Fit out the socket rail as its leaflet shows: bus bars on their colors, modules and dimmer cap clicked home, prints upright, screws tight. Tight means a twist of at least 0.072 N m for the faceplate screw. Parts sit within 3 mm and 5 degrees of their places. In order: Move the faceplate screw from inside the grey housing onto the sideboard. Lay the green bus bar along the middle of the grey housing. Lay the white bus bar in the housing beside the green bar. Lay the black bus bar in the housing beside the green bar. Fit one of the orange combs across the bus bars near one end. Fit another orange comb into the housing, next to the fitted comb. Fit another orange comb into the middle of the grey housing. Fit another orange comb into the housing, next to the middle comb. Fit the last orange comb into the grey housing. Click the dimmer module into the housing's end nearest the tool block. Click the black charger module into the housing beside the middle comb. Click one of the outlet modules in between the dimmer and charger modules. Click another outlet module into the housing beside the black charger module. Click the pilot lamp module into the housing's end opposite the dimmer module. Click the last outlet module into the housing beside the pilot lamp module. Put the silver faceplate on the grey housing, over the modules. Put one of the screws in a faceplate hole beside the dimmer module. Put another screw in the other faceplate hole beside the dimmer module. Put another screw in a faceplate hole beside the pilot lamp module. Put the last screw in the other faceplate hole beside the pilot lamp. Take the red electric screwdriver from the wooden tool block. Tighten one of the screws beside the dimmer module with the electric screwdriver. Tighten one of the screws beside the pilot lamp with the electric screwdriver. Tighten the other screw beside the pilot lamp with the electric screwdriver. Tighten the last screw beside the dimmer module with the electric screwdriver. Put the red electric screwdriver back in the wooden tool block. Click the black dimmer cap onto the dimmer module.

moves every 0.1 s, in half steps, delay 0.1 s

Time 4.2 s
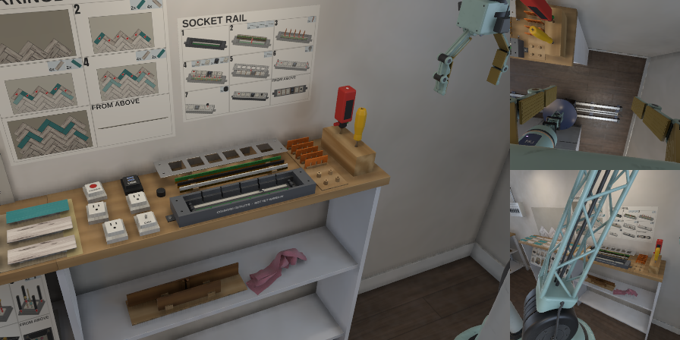C534 R647636557500600500591500541176e629498453

hold
B500504500
B500515500
B500530500
B500543501
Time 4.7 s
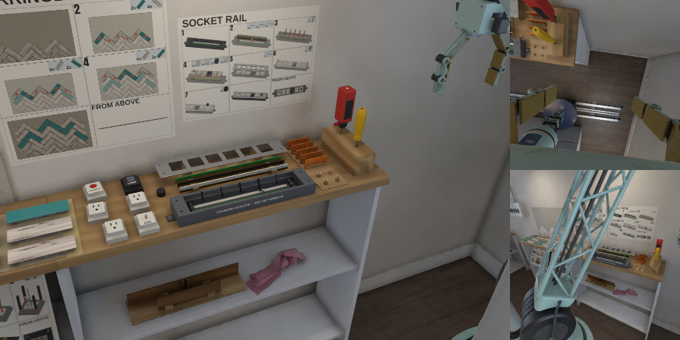C534 R643636555499600500591501541176e627498452

B500550501
B500553501
B500551501
B500544500
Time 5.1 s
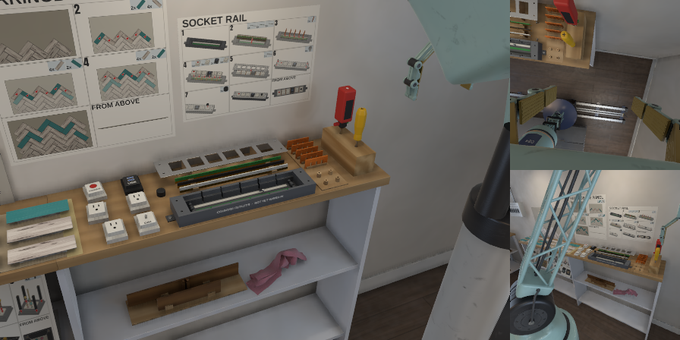C534 R625636547500600500591500541176e608498444

B500533500
B500519500
hold
hold
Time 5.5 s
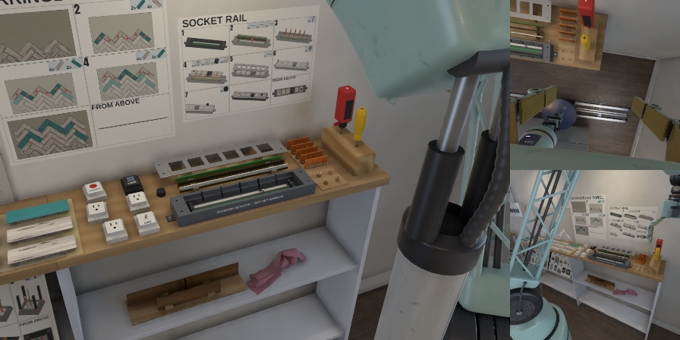C534 R610636541501600500591499541176e593498437

hold
hold
hold
hold
R488504499
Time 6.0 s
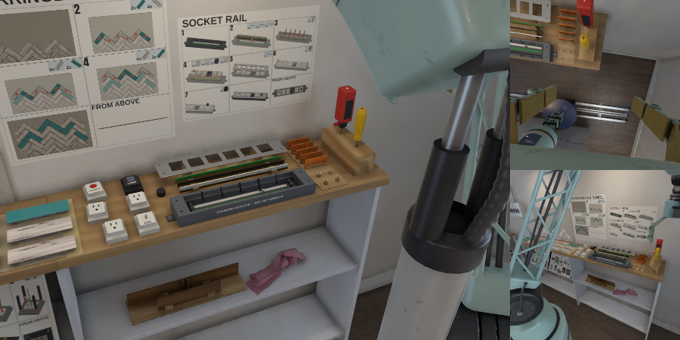C534 R611636541500600500591500541176e594498437

R474508498
R453512499502500500500
R435518497504500501500
R415524496504500501500
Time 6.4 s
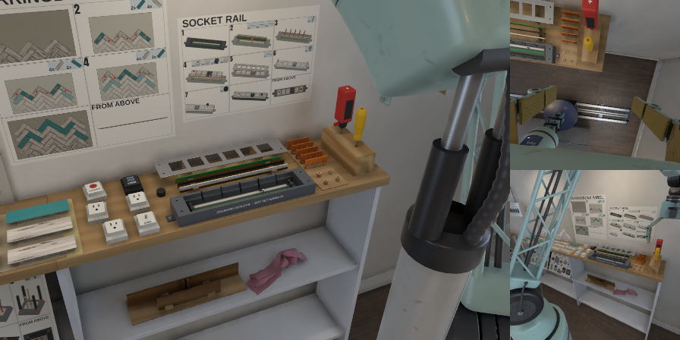C534 R607637541500600500591500541176e591498437

R402526498503500503500
R398528497503500503500
R399528495505500503500
R396528496
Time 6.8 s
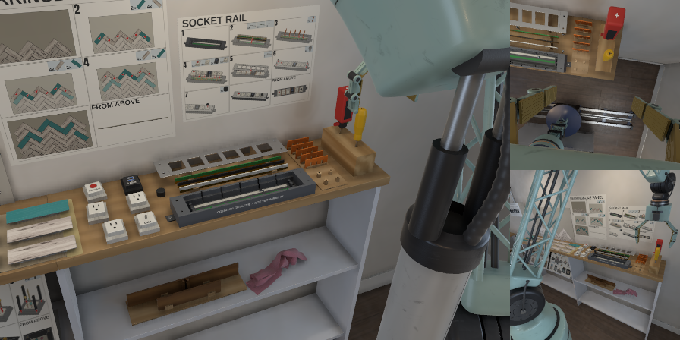C534 R585644540500600503591499541176e582497437

R396528496503500505500
R396530496504500507500
R399528495
R399528495505498505500
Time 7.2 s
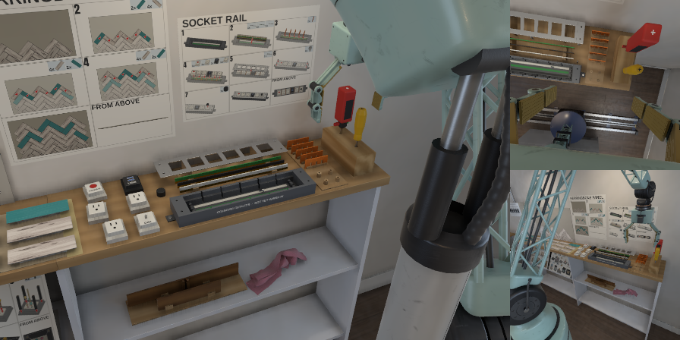C534 R562650540499600506591499540176e572498438

R396530498505498505500
R398528497505500505500
R398528497505500505500
R398530497
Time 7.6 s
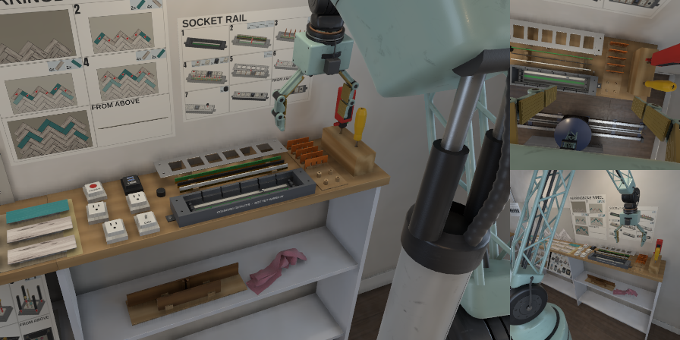C534 R540657539498600509591498541176e561500440

R400528495503498507500
R410526497504498507500
R425520497505500505500
R447514498
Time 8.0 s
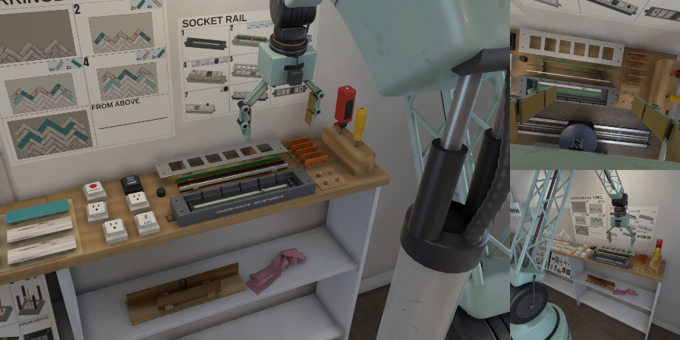C534 R518663538496599511591499541176e550504442

R467510500
R485504501
hold
hold
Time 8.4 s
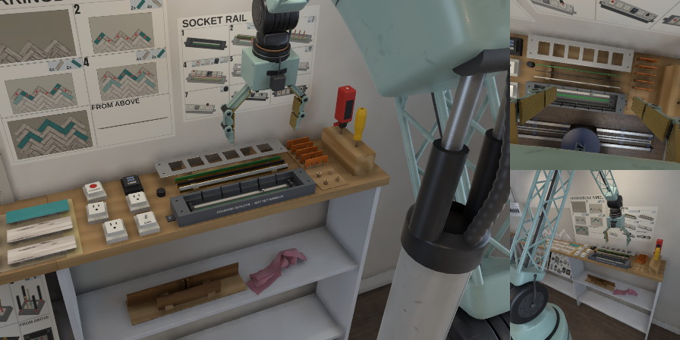C534 R510665538496599512591499541176e546505443

hold
hold
hold
hold
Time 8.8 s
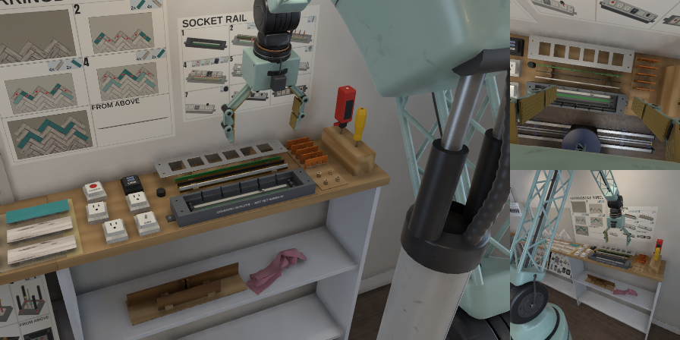C534 R510665538495599512591500541176e546505443

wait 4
R503510497498500500460
R504524491496500499460
R504546482495500497460
R506562475491502496460
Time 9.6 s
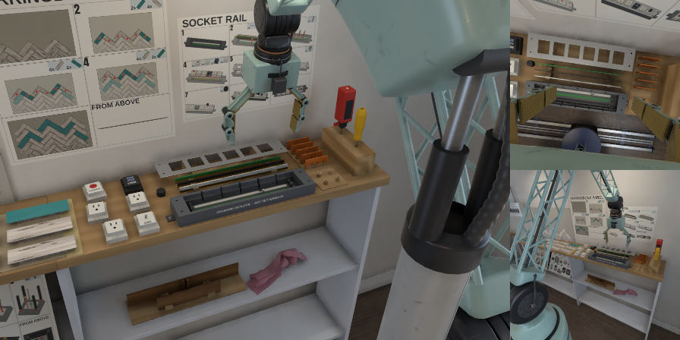C534 R510668537495599511591500541175e546506444

R507574471489502495460
R507576471489502495460
R504562474491502496460
R504544482493500496460
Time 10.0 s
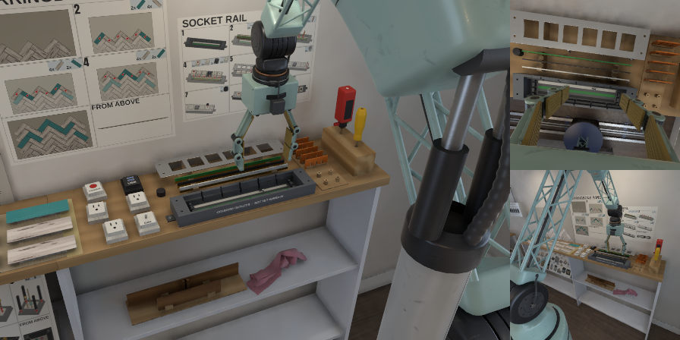C534 R512683531498600504592500540122e542513452

R504524491496500499460
R501510496498500500460
R500506498500500500460
R500506500500500500468
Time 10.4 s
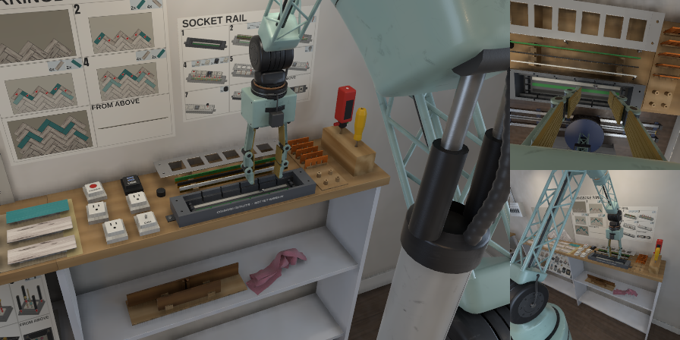C534 R512689528500600500592500539064e540516456

R502506500
R500506500
R500506500
R500506500
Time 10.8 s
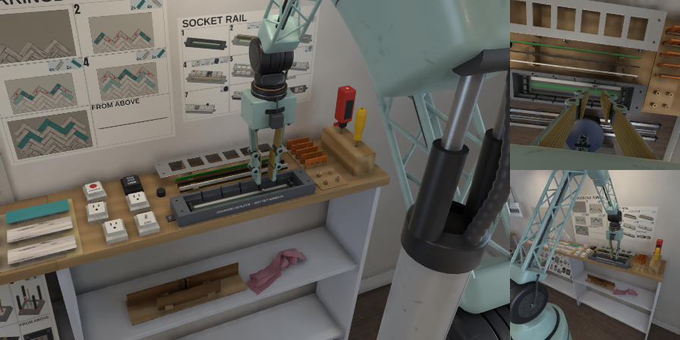C534 R512691528500600500592500539033e540517456

R500506500
hold
R500502500
R500502500
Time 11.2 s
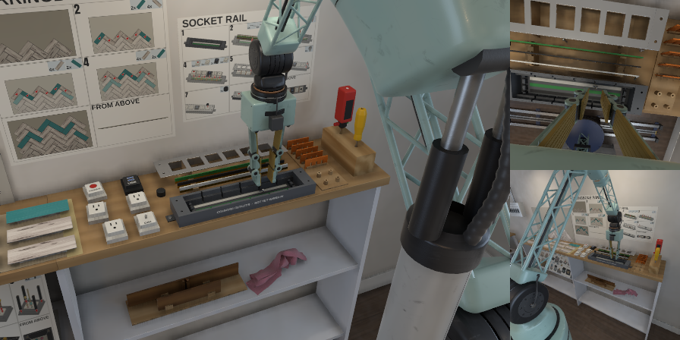C534 R512692528500600500592500539033e540518457

hold
hold
hold
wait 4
R500506500500500500489
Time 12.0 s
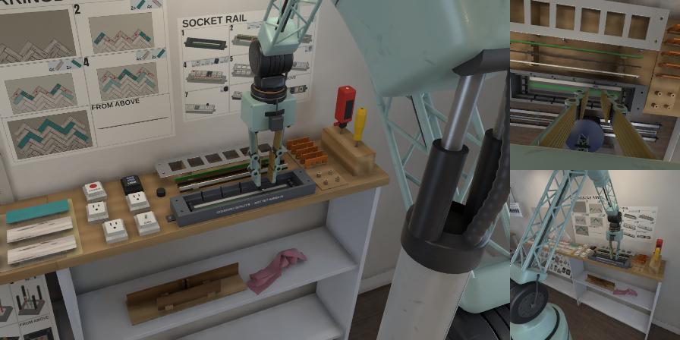C534 R512692528500600500592500539033e540518457

R500512500500502500500
R500520500
R500526500500502500500
R498532501500504500500
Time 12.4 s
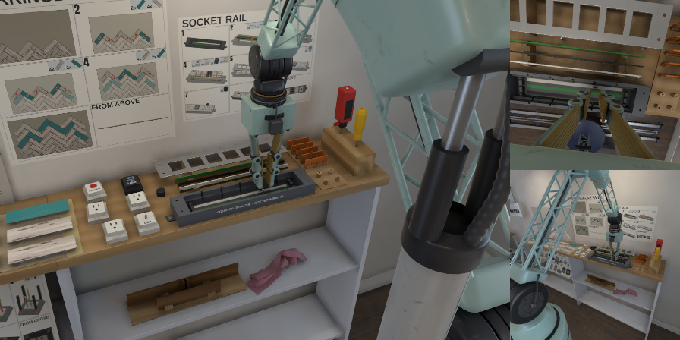C534 R512696528500600500592500538022e539519458

R498534501
R500526500500502500500
R500518500
R500510500
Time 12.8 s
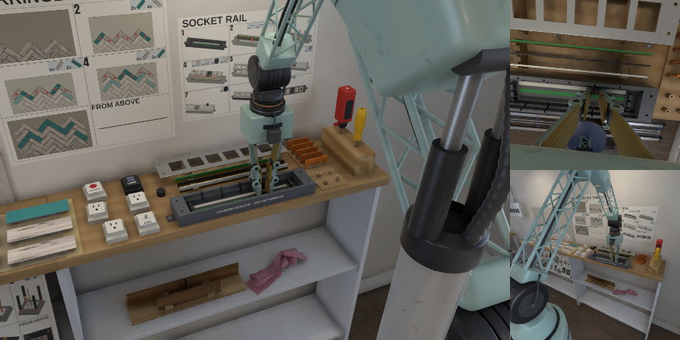C534 R512702529500600499593500536022e538523462

R500508500
hold
hold
hold
R500504500500500500490
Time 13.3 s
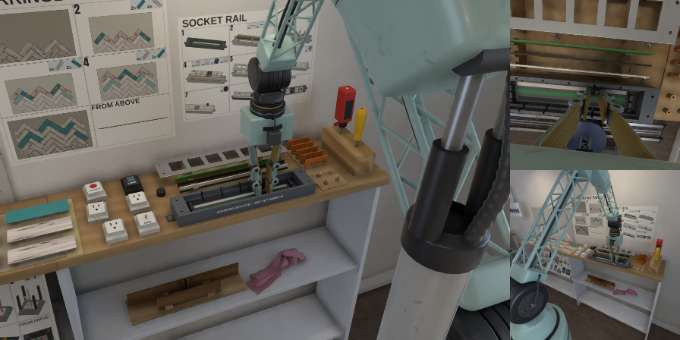C534 R512703529500600500593500536022e537524463

R500504500500500500490
R500504500500500500490
hold
R500502500500500500485
hold
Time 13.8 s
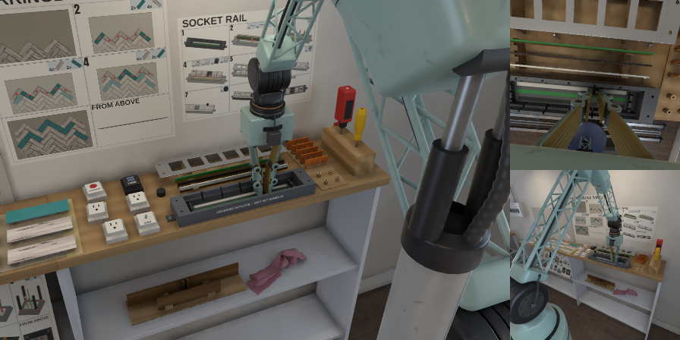C534 R512703529500600500593500536015e537524463

hold
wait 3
R500494500
R500486498
R500470498
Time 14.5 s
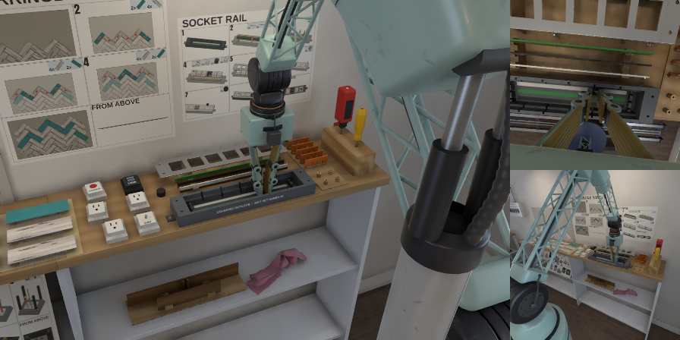C534 R512703529500600500593500536014e538524463

R498458500
R488452497498494500500
R473456492498486500500
R452468487498474500500
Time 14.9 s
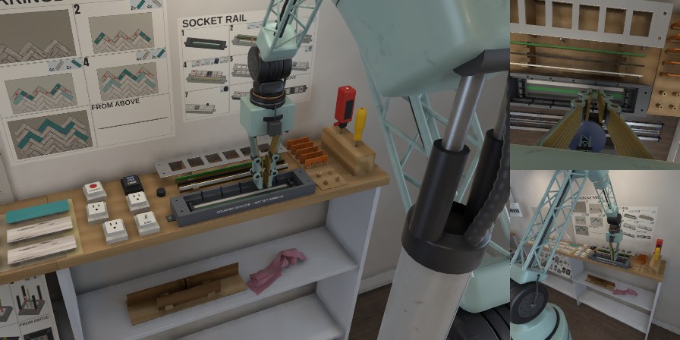C534 R511694528500600500592500538014e539519458

R430480482500462500500
R408494479500452500500
R397498474500446500500
R393502473500444502500
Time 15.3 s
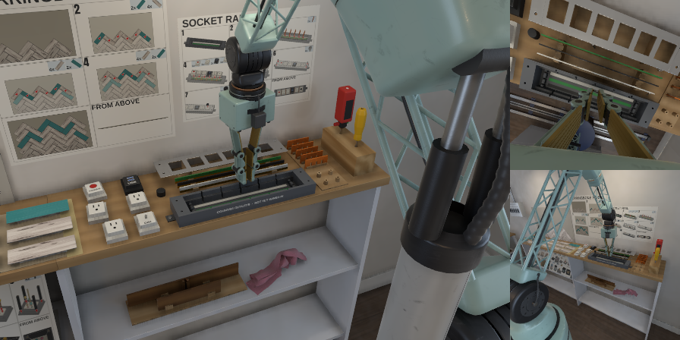C534 R496689524501600500579500562014e531517453

R393502473499444504500
R393502473499444504500
R393502473499444504500
R396502471499442504500
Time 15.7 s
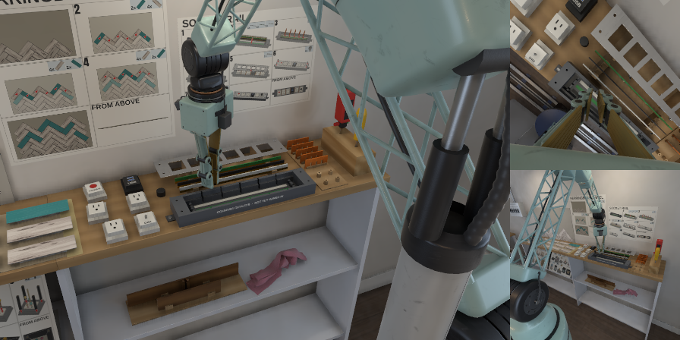C534 R473689518501600500545499589014e517521449

R397502474499444504500
R407506476499450504500
R420516481501458504500
R444526487501470504500
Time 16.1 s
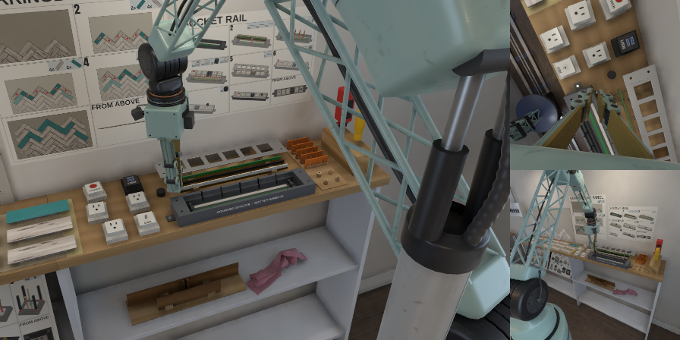C534 R453690513502600500508500600014e504526446

R465534490499482504500
R486542497499492504500
R498542501
R502534500
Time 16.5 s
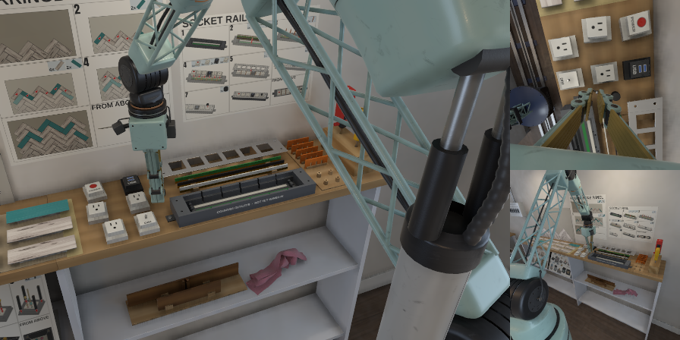C534 R441697510501600499487501599014e497532447

R502528500
R502516500
R502508500
hold
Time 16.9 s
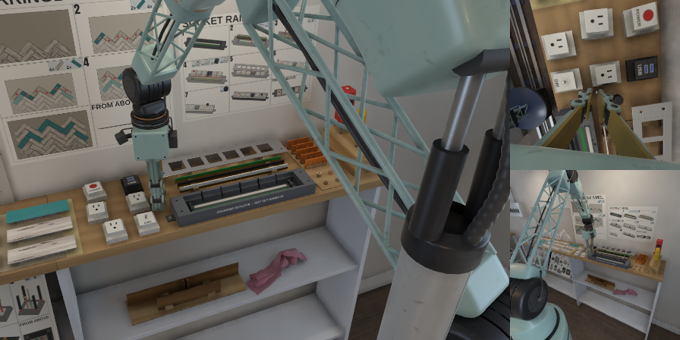C534 R441703510500600499487501599014e496535449

R500500500
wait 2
R500500500500500500510
R500500500500500500507
hold
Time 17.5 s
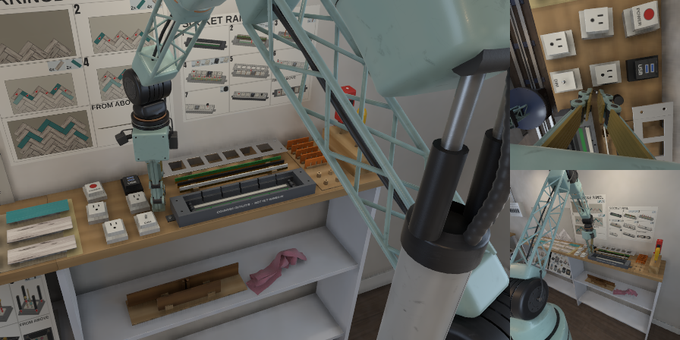C534 R442704510500600500488500599014e496535449

hold
R500496500
R500488500
R500474500
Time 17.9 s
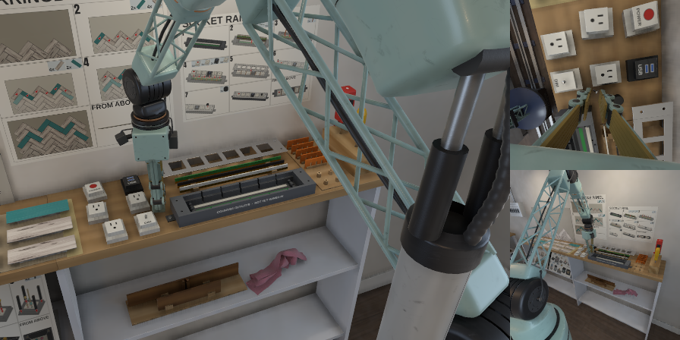C534 R442703510500600500488500599021e496534449

R500456500
R505446503500508500500
R510450509500518500500
R519462515500532500490
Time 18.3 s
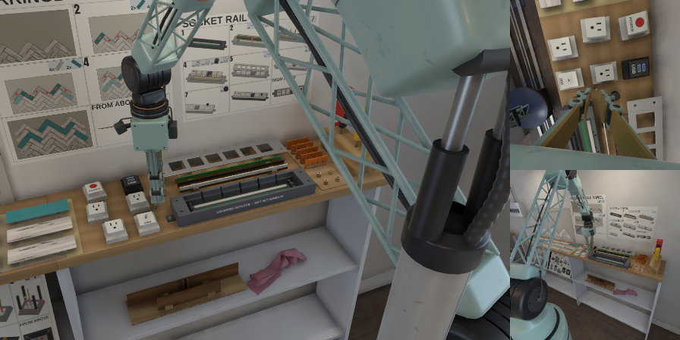C534 R442695511499600500490500600021e499530446

R528476521498548500500
R532488528498560500500
R536498531499568498500
R540500532500572498500
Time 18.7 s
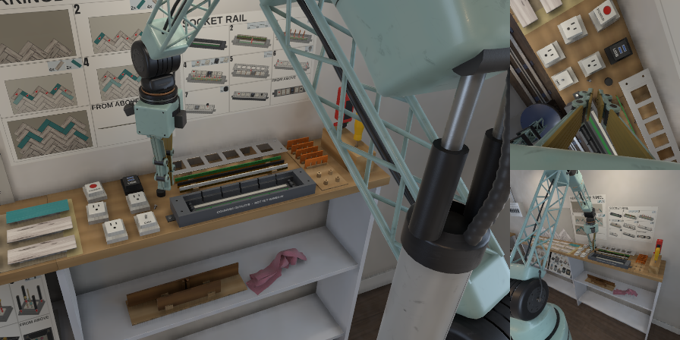C534 R447689514499600500518500598011e504526446

R541500534500572500500
R542500532500570500500
R540500532500570498500
R540500532500570498500
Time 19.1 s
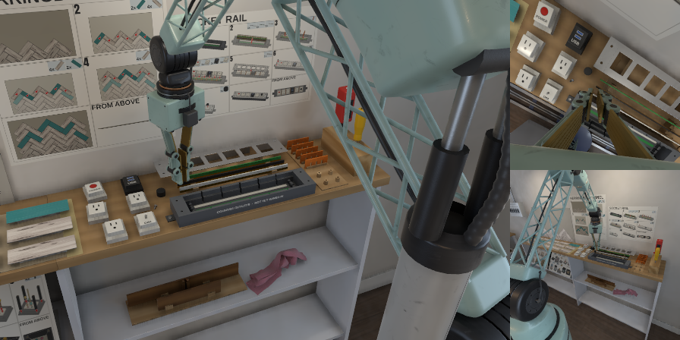C534 R456689521499600500567501574011e509527451

R540500532500570498500
R540500532500572500500
R540502532502572499500
R542500532502570499500
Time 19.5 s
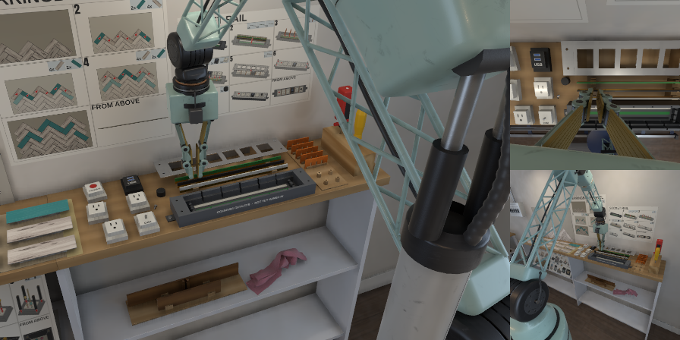C534 R464689528500600499596501528011e515527455

R540500532500570498500
R540500532500570500500
R540502532500572500500
R542502532500572498500
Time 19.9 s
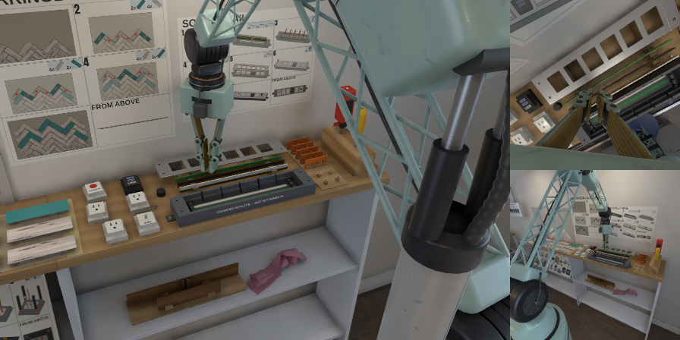C534 R474689537499600500594500466011e520528459

R540502532500570498500
R538500530500566498500
R535498527502558499500
R526500520502546500500
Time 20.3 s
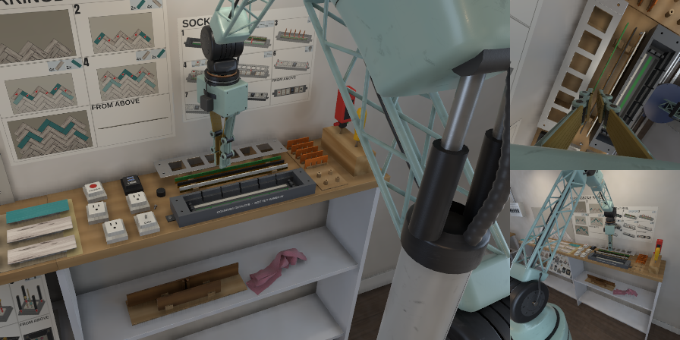C534 R482689543500600499568500426011e525529463

R516500512500530500500
R509500506500516498500
hold
hold
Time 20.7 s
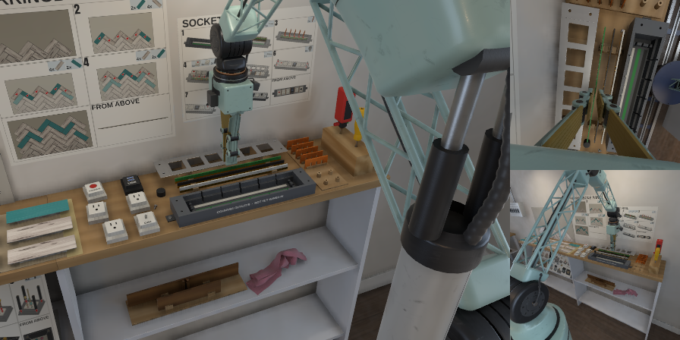C534 R488689547500600499541499409011e527530464

hold
hold
hold
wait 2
R500504500
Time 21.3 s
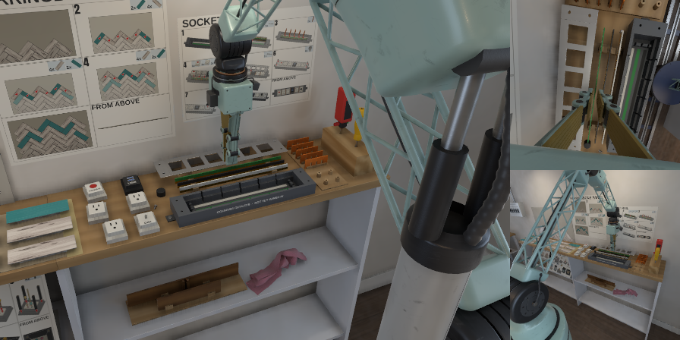C534 R488689547500600500541500409011e527530464

R500508502
R500514502
R500516500
R500520498
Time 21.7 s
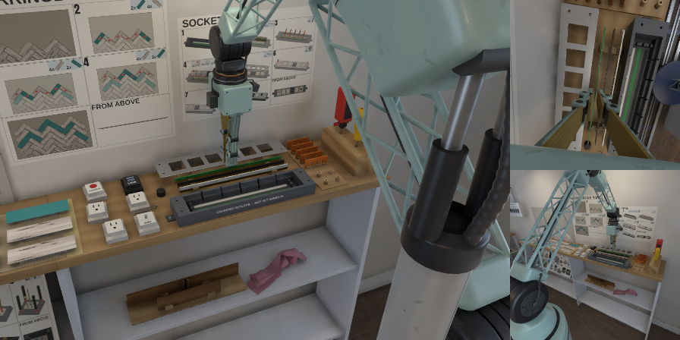C534 R488691547500600500541500409011e527531465

R500520498
R500514500
R500508500
R500504500
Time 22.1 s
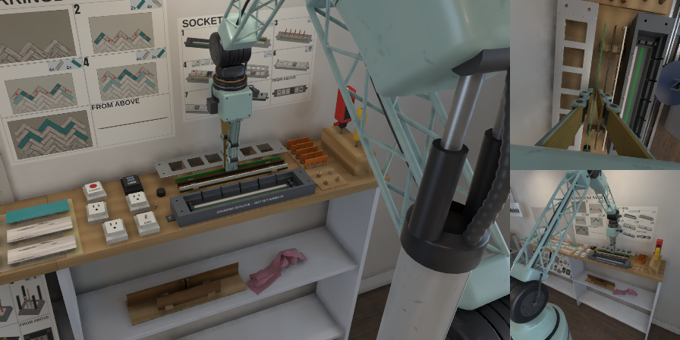C534 R488694547500600500541500409011e526533466

R500502500500500500489
hold
hold
hold
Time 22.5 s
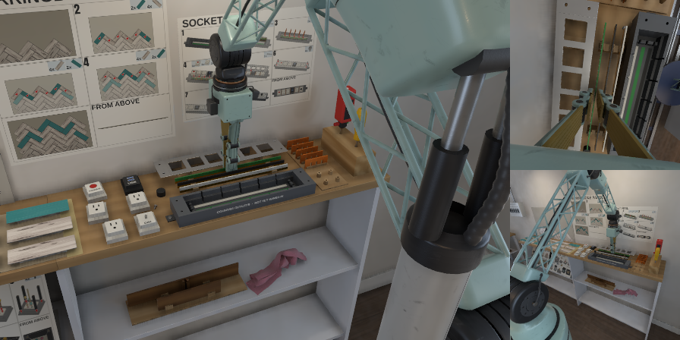C534 R488695547500600500541500409008e526533467

hold
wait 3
R500498500
R500494500
R500486500
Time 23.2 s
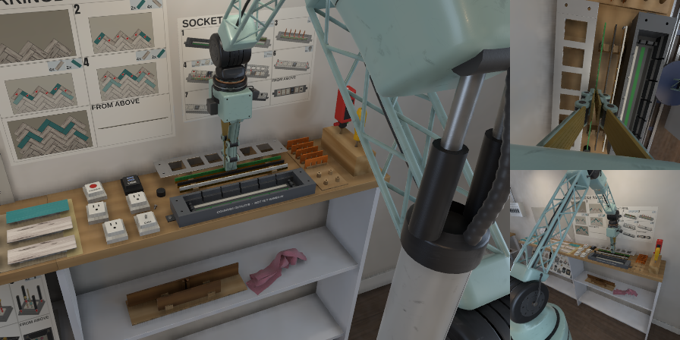C534 R488695547500600500541500409002e526533467

R500482498
R505480489
R512480476
R520482458
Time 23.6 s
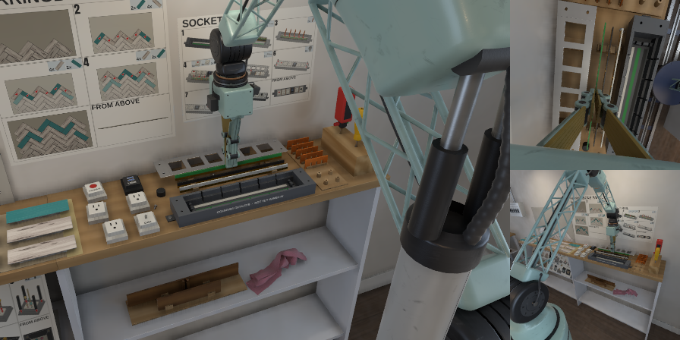C534 R488692546500600500541500409002e527530465

R526488440
R531496427
R535498422498500500500
R532504432
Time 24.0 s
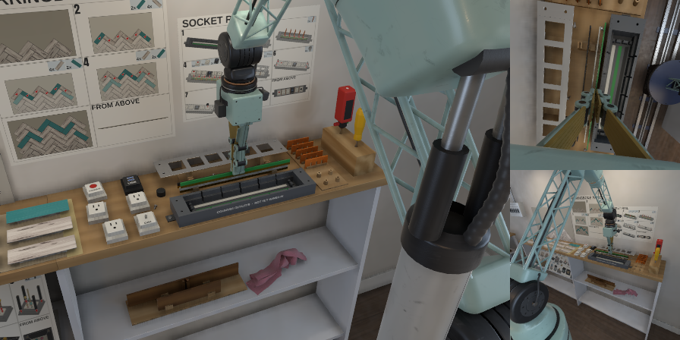C534 R493689533499600501541501409002e530521457

R524508448
R513510470
R506510485
R501508494
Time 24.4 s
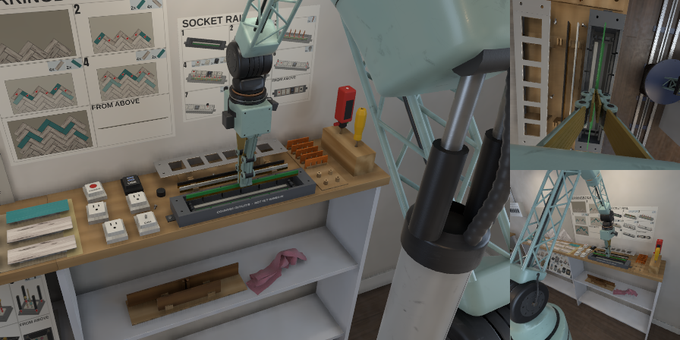C534 R499691521499600501541501409002e533516452

hold
hold
R500500502
hold
hold
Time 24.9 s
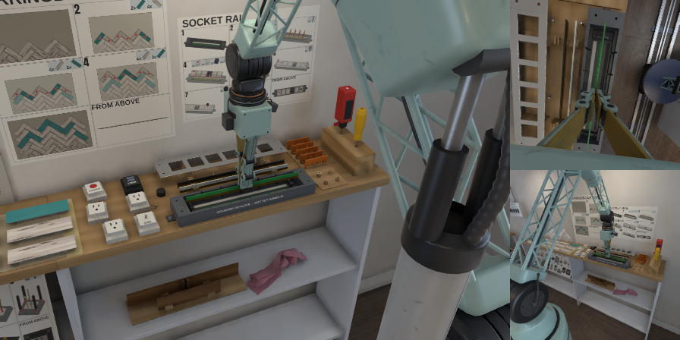C534 R499692521500600500541500409002e532517452

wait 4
R500502500
R500506498
R500510498
R500512500
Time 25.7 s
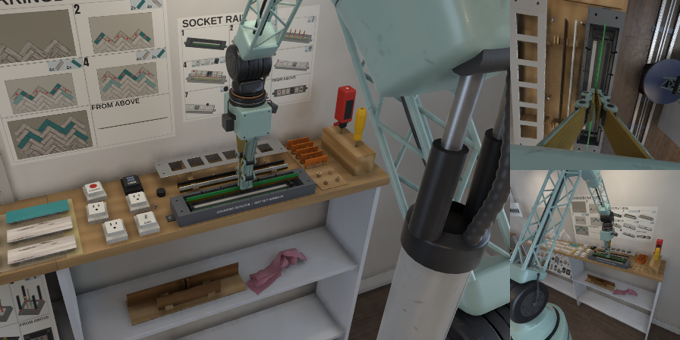C534 R499693521500600500541500409002e532517453

R500516500
R500520500
R500520500
R500518502
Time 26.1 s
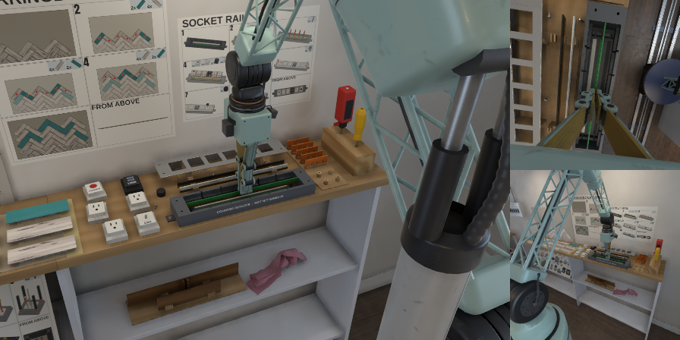C534 R499697521500600500541500409002e531519455

R500518500
R500514500
R500510500500500500510
hold
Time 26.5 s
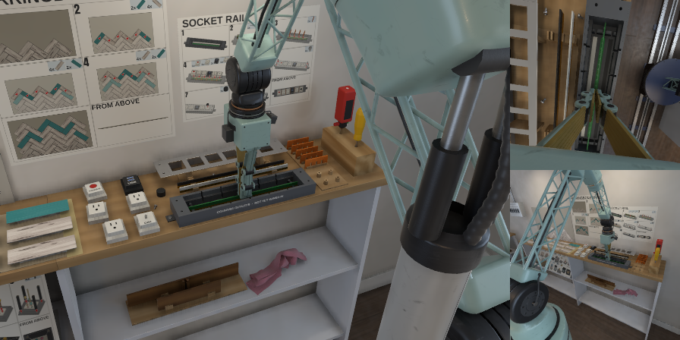C534 R499700521500600500541500409002e530521457

hold
hold
hold
R500500500500500500493
hold
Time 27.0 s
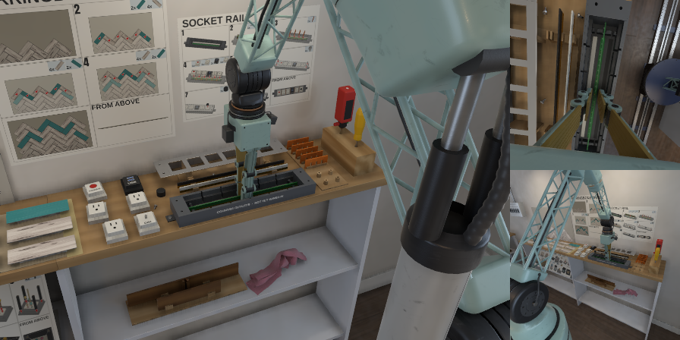C534 R499701521500600500541500409016e530522457

hold
hold
hold
R500496500
R500490500
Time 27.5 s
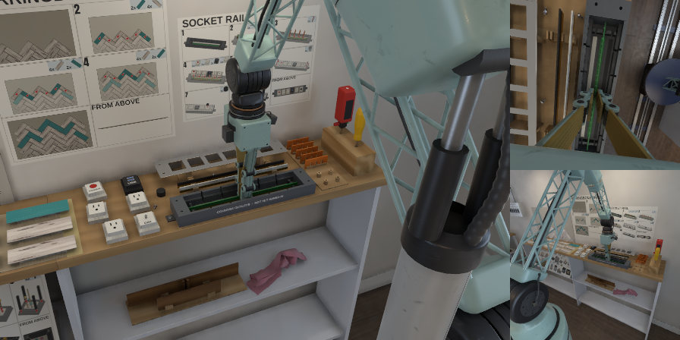C534 R499700521500600500541500409008e530522457

R500482500
R500476500
R497470505
R492466517
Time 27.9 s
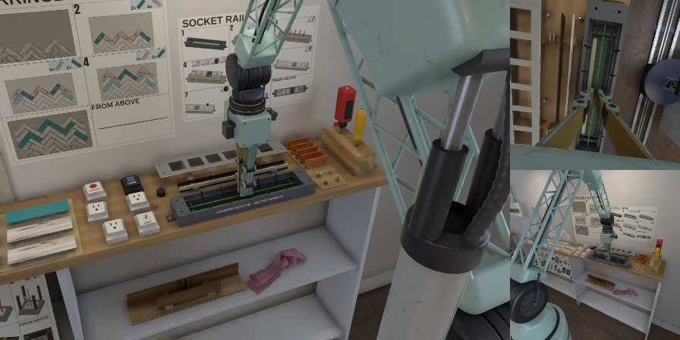C534 R499697521500600500541500409008e531519455

R486468532
R482476543500500500506
R478484550
R476490548
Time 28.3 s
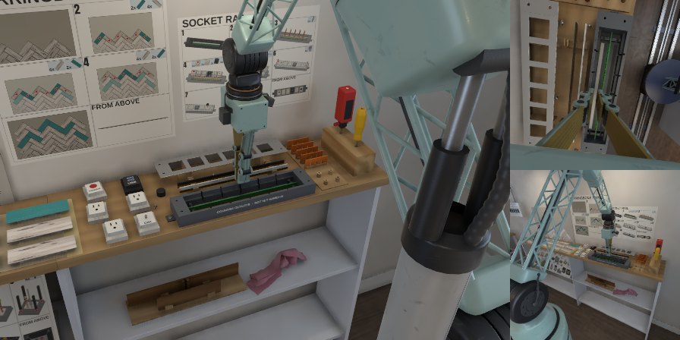C534 R496690527500600500541500409008e531519455

R483494537
R488498524
R495498511502500500497
hold
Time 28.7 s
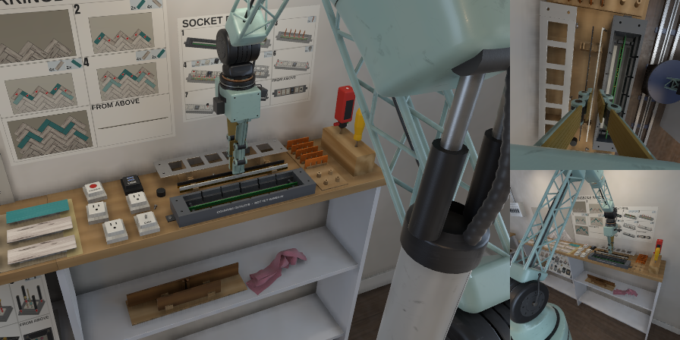C534 R493688536500600499541499409014e530523458

R500500500
hold
hold
R500500500
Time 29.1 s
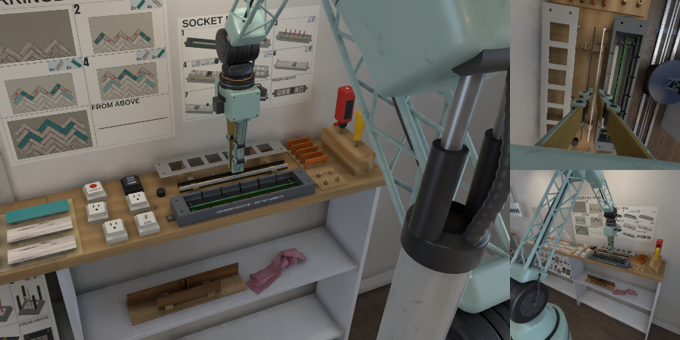C534 R492688536500600500541500409011e530523458

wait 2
R500502500
R500508500
R500514500
R500518500
R500520500
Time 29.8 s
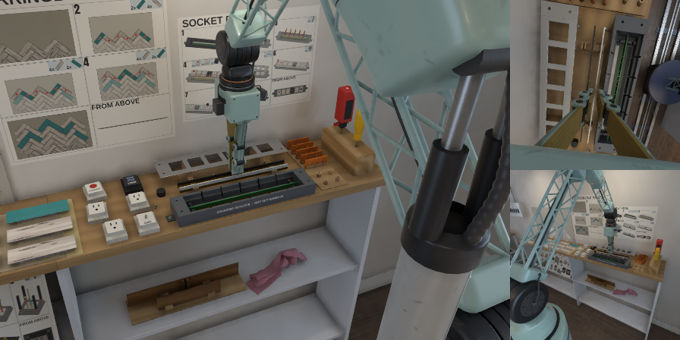C534 R492690536500600500541500409011e529524459

R500520500
R500514500
R500508500
hold
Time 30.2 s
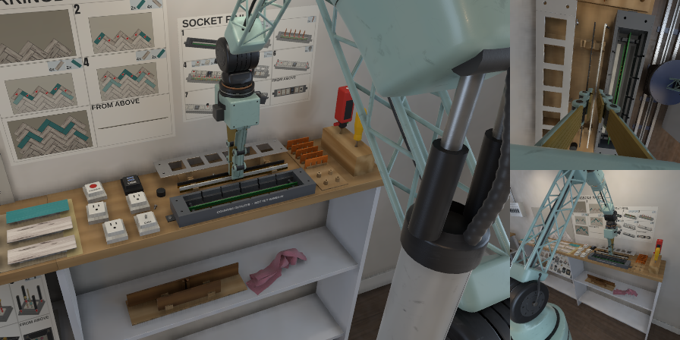C534 R492694536500600500541500409011e528526461

hold
R500500500500500500489
hold
R500500500
hold
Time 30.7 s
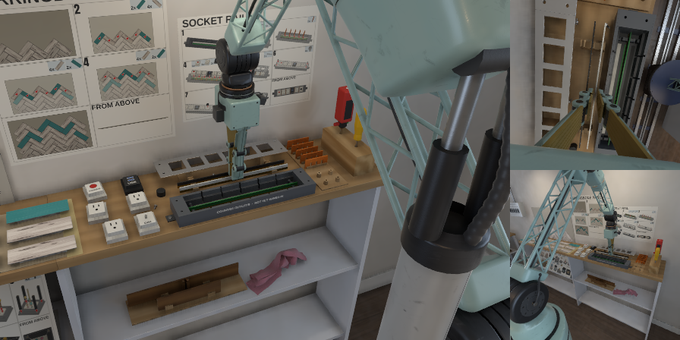C534 R492694536500600500541500409007e528526461

hold
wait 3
R500496500
R500492500
R500484498
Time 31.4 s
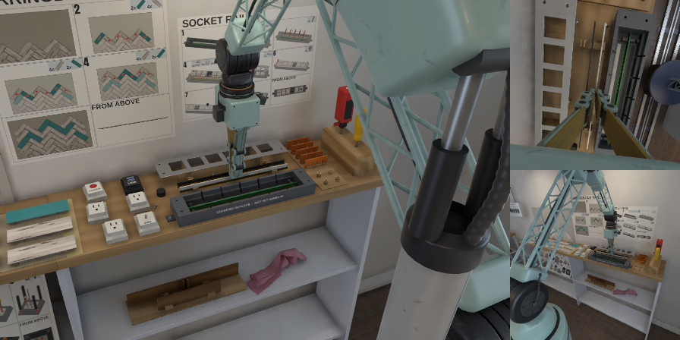C534 R492694536500600500541500409002e528526461

R501480496
R508478483
R513482470
R517488461
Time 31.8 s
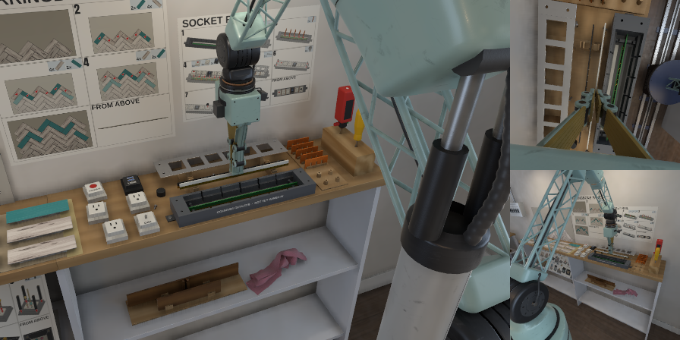C534 R493690534500600500541500409002e530523458

R520498459
R516508469
R509510479
R502510492
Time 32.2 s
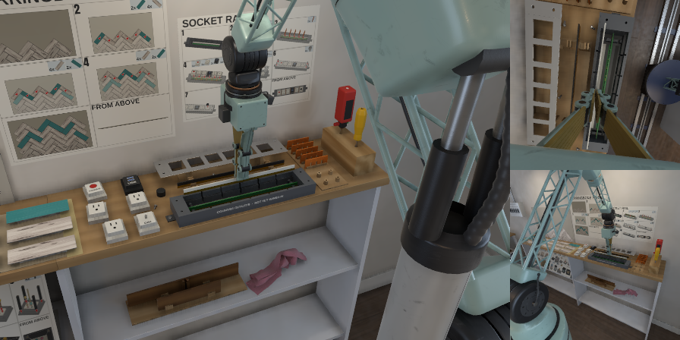C534 R497689526499600501541501409002e532518454

R500506498
R500502500
hold
hold
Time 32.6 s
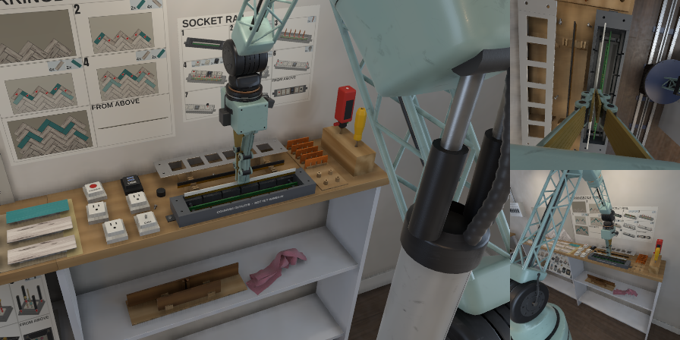C534 R497691525500600500541500409002e531519454

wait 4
R500500500
R500502500
R500504500
R500506500
R500510500
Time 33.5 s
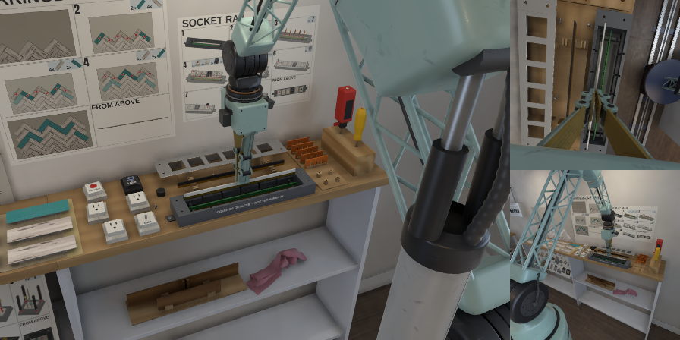C534 R497692525500600500541500409002e531519455

R500514500
R500516500
R500518498
R500518500
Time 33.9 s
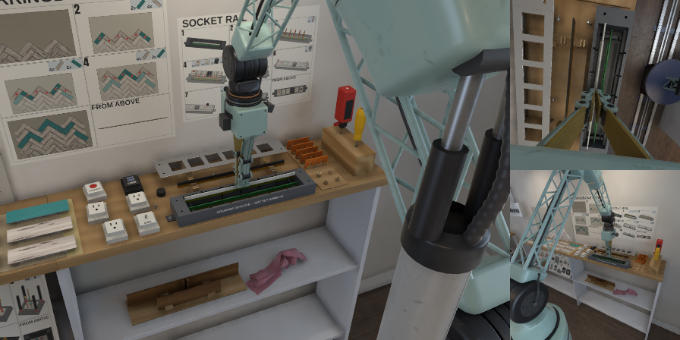C534 R497694525500600500541500409002e530520456

R500518500
R500512500
R500506500500500500510
R500502500
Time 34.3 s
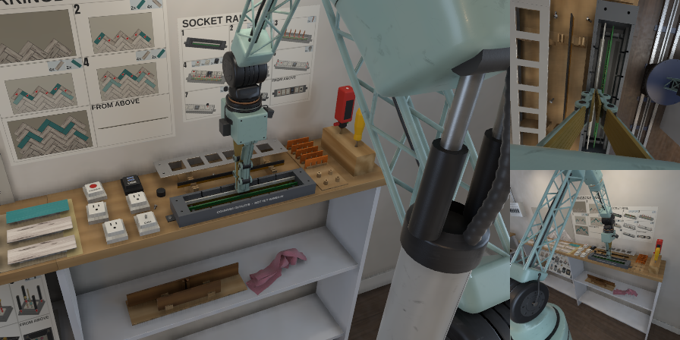C534 R497698525500600500541500409002e530522458

hold
R500502500
hold
R500502500500500500492
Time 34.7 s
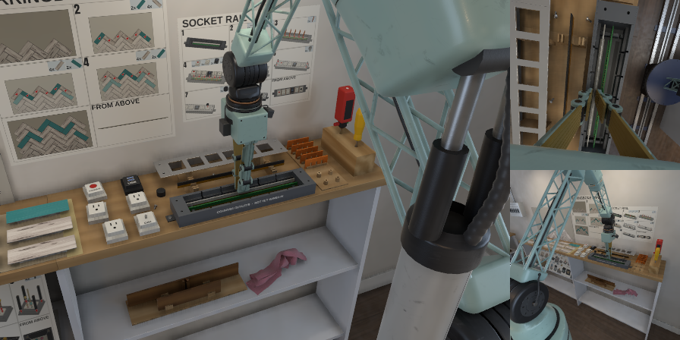C534 R497698525500600500541500409015e530522458

hold
hold
hold
hold
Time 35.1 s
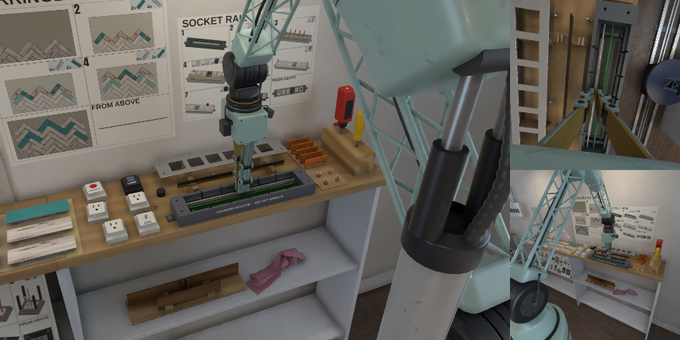C534 R497698525500600500541500409007e530522458

R500498502
R500492502
R500482500
R500472500
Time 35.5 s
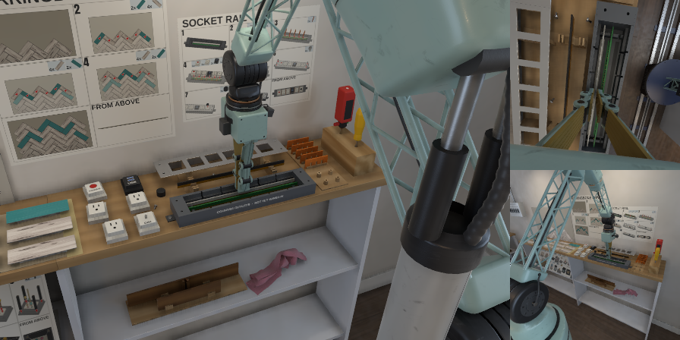C534 R497697525500600500541500409007e530522458

R496468507
R492470519
R484476533
R479480546500500500504
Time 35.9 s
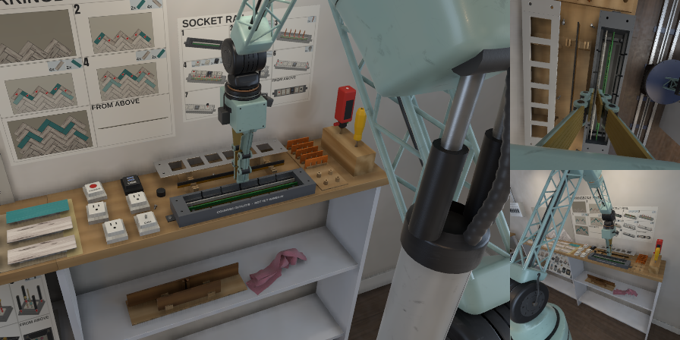C534 R496690528500600500541500409007e531519455

R477490554
R477498552
R483502539
R488502524
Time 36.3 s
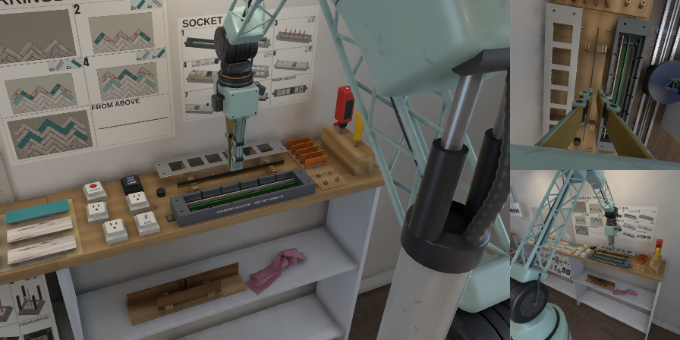C534 R491688539500600499541499409011e529524460

R495500511
hold
hold
hold
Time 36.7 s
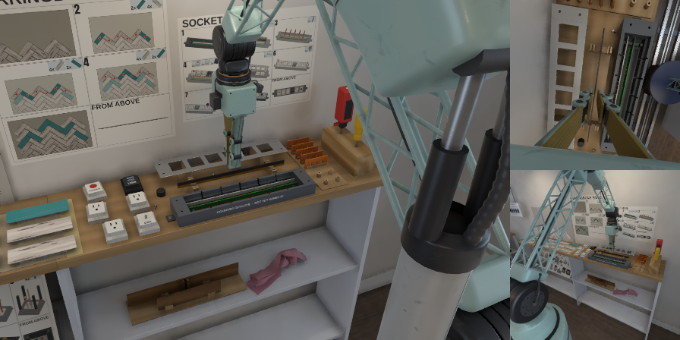C534 R490688541500600500541500409011e528526461

hold
hold
hold
R500504500
R500508500
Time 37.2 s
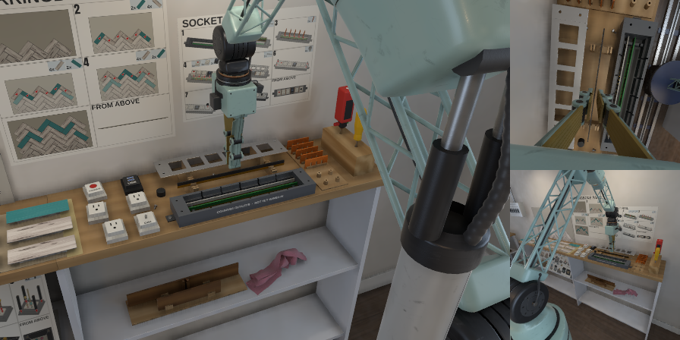C534 R490688541500600500541500409011e528526461

R500514500
R500516500
R498518500
R498520500
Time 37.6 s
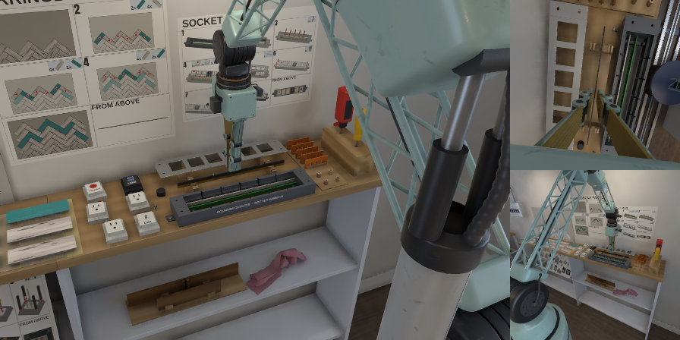C534 R490691541500600500541500409011e528527462

R500516500
R500510500
hold
hold
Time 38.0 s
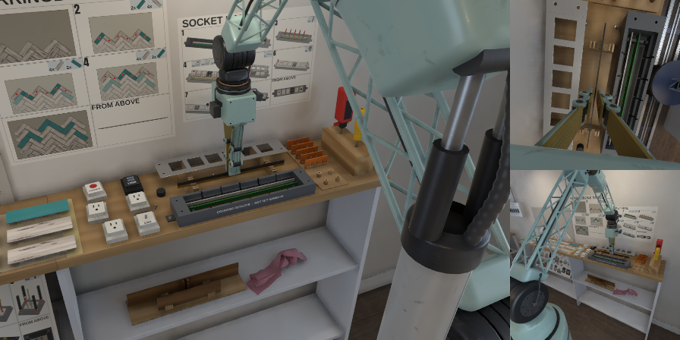C534 R490694541500600500541500409011e527529463

R500500500500500500489
hold
hold
hold
hold
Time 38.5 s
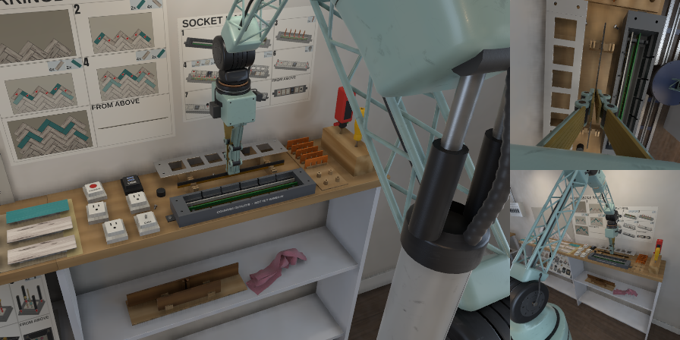C534 R490694541500600500541500409003e527529464

hold
R500496500
R500492500
R502486500
R502482499
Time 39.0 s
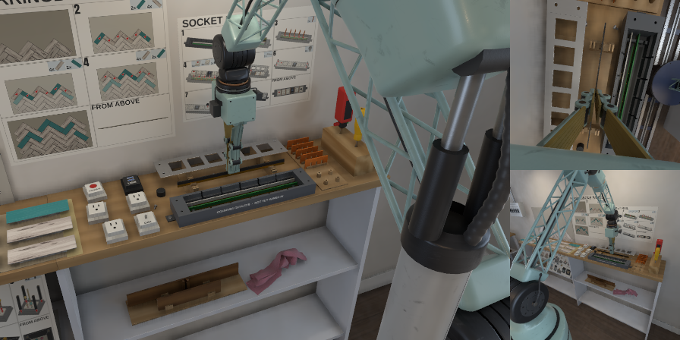C534 R490693541500600500541500409002e527528463

R505480489
R509480478
R517484461
R526488442
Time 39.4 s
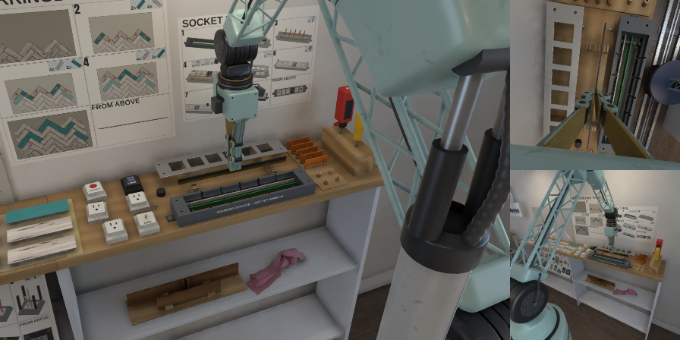C534 R492689538500600501541501409002e529525460

R531496429
R534500424
R530504435
R522506450
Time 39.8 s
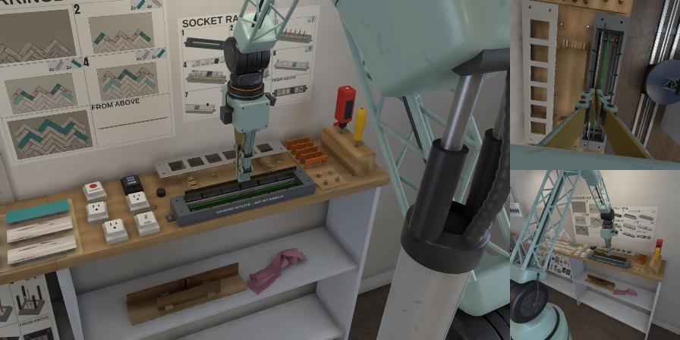C534 R497689524499600502541502409002e532516452

R513508470
R505510487
R501508496
R500506500
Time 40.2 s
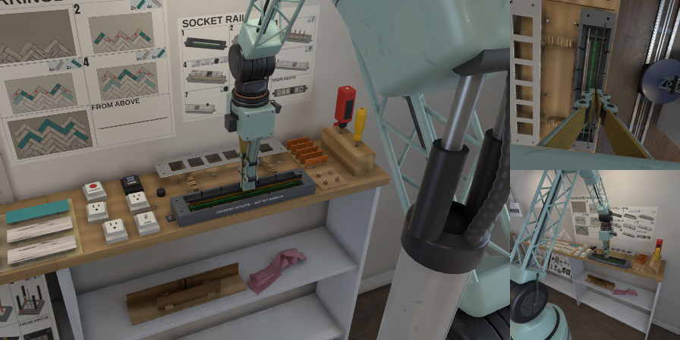C534 R501690517500600501541501409002e533514449

hold
R500500500
hold
R500500500
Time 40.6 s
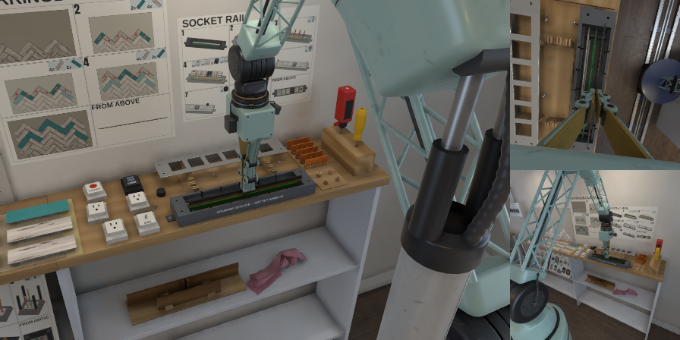C534 R501691517500600500541500409002e533514450

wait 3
R500500500
R500502500
R500504500
R500506500
R500510500
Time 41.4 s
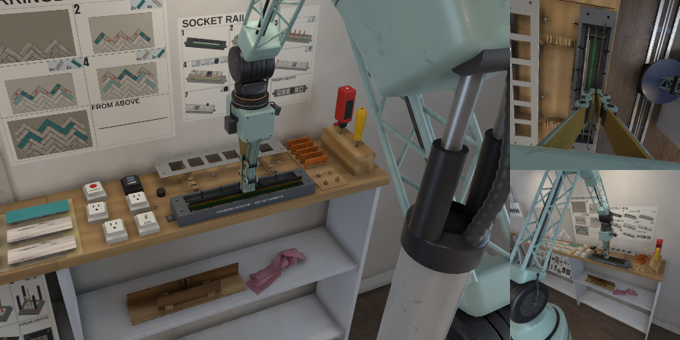C534 R501692517500600500541500409002e533515450

R500514500
R500516500
R500516498
R500518498
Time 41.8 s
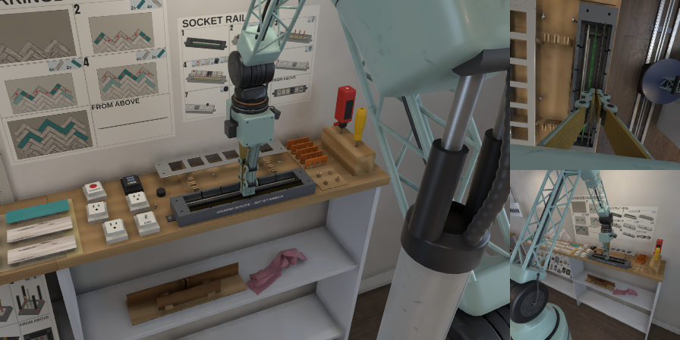C534 R501695517500600500541500409002e532516452

R500518500
R500512500
R500506500500502500510
R500502500
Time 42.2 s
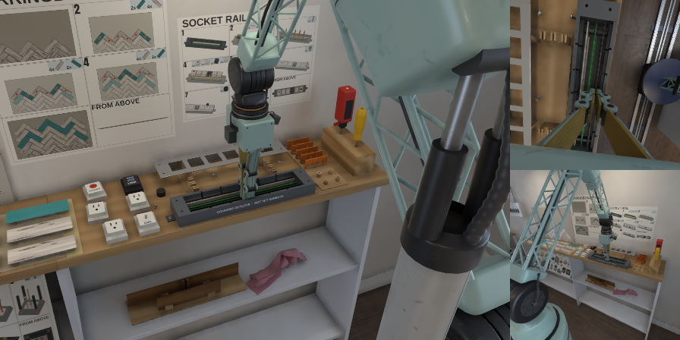C534 R501698517500600500541500409002e531518454

R500502500500500500503
R500504498
hold
hold
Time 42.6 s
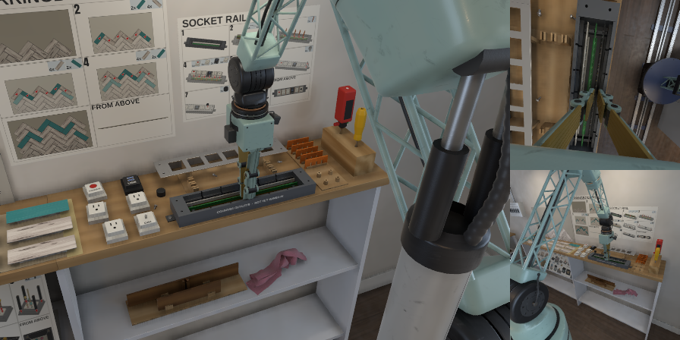C534 R501698517500600500540500408009e531518454

hold
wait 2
R500496498
R500490498
R500478500
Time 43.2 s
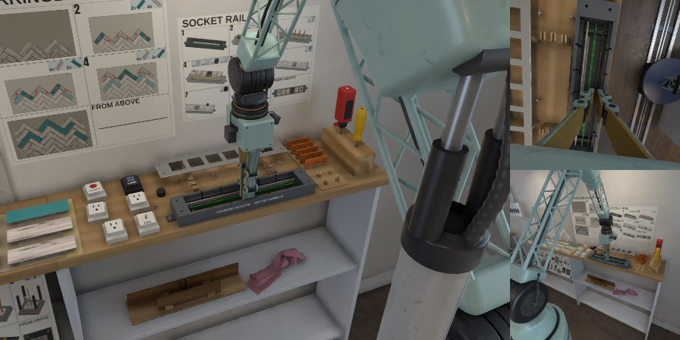C534 R501698517500600500540500409008e531518454

R503468503
R514464511
R526468522500500500509
R544478541
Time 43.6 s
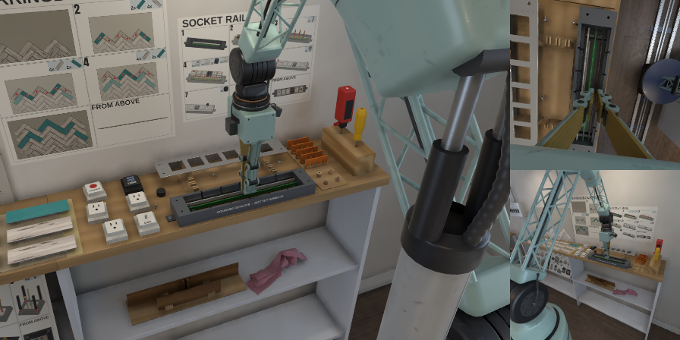C534 R502692518500600500540500409008e534515451

R559488557
R570496568
R576500571
R579500574
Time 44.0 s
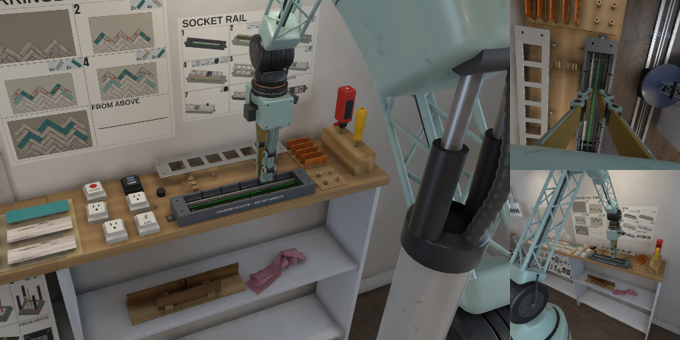C534 R512688527499600500540500409017e542516455

R579502574
R579502574
R577500574
R577502576
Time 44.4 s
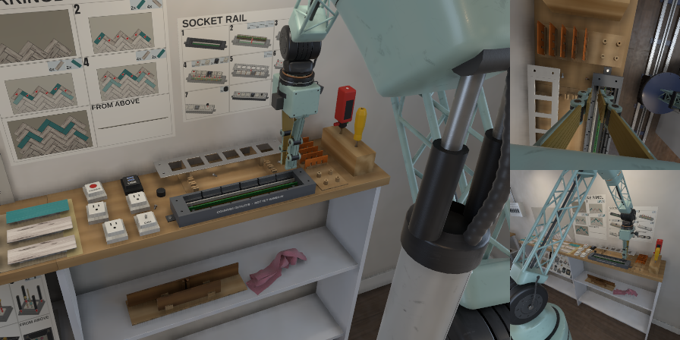C534 R532688545499600499541500409017e553521464

R575504573
R565506563
R552508549
R533508533
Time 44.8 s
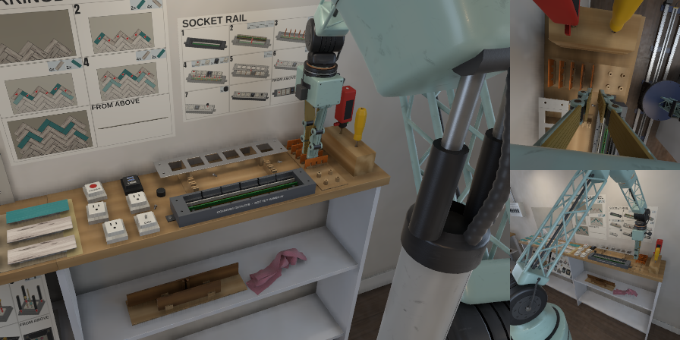C534 R548689561499600499540499409017e562528473

R518510519
hold
R502502500
hold
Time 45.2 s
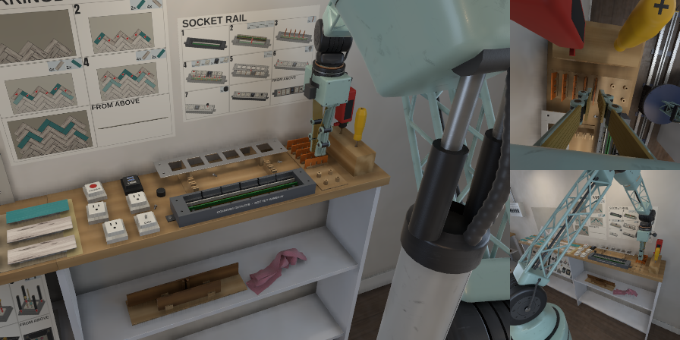C534 R553691566499600499540500409017e565530476

R500500500
R500500500500500500500
hold
hold
R500504502
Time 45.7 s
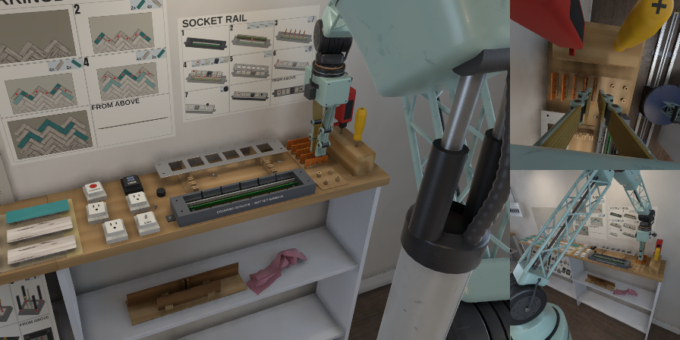C534 R553691565500600500540500409017e565530476

R500508502
R500516500
R499522498
R498524500
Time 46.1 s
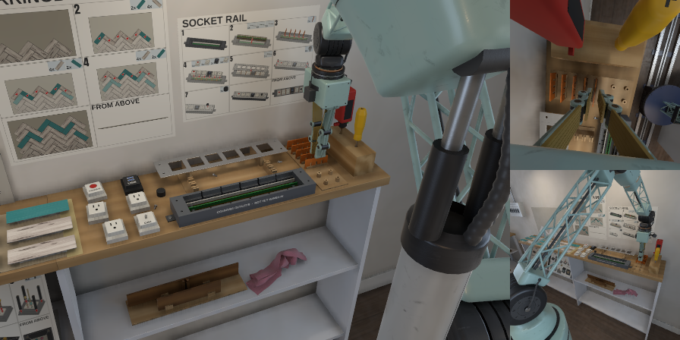C534 R553692565500600500540500409017e565531476

R498524501
R500518500
R500512500
hold
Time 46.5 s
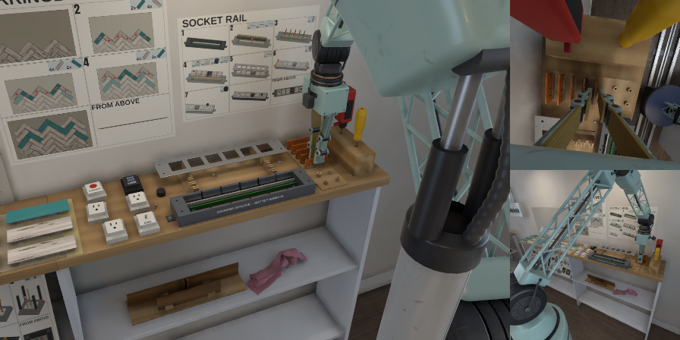C534 R553698565500600500540500409017e564534479

hold
hold
R500500500500500500484
hold
hold
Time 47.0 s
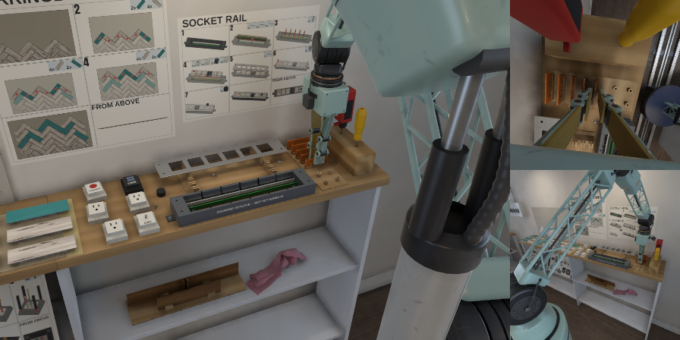C534 R553698565500600500540500409017e564534479

hold
hold
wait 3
R500494500
R500488500
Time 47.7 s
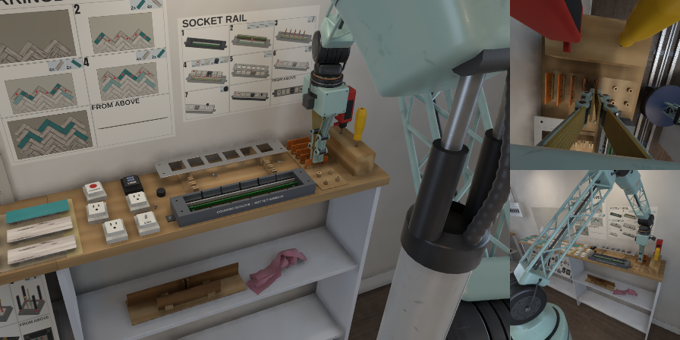C534 R553698565500600500540500409002e564534479

R500478500
R498472500
R493466494500498500500
R484466488500496500500
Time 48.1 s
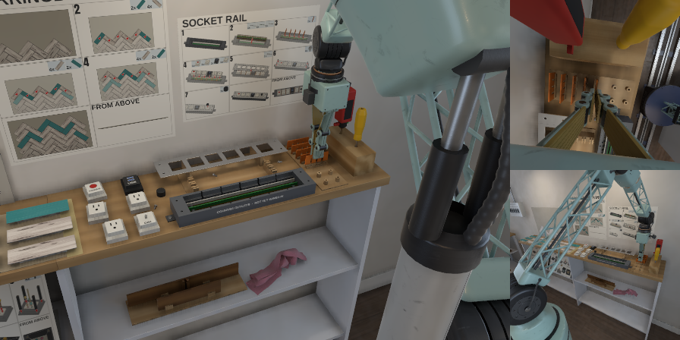C534 R553694565500600500540500409002e564532477

R468472478498490500500
R451482466498484500500
R431492453498480500500
R421496444498476500500
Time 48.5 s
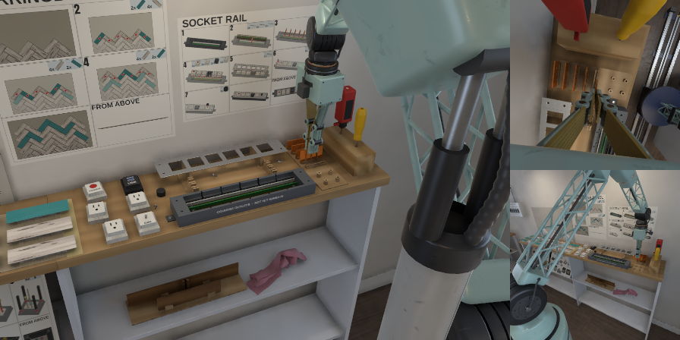C534 R546688561500600500547500412002e561526472

R416498439498470500500
R416500439498464501500
R416498439498456501500
R416498439498450501500
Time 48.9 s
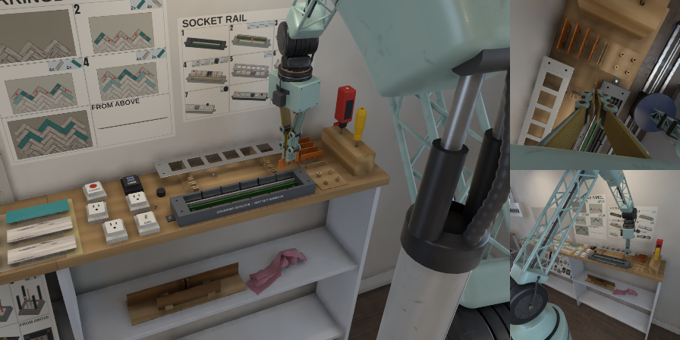C534 R528687548501600501566500425002e550522464

R415500441498446501500
R417500442497444503500
R418500440497442503500
R416498439498442501500
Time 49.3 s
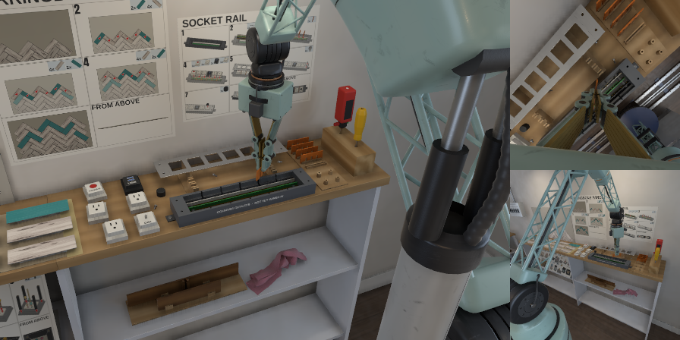C534 R509687535501600501591500458002e539518457

R416498439498442501500
R415500441498442501500
R417500442498444501500
R423502445498446501500
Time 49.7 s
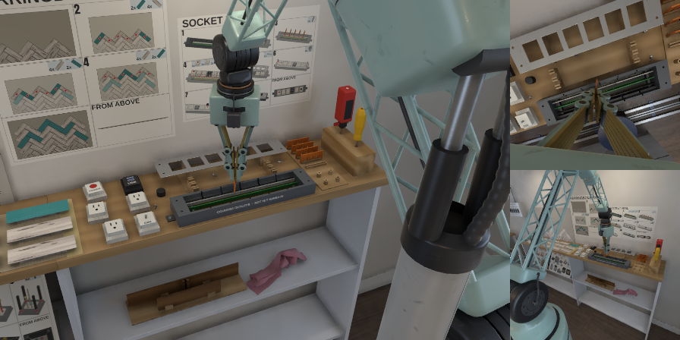C534 R490687521501600501600499502002e528516449

R435504454497454503500
R451504464497466503500
R470506479497480503500
R486508491498490501500
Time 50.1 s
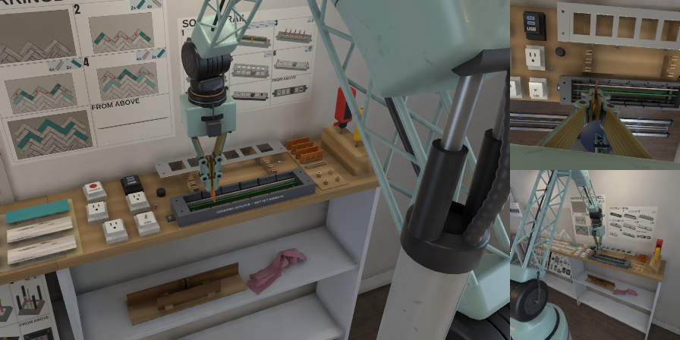C534 R475688511501600501593499536002e519516444

R494506499
R498504500
hold
hold
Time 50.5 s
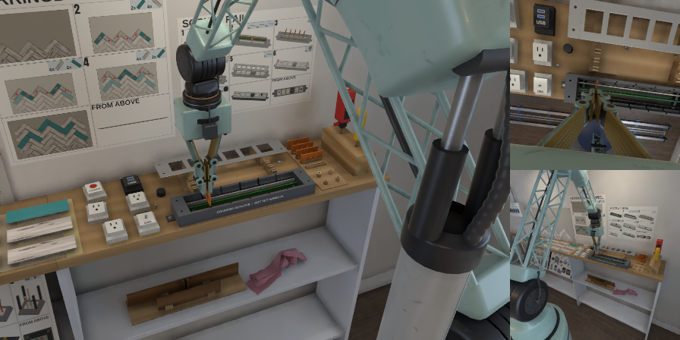C534 R473689510500600500591500541002e518517444

hold
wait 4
R500502500
R502508500
R502512499
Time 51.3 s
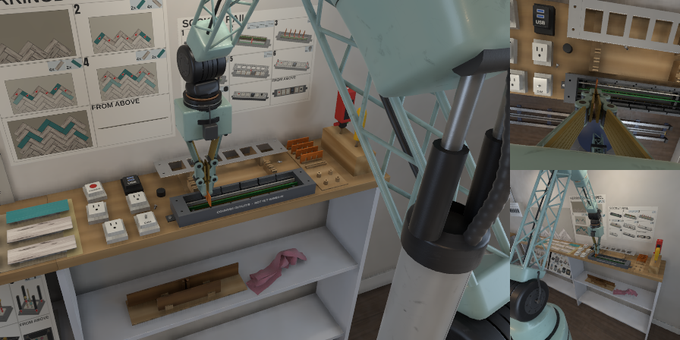C534 R473689509500600500591500540002e518517444

R500512498
R500508500
hold
hold
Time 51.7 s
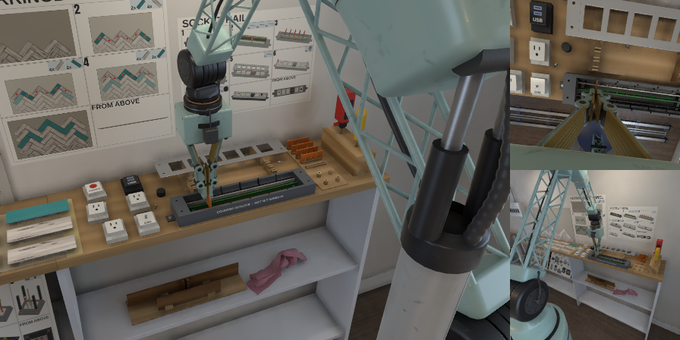C534 R474692509500600500591500540002e517518445

hold
R500502500
R500506500
R500514500
R500520500
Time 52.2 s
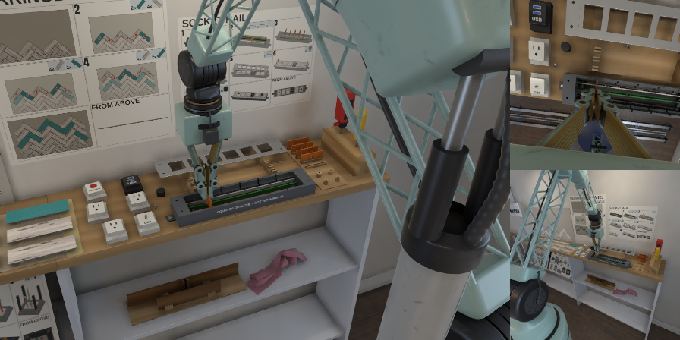C534 R474692509500600500591500540002e517518446

R500522500502500500500
R500520500
R500514500
R500510500500500500510
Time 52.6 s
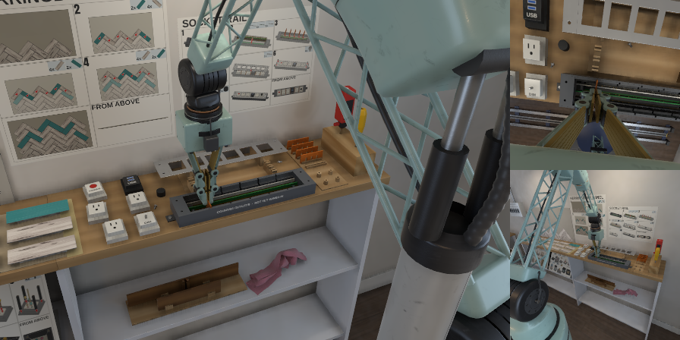C534 R474697509500600500591500540002e516520448

hold
hold
hold
hold
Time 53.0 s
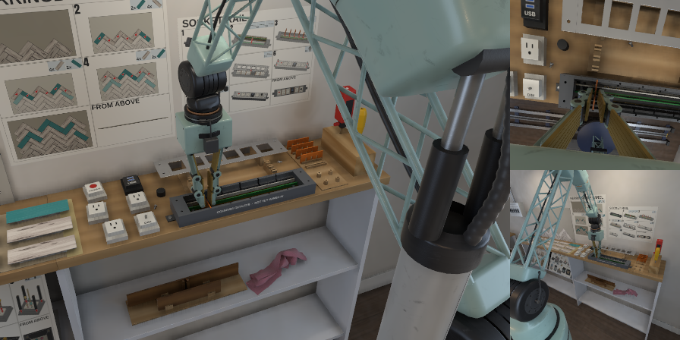C534 R474698509500600500591500541016e515521448

hold
hold
hold
R500496500
R500490500
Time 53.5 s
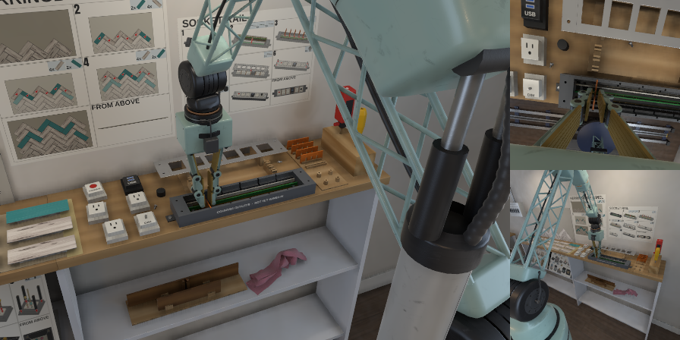C534 R474698509500600500591500541016e515521448

R500482500
R503476503
R516474512500508500500
R529474525500518500500
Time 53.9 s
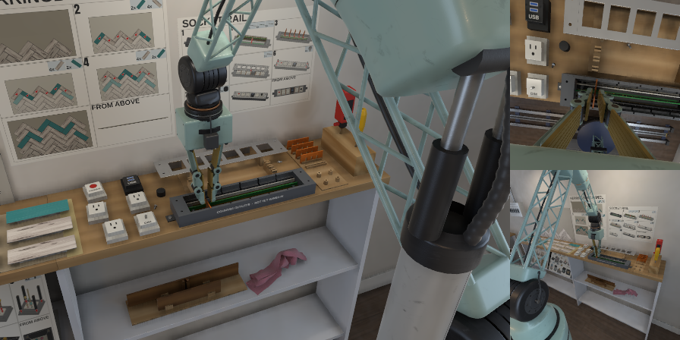C534 R474694510500600500591500541016e517519447

R550482542498530500500
R565490554498538500500
R577498565500544500500
R582498569500548500500
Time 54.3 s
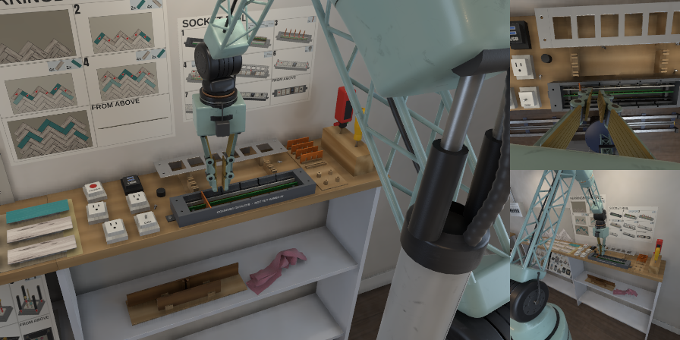C534 R482690516500600500597500524016e524518450

R586498572500550500500
R586498572502550499500
R584498571502550499500
R584500571501550496500
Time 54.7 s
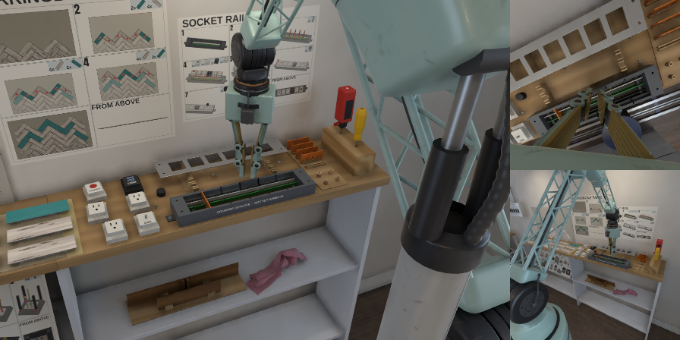C534 R501690532499600499599501487016e536520458

R586500572501550496500
R584498571502550499500
R584498569504550499500
R584500571503550497500
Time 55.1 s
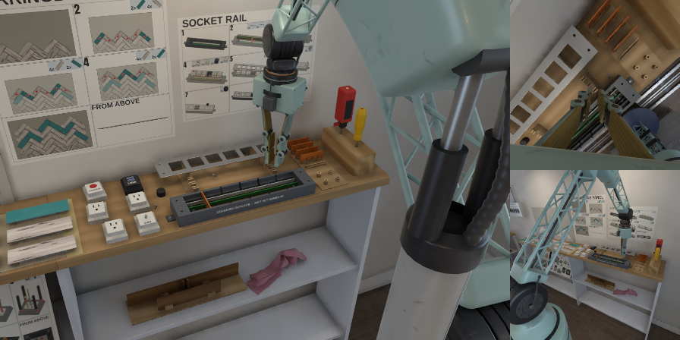C534 R522689549499600499584500446016e547525467

R582500571503548497500
R581500568503546497500
R572504560502542499500
R558506551502534499500
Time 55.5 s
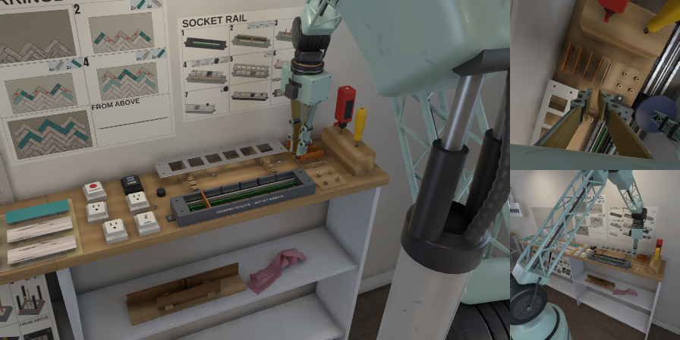C534 R538689563499600499562500421016e558531475

R539508534503522497500
R521508517503512497500
R507504506
hold
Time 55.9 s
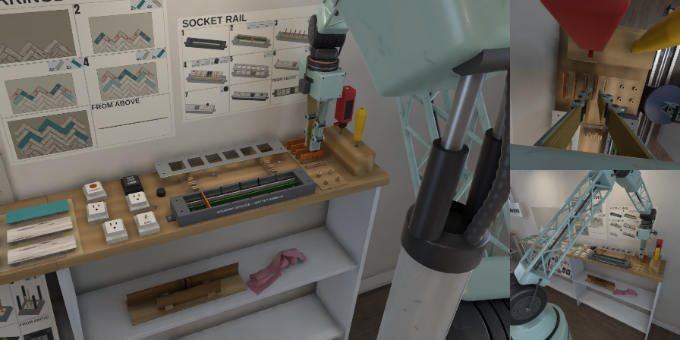C534 R550690572499600499541499409016e563535480

R498500500502500499500
hold
hold
hold
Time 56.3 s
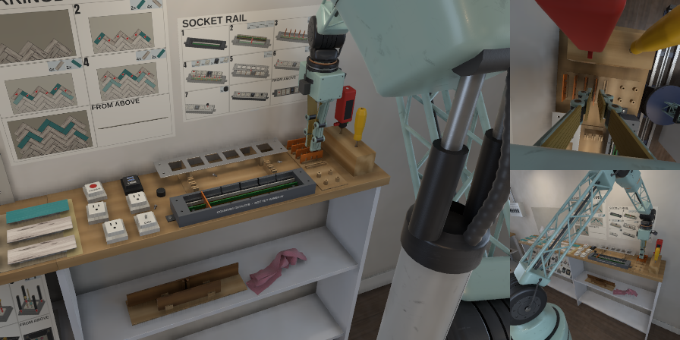C534 R550691573500600500541500409016e563535479

hold
R500504500
R500508500
R500516500
R498522500
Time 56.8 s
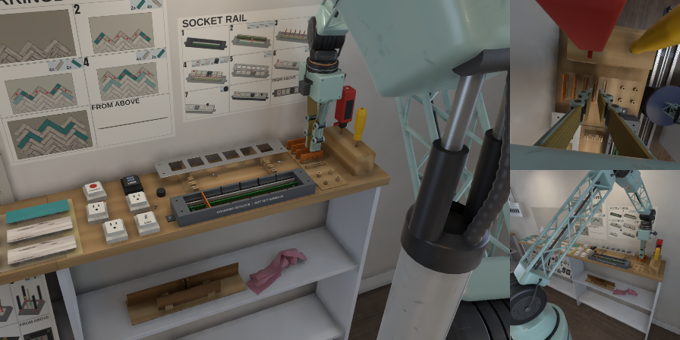C534 R550691573500600500541500409016e563535480

R498526500
R500524500
R500516500
R500510502
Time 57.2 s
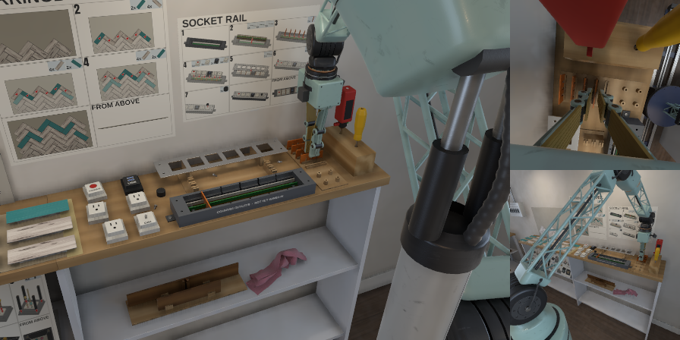C534 R550696572500600500541500409016e562538482

hold
R500502500
R500500498500500500484
R500500500
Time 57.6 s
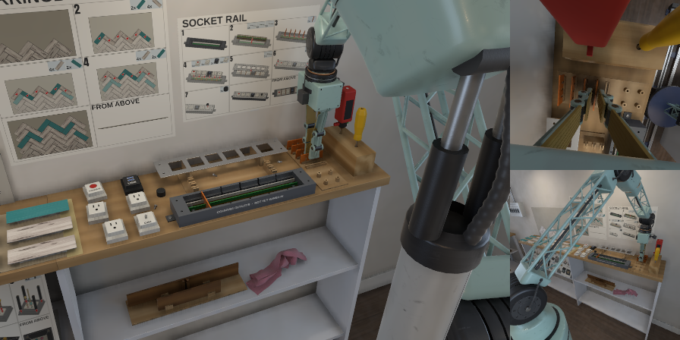C534 R550698573500600500541500409016e562539482

hold
hold
hold
hold
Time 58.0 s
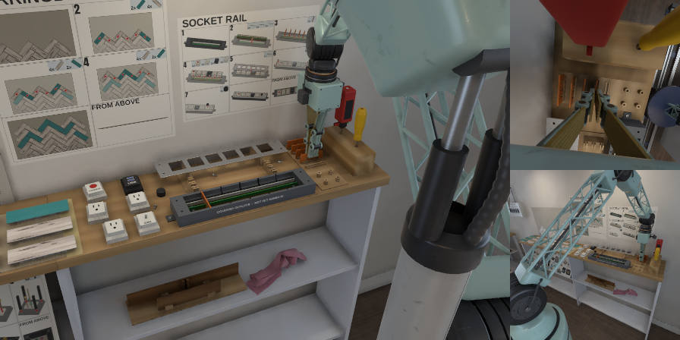C534 R550698573500600500541500409002e562539482

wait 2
R500494500
R500488500
R500478500
R498472500
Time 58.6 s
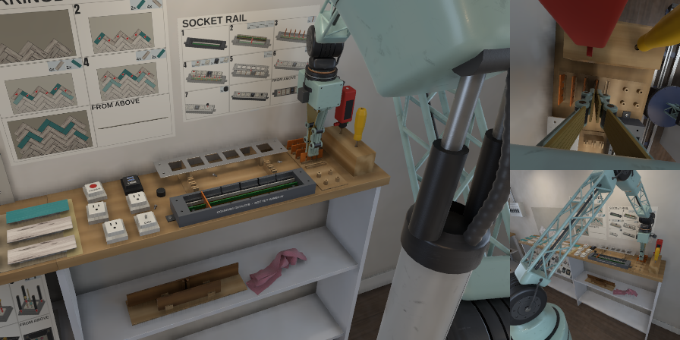C534 R550696573500600500541500409002e562538482

R493466494500498500500
R485466486500494500500
R471472473498490500500
R456480459498484500500
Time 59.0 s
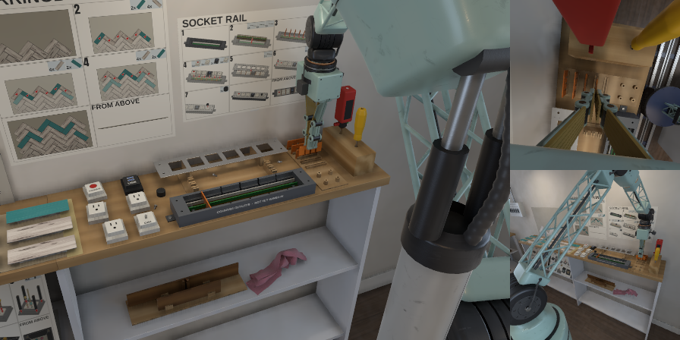C534 R547689571500600501544501410002e562533478

R439492445498476500500
R429496434498470500500
R424498431498462500500
R424500431498454501500
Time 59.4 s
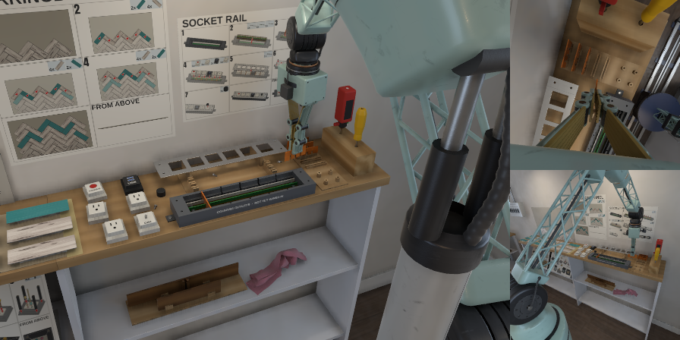C534 R533687558500600501561500421002e554527471

R424500431498446501500
R424500431498440501500
R424498429498436501500
R424498431496434501500
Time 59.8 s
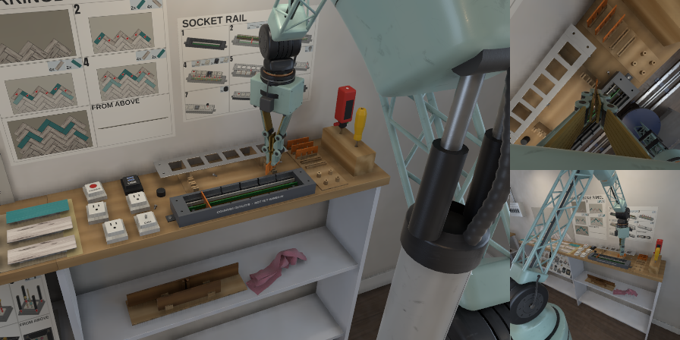C534 R516687542501600502589500454002e544521462

R424500431496434501500
R424500431496434501500
R425500433498436501500
R429500436498440501500
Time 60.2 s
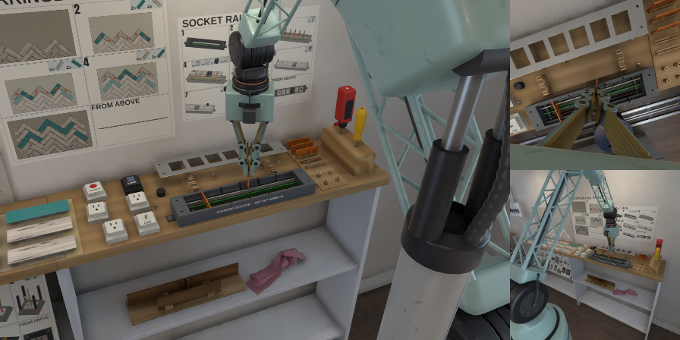C534 R499687527501600501600499503002e534517454

R441502445498450501500
R454504458497462503500
R473508477497476503500
R486508489498488501500
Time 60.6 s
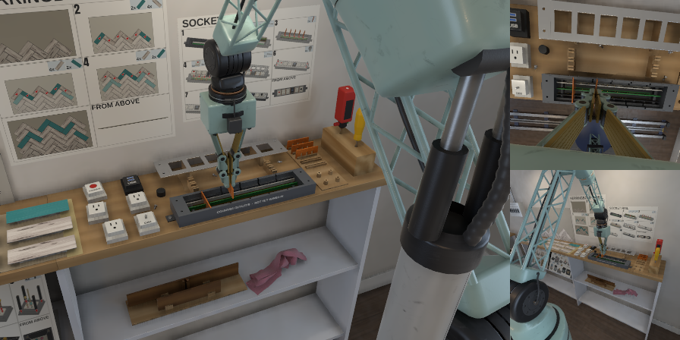C534 R487688516501600501593499538002e526515447

R497506497498496501500
R500504500
hold
hold
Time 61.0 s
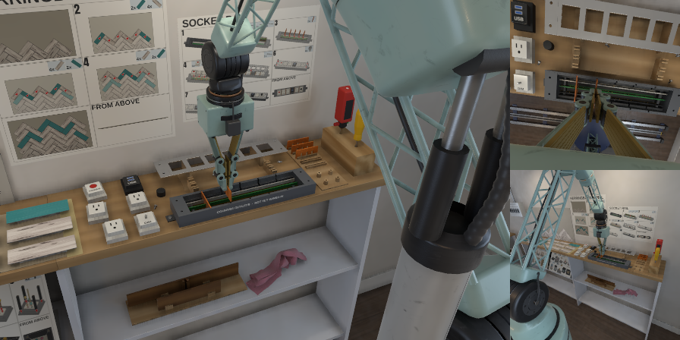C534 R486689515500600500591500541002e525516448

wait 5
R500502500
R500506498
R500510498
R500512500
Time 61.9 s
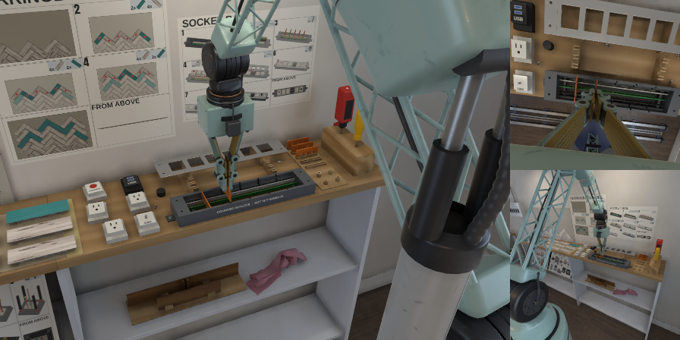C534 R486690515500600500591500541002e525516448

R500510500
hold
hold
hold
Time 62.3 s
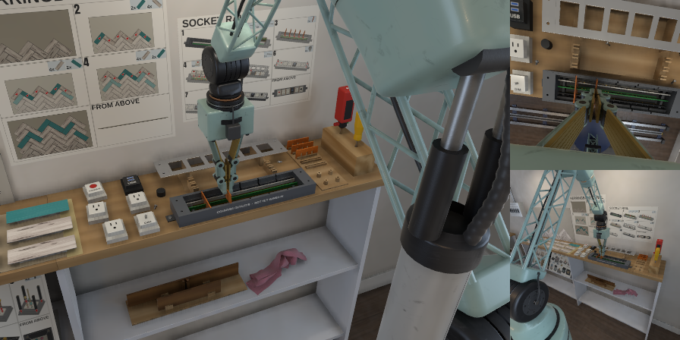C534 R486692515500600500591500541002e525517449

R500504500
R500508500
R500514500
R500518500
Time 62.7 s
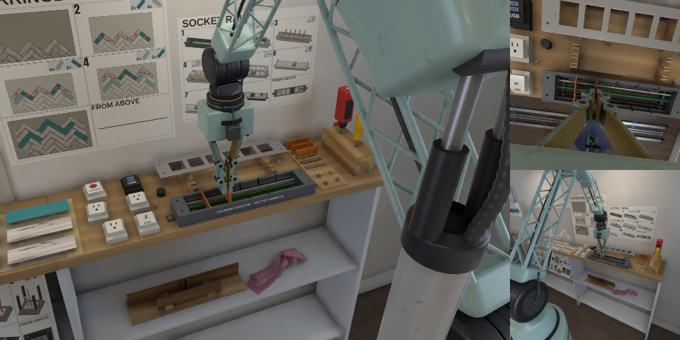C534 R486692515500600500591500541002e524517449

R500520500
R500520500
R500514500
R500510502502500500510
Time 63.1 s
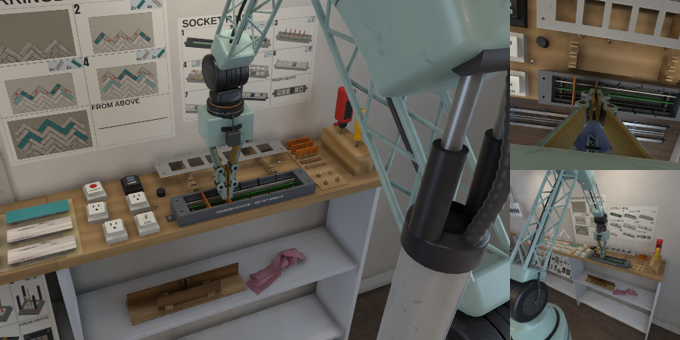C534 R486696515500600500591500541002e523520451

R500504500
R500502500500500500500
hold
hold
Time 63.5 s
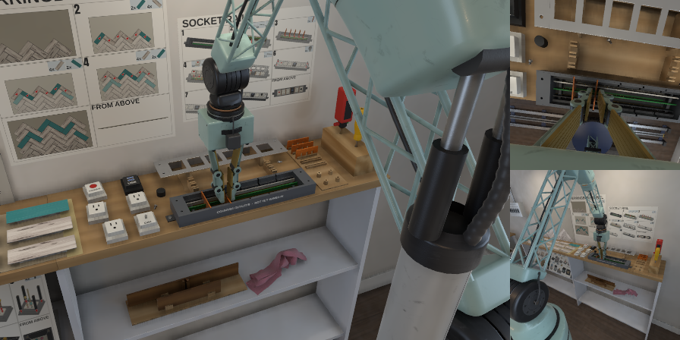C534 R486698515500600500591500541016e523520452

hold
hold
R500496500
R500490500
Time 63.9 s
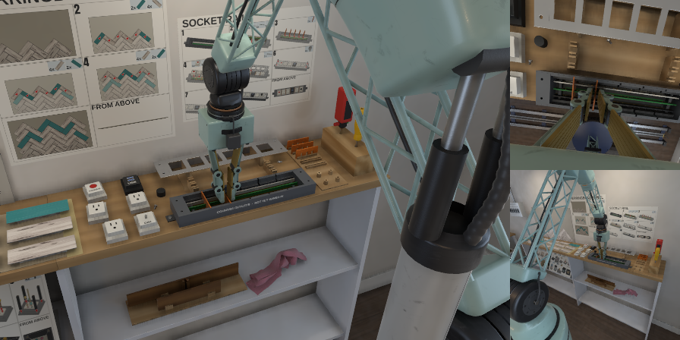C534 R486698515500600500591500541016e523520452

R500484500
R501478502
R510476511500506500500
R520476521500516500500
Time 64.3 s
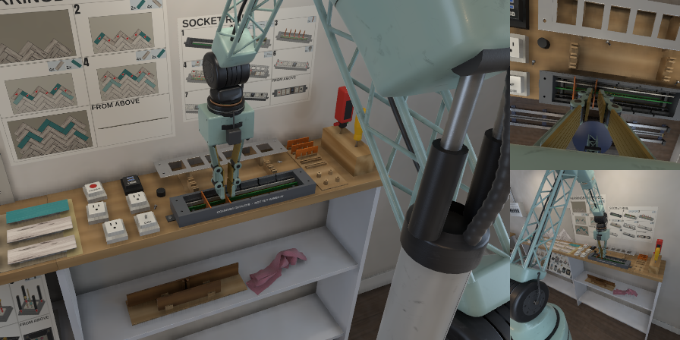C534 R487694516500600501592500540016e524519450

R533482534498526500500
R546488548498534500500
R561494564500544500500
R567498571500550500500
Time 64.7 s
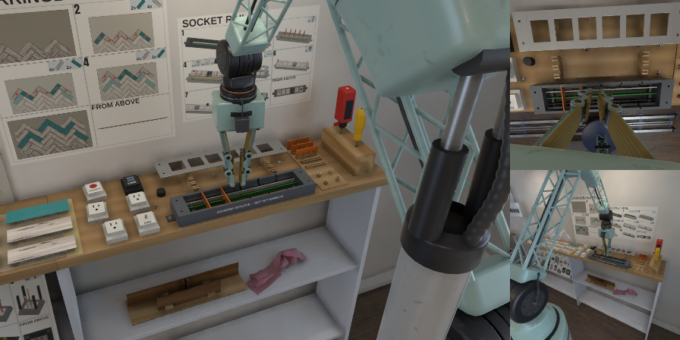C534 R495690524500600500598500519016e529518453

R569498576500552500500
R569498576502552499500
R571498574502550499500
R571498574502550499500
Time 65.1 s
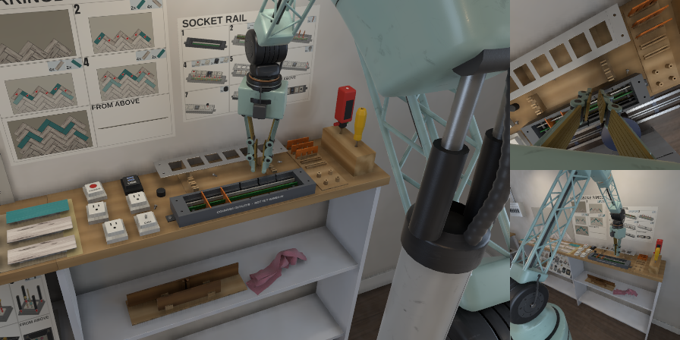C534 R511690541499600499598501479016e539522461

R570498576502552499500
R569498576503552497500
R569500576503552497500
R569498576502552499500
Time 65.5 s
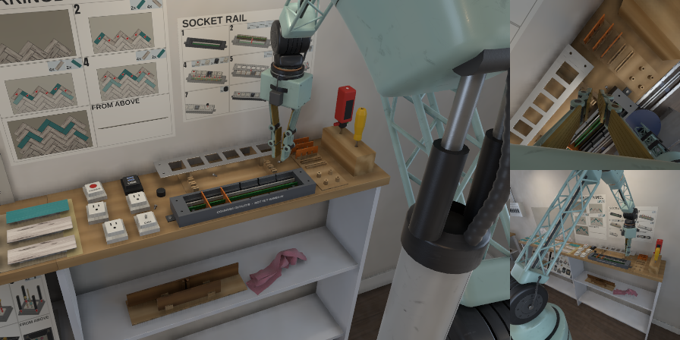C534 R526689558499600499581500442016e548527470

R569498574502550499500
R566502571502548499500
R556506558503542497500
R546506548505532497500
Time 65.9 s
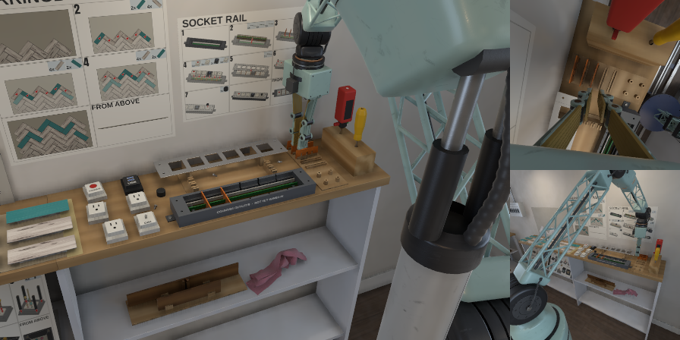C534 R541689573499600498554499416016e557535479

R528506531504520499500
R516508518504512499500
hold
hold
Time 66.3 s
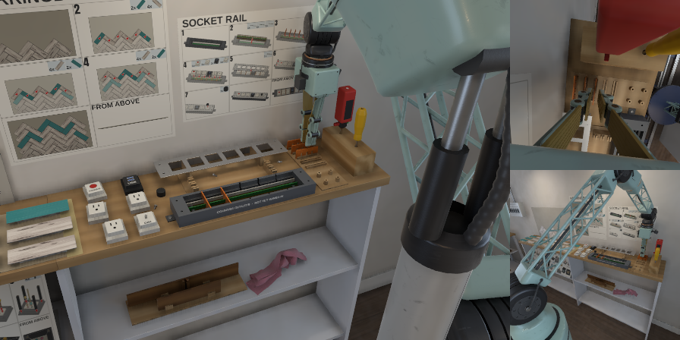C534 R547690579499600499541500409016e562540483

hold
R500500500
hold
hold
hold
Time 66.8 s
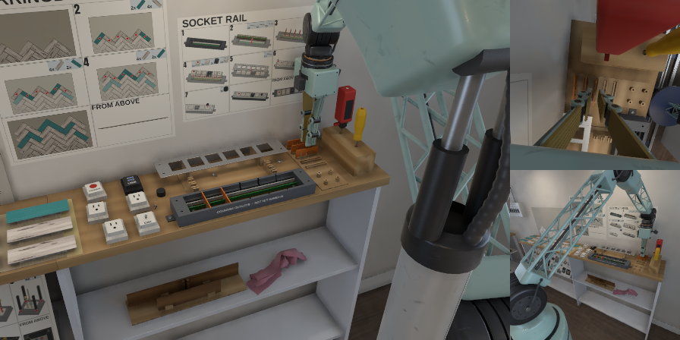C534 R547690579500600500541501409016e561539483

R500504500
R500508500
R498516500
R498522500
R500526502
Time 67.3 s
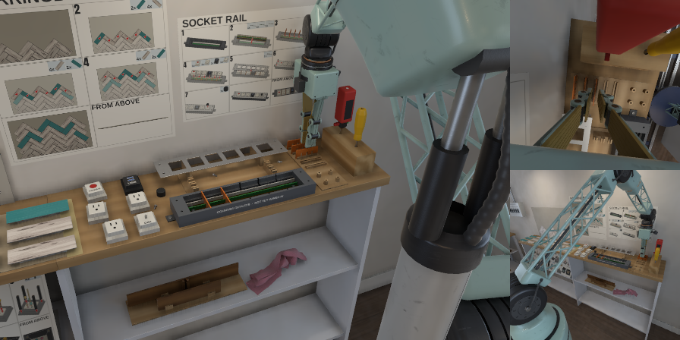C534 R547692579500600500541500409016e561540483

R500524500
R500518500
R500510500500500500500
hold
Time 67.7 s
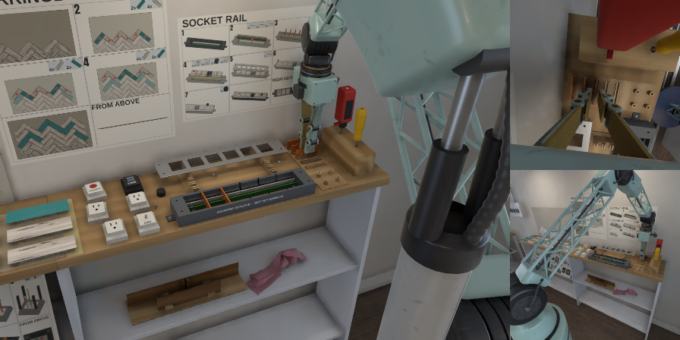C534 R547697579500600500541500409016e561543485

hold
R500500500500500500484
hold
hold
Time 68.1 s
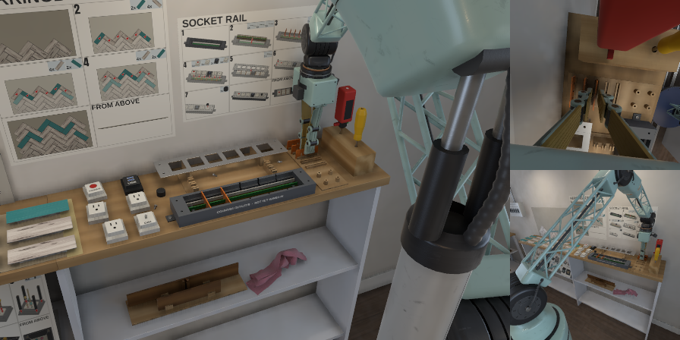C534 R547698579500600500541500409016e561543485

hold
hold
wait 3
R500494500
R500488500
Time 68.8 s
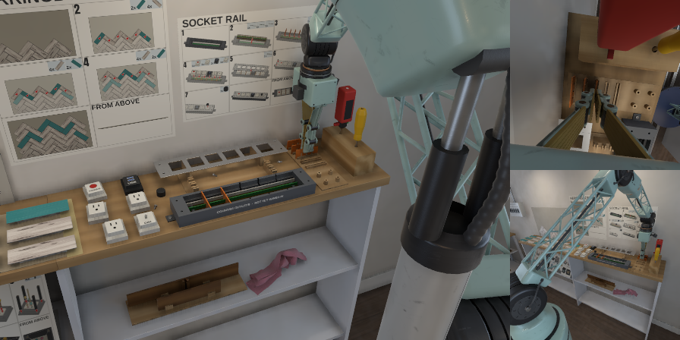C534 R547698579500600500541500409002e561543485

R500476500
R499468498
R492464490500496500500
R484466480500492500500
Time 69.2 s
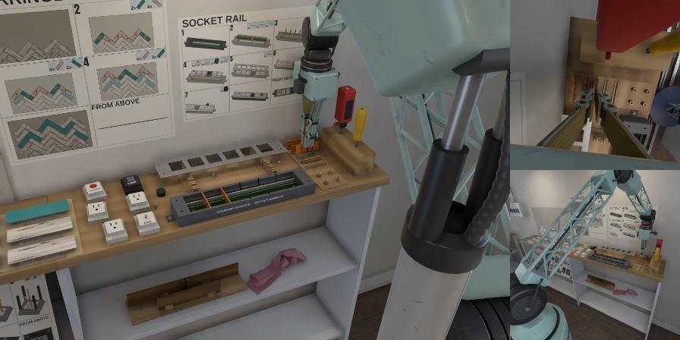C534 R547693579500600500541500409002e561541483

R470474462498486500500
R455482446498478500500
R443494429498468500500
R436496421498458500500
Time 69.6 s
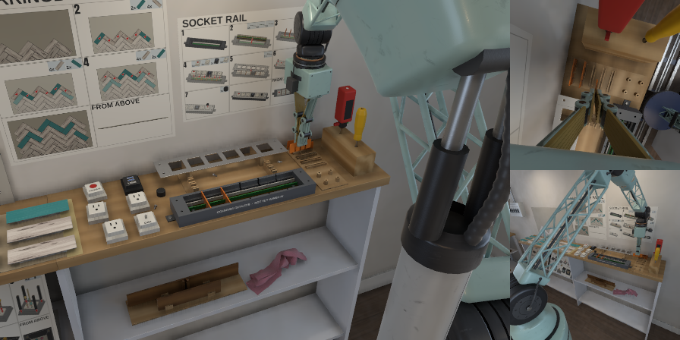C534 R540687571500600501551501414002e558533477

R435498419498448500500
R436498421496440499500
R436500421496434501500
R438500424496432501500
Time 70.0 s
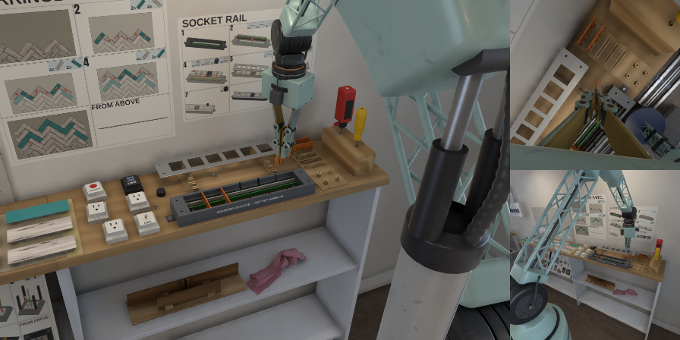C534 R524687552501600502584500445002e549524467

R440500424496430501500
R438498424496428501500
R438498424496430501500
R441500427496432501500
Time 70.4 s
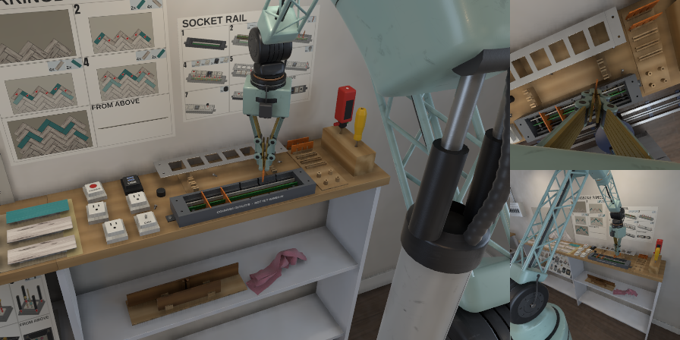C534 R510687535500600501600500497002e541518458

R451504437496442501500
R460506452498454501500
R474506471498470501500
R487508485498486501500
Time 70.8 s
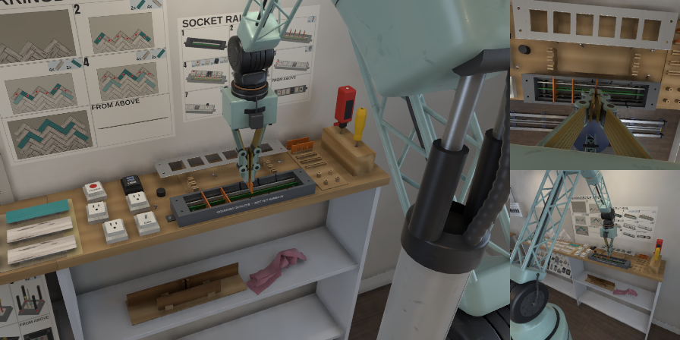C534 R500688522501600501593499537002e534515451

R495508495498494501500
hold
hold
R500500500
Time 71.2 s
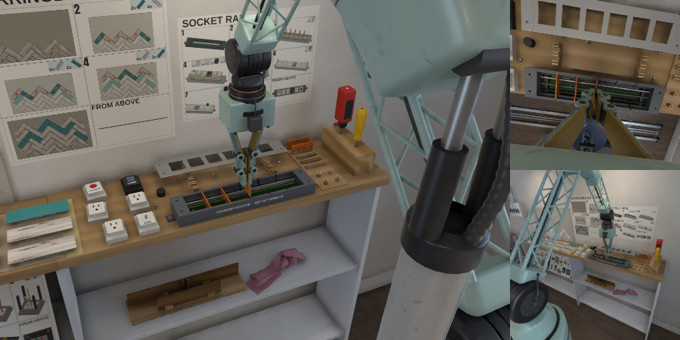C534 R499689521500600500591500541002e533515451

hold
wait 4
R500504500
R502508500
R502510500
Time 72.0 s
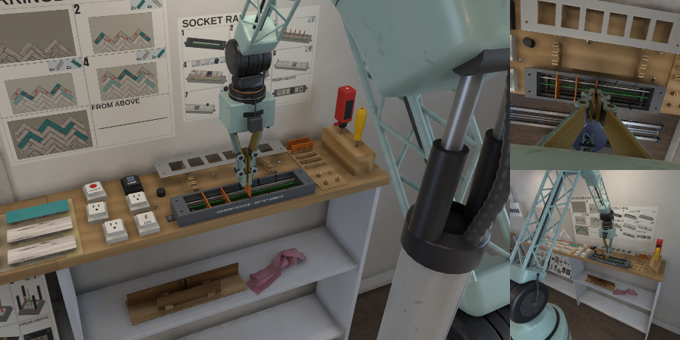C534 R499690521500600500591500541002e533515451

R500510500
R500508500
hold
R500500500
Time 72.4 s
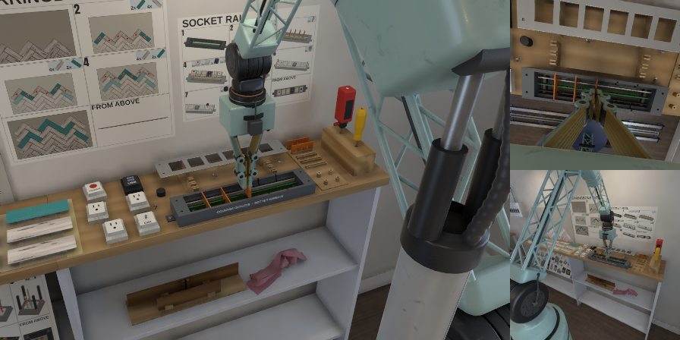C534 R499691521500600500591500541002e532516452

hold
hold
R500504500
R500508500
R500514500
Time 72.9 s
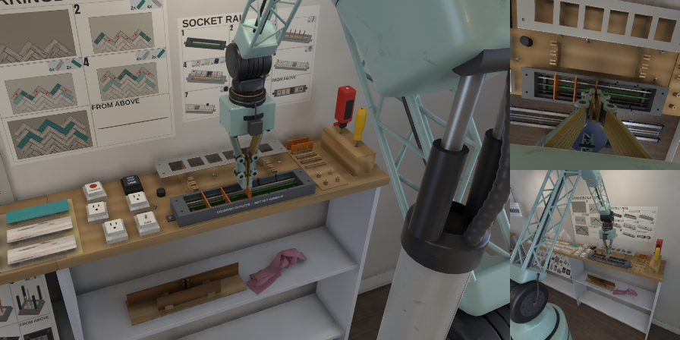C534 R499691521500600500591500541002e532517452

R500518500
R500522500
R500522500
R500514500
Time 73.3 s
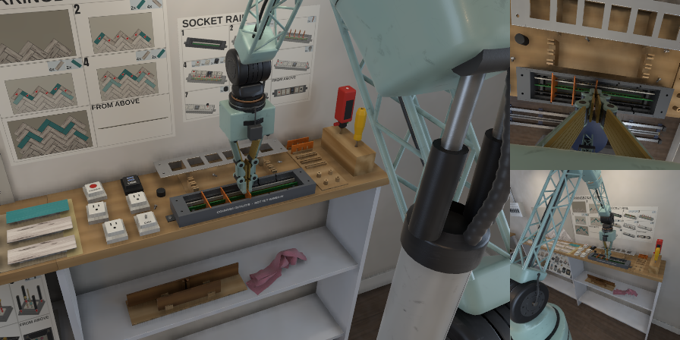C534 R499696521500600500591500541002e531519455

R500508500500500500510
R500504500
hold
hold
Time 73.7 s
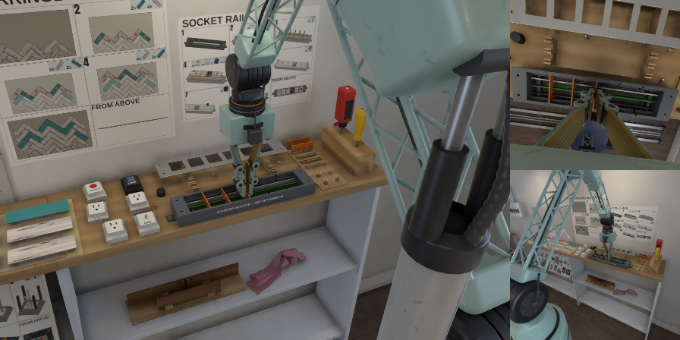C534 R499698521500600500591500541013e531520456

hold
hold
hold
R500496500
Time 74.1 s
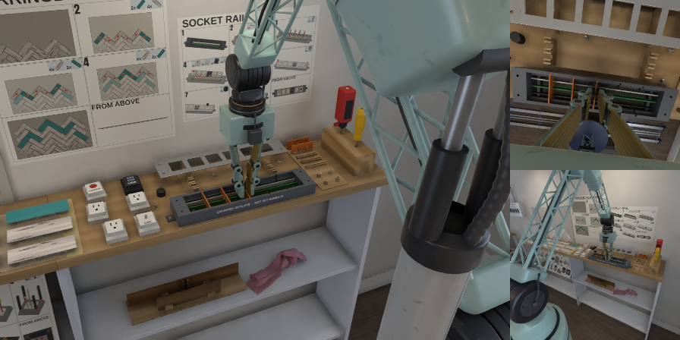C534 R499698521500600500591500541016e531520456

R500490500
R500482500
R501478502500502500500
R507476512500510500500
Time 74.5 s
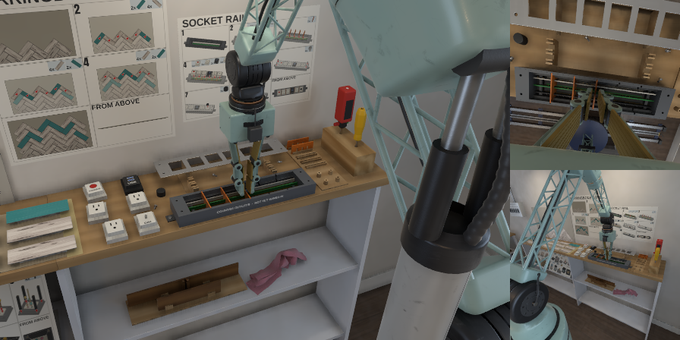C534 R499696521500600500591500541016e531519455

R517476524500518500500
R531482542500528502500
R542488559501540502500
R551494573501550502500
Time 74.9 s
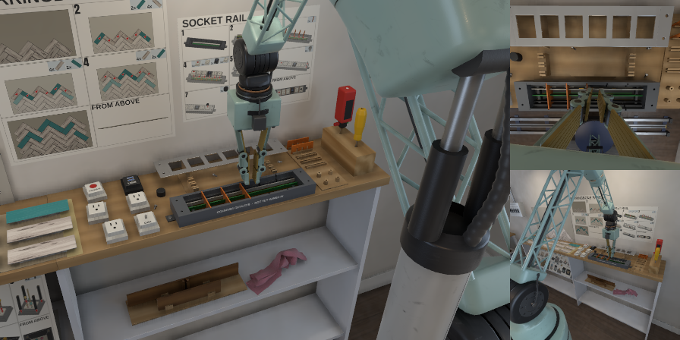C534 R504690528499600500597501524016e535518455

R557498581500556502500
R560498586501560502500
R560498586504560501500
R558498584504558501500
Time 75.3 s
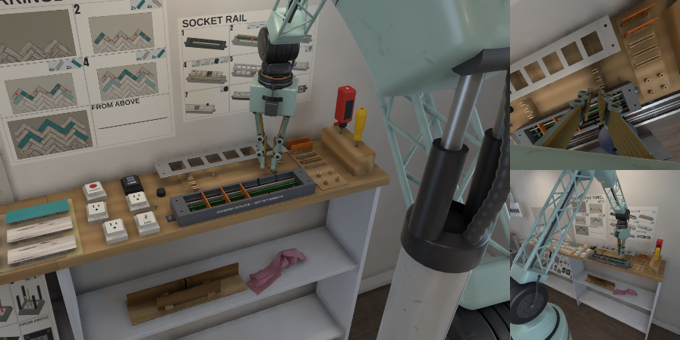C534 R517690546497600500598503480016e544522464

R558498586504558501500
R560500584504560501500
R560498584504558501500
R558500586504558499500
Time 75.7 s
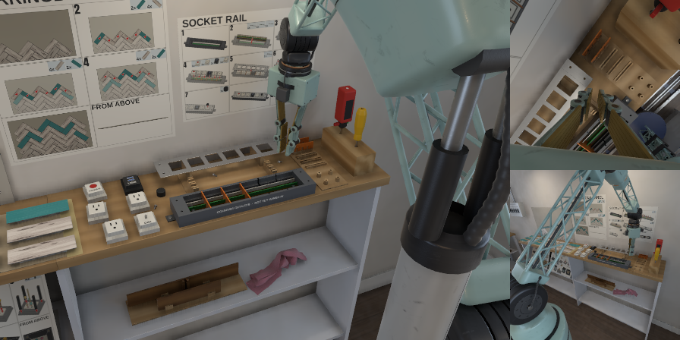C534 R530689565497600501579504439016e552529473

R555500583504556499500
R548504569504548501500
R540506557504538501500
R524508537504524499500
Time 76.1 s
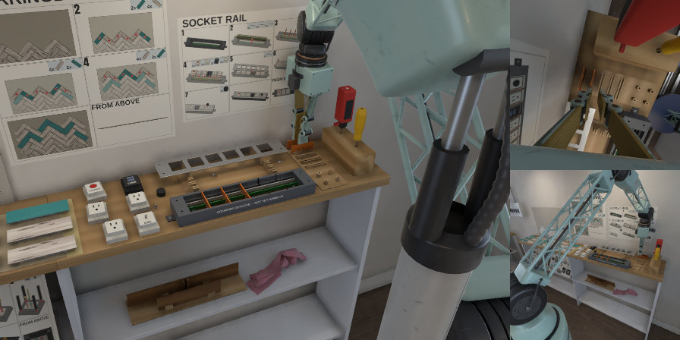C534 R542689581497600502549504413016e559538481

R512506519504514499500
R504504507
hold
R498500501
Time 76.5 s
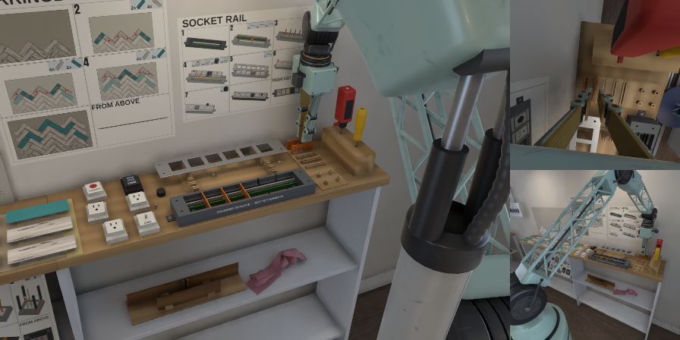C534 R545691585497600504540505409016e561542484

R498500501502500499500
hold
hold
hold
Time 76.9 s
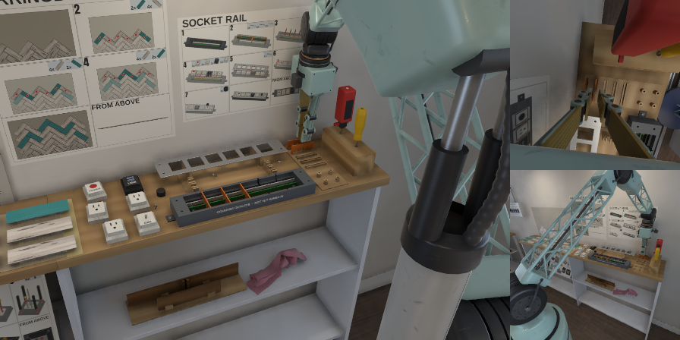C534 R544690585498600505540505409016e561541484

hold
R500504498
R500510500
R500516502
R500522502
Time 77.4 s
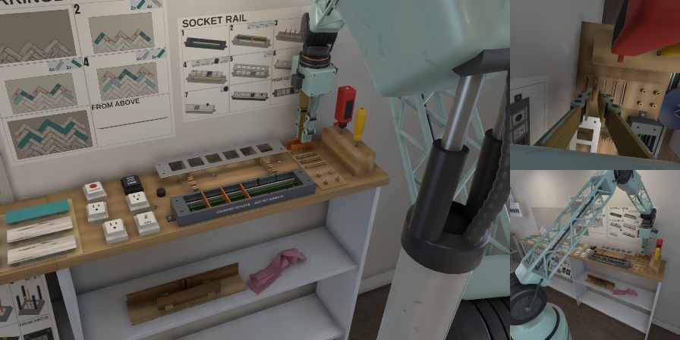C534 R544691585498600505540505409016e561541484

R500524500
R500524500
R500518500
R500512500
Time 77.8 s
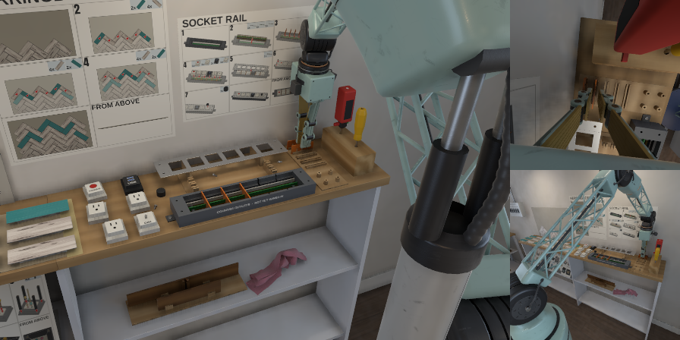C534 R544696585498600505541505409016e560544486

hold
hold
R500500500
R500500500500500500484
hold
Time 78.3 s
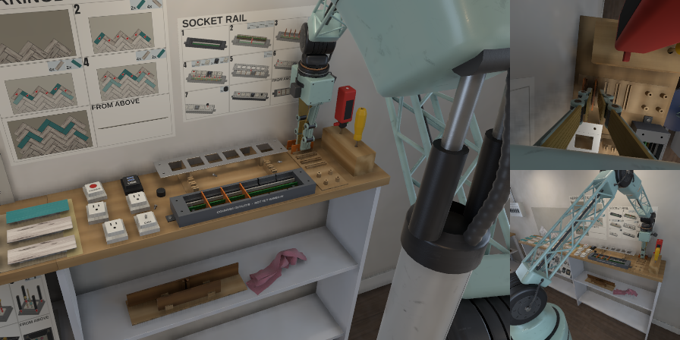C534 R544698585498600505541505409016e560545486

hold
hold
hold
R500500500
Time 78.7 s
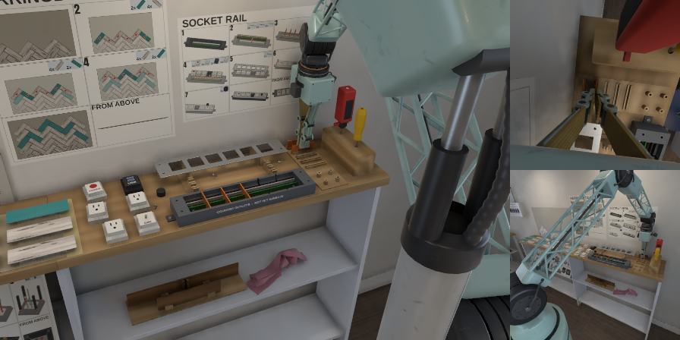C534 R544698586498600505541505409002e560545486

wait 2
R500496500
R500488500
R500478498
R501470496
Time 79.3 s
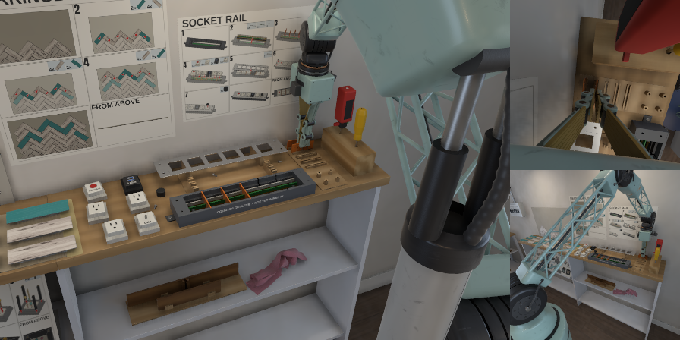C534 R544696586498600505540505409002e560544486

R496464489500496500500
R489464479498492500500
R477472460498484500500
R469484441499476498500
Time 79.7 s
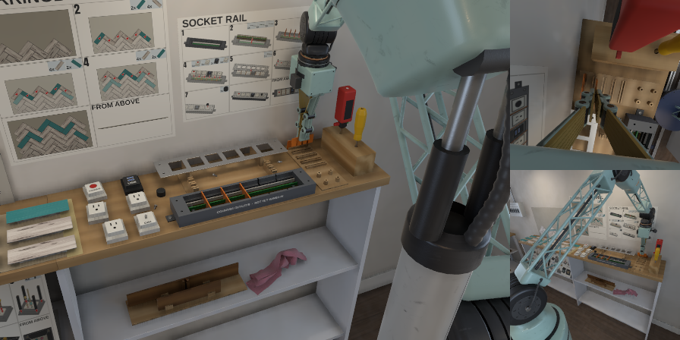C534 R543689583497600505543506410002e560539482

R460490425499464498500
R454496417497454497500
R454500417494446499500
R455498420494438499500
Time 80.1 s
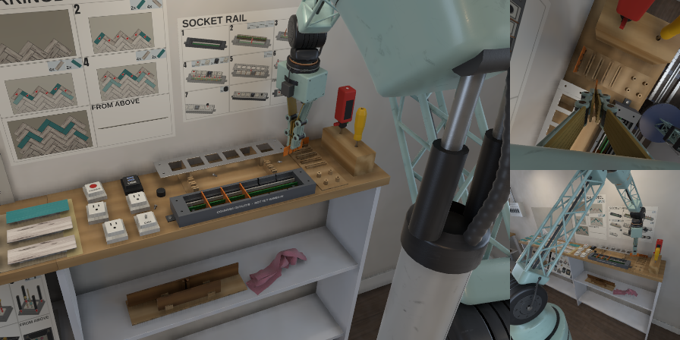C534 R535687568498600505566505425002e555529473

R459498422494434499500
R458498424494432499500
R460500427497430497500
R458500424497430497500
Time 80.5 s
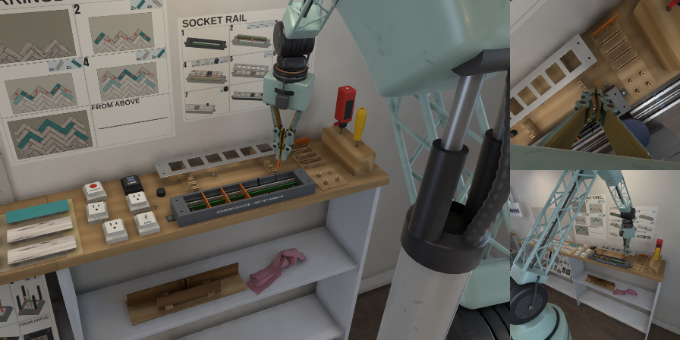C534 R525687550498600503594503465002e549522465

R460500425495432497500
R461500429494434499500
R467502441494444499500
R474506455496456499500
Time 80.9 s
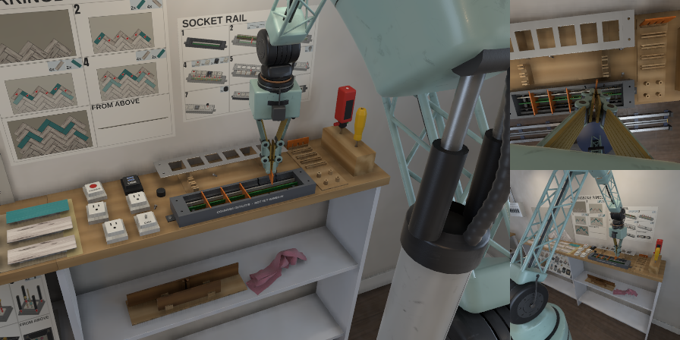C534 R516687534500600502598500518002e543516457

R482508471496472499500
R492506484498486501500
R499506496
R500504500
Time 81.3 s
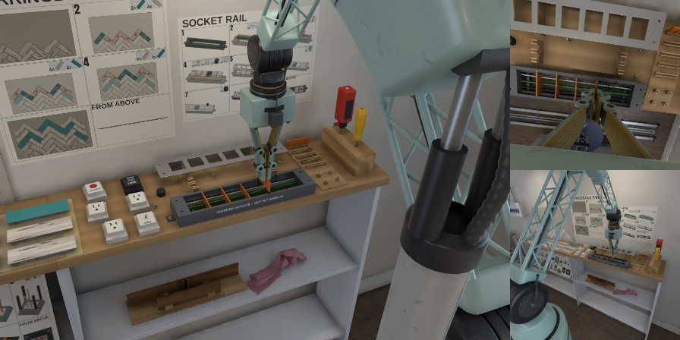C534 R512689526500600500591500541002e540515454

hold
hold
hold
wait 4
R502504500
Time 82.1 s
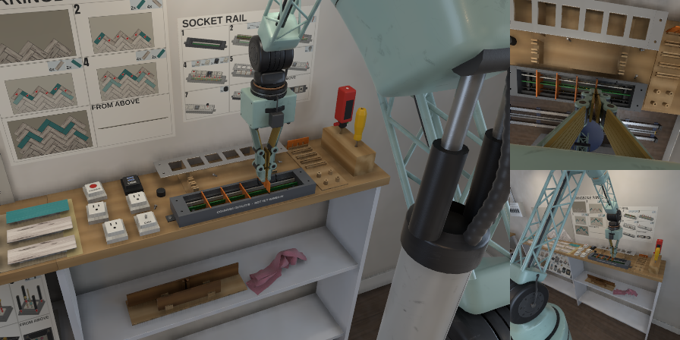C534 R512689527500600500591500541002e540515454

R502508500
R500510500
R500510500
R500508500
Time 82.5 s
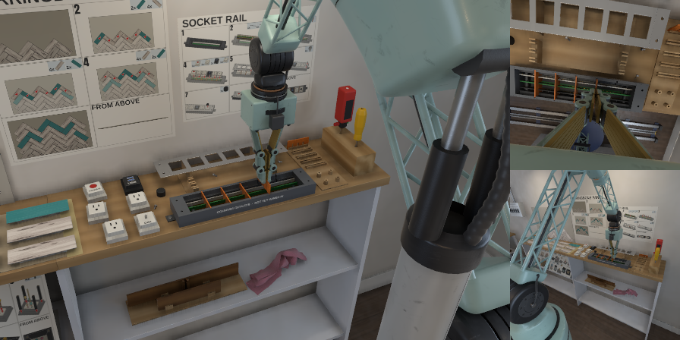C534 R512691527500600500591501541002e540516455

hold
hold
hold
R500504502
R500508502
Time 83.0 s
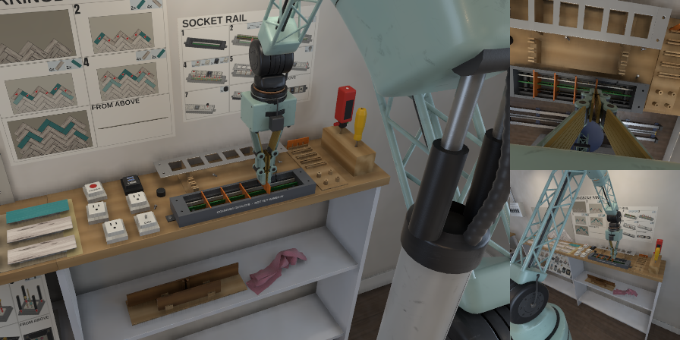C534 R512691527500600500591500541002e540517456

R500514500
R500520498
R500522500
R500520500
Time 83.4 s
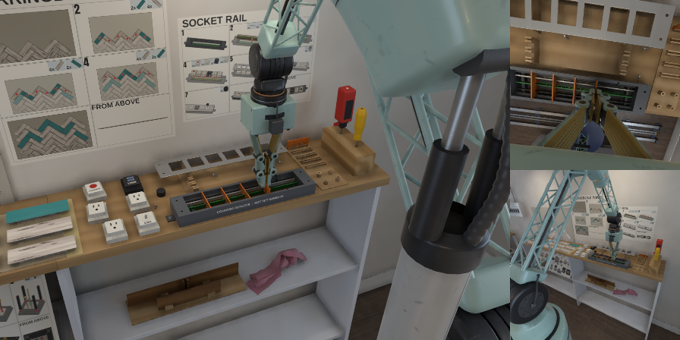C534 R512694527500600500591501541002e539518457

R500514500
R500510500500500500510
hold
hold
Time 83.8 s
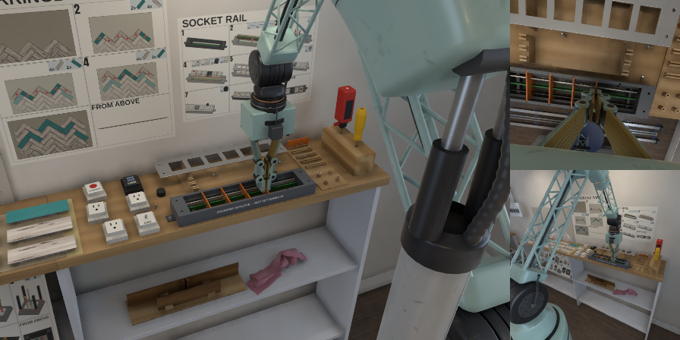C534 R512698527500600500591501541002e539520459

hold
hold
hold
hold
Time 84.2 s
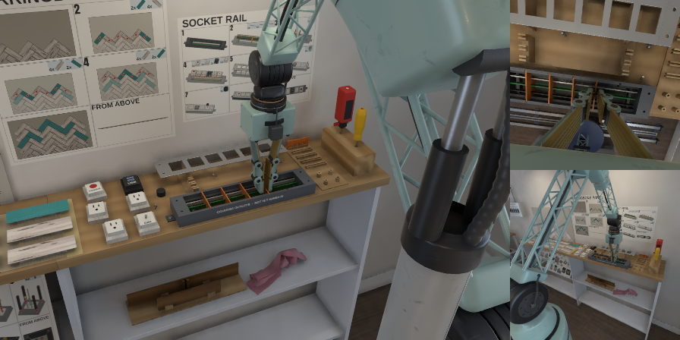C534 R512698527500600500591501541016e539520459

hold
hold
hold
hold
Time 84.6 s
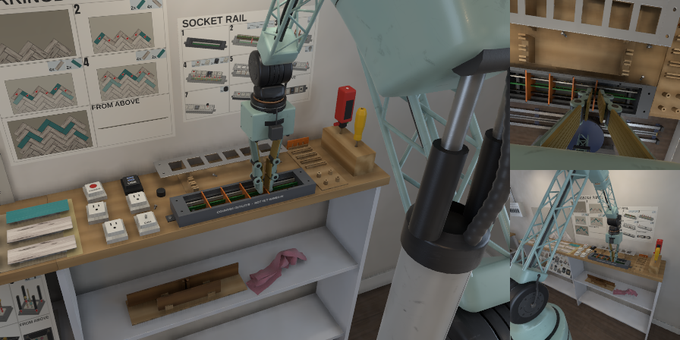C534 R512698527500600500591501541016e539520459

R500496500
R500490500
R500482502
R501478504502502500500
R507474514502510500500
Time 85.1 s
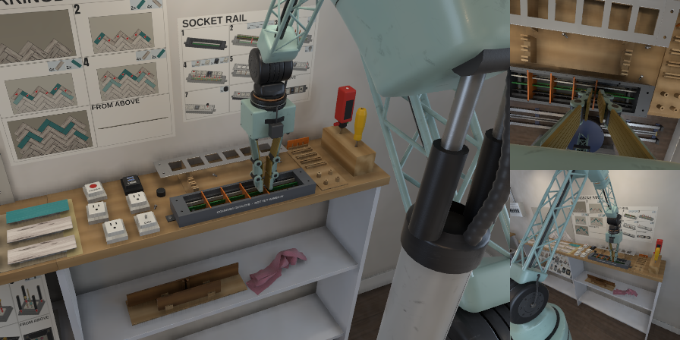C534 R512697527500600500591501541016e539519458

R514476528501520502500
R525482551501536504500
R533490569501550506500
R540494585502560509500
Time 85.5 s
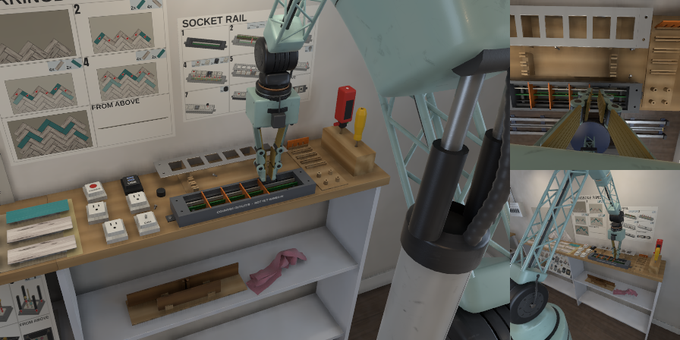C534 R515691533498600501597502525016e543518458

R544498594504564509500
R545498597506566510500
R545498597506568508500
R545496597506570508500
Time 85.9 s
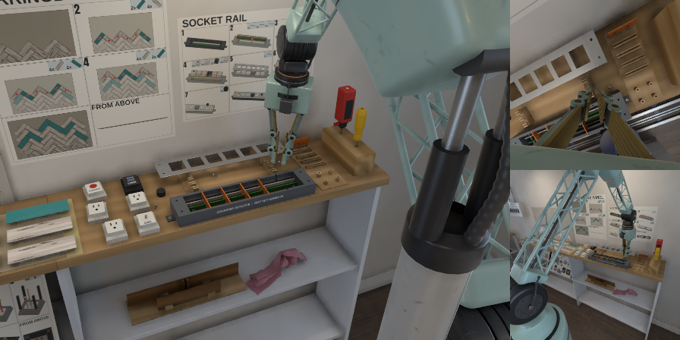C534 R525690553493600504597508477016e551524467

R545498597506568508500
R547500597508568508500
R544500593508566508500
R537502580509556506500
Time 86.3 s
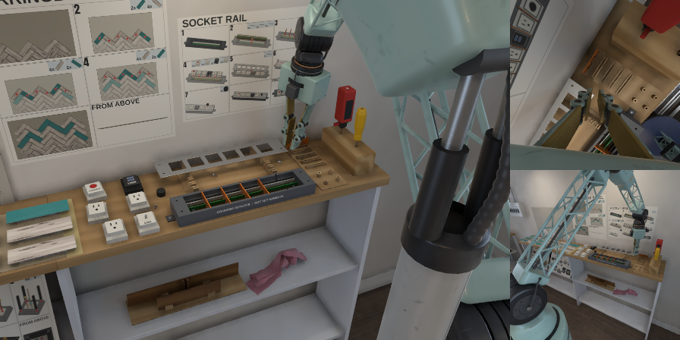C534 R535689574491599510572513431016e558531475

R530506567507544504500
R518508545508530502500
R511508525506518501500
R502504509
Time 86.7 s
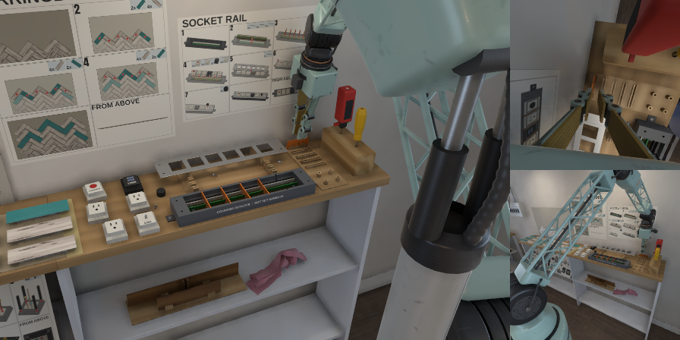C534 R542690589492598515543517411016e562538481

R500500502
hold
hold
hold
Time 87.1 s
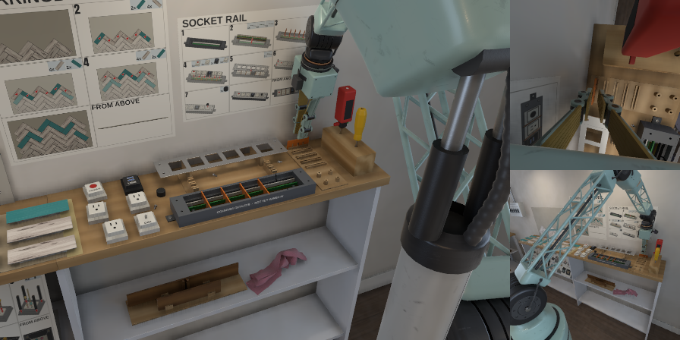C534 R542691590492598517540519410016e562538482

hold
hold
R500504502
R500510502
R500516502
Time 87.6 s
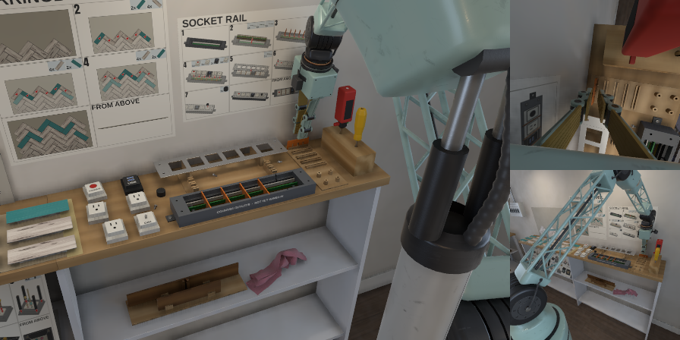C534 R542691590492598517540519411016e562538482

R497522503
R497524503
R497524503
R500518502
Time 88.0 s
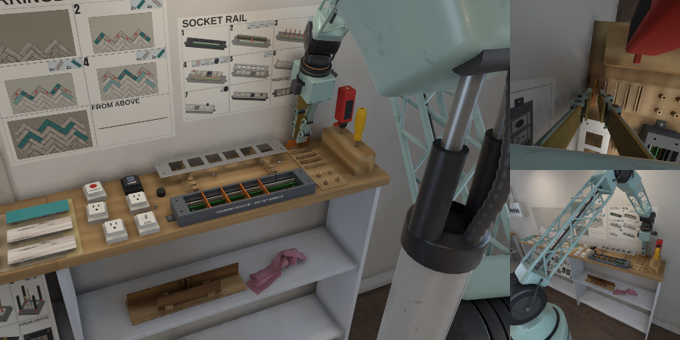C534 R542694591492598517540519411016e561541484

R499512504
hold
hold
R500500498500500500484
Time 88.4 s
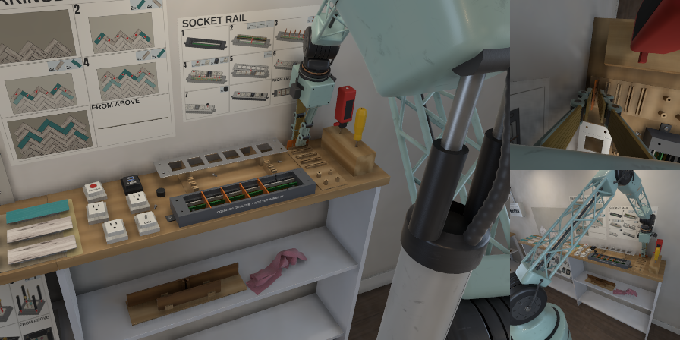C534 R541698592492598517540519411016e561542485

hold
R500500500
hold
hold
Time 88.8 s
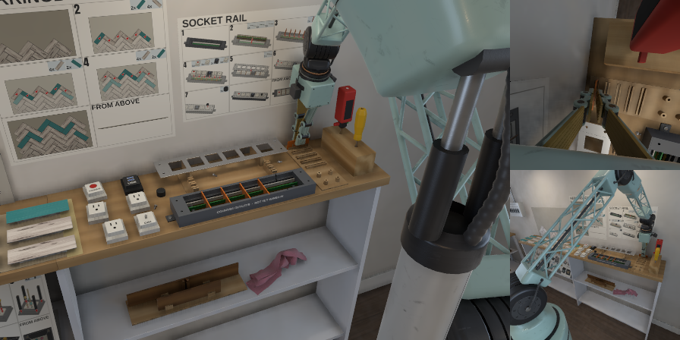C534 R541698592492598517540519411003e561542485

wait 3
R500494498
R500488498
R501476496
R502468492
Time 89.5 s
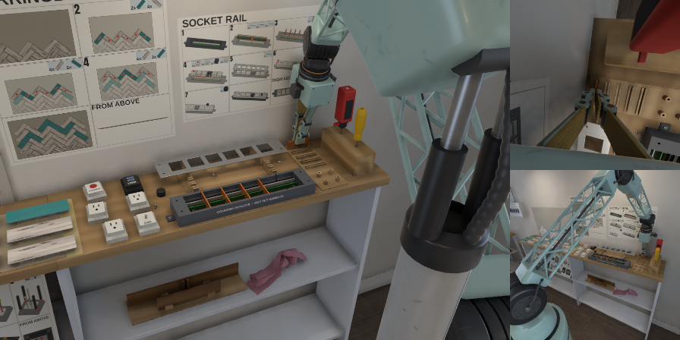C534 R541698591492598517540519410002e561542484

R500466484500498500500
R496466472500492498500
R490472455499482498500
R484482437497474495500
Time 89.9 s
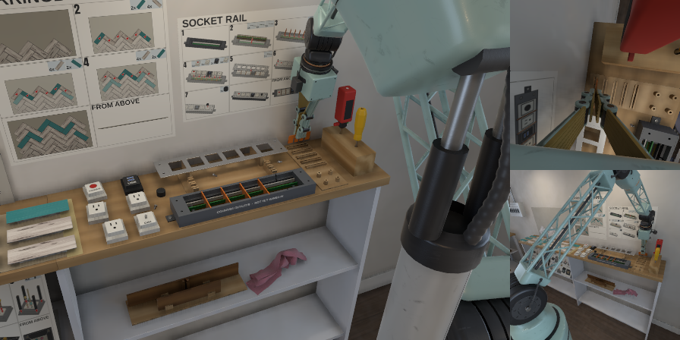C534 R541690588492598518543520412002e562535479

R479492423495462495500
R475496416494452492500
R474500418494444492500
R476500420492436492500
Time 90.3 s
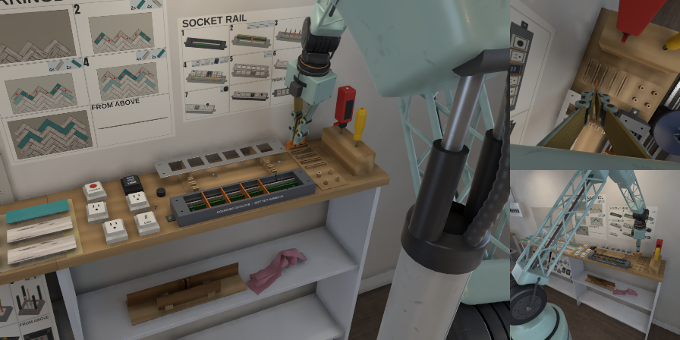C534 R537687572491598516566517427002e559526471

R479498425492432490500
R478500429492432490500
R478500427492432490500
R478502427492432490500
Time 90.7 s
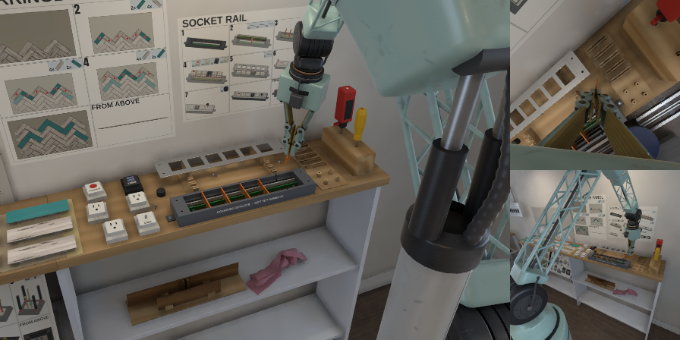C534 R531687555493599509594510468002e556520465

R480500429492432490500
R479500433492436490500
R483504443494446492500
R486506456495458495500
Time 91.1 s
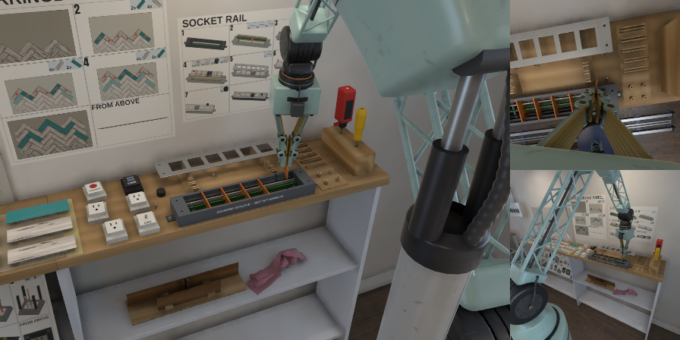C534 R527687541496600504599503513002e551516459

R492508473495472497500
R495508486497486497500
R499508496
R500504498
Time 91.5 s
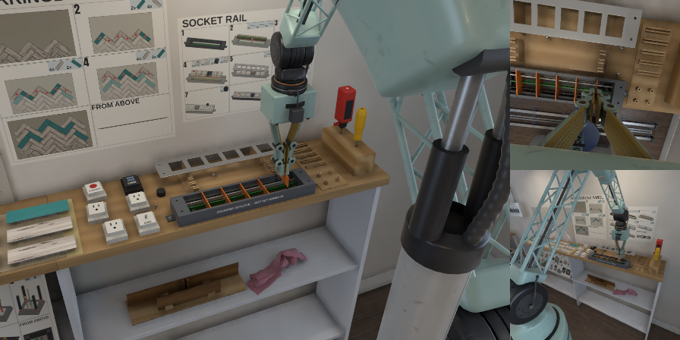C534 R525689533500600501592500540002e548516457

hold
hold
R500500500500498500500
R500500500
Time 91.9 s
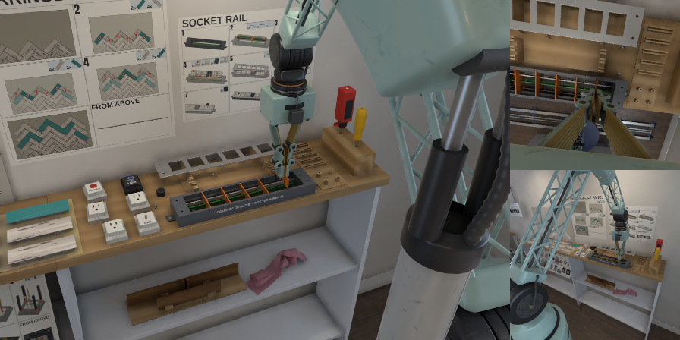C534 R525689532500600500592500540002e547516458

hold
hold
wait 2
R500504500
R500508500
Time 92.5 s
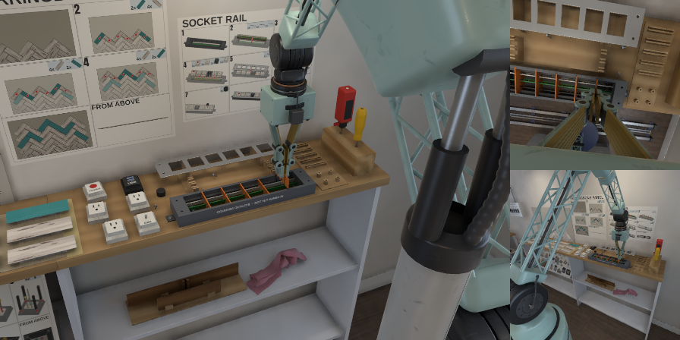C534 R525689532500600500591500541002e547516458

R500512500
R500510500
R500506500
hold
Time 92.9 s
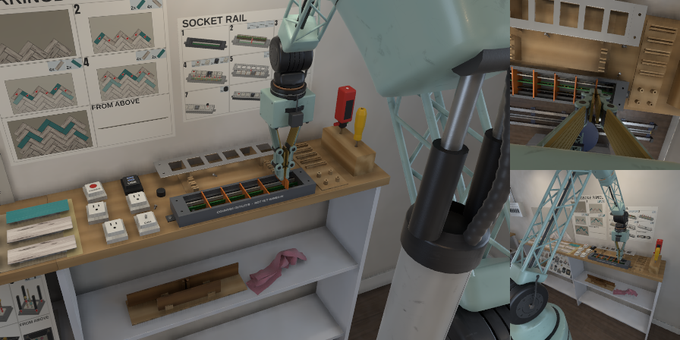C534 R525691532500600500591500541002e547517459

hold
R500504500
R500508500
R500514500
R500518500
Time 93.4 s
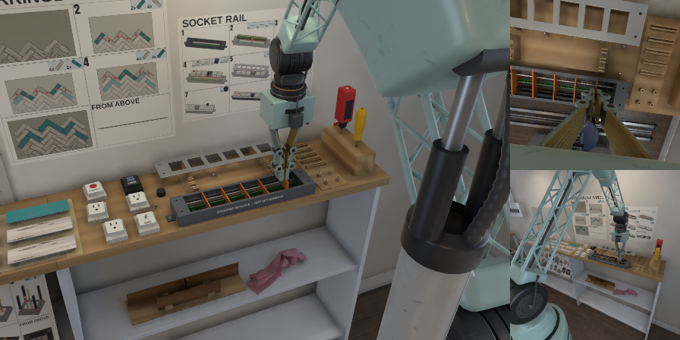C534 R525692532500600500591500541002e547518459

R500522500
R500520500
R500514500
R500508500500502500510
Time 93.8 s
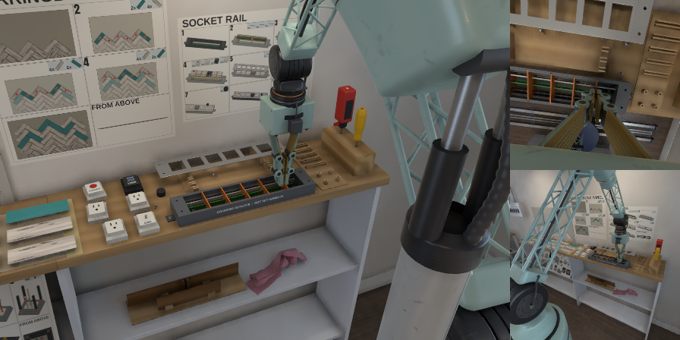C534 R525697532500600500591500541002e546520462

R500504500
R500502500
hold
hold
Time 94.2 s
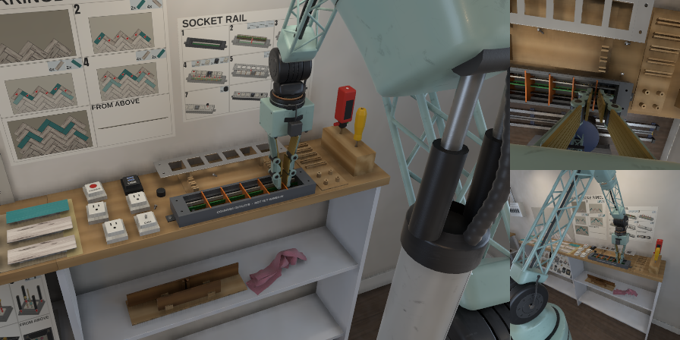C534 R525698532500600500592500540016e546521462

hold
R500496500
R500490500
R500482500
R496478499
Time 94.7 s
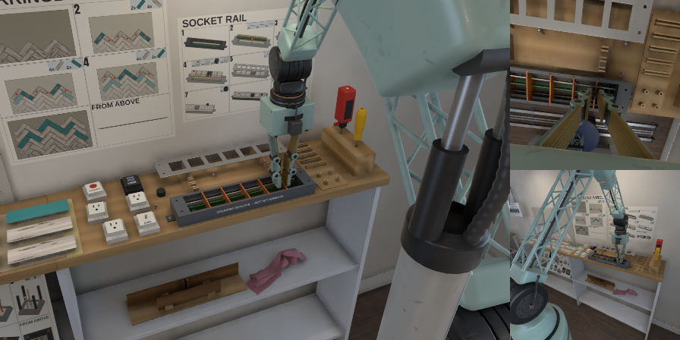C534 R525697532500600500592500540016e546520462

R485476492
R469476484500500500540
R446480475
R428488467
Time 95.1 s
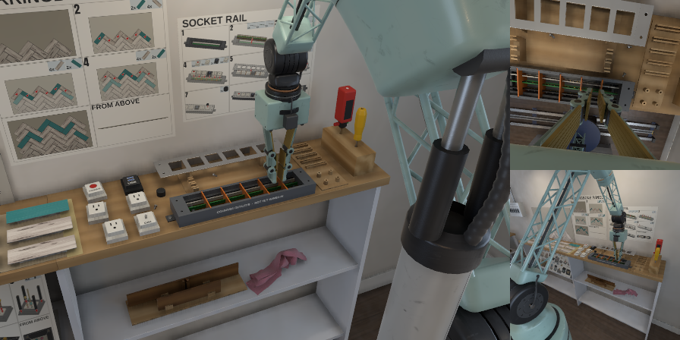C534 R521692531500600500592500540016e545517458

R415496461
R407496458500498502500
R402498454
R402498454
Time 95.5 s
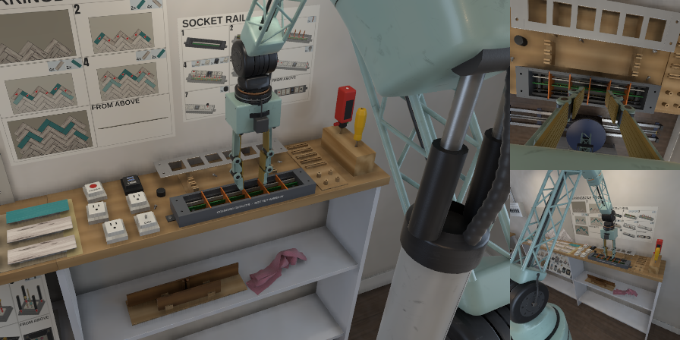C534 R500690521501600501591499541056e534516452

R402498454
R404498455
R404498455
R404498455
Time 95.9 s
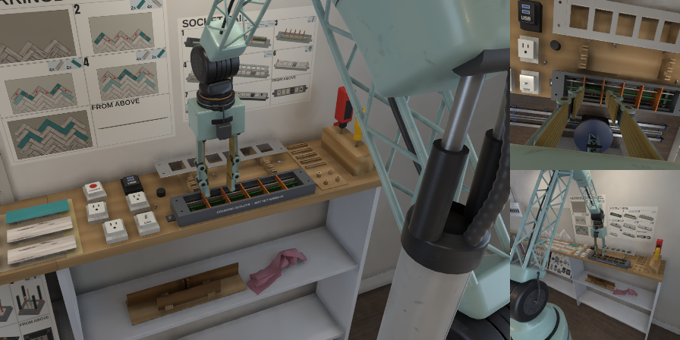C534 R479690511501600501591499541056e522516446

R402498454
R402498454
R404500455
R406498455
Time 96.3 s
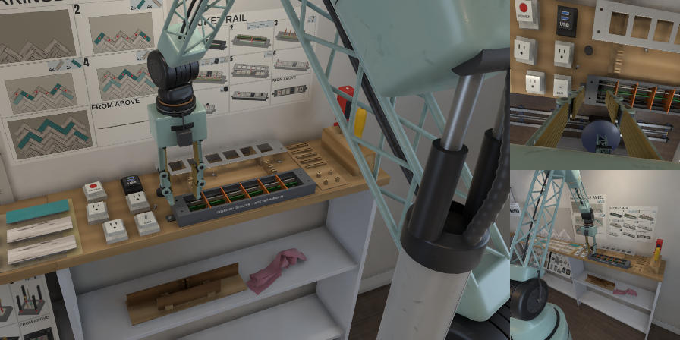C534 R457689501501600501591499541056e510518439

R415498460
R430498467
R452500478
R470500487
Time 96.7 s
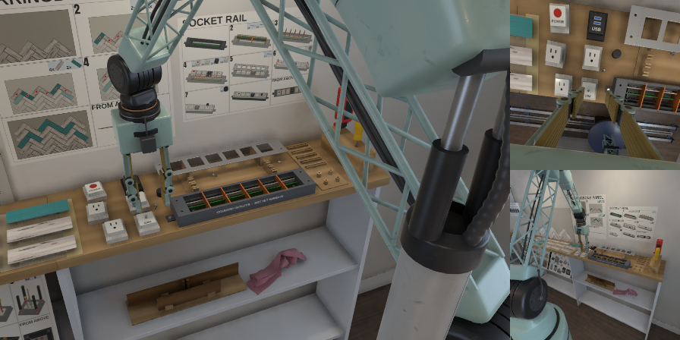C534 R440689493501600501591499541056e499520434

R485500494
hold
hold
hold
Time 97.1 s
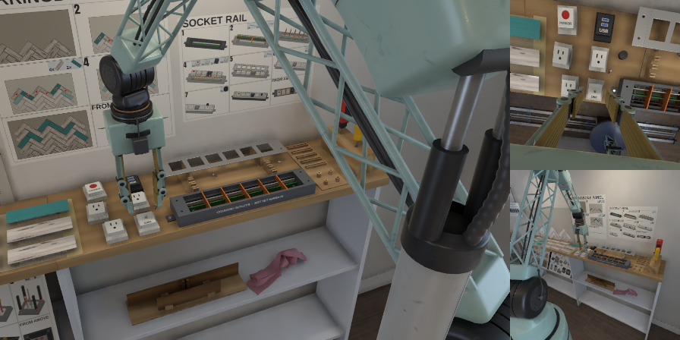C534 R437689492500600501591500541056e497521433

hold
hold
hold
R500506500
R500514500
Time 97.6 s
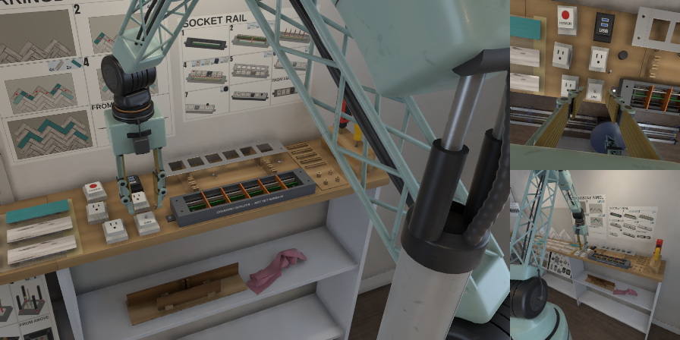C534 R437689492500600500591500541056e498521433

R500526500
R500532498
R498536500500500500500
R498534500
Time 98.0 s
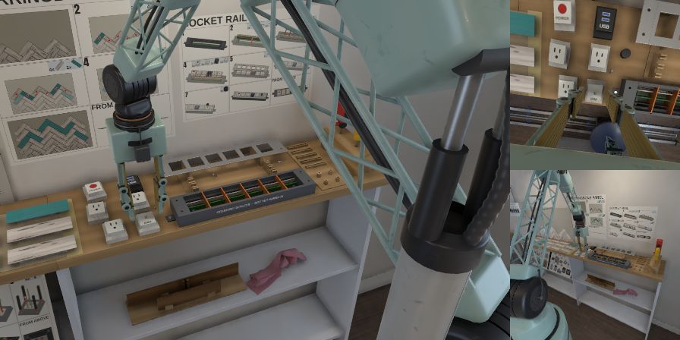C534 R437694492500600500591500541056e496524435

R500528500
R500516500
R500506500
hold
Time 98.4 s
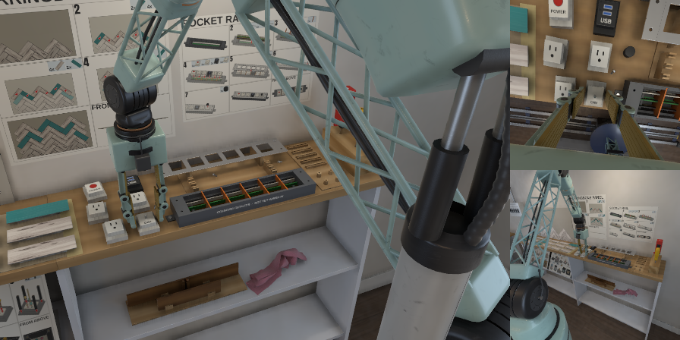C534 R437700492500600500591500541056e493527437

hold
R500500500500500500472
hold
hold
hold
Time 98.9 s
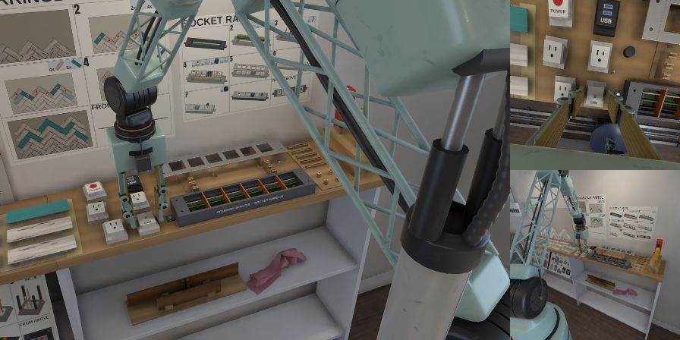C534 R437700492500600500591500541052e493527437

hold
hold
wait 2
R500492500
R500484500
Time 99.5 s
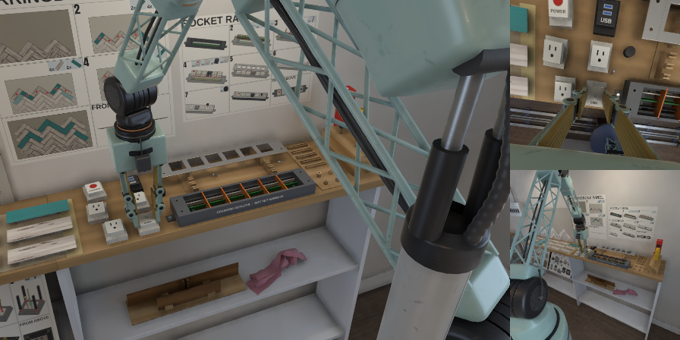C534 R437700492500600500591500541039e493527437

R500470500
R500458502
R509452504
R521454509
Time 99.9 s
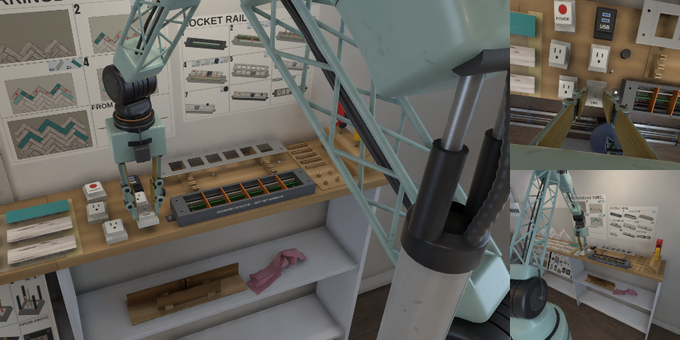C534 R437692492500600500591500541039e496524435

R541464520
R559474528
R578488537
R591494542
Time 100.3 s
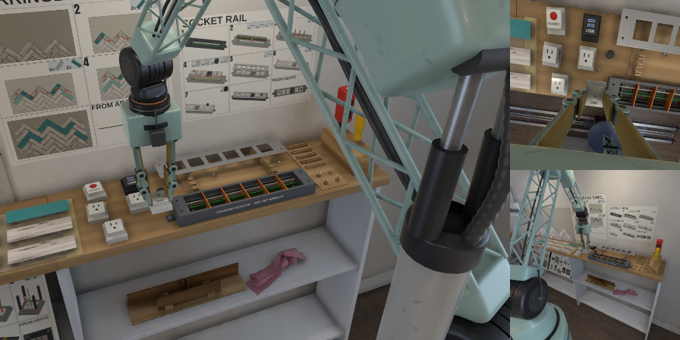C534 R445686496499600500591501541039e503518434

R596498545
R598496546
R596496545
R596498545
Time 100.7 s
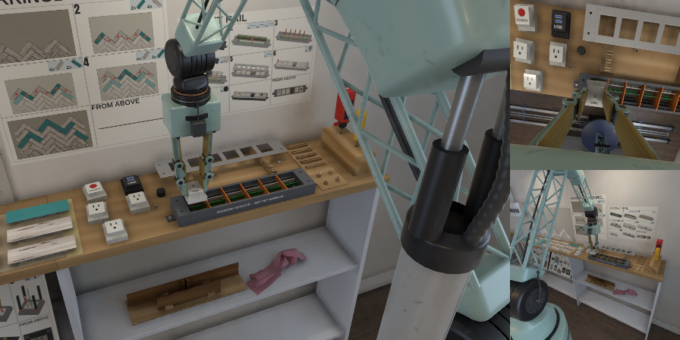C534 R466685505498600500591502541039e516515440

R596498545
R596498545
R596498545
R596498545
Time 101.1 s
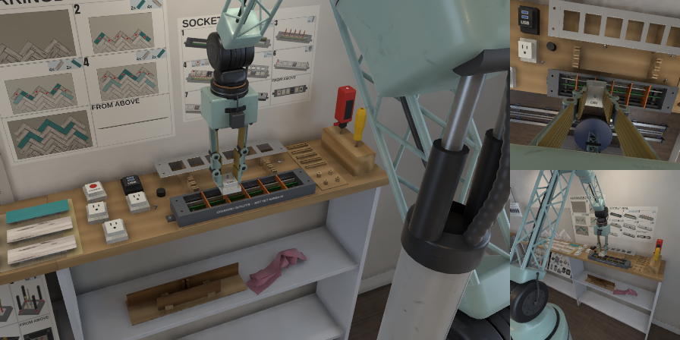C534 R488684515498600500591502541039e528513446

R596496545
R594498545
R594498545
R593498542
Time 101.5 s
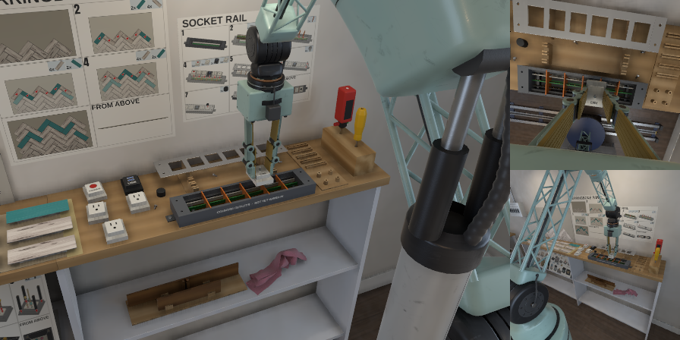C534 R512684526498600499591502541039e540513451

R584502538
R568508532
R546516523
R525520514
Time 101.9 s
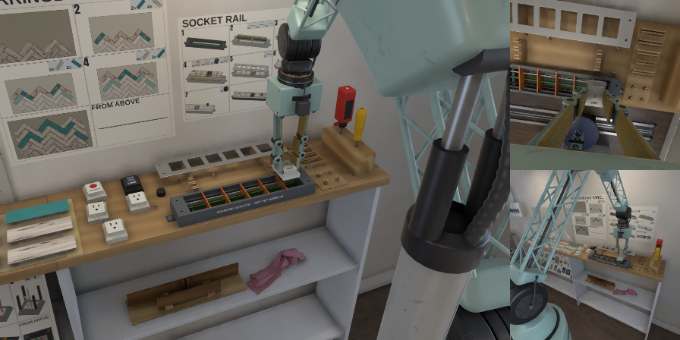C534 R527684533498600499591502541039e551514456

R509522506
R502522500
R500516500
R498508500
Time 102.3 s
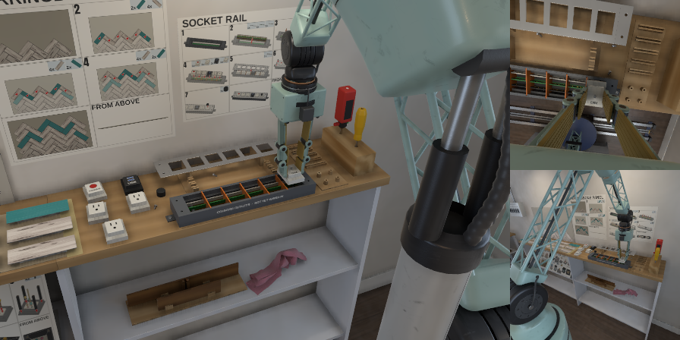C534 R531689535500600500591500541039e552516459

R498502500
hold
hold
R500502500
hold
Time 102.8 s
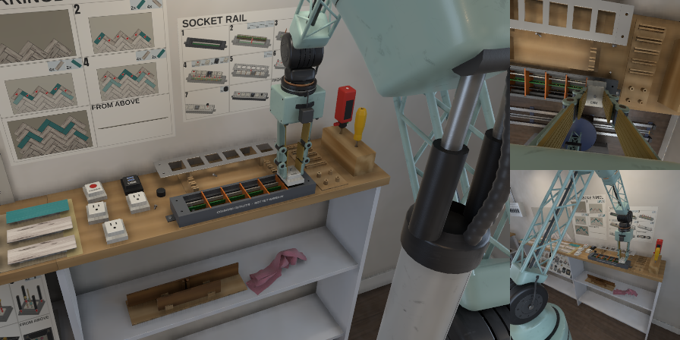C534 R531690535500600500591500541039e551517460

R500504500
R500508498
R500510500
R500510500
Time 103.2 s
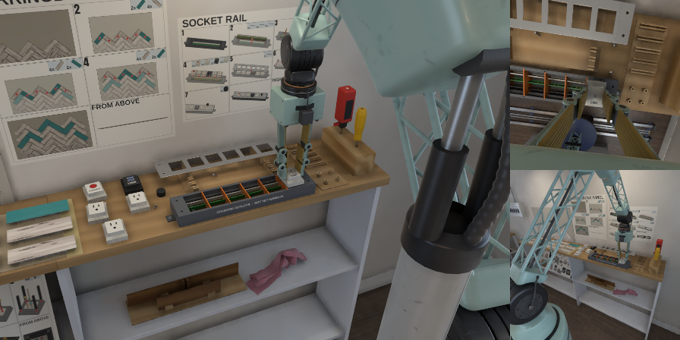C534 R531691535500600500591500541039e551517460

R500508500
R500510500
R500514500
R500514500
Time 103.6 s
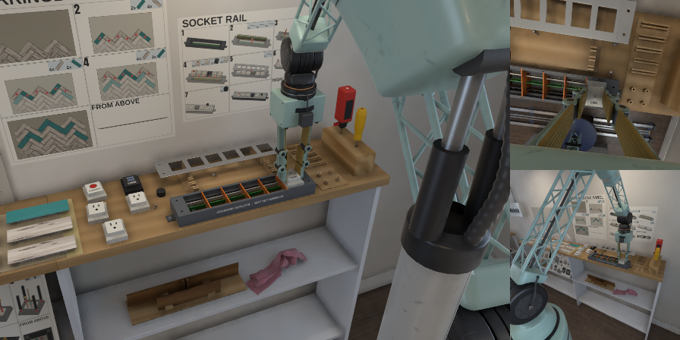C534 R531693535500600500591500541039e551518461

R500514500
R500518500
R500520500
hold
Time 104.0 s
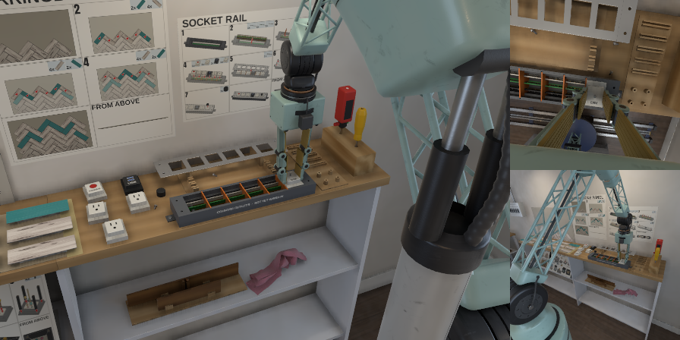C534 R531694535500600500591500541039e551519462

hold
R500508500
R500504500
R500498500
R500494500
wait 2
R500498500500500500510
R500500500500500500506
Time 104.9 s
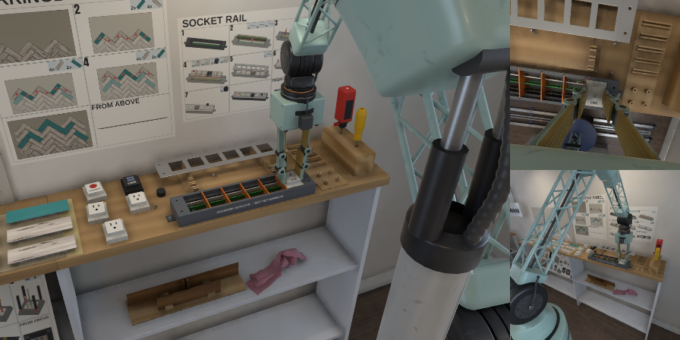C534 R531694535500600500591500541039e551519462

hold
hold
R500496500
R500490500
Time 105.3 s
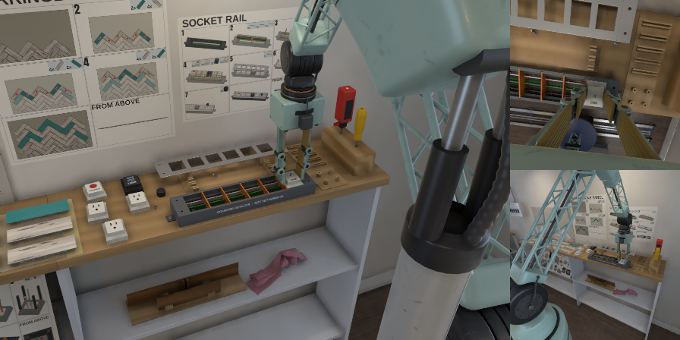C534 R531694535500600500591500541045e551519462

R500480500
R496472501
R480470499
R462474497500500500511
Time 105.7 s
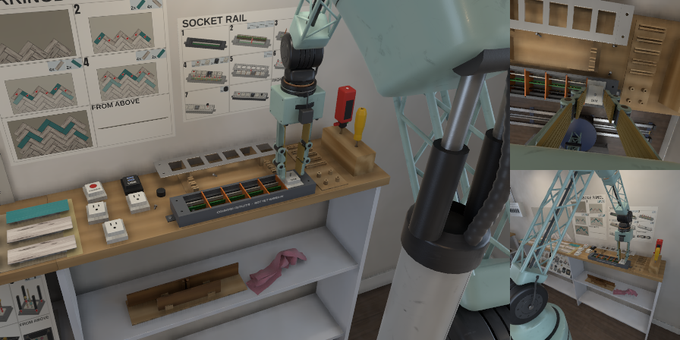C534 R530689535500600500591500541045e551517460

R437484498
R416492499502500500500
R400500497
R394502496503500503500
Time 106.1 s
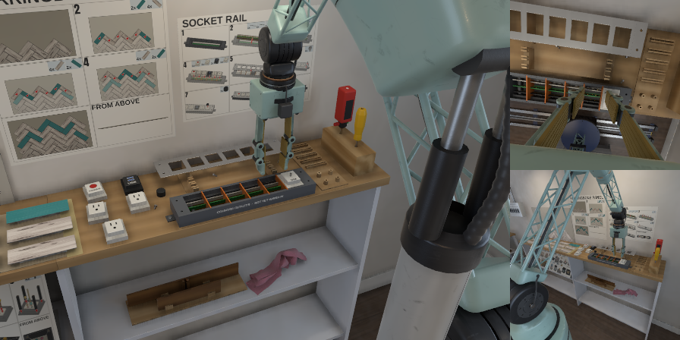C534 R518686535500600501591500541056e544516457

R392504497
R390502497503500503500
R390502497
R390502497503500505500
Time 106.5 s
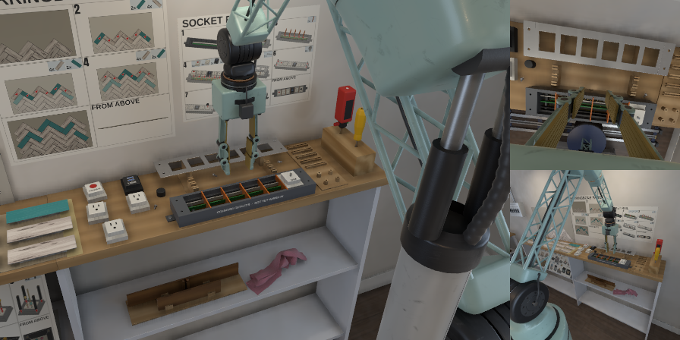C534 R491687534500600503591499541056e530520455

R390506497505500505500
R390504497
R390502497503498505500
R392504497503498505500
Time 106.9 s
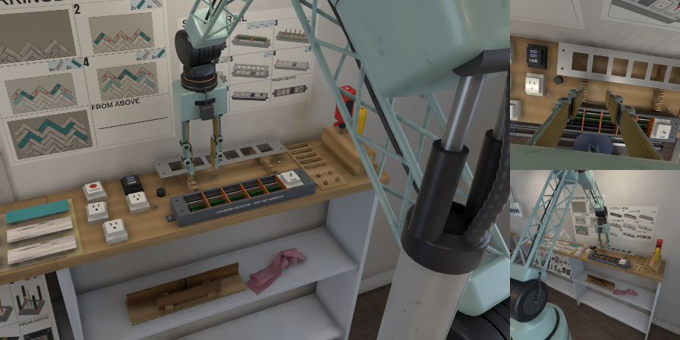C534 R466687533499600505591498541056e517525454

R390504497505500505500
R390502497
R392504497503500505500
R394504498505500505500
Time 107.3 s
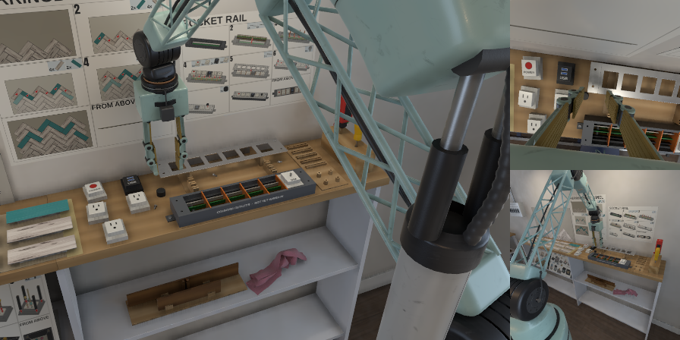C534 R442688533499600507591498541056e504532452

R402504498
R418502497503498505500
R443502499
R465502500503500505500
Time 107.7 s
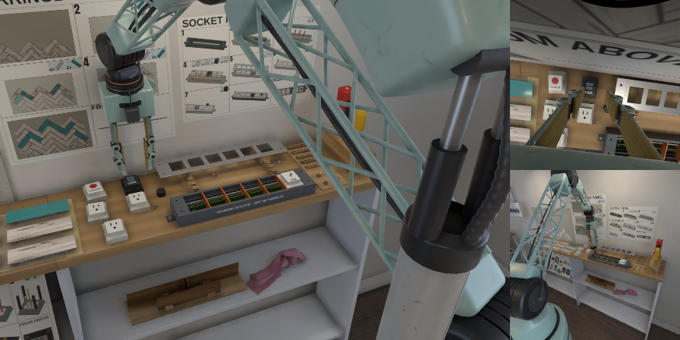C534 R422688532498600508591498541056e492540451

R484502500
R496498501501500504500
hold
hold
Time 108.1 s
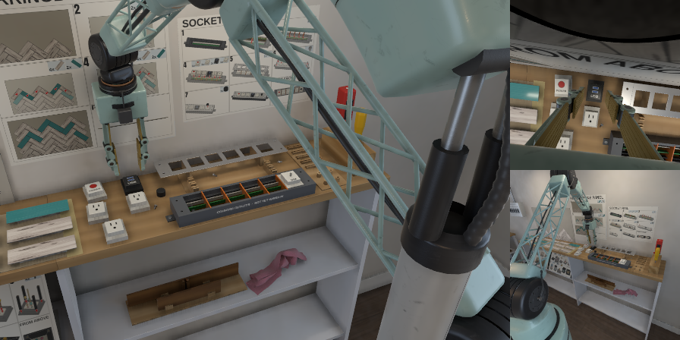C534 R419688532496599509591500541056e490542451

hold
hold
hold
R500504500
R500510500
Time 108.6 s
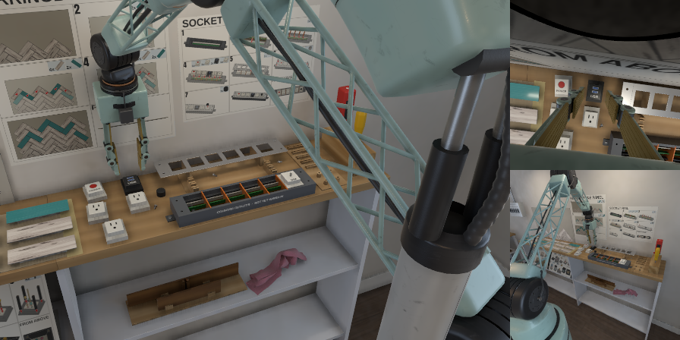C534 R419688532496599509591500541056e490542451

R500516500
R500522498
R500528498
R500534500
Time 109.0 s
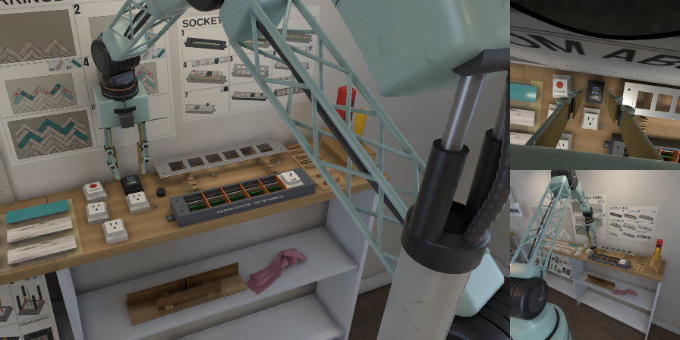C534 R419692532496599509591500541056e489543451

R500532502
R500526500
R500516500
R500510500
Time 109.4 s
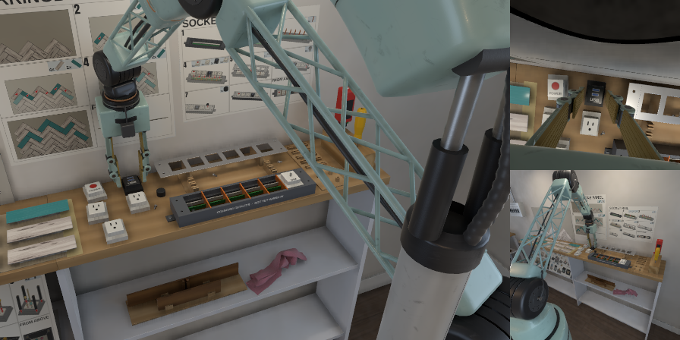C534 R419699532496599509591500541056e488547453

hold
hold
hold
R500500500500500500472
hold
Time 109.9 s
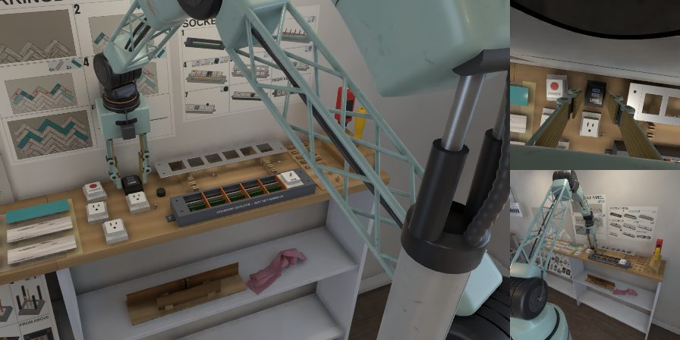C534 R419699532496599509591500541056e488547453

hold
hold
hold
hold
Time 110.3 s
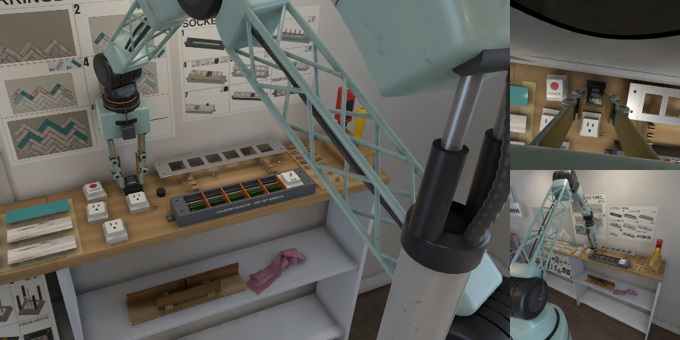C534 R419700532496599509591500541039e488547453

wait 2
R500494500
R500484500
R500472500
R502462500
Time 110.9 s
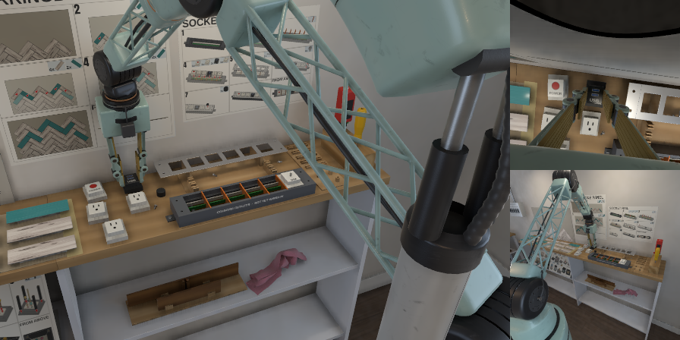C534 R419698532496599509591500541039e488546453

R508454500
R521452499
R540462495
R559472493
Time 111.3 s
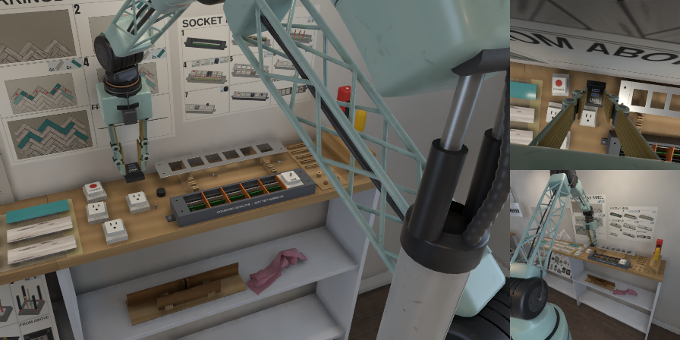C534 R421689532495599510591500541039e491540450

R580484492
R596492492
R603496491
R603496489
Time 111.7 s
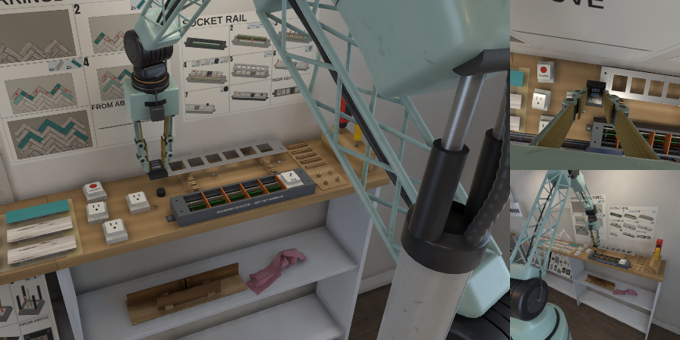C534 R438685530494599511591501541039e502530448

R603496489
R603496489
R603498491
R603496489
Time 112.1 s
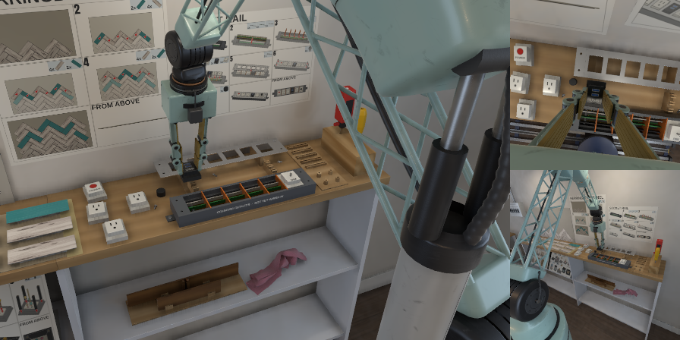C534 R460684528494599510591501541039e515520447

R603496491
R603496489
R601498489
R599500490
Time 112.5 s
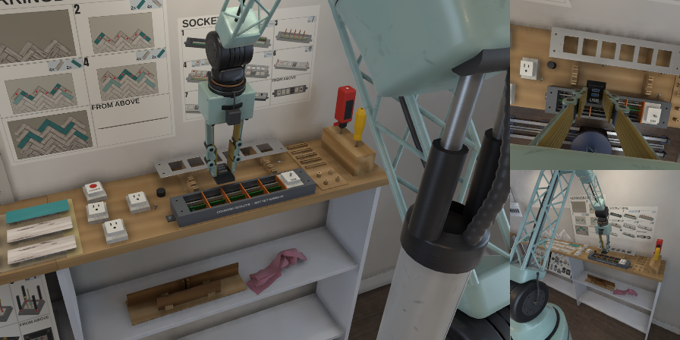C534 R486683525494599510591501541039e528513446

R586502493
R569508494
R544516496
R525520498
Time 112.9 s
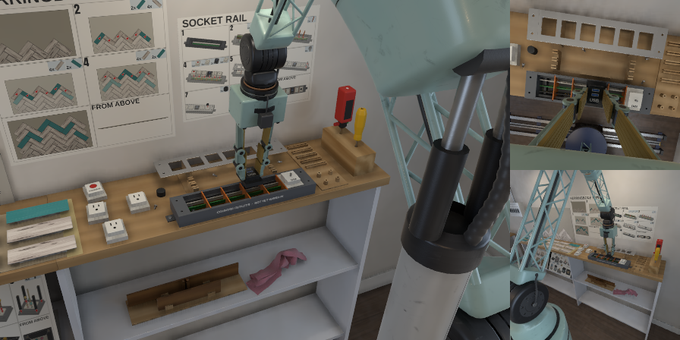C534 R504684523494599510591501541039e538509446

R510522500
R502522500
R500516500
R500508498
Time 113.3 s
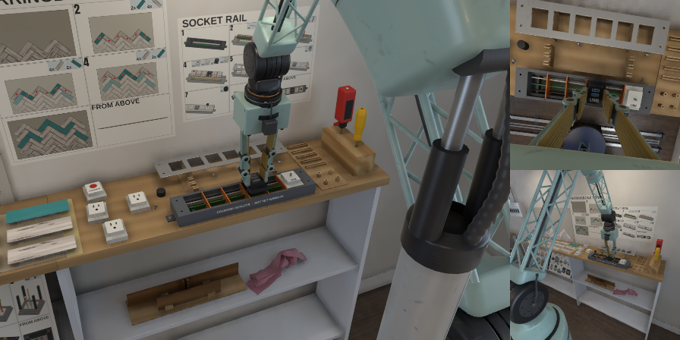C534 R506689523496599509591500541039e538511449

hold
hold
R500500502
hold
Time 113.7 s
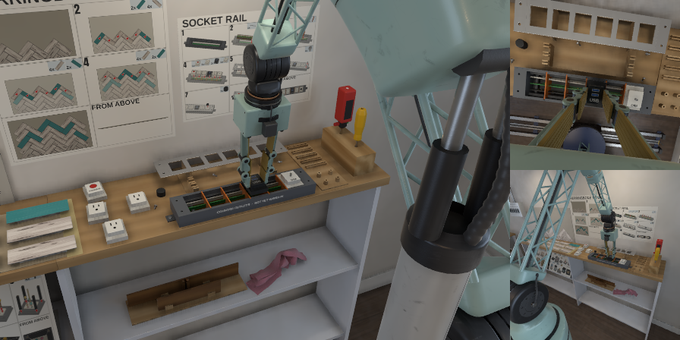C534 R506690523496599509591500541039e538512449

hold
hold
hold
R500504500
R500506500
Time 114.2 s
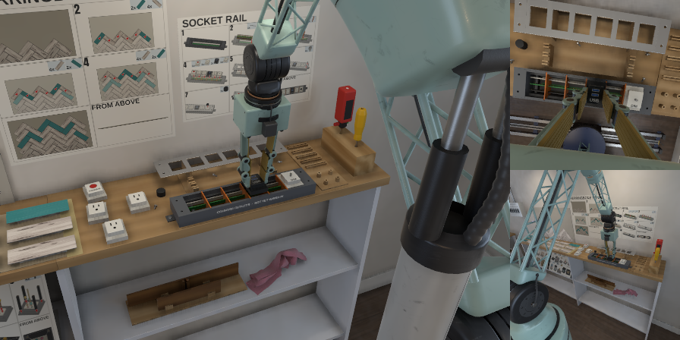C534 R506690523496599509591500541039e538512449

R500510500
R500510498
R500510500
R500510500
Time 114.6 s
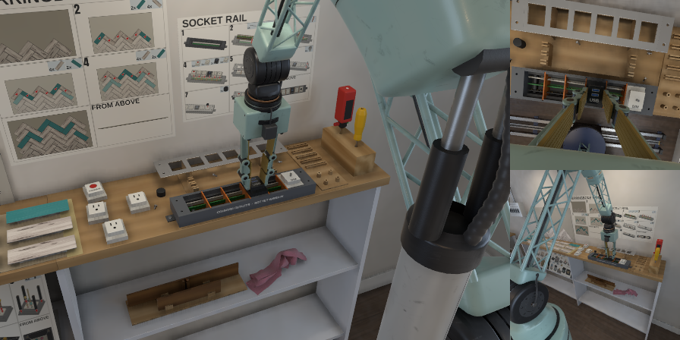C534 R506691523496599509591500541039e538513450

R500512502
R500514500
R500514500
R500518500
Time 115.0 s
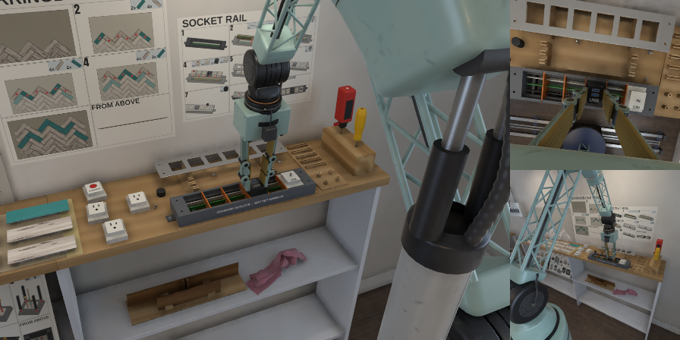C534 R506693523496599510591500541039e537514451

R500520502
R500520502
R500500500
hold
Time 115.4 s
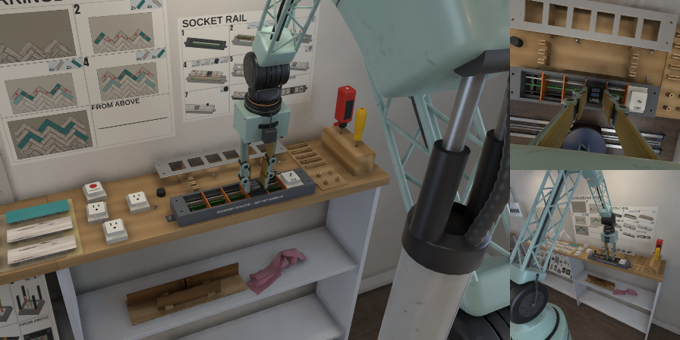C534 R506694523496599509591500541039e537514452

hold
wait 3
R500500500500500500510
R500500500500500500506
hold
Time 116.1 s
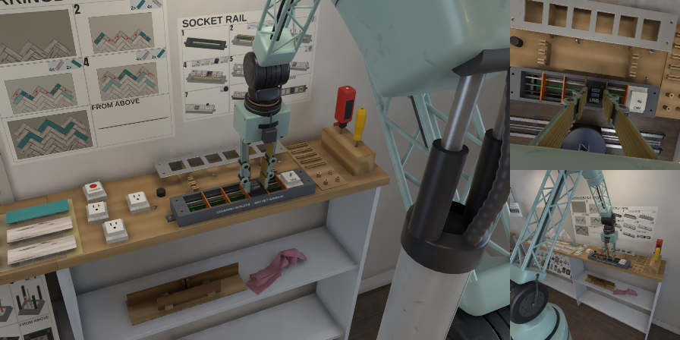C534 R506694523496599509591500541039e537514452

hold
hold
R500498500
R500492500
R500482500
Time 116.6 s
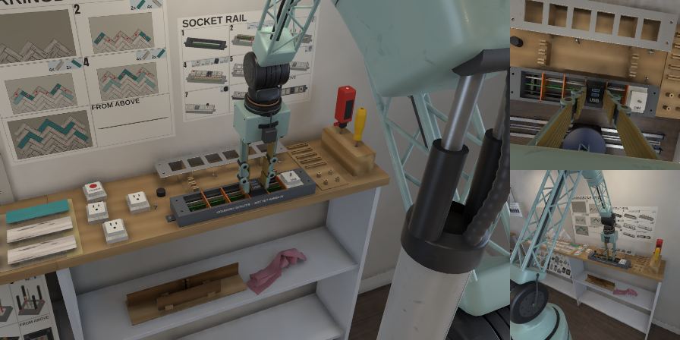C534 R506694523496599509591500541045e537514452

R498476500
R488472499
R476472498
R454480493498500500500
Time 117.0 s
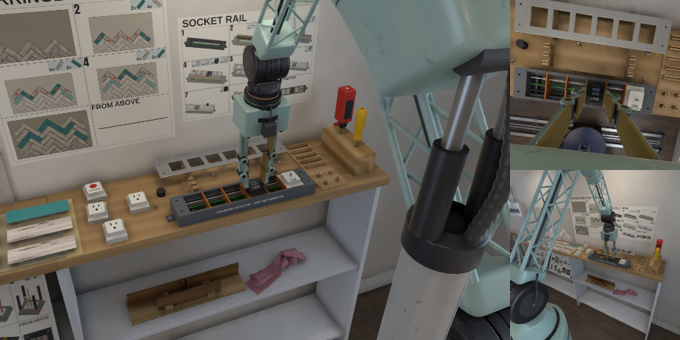C534 R506690523496599510591500541045e538512449

R434490491496500499511
R416498491497500497500
R405502486
R397504484496498499500
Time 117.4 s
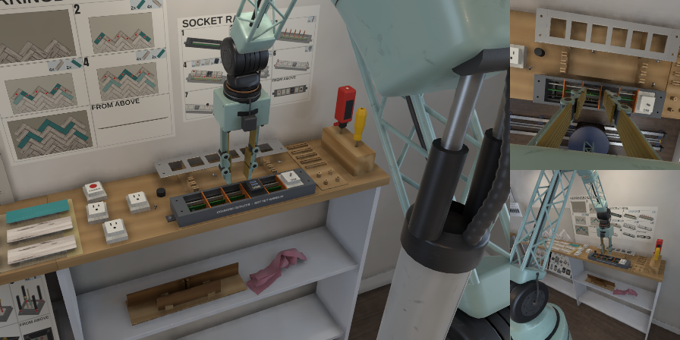C534 R491686522497600508591500541051e530513446

R396506486
R398506488496500501500
R398504486
R398506486498500501500
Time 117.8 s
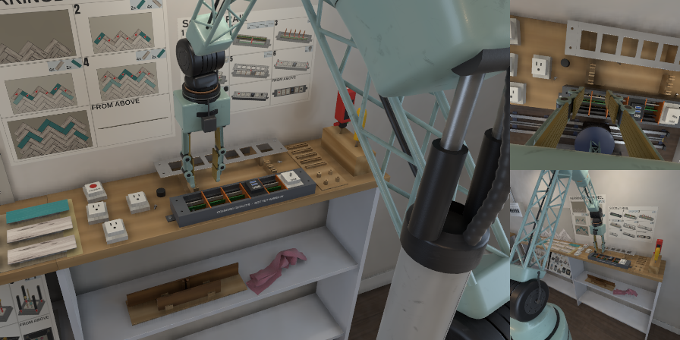C534 R469687518499600505591499541056e516518446

R398506486496500501500
R398506486
R400506487497498503500
R411504487497498503500
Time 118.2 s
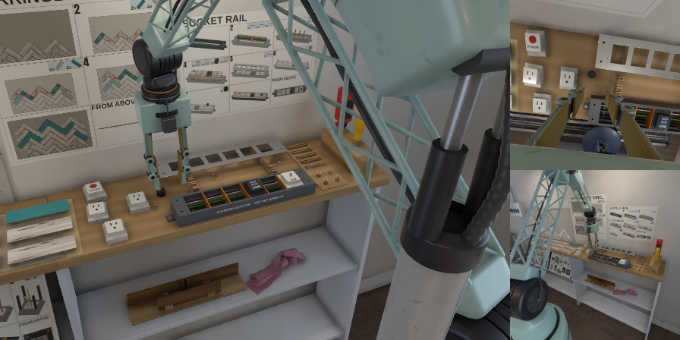C534 R449688516501600502591498541056e503526445

R424504490498500501500
R444502493
R464502496499500504500
R484502498
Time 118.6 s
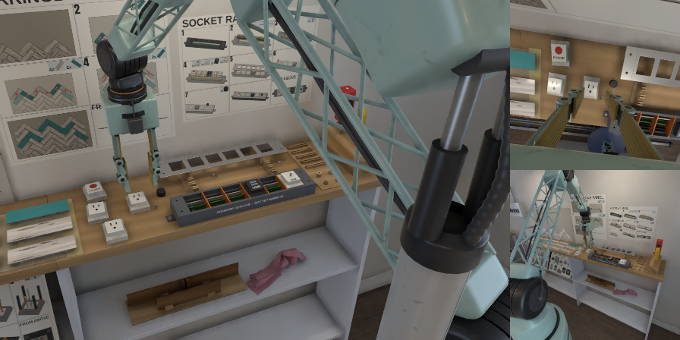C534 R429688513502600500591498541056e493533444

hold
hold
hold
hold
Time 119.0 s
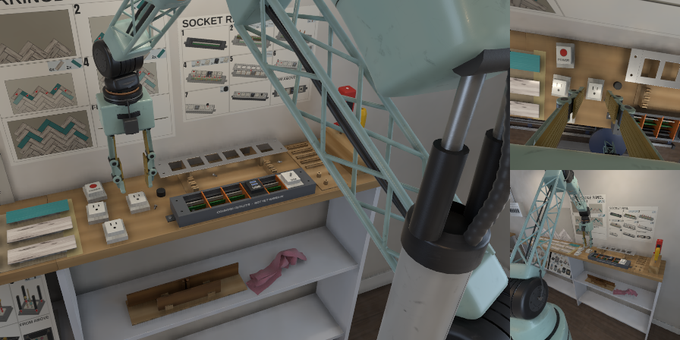C534 R427689513500600500591500541056e493534445

hold
hold
hold
R500506500
R500514500
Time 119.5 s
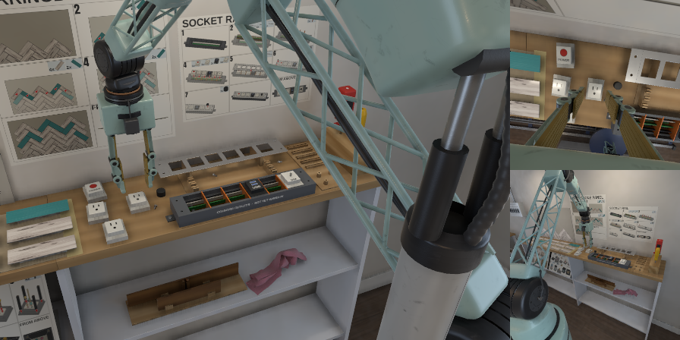C534 R427689513500600500591500541056e493534445

R500524502
R498532501
R498538500500502500500
R500538498
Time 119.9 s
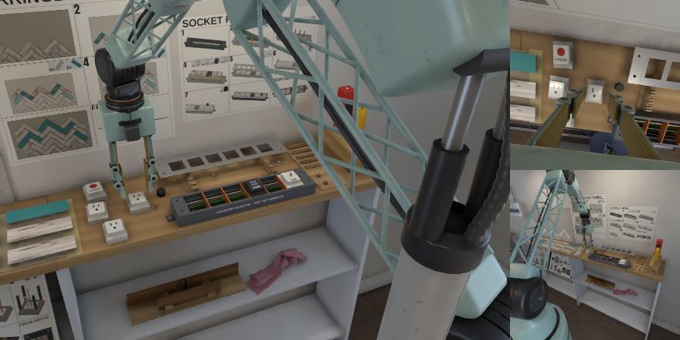C534 R427695513500600500591500541056e491536446

R500526500
R500514502
R500506500
hold
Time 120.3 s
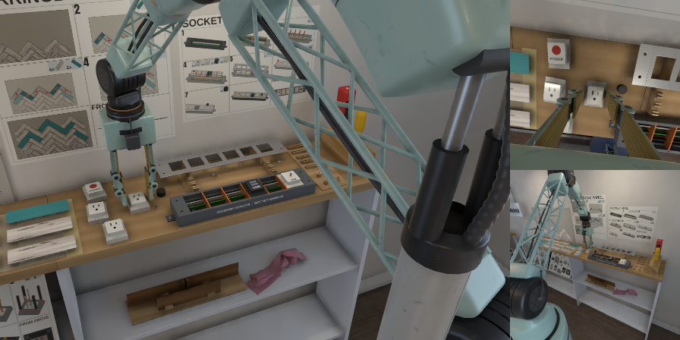C534 R427699513500600500591500540056e490539448

hold
R500500500500500500472
hold
hold
hold
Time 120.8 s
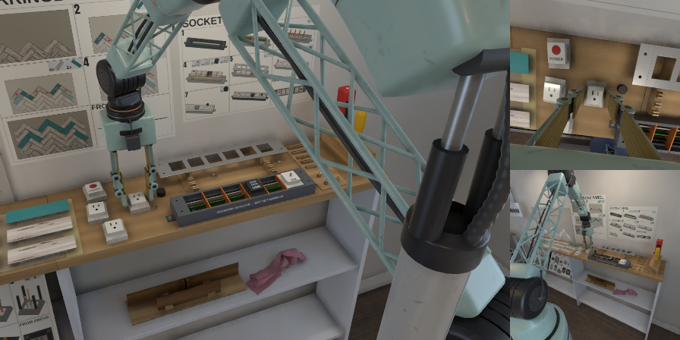C534 R427700513500600500591500540056e490539448

hold
hold
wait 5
R498500500
hold
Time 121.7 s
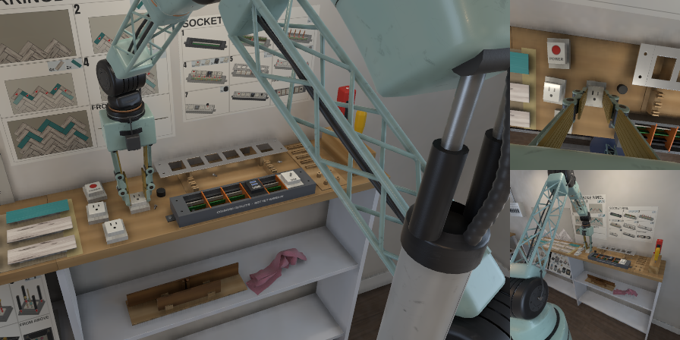C534 R427700513500600500591500540039e490539448

hold
hold
R500494500
R500484500
R500470498
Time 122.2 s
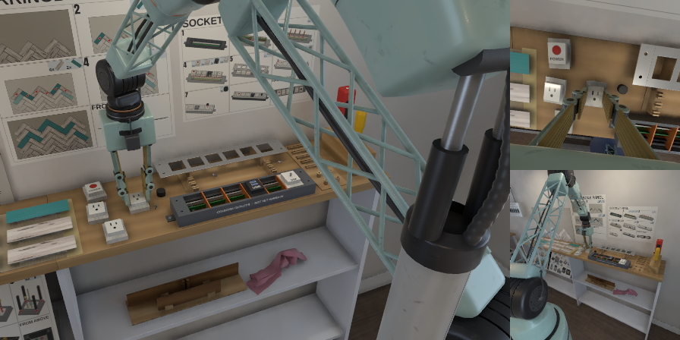C534 R427699513500600500591500540039e490539448

R502458499
R512452503
R523454505
R545464509
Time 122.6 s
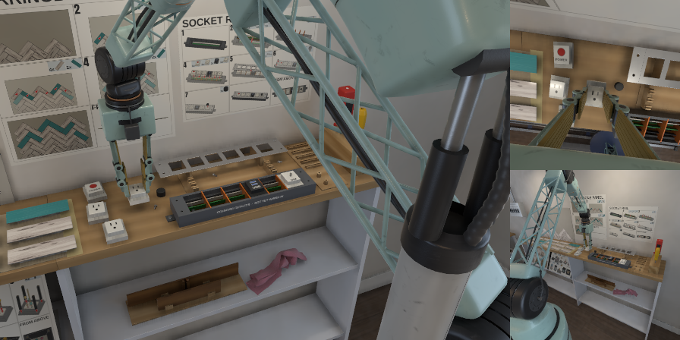C534 R427692513500600500591500540039e492534445

R567474512
R586486518
R598492519
R605496518
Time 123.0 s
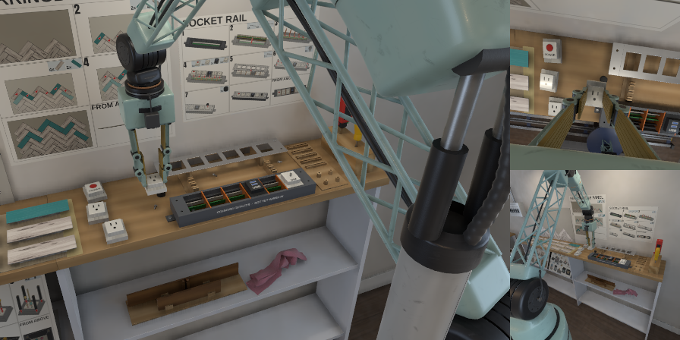C534 R439685515499600500591501541039e502527445

R607496519
R606498521
R606498521
R605498518
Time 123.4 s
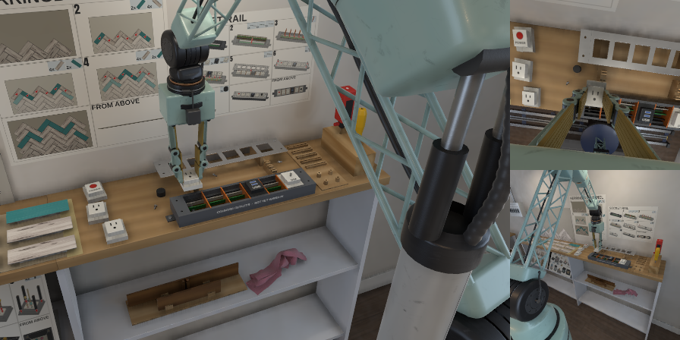C534 R465684520498600500591502540039e516520448

R605496518
R606496521
R606496521
R604498520
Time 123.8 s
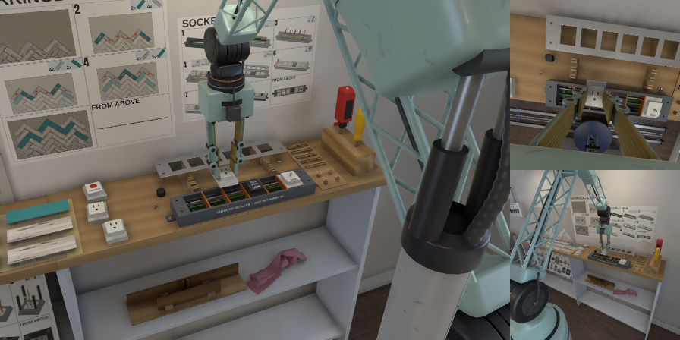C534 R488684524498600500591502541039e529516450

R603498518
R590502517501500496500
R575506513
R551514510
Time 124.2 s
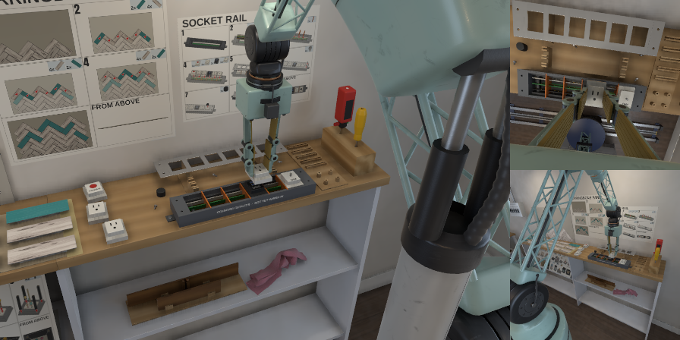C534 R510684528498600500591502541039e541513452

R529520507
R511524505
R502522500
R498516500
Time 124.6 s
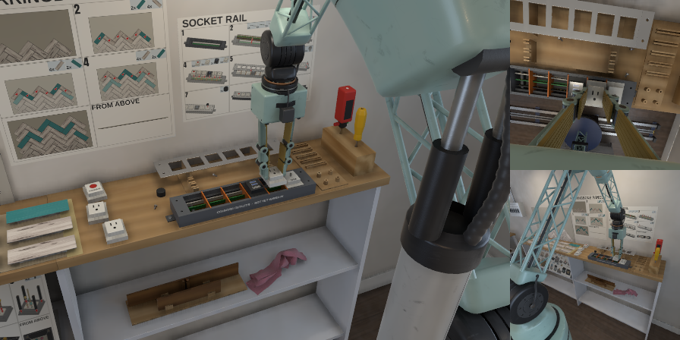C534 R518688529499600500591501540039e544515456

R500508500
hold
hold
R500500500
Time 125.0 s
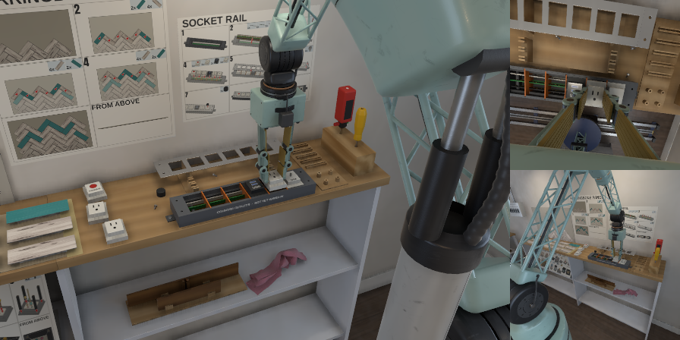C534 R518690530500600500591500541039e544516457

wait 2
R500502500
R500506500
R500508500
R500508500
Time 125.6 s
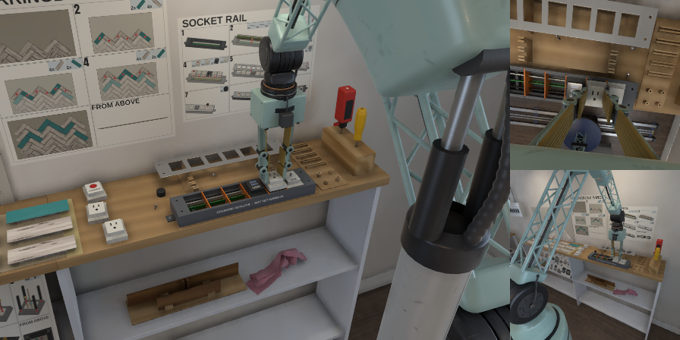C534 R518691530500600500591500541039e544516457

R500510500
R500512500
R500512500
R500514500
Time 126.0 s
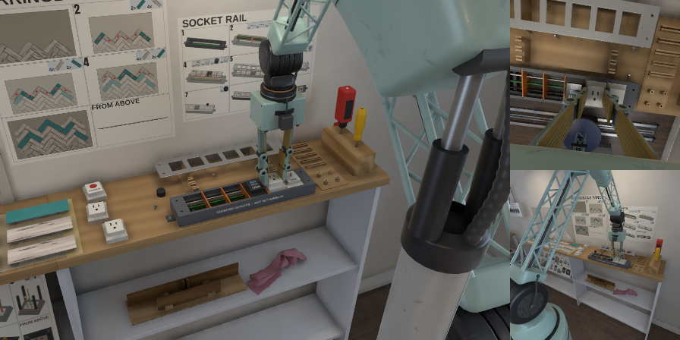C534 R518692530500600500591500541039e543517458

R500514500
R500516500
R500520500
R500520500
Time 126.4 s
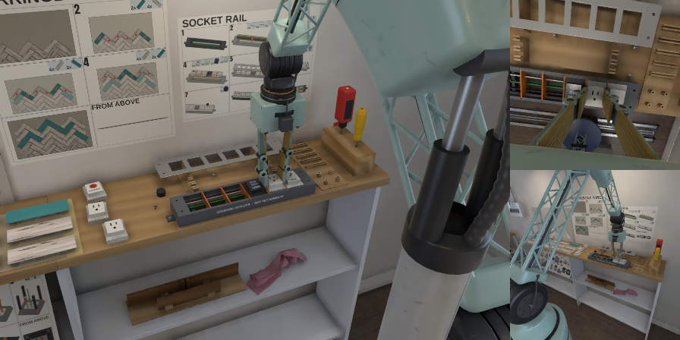C534 R518694530500600500591500541039e543518459

hold
hold
R500510500
R500506500
R500500500
R500496500
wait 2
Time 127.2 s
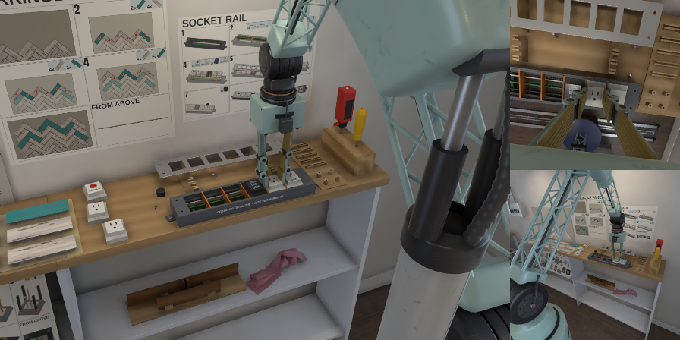C534 R518694530500600500591500541039e543518459

R500498500500500500510
R500500500500500500506
hold
hold
R500496498
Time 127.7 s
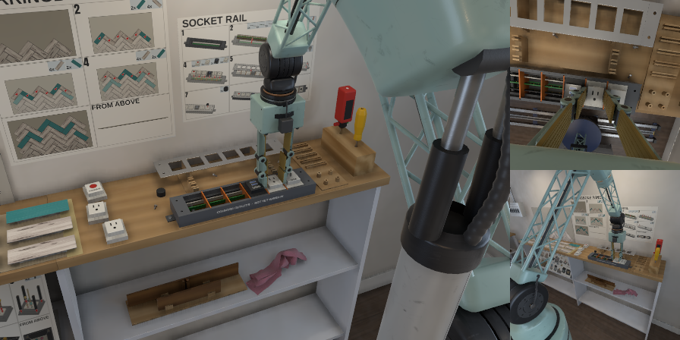C534 R518694530500600500591500541045e543518459

R500490498
R498480500
R496474499
R485472492
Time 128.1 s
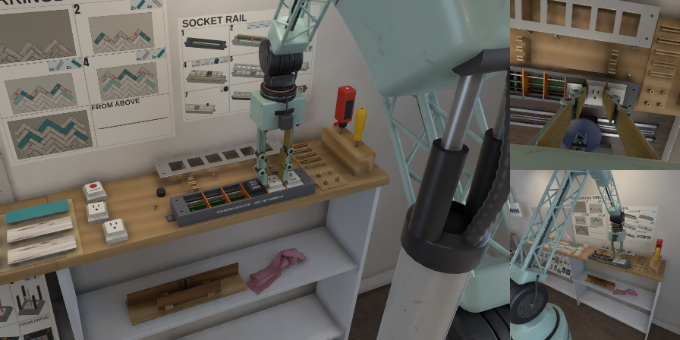C534 R518691530500600500591500541045e543517457

R468474486500500500511
R444482475
R426492464
R413500459
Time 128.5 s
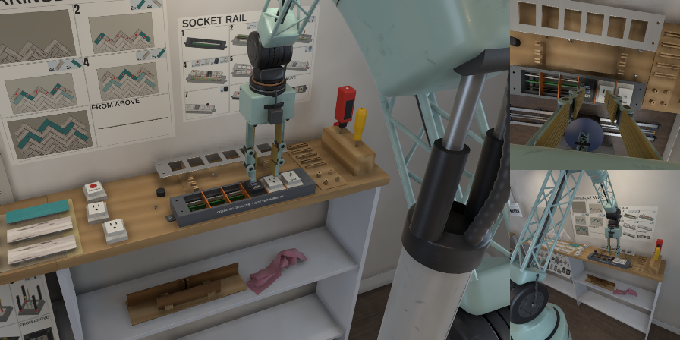C534 R509686525500600500591500540056e540514453

R405502457
R402502454
R404504455
R404504455
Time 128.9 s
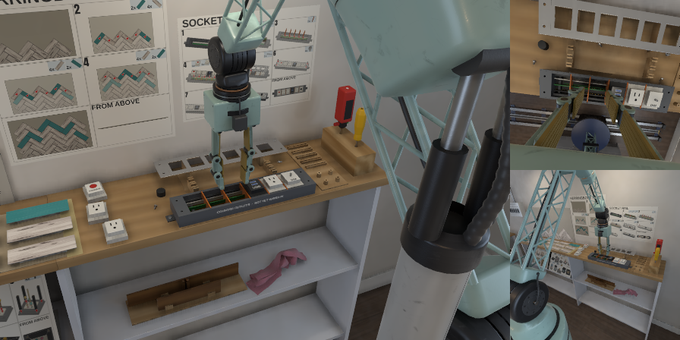C534 R488686516501600501591499540056e528514447

R402504454
R402502454
R402502454
R404502455
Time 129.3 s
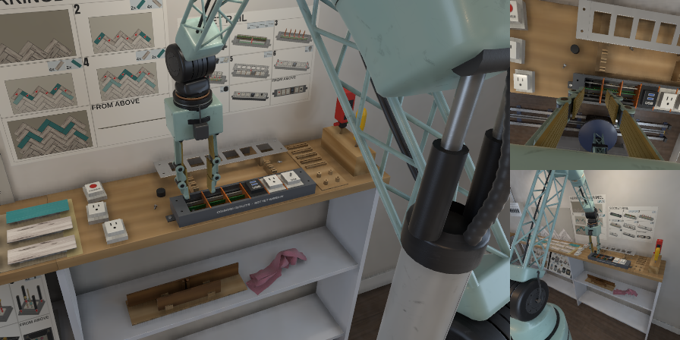C534 R466687506501600501591498540056e515516441

R404504455
R402504454
R402504454
R404502455
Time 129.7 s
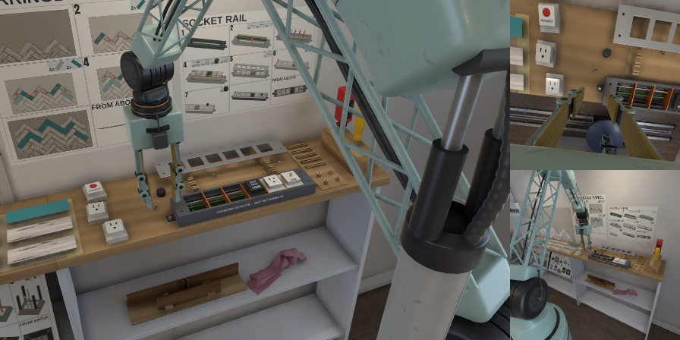C534 R445688496501600501591498540056e503519436

R406504455
R415504460
R428502467
R448500477
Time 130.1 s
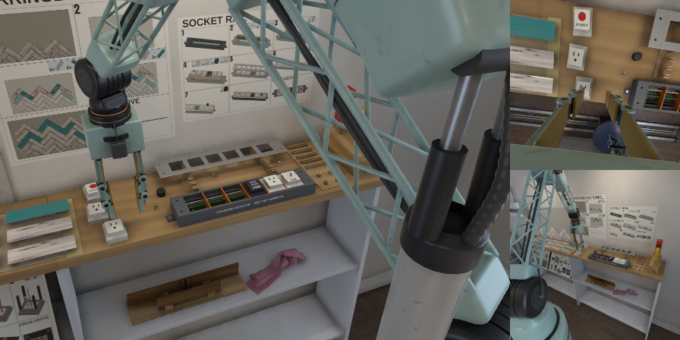C534 R427688487502600501591498540056e491524430

R468502486
R487502495
hold
hold
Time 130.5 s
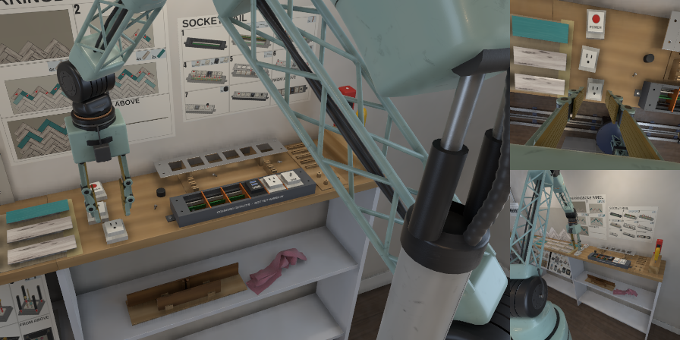C534 R419689483501600500591499541056e487526428

R500498500
hold
hold
hold
R500506500
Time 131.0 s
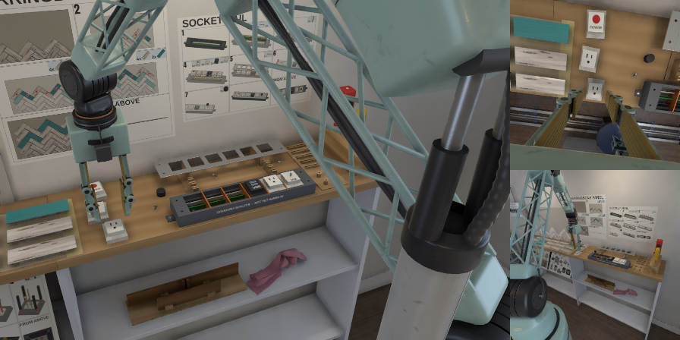C534 R419689483500600500591500541056e487525428

R500514500
R500526500
R498532500
R498536501
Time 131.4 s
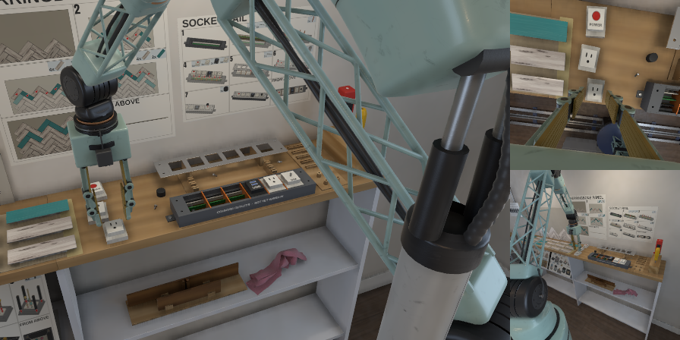C534 R419693483500600500591500541056e486527429

R498536500
R500528500
R500516500
R500506500
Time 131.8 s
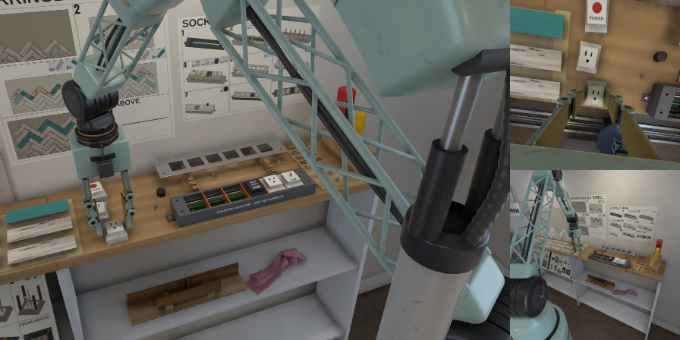C534 R418699483500600500591500541056e483531431

hold
hold
R500500500500500500472
hold
hold
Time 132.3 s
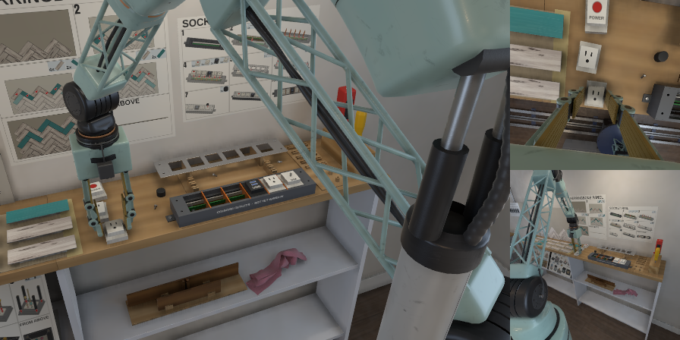C534 R418700484500600500591500541056e483531431

hold
hold
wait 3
R500492500
R500484500
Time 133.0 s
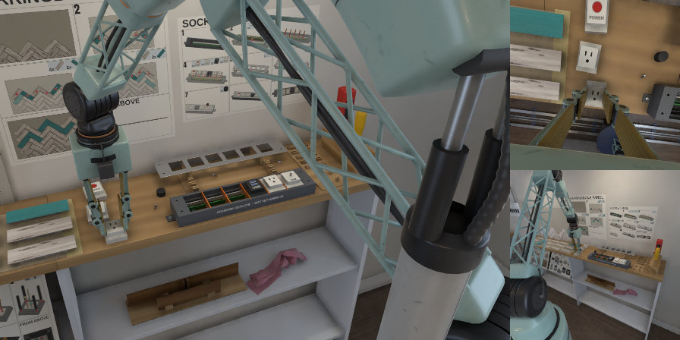C534 R418700484500600500591500541039e483531431

R500470500
R502458500
R509450504
R522454511
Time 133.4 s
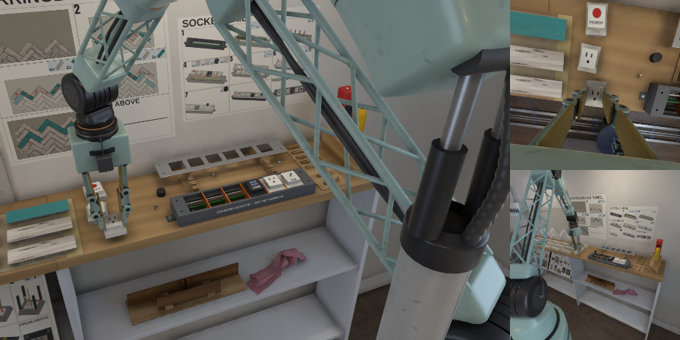C534 R418694484500600500591500541039e486528429

R542464520
R563474529
R581486540
R592494544
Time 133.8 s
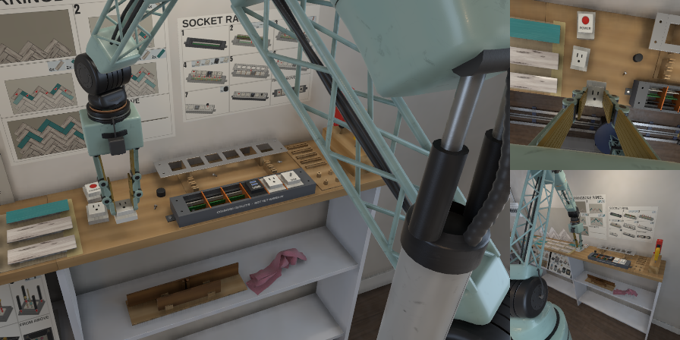C534 R425686487500600500591500541039e494522430

R596498545
R596496545
R598496548
R598498546
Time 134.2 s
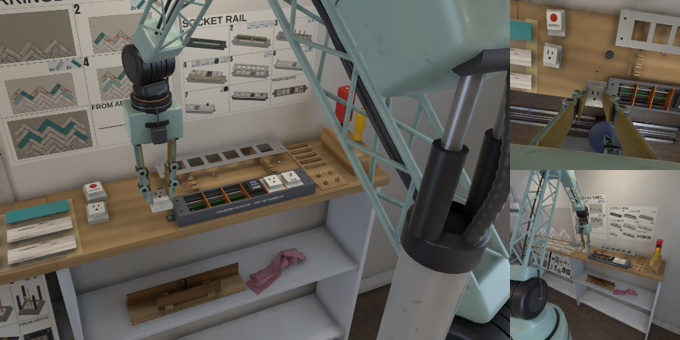C534 R446685496498600500591502541039e506517435

R598496546
R596496545
R596496547
R594498545
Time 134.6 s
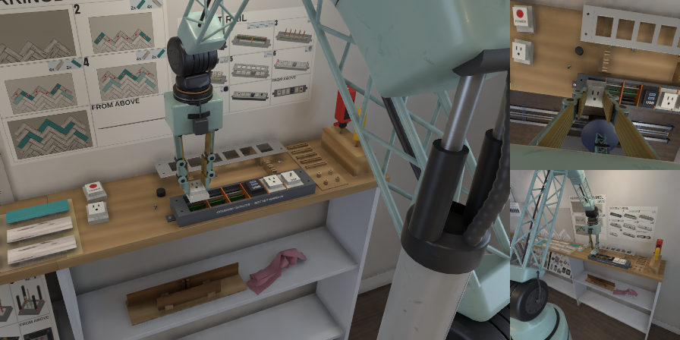C534 R470684507498600500591502541039e518514441

R585502540
R570506535
R548514524
R528520513
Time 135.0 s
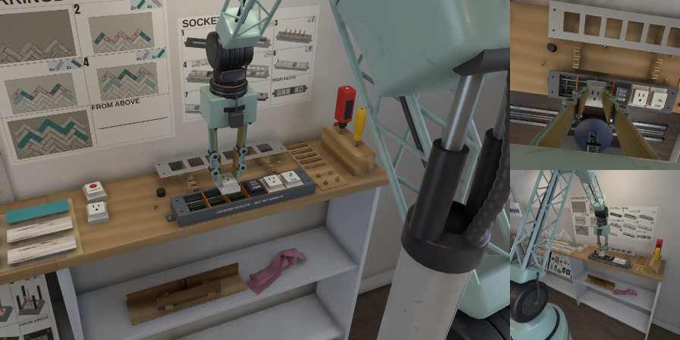C534 R489684516498600499591502541039e529513446

R511524507
R504522501
R500516500
R498508500
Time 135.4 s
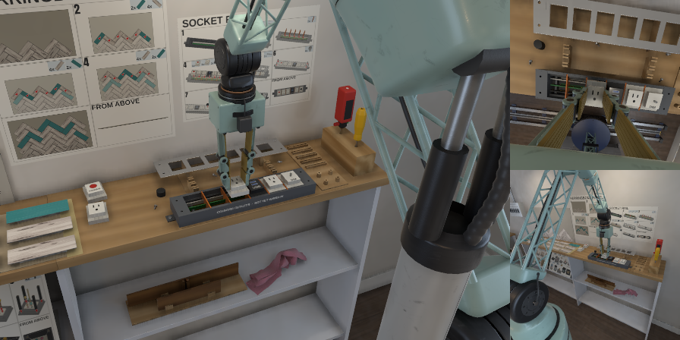C534 R493688518500600500591500541039e529516450

R498504500
hold
hold
hold
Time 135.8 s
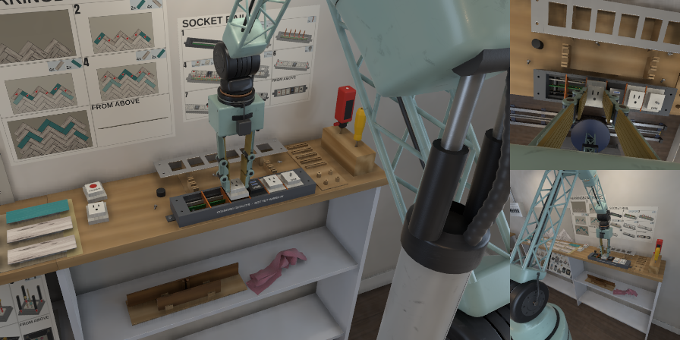C534 R493690518500600500591500541039e529516450

hold
R500502500
R500504500
R500508500
R500510500
R500510500
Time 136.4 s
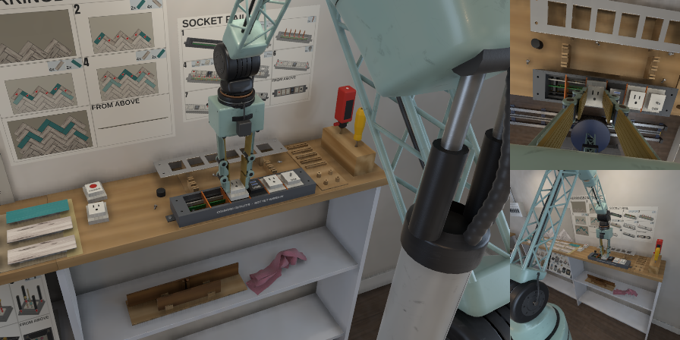C534 R493691518500600500591500541039e528517451

R500510500
R500512500
R500514500
R500512500
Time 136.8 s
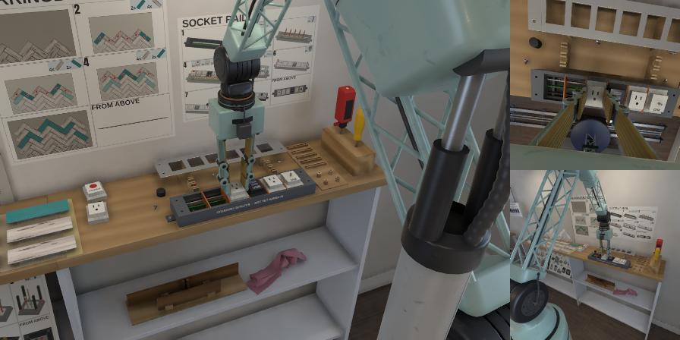C534 R493693518500600500591500541039e528517451

R500516500
R500520500
R500520500
R500514500
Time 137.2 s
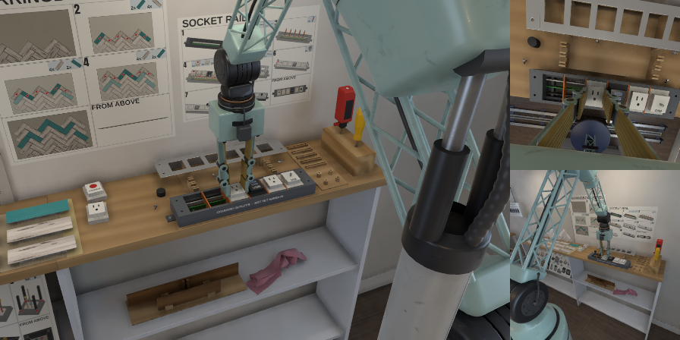C534 R493694518500600500591500541039e528518452

hold
R500510500
R500504500
R500500500
R500496500
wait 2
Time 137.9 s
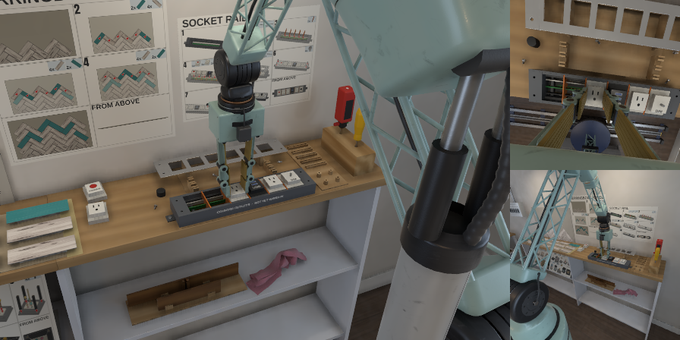C534 R493694518500600500591500541039e528518452

R500498500500500500510
R500500500500500500506
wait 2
R500496500
R500490500
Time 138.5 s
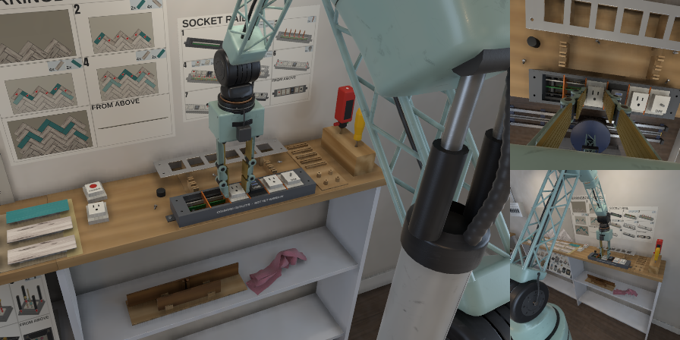C534 R493694518500600500591500541045e528518452

R500480500
R498474501
R484472500500498500500
R465474502500498500511
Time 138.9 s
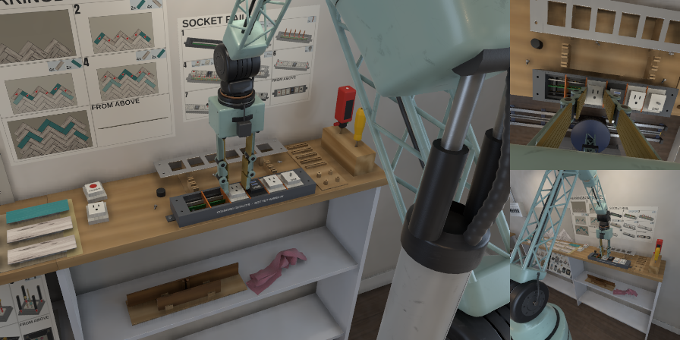C534 R493691518500600500591500541045e529516450

R440482502502498500500
R419492504
R403500502503498503500
R396502504505498503500
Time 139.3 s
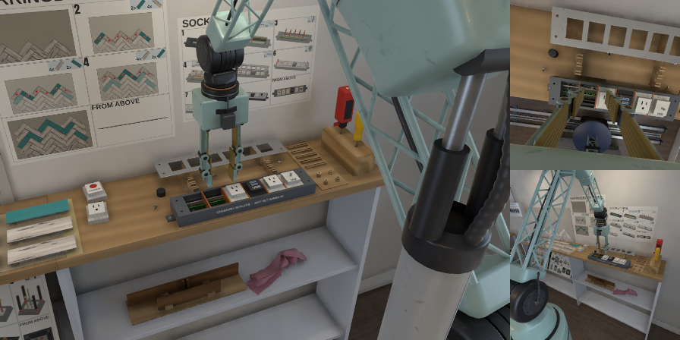C534 R480686519500600501591500542056e523517448

R394502504505496503500
R392504505505496505500
R392504503505498505500
R390504503505498505500
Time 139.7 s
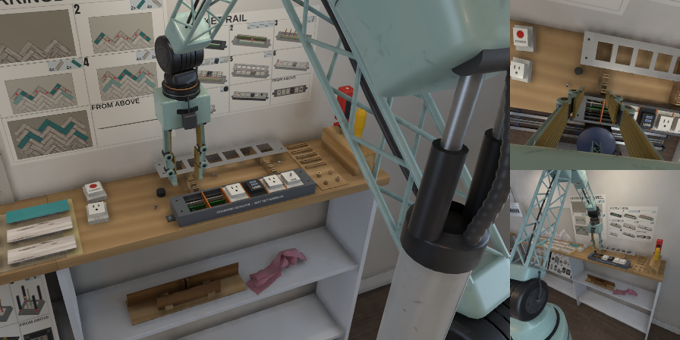C534 R457687520499600504590499544056e510523446

R390504503505496505500
R392504505505496505500
R394504504507498506500
R392504503506498508500
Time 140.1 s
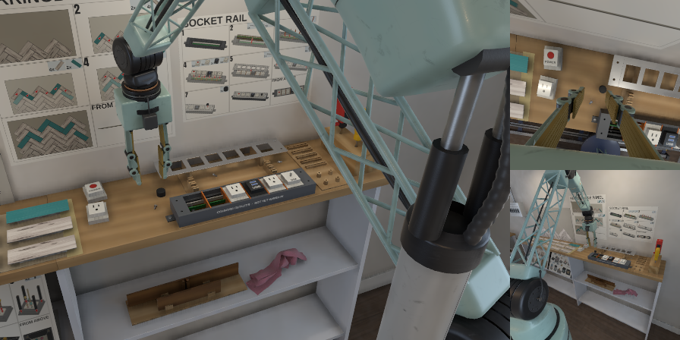C534 R436687521498600506589499546056e497531446

R392504505506496508500
R394504506
R404504504505498505500
R421504504505498505500
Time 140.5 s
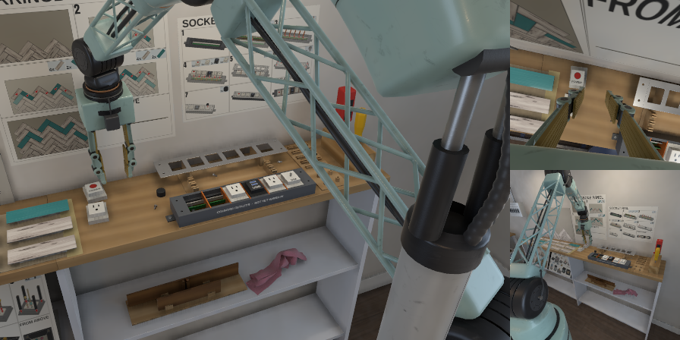C534 R412688521496599509588499547056e485541445

R446502504505498505500
R465504502
R485500501503498505500
R498500501
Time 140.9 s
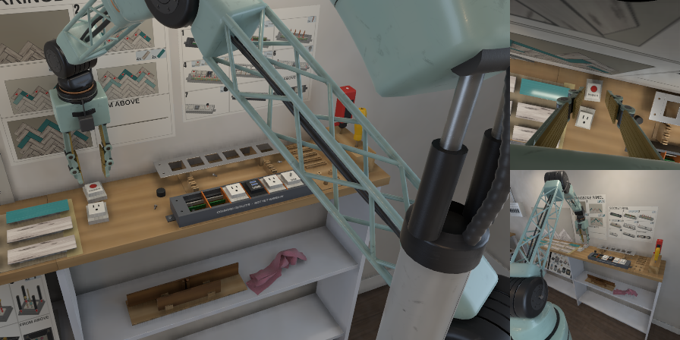C534 R396688522495599511588499548056e478548444

hold
hold
R500500500
hold
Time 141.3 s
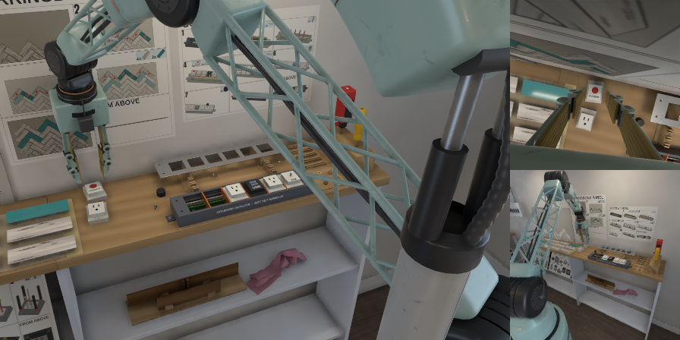C534 R395688522493599512587500549056e478547444

hold
R500506500
R500512500
R500524502
R500534502
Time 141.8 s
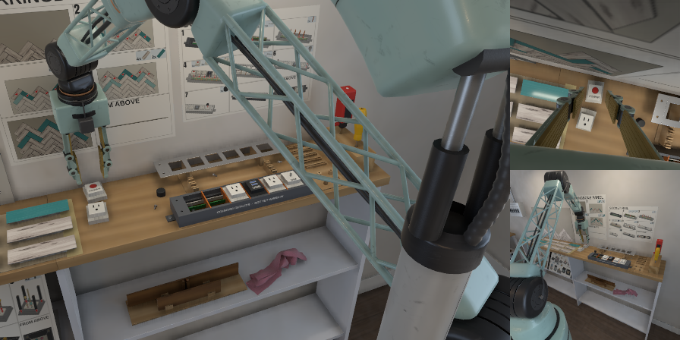C534 R395689522493599512587500549056e478547444

R500540500500502500500
R500536498
R498524500
R498516501
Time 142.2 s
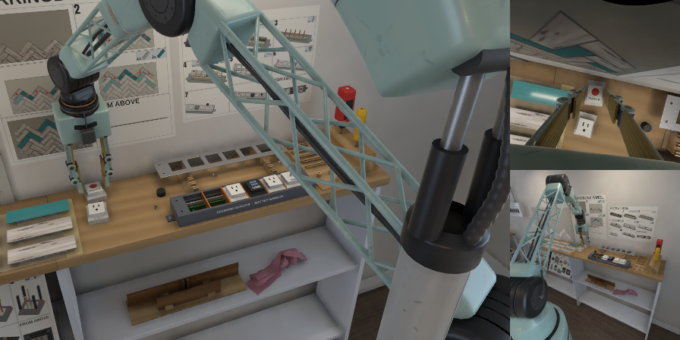C534 R395697522494599512588500548056e476551446

R500508500
hold
hold
R500500500500500500472
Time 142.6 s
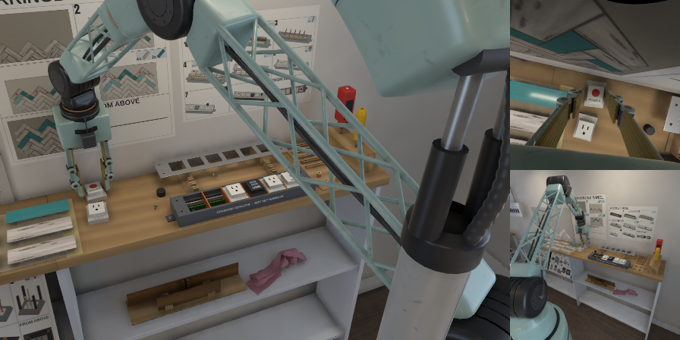C534 R395699522493599512588500548056e475552446

hold
hold
hold
hold
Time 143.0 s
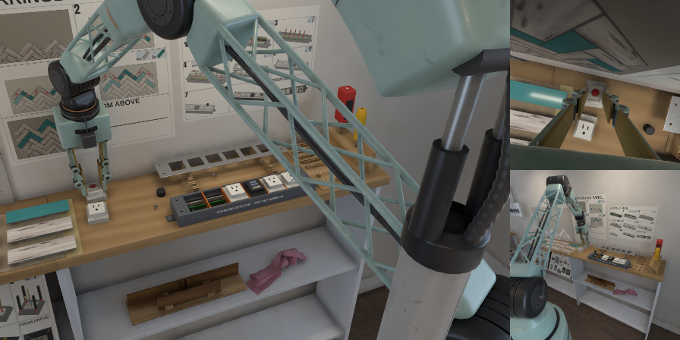C534 R395699522493599512588500548039e475552446

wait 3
R500494500
R500486500
R500472500
R502462500
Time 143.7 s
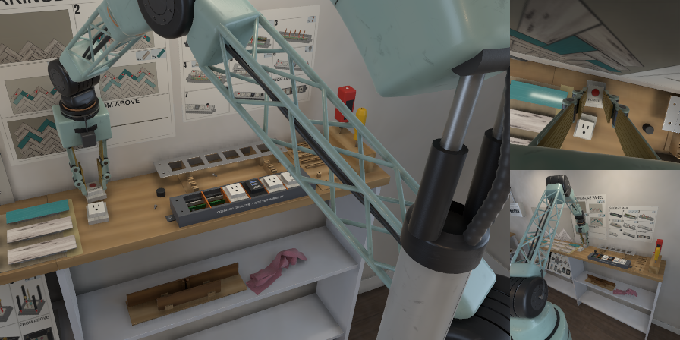C534 R395698522493599512588500548039e476552446

R508454500
R517452498
R537460492
R557470487498502500500
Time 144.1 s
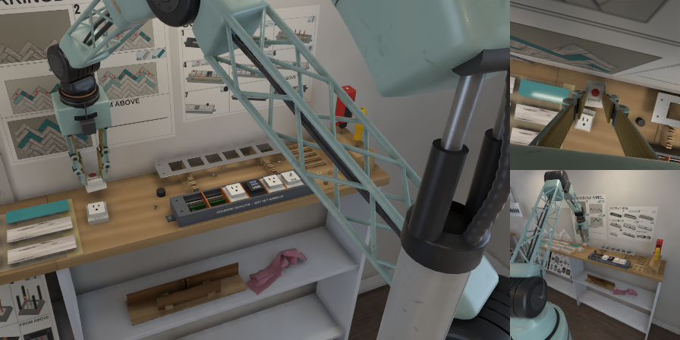C534 R397689522493599513588500548039e479546443

R576484483498504500500
R591492480
R598494478499502498500
R602494477497504497500
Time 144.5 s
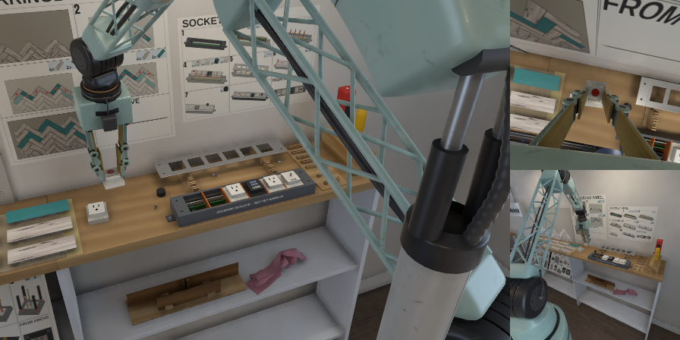C534 R410685519492599513588501547039e489533440

R600496476497504495500
R600498478497504495500
R600496478497504495500
R600496478497504495500
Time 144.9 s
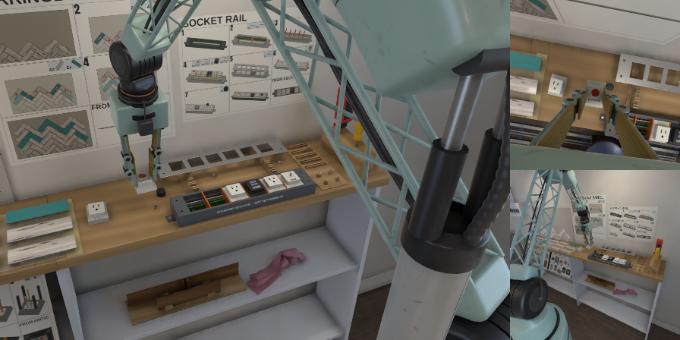C534 R435684513492599514590501544039e502521438

R598498478
R595498479497504495500
R582502482
R565508486
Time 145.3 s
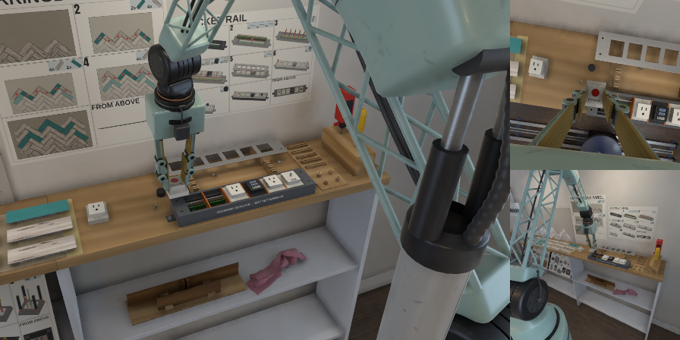C534 R457683508492599513591501542039e513512435

R541516491
R524522495499502498500
R509524498
R502520500
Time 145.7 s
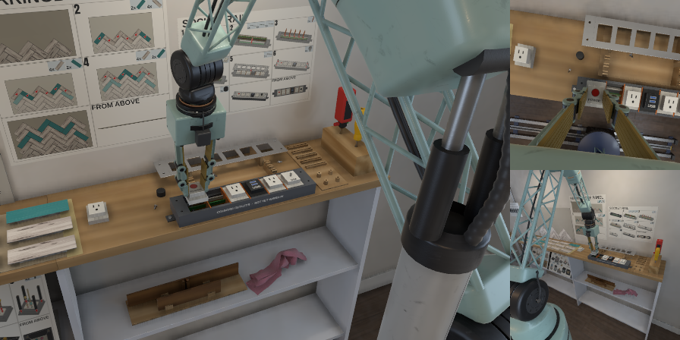C534 R467686506493599513591501541039e518511436

R500512500500500498500
R500508500
hold
hold
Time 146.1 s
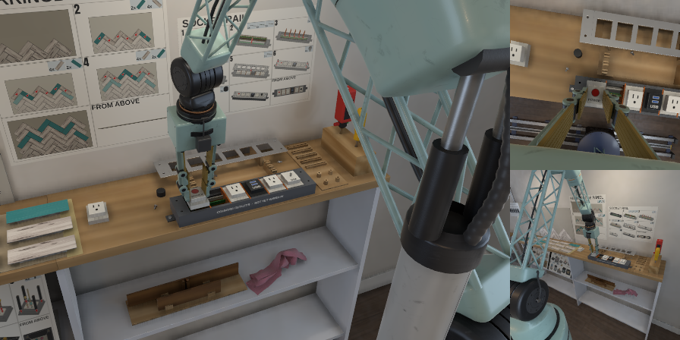C534 R468689506494599512591500541039e516513437

hold
hold
R500502500
R500506500
R500508502
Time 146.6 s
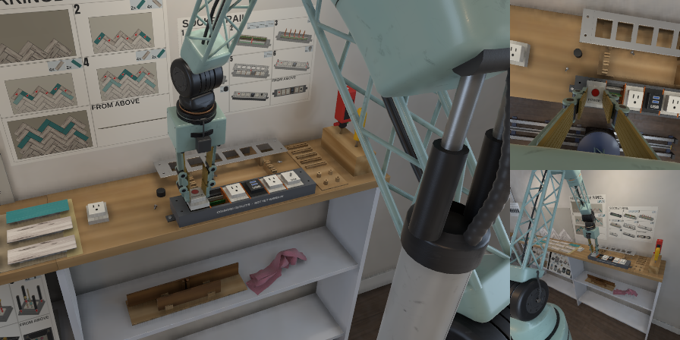C534 R468690506494599513591500541039e516513437

R500510500
R500510500
R500510500
R500512500
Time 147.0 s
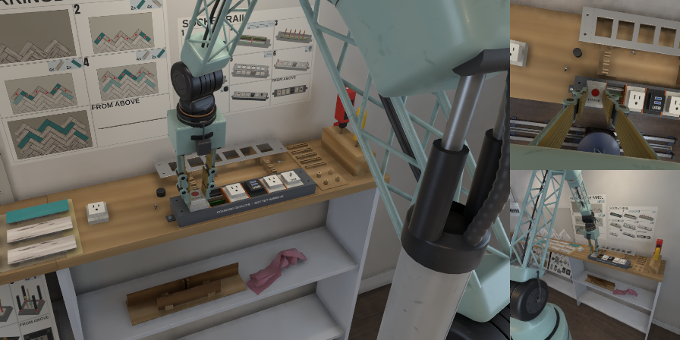C534 R467692506494599513591500541039e515514438

R500514500
R500514500
R500516500
R500520500
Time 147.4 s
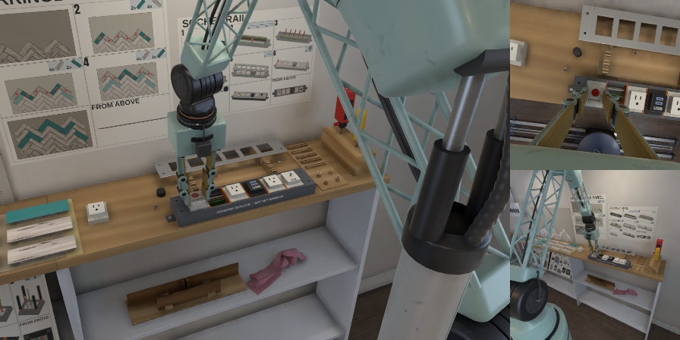C534 R467693506494599513591500541039e515514439

R500520500
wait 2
R500510500
R500506500
R500502500
R500498500
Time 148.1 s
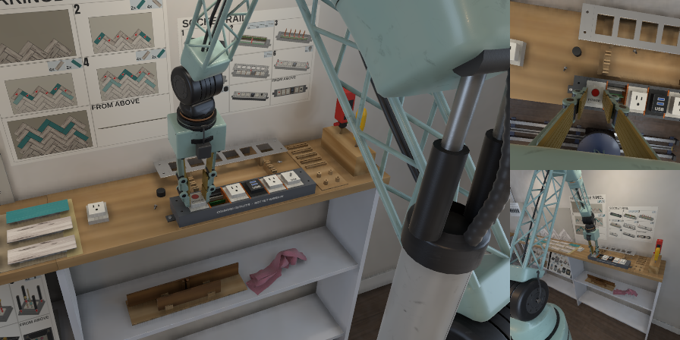C534 R467694506494599513591500541039e515515440

R500496500
hold
hold
R500498500500500500510
R500500500500500500506
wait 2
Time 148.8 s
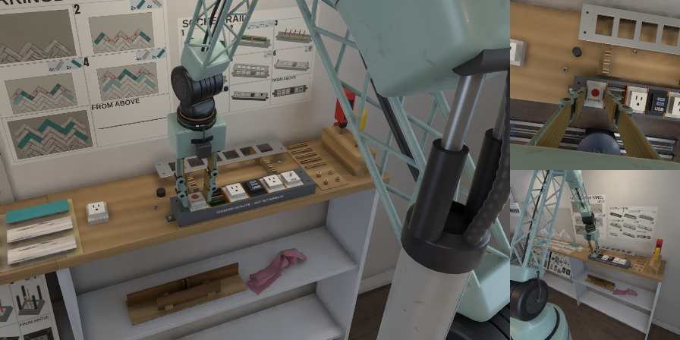C534 R467694506494599513591500541048e515515439

R500496500
R500490500
R500480500
R496472499
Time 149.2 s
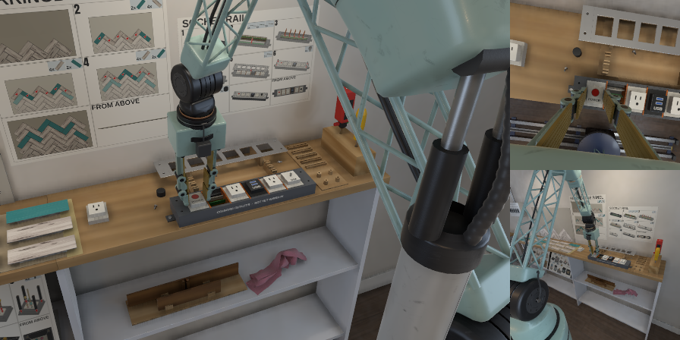C534 R467692506494599513591500541045e515514439

R480470497498500500500
R460476497496502499511
R433486497496502499500
R414496492495502497500
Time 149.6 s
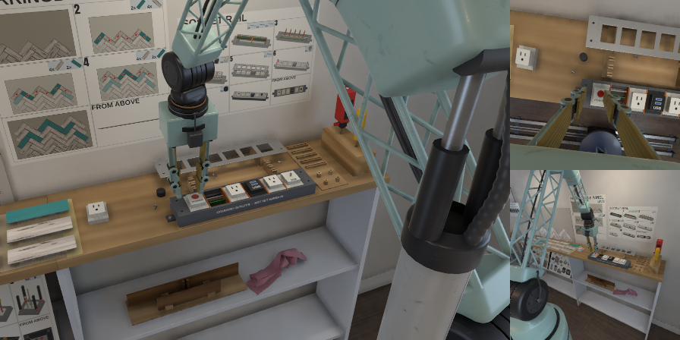C534 R461686506495599511592500540046e515512436

R399504491495502497500
R391508491494502499500
R389506490494502501500
R389508492494504501500
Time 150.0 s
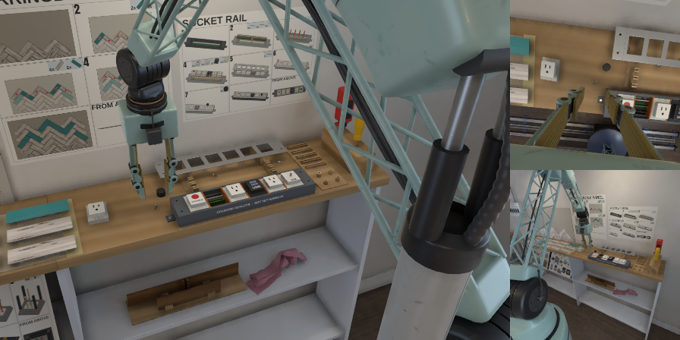C534 R442686504498600507592499539056e502520436

R389508490494504501500
R391508491496502501500
R401508491496502501500
R415508492
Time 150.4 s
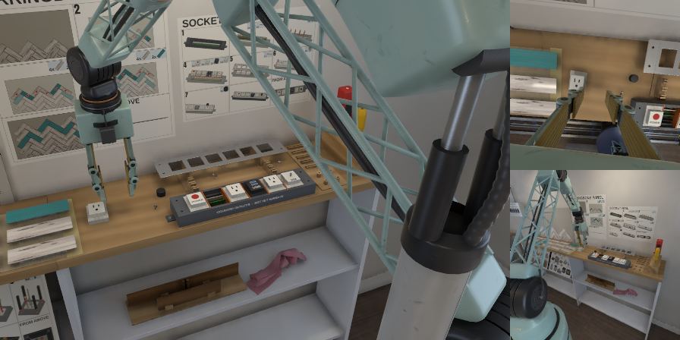C534 R418688502500600503593499536056e487532437

R439506496497500503500
R464502498
R485500501
R496500501
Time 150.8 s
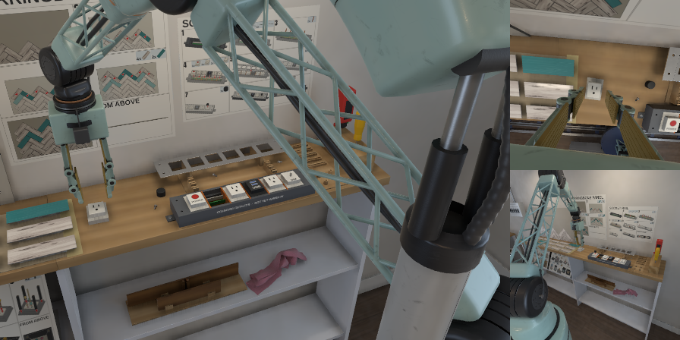C534 R403689501501600500593499536056e479540437

hold
R500502500500502502500
hold
hold
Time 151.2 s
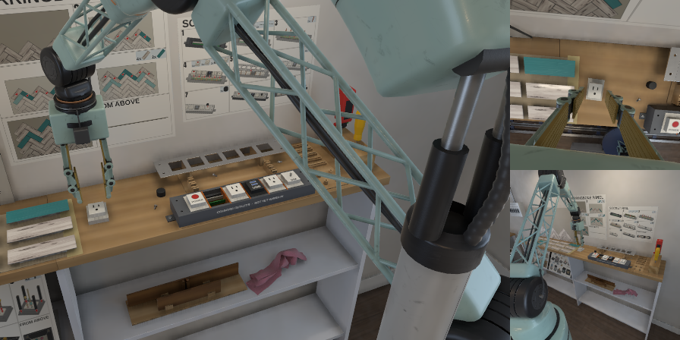C534 R403689501500600500594500535056e479540437

hold
R502506500
R501512502
R500524502
R500534502
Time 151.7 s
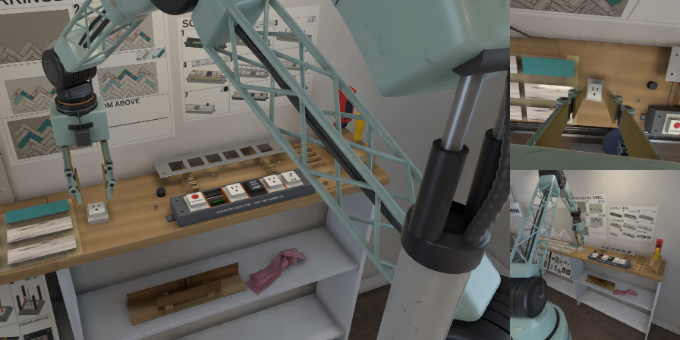C534 R403691501500600500594500535056e479541438

R500538502
R500534502
R500526500
R500518500
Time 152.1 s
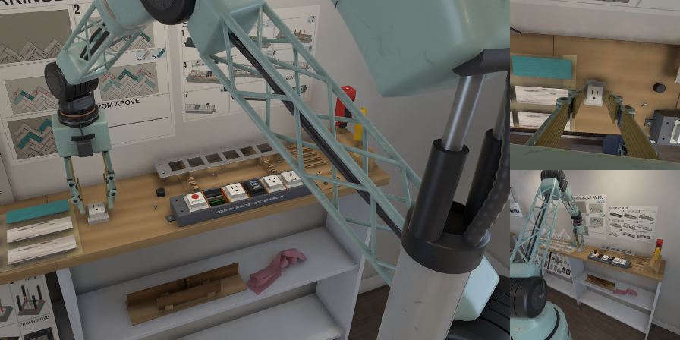C534 R403698501500600500594500535056e477545440

hold
hold
hold
R500500500500502500472
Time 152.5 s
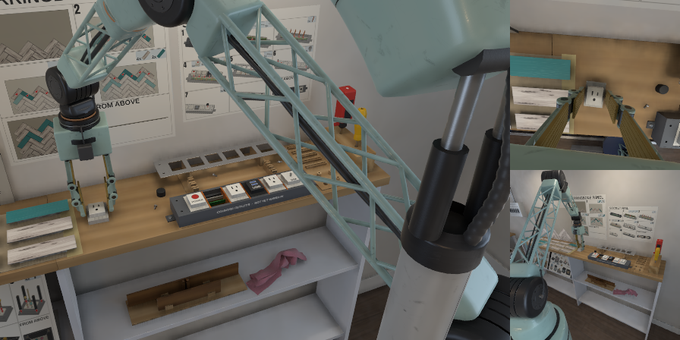C534 R403700501500600500594500535056e476546440

hold
R500500500500500500500
hold
hold
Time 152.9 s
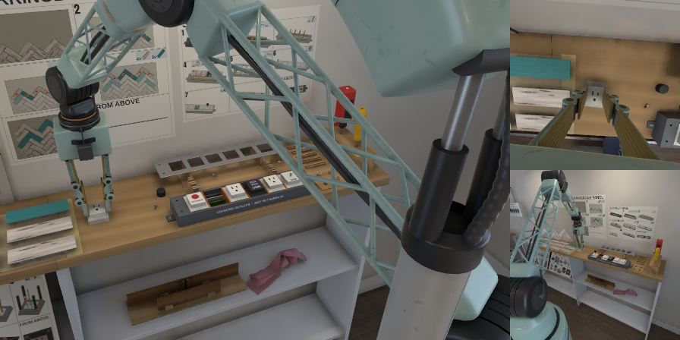C534 R403700501500600500594500534039e476546440

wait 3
R500494500
R500484500
R500470500
R502462500
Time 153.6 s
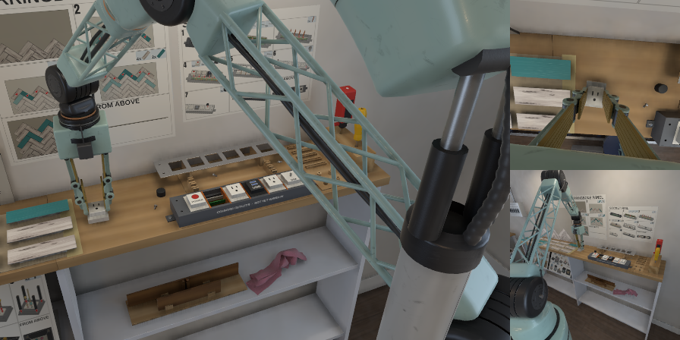C534 R403699501500600500594500534039e477545440

R510456500
R520452503
R542460506
R561474510499498498500
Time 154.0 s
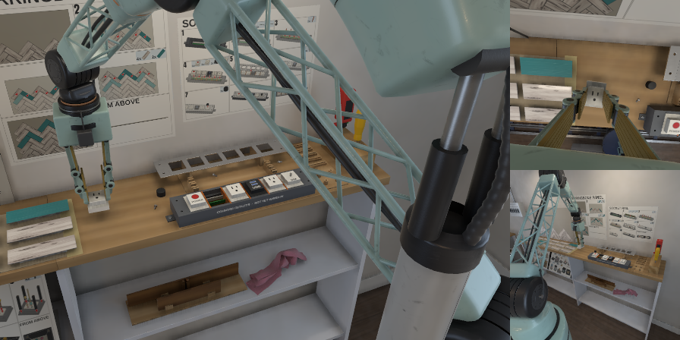C534 R404690501499600500594500534039e481539438

R581486513499496498500
R597490515
R603494516498498500500
R603496516499498498500
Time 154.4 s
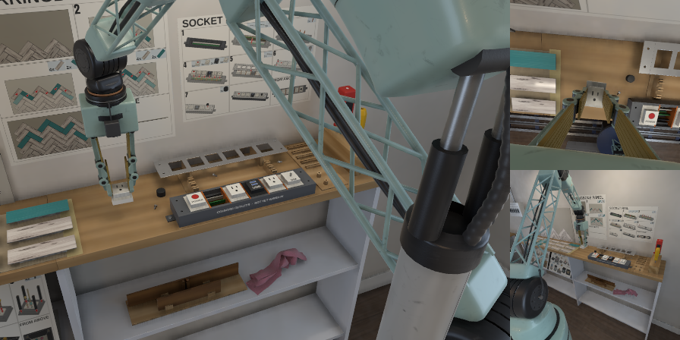C534 R422685504499600500593501536039e491530438

R603498516499498496500
R603496516499496496500
R605496516
R605496516499498496500
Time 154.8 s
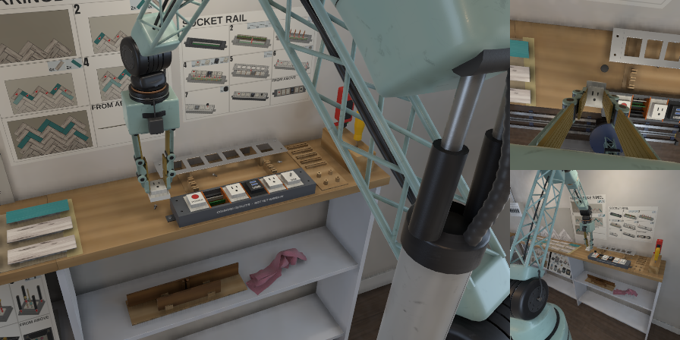C534 R445684507498600500592502538039e505522440

R603496516499498496500
R599496515499496496500
R588502512
R570508510
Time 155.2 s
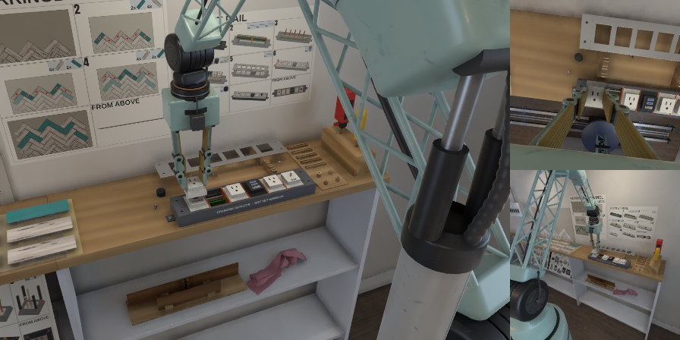C534 R465683510498600500592502540039e517516443

R547514509
R528520504501498496500
R510524502
R502520500
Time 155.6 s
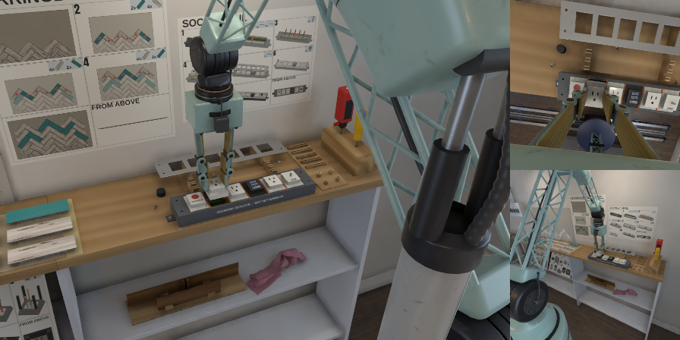C534 R480686512499600499591501541039e523515445

R500514500
R500508500
hold
R500502500
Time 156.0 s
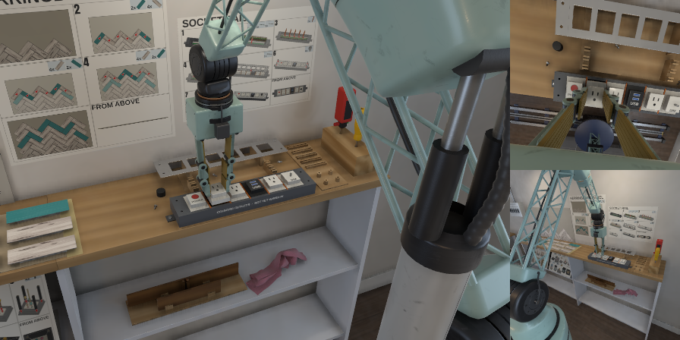C534 R480690512500600500591500541039e521517446

hold
hold
hold
R500502502
R499504504
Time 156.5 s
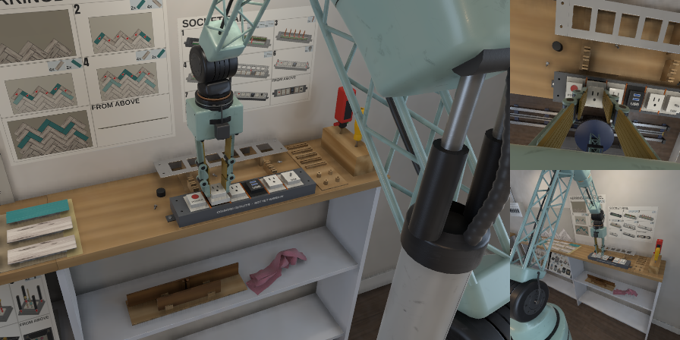C534 R480690513500600500591500541039e521517447

R499508504
R500510500
R498510500
R498508500
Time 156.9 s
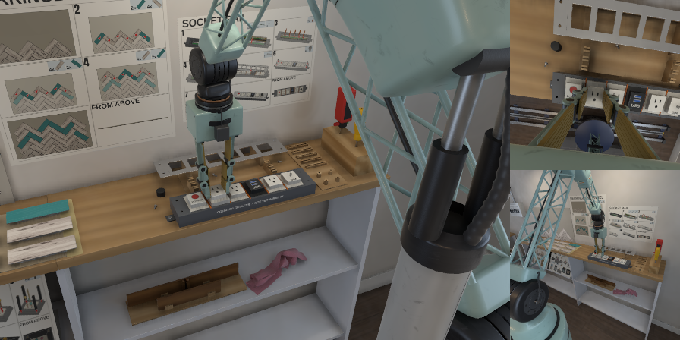C534 R480692513500600500591500541039e521518448

R500512500
R500514500
R500512500
R500516500
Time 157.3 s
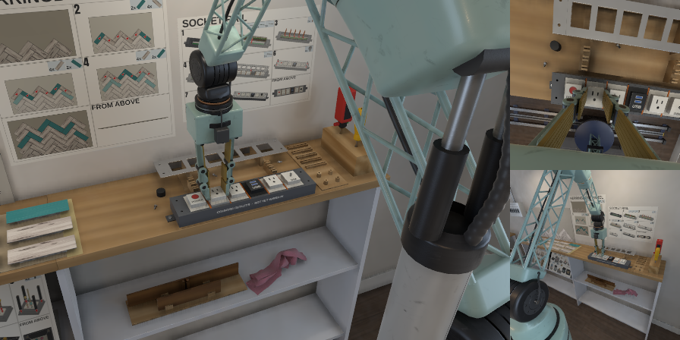C534 R480693513500600500591500541039e520519448

R500520500
R500520500
hold
hold
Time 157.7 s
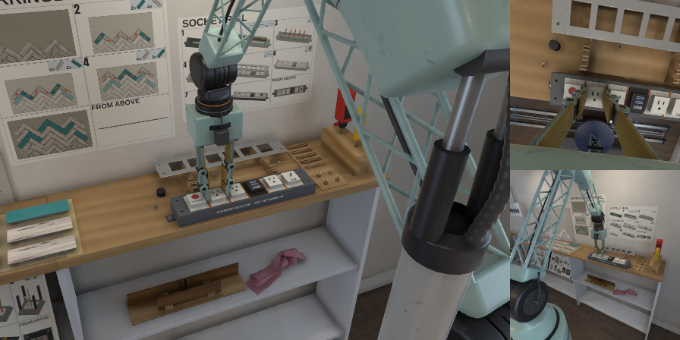C534 R480694513500600500591500541039e520519449

R500510500
R500506500
R500500500
R500496500
hold
hold
R500498500500500500510
R500500500500500500506
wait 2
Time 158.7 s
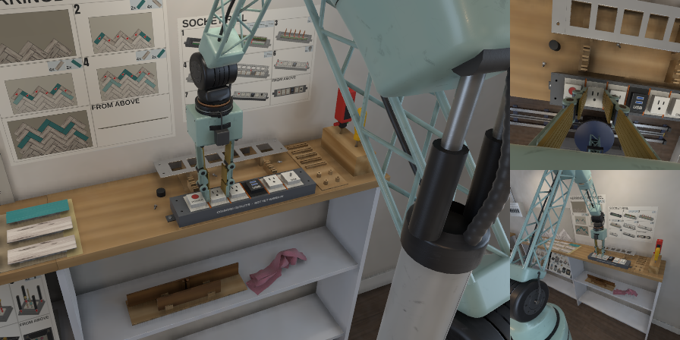C534 R480694513500600500591500541044e520519449

R500496500
R500490500
R500480502
R499474504500502500500
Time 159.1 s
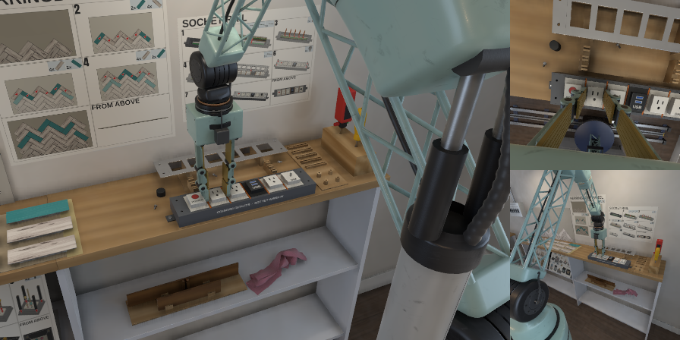C534 R480693513500600500591500541045e520519448

R504472509500512500500
R506474520500522500491
R508480537500536500500
R511488548498550500500
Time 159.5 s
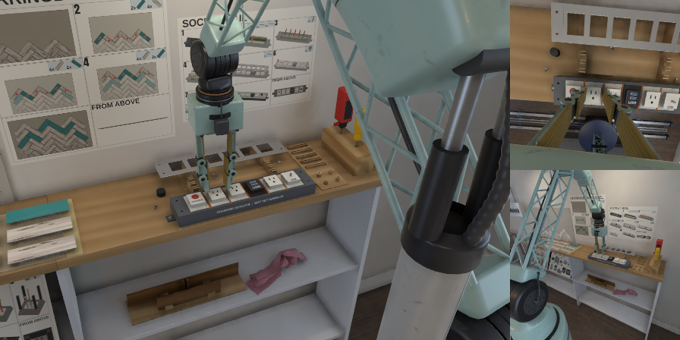C534 R480687515500600500594500533045e522516447

R515496559498560500500
R517500566500566500500
R517500568502568500500
R515500565502568500500
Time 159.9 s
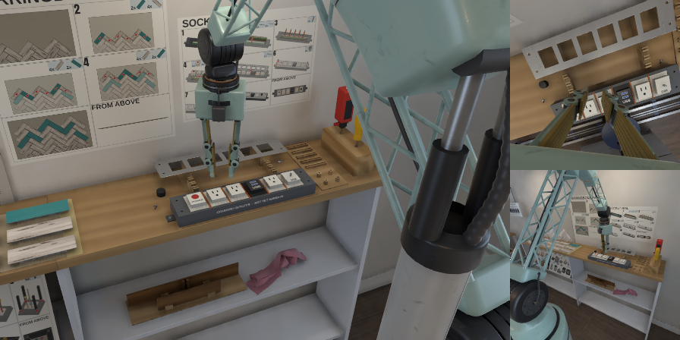C534 R483685526500600499600500495036e525520453

R517500566502568500500
R517500568502568499500
R517500566502568499500
R514504563504564499500
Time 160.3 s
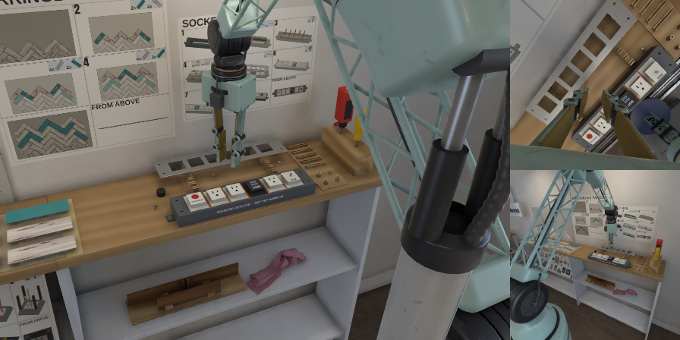C534 R487685541500600498584499445036e527526461

R514508553504554501500
R511512542502544500500
R508512527502528499500
R503510515504514499500
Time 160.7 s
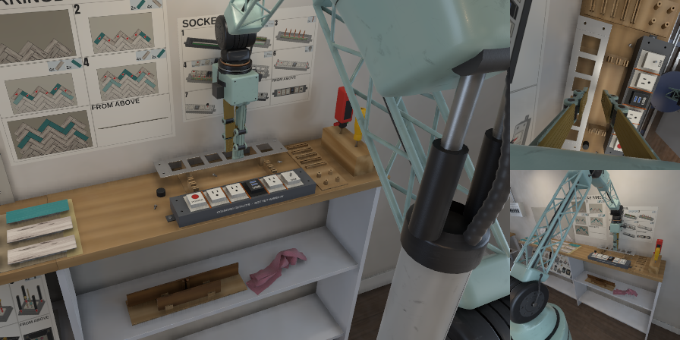C534 R490686553500600498550499414036e529533468

R501506504
hold
hold
R500498500500500500500
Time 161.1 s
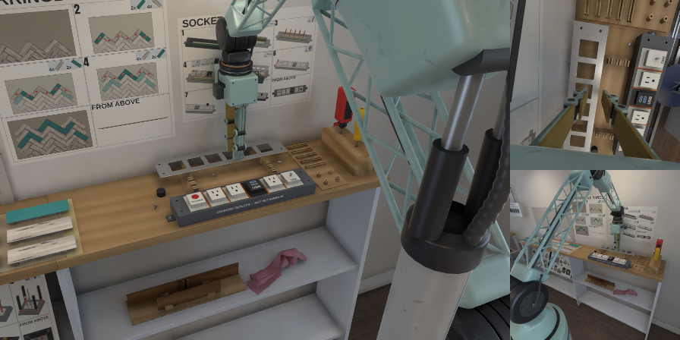C534 R491688556500600500541500409036e529534469

hold
hold
hold
R500504500
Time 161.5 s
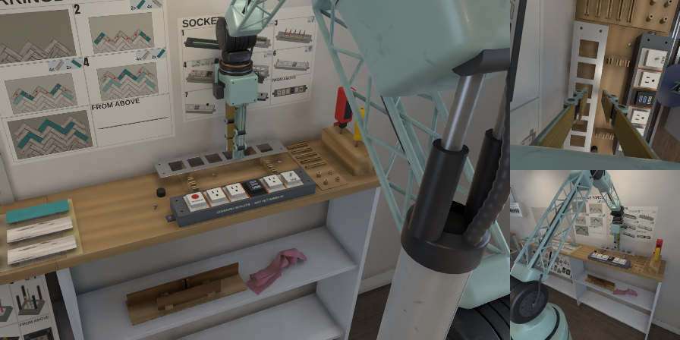C534 R491688556500600500541500409036e529534469

R500508500
R500516500
R500520498
R500524498
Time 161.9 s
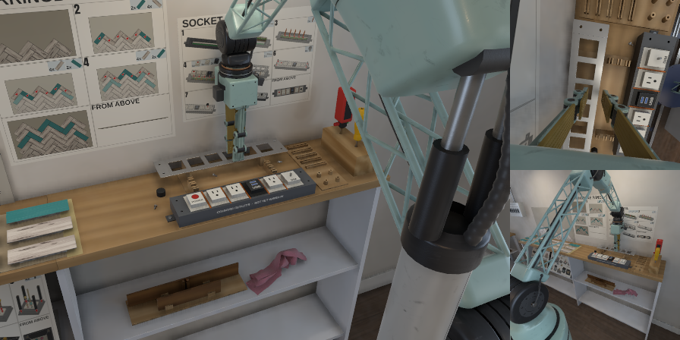C534 R491690556500600500541500409036e529535470

R500522500
R500518502
R500510500
R500504500
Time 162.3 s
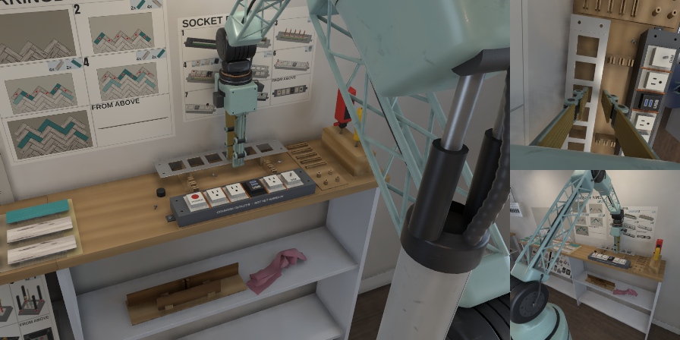C534 R491695556500600500541499409036e528537471

hold
hold
R500498500500502500471
hold
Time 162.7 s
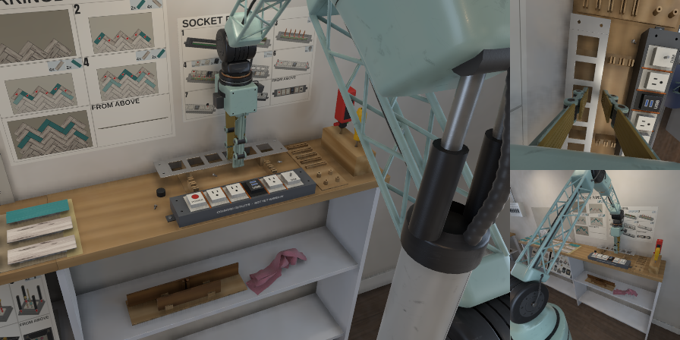C534 R491695556500600500541500409036e528537472

R500500500
hold
hold
hold
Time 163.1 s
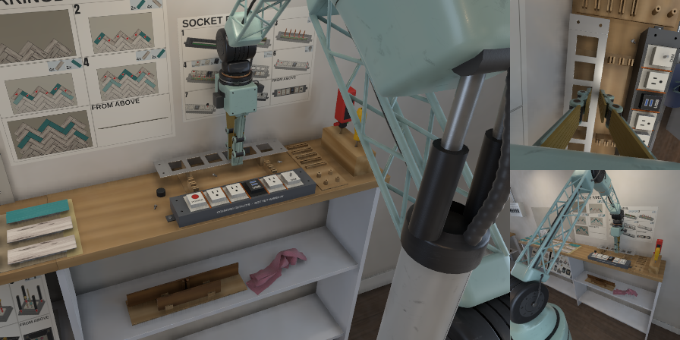C534 R491695556500600500540500408018e528537472

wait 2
R501500496
R504500491
R508500483
R509500479
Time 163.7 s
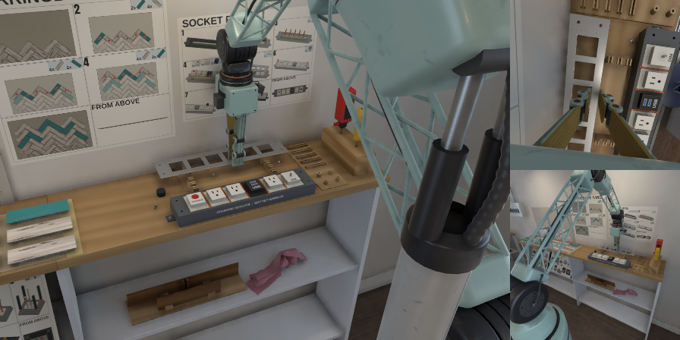C534 R491695555500600500540500408018e528537471

R510500476
R509500478
R508500481
R507500489500500500512
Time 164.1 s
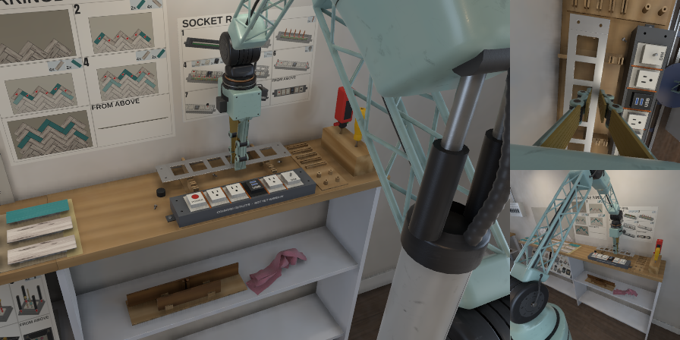C534 R493695550500600500540500408018e529533469

hold
hold
hold
hold
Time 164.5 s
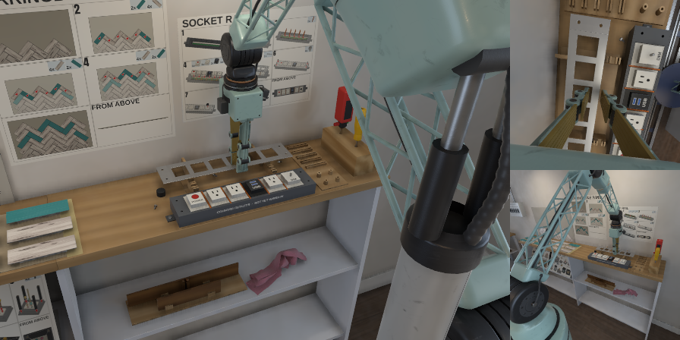C534 R494695549500600500540500408030e530532468

hold
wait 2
R500496500
R500492500
R498484500
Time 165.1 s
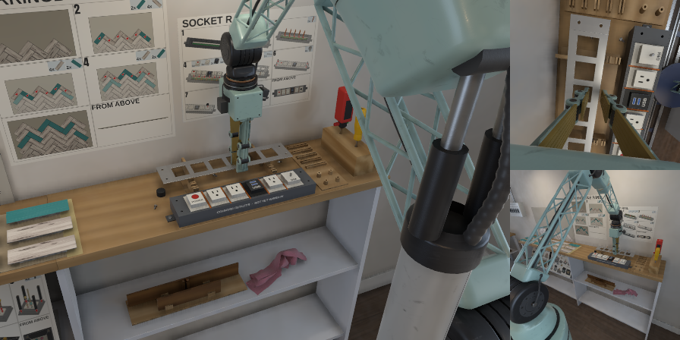C534 R494694549500600500540500408031e530532468

R496480501
R488480506
R479484511
R473492512
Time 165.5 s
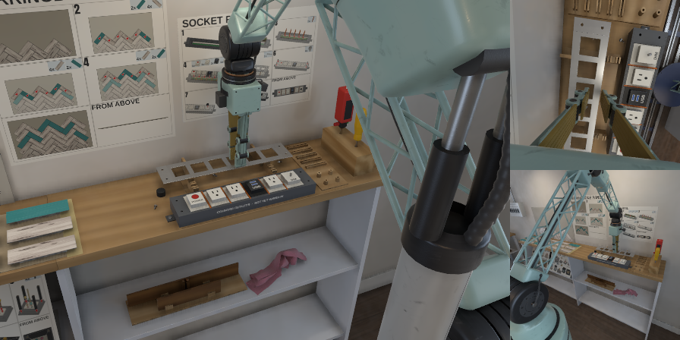C534 R492690550500600500540500408031e530531466

R473498512500500500540
R477500511500500500540
R481500510500500500540
R486500507500500500540
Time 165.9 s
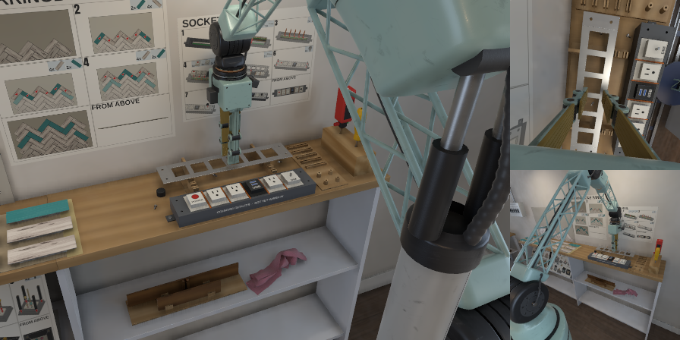C534 R487690552500600500540500408045e527533467

R488500507501500502540
R491502504501500502531
R495502503
R498506501
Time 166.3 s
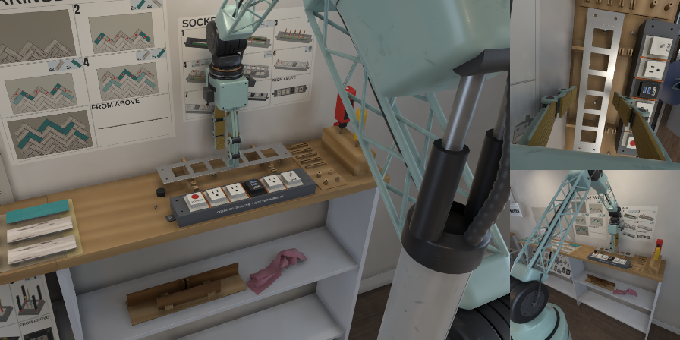C534 R485690554500600500540500408095e525535468

R500510500
R500516500
R500520500
R500516500
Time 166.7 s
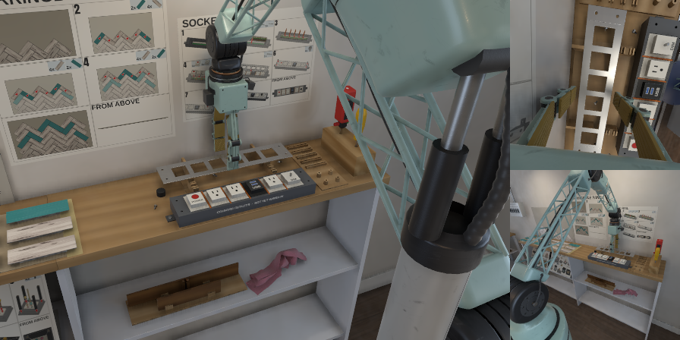C534 R484692554500600500540500408097e525536469

R500510500
hold
hold
R500500500500500500473
hold
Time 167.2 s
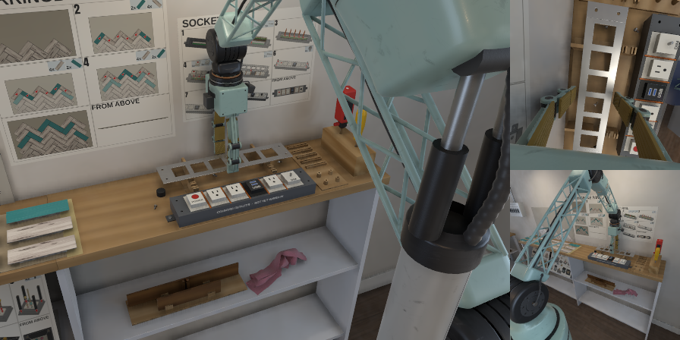C534 R484694554500600500540500408097e525537470

hold
hold
hold
hold
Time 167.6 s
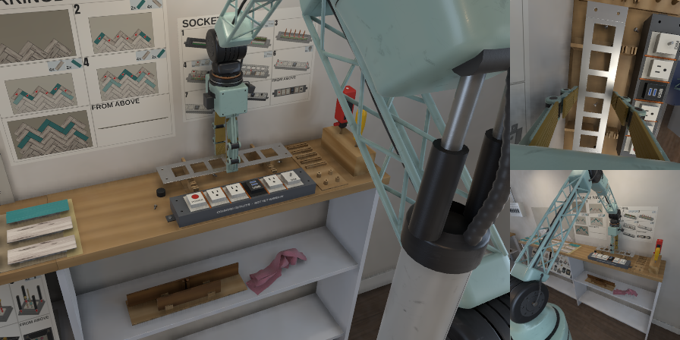C534 R484694554500600500540500408086e525537470

R500496500
R500490500
R500482500
R500474498
R504470493
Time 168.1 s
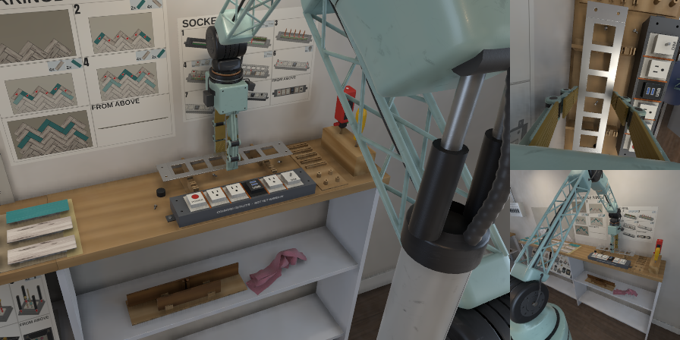C534 R484692554500600500540500408086e525536469

R508472483
R514478468
R522484452
R530492435
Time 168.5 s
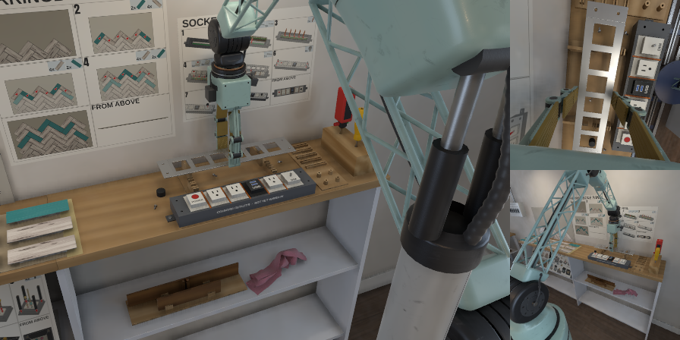C534 R486687550499600501540501408086e527530465

R534496426
R535500422497498497500
R534500424
R530502433
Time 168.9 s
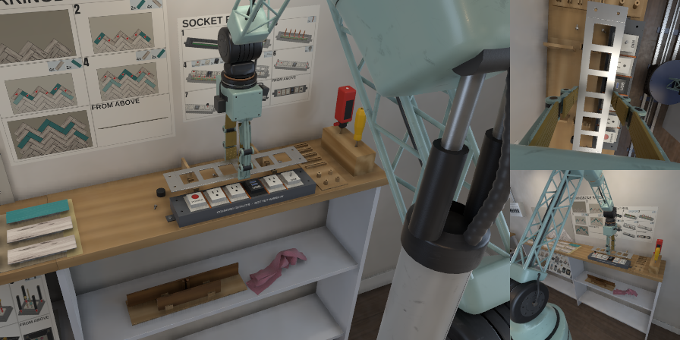C534 R494686532499600502541502409086e531520456

R525506446
R517512463
R509514478
R504514491
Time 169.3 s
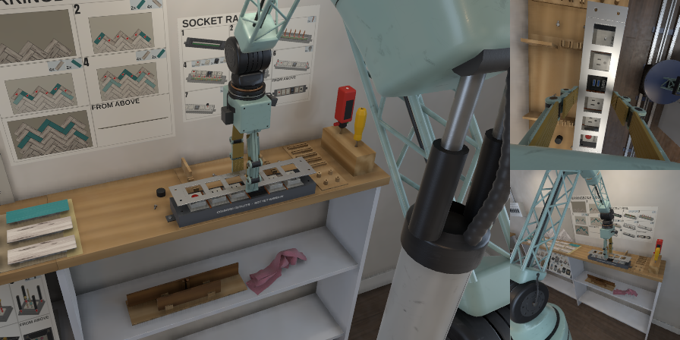C534 R499688522500600501541501409086e533515451

R500514498
R500510500
R500504500
hold
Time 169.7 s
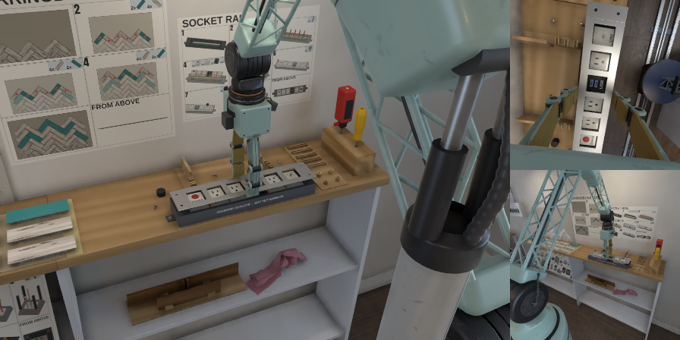C534 R499691521500600500541499409086e532517452

R500500500
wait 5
R500500500
R500504500
R500508500
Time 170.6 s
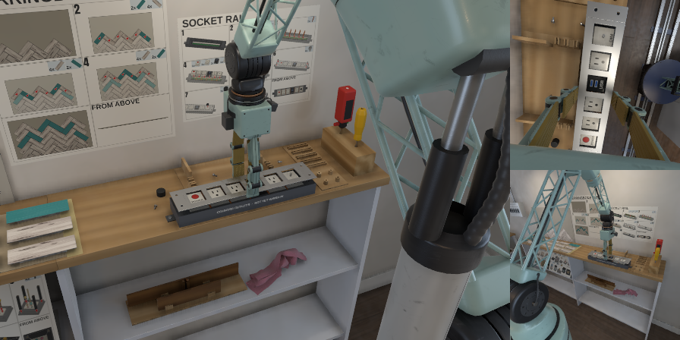C534 R499691521500600500541500409086e532517452

R500510500
R500510500
R500508500
R500508500
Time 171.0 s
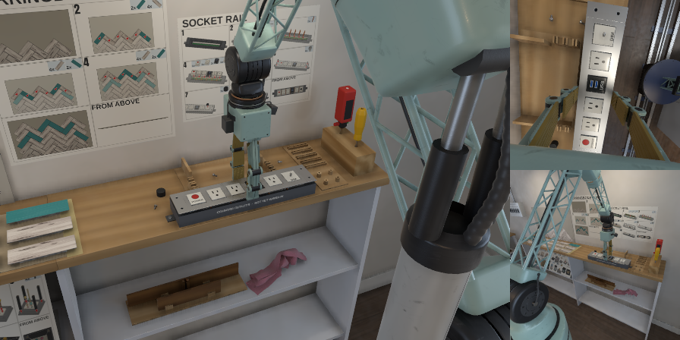C534 R499694521500600500541500409086e531518454

R500508500
R500506500
R500502500
R500500500502500500500
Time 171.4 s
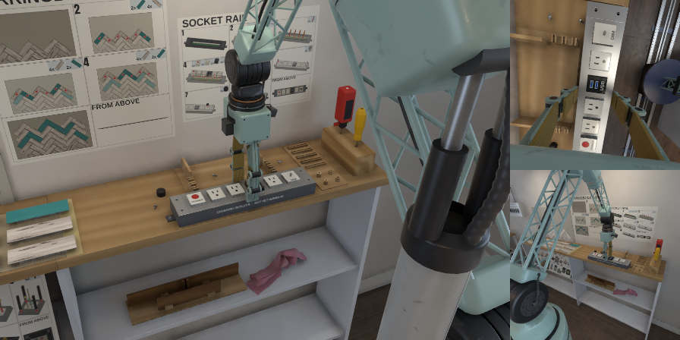C534 R499695521500600499541499409086e531519455

hold
hold
R500502500500500500512
hold
hold
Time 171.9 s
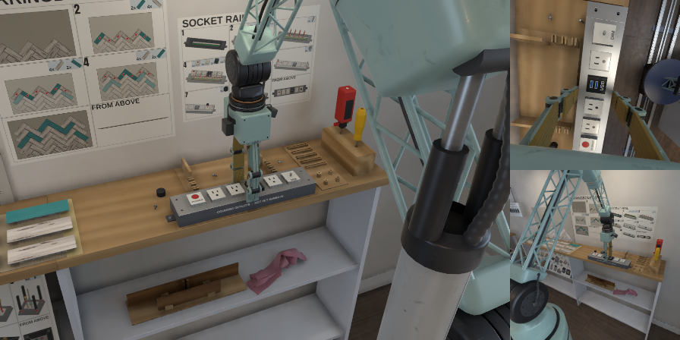C534 R499695521500600500541500409086e531519455

hold
hold
hold
R500496500
R500492500
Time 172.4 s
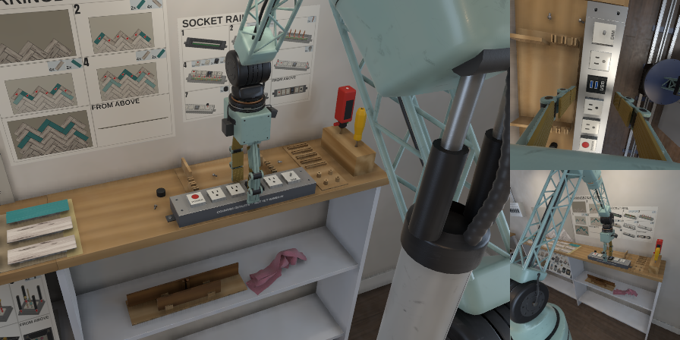C534 R499696521500600500541500409098e531519455

R500486500
R500480500
R495476505500504500500
R487474511500510500500
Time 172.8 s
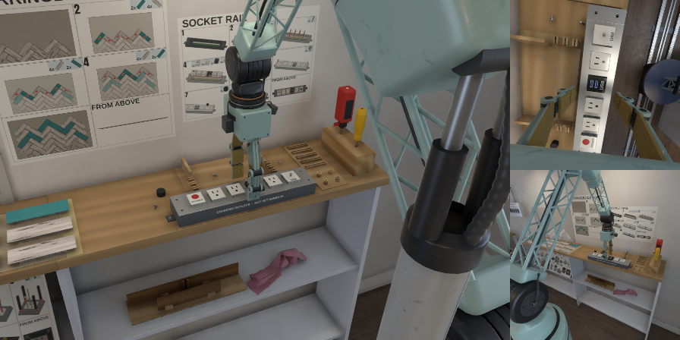C534 R499693521500600500541500409098e532517453

R476480525500518500500
R462486540500528500500
R448494556500536500460
R437500565500544500460
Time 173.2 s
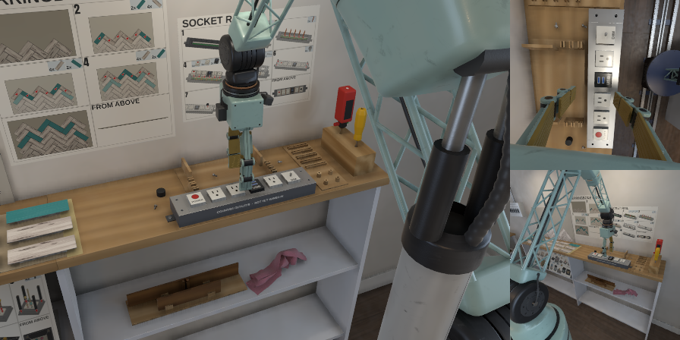C534 R495688525500600501531501405098e530518453

R434504571500550502460
R435510569501548502460
R443514561504542501460
R452516548504534501464
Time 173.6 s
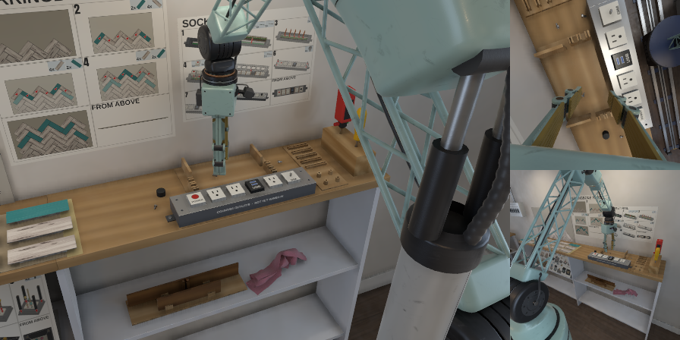C534 R480688541501600499492499400062e522529461

R467518535503524503500
R483516521503512503500
R494510509503504503500
R498504501503502503500
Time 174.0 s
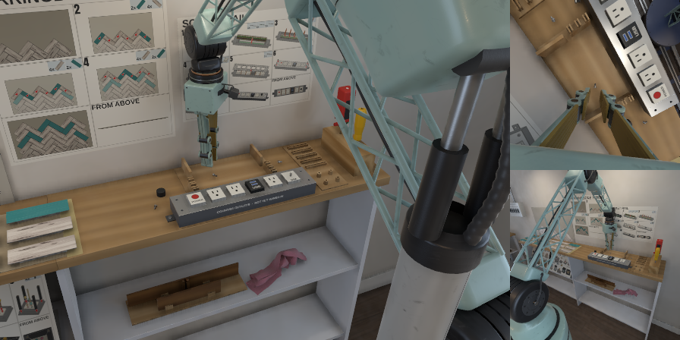C534 R472692549501600499473499404026e517538467

R500500500
hold
hold
hold
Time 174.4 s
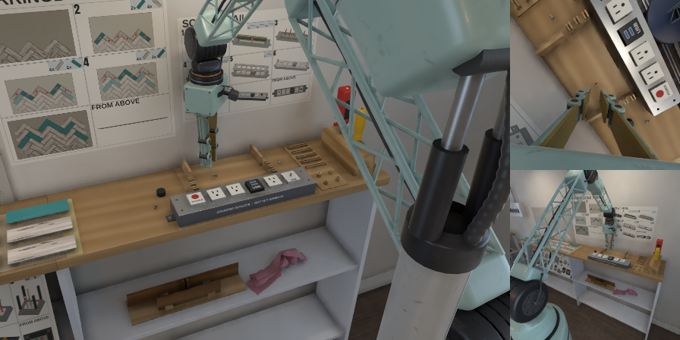C534 R472692550500600500472500404026e518537467

hold
hold
R500504500500496500491
R500508498500490500500
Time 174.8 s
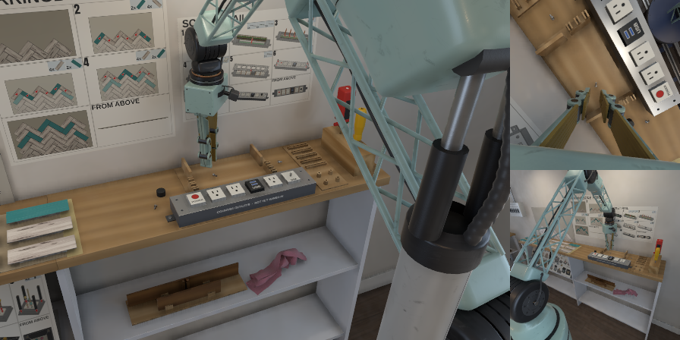C534 R472692550500600500472500404026e518537466

R501518496500488500500
R501526496500488500500
R499532498500490500500
R499534498
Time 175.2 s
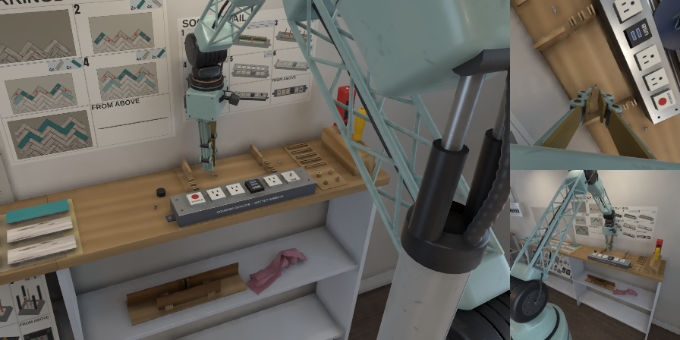C534 R472696549500600500480500402017e517539467

R500530500
R500524500
R500512500
R500506500
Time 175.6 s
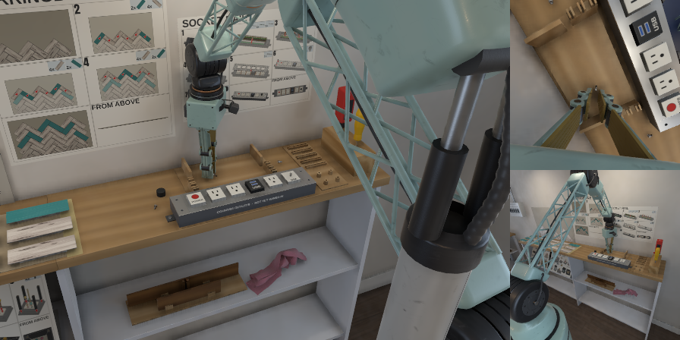C534 R472703549500600500482500402017e516542470

hold
R500502500500500500492
R500502500500500500492
R500502500500500500492
R500500498500500500491
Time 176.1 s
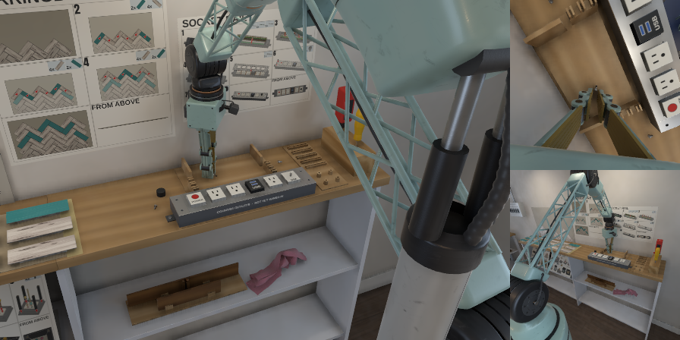C534 R472703549500600500482500402013e516543470

hold
R500500500
hold
hold
R500494500
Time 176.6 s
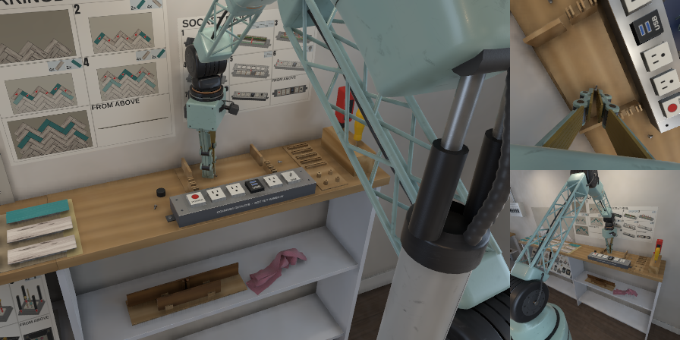C534 R472703549500600500482500402008e516543470

R500484500
R500468500
R502456499
R513452499501500506500
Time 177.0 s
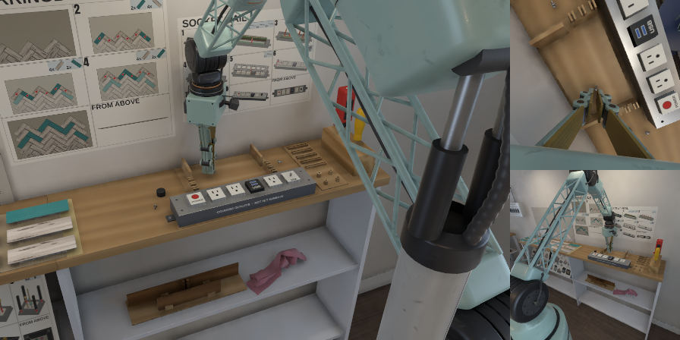C534 R472698549500600500482500402008e516540468

R527454500503500515500
R548462499504502526500
R565476495504504536500
R567488495503506538500
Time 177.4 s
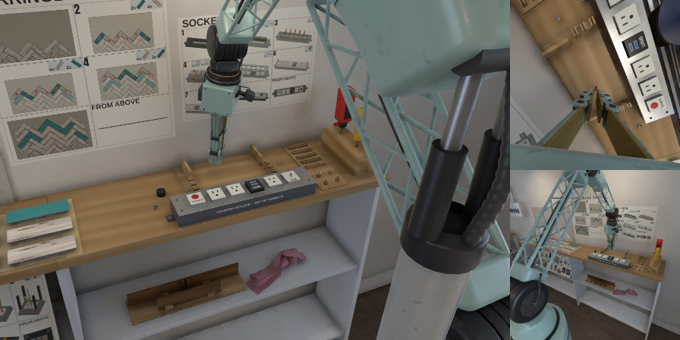C534 R477690548490599503482501402008e526530464

R560494498504504534500
R554498498503504530500
R554500498504504528500
R554498498506504528500
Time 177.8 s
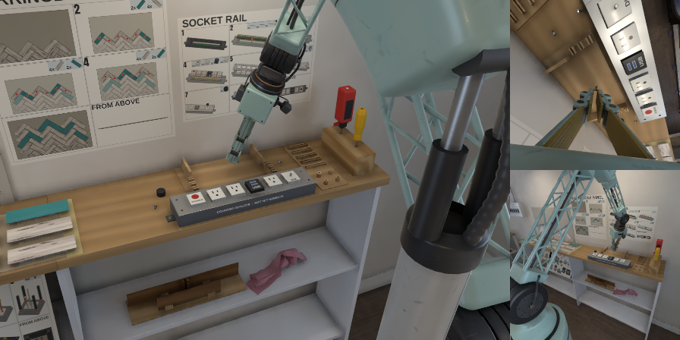C534 R491688547466594508478501403008e544522464

R554498496506504528500
R554500496505502530500
R558500497507502532500
R566500497508504535500
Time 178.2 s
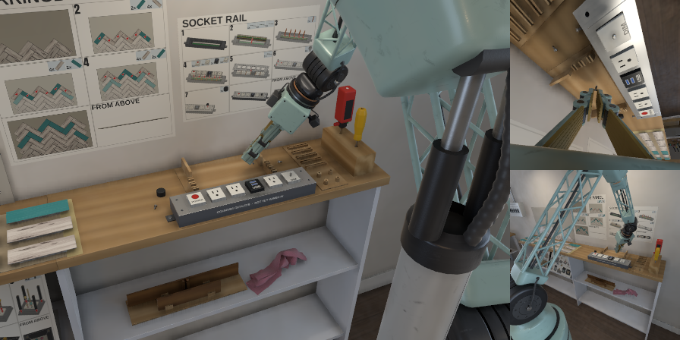C534 R502688547448584514475501403008e559521466

R571498496508504537500
R577498497509504541500
R585500495511504548500
R591500497515506551500
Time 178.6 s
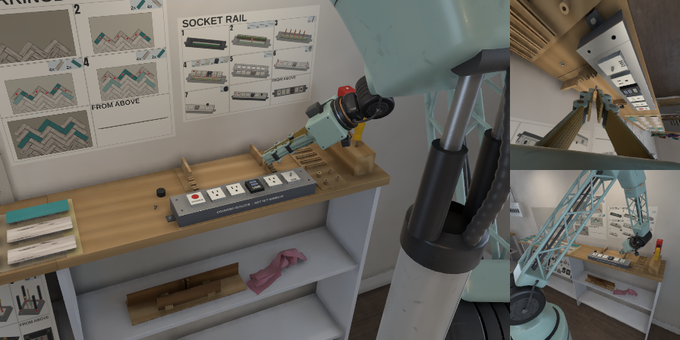C534 R520687546427564523470501405008e578526472

R591500497515506551500
R581504494514504546500
R563510496512502538500
R538516497507500524500
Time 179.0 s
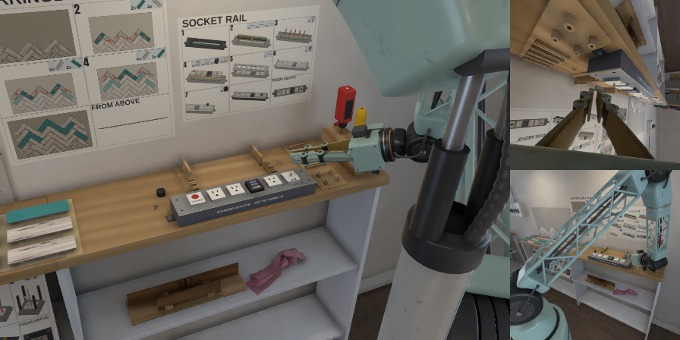C534 R537687545413537533465501406008e604542484

R515520497503500513500
R503518497
R499514498
hold
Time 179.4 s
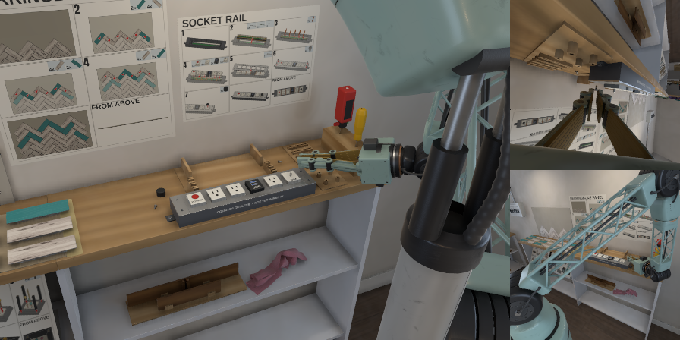C534 R542691544410525534465500406008e613554490

hold
R498500500
hold
hold
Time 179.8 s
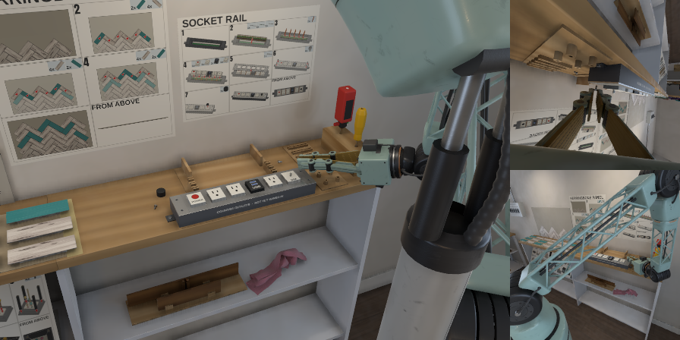C534 R542691544410526534465500406008e613554490

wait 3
R500502500
R500504500
R500506500
R500506500
R500506500
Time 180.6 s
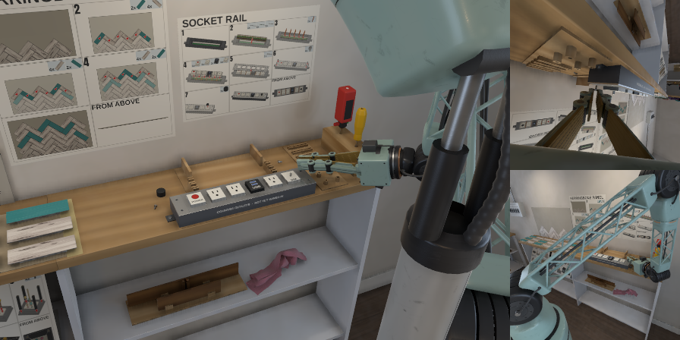C534 R542692544410526534465500406008e613555490

R500506500
R500506500
R500504500
R500504500
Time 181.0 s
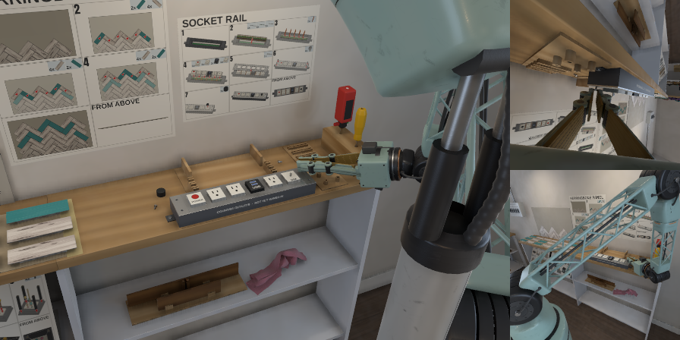C534 R542693544410526534465500406008e613556491

R500506500
hold
R500504502
hold
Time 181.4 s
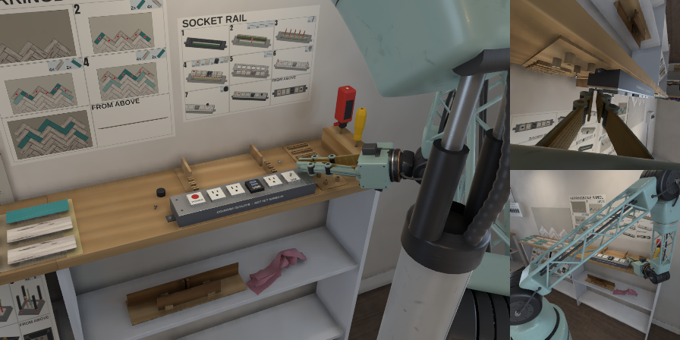C534 R542694544410525534465500406008e613557491

hold
R500500500
hold
hold
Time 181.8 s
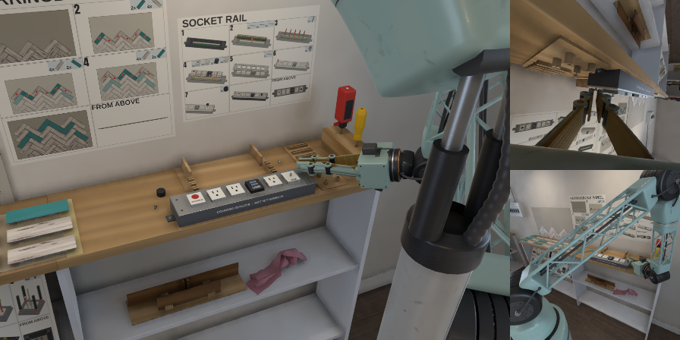C534 R542694544410526534465500406008e613557491

hold
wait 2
R500500500500500500510
R500500500500500500508
hold
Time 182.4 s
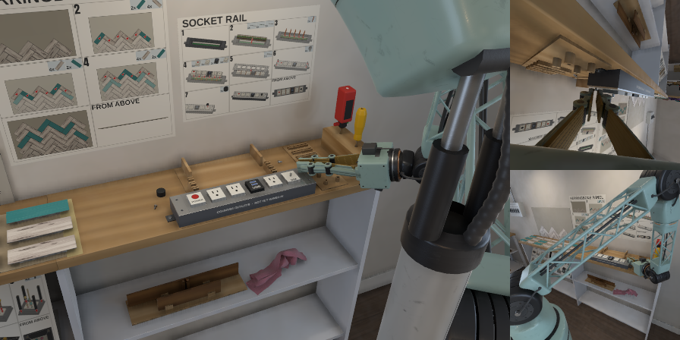C534 R542694544410526534465500406008e613557491

hold
hold
R500496500
R500490500
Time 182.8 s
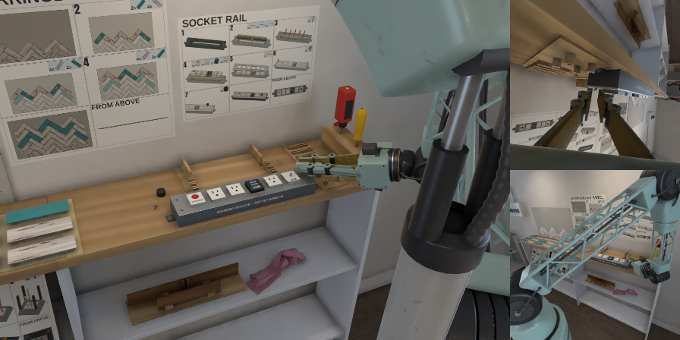C534 R542694544410526534465500406016e613557491

R500484500
R497480503499498496500
R494480509496492489500
R487482513493486478510
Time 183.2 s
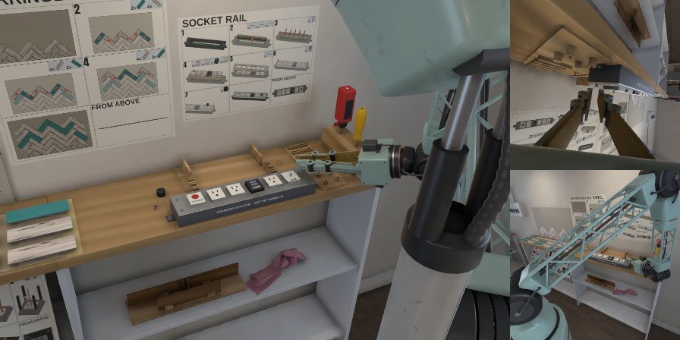C534 R542691545410527534465501406016e612553489

R478490522492480465500
R471494526490476456500
R470500532490474448500
R471502534492472445500
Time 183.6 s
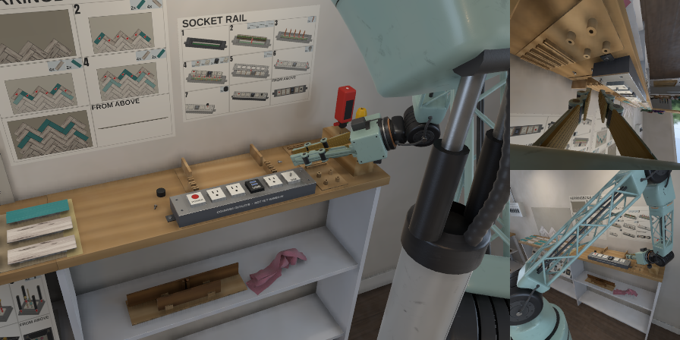C534 R538689549414548518480501402026e602541484

R471502534496472446500
R471502534500474447500
R472502532504476448500
R472502532506476448500
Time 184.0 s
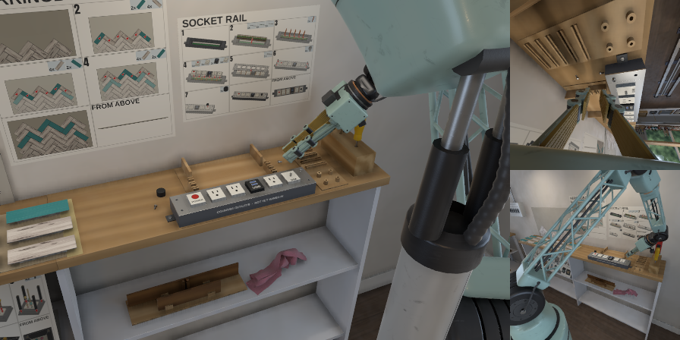C534 R533689555433574500499500400026e583534480

R472502530508476447500
R470504532512474447500
R469506534514472448500
R474512531513476452500
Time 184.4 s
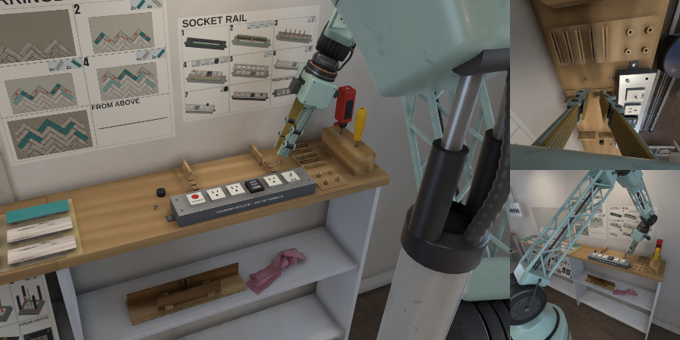C534 R527689562465593494519500402026e564534479

R478516524513482460500
R487516513511488472500
R492516506508492485500
R498510501504496493500
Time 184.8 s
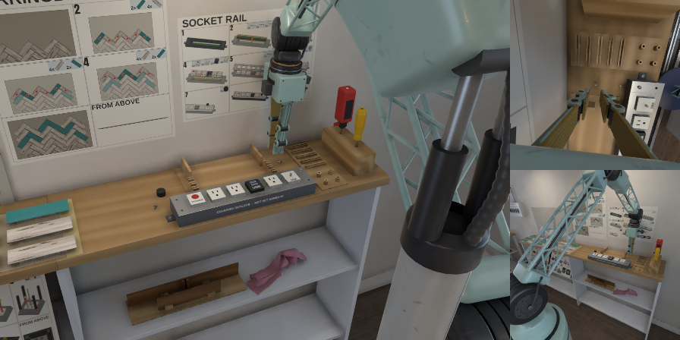C534 R522692569495600498535500406026e548537478

hold
hold
hold
hold
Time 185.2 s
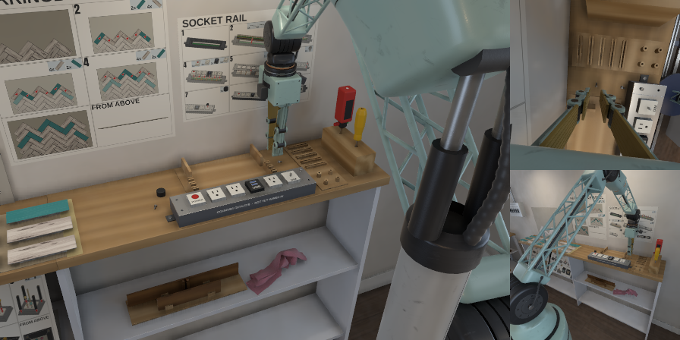C534 R521693569500600500538500407026e546538478

hold
hold
R500502498500494500491
R502504499500488498500
R502508499503484497500
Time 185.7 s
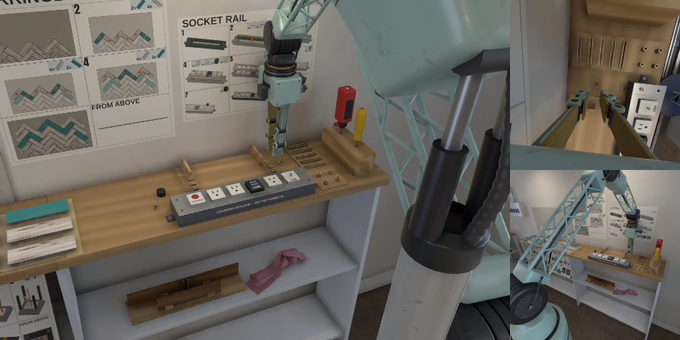C534 R521693569500600500539500408026e546538478

R503514497503482497500
R503522495501482496500
R503530497500486498500
R500532500502492499500
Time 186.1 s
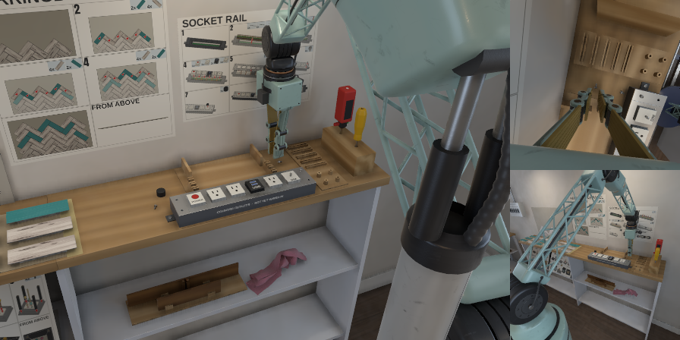C534 R522696568502600501551500414017e545538478

R500528500
R500522500
R502516500500500500500
R502508500
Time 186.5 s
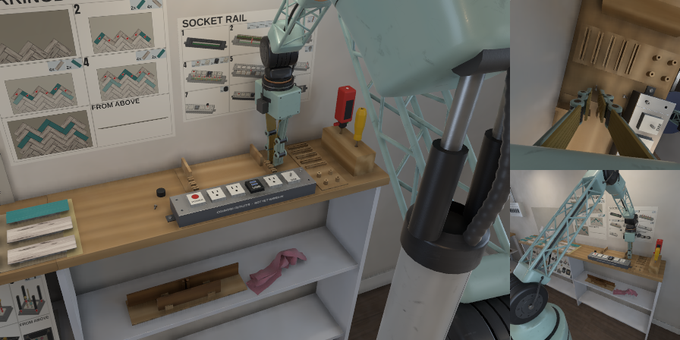C534 R522703568503600502554500416017e544541480

R500504500
hold
R500502500500500500483
hold
hold
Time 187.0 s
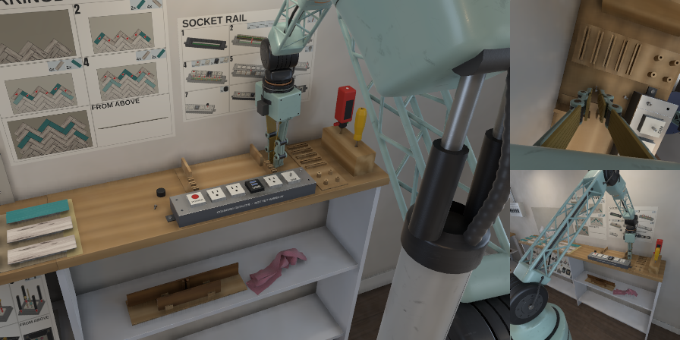C534 R522704568503600502554500416017e544542481

hold
hold
hold
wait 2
R500494500
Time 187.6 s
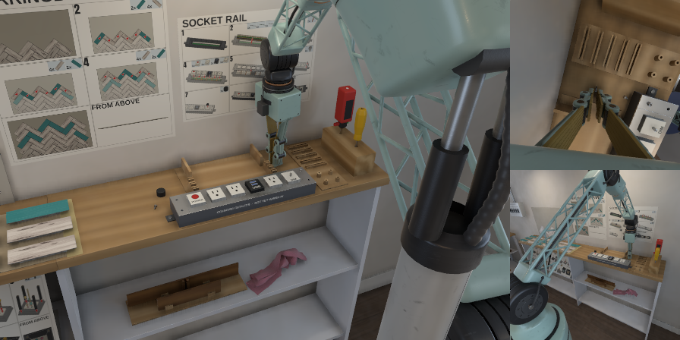C534 R522704568503600502554500416008e544542481

R500486500
R500470500
R500460498
R503452495497504503500
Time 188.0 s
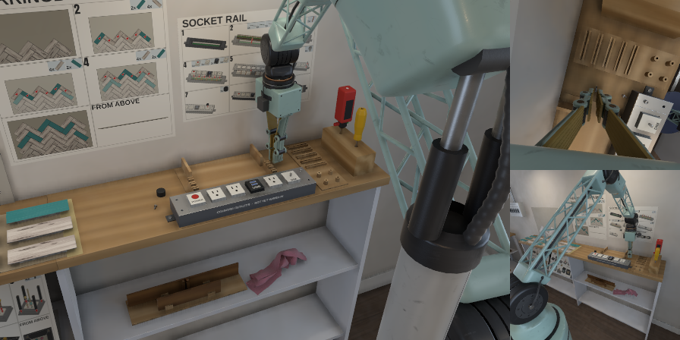C534 R522699568503600502554501416008e544540479

R509454490493510511500
R518462477487516522500
R522474466482524533500
R530486458479532544500
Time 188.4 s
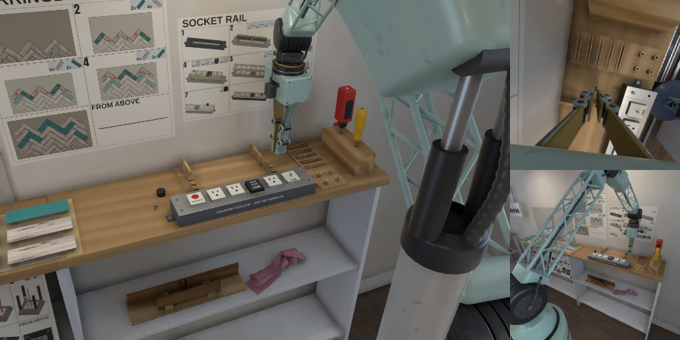C534 R524690565493600498546501411008e550534476

R534492452479534553500
R536496451483536556500
R536494453485536556500
R535494455489534555500
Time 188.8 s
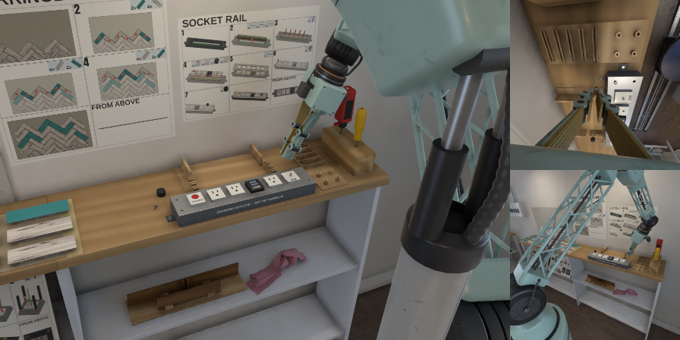C534 R530689555462592493524502403008e569530476

R535496457492532553500
R533496456496532552500
R535496457500534553500
R535496457504534554500
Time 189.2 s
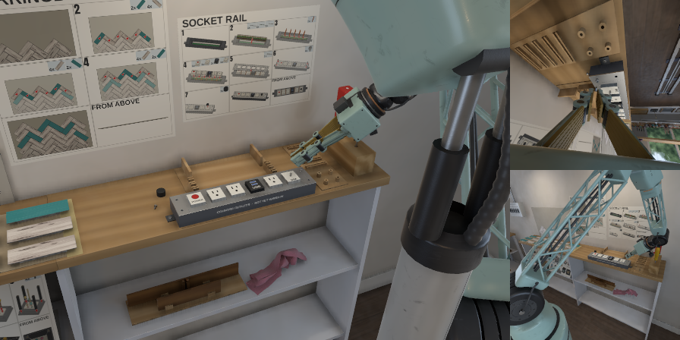C534 R537688545430571503497502400008e591530476

R534498459506532553500
R532502460507530549500
R527506471507524539500
R519512480506516526500
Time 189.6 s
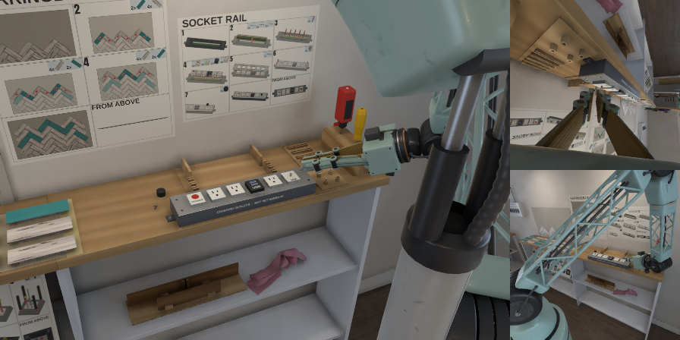C534 R545687535413539529469501405008e610539480

R509518490503506515500
R503520497
R500516500500500502500
R500510500
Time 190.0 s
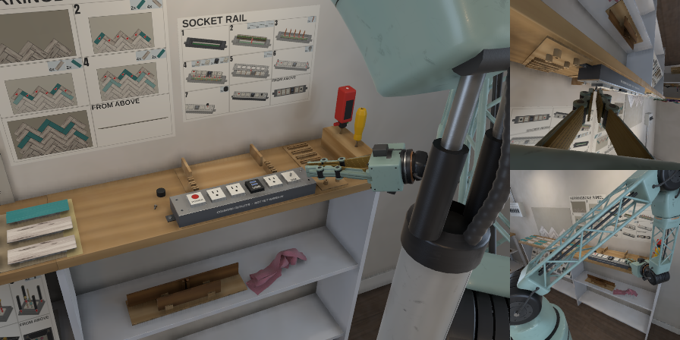C534 R547690533411529534464500407008e617549485

hold
hold
hold
hold
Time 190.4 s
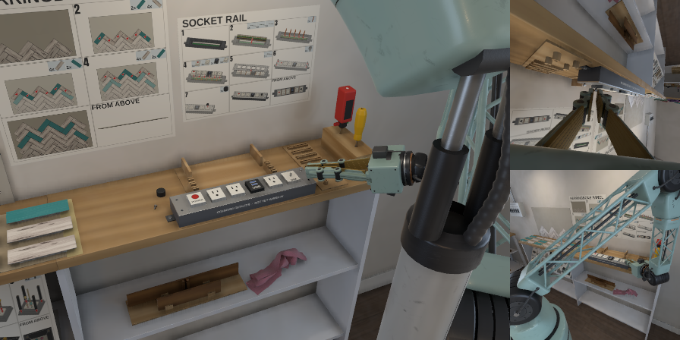C534 R547691533411529535463500407008e617550486

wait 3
R500502500
R500504498
R500506498
R500506500
R500506502
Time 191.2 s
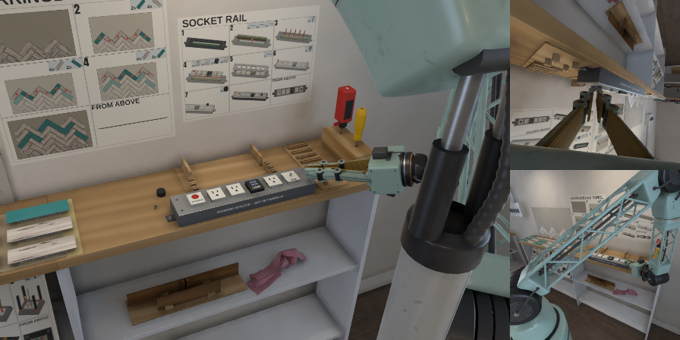C534 R547692533411529535463500407008e617550486

R500504500
R500504500
R500506500
R500506500
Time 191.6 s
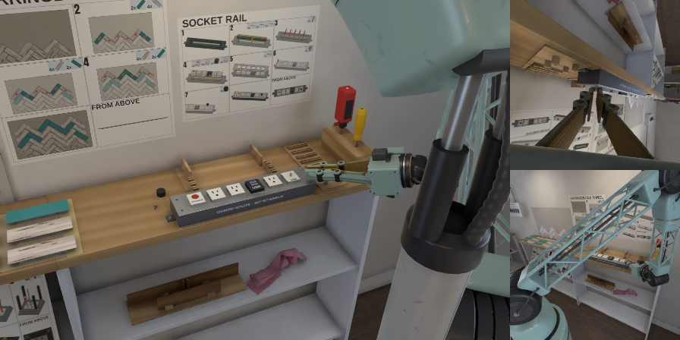C534 R547693533411529535464500407008e618551487

R500504500
R500504500
hold
hold
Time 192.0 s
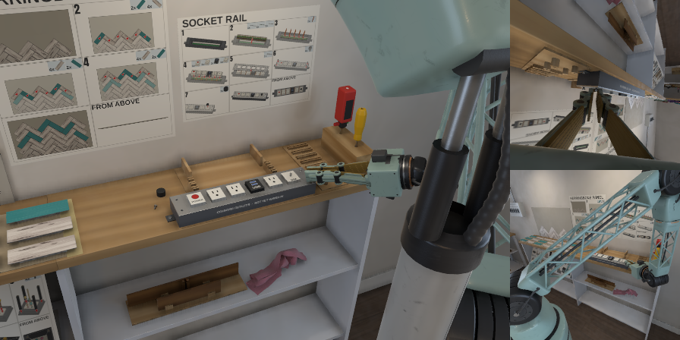C534 R547694533411529535463500407008e618552487

hold
R500500500500500500510
R500500500500500500508
hold
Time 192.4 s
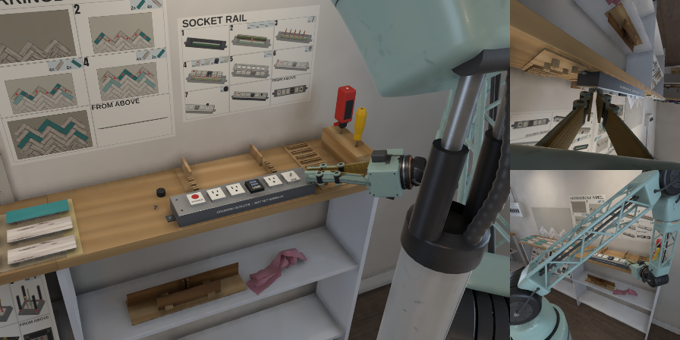C534 R547694533411530535464500407009e618552487

hold
R500498500
R500496500
R500490500
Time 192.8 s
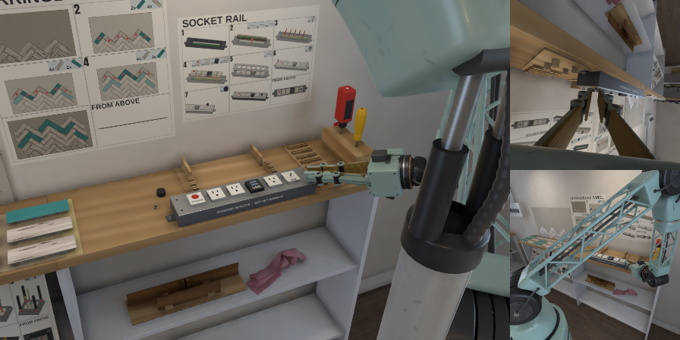C534 R547694533411530535464500407016e618552487

R500484500
R498480500499496496500
R498480501498490489500
R495482503495482478510
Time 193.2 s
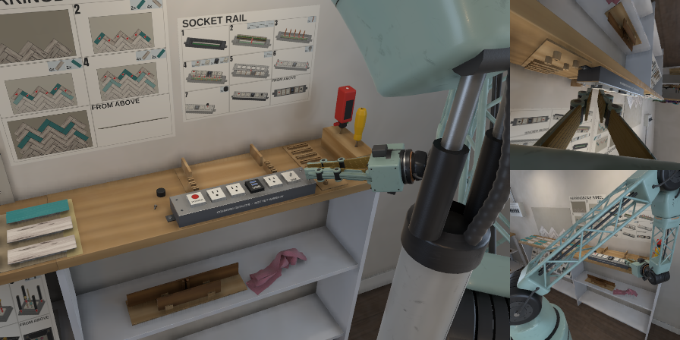C534 R547690533411532533466500406016e617549485

R495490505492472465500
R494494507492464455500
R496500509493460449500
R496500509496460446500
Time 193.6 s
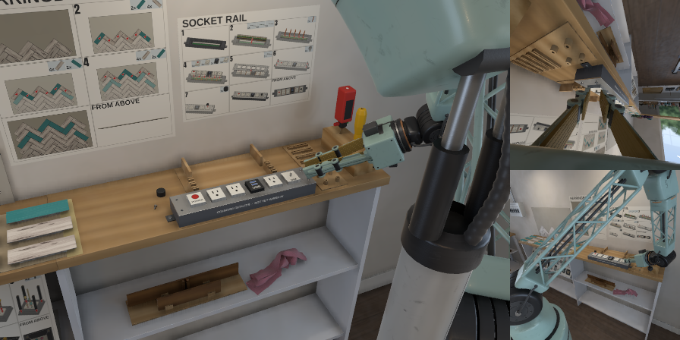C534 R546688534417555511488502401026e608536478

R496500509501460445500
R496500509505460446500
R495502511511460445500
R495504511515458444500
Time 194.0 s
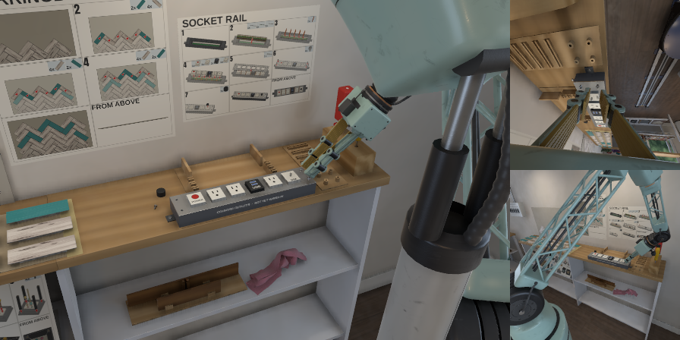C534 R546689536443582490519502402026e590527473

R495500511519456445500
R495500513523454446500
R493500511525450455500
R491500510523446462500
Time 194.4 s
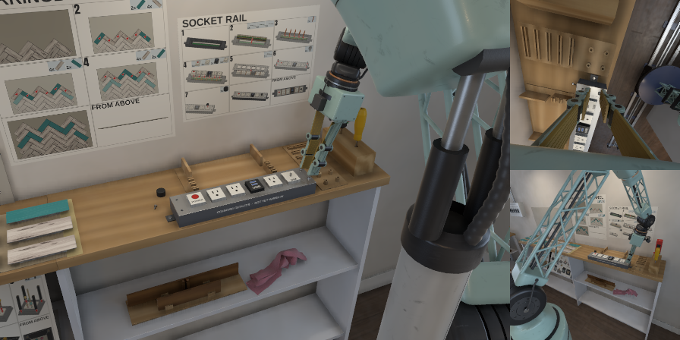C534 R545689539480598491552503415026e571521467

R493500511519440472500
R491500510514436483500
R493500511508432492500
R494502509503430495500
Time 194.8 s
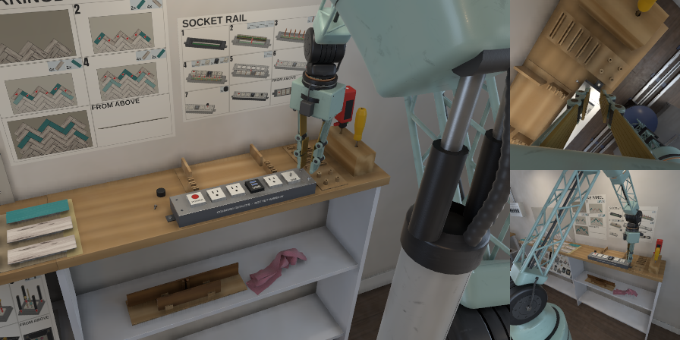C534 R543689541498600499585501448026e560518463

R494502509502430499500
R494502509500430500500
R494500509500430500500
R493500511500432500500
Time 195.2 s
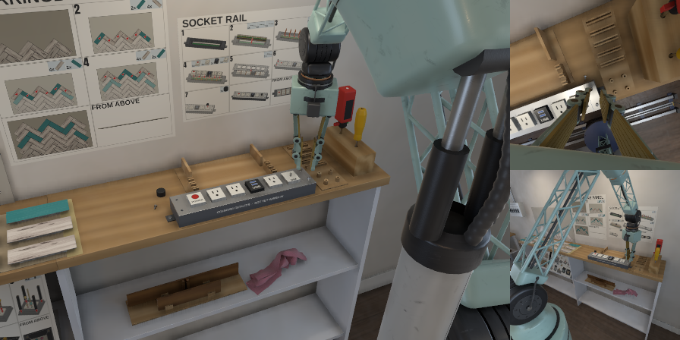C534 R542689543500600500600500500026e558519464

R493500511502432500500
R493502511502430500500
R494500509500430500500
R493500511500430500500
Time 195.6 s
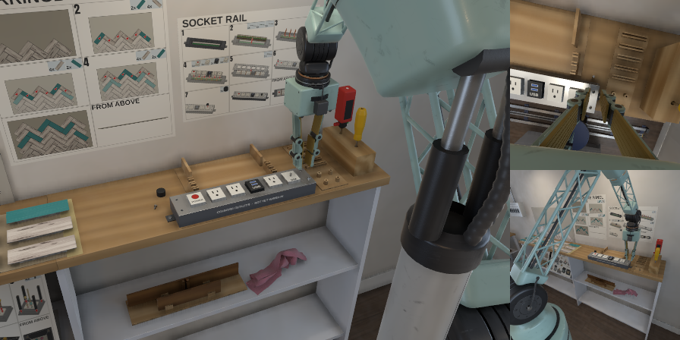C534 R540689546500600500586500552026e557520465

R493502511500430500500
R494500509502432500500
R493500511502432500500
R494500509502430500500
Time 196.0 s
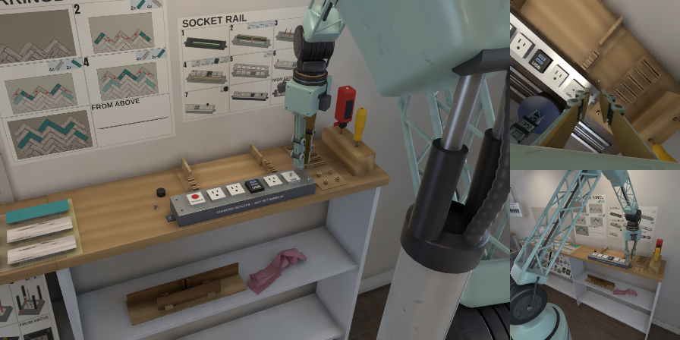C534 R539689548500600500552500585026e556521466

R493502511500430500500
R493500511500430500500
R493500511502430500500
R494500509502432500500
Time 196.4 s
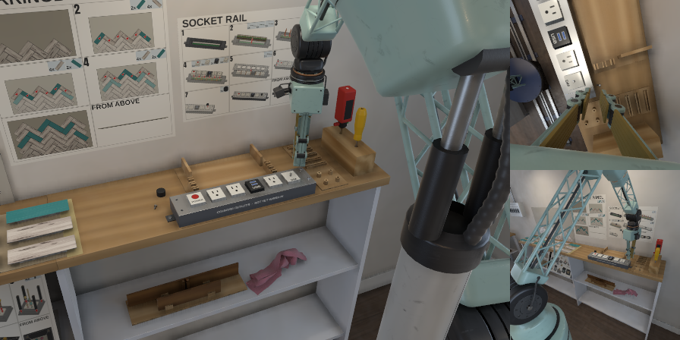C534 R537689550500600500493500600026e556523467

R493500511500432500500
R493502511500430500500
R496500509500430500500
R495500511502430500500
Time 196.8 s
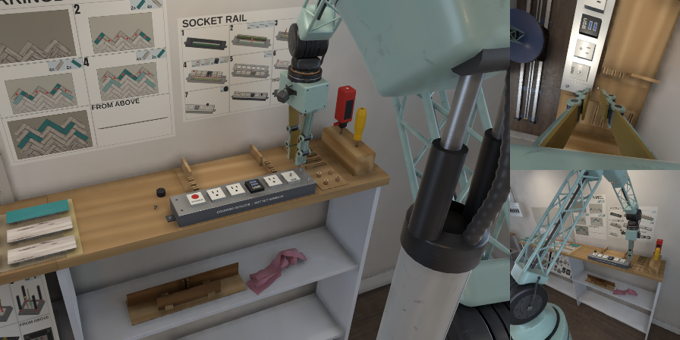C534 R536690552500600500443500582026e555524468

R493502511502430500500
R494502509500432500500
R494502509500432500500
R493504511502434500500
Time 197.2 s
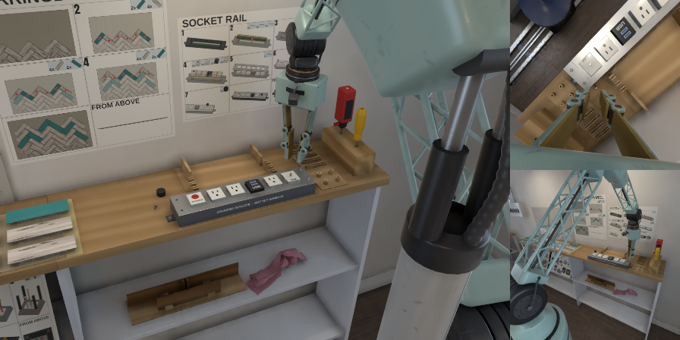C534 R535690555500600500409500541026e554525469

R494508509502444500500
R496512507500456500500
R497516505500472500500
R498514501500486500500
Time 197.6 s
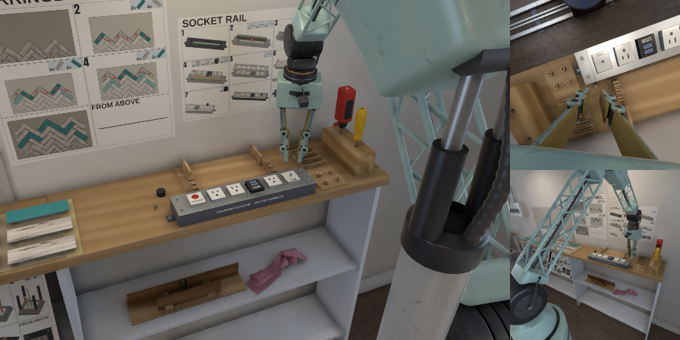C534 R534691556500600500400500505026e553528471

R500508500
R500504500502500500500
hold
hold
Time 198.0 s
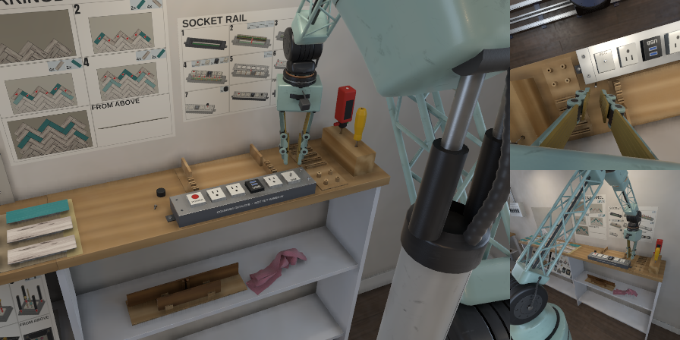C534 R533693557500600500400500498026e553529472

hold
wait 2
R500504500500500500491
R500510500
R500520500500502500500
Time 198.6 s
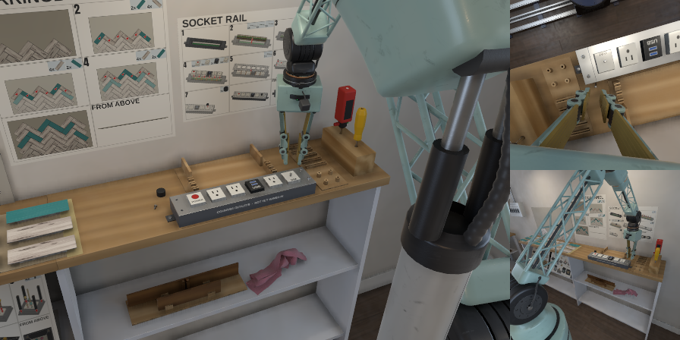C534 R533694557500600500400500498026e553529472

R500528500
R500532500500502500500
R500532500500502500500
R500526500500502500500
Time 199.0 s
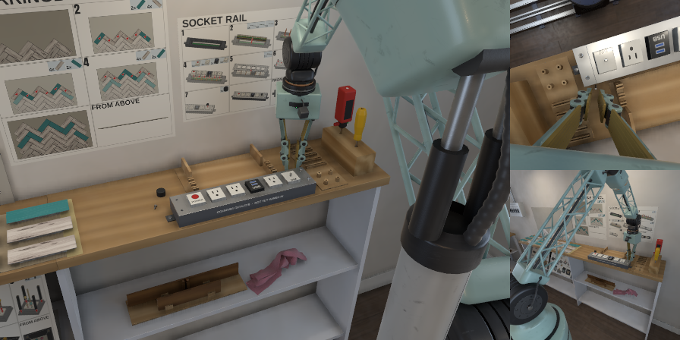C534 R533700557500600500400500500017e552532475

R500520500
R500510500
R500506500
hold
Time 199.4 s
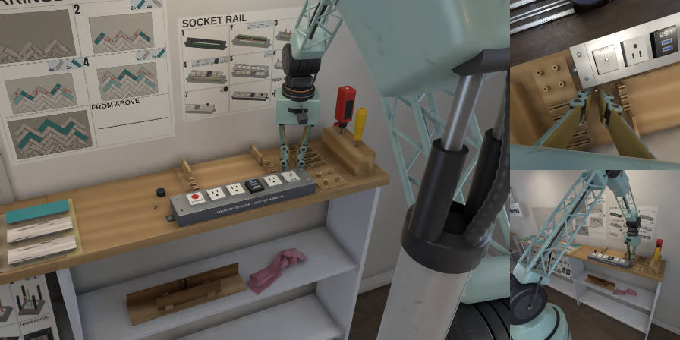C534 R533704556500600500400500500017e552534477

hold
R500502500500500500491
R500502500500500500491
R500502500500500500492
R500502500500500500491
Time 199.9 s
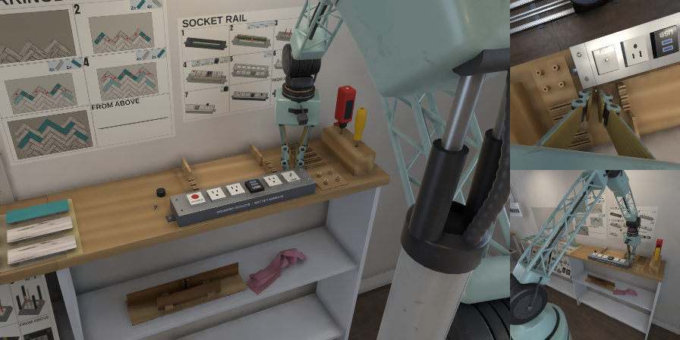C534 R533704556500600500400500500012e552534477

hold
hold
hold
hold
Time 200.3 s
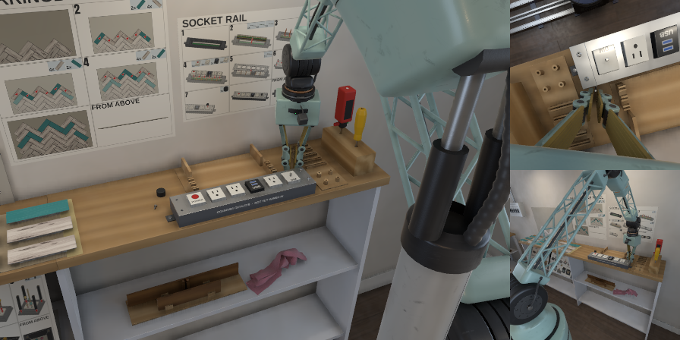C534 R533704556500600500400500500008e552534477

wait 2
R500494500
R500484500
R500470500
R500458500
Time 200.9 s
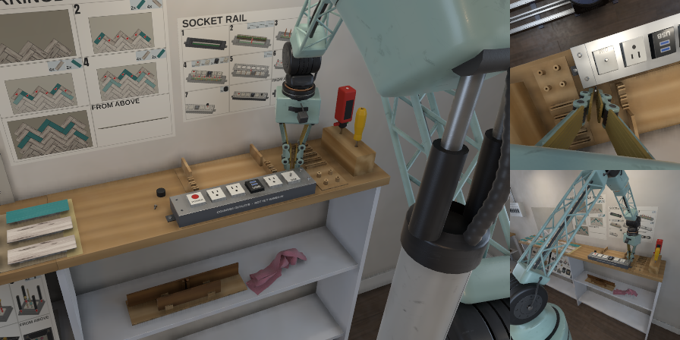C534 R533703556500600500400500500008e552533476

R493452494500506500500
R480454487500512500500
R461462474500520500500
R443476462502526499500
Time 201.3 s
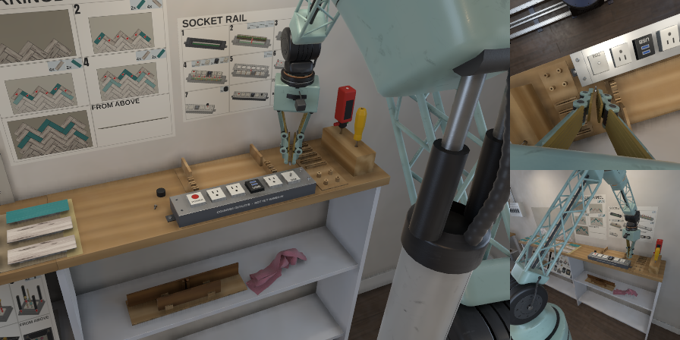C534 R532693555500600501400499505008e552527471

R427486452509530496500
R420494448517528496500
R427496452522518495500
R442496460522508493500
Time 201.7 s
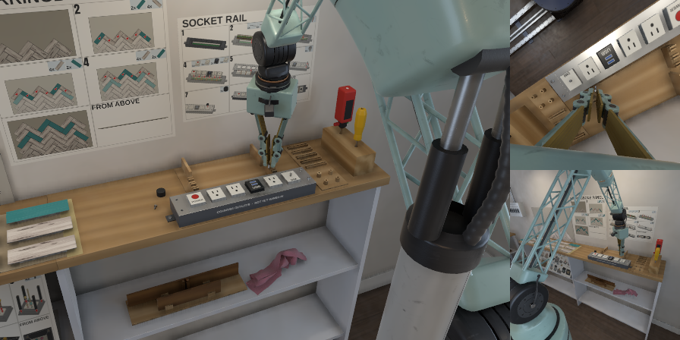C534 R517689545503600508404500527008e542520461

R451498466522506493500
R455500471522504495500
R461498474520502494500
R464496477518500494500
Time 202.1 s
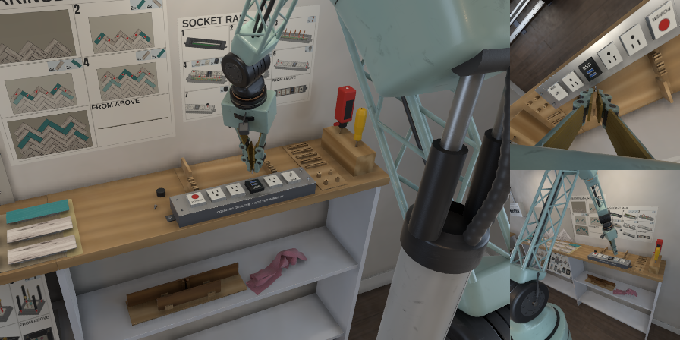C534 R504689537509596527405500531008e531515450

R466498478518500492500
R466500478518500492500
R464500477520500494500
R466498478520500494500
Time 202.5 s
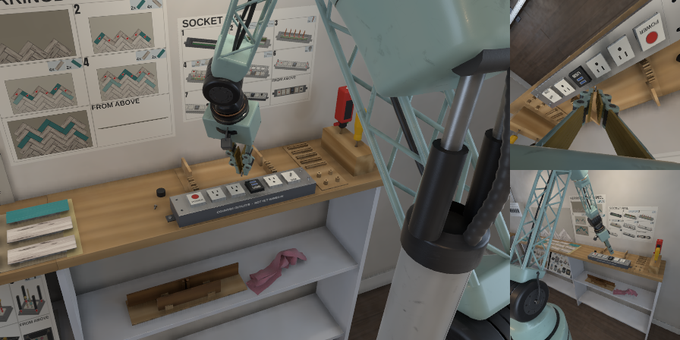C534 R496688532513591540405500531008e522514443

R463498475522500493500
R455498471525502491500
R452498470527502490500
R444498466531500489500
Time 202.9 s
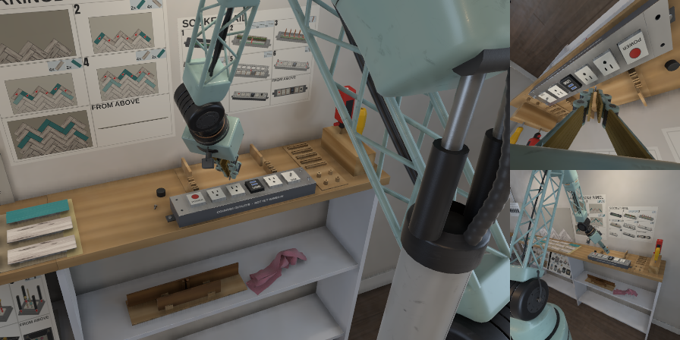C534 R489688527517583553405499531008e511515437

R437498461536500486500
R430496455541500485500
R427496452542502485500
R427498452544502486500
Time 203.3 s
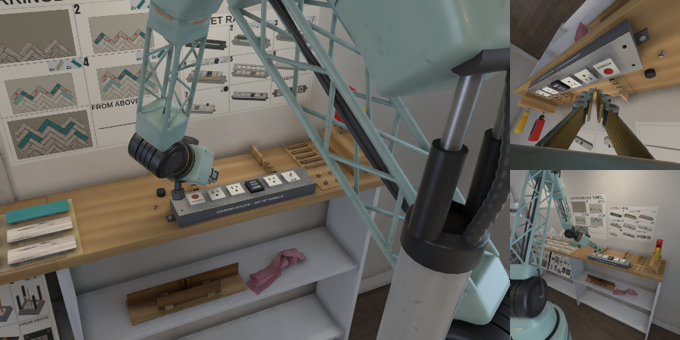C534 R473687517524563574405500531008e491523428

R427500452545502484500
R431502453545502484500
R444506460538500486500
R461514472527500490500
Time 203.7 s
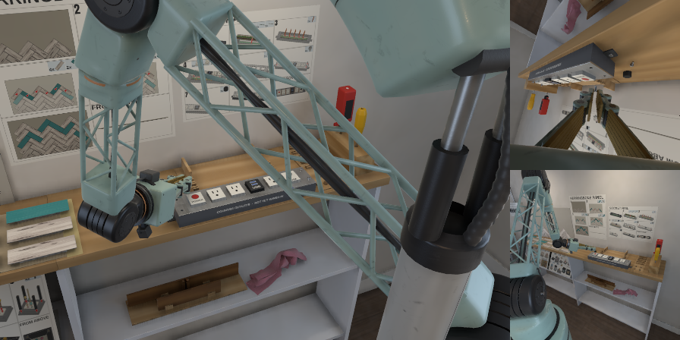C534 R457687507529536589405500531008e465541417

R482518488515500495500
R495518495507500497500
R502514500
R502510500
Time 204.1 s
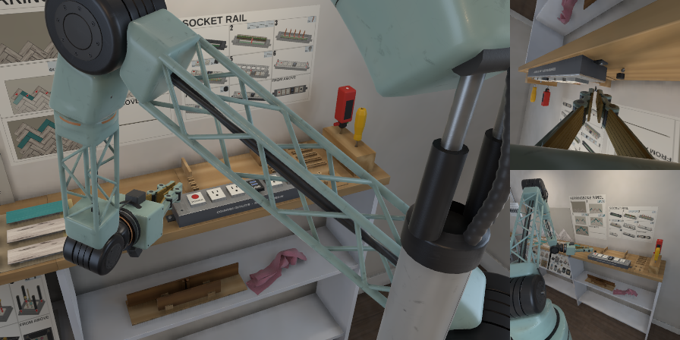C534 R453690504530526592405500531008e454554414

hold
hold
hold
hold
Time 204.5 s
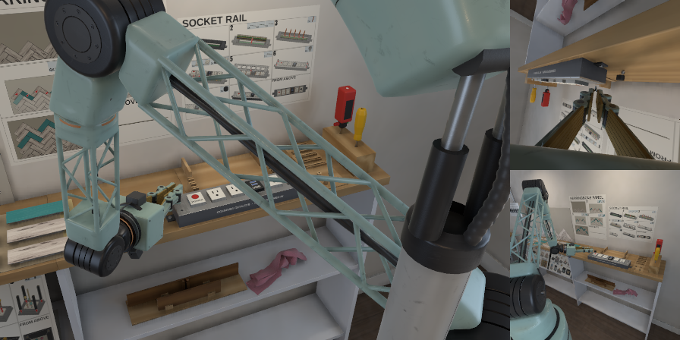C534 R453691504530526592405500531008e453555414

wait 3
R500502500
R500506500
R500506500
R500506500
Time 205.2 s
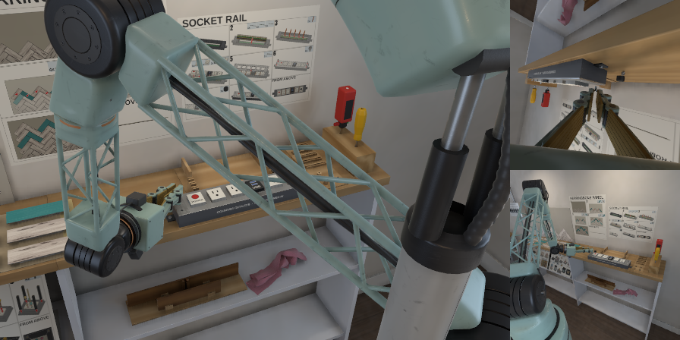C534 R453692504530526592405500531008e453555415

R500506500
R500506500
R500504500
R500504500
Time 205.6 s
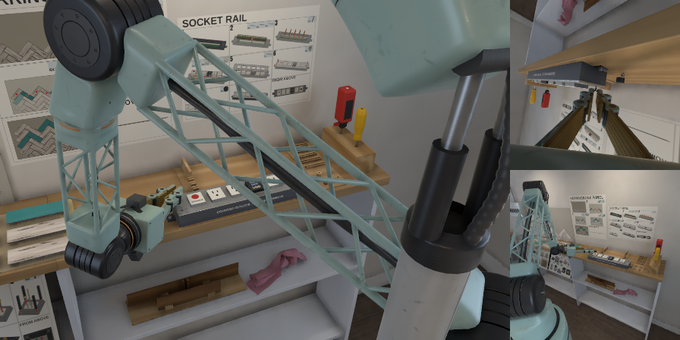C534 R453693504530526592405500531008e452556415

R500506500
R500506500
R500504500
hold
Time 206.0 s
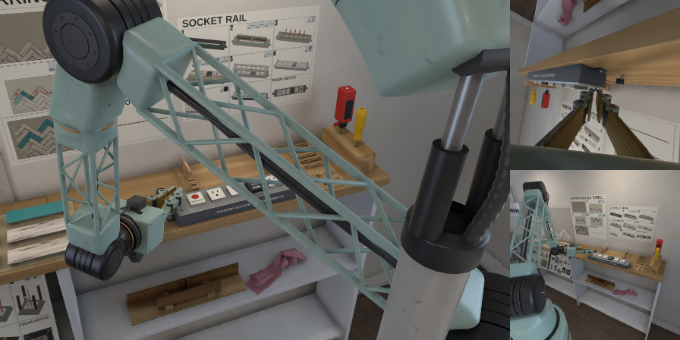C534 R453694504530526592405500531008e452557415

R500502500
hold
hold
R500498500500500500510
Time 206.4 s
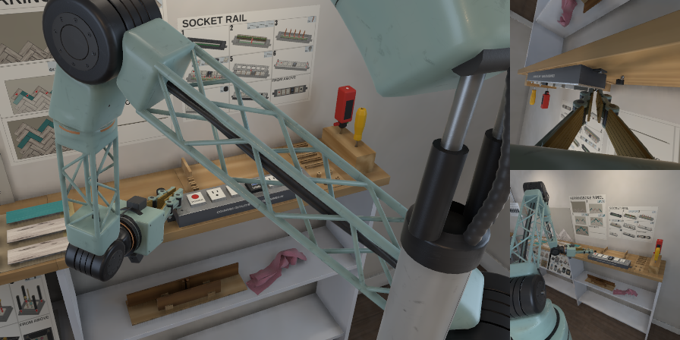C534 R453694504530526592405500531008e452557415

R500498500500500500508
hold
hold
hold
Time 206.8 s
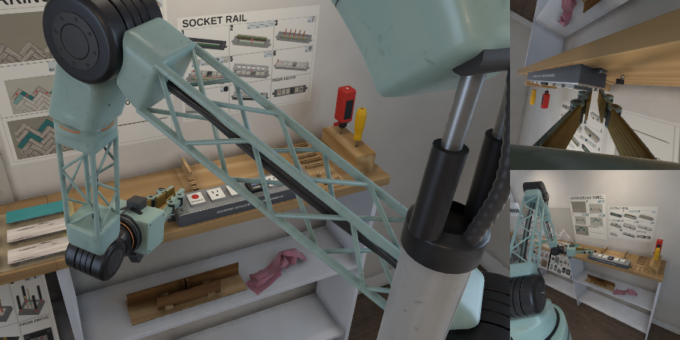C534 R453694504530526592405500531016e452557415

R500496500
R500492500
R500484500
R500480502496500501500
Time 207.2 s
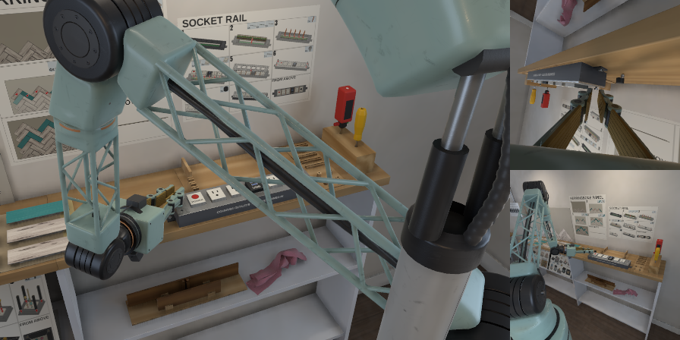C534 R453693504530526592405500531016e452556415

R495478503486498505500
R492482508473496508510
R487490513458494511500
R482496516447492514500
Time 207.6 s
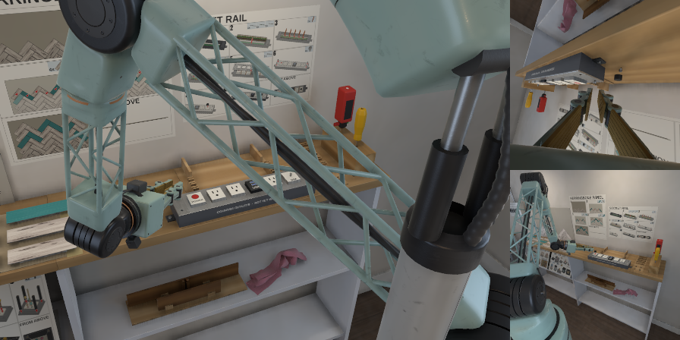C534 R452689505527539588404500529017e459546414

R480498516441492517500
R478500513441490517500
R481500512449490515500
R483500510458492513500
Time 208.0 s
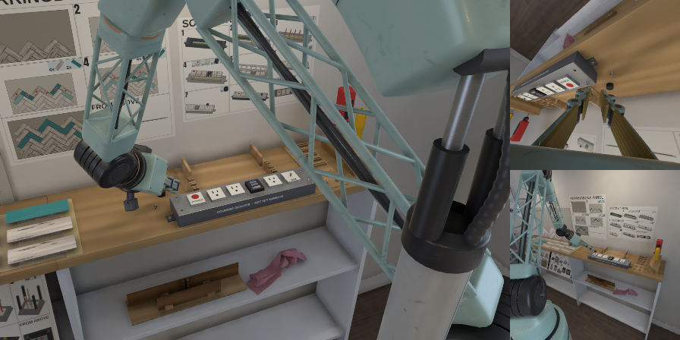C534 R448689509518572567403502524026e479527419

R485500511462492512500
R488500509465494510500
R490500508469494509500
R490502508471494508500
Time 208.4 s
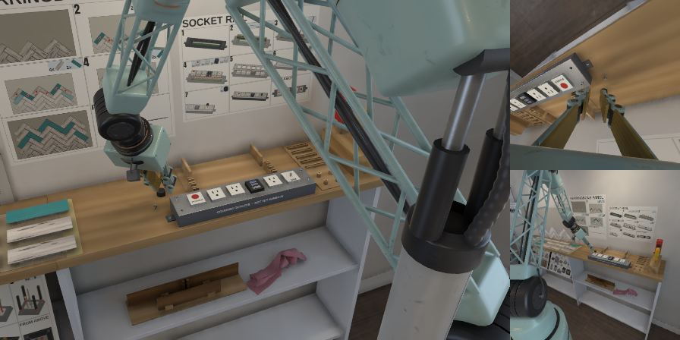C534 R445689511511587548402501520026e490521425

R490502508471494508500
R490502508470496507500
R490504508470496507500
R490506508470494507500
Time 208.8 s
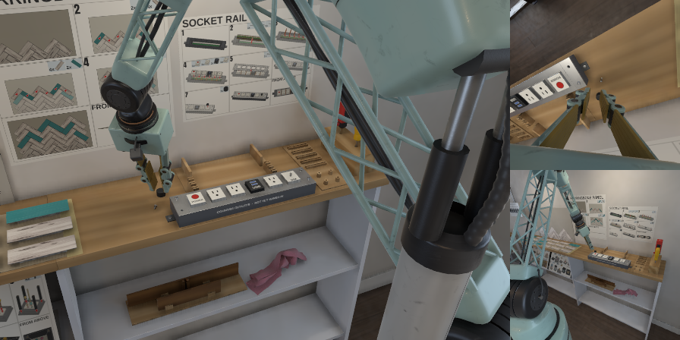C534 R443689512506596529401501517026e495521432

R490508508468494507500
R488514509466494506500
R488520507470496505500
R493518504480498506500
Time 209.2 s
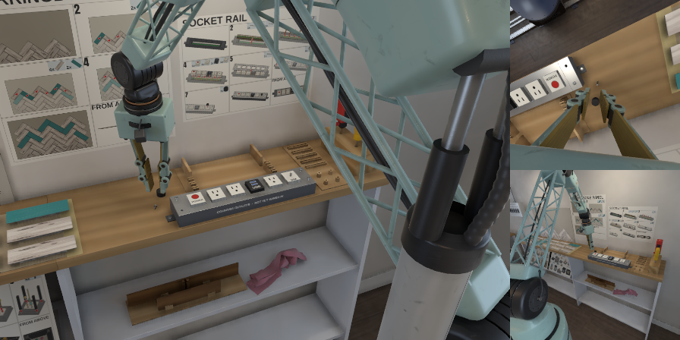C534 R440691514502600507401501512026e498527442

R496510499491498504500
R498504500
hold
R502502500
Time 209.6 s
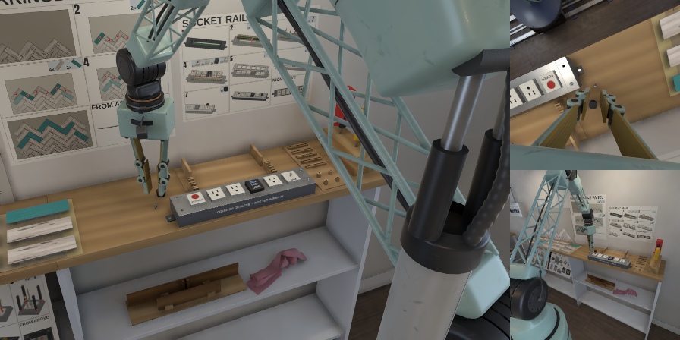C534 R439693514500600501401500511026e498531447

hold
hold
hold
R500502500498494500491
R500508500498490500500
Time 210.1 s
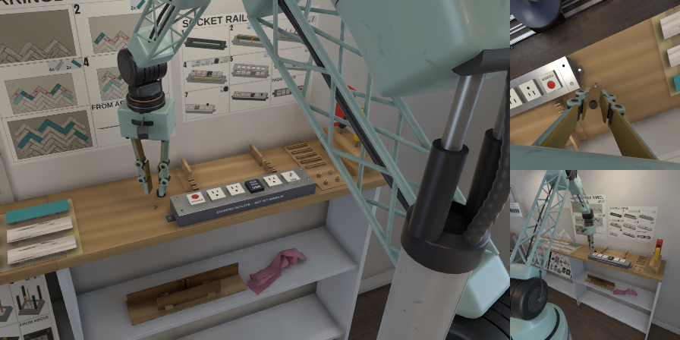C534 R439693514500600501401500511026e498531447

R498518501500488500500
R498526500500486500500
R498532500500490500500
R500534500
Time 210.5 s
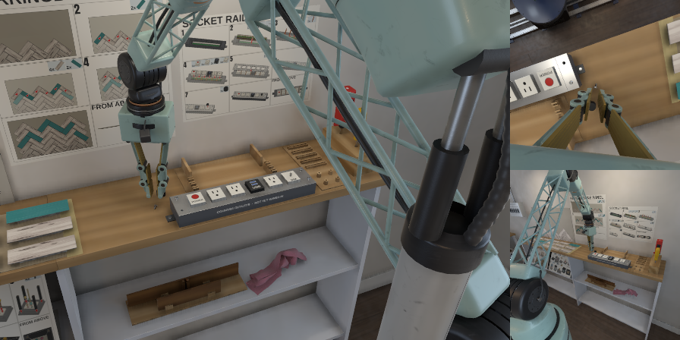C534 R439696514500600500400500504017e497534448

R500530500502498500500
R500522500
R500512500
R500506500
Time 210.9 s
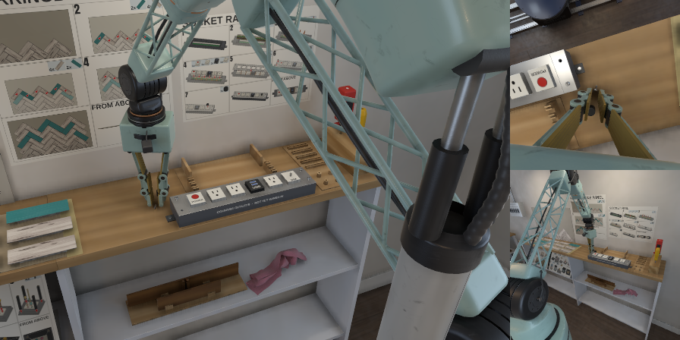C534 R439703514500600500400500500017e495537450

hold
hold
R500502500500500500492
R500502500500500500492
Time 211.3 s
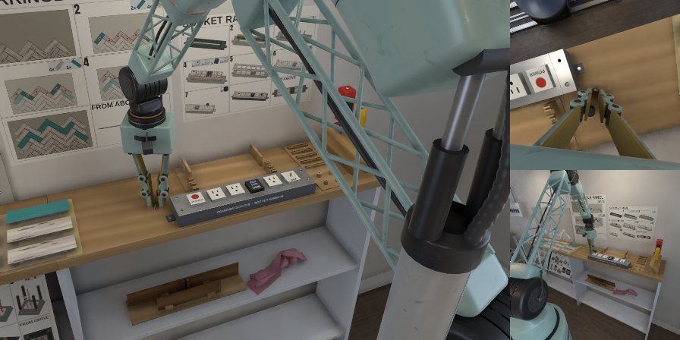C534 R439704514500600500400500500017e495537450

R500502500500500500492
R500502500500500500489
hold
hold
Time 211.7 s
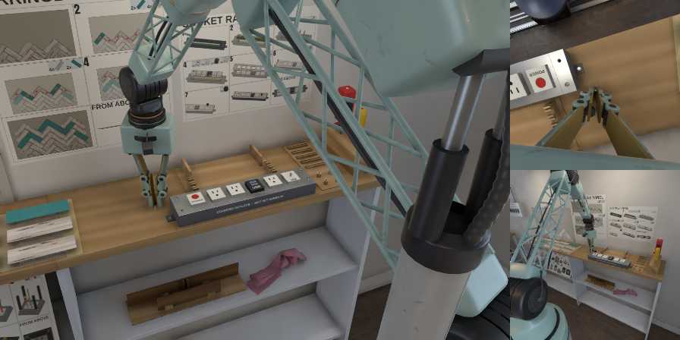C534 R439704514500600500400500500008e495537450

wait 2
R500494500
R500484500
R500470500
R500458500
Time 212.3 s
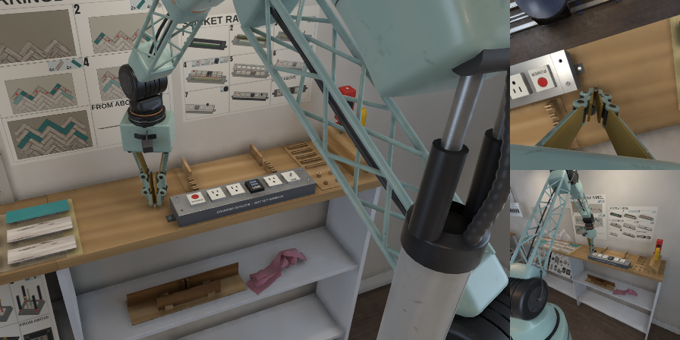C534 R439703514500600500400500500008e495536450

R503452497506502499500
R508452492515504499500
R514462485525506498500
R516474483533508498500
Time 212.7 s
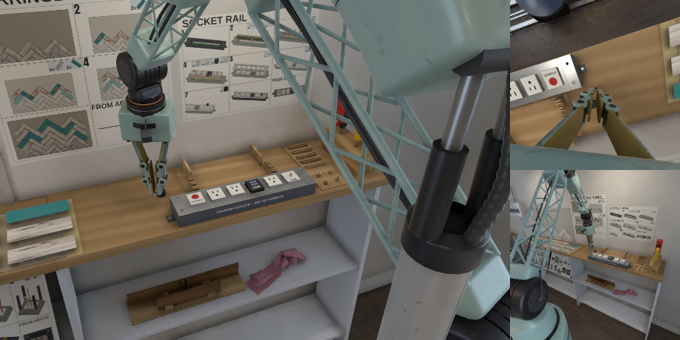C534 R440692513500600508400499502008e499529444

R515486481532506495500
R512494484528506494500
R511498486526506496500
R511498486526506496500
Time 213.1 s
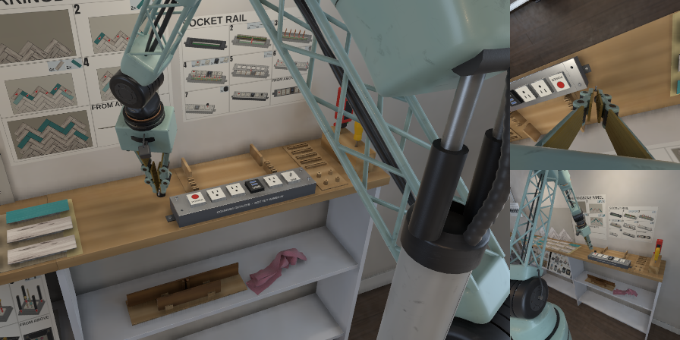C534 R444689510502596529400500507008e499520432

R511498486526506496500
R509500486524506495500
R511500486524506495500
R514498485528506494500
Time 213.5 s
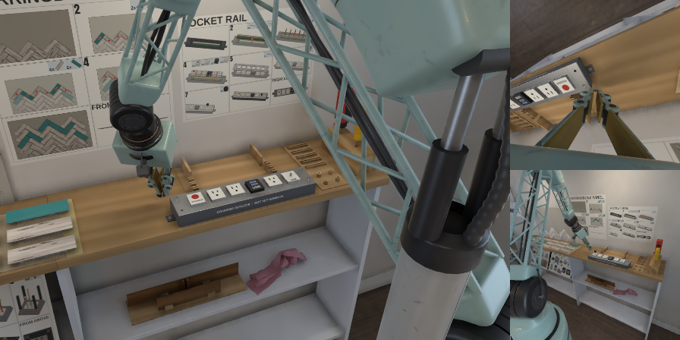C534 R446688507505589546401500511008e496517425

R516498483530508495500
R514498483532508493500
R517500481537510492500
R520498476548512489500
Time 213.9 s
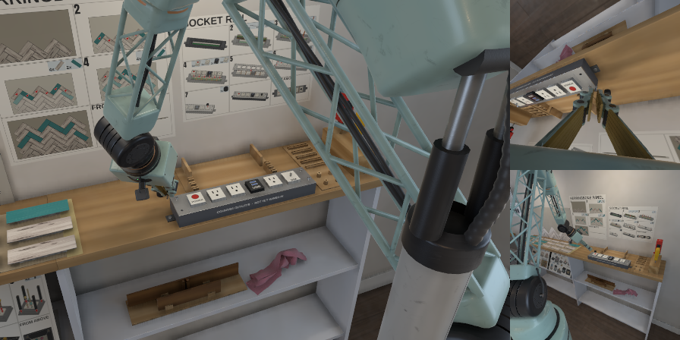C534 R449688503509579561401500515008e489518418

R525494471557514487500
R523496471559514485500
R523500471557514483500
R520506476549514485500
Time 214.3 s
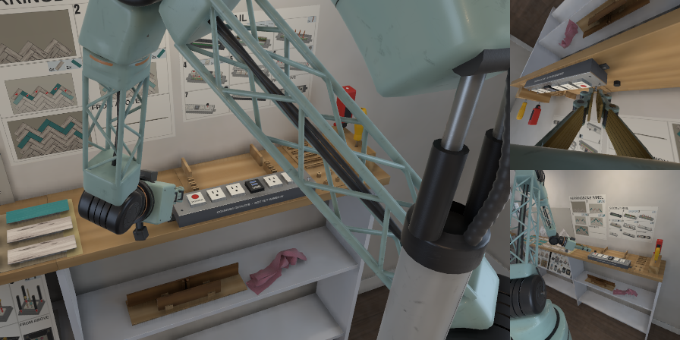C534 R455687497520549585403499524008e471530411

R515510481538510488500
R509516490523506491500
R503518495511504496500
R500516500
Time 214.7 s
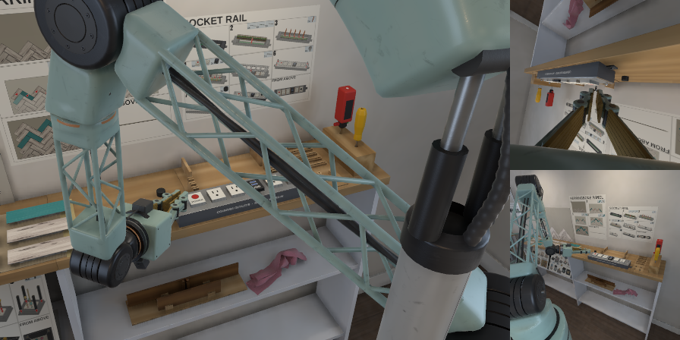C534 R458689493528527592404500529008e454549408

R500510500
R500506498
hold
hold
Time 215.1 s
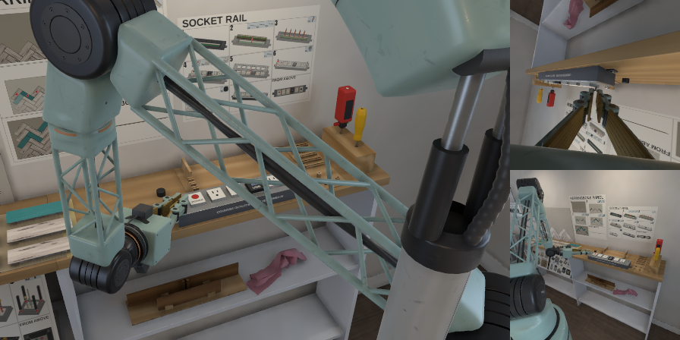C534 R458691493529526592405500530008e452552408

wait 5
R500504502
R500506502
R500506500
R500506498
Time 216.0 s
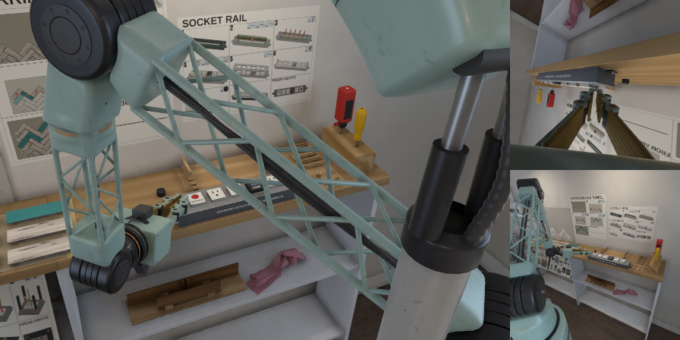C534 R458692494529526592405500530008e451553408

R500506500
R500506500
R500504500
R500504500
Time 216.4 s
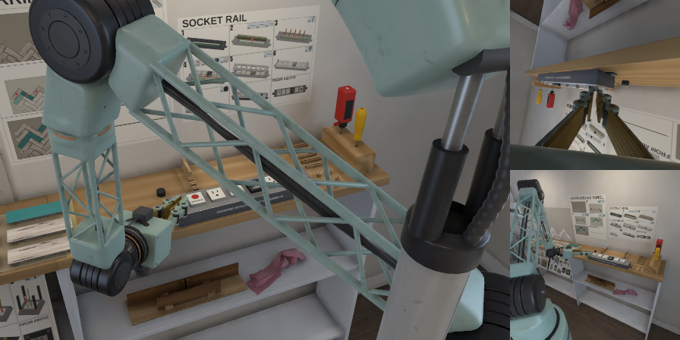C534 R458693493529526592405500530008e451554409

R500506500
hold
hold
R500500500500500500510
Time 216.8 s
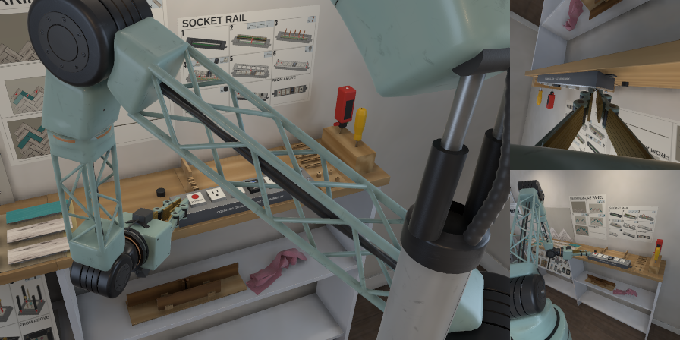C534 R458694493529526592405500530008e450555409

R500500500500500500508
hold
hold
hold
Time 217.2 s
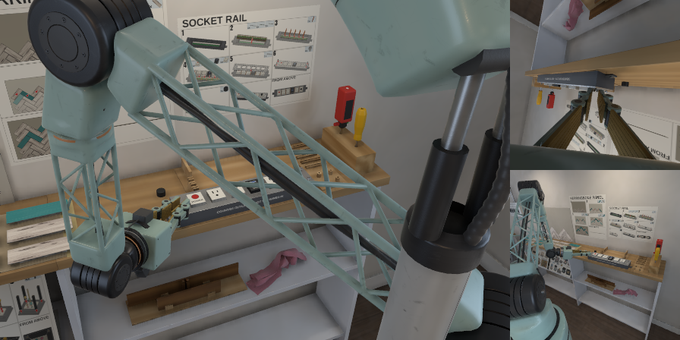C534 R458694493529526592405500530016e450555409

R500498500
R500494500
R500486500
R501480502
R512474509493506503500
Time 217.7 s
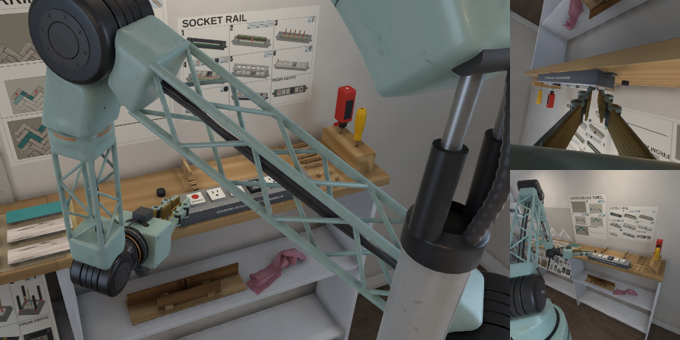C534 R458693493529526592405500530016e451554408

R525470518485512505540
R543466535475522511540
R558466549465532517540
R567468555460536521533
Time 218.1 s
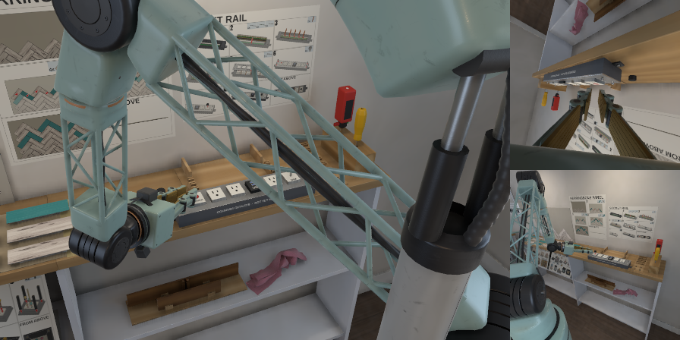C534 R463686497536536586408499538025e461542411

R567468555459536525500
R567470555461534528500
R565470554462534530500
R564472552466534531500
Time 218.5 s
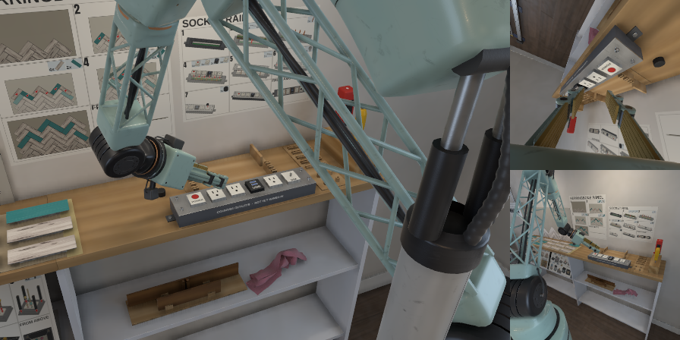C534 R476681508547561564420499560058e486523423

R560474551470532532500
R560474551474532533500
R562472550476532533500
R562472550477532536500
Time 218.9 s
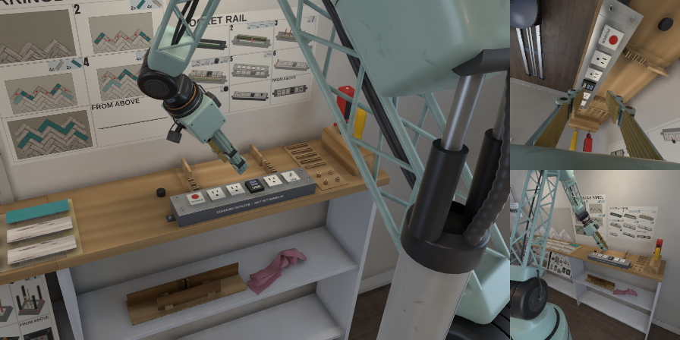C534 R490674519542584535438499578058e510514434

R560474551479532536500
R563472554483534537500
R565472554485538538500
R573470558490544535500
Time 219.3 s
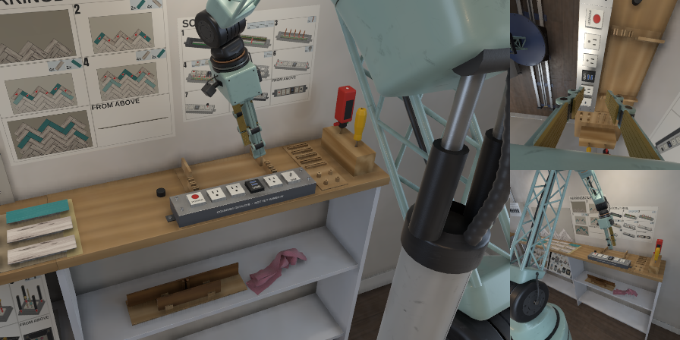C534 R505667532521597509463499593058e531510443

R576468563494550527500
R580468564496558518500
R580466564500562510500
R580468564501566502500
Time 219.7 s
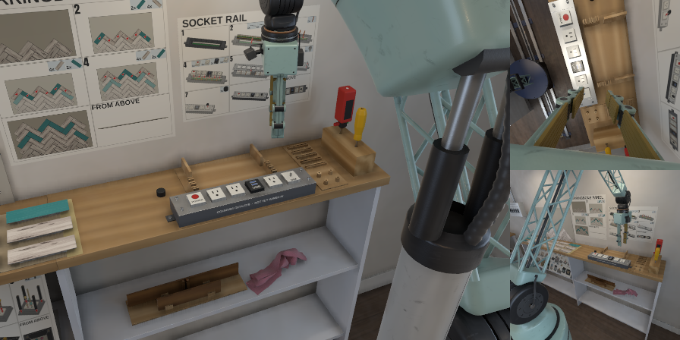C534 R519661544503600501494500600058e549510451

R580468564500568498500
R579468566500566498500
R579466566500566498500
R580466564501566496500
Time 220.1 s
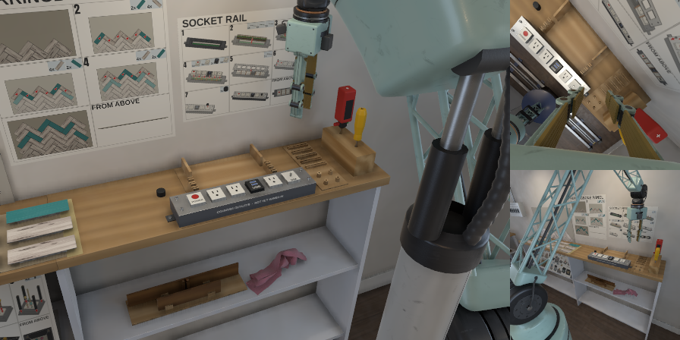C534 R539652560499600499550501587058e560513457

R579470566501564496500
R579474566501556496500
R581480566501544496500
R575490565503530497500
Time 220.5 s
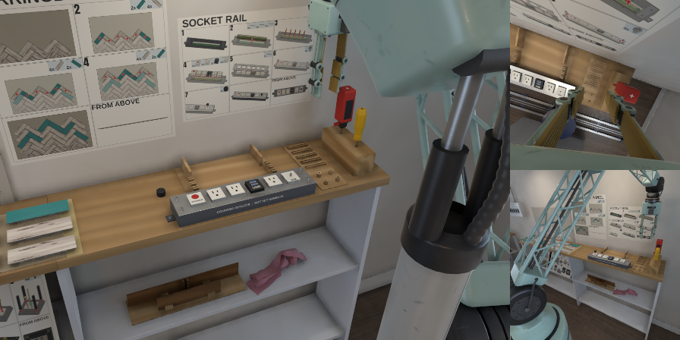C534 R557644575499600499584501554058e569519465

R569496557502516499500
R552500543
R534504529
R517502514
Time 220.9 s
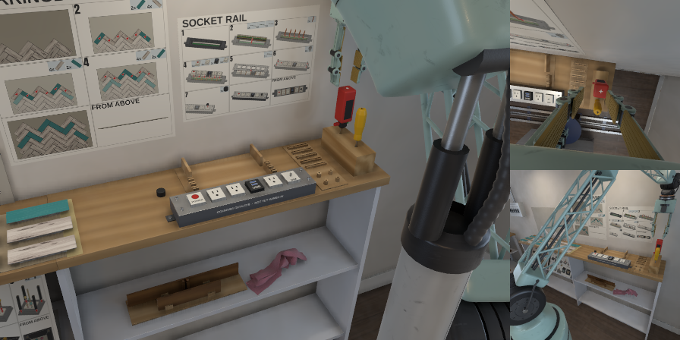C534 R572642587498600499591502541058e576527474

R507502506503500497500
hold
hold
hold
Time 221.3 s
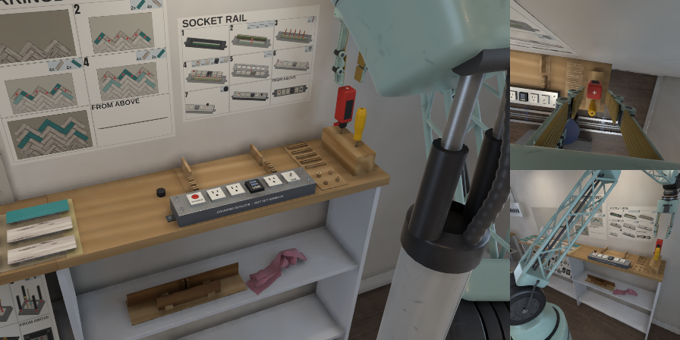C534 R574642589499600500591501541058e577528475

R500500500
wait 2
R500502500
R500508500500498500500
R498524500500496500500
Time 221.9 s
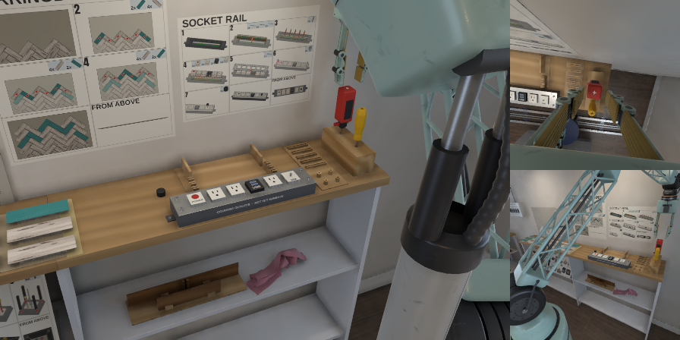C534 R574642589500600500591500541058e577528474

R498540500500496500500
R498560500500496500500
R500574498
R500576500
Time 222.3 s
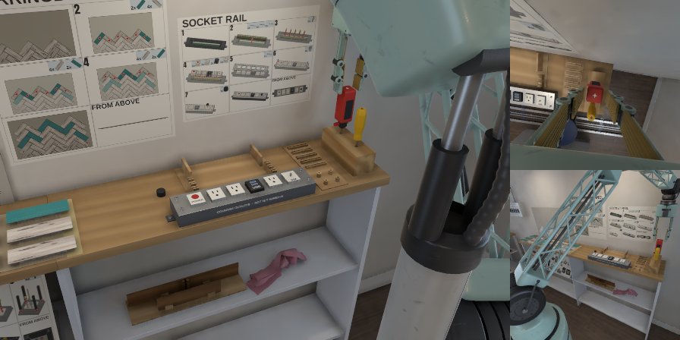C534 R574651589500600500590500544058e576530477

R500570500
R500554500
R500538498
R500518500
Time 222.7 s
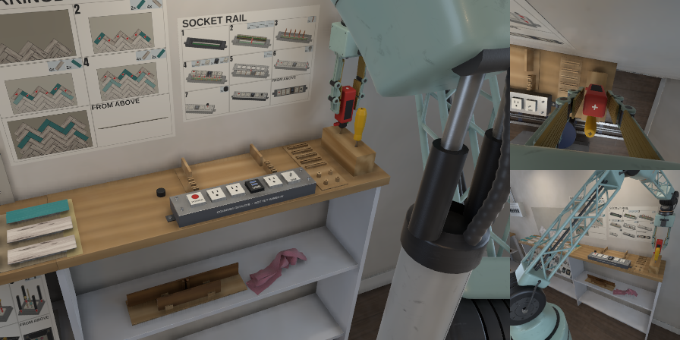C534 R574667589500600499590500544058e576535481

R500510500
hold
hold
hold
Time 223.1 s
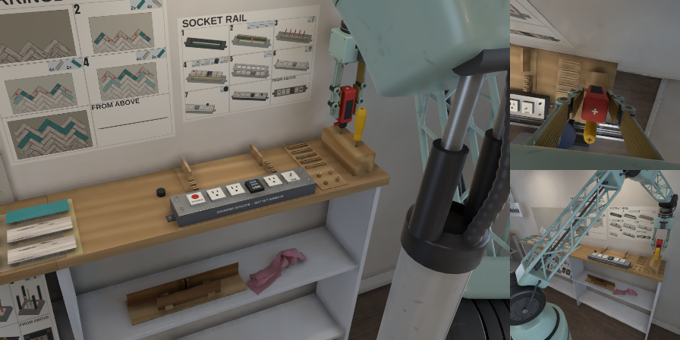C534 R574669589500600500590500544058e576536481

R500500500500500500460
R500500500500500500460
R500500500500500500460
R500500500500500500460
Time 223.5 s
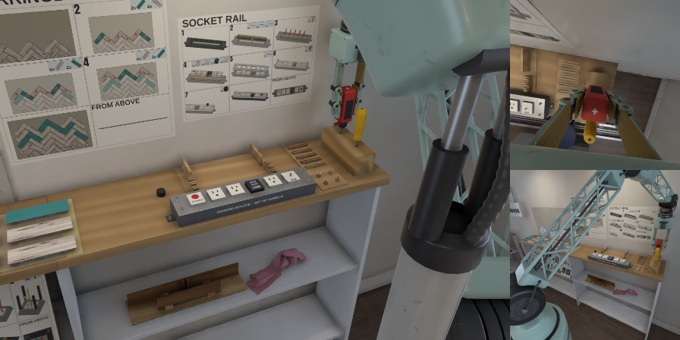C534 R574669589500600500590500544043e576536481

R500500500500500500490
R500500500500500500490
R500500500500500500490
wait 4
R500492500
R500482500
R500462500
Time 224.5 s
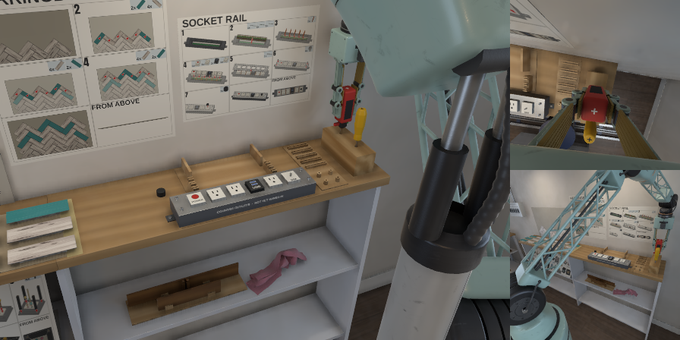C534 R574669589500600500590500544041e576536481

R500448500
R500436500
R500432500
R497438495
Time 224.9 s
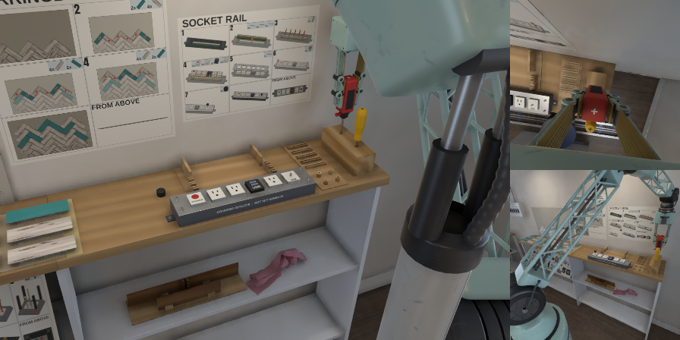C534 R574659589500600500590500544042e576532478

R494450488
R484464474
R474478453
R461492429
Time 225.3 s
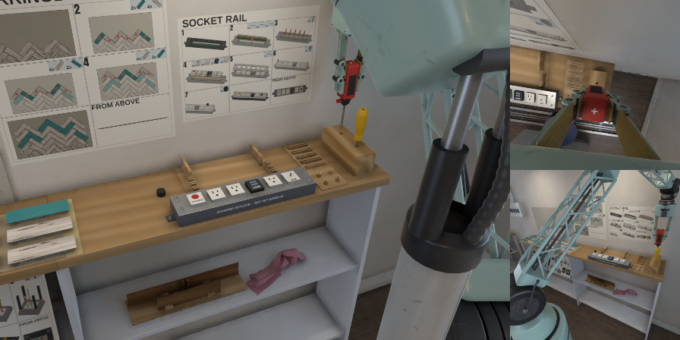C534 R573648587500600501590500544041e576526473

R453500413
R450506406
R451508404
R449508404
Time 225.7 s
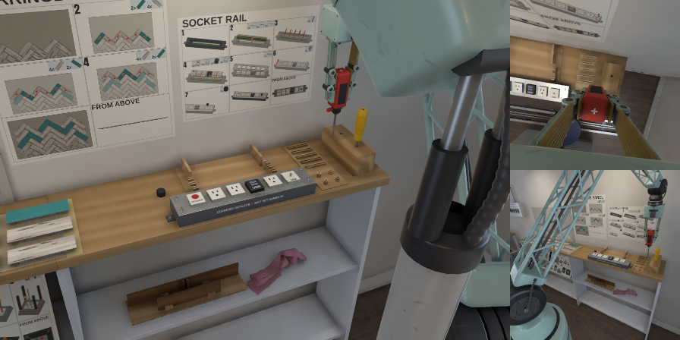C534 R562648568500600502590499544041e571514459

R449508404
R450510406
R453510413
R461514429
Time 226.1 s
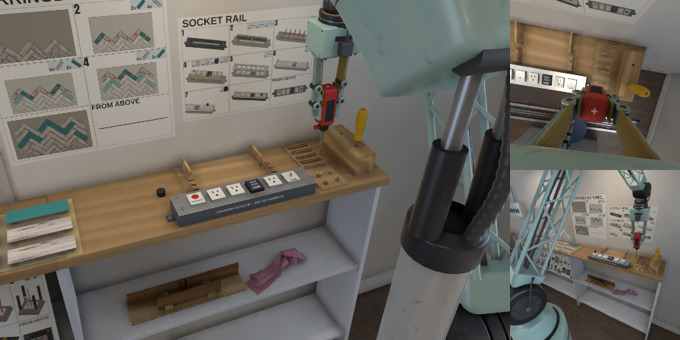C534 R551651547500600503590498544041e566504446

R473516450
R486518472
R494516488
R499512498
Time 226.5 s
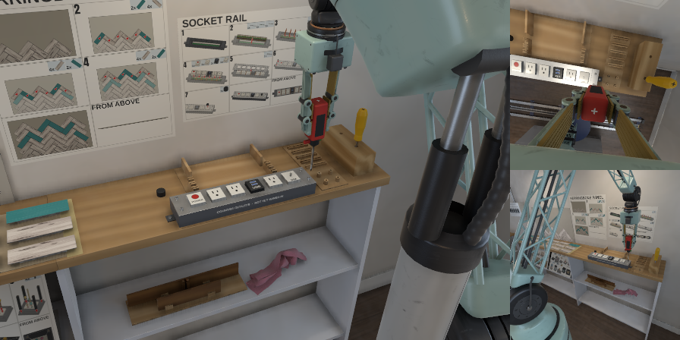C534 R544654535501600502590499544041e562500440

R498508500
R500502500
hold
hold
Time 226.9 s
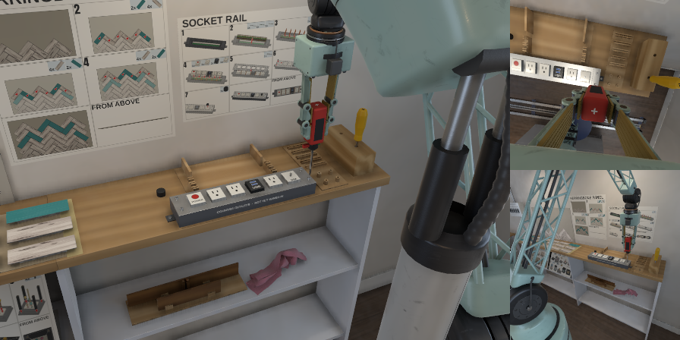C534 R544657534500600500590500544041e562501442

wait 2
R498502500
R496508501
R496512501
R498512500
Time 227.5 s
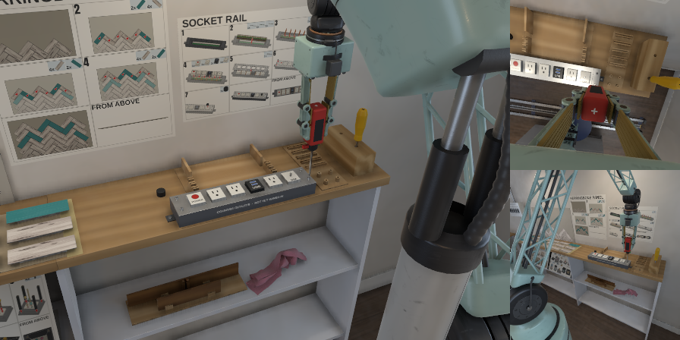C534 R544658535500600500590500544041e562502442

R498510500
R500510500
R500512500
R500512500
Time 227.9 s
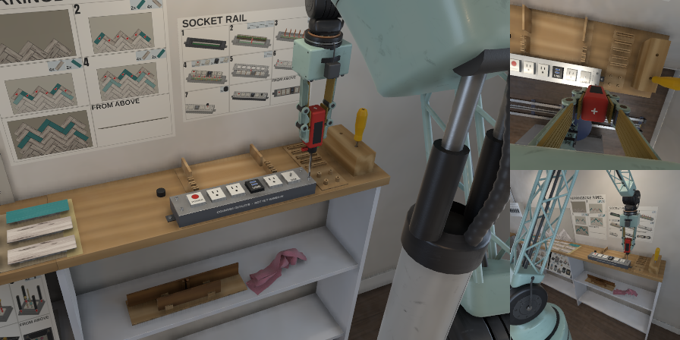C534 R543660534500600500590500544041e561502444

hold
hold
R500514500
hold
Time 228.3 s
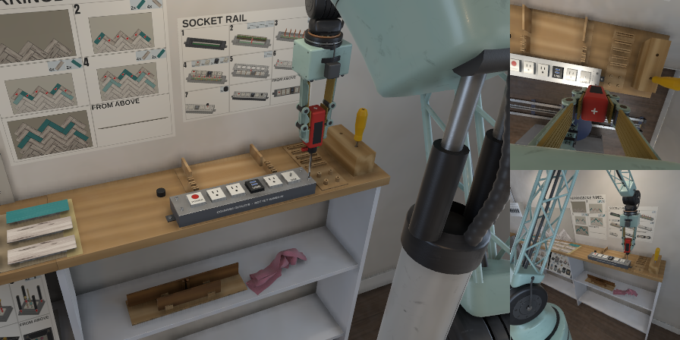C534 R543660535500600500590500544041e562503444

hold
hold
hold
hold
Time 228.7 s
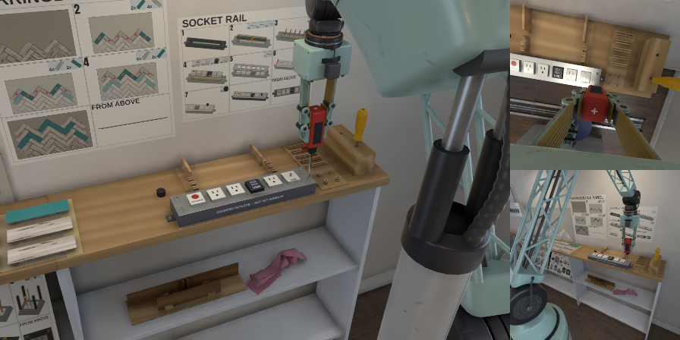C534 R543660535500600500590500544041e562503444

hold
hold
hold
R500512500
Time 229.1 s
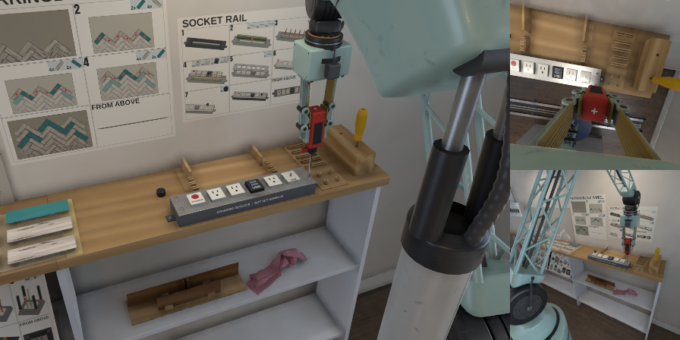C534 R543660534500600500590500544041e562503444

hold
R498512500
hold
R500512500
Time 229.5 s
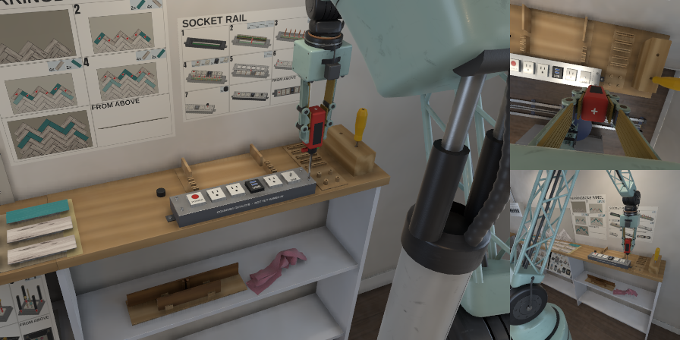C534 R543660534500600500590500544041e561503444

hold
R500512500
hold
hold
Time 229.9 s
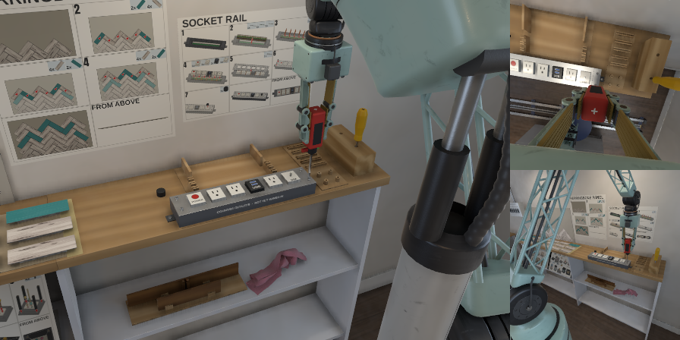C534 R544660534500600500590500544041e562503444

R500512500
hold
hold
R500510500
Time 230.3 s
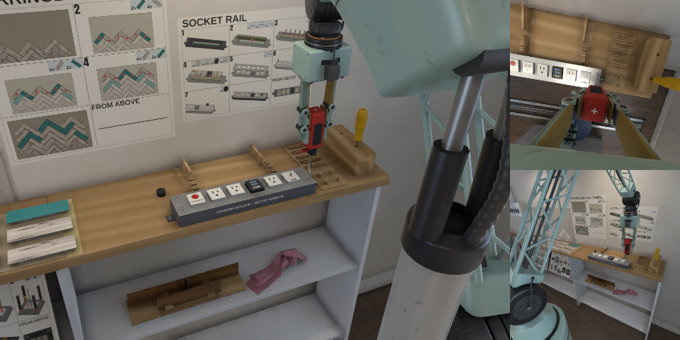C534 R543661534500600500590500544042e561503444

hold
R500512502
hold
hold
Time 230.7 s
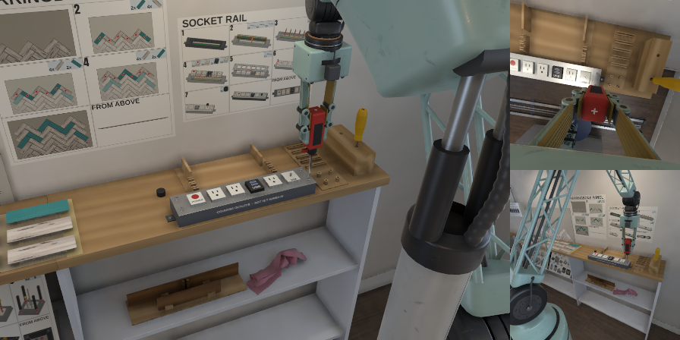C534 R543661535500600500590500545041e561503444

hold
hold
hold
R499512498
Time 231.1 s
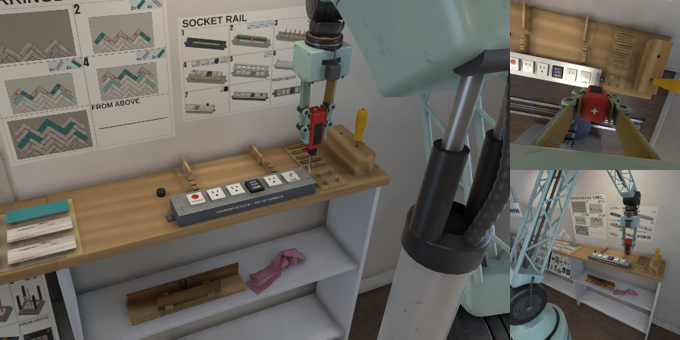C534 R544661535500600499589500546042e562503445

hold
R499512498500504500500
hold
hold
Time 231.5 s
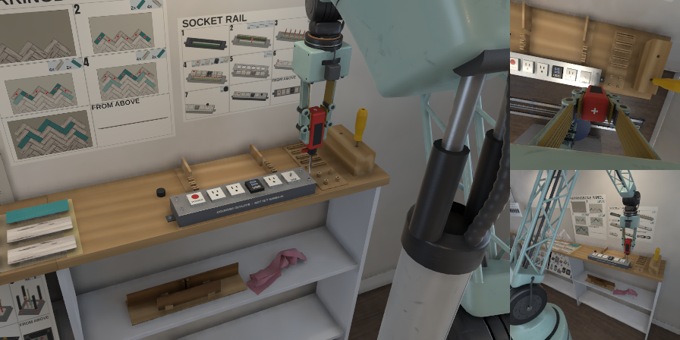C534 R543661535500600500589500545041e561503444

R500508500
R500504500
R500492500
R498480500
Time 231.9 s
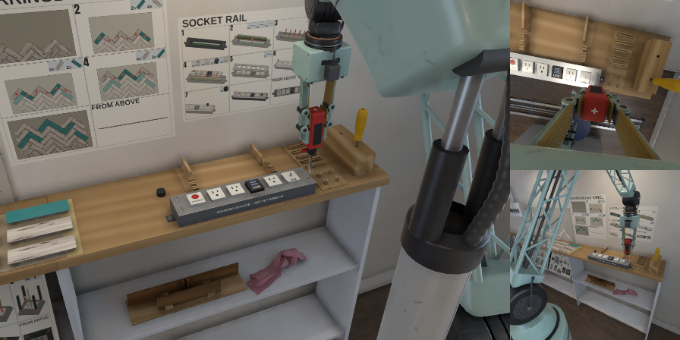C534 R543661535500600500589500545041e561503444

R495466497
R487452493
R470444487
R454466479
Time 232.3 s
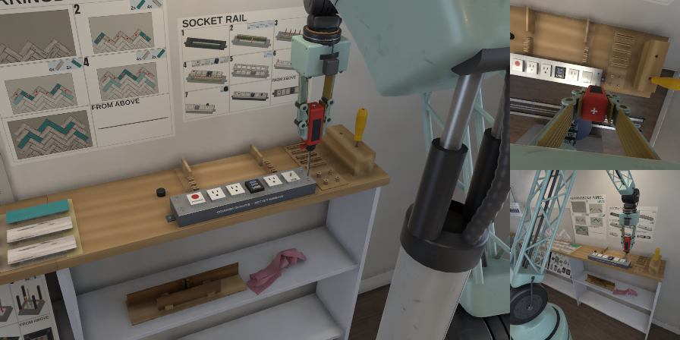C534 R541655533500600500590500544042e561501442

R433494472
R415496460
R408498456
R405500457
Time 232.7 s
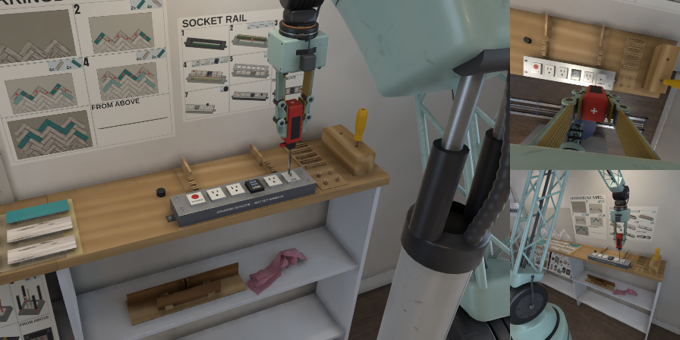C534 R525653526501600500590499544042e555499436

R405498457
R404498455
R404500455
R403500457
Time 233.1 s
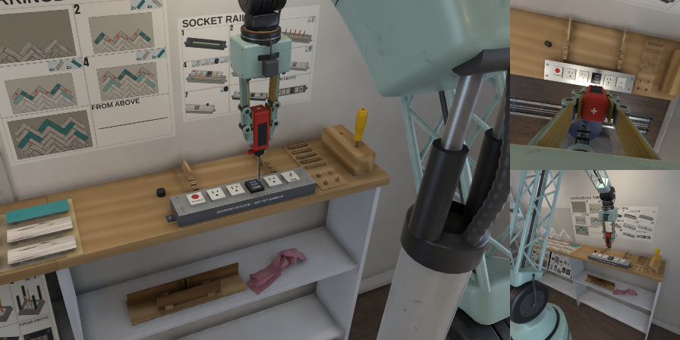C534 R504653517502600501590498544042e545498431

R403498457
R404498455
R404498455
R405500457
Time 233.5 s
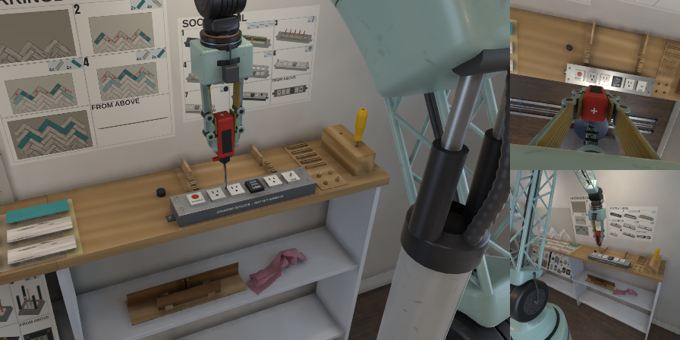C534 R485653508502600500590498544042e534499427

R409502460
R416504464
R433506470
R454510479
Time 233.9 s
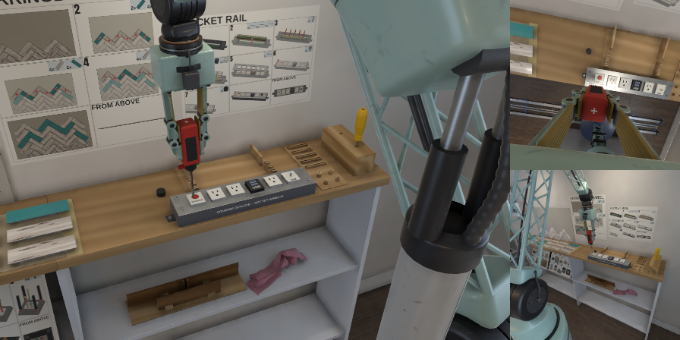C534 R465653500502600500590498544042e524501424

R476516488
R491516496
R498510500
R500506500
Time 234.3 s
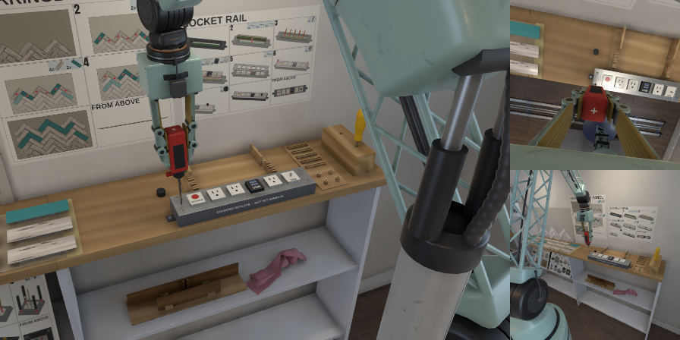C534 R458657496501600500590500544042e520503424

hold
hold
hold
hold
hold
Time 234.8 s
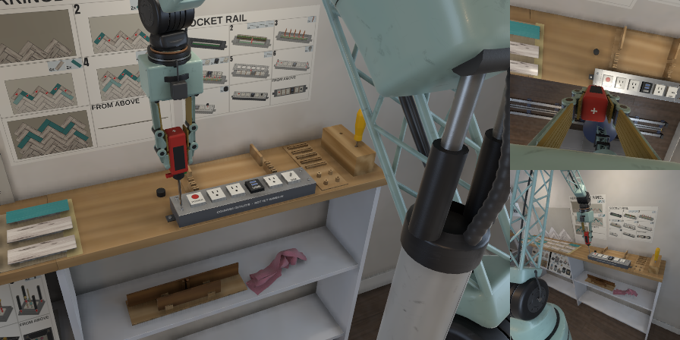C534 R458658496500600500590500544042e520503424

R500500500
R500506502
R500508502
R502510500
R502510500
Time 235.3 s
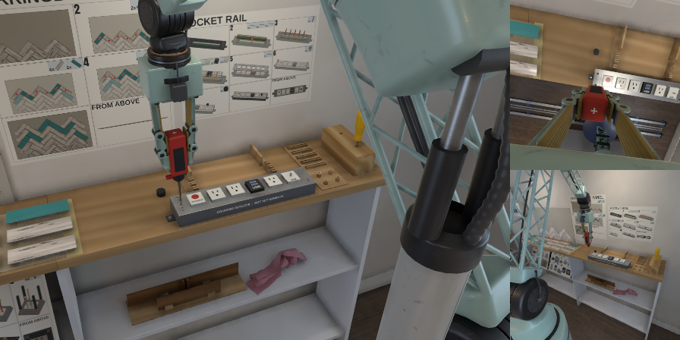C534 R458659497500600500590500544042e519504425

R500512500
R500514500
hold
R500514500
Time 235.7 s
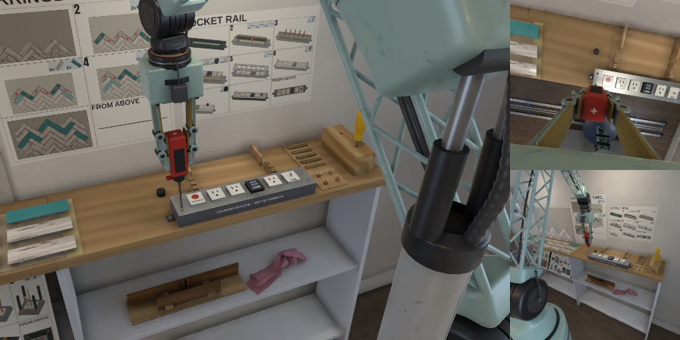C534 R458659497500600500590500544042e519504425

hold
hold
R500514500
hold
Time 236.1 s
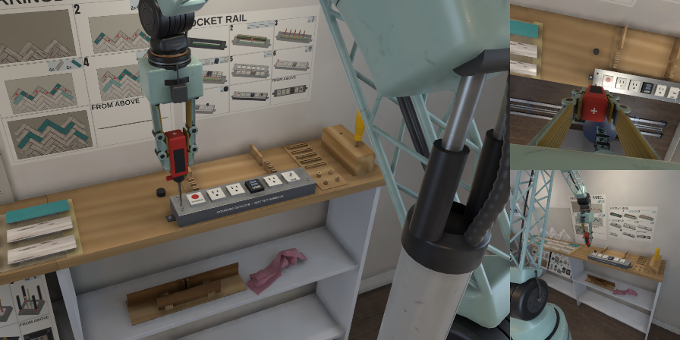C534 R458660497500600499590500544042e519504425

R500514500
R500514500
hold
R500516500
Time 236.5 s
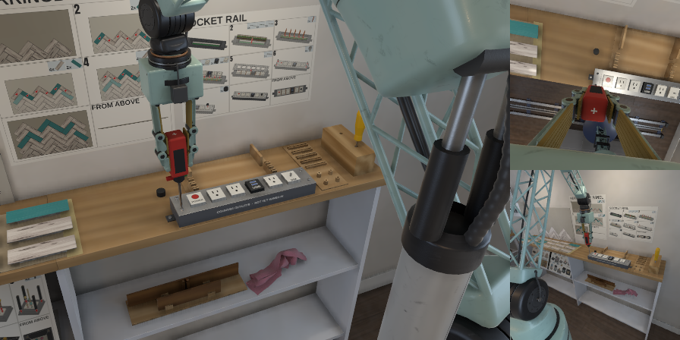C534 R458660497500600500590500544042e519504425

hold
R500514500
hold
hold
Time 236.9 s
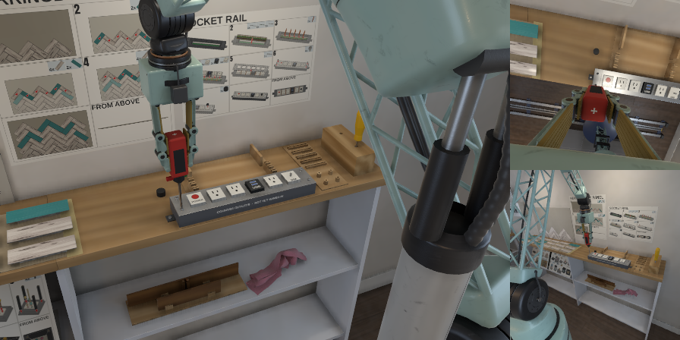C534 R458660497500600500590500544042e519504425

R500514500
R500514500
hold
R500514500
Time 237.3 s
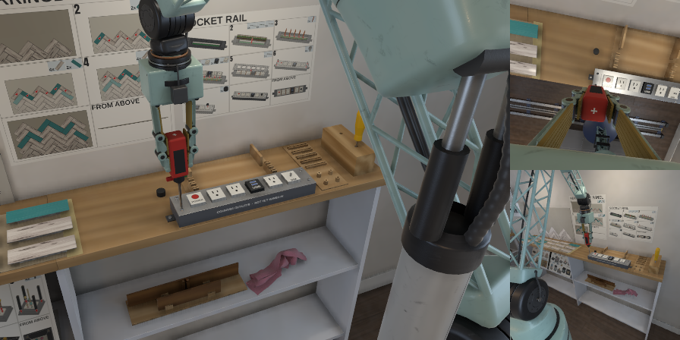C534 R458660497500600500590500544042e519504425

R500516500
hold
R500514500
hold
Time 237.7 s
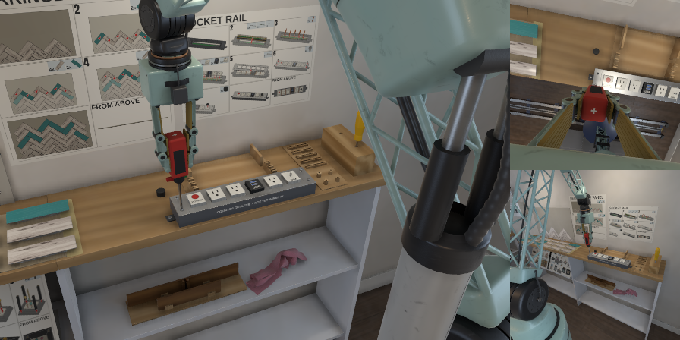C534 R458660497500600500590500544042e519504425

R500514500
hold
R500514500
hold
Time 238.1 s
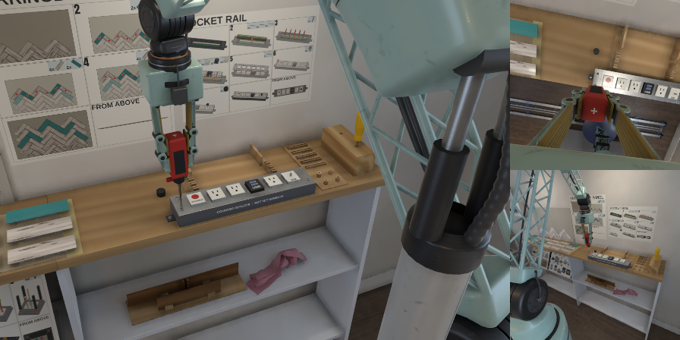C534 R458661497500600500590500545042e519504426

hold
hold
hold
hold
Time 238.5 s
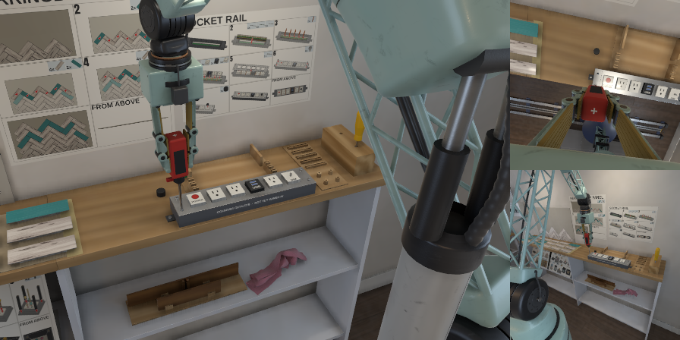C534 R458661497500600499589500545042e519504426

R500516500
R500516498
hold
hold
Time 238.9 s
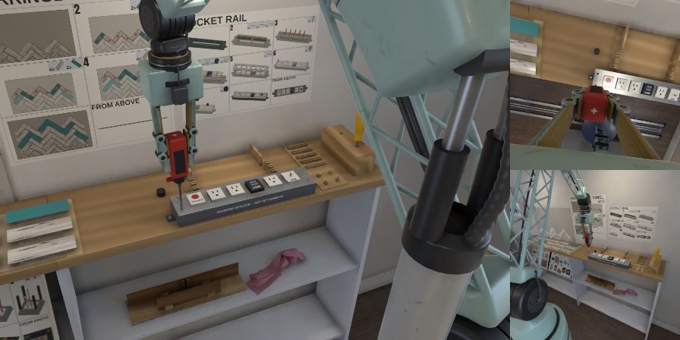C534 R458661497500600500589500546042e519504426

hold
R500514500
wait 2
R500510500
R500504500
R500494500
R500482500
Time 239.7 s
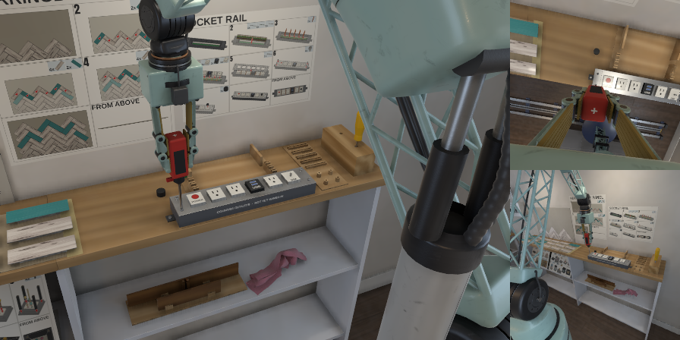C534 R458661497500600500589500545041e519504425

R497468503
R495454511
R487446528
R483470537
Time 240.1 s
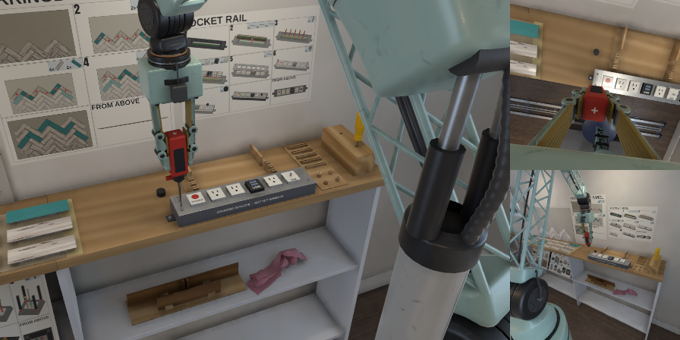C534 R458657498500600500590500544042e520503425

R480504542
R483510537
R490514524
R495516511
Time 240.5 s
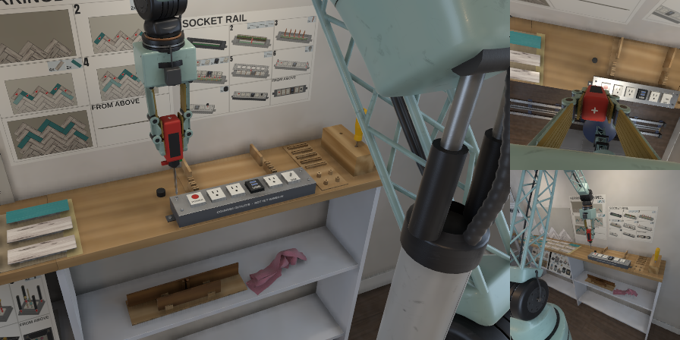C534 R454654505501600499590500544042e517507430

R500512502
R500506500
hold
hold
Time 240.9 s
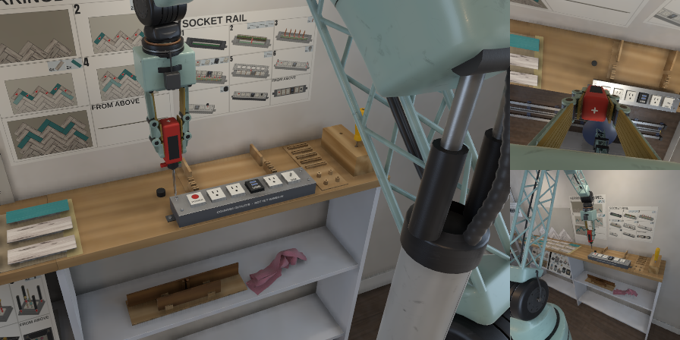C534 R453657507500600500590500544042e516509431

hold
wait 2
R502502500
R501506502
R501510502
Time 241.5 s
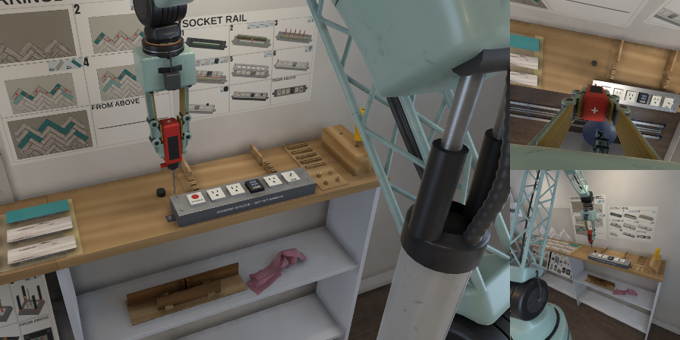C534 R453658507500600500590500544042e516509431

R502512500
R500512500
R500514500
R500516500
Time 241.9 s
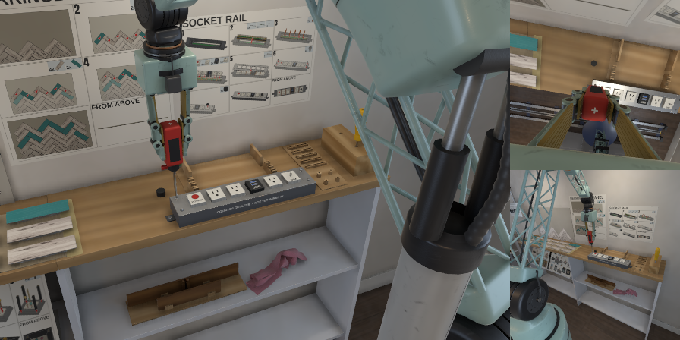C534 R454659508500600500590500544042e516509432

R500516500
hold
hold
hold
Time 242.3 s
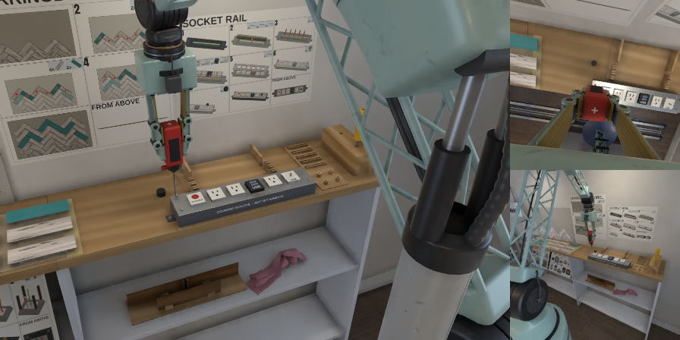C534 R454659508500600500590500544042e516509432

hold
hold
hold
hold
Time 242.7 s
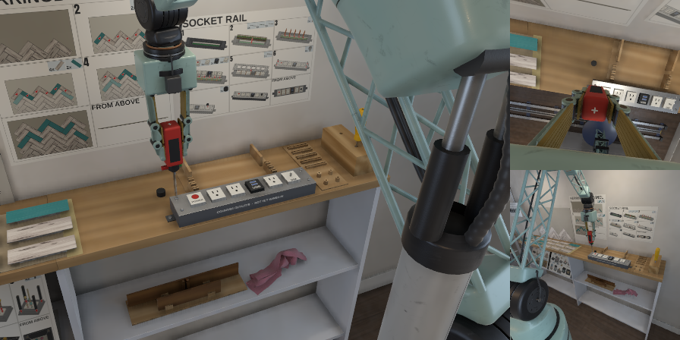C534 R454660508500600500590500544042e516510432

hold
R500516500
hold
hold
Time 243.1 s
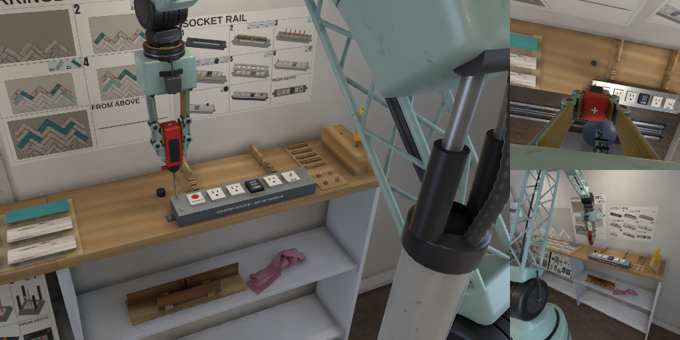C534 R454660508500600500590500544042e516510432

hold
hold
hold
hold
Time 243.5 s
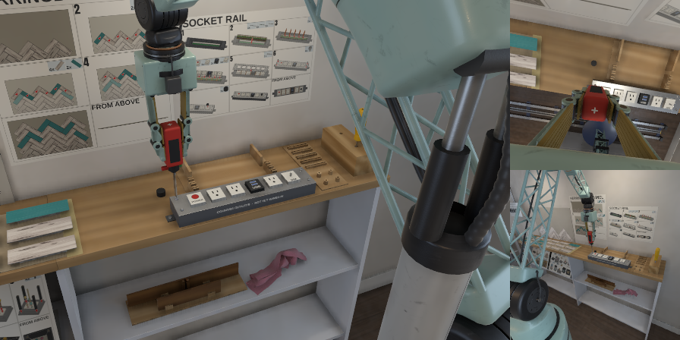C534 R454660508500600500590500544042e515510432

R500516500
hold
hold
hold
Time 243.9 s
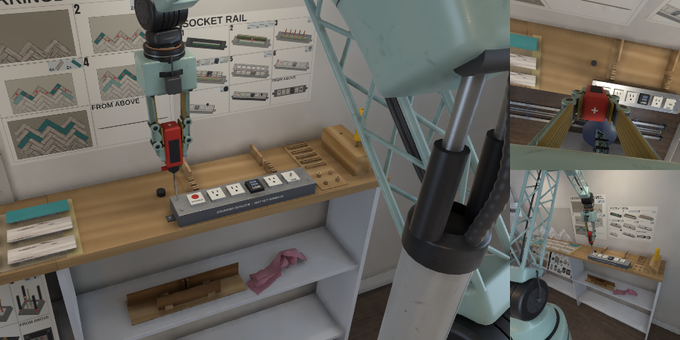C534 R454660508500600500590500544042e515510432

hold
R500516500
hold
hold
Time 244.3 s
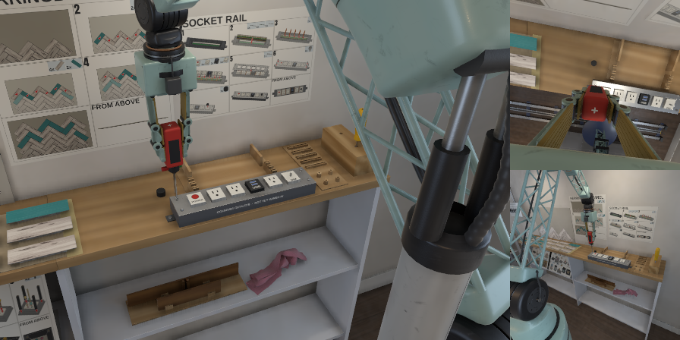C534 R454661508500600500590500544042e515510433

hold
R500514498
hold
hold
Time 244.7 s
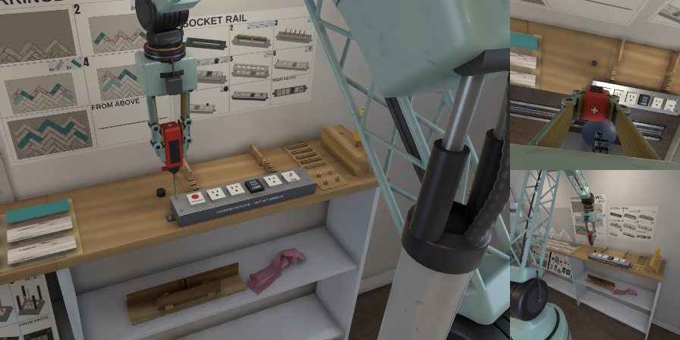C534 R454661508500600500589501545042e516510433

R498516500
hold
hold
hold
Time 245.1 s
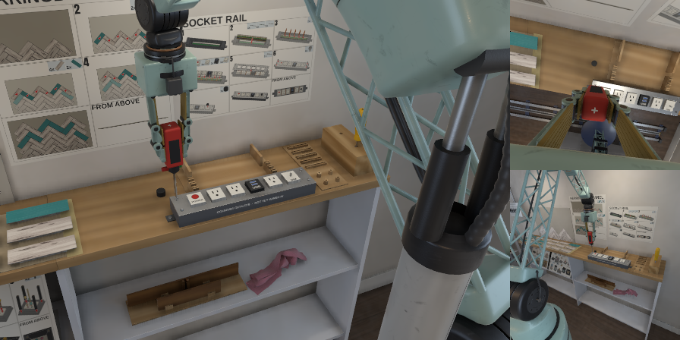C534 R454661508500600500589500546041e515510433

hold
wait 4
R500510500
R500506500
R500494500
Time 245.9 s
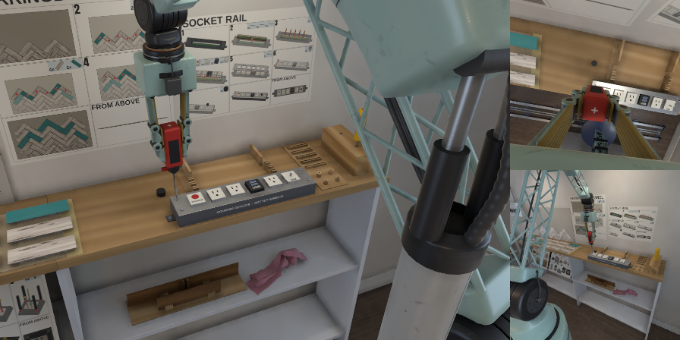C534 R454661508500600500589500545041e515510432

R502482500
R506468501
R513454505
R530446513
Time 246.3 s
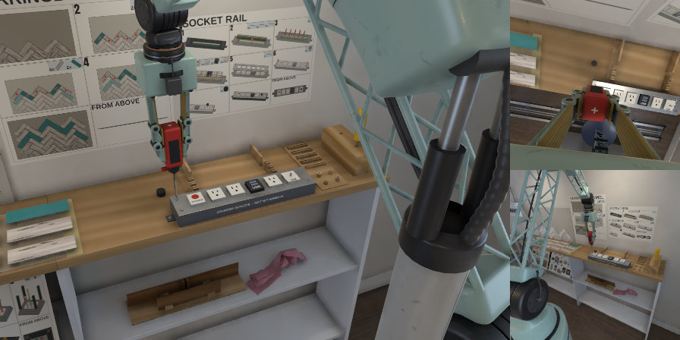C534 R454661508500600500589500545041e516509432

R546464521500502500500
R566496532
R586498537
R593496540
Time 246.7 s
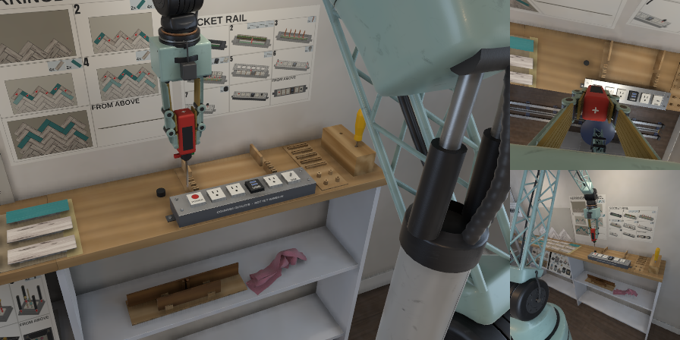C534 R462653512500600500590500544042e523506432

R595498543
R597498543
R597498543
R597500543
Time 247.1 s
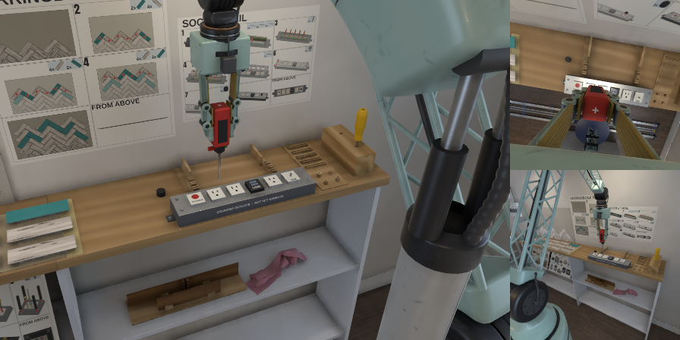C534 R485653522499600499590501544041e534504436

R595500543
R595500543
R595498543
R597498543
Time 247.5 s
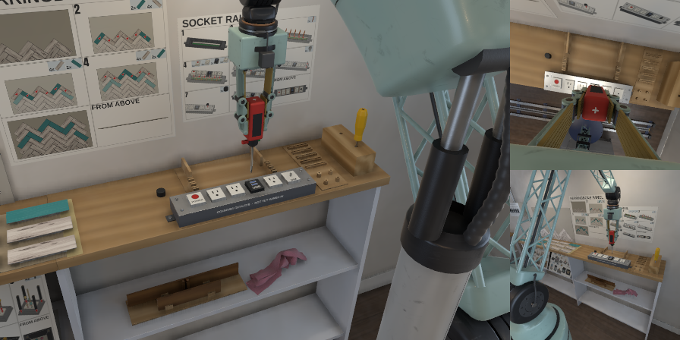C534 R506653531499600499590501544041e545504440

R595498541
R591500540
R584504538
R566508532
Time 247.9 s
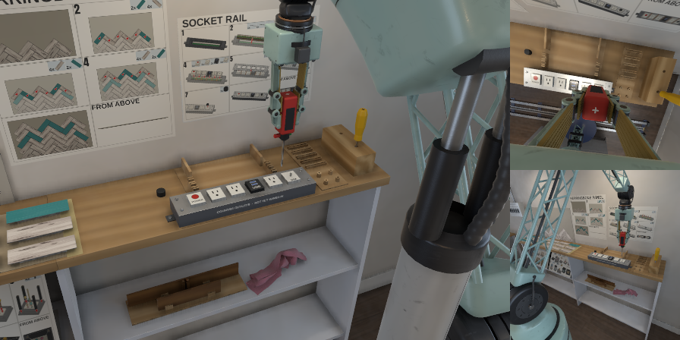C534 R525653540499600499590502544041e555505445

R546512521
R524514512
R509514504
R502512500
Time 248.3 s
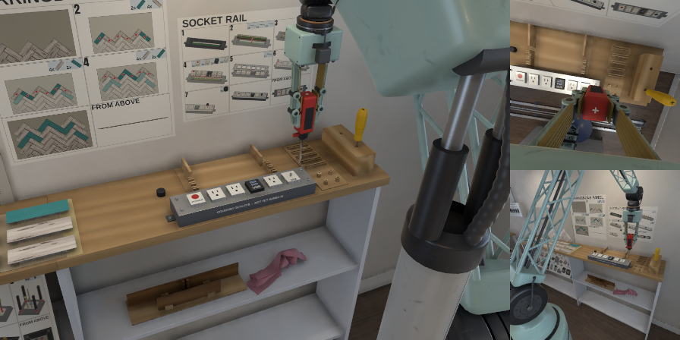C534 R538655546499600499590501544041e560507449

R498506500
R498502500
hold
hold
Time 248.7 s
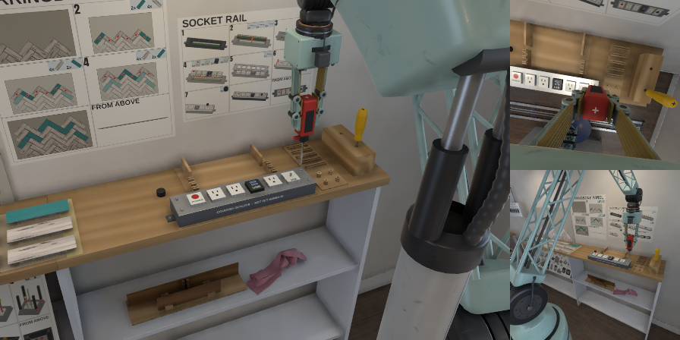C534 R539657546500600500590500544041e559507450

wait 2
R502500500
R501506502
R501512502
R502512500
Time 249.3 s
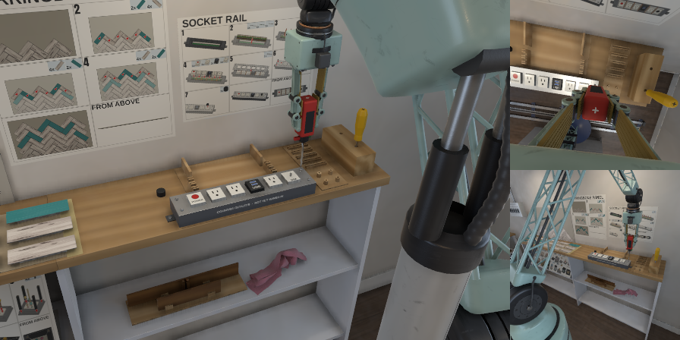C534 R539658546500600500590500544041e559508450

R500512500
R500514500
hold
hold
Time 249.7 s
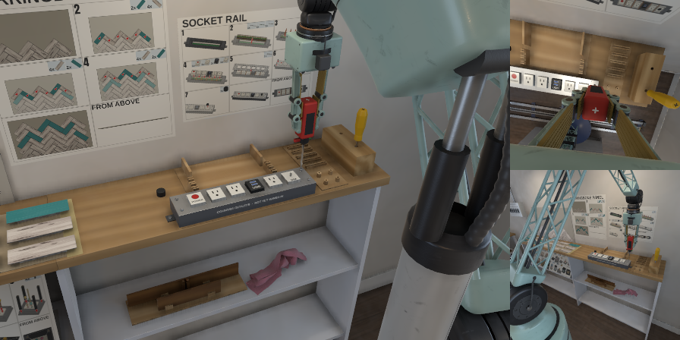C534 R539659546500600500590500544042e559508451

hold
hold
hold
hold
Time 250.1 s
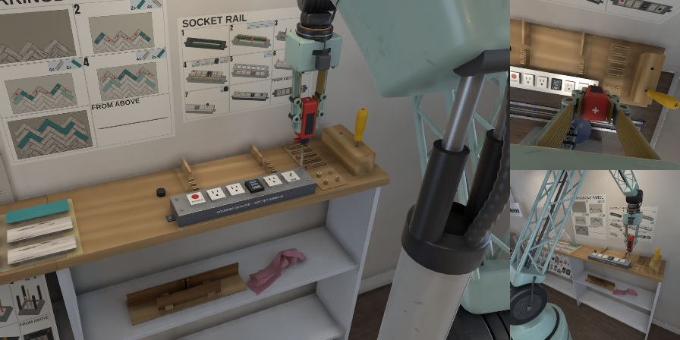C534 R539659546500600499590500544041e559508451

R500514500
hold
R500514500
hold
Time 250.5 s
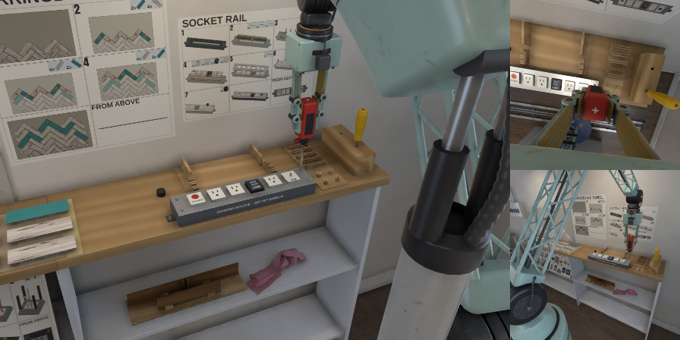C534 R539660546500600499590500544041e559509452

hold
R500514500
hold
hold
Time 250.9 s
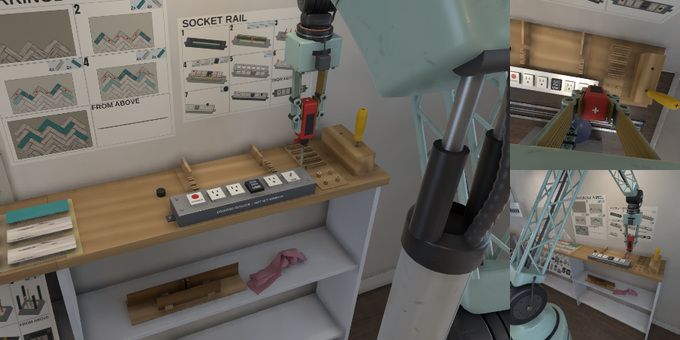C534 R539660546500600499590500544041e559509452

R500514500
hold
R498514500
hold
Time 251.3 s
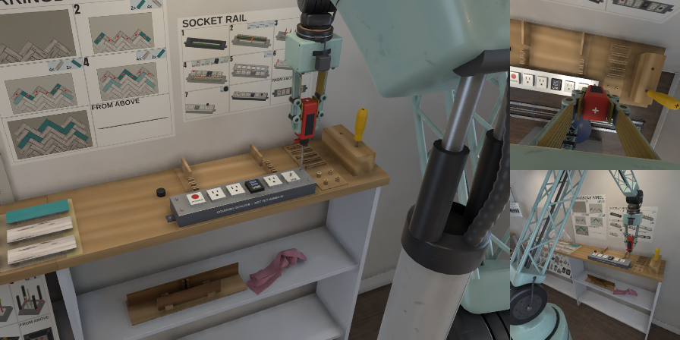C534 R539660546500600499590500544041e559509452

R500514500
hold
R500514500
hold
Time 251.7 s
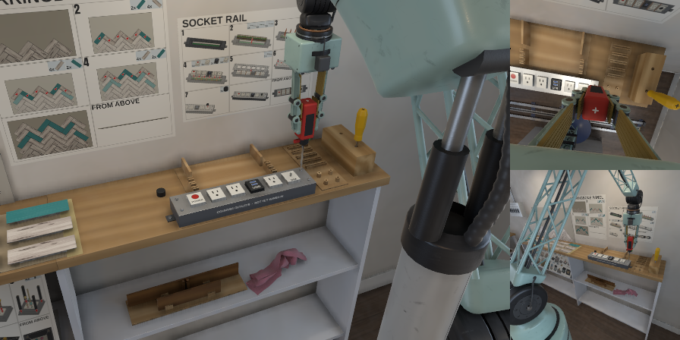C534 R539660546500600499590500544041e559509452

hold
R500514500
hold
hold
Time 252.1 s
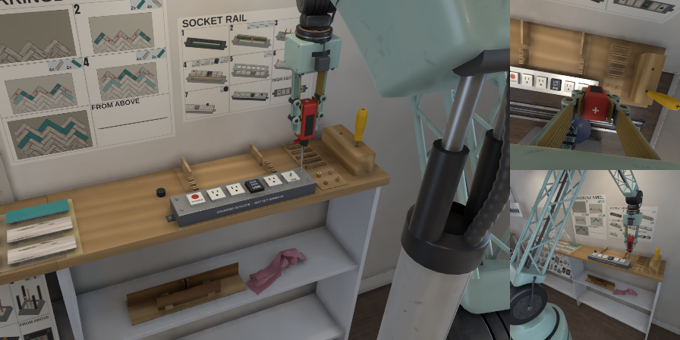C534 R539661546500600500590500544042e559509452

hold
R498514500
hold
hold
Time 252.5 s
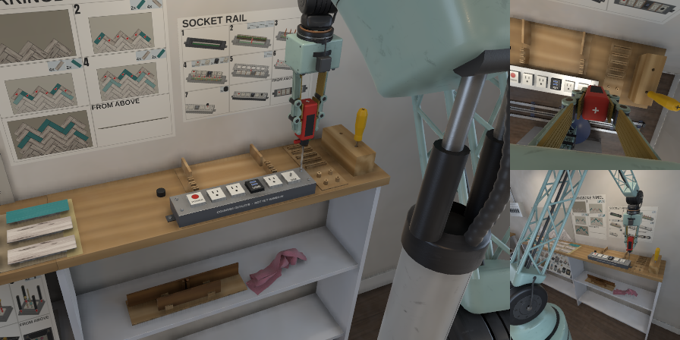C534 R539661546500600500589501545042e559509452

hold
hold
hold
hold
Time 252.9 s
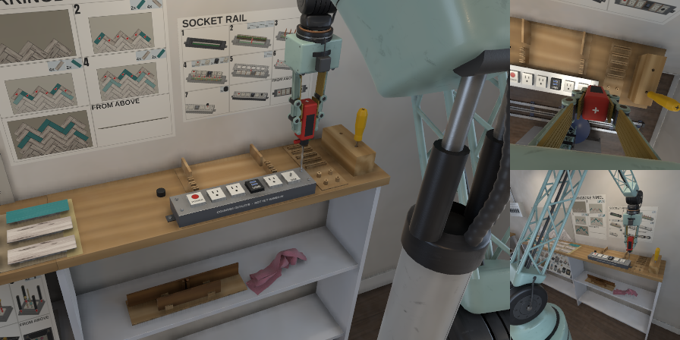C534 R539661546500600500589500545041e559509452

hold
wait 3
R500510498
R500506498
R500496500
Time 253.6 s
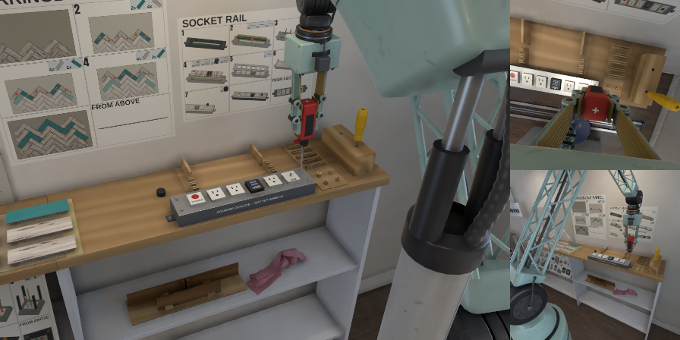C534 R539661546500600500589500545041e559509452

R500484500
R503468503
R506454508
R519442523
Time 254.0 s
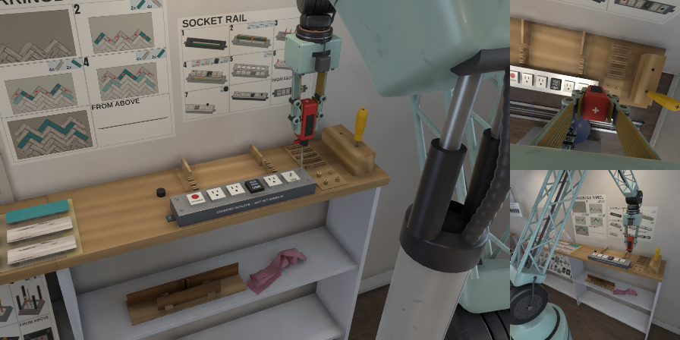C534 R539661546500600500589500545041e559508451

R531452536
R542482557
R556488569
R562486576
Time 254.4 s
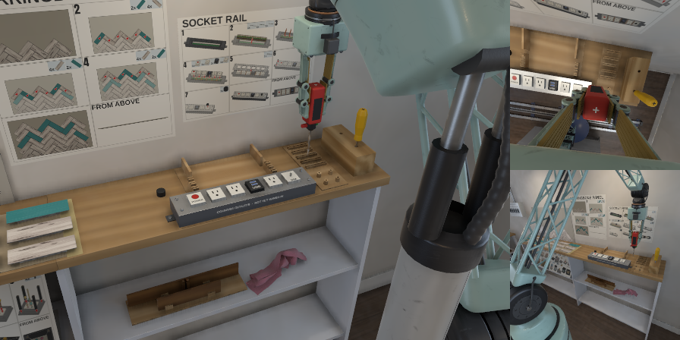C534 R544651552500600500590500544042e563509453

R564488579
R563488581
R563490581
R560494576
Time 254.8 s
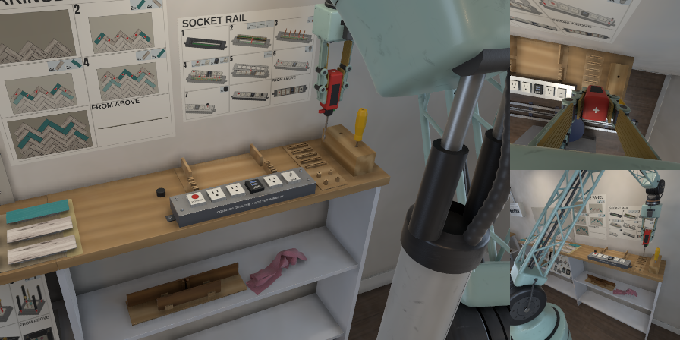C534 R559648572499600498590501544042e570518464

R553500570
R543508555
R528512539
R514514520
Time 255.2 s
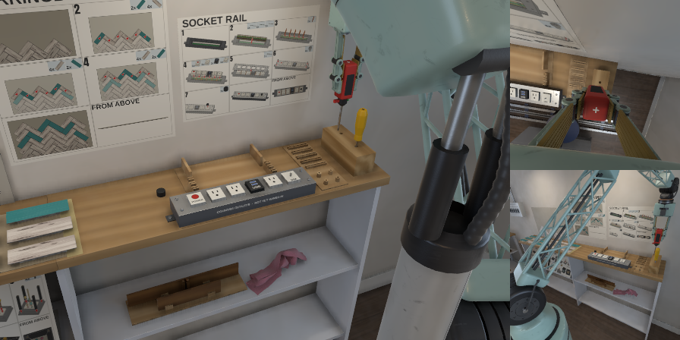C534 R570647585499600498590501544042e576529475

R506514508
R502510500
R500506500
hold
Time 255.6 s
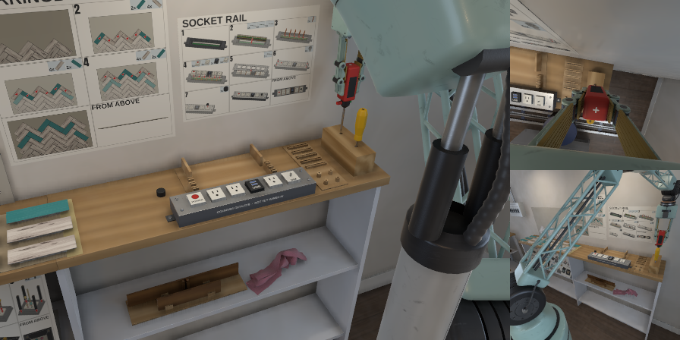C534 R574651590500600500590500544042e576531477

hold
hold
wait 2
R500500500
R500506500
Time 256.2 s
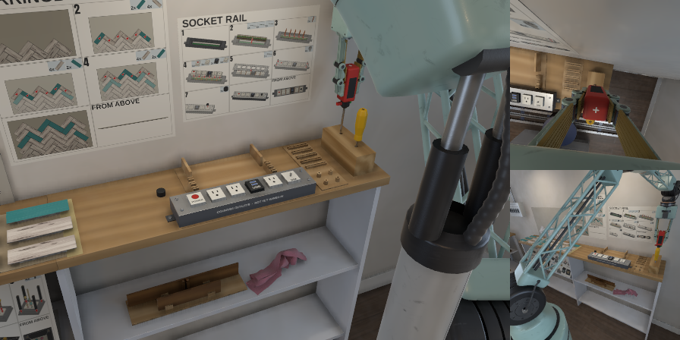C534 R573652590500600500590500544042e576531477

R502508500
R502508500
R500508500
R500510500
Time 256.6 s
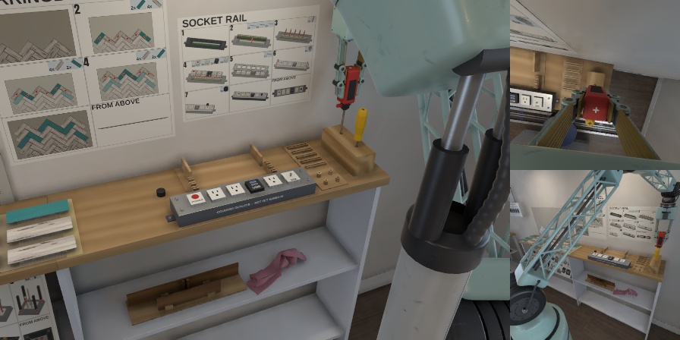C534 R574654590500600500590500544042e577532478

R500508498
hold
hold
hold
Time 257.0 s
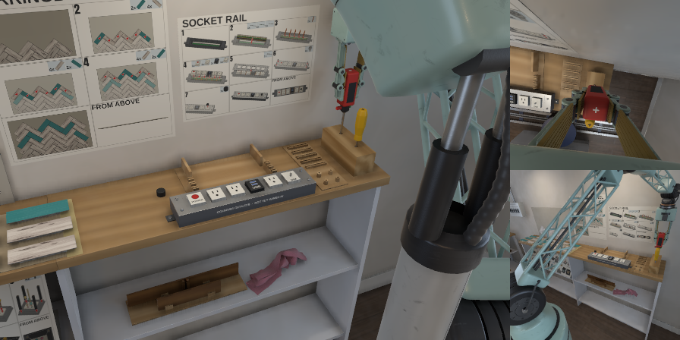C534 R574655590500600500590500544042e576532478

R500506500
R500514500
R500528500
R500538500
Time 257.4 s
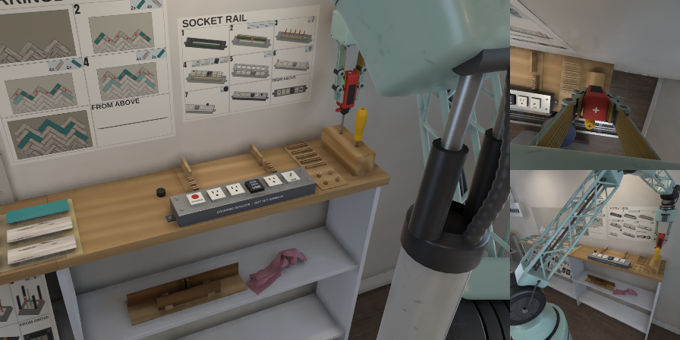C534 R574658590500600500590500544042e576532478

R500542500
R500538500
R500528500
R500518500
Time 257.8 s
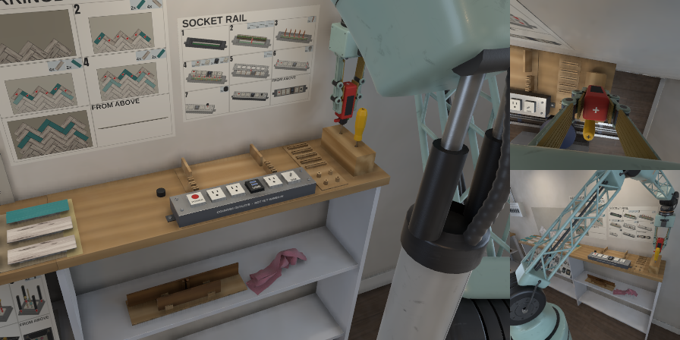C534 R574666590500600500590500544042e576536481

R500508500
R498502500
hold
R500500500
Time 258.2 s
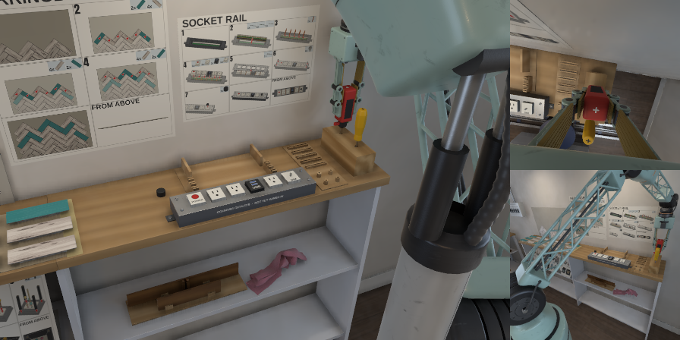C534 R574669590500600500590500544042e576537482

hold
hold
R500502500500500500513
hold
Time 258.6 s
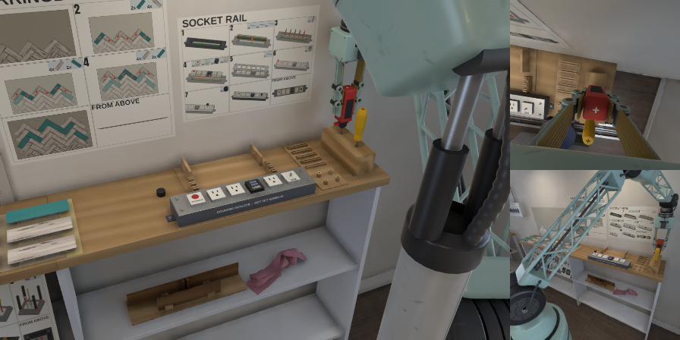C534 R574669590500600500590500544042e576537482

hold
hold
hold
hold
hold
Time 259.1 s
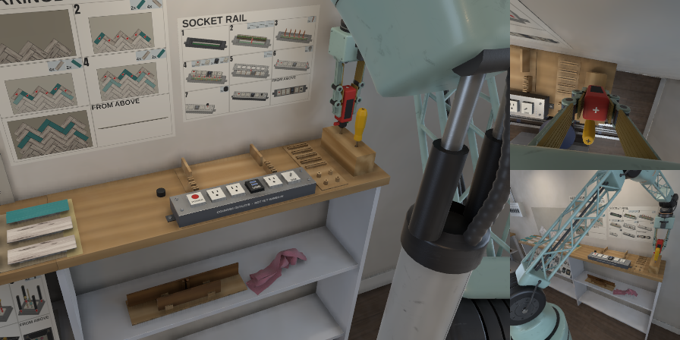C534 R574669590500600500590500544042e576537482

hold
R500494500
R500484500
R500466500
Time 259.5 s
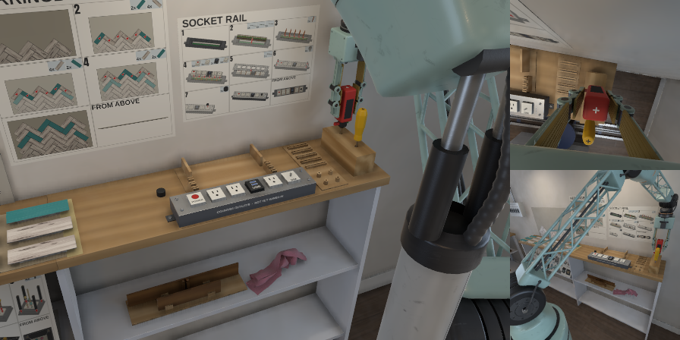C534 R574669590500600500590500544055e576536482

R500448500
R498432500
R495420497
R485422494
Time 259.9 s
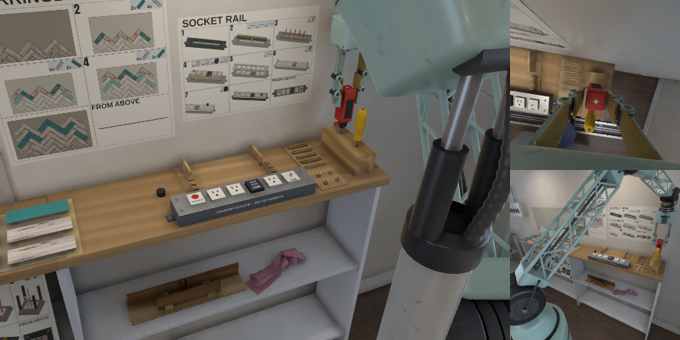C534 R574658589500600500590500544055e576533478

R468438486
R448462476
R428482465
R415500458
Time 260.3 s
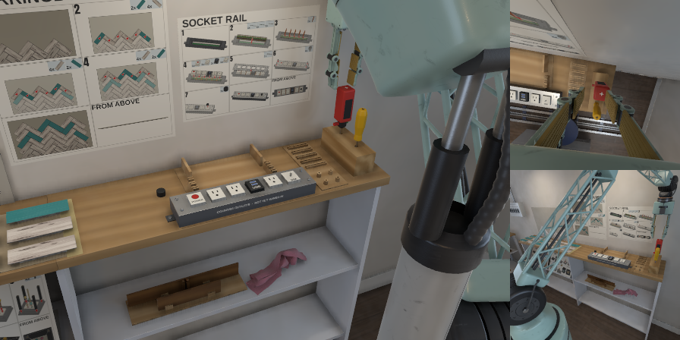C534 R567644586500600501590500544055e573526473

R412514457
R412524457500500502484
R412530457
R410534454498500501500
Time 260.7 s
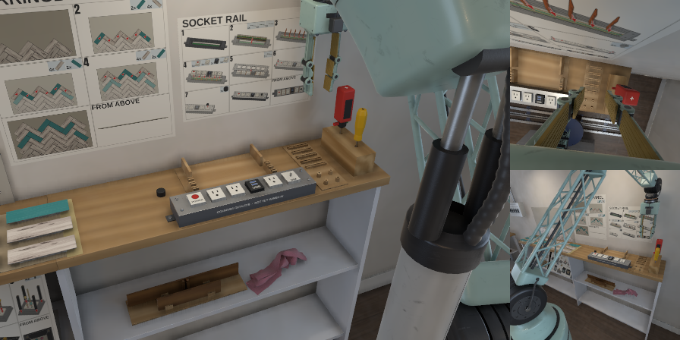C534 R550646578501600501590499544055e563521467

R410536456
R412536457
R414532455
R412534457
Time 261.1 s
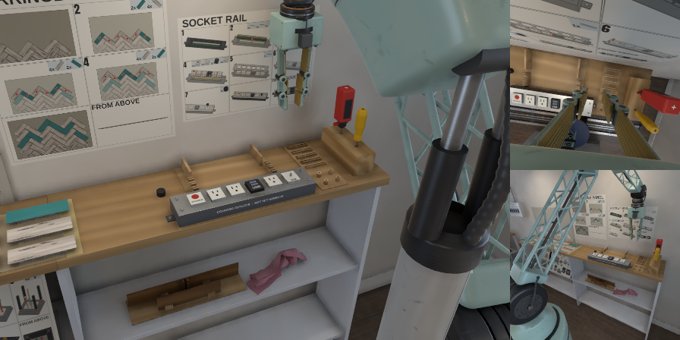C534 R530654569501600500590499543039e553520463

R412536457500502502500
R412534457
R412534457
R412536457
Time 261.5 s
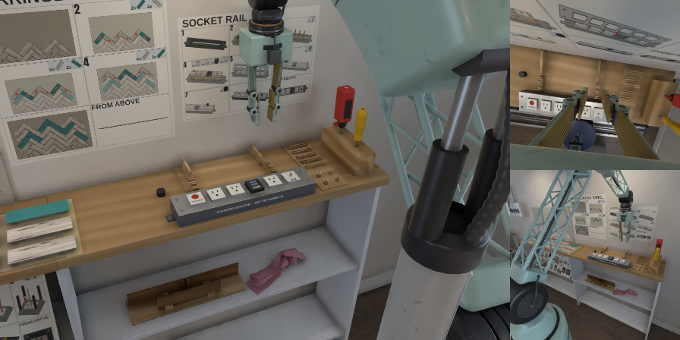C534 R508662558501600501591499542039e542520460

R412536457
R412536457
R412534457
R414534457499502504500
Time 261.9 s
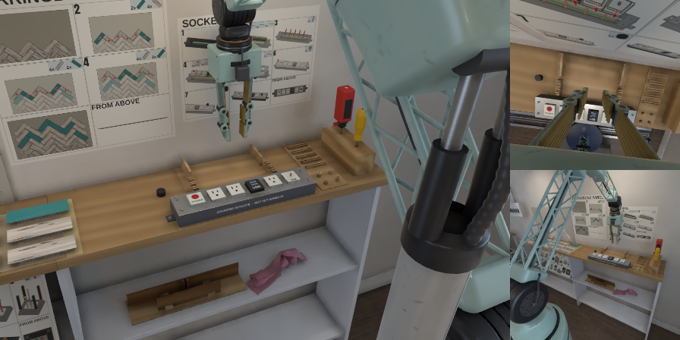C534 R491669549501600500591498542039e530522458

R412534455
R412536457
R412536457
R412536457
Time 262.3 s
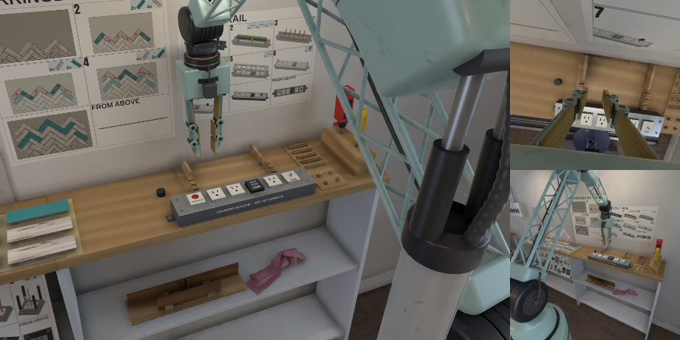C534 R469678539501600500591499542039e518526456

R412534457
R419534460
R430528465
R447520473
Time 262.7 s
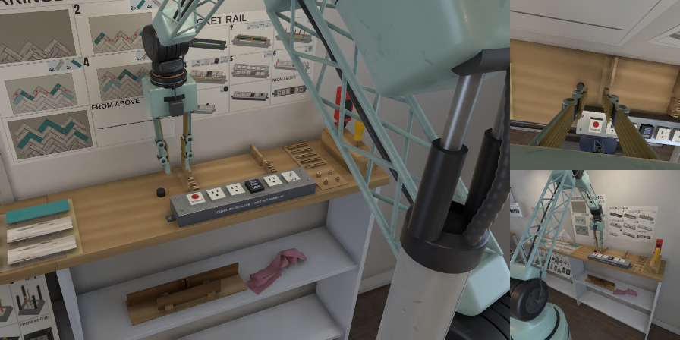C534 R449686529501600500591499542039e505531453

R463514481500502502500
R480508489
hold
hold
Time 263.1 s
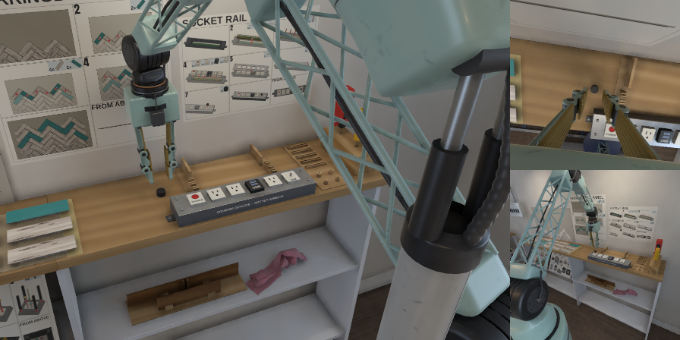C534 R441689525501600500591499541039e500534451

hold
hold
hold
hold
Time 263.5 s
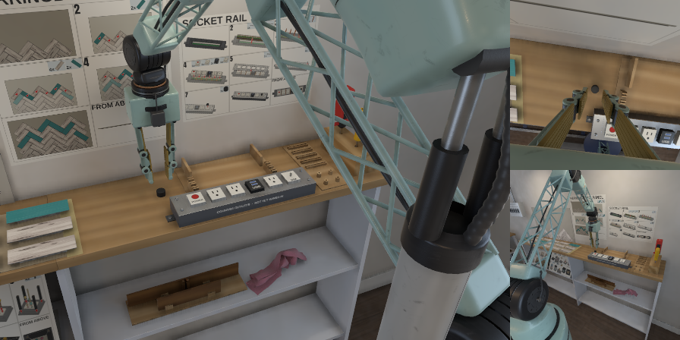C534 R441690525500600500591500541039e500534451

hold
R500504500
R500510502
R500520502
R500526502
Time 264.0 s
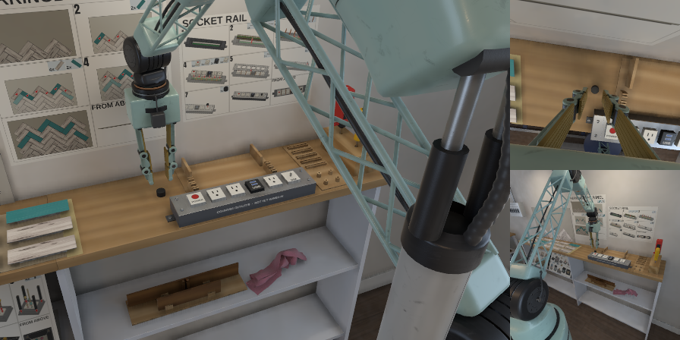C534 R441691525500600500591500541039e500535452

R500534500
R500540500
R498538501
R498530501
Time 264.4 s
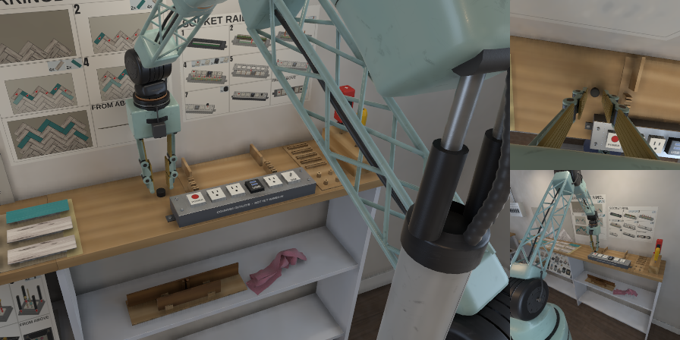C534 R441698525501600500591500541039e498539454

R500520500
R500512500
R500504500
hold
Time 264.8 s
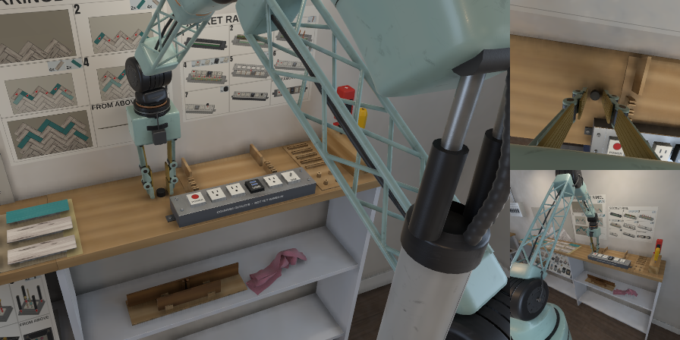C534 R440703525500600500591500541039e497541456

hold
R500500500500500502473
hold
R502500500500500500500
R500500500
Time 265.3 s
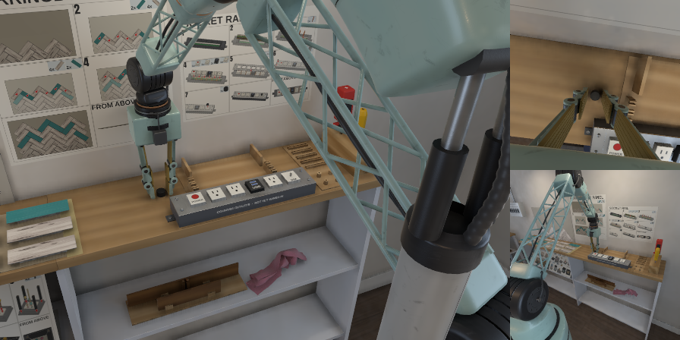C534 R440703525500600500591501541031e497541456

hold
hold
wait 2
R500492500
R500480500
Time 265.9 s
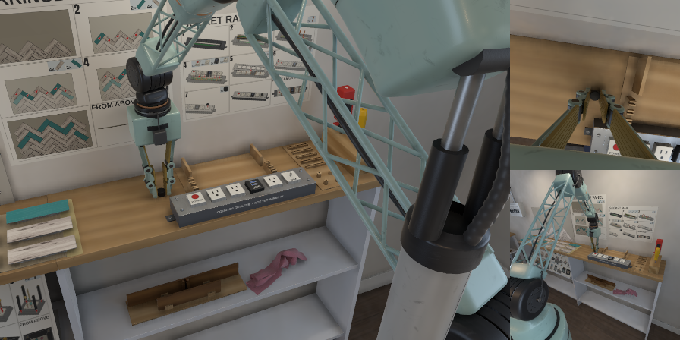C534 R440703525500600500591500541024e497541456

R500462500
R502450500
R512444501
R526446502
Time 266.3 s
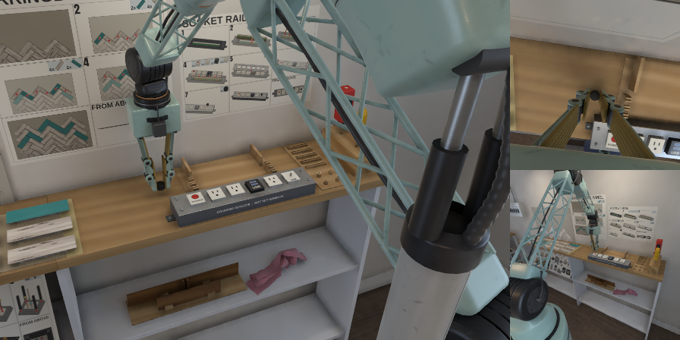C534 R440697525500600500591500541024e499537454

R552460506
R574474509
R592486511
R604494512
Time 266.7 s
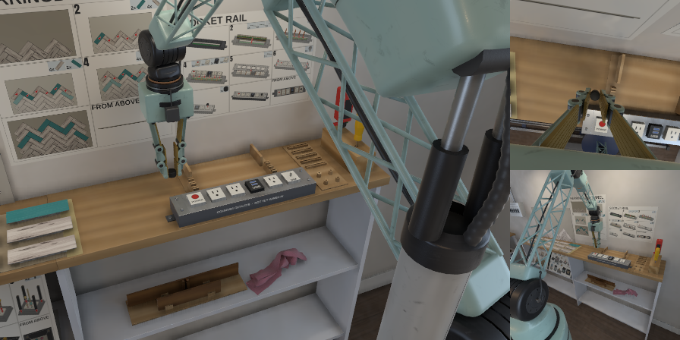C534 R451686527499600501591500541024e507529451

R610498513
R610498513
R608498511
R608498513
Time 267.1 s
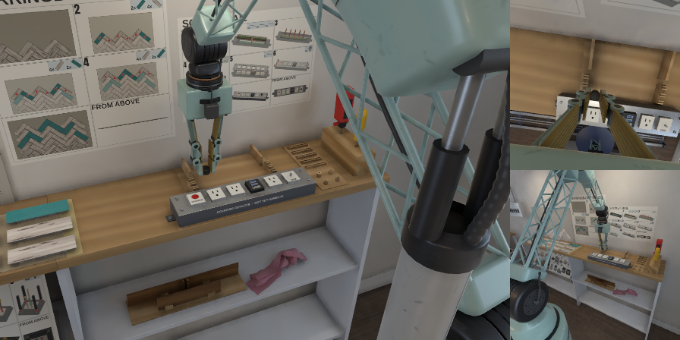C534 R472685529498600500591502541024e521522453

R610498513
R610498513
R608496513
R608496513
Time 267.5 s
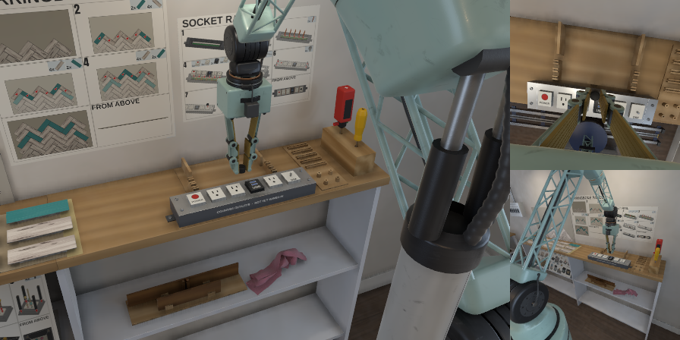C534 R499685532498600500591502541024e535518455

R606500513
R598500511
R580502510
R558506507
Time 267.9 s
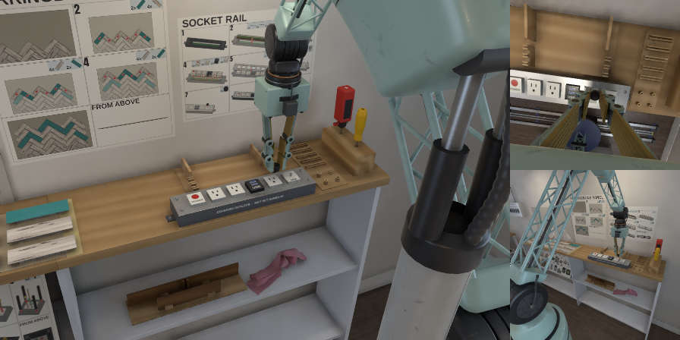C534 R522685534498600500591502541024e548515456

R534512506
R514512503
R502508500
R500506500
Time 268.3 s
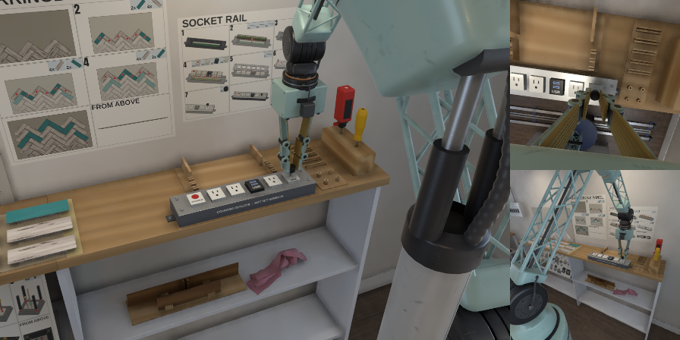C534 R531687536499600500591501541024e552515458

hold
hold
hold
hold
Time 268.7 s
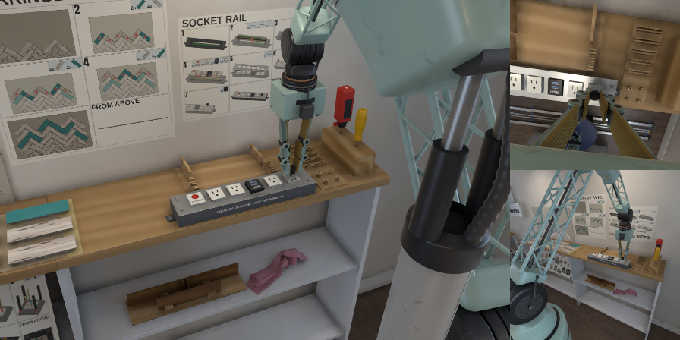C534 R531687536500600500591500541024e552516459

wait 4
R498502500
R498506500
R500510500
R500512500
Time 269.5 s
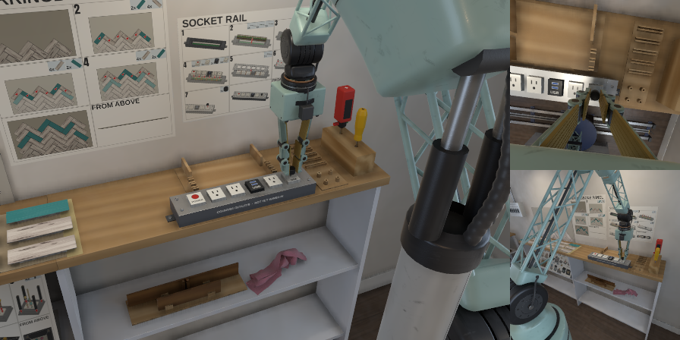C534 R531688535500600500591500541024e551516459

R500510500
R500510500
R500512500
R500512500
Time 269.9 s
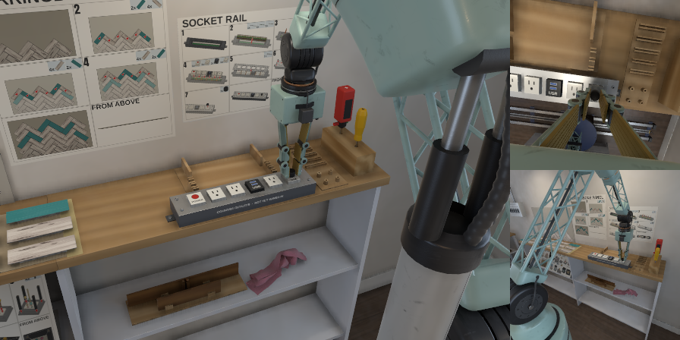C534 R531690535500600500591500541024e551517460

R500514502
R500514502
hold
R500512502
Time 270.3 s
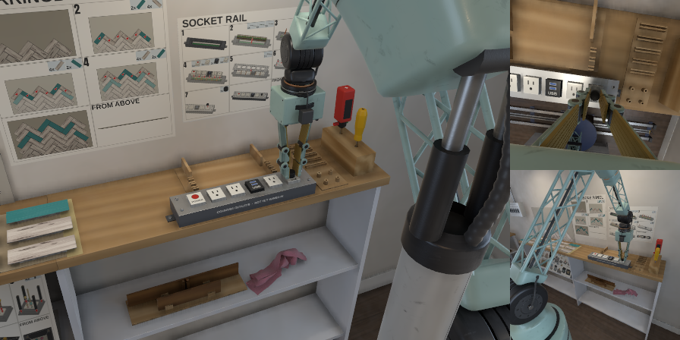C534 R531691535500600499591500541023e551518461

R500508502
R500502502
R500498502
R500496502
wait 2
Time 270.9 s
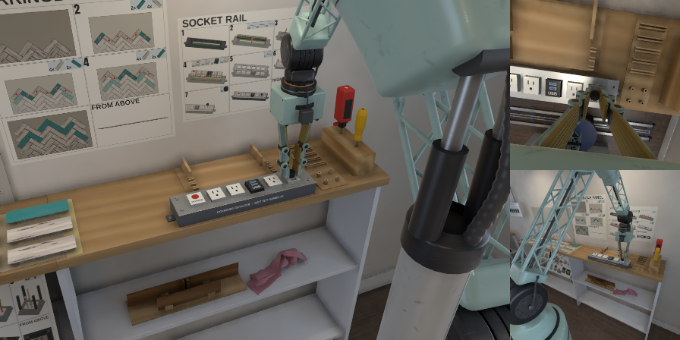C534 R531691535500600500591500541023e551517460

R500498502500500500510
R500500502
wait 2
R500496500
R500490500
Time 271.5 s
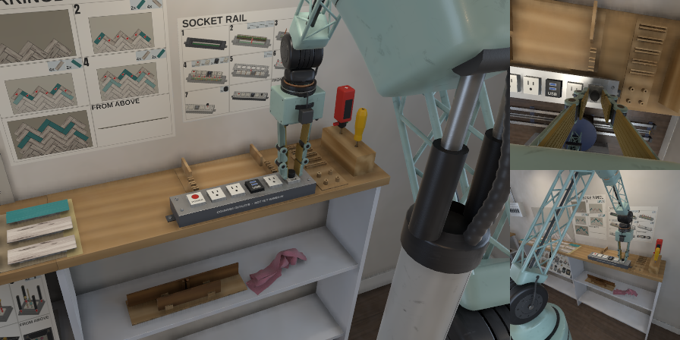C534 R531691536500600500591500541034e551518461

R500482498
R500472498
R504460493
R508448485
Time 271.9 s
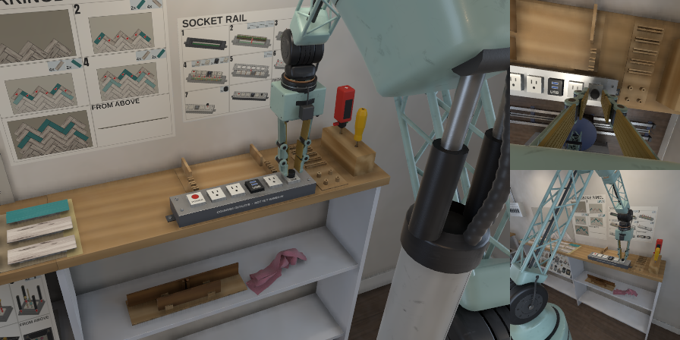C534 R531688535500600500591500541034e552515458

R512438474500500500500
R514430466500500500540
R517432461498500500540
R516442465498500500540
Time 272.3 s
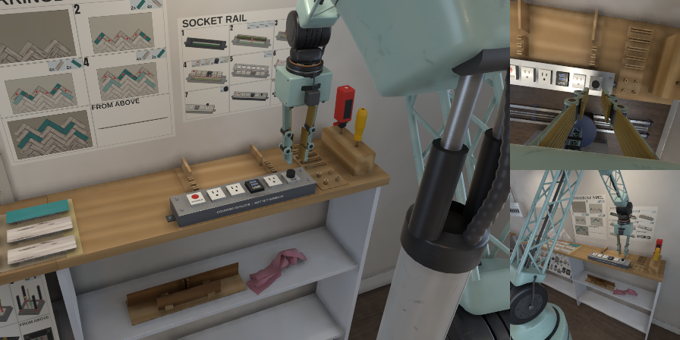C534 R533673530500600501591500541034e555506448

R512460476498500500540
R508476483496500499540
R503490495496500499540
R502496499498500500528
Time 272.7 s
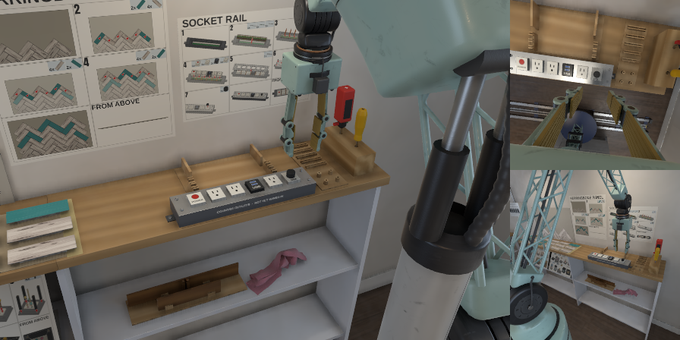C534 R536664524499600501591500541065e558500439

R500500500
hold
hold
hold
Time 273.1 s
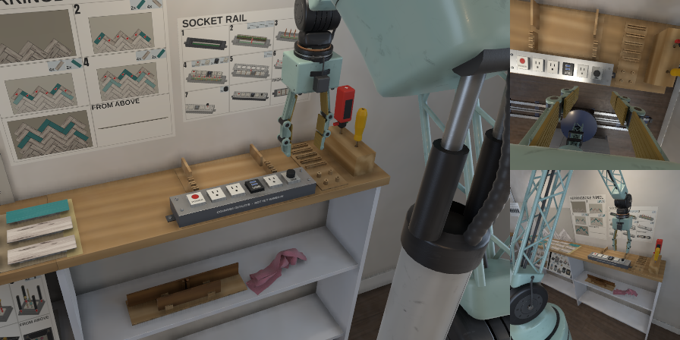C534 R536664524499600500591500541091e558500439

hold
hold
hold
hold
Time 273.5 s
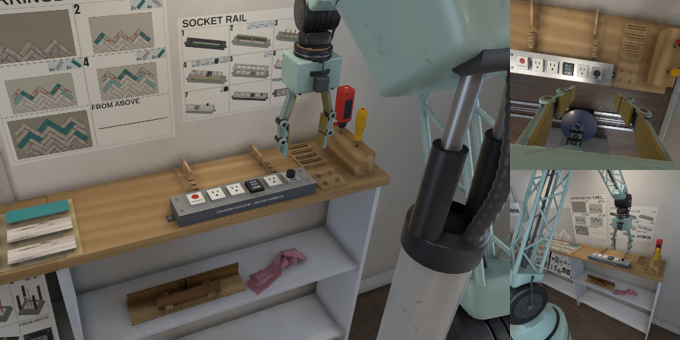C534 R536663524500600500591500541100e558500439

hold
hold
hold
hold
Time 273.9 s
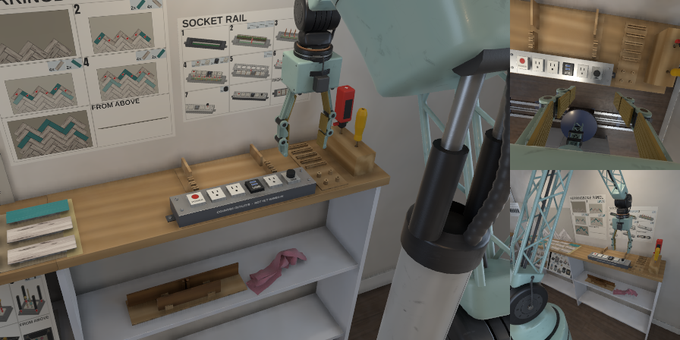C534 R536663524500600500591500541100e558500439

done
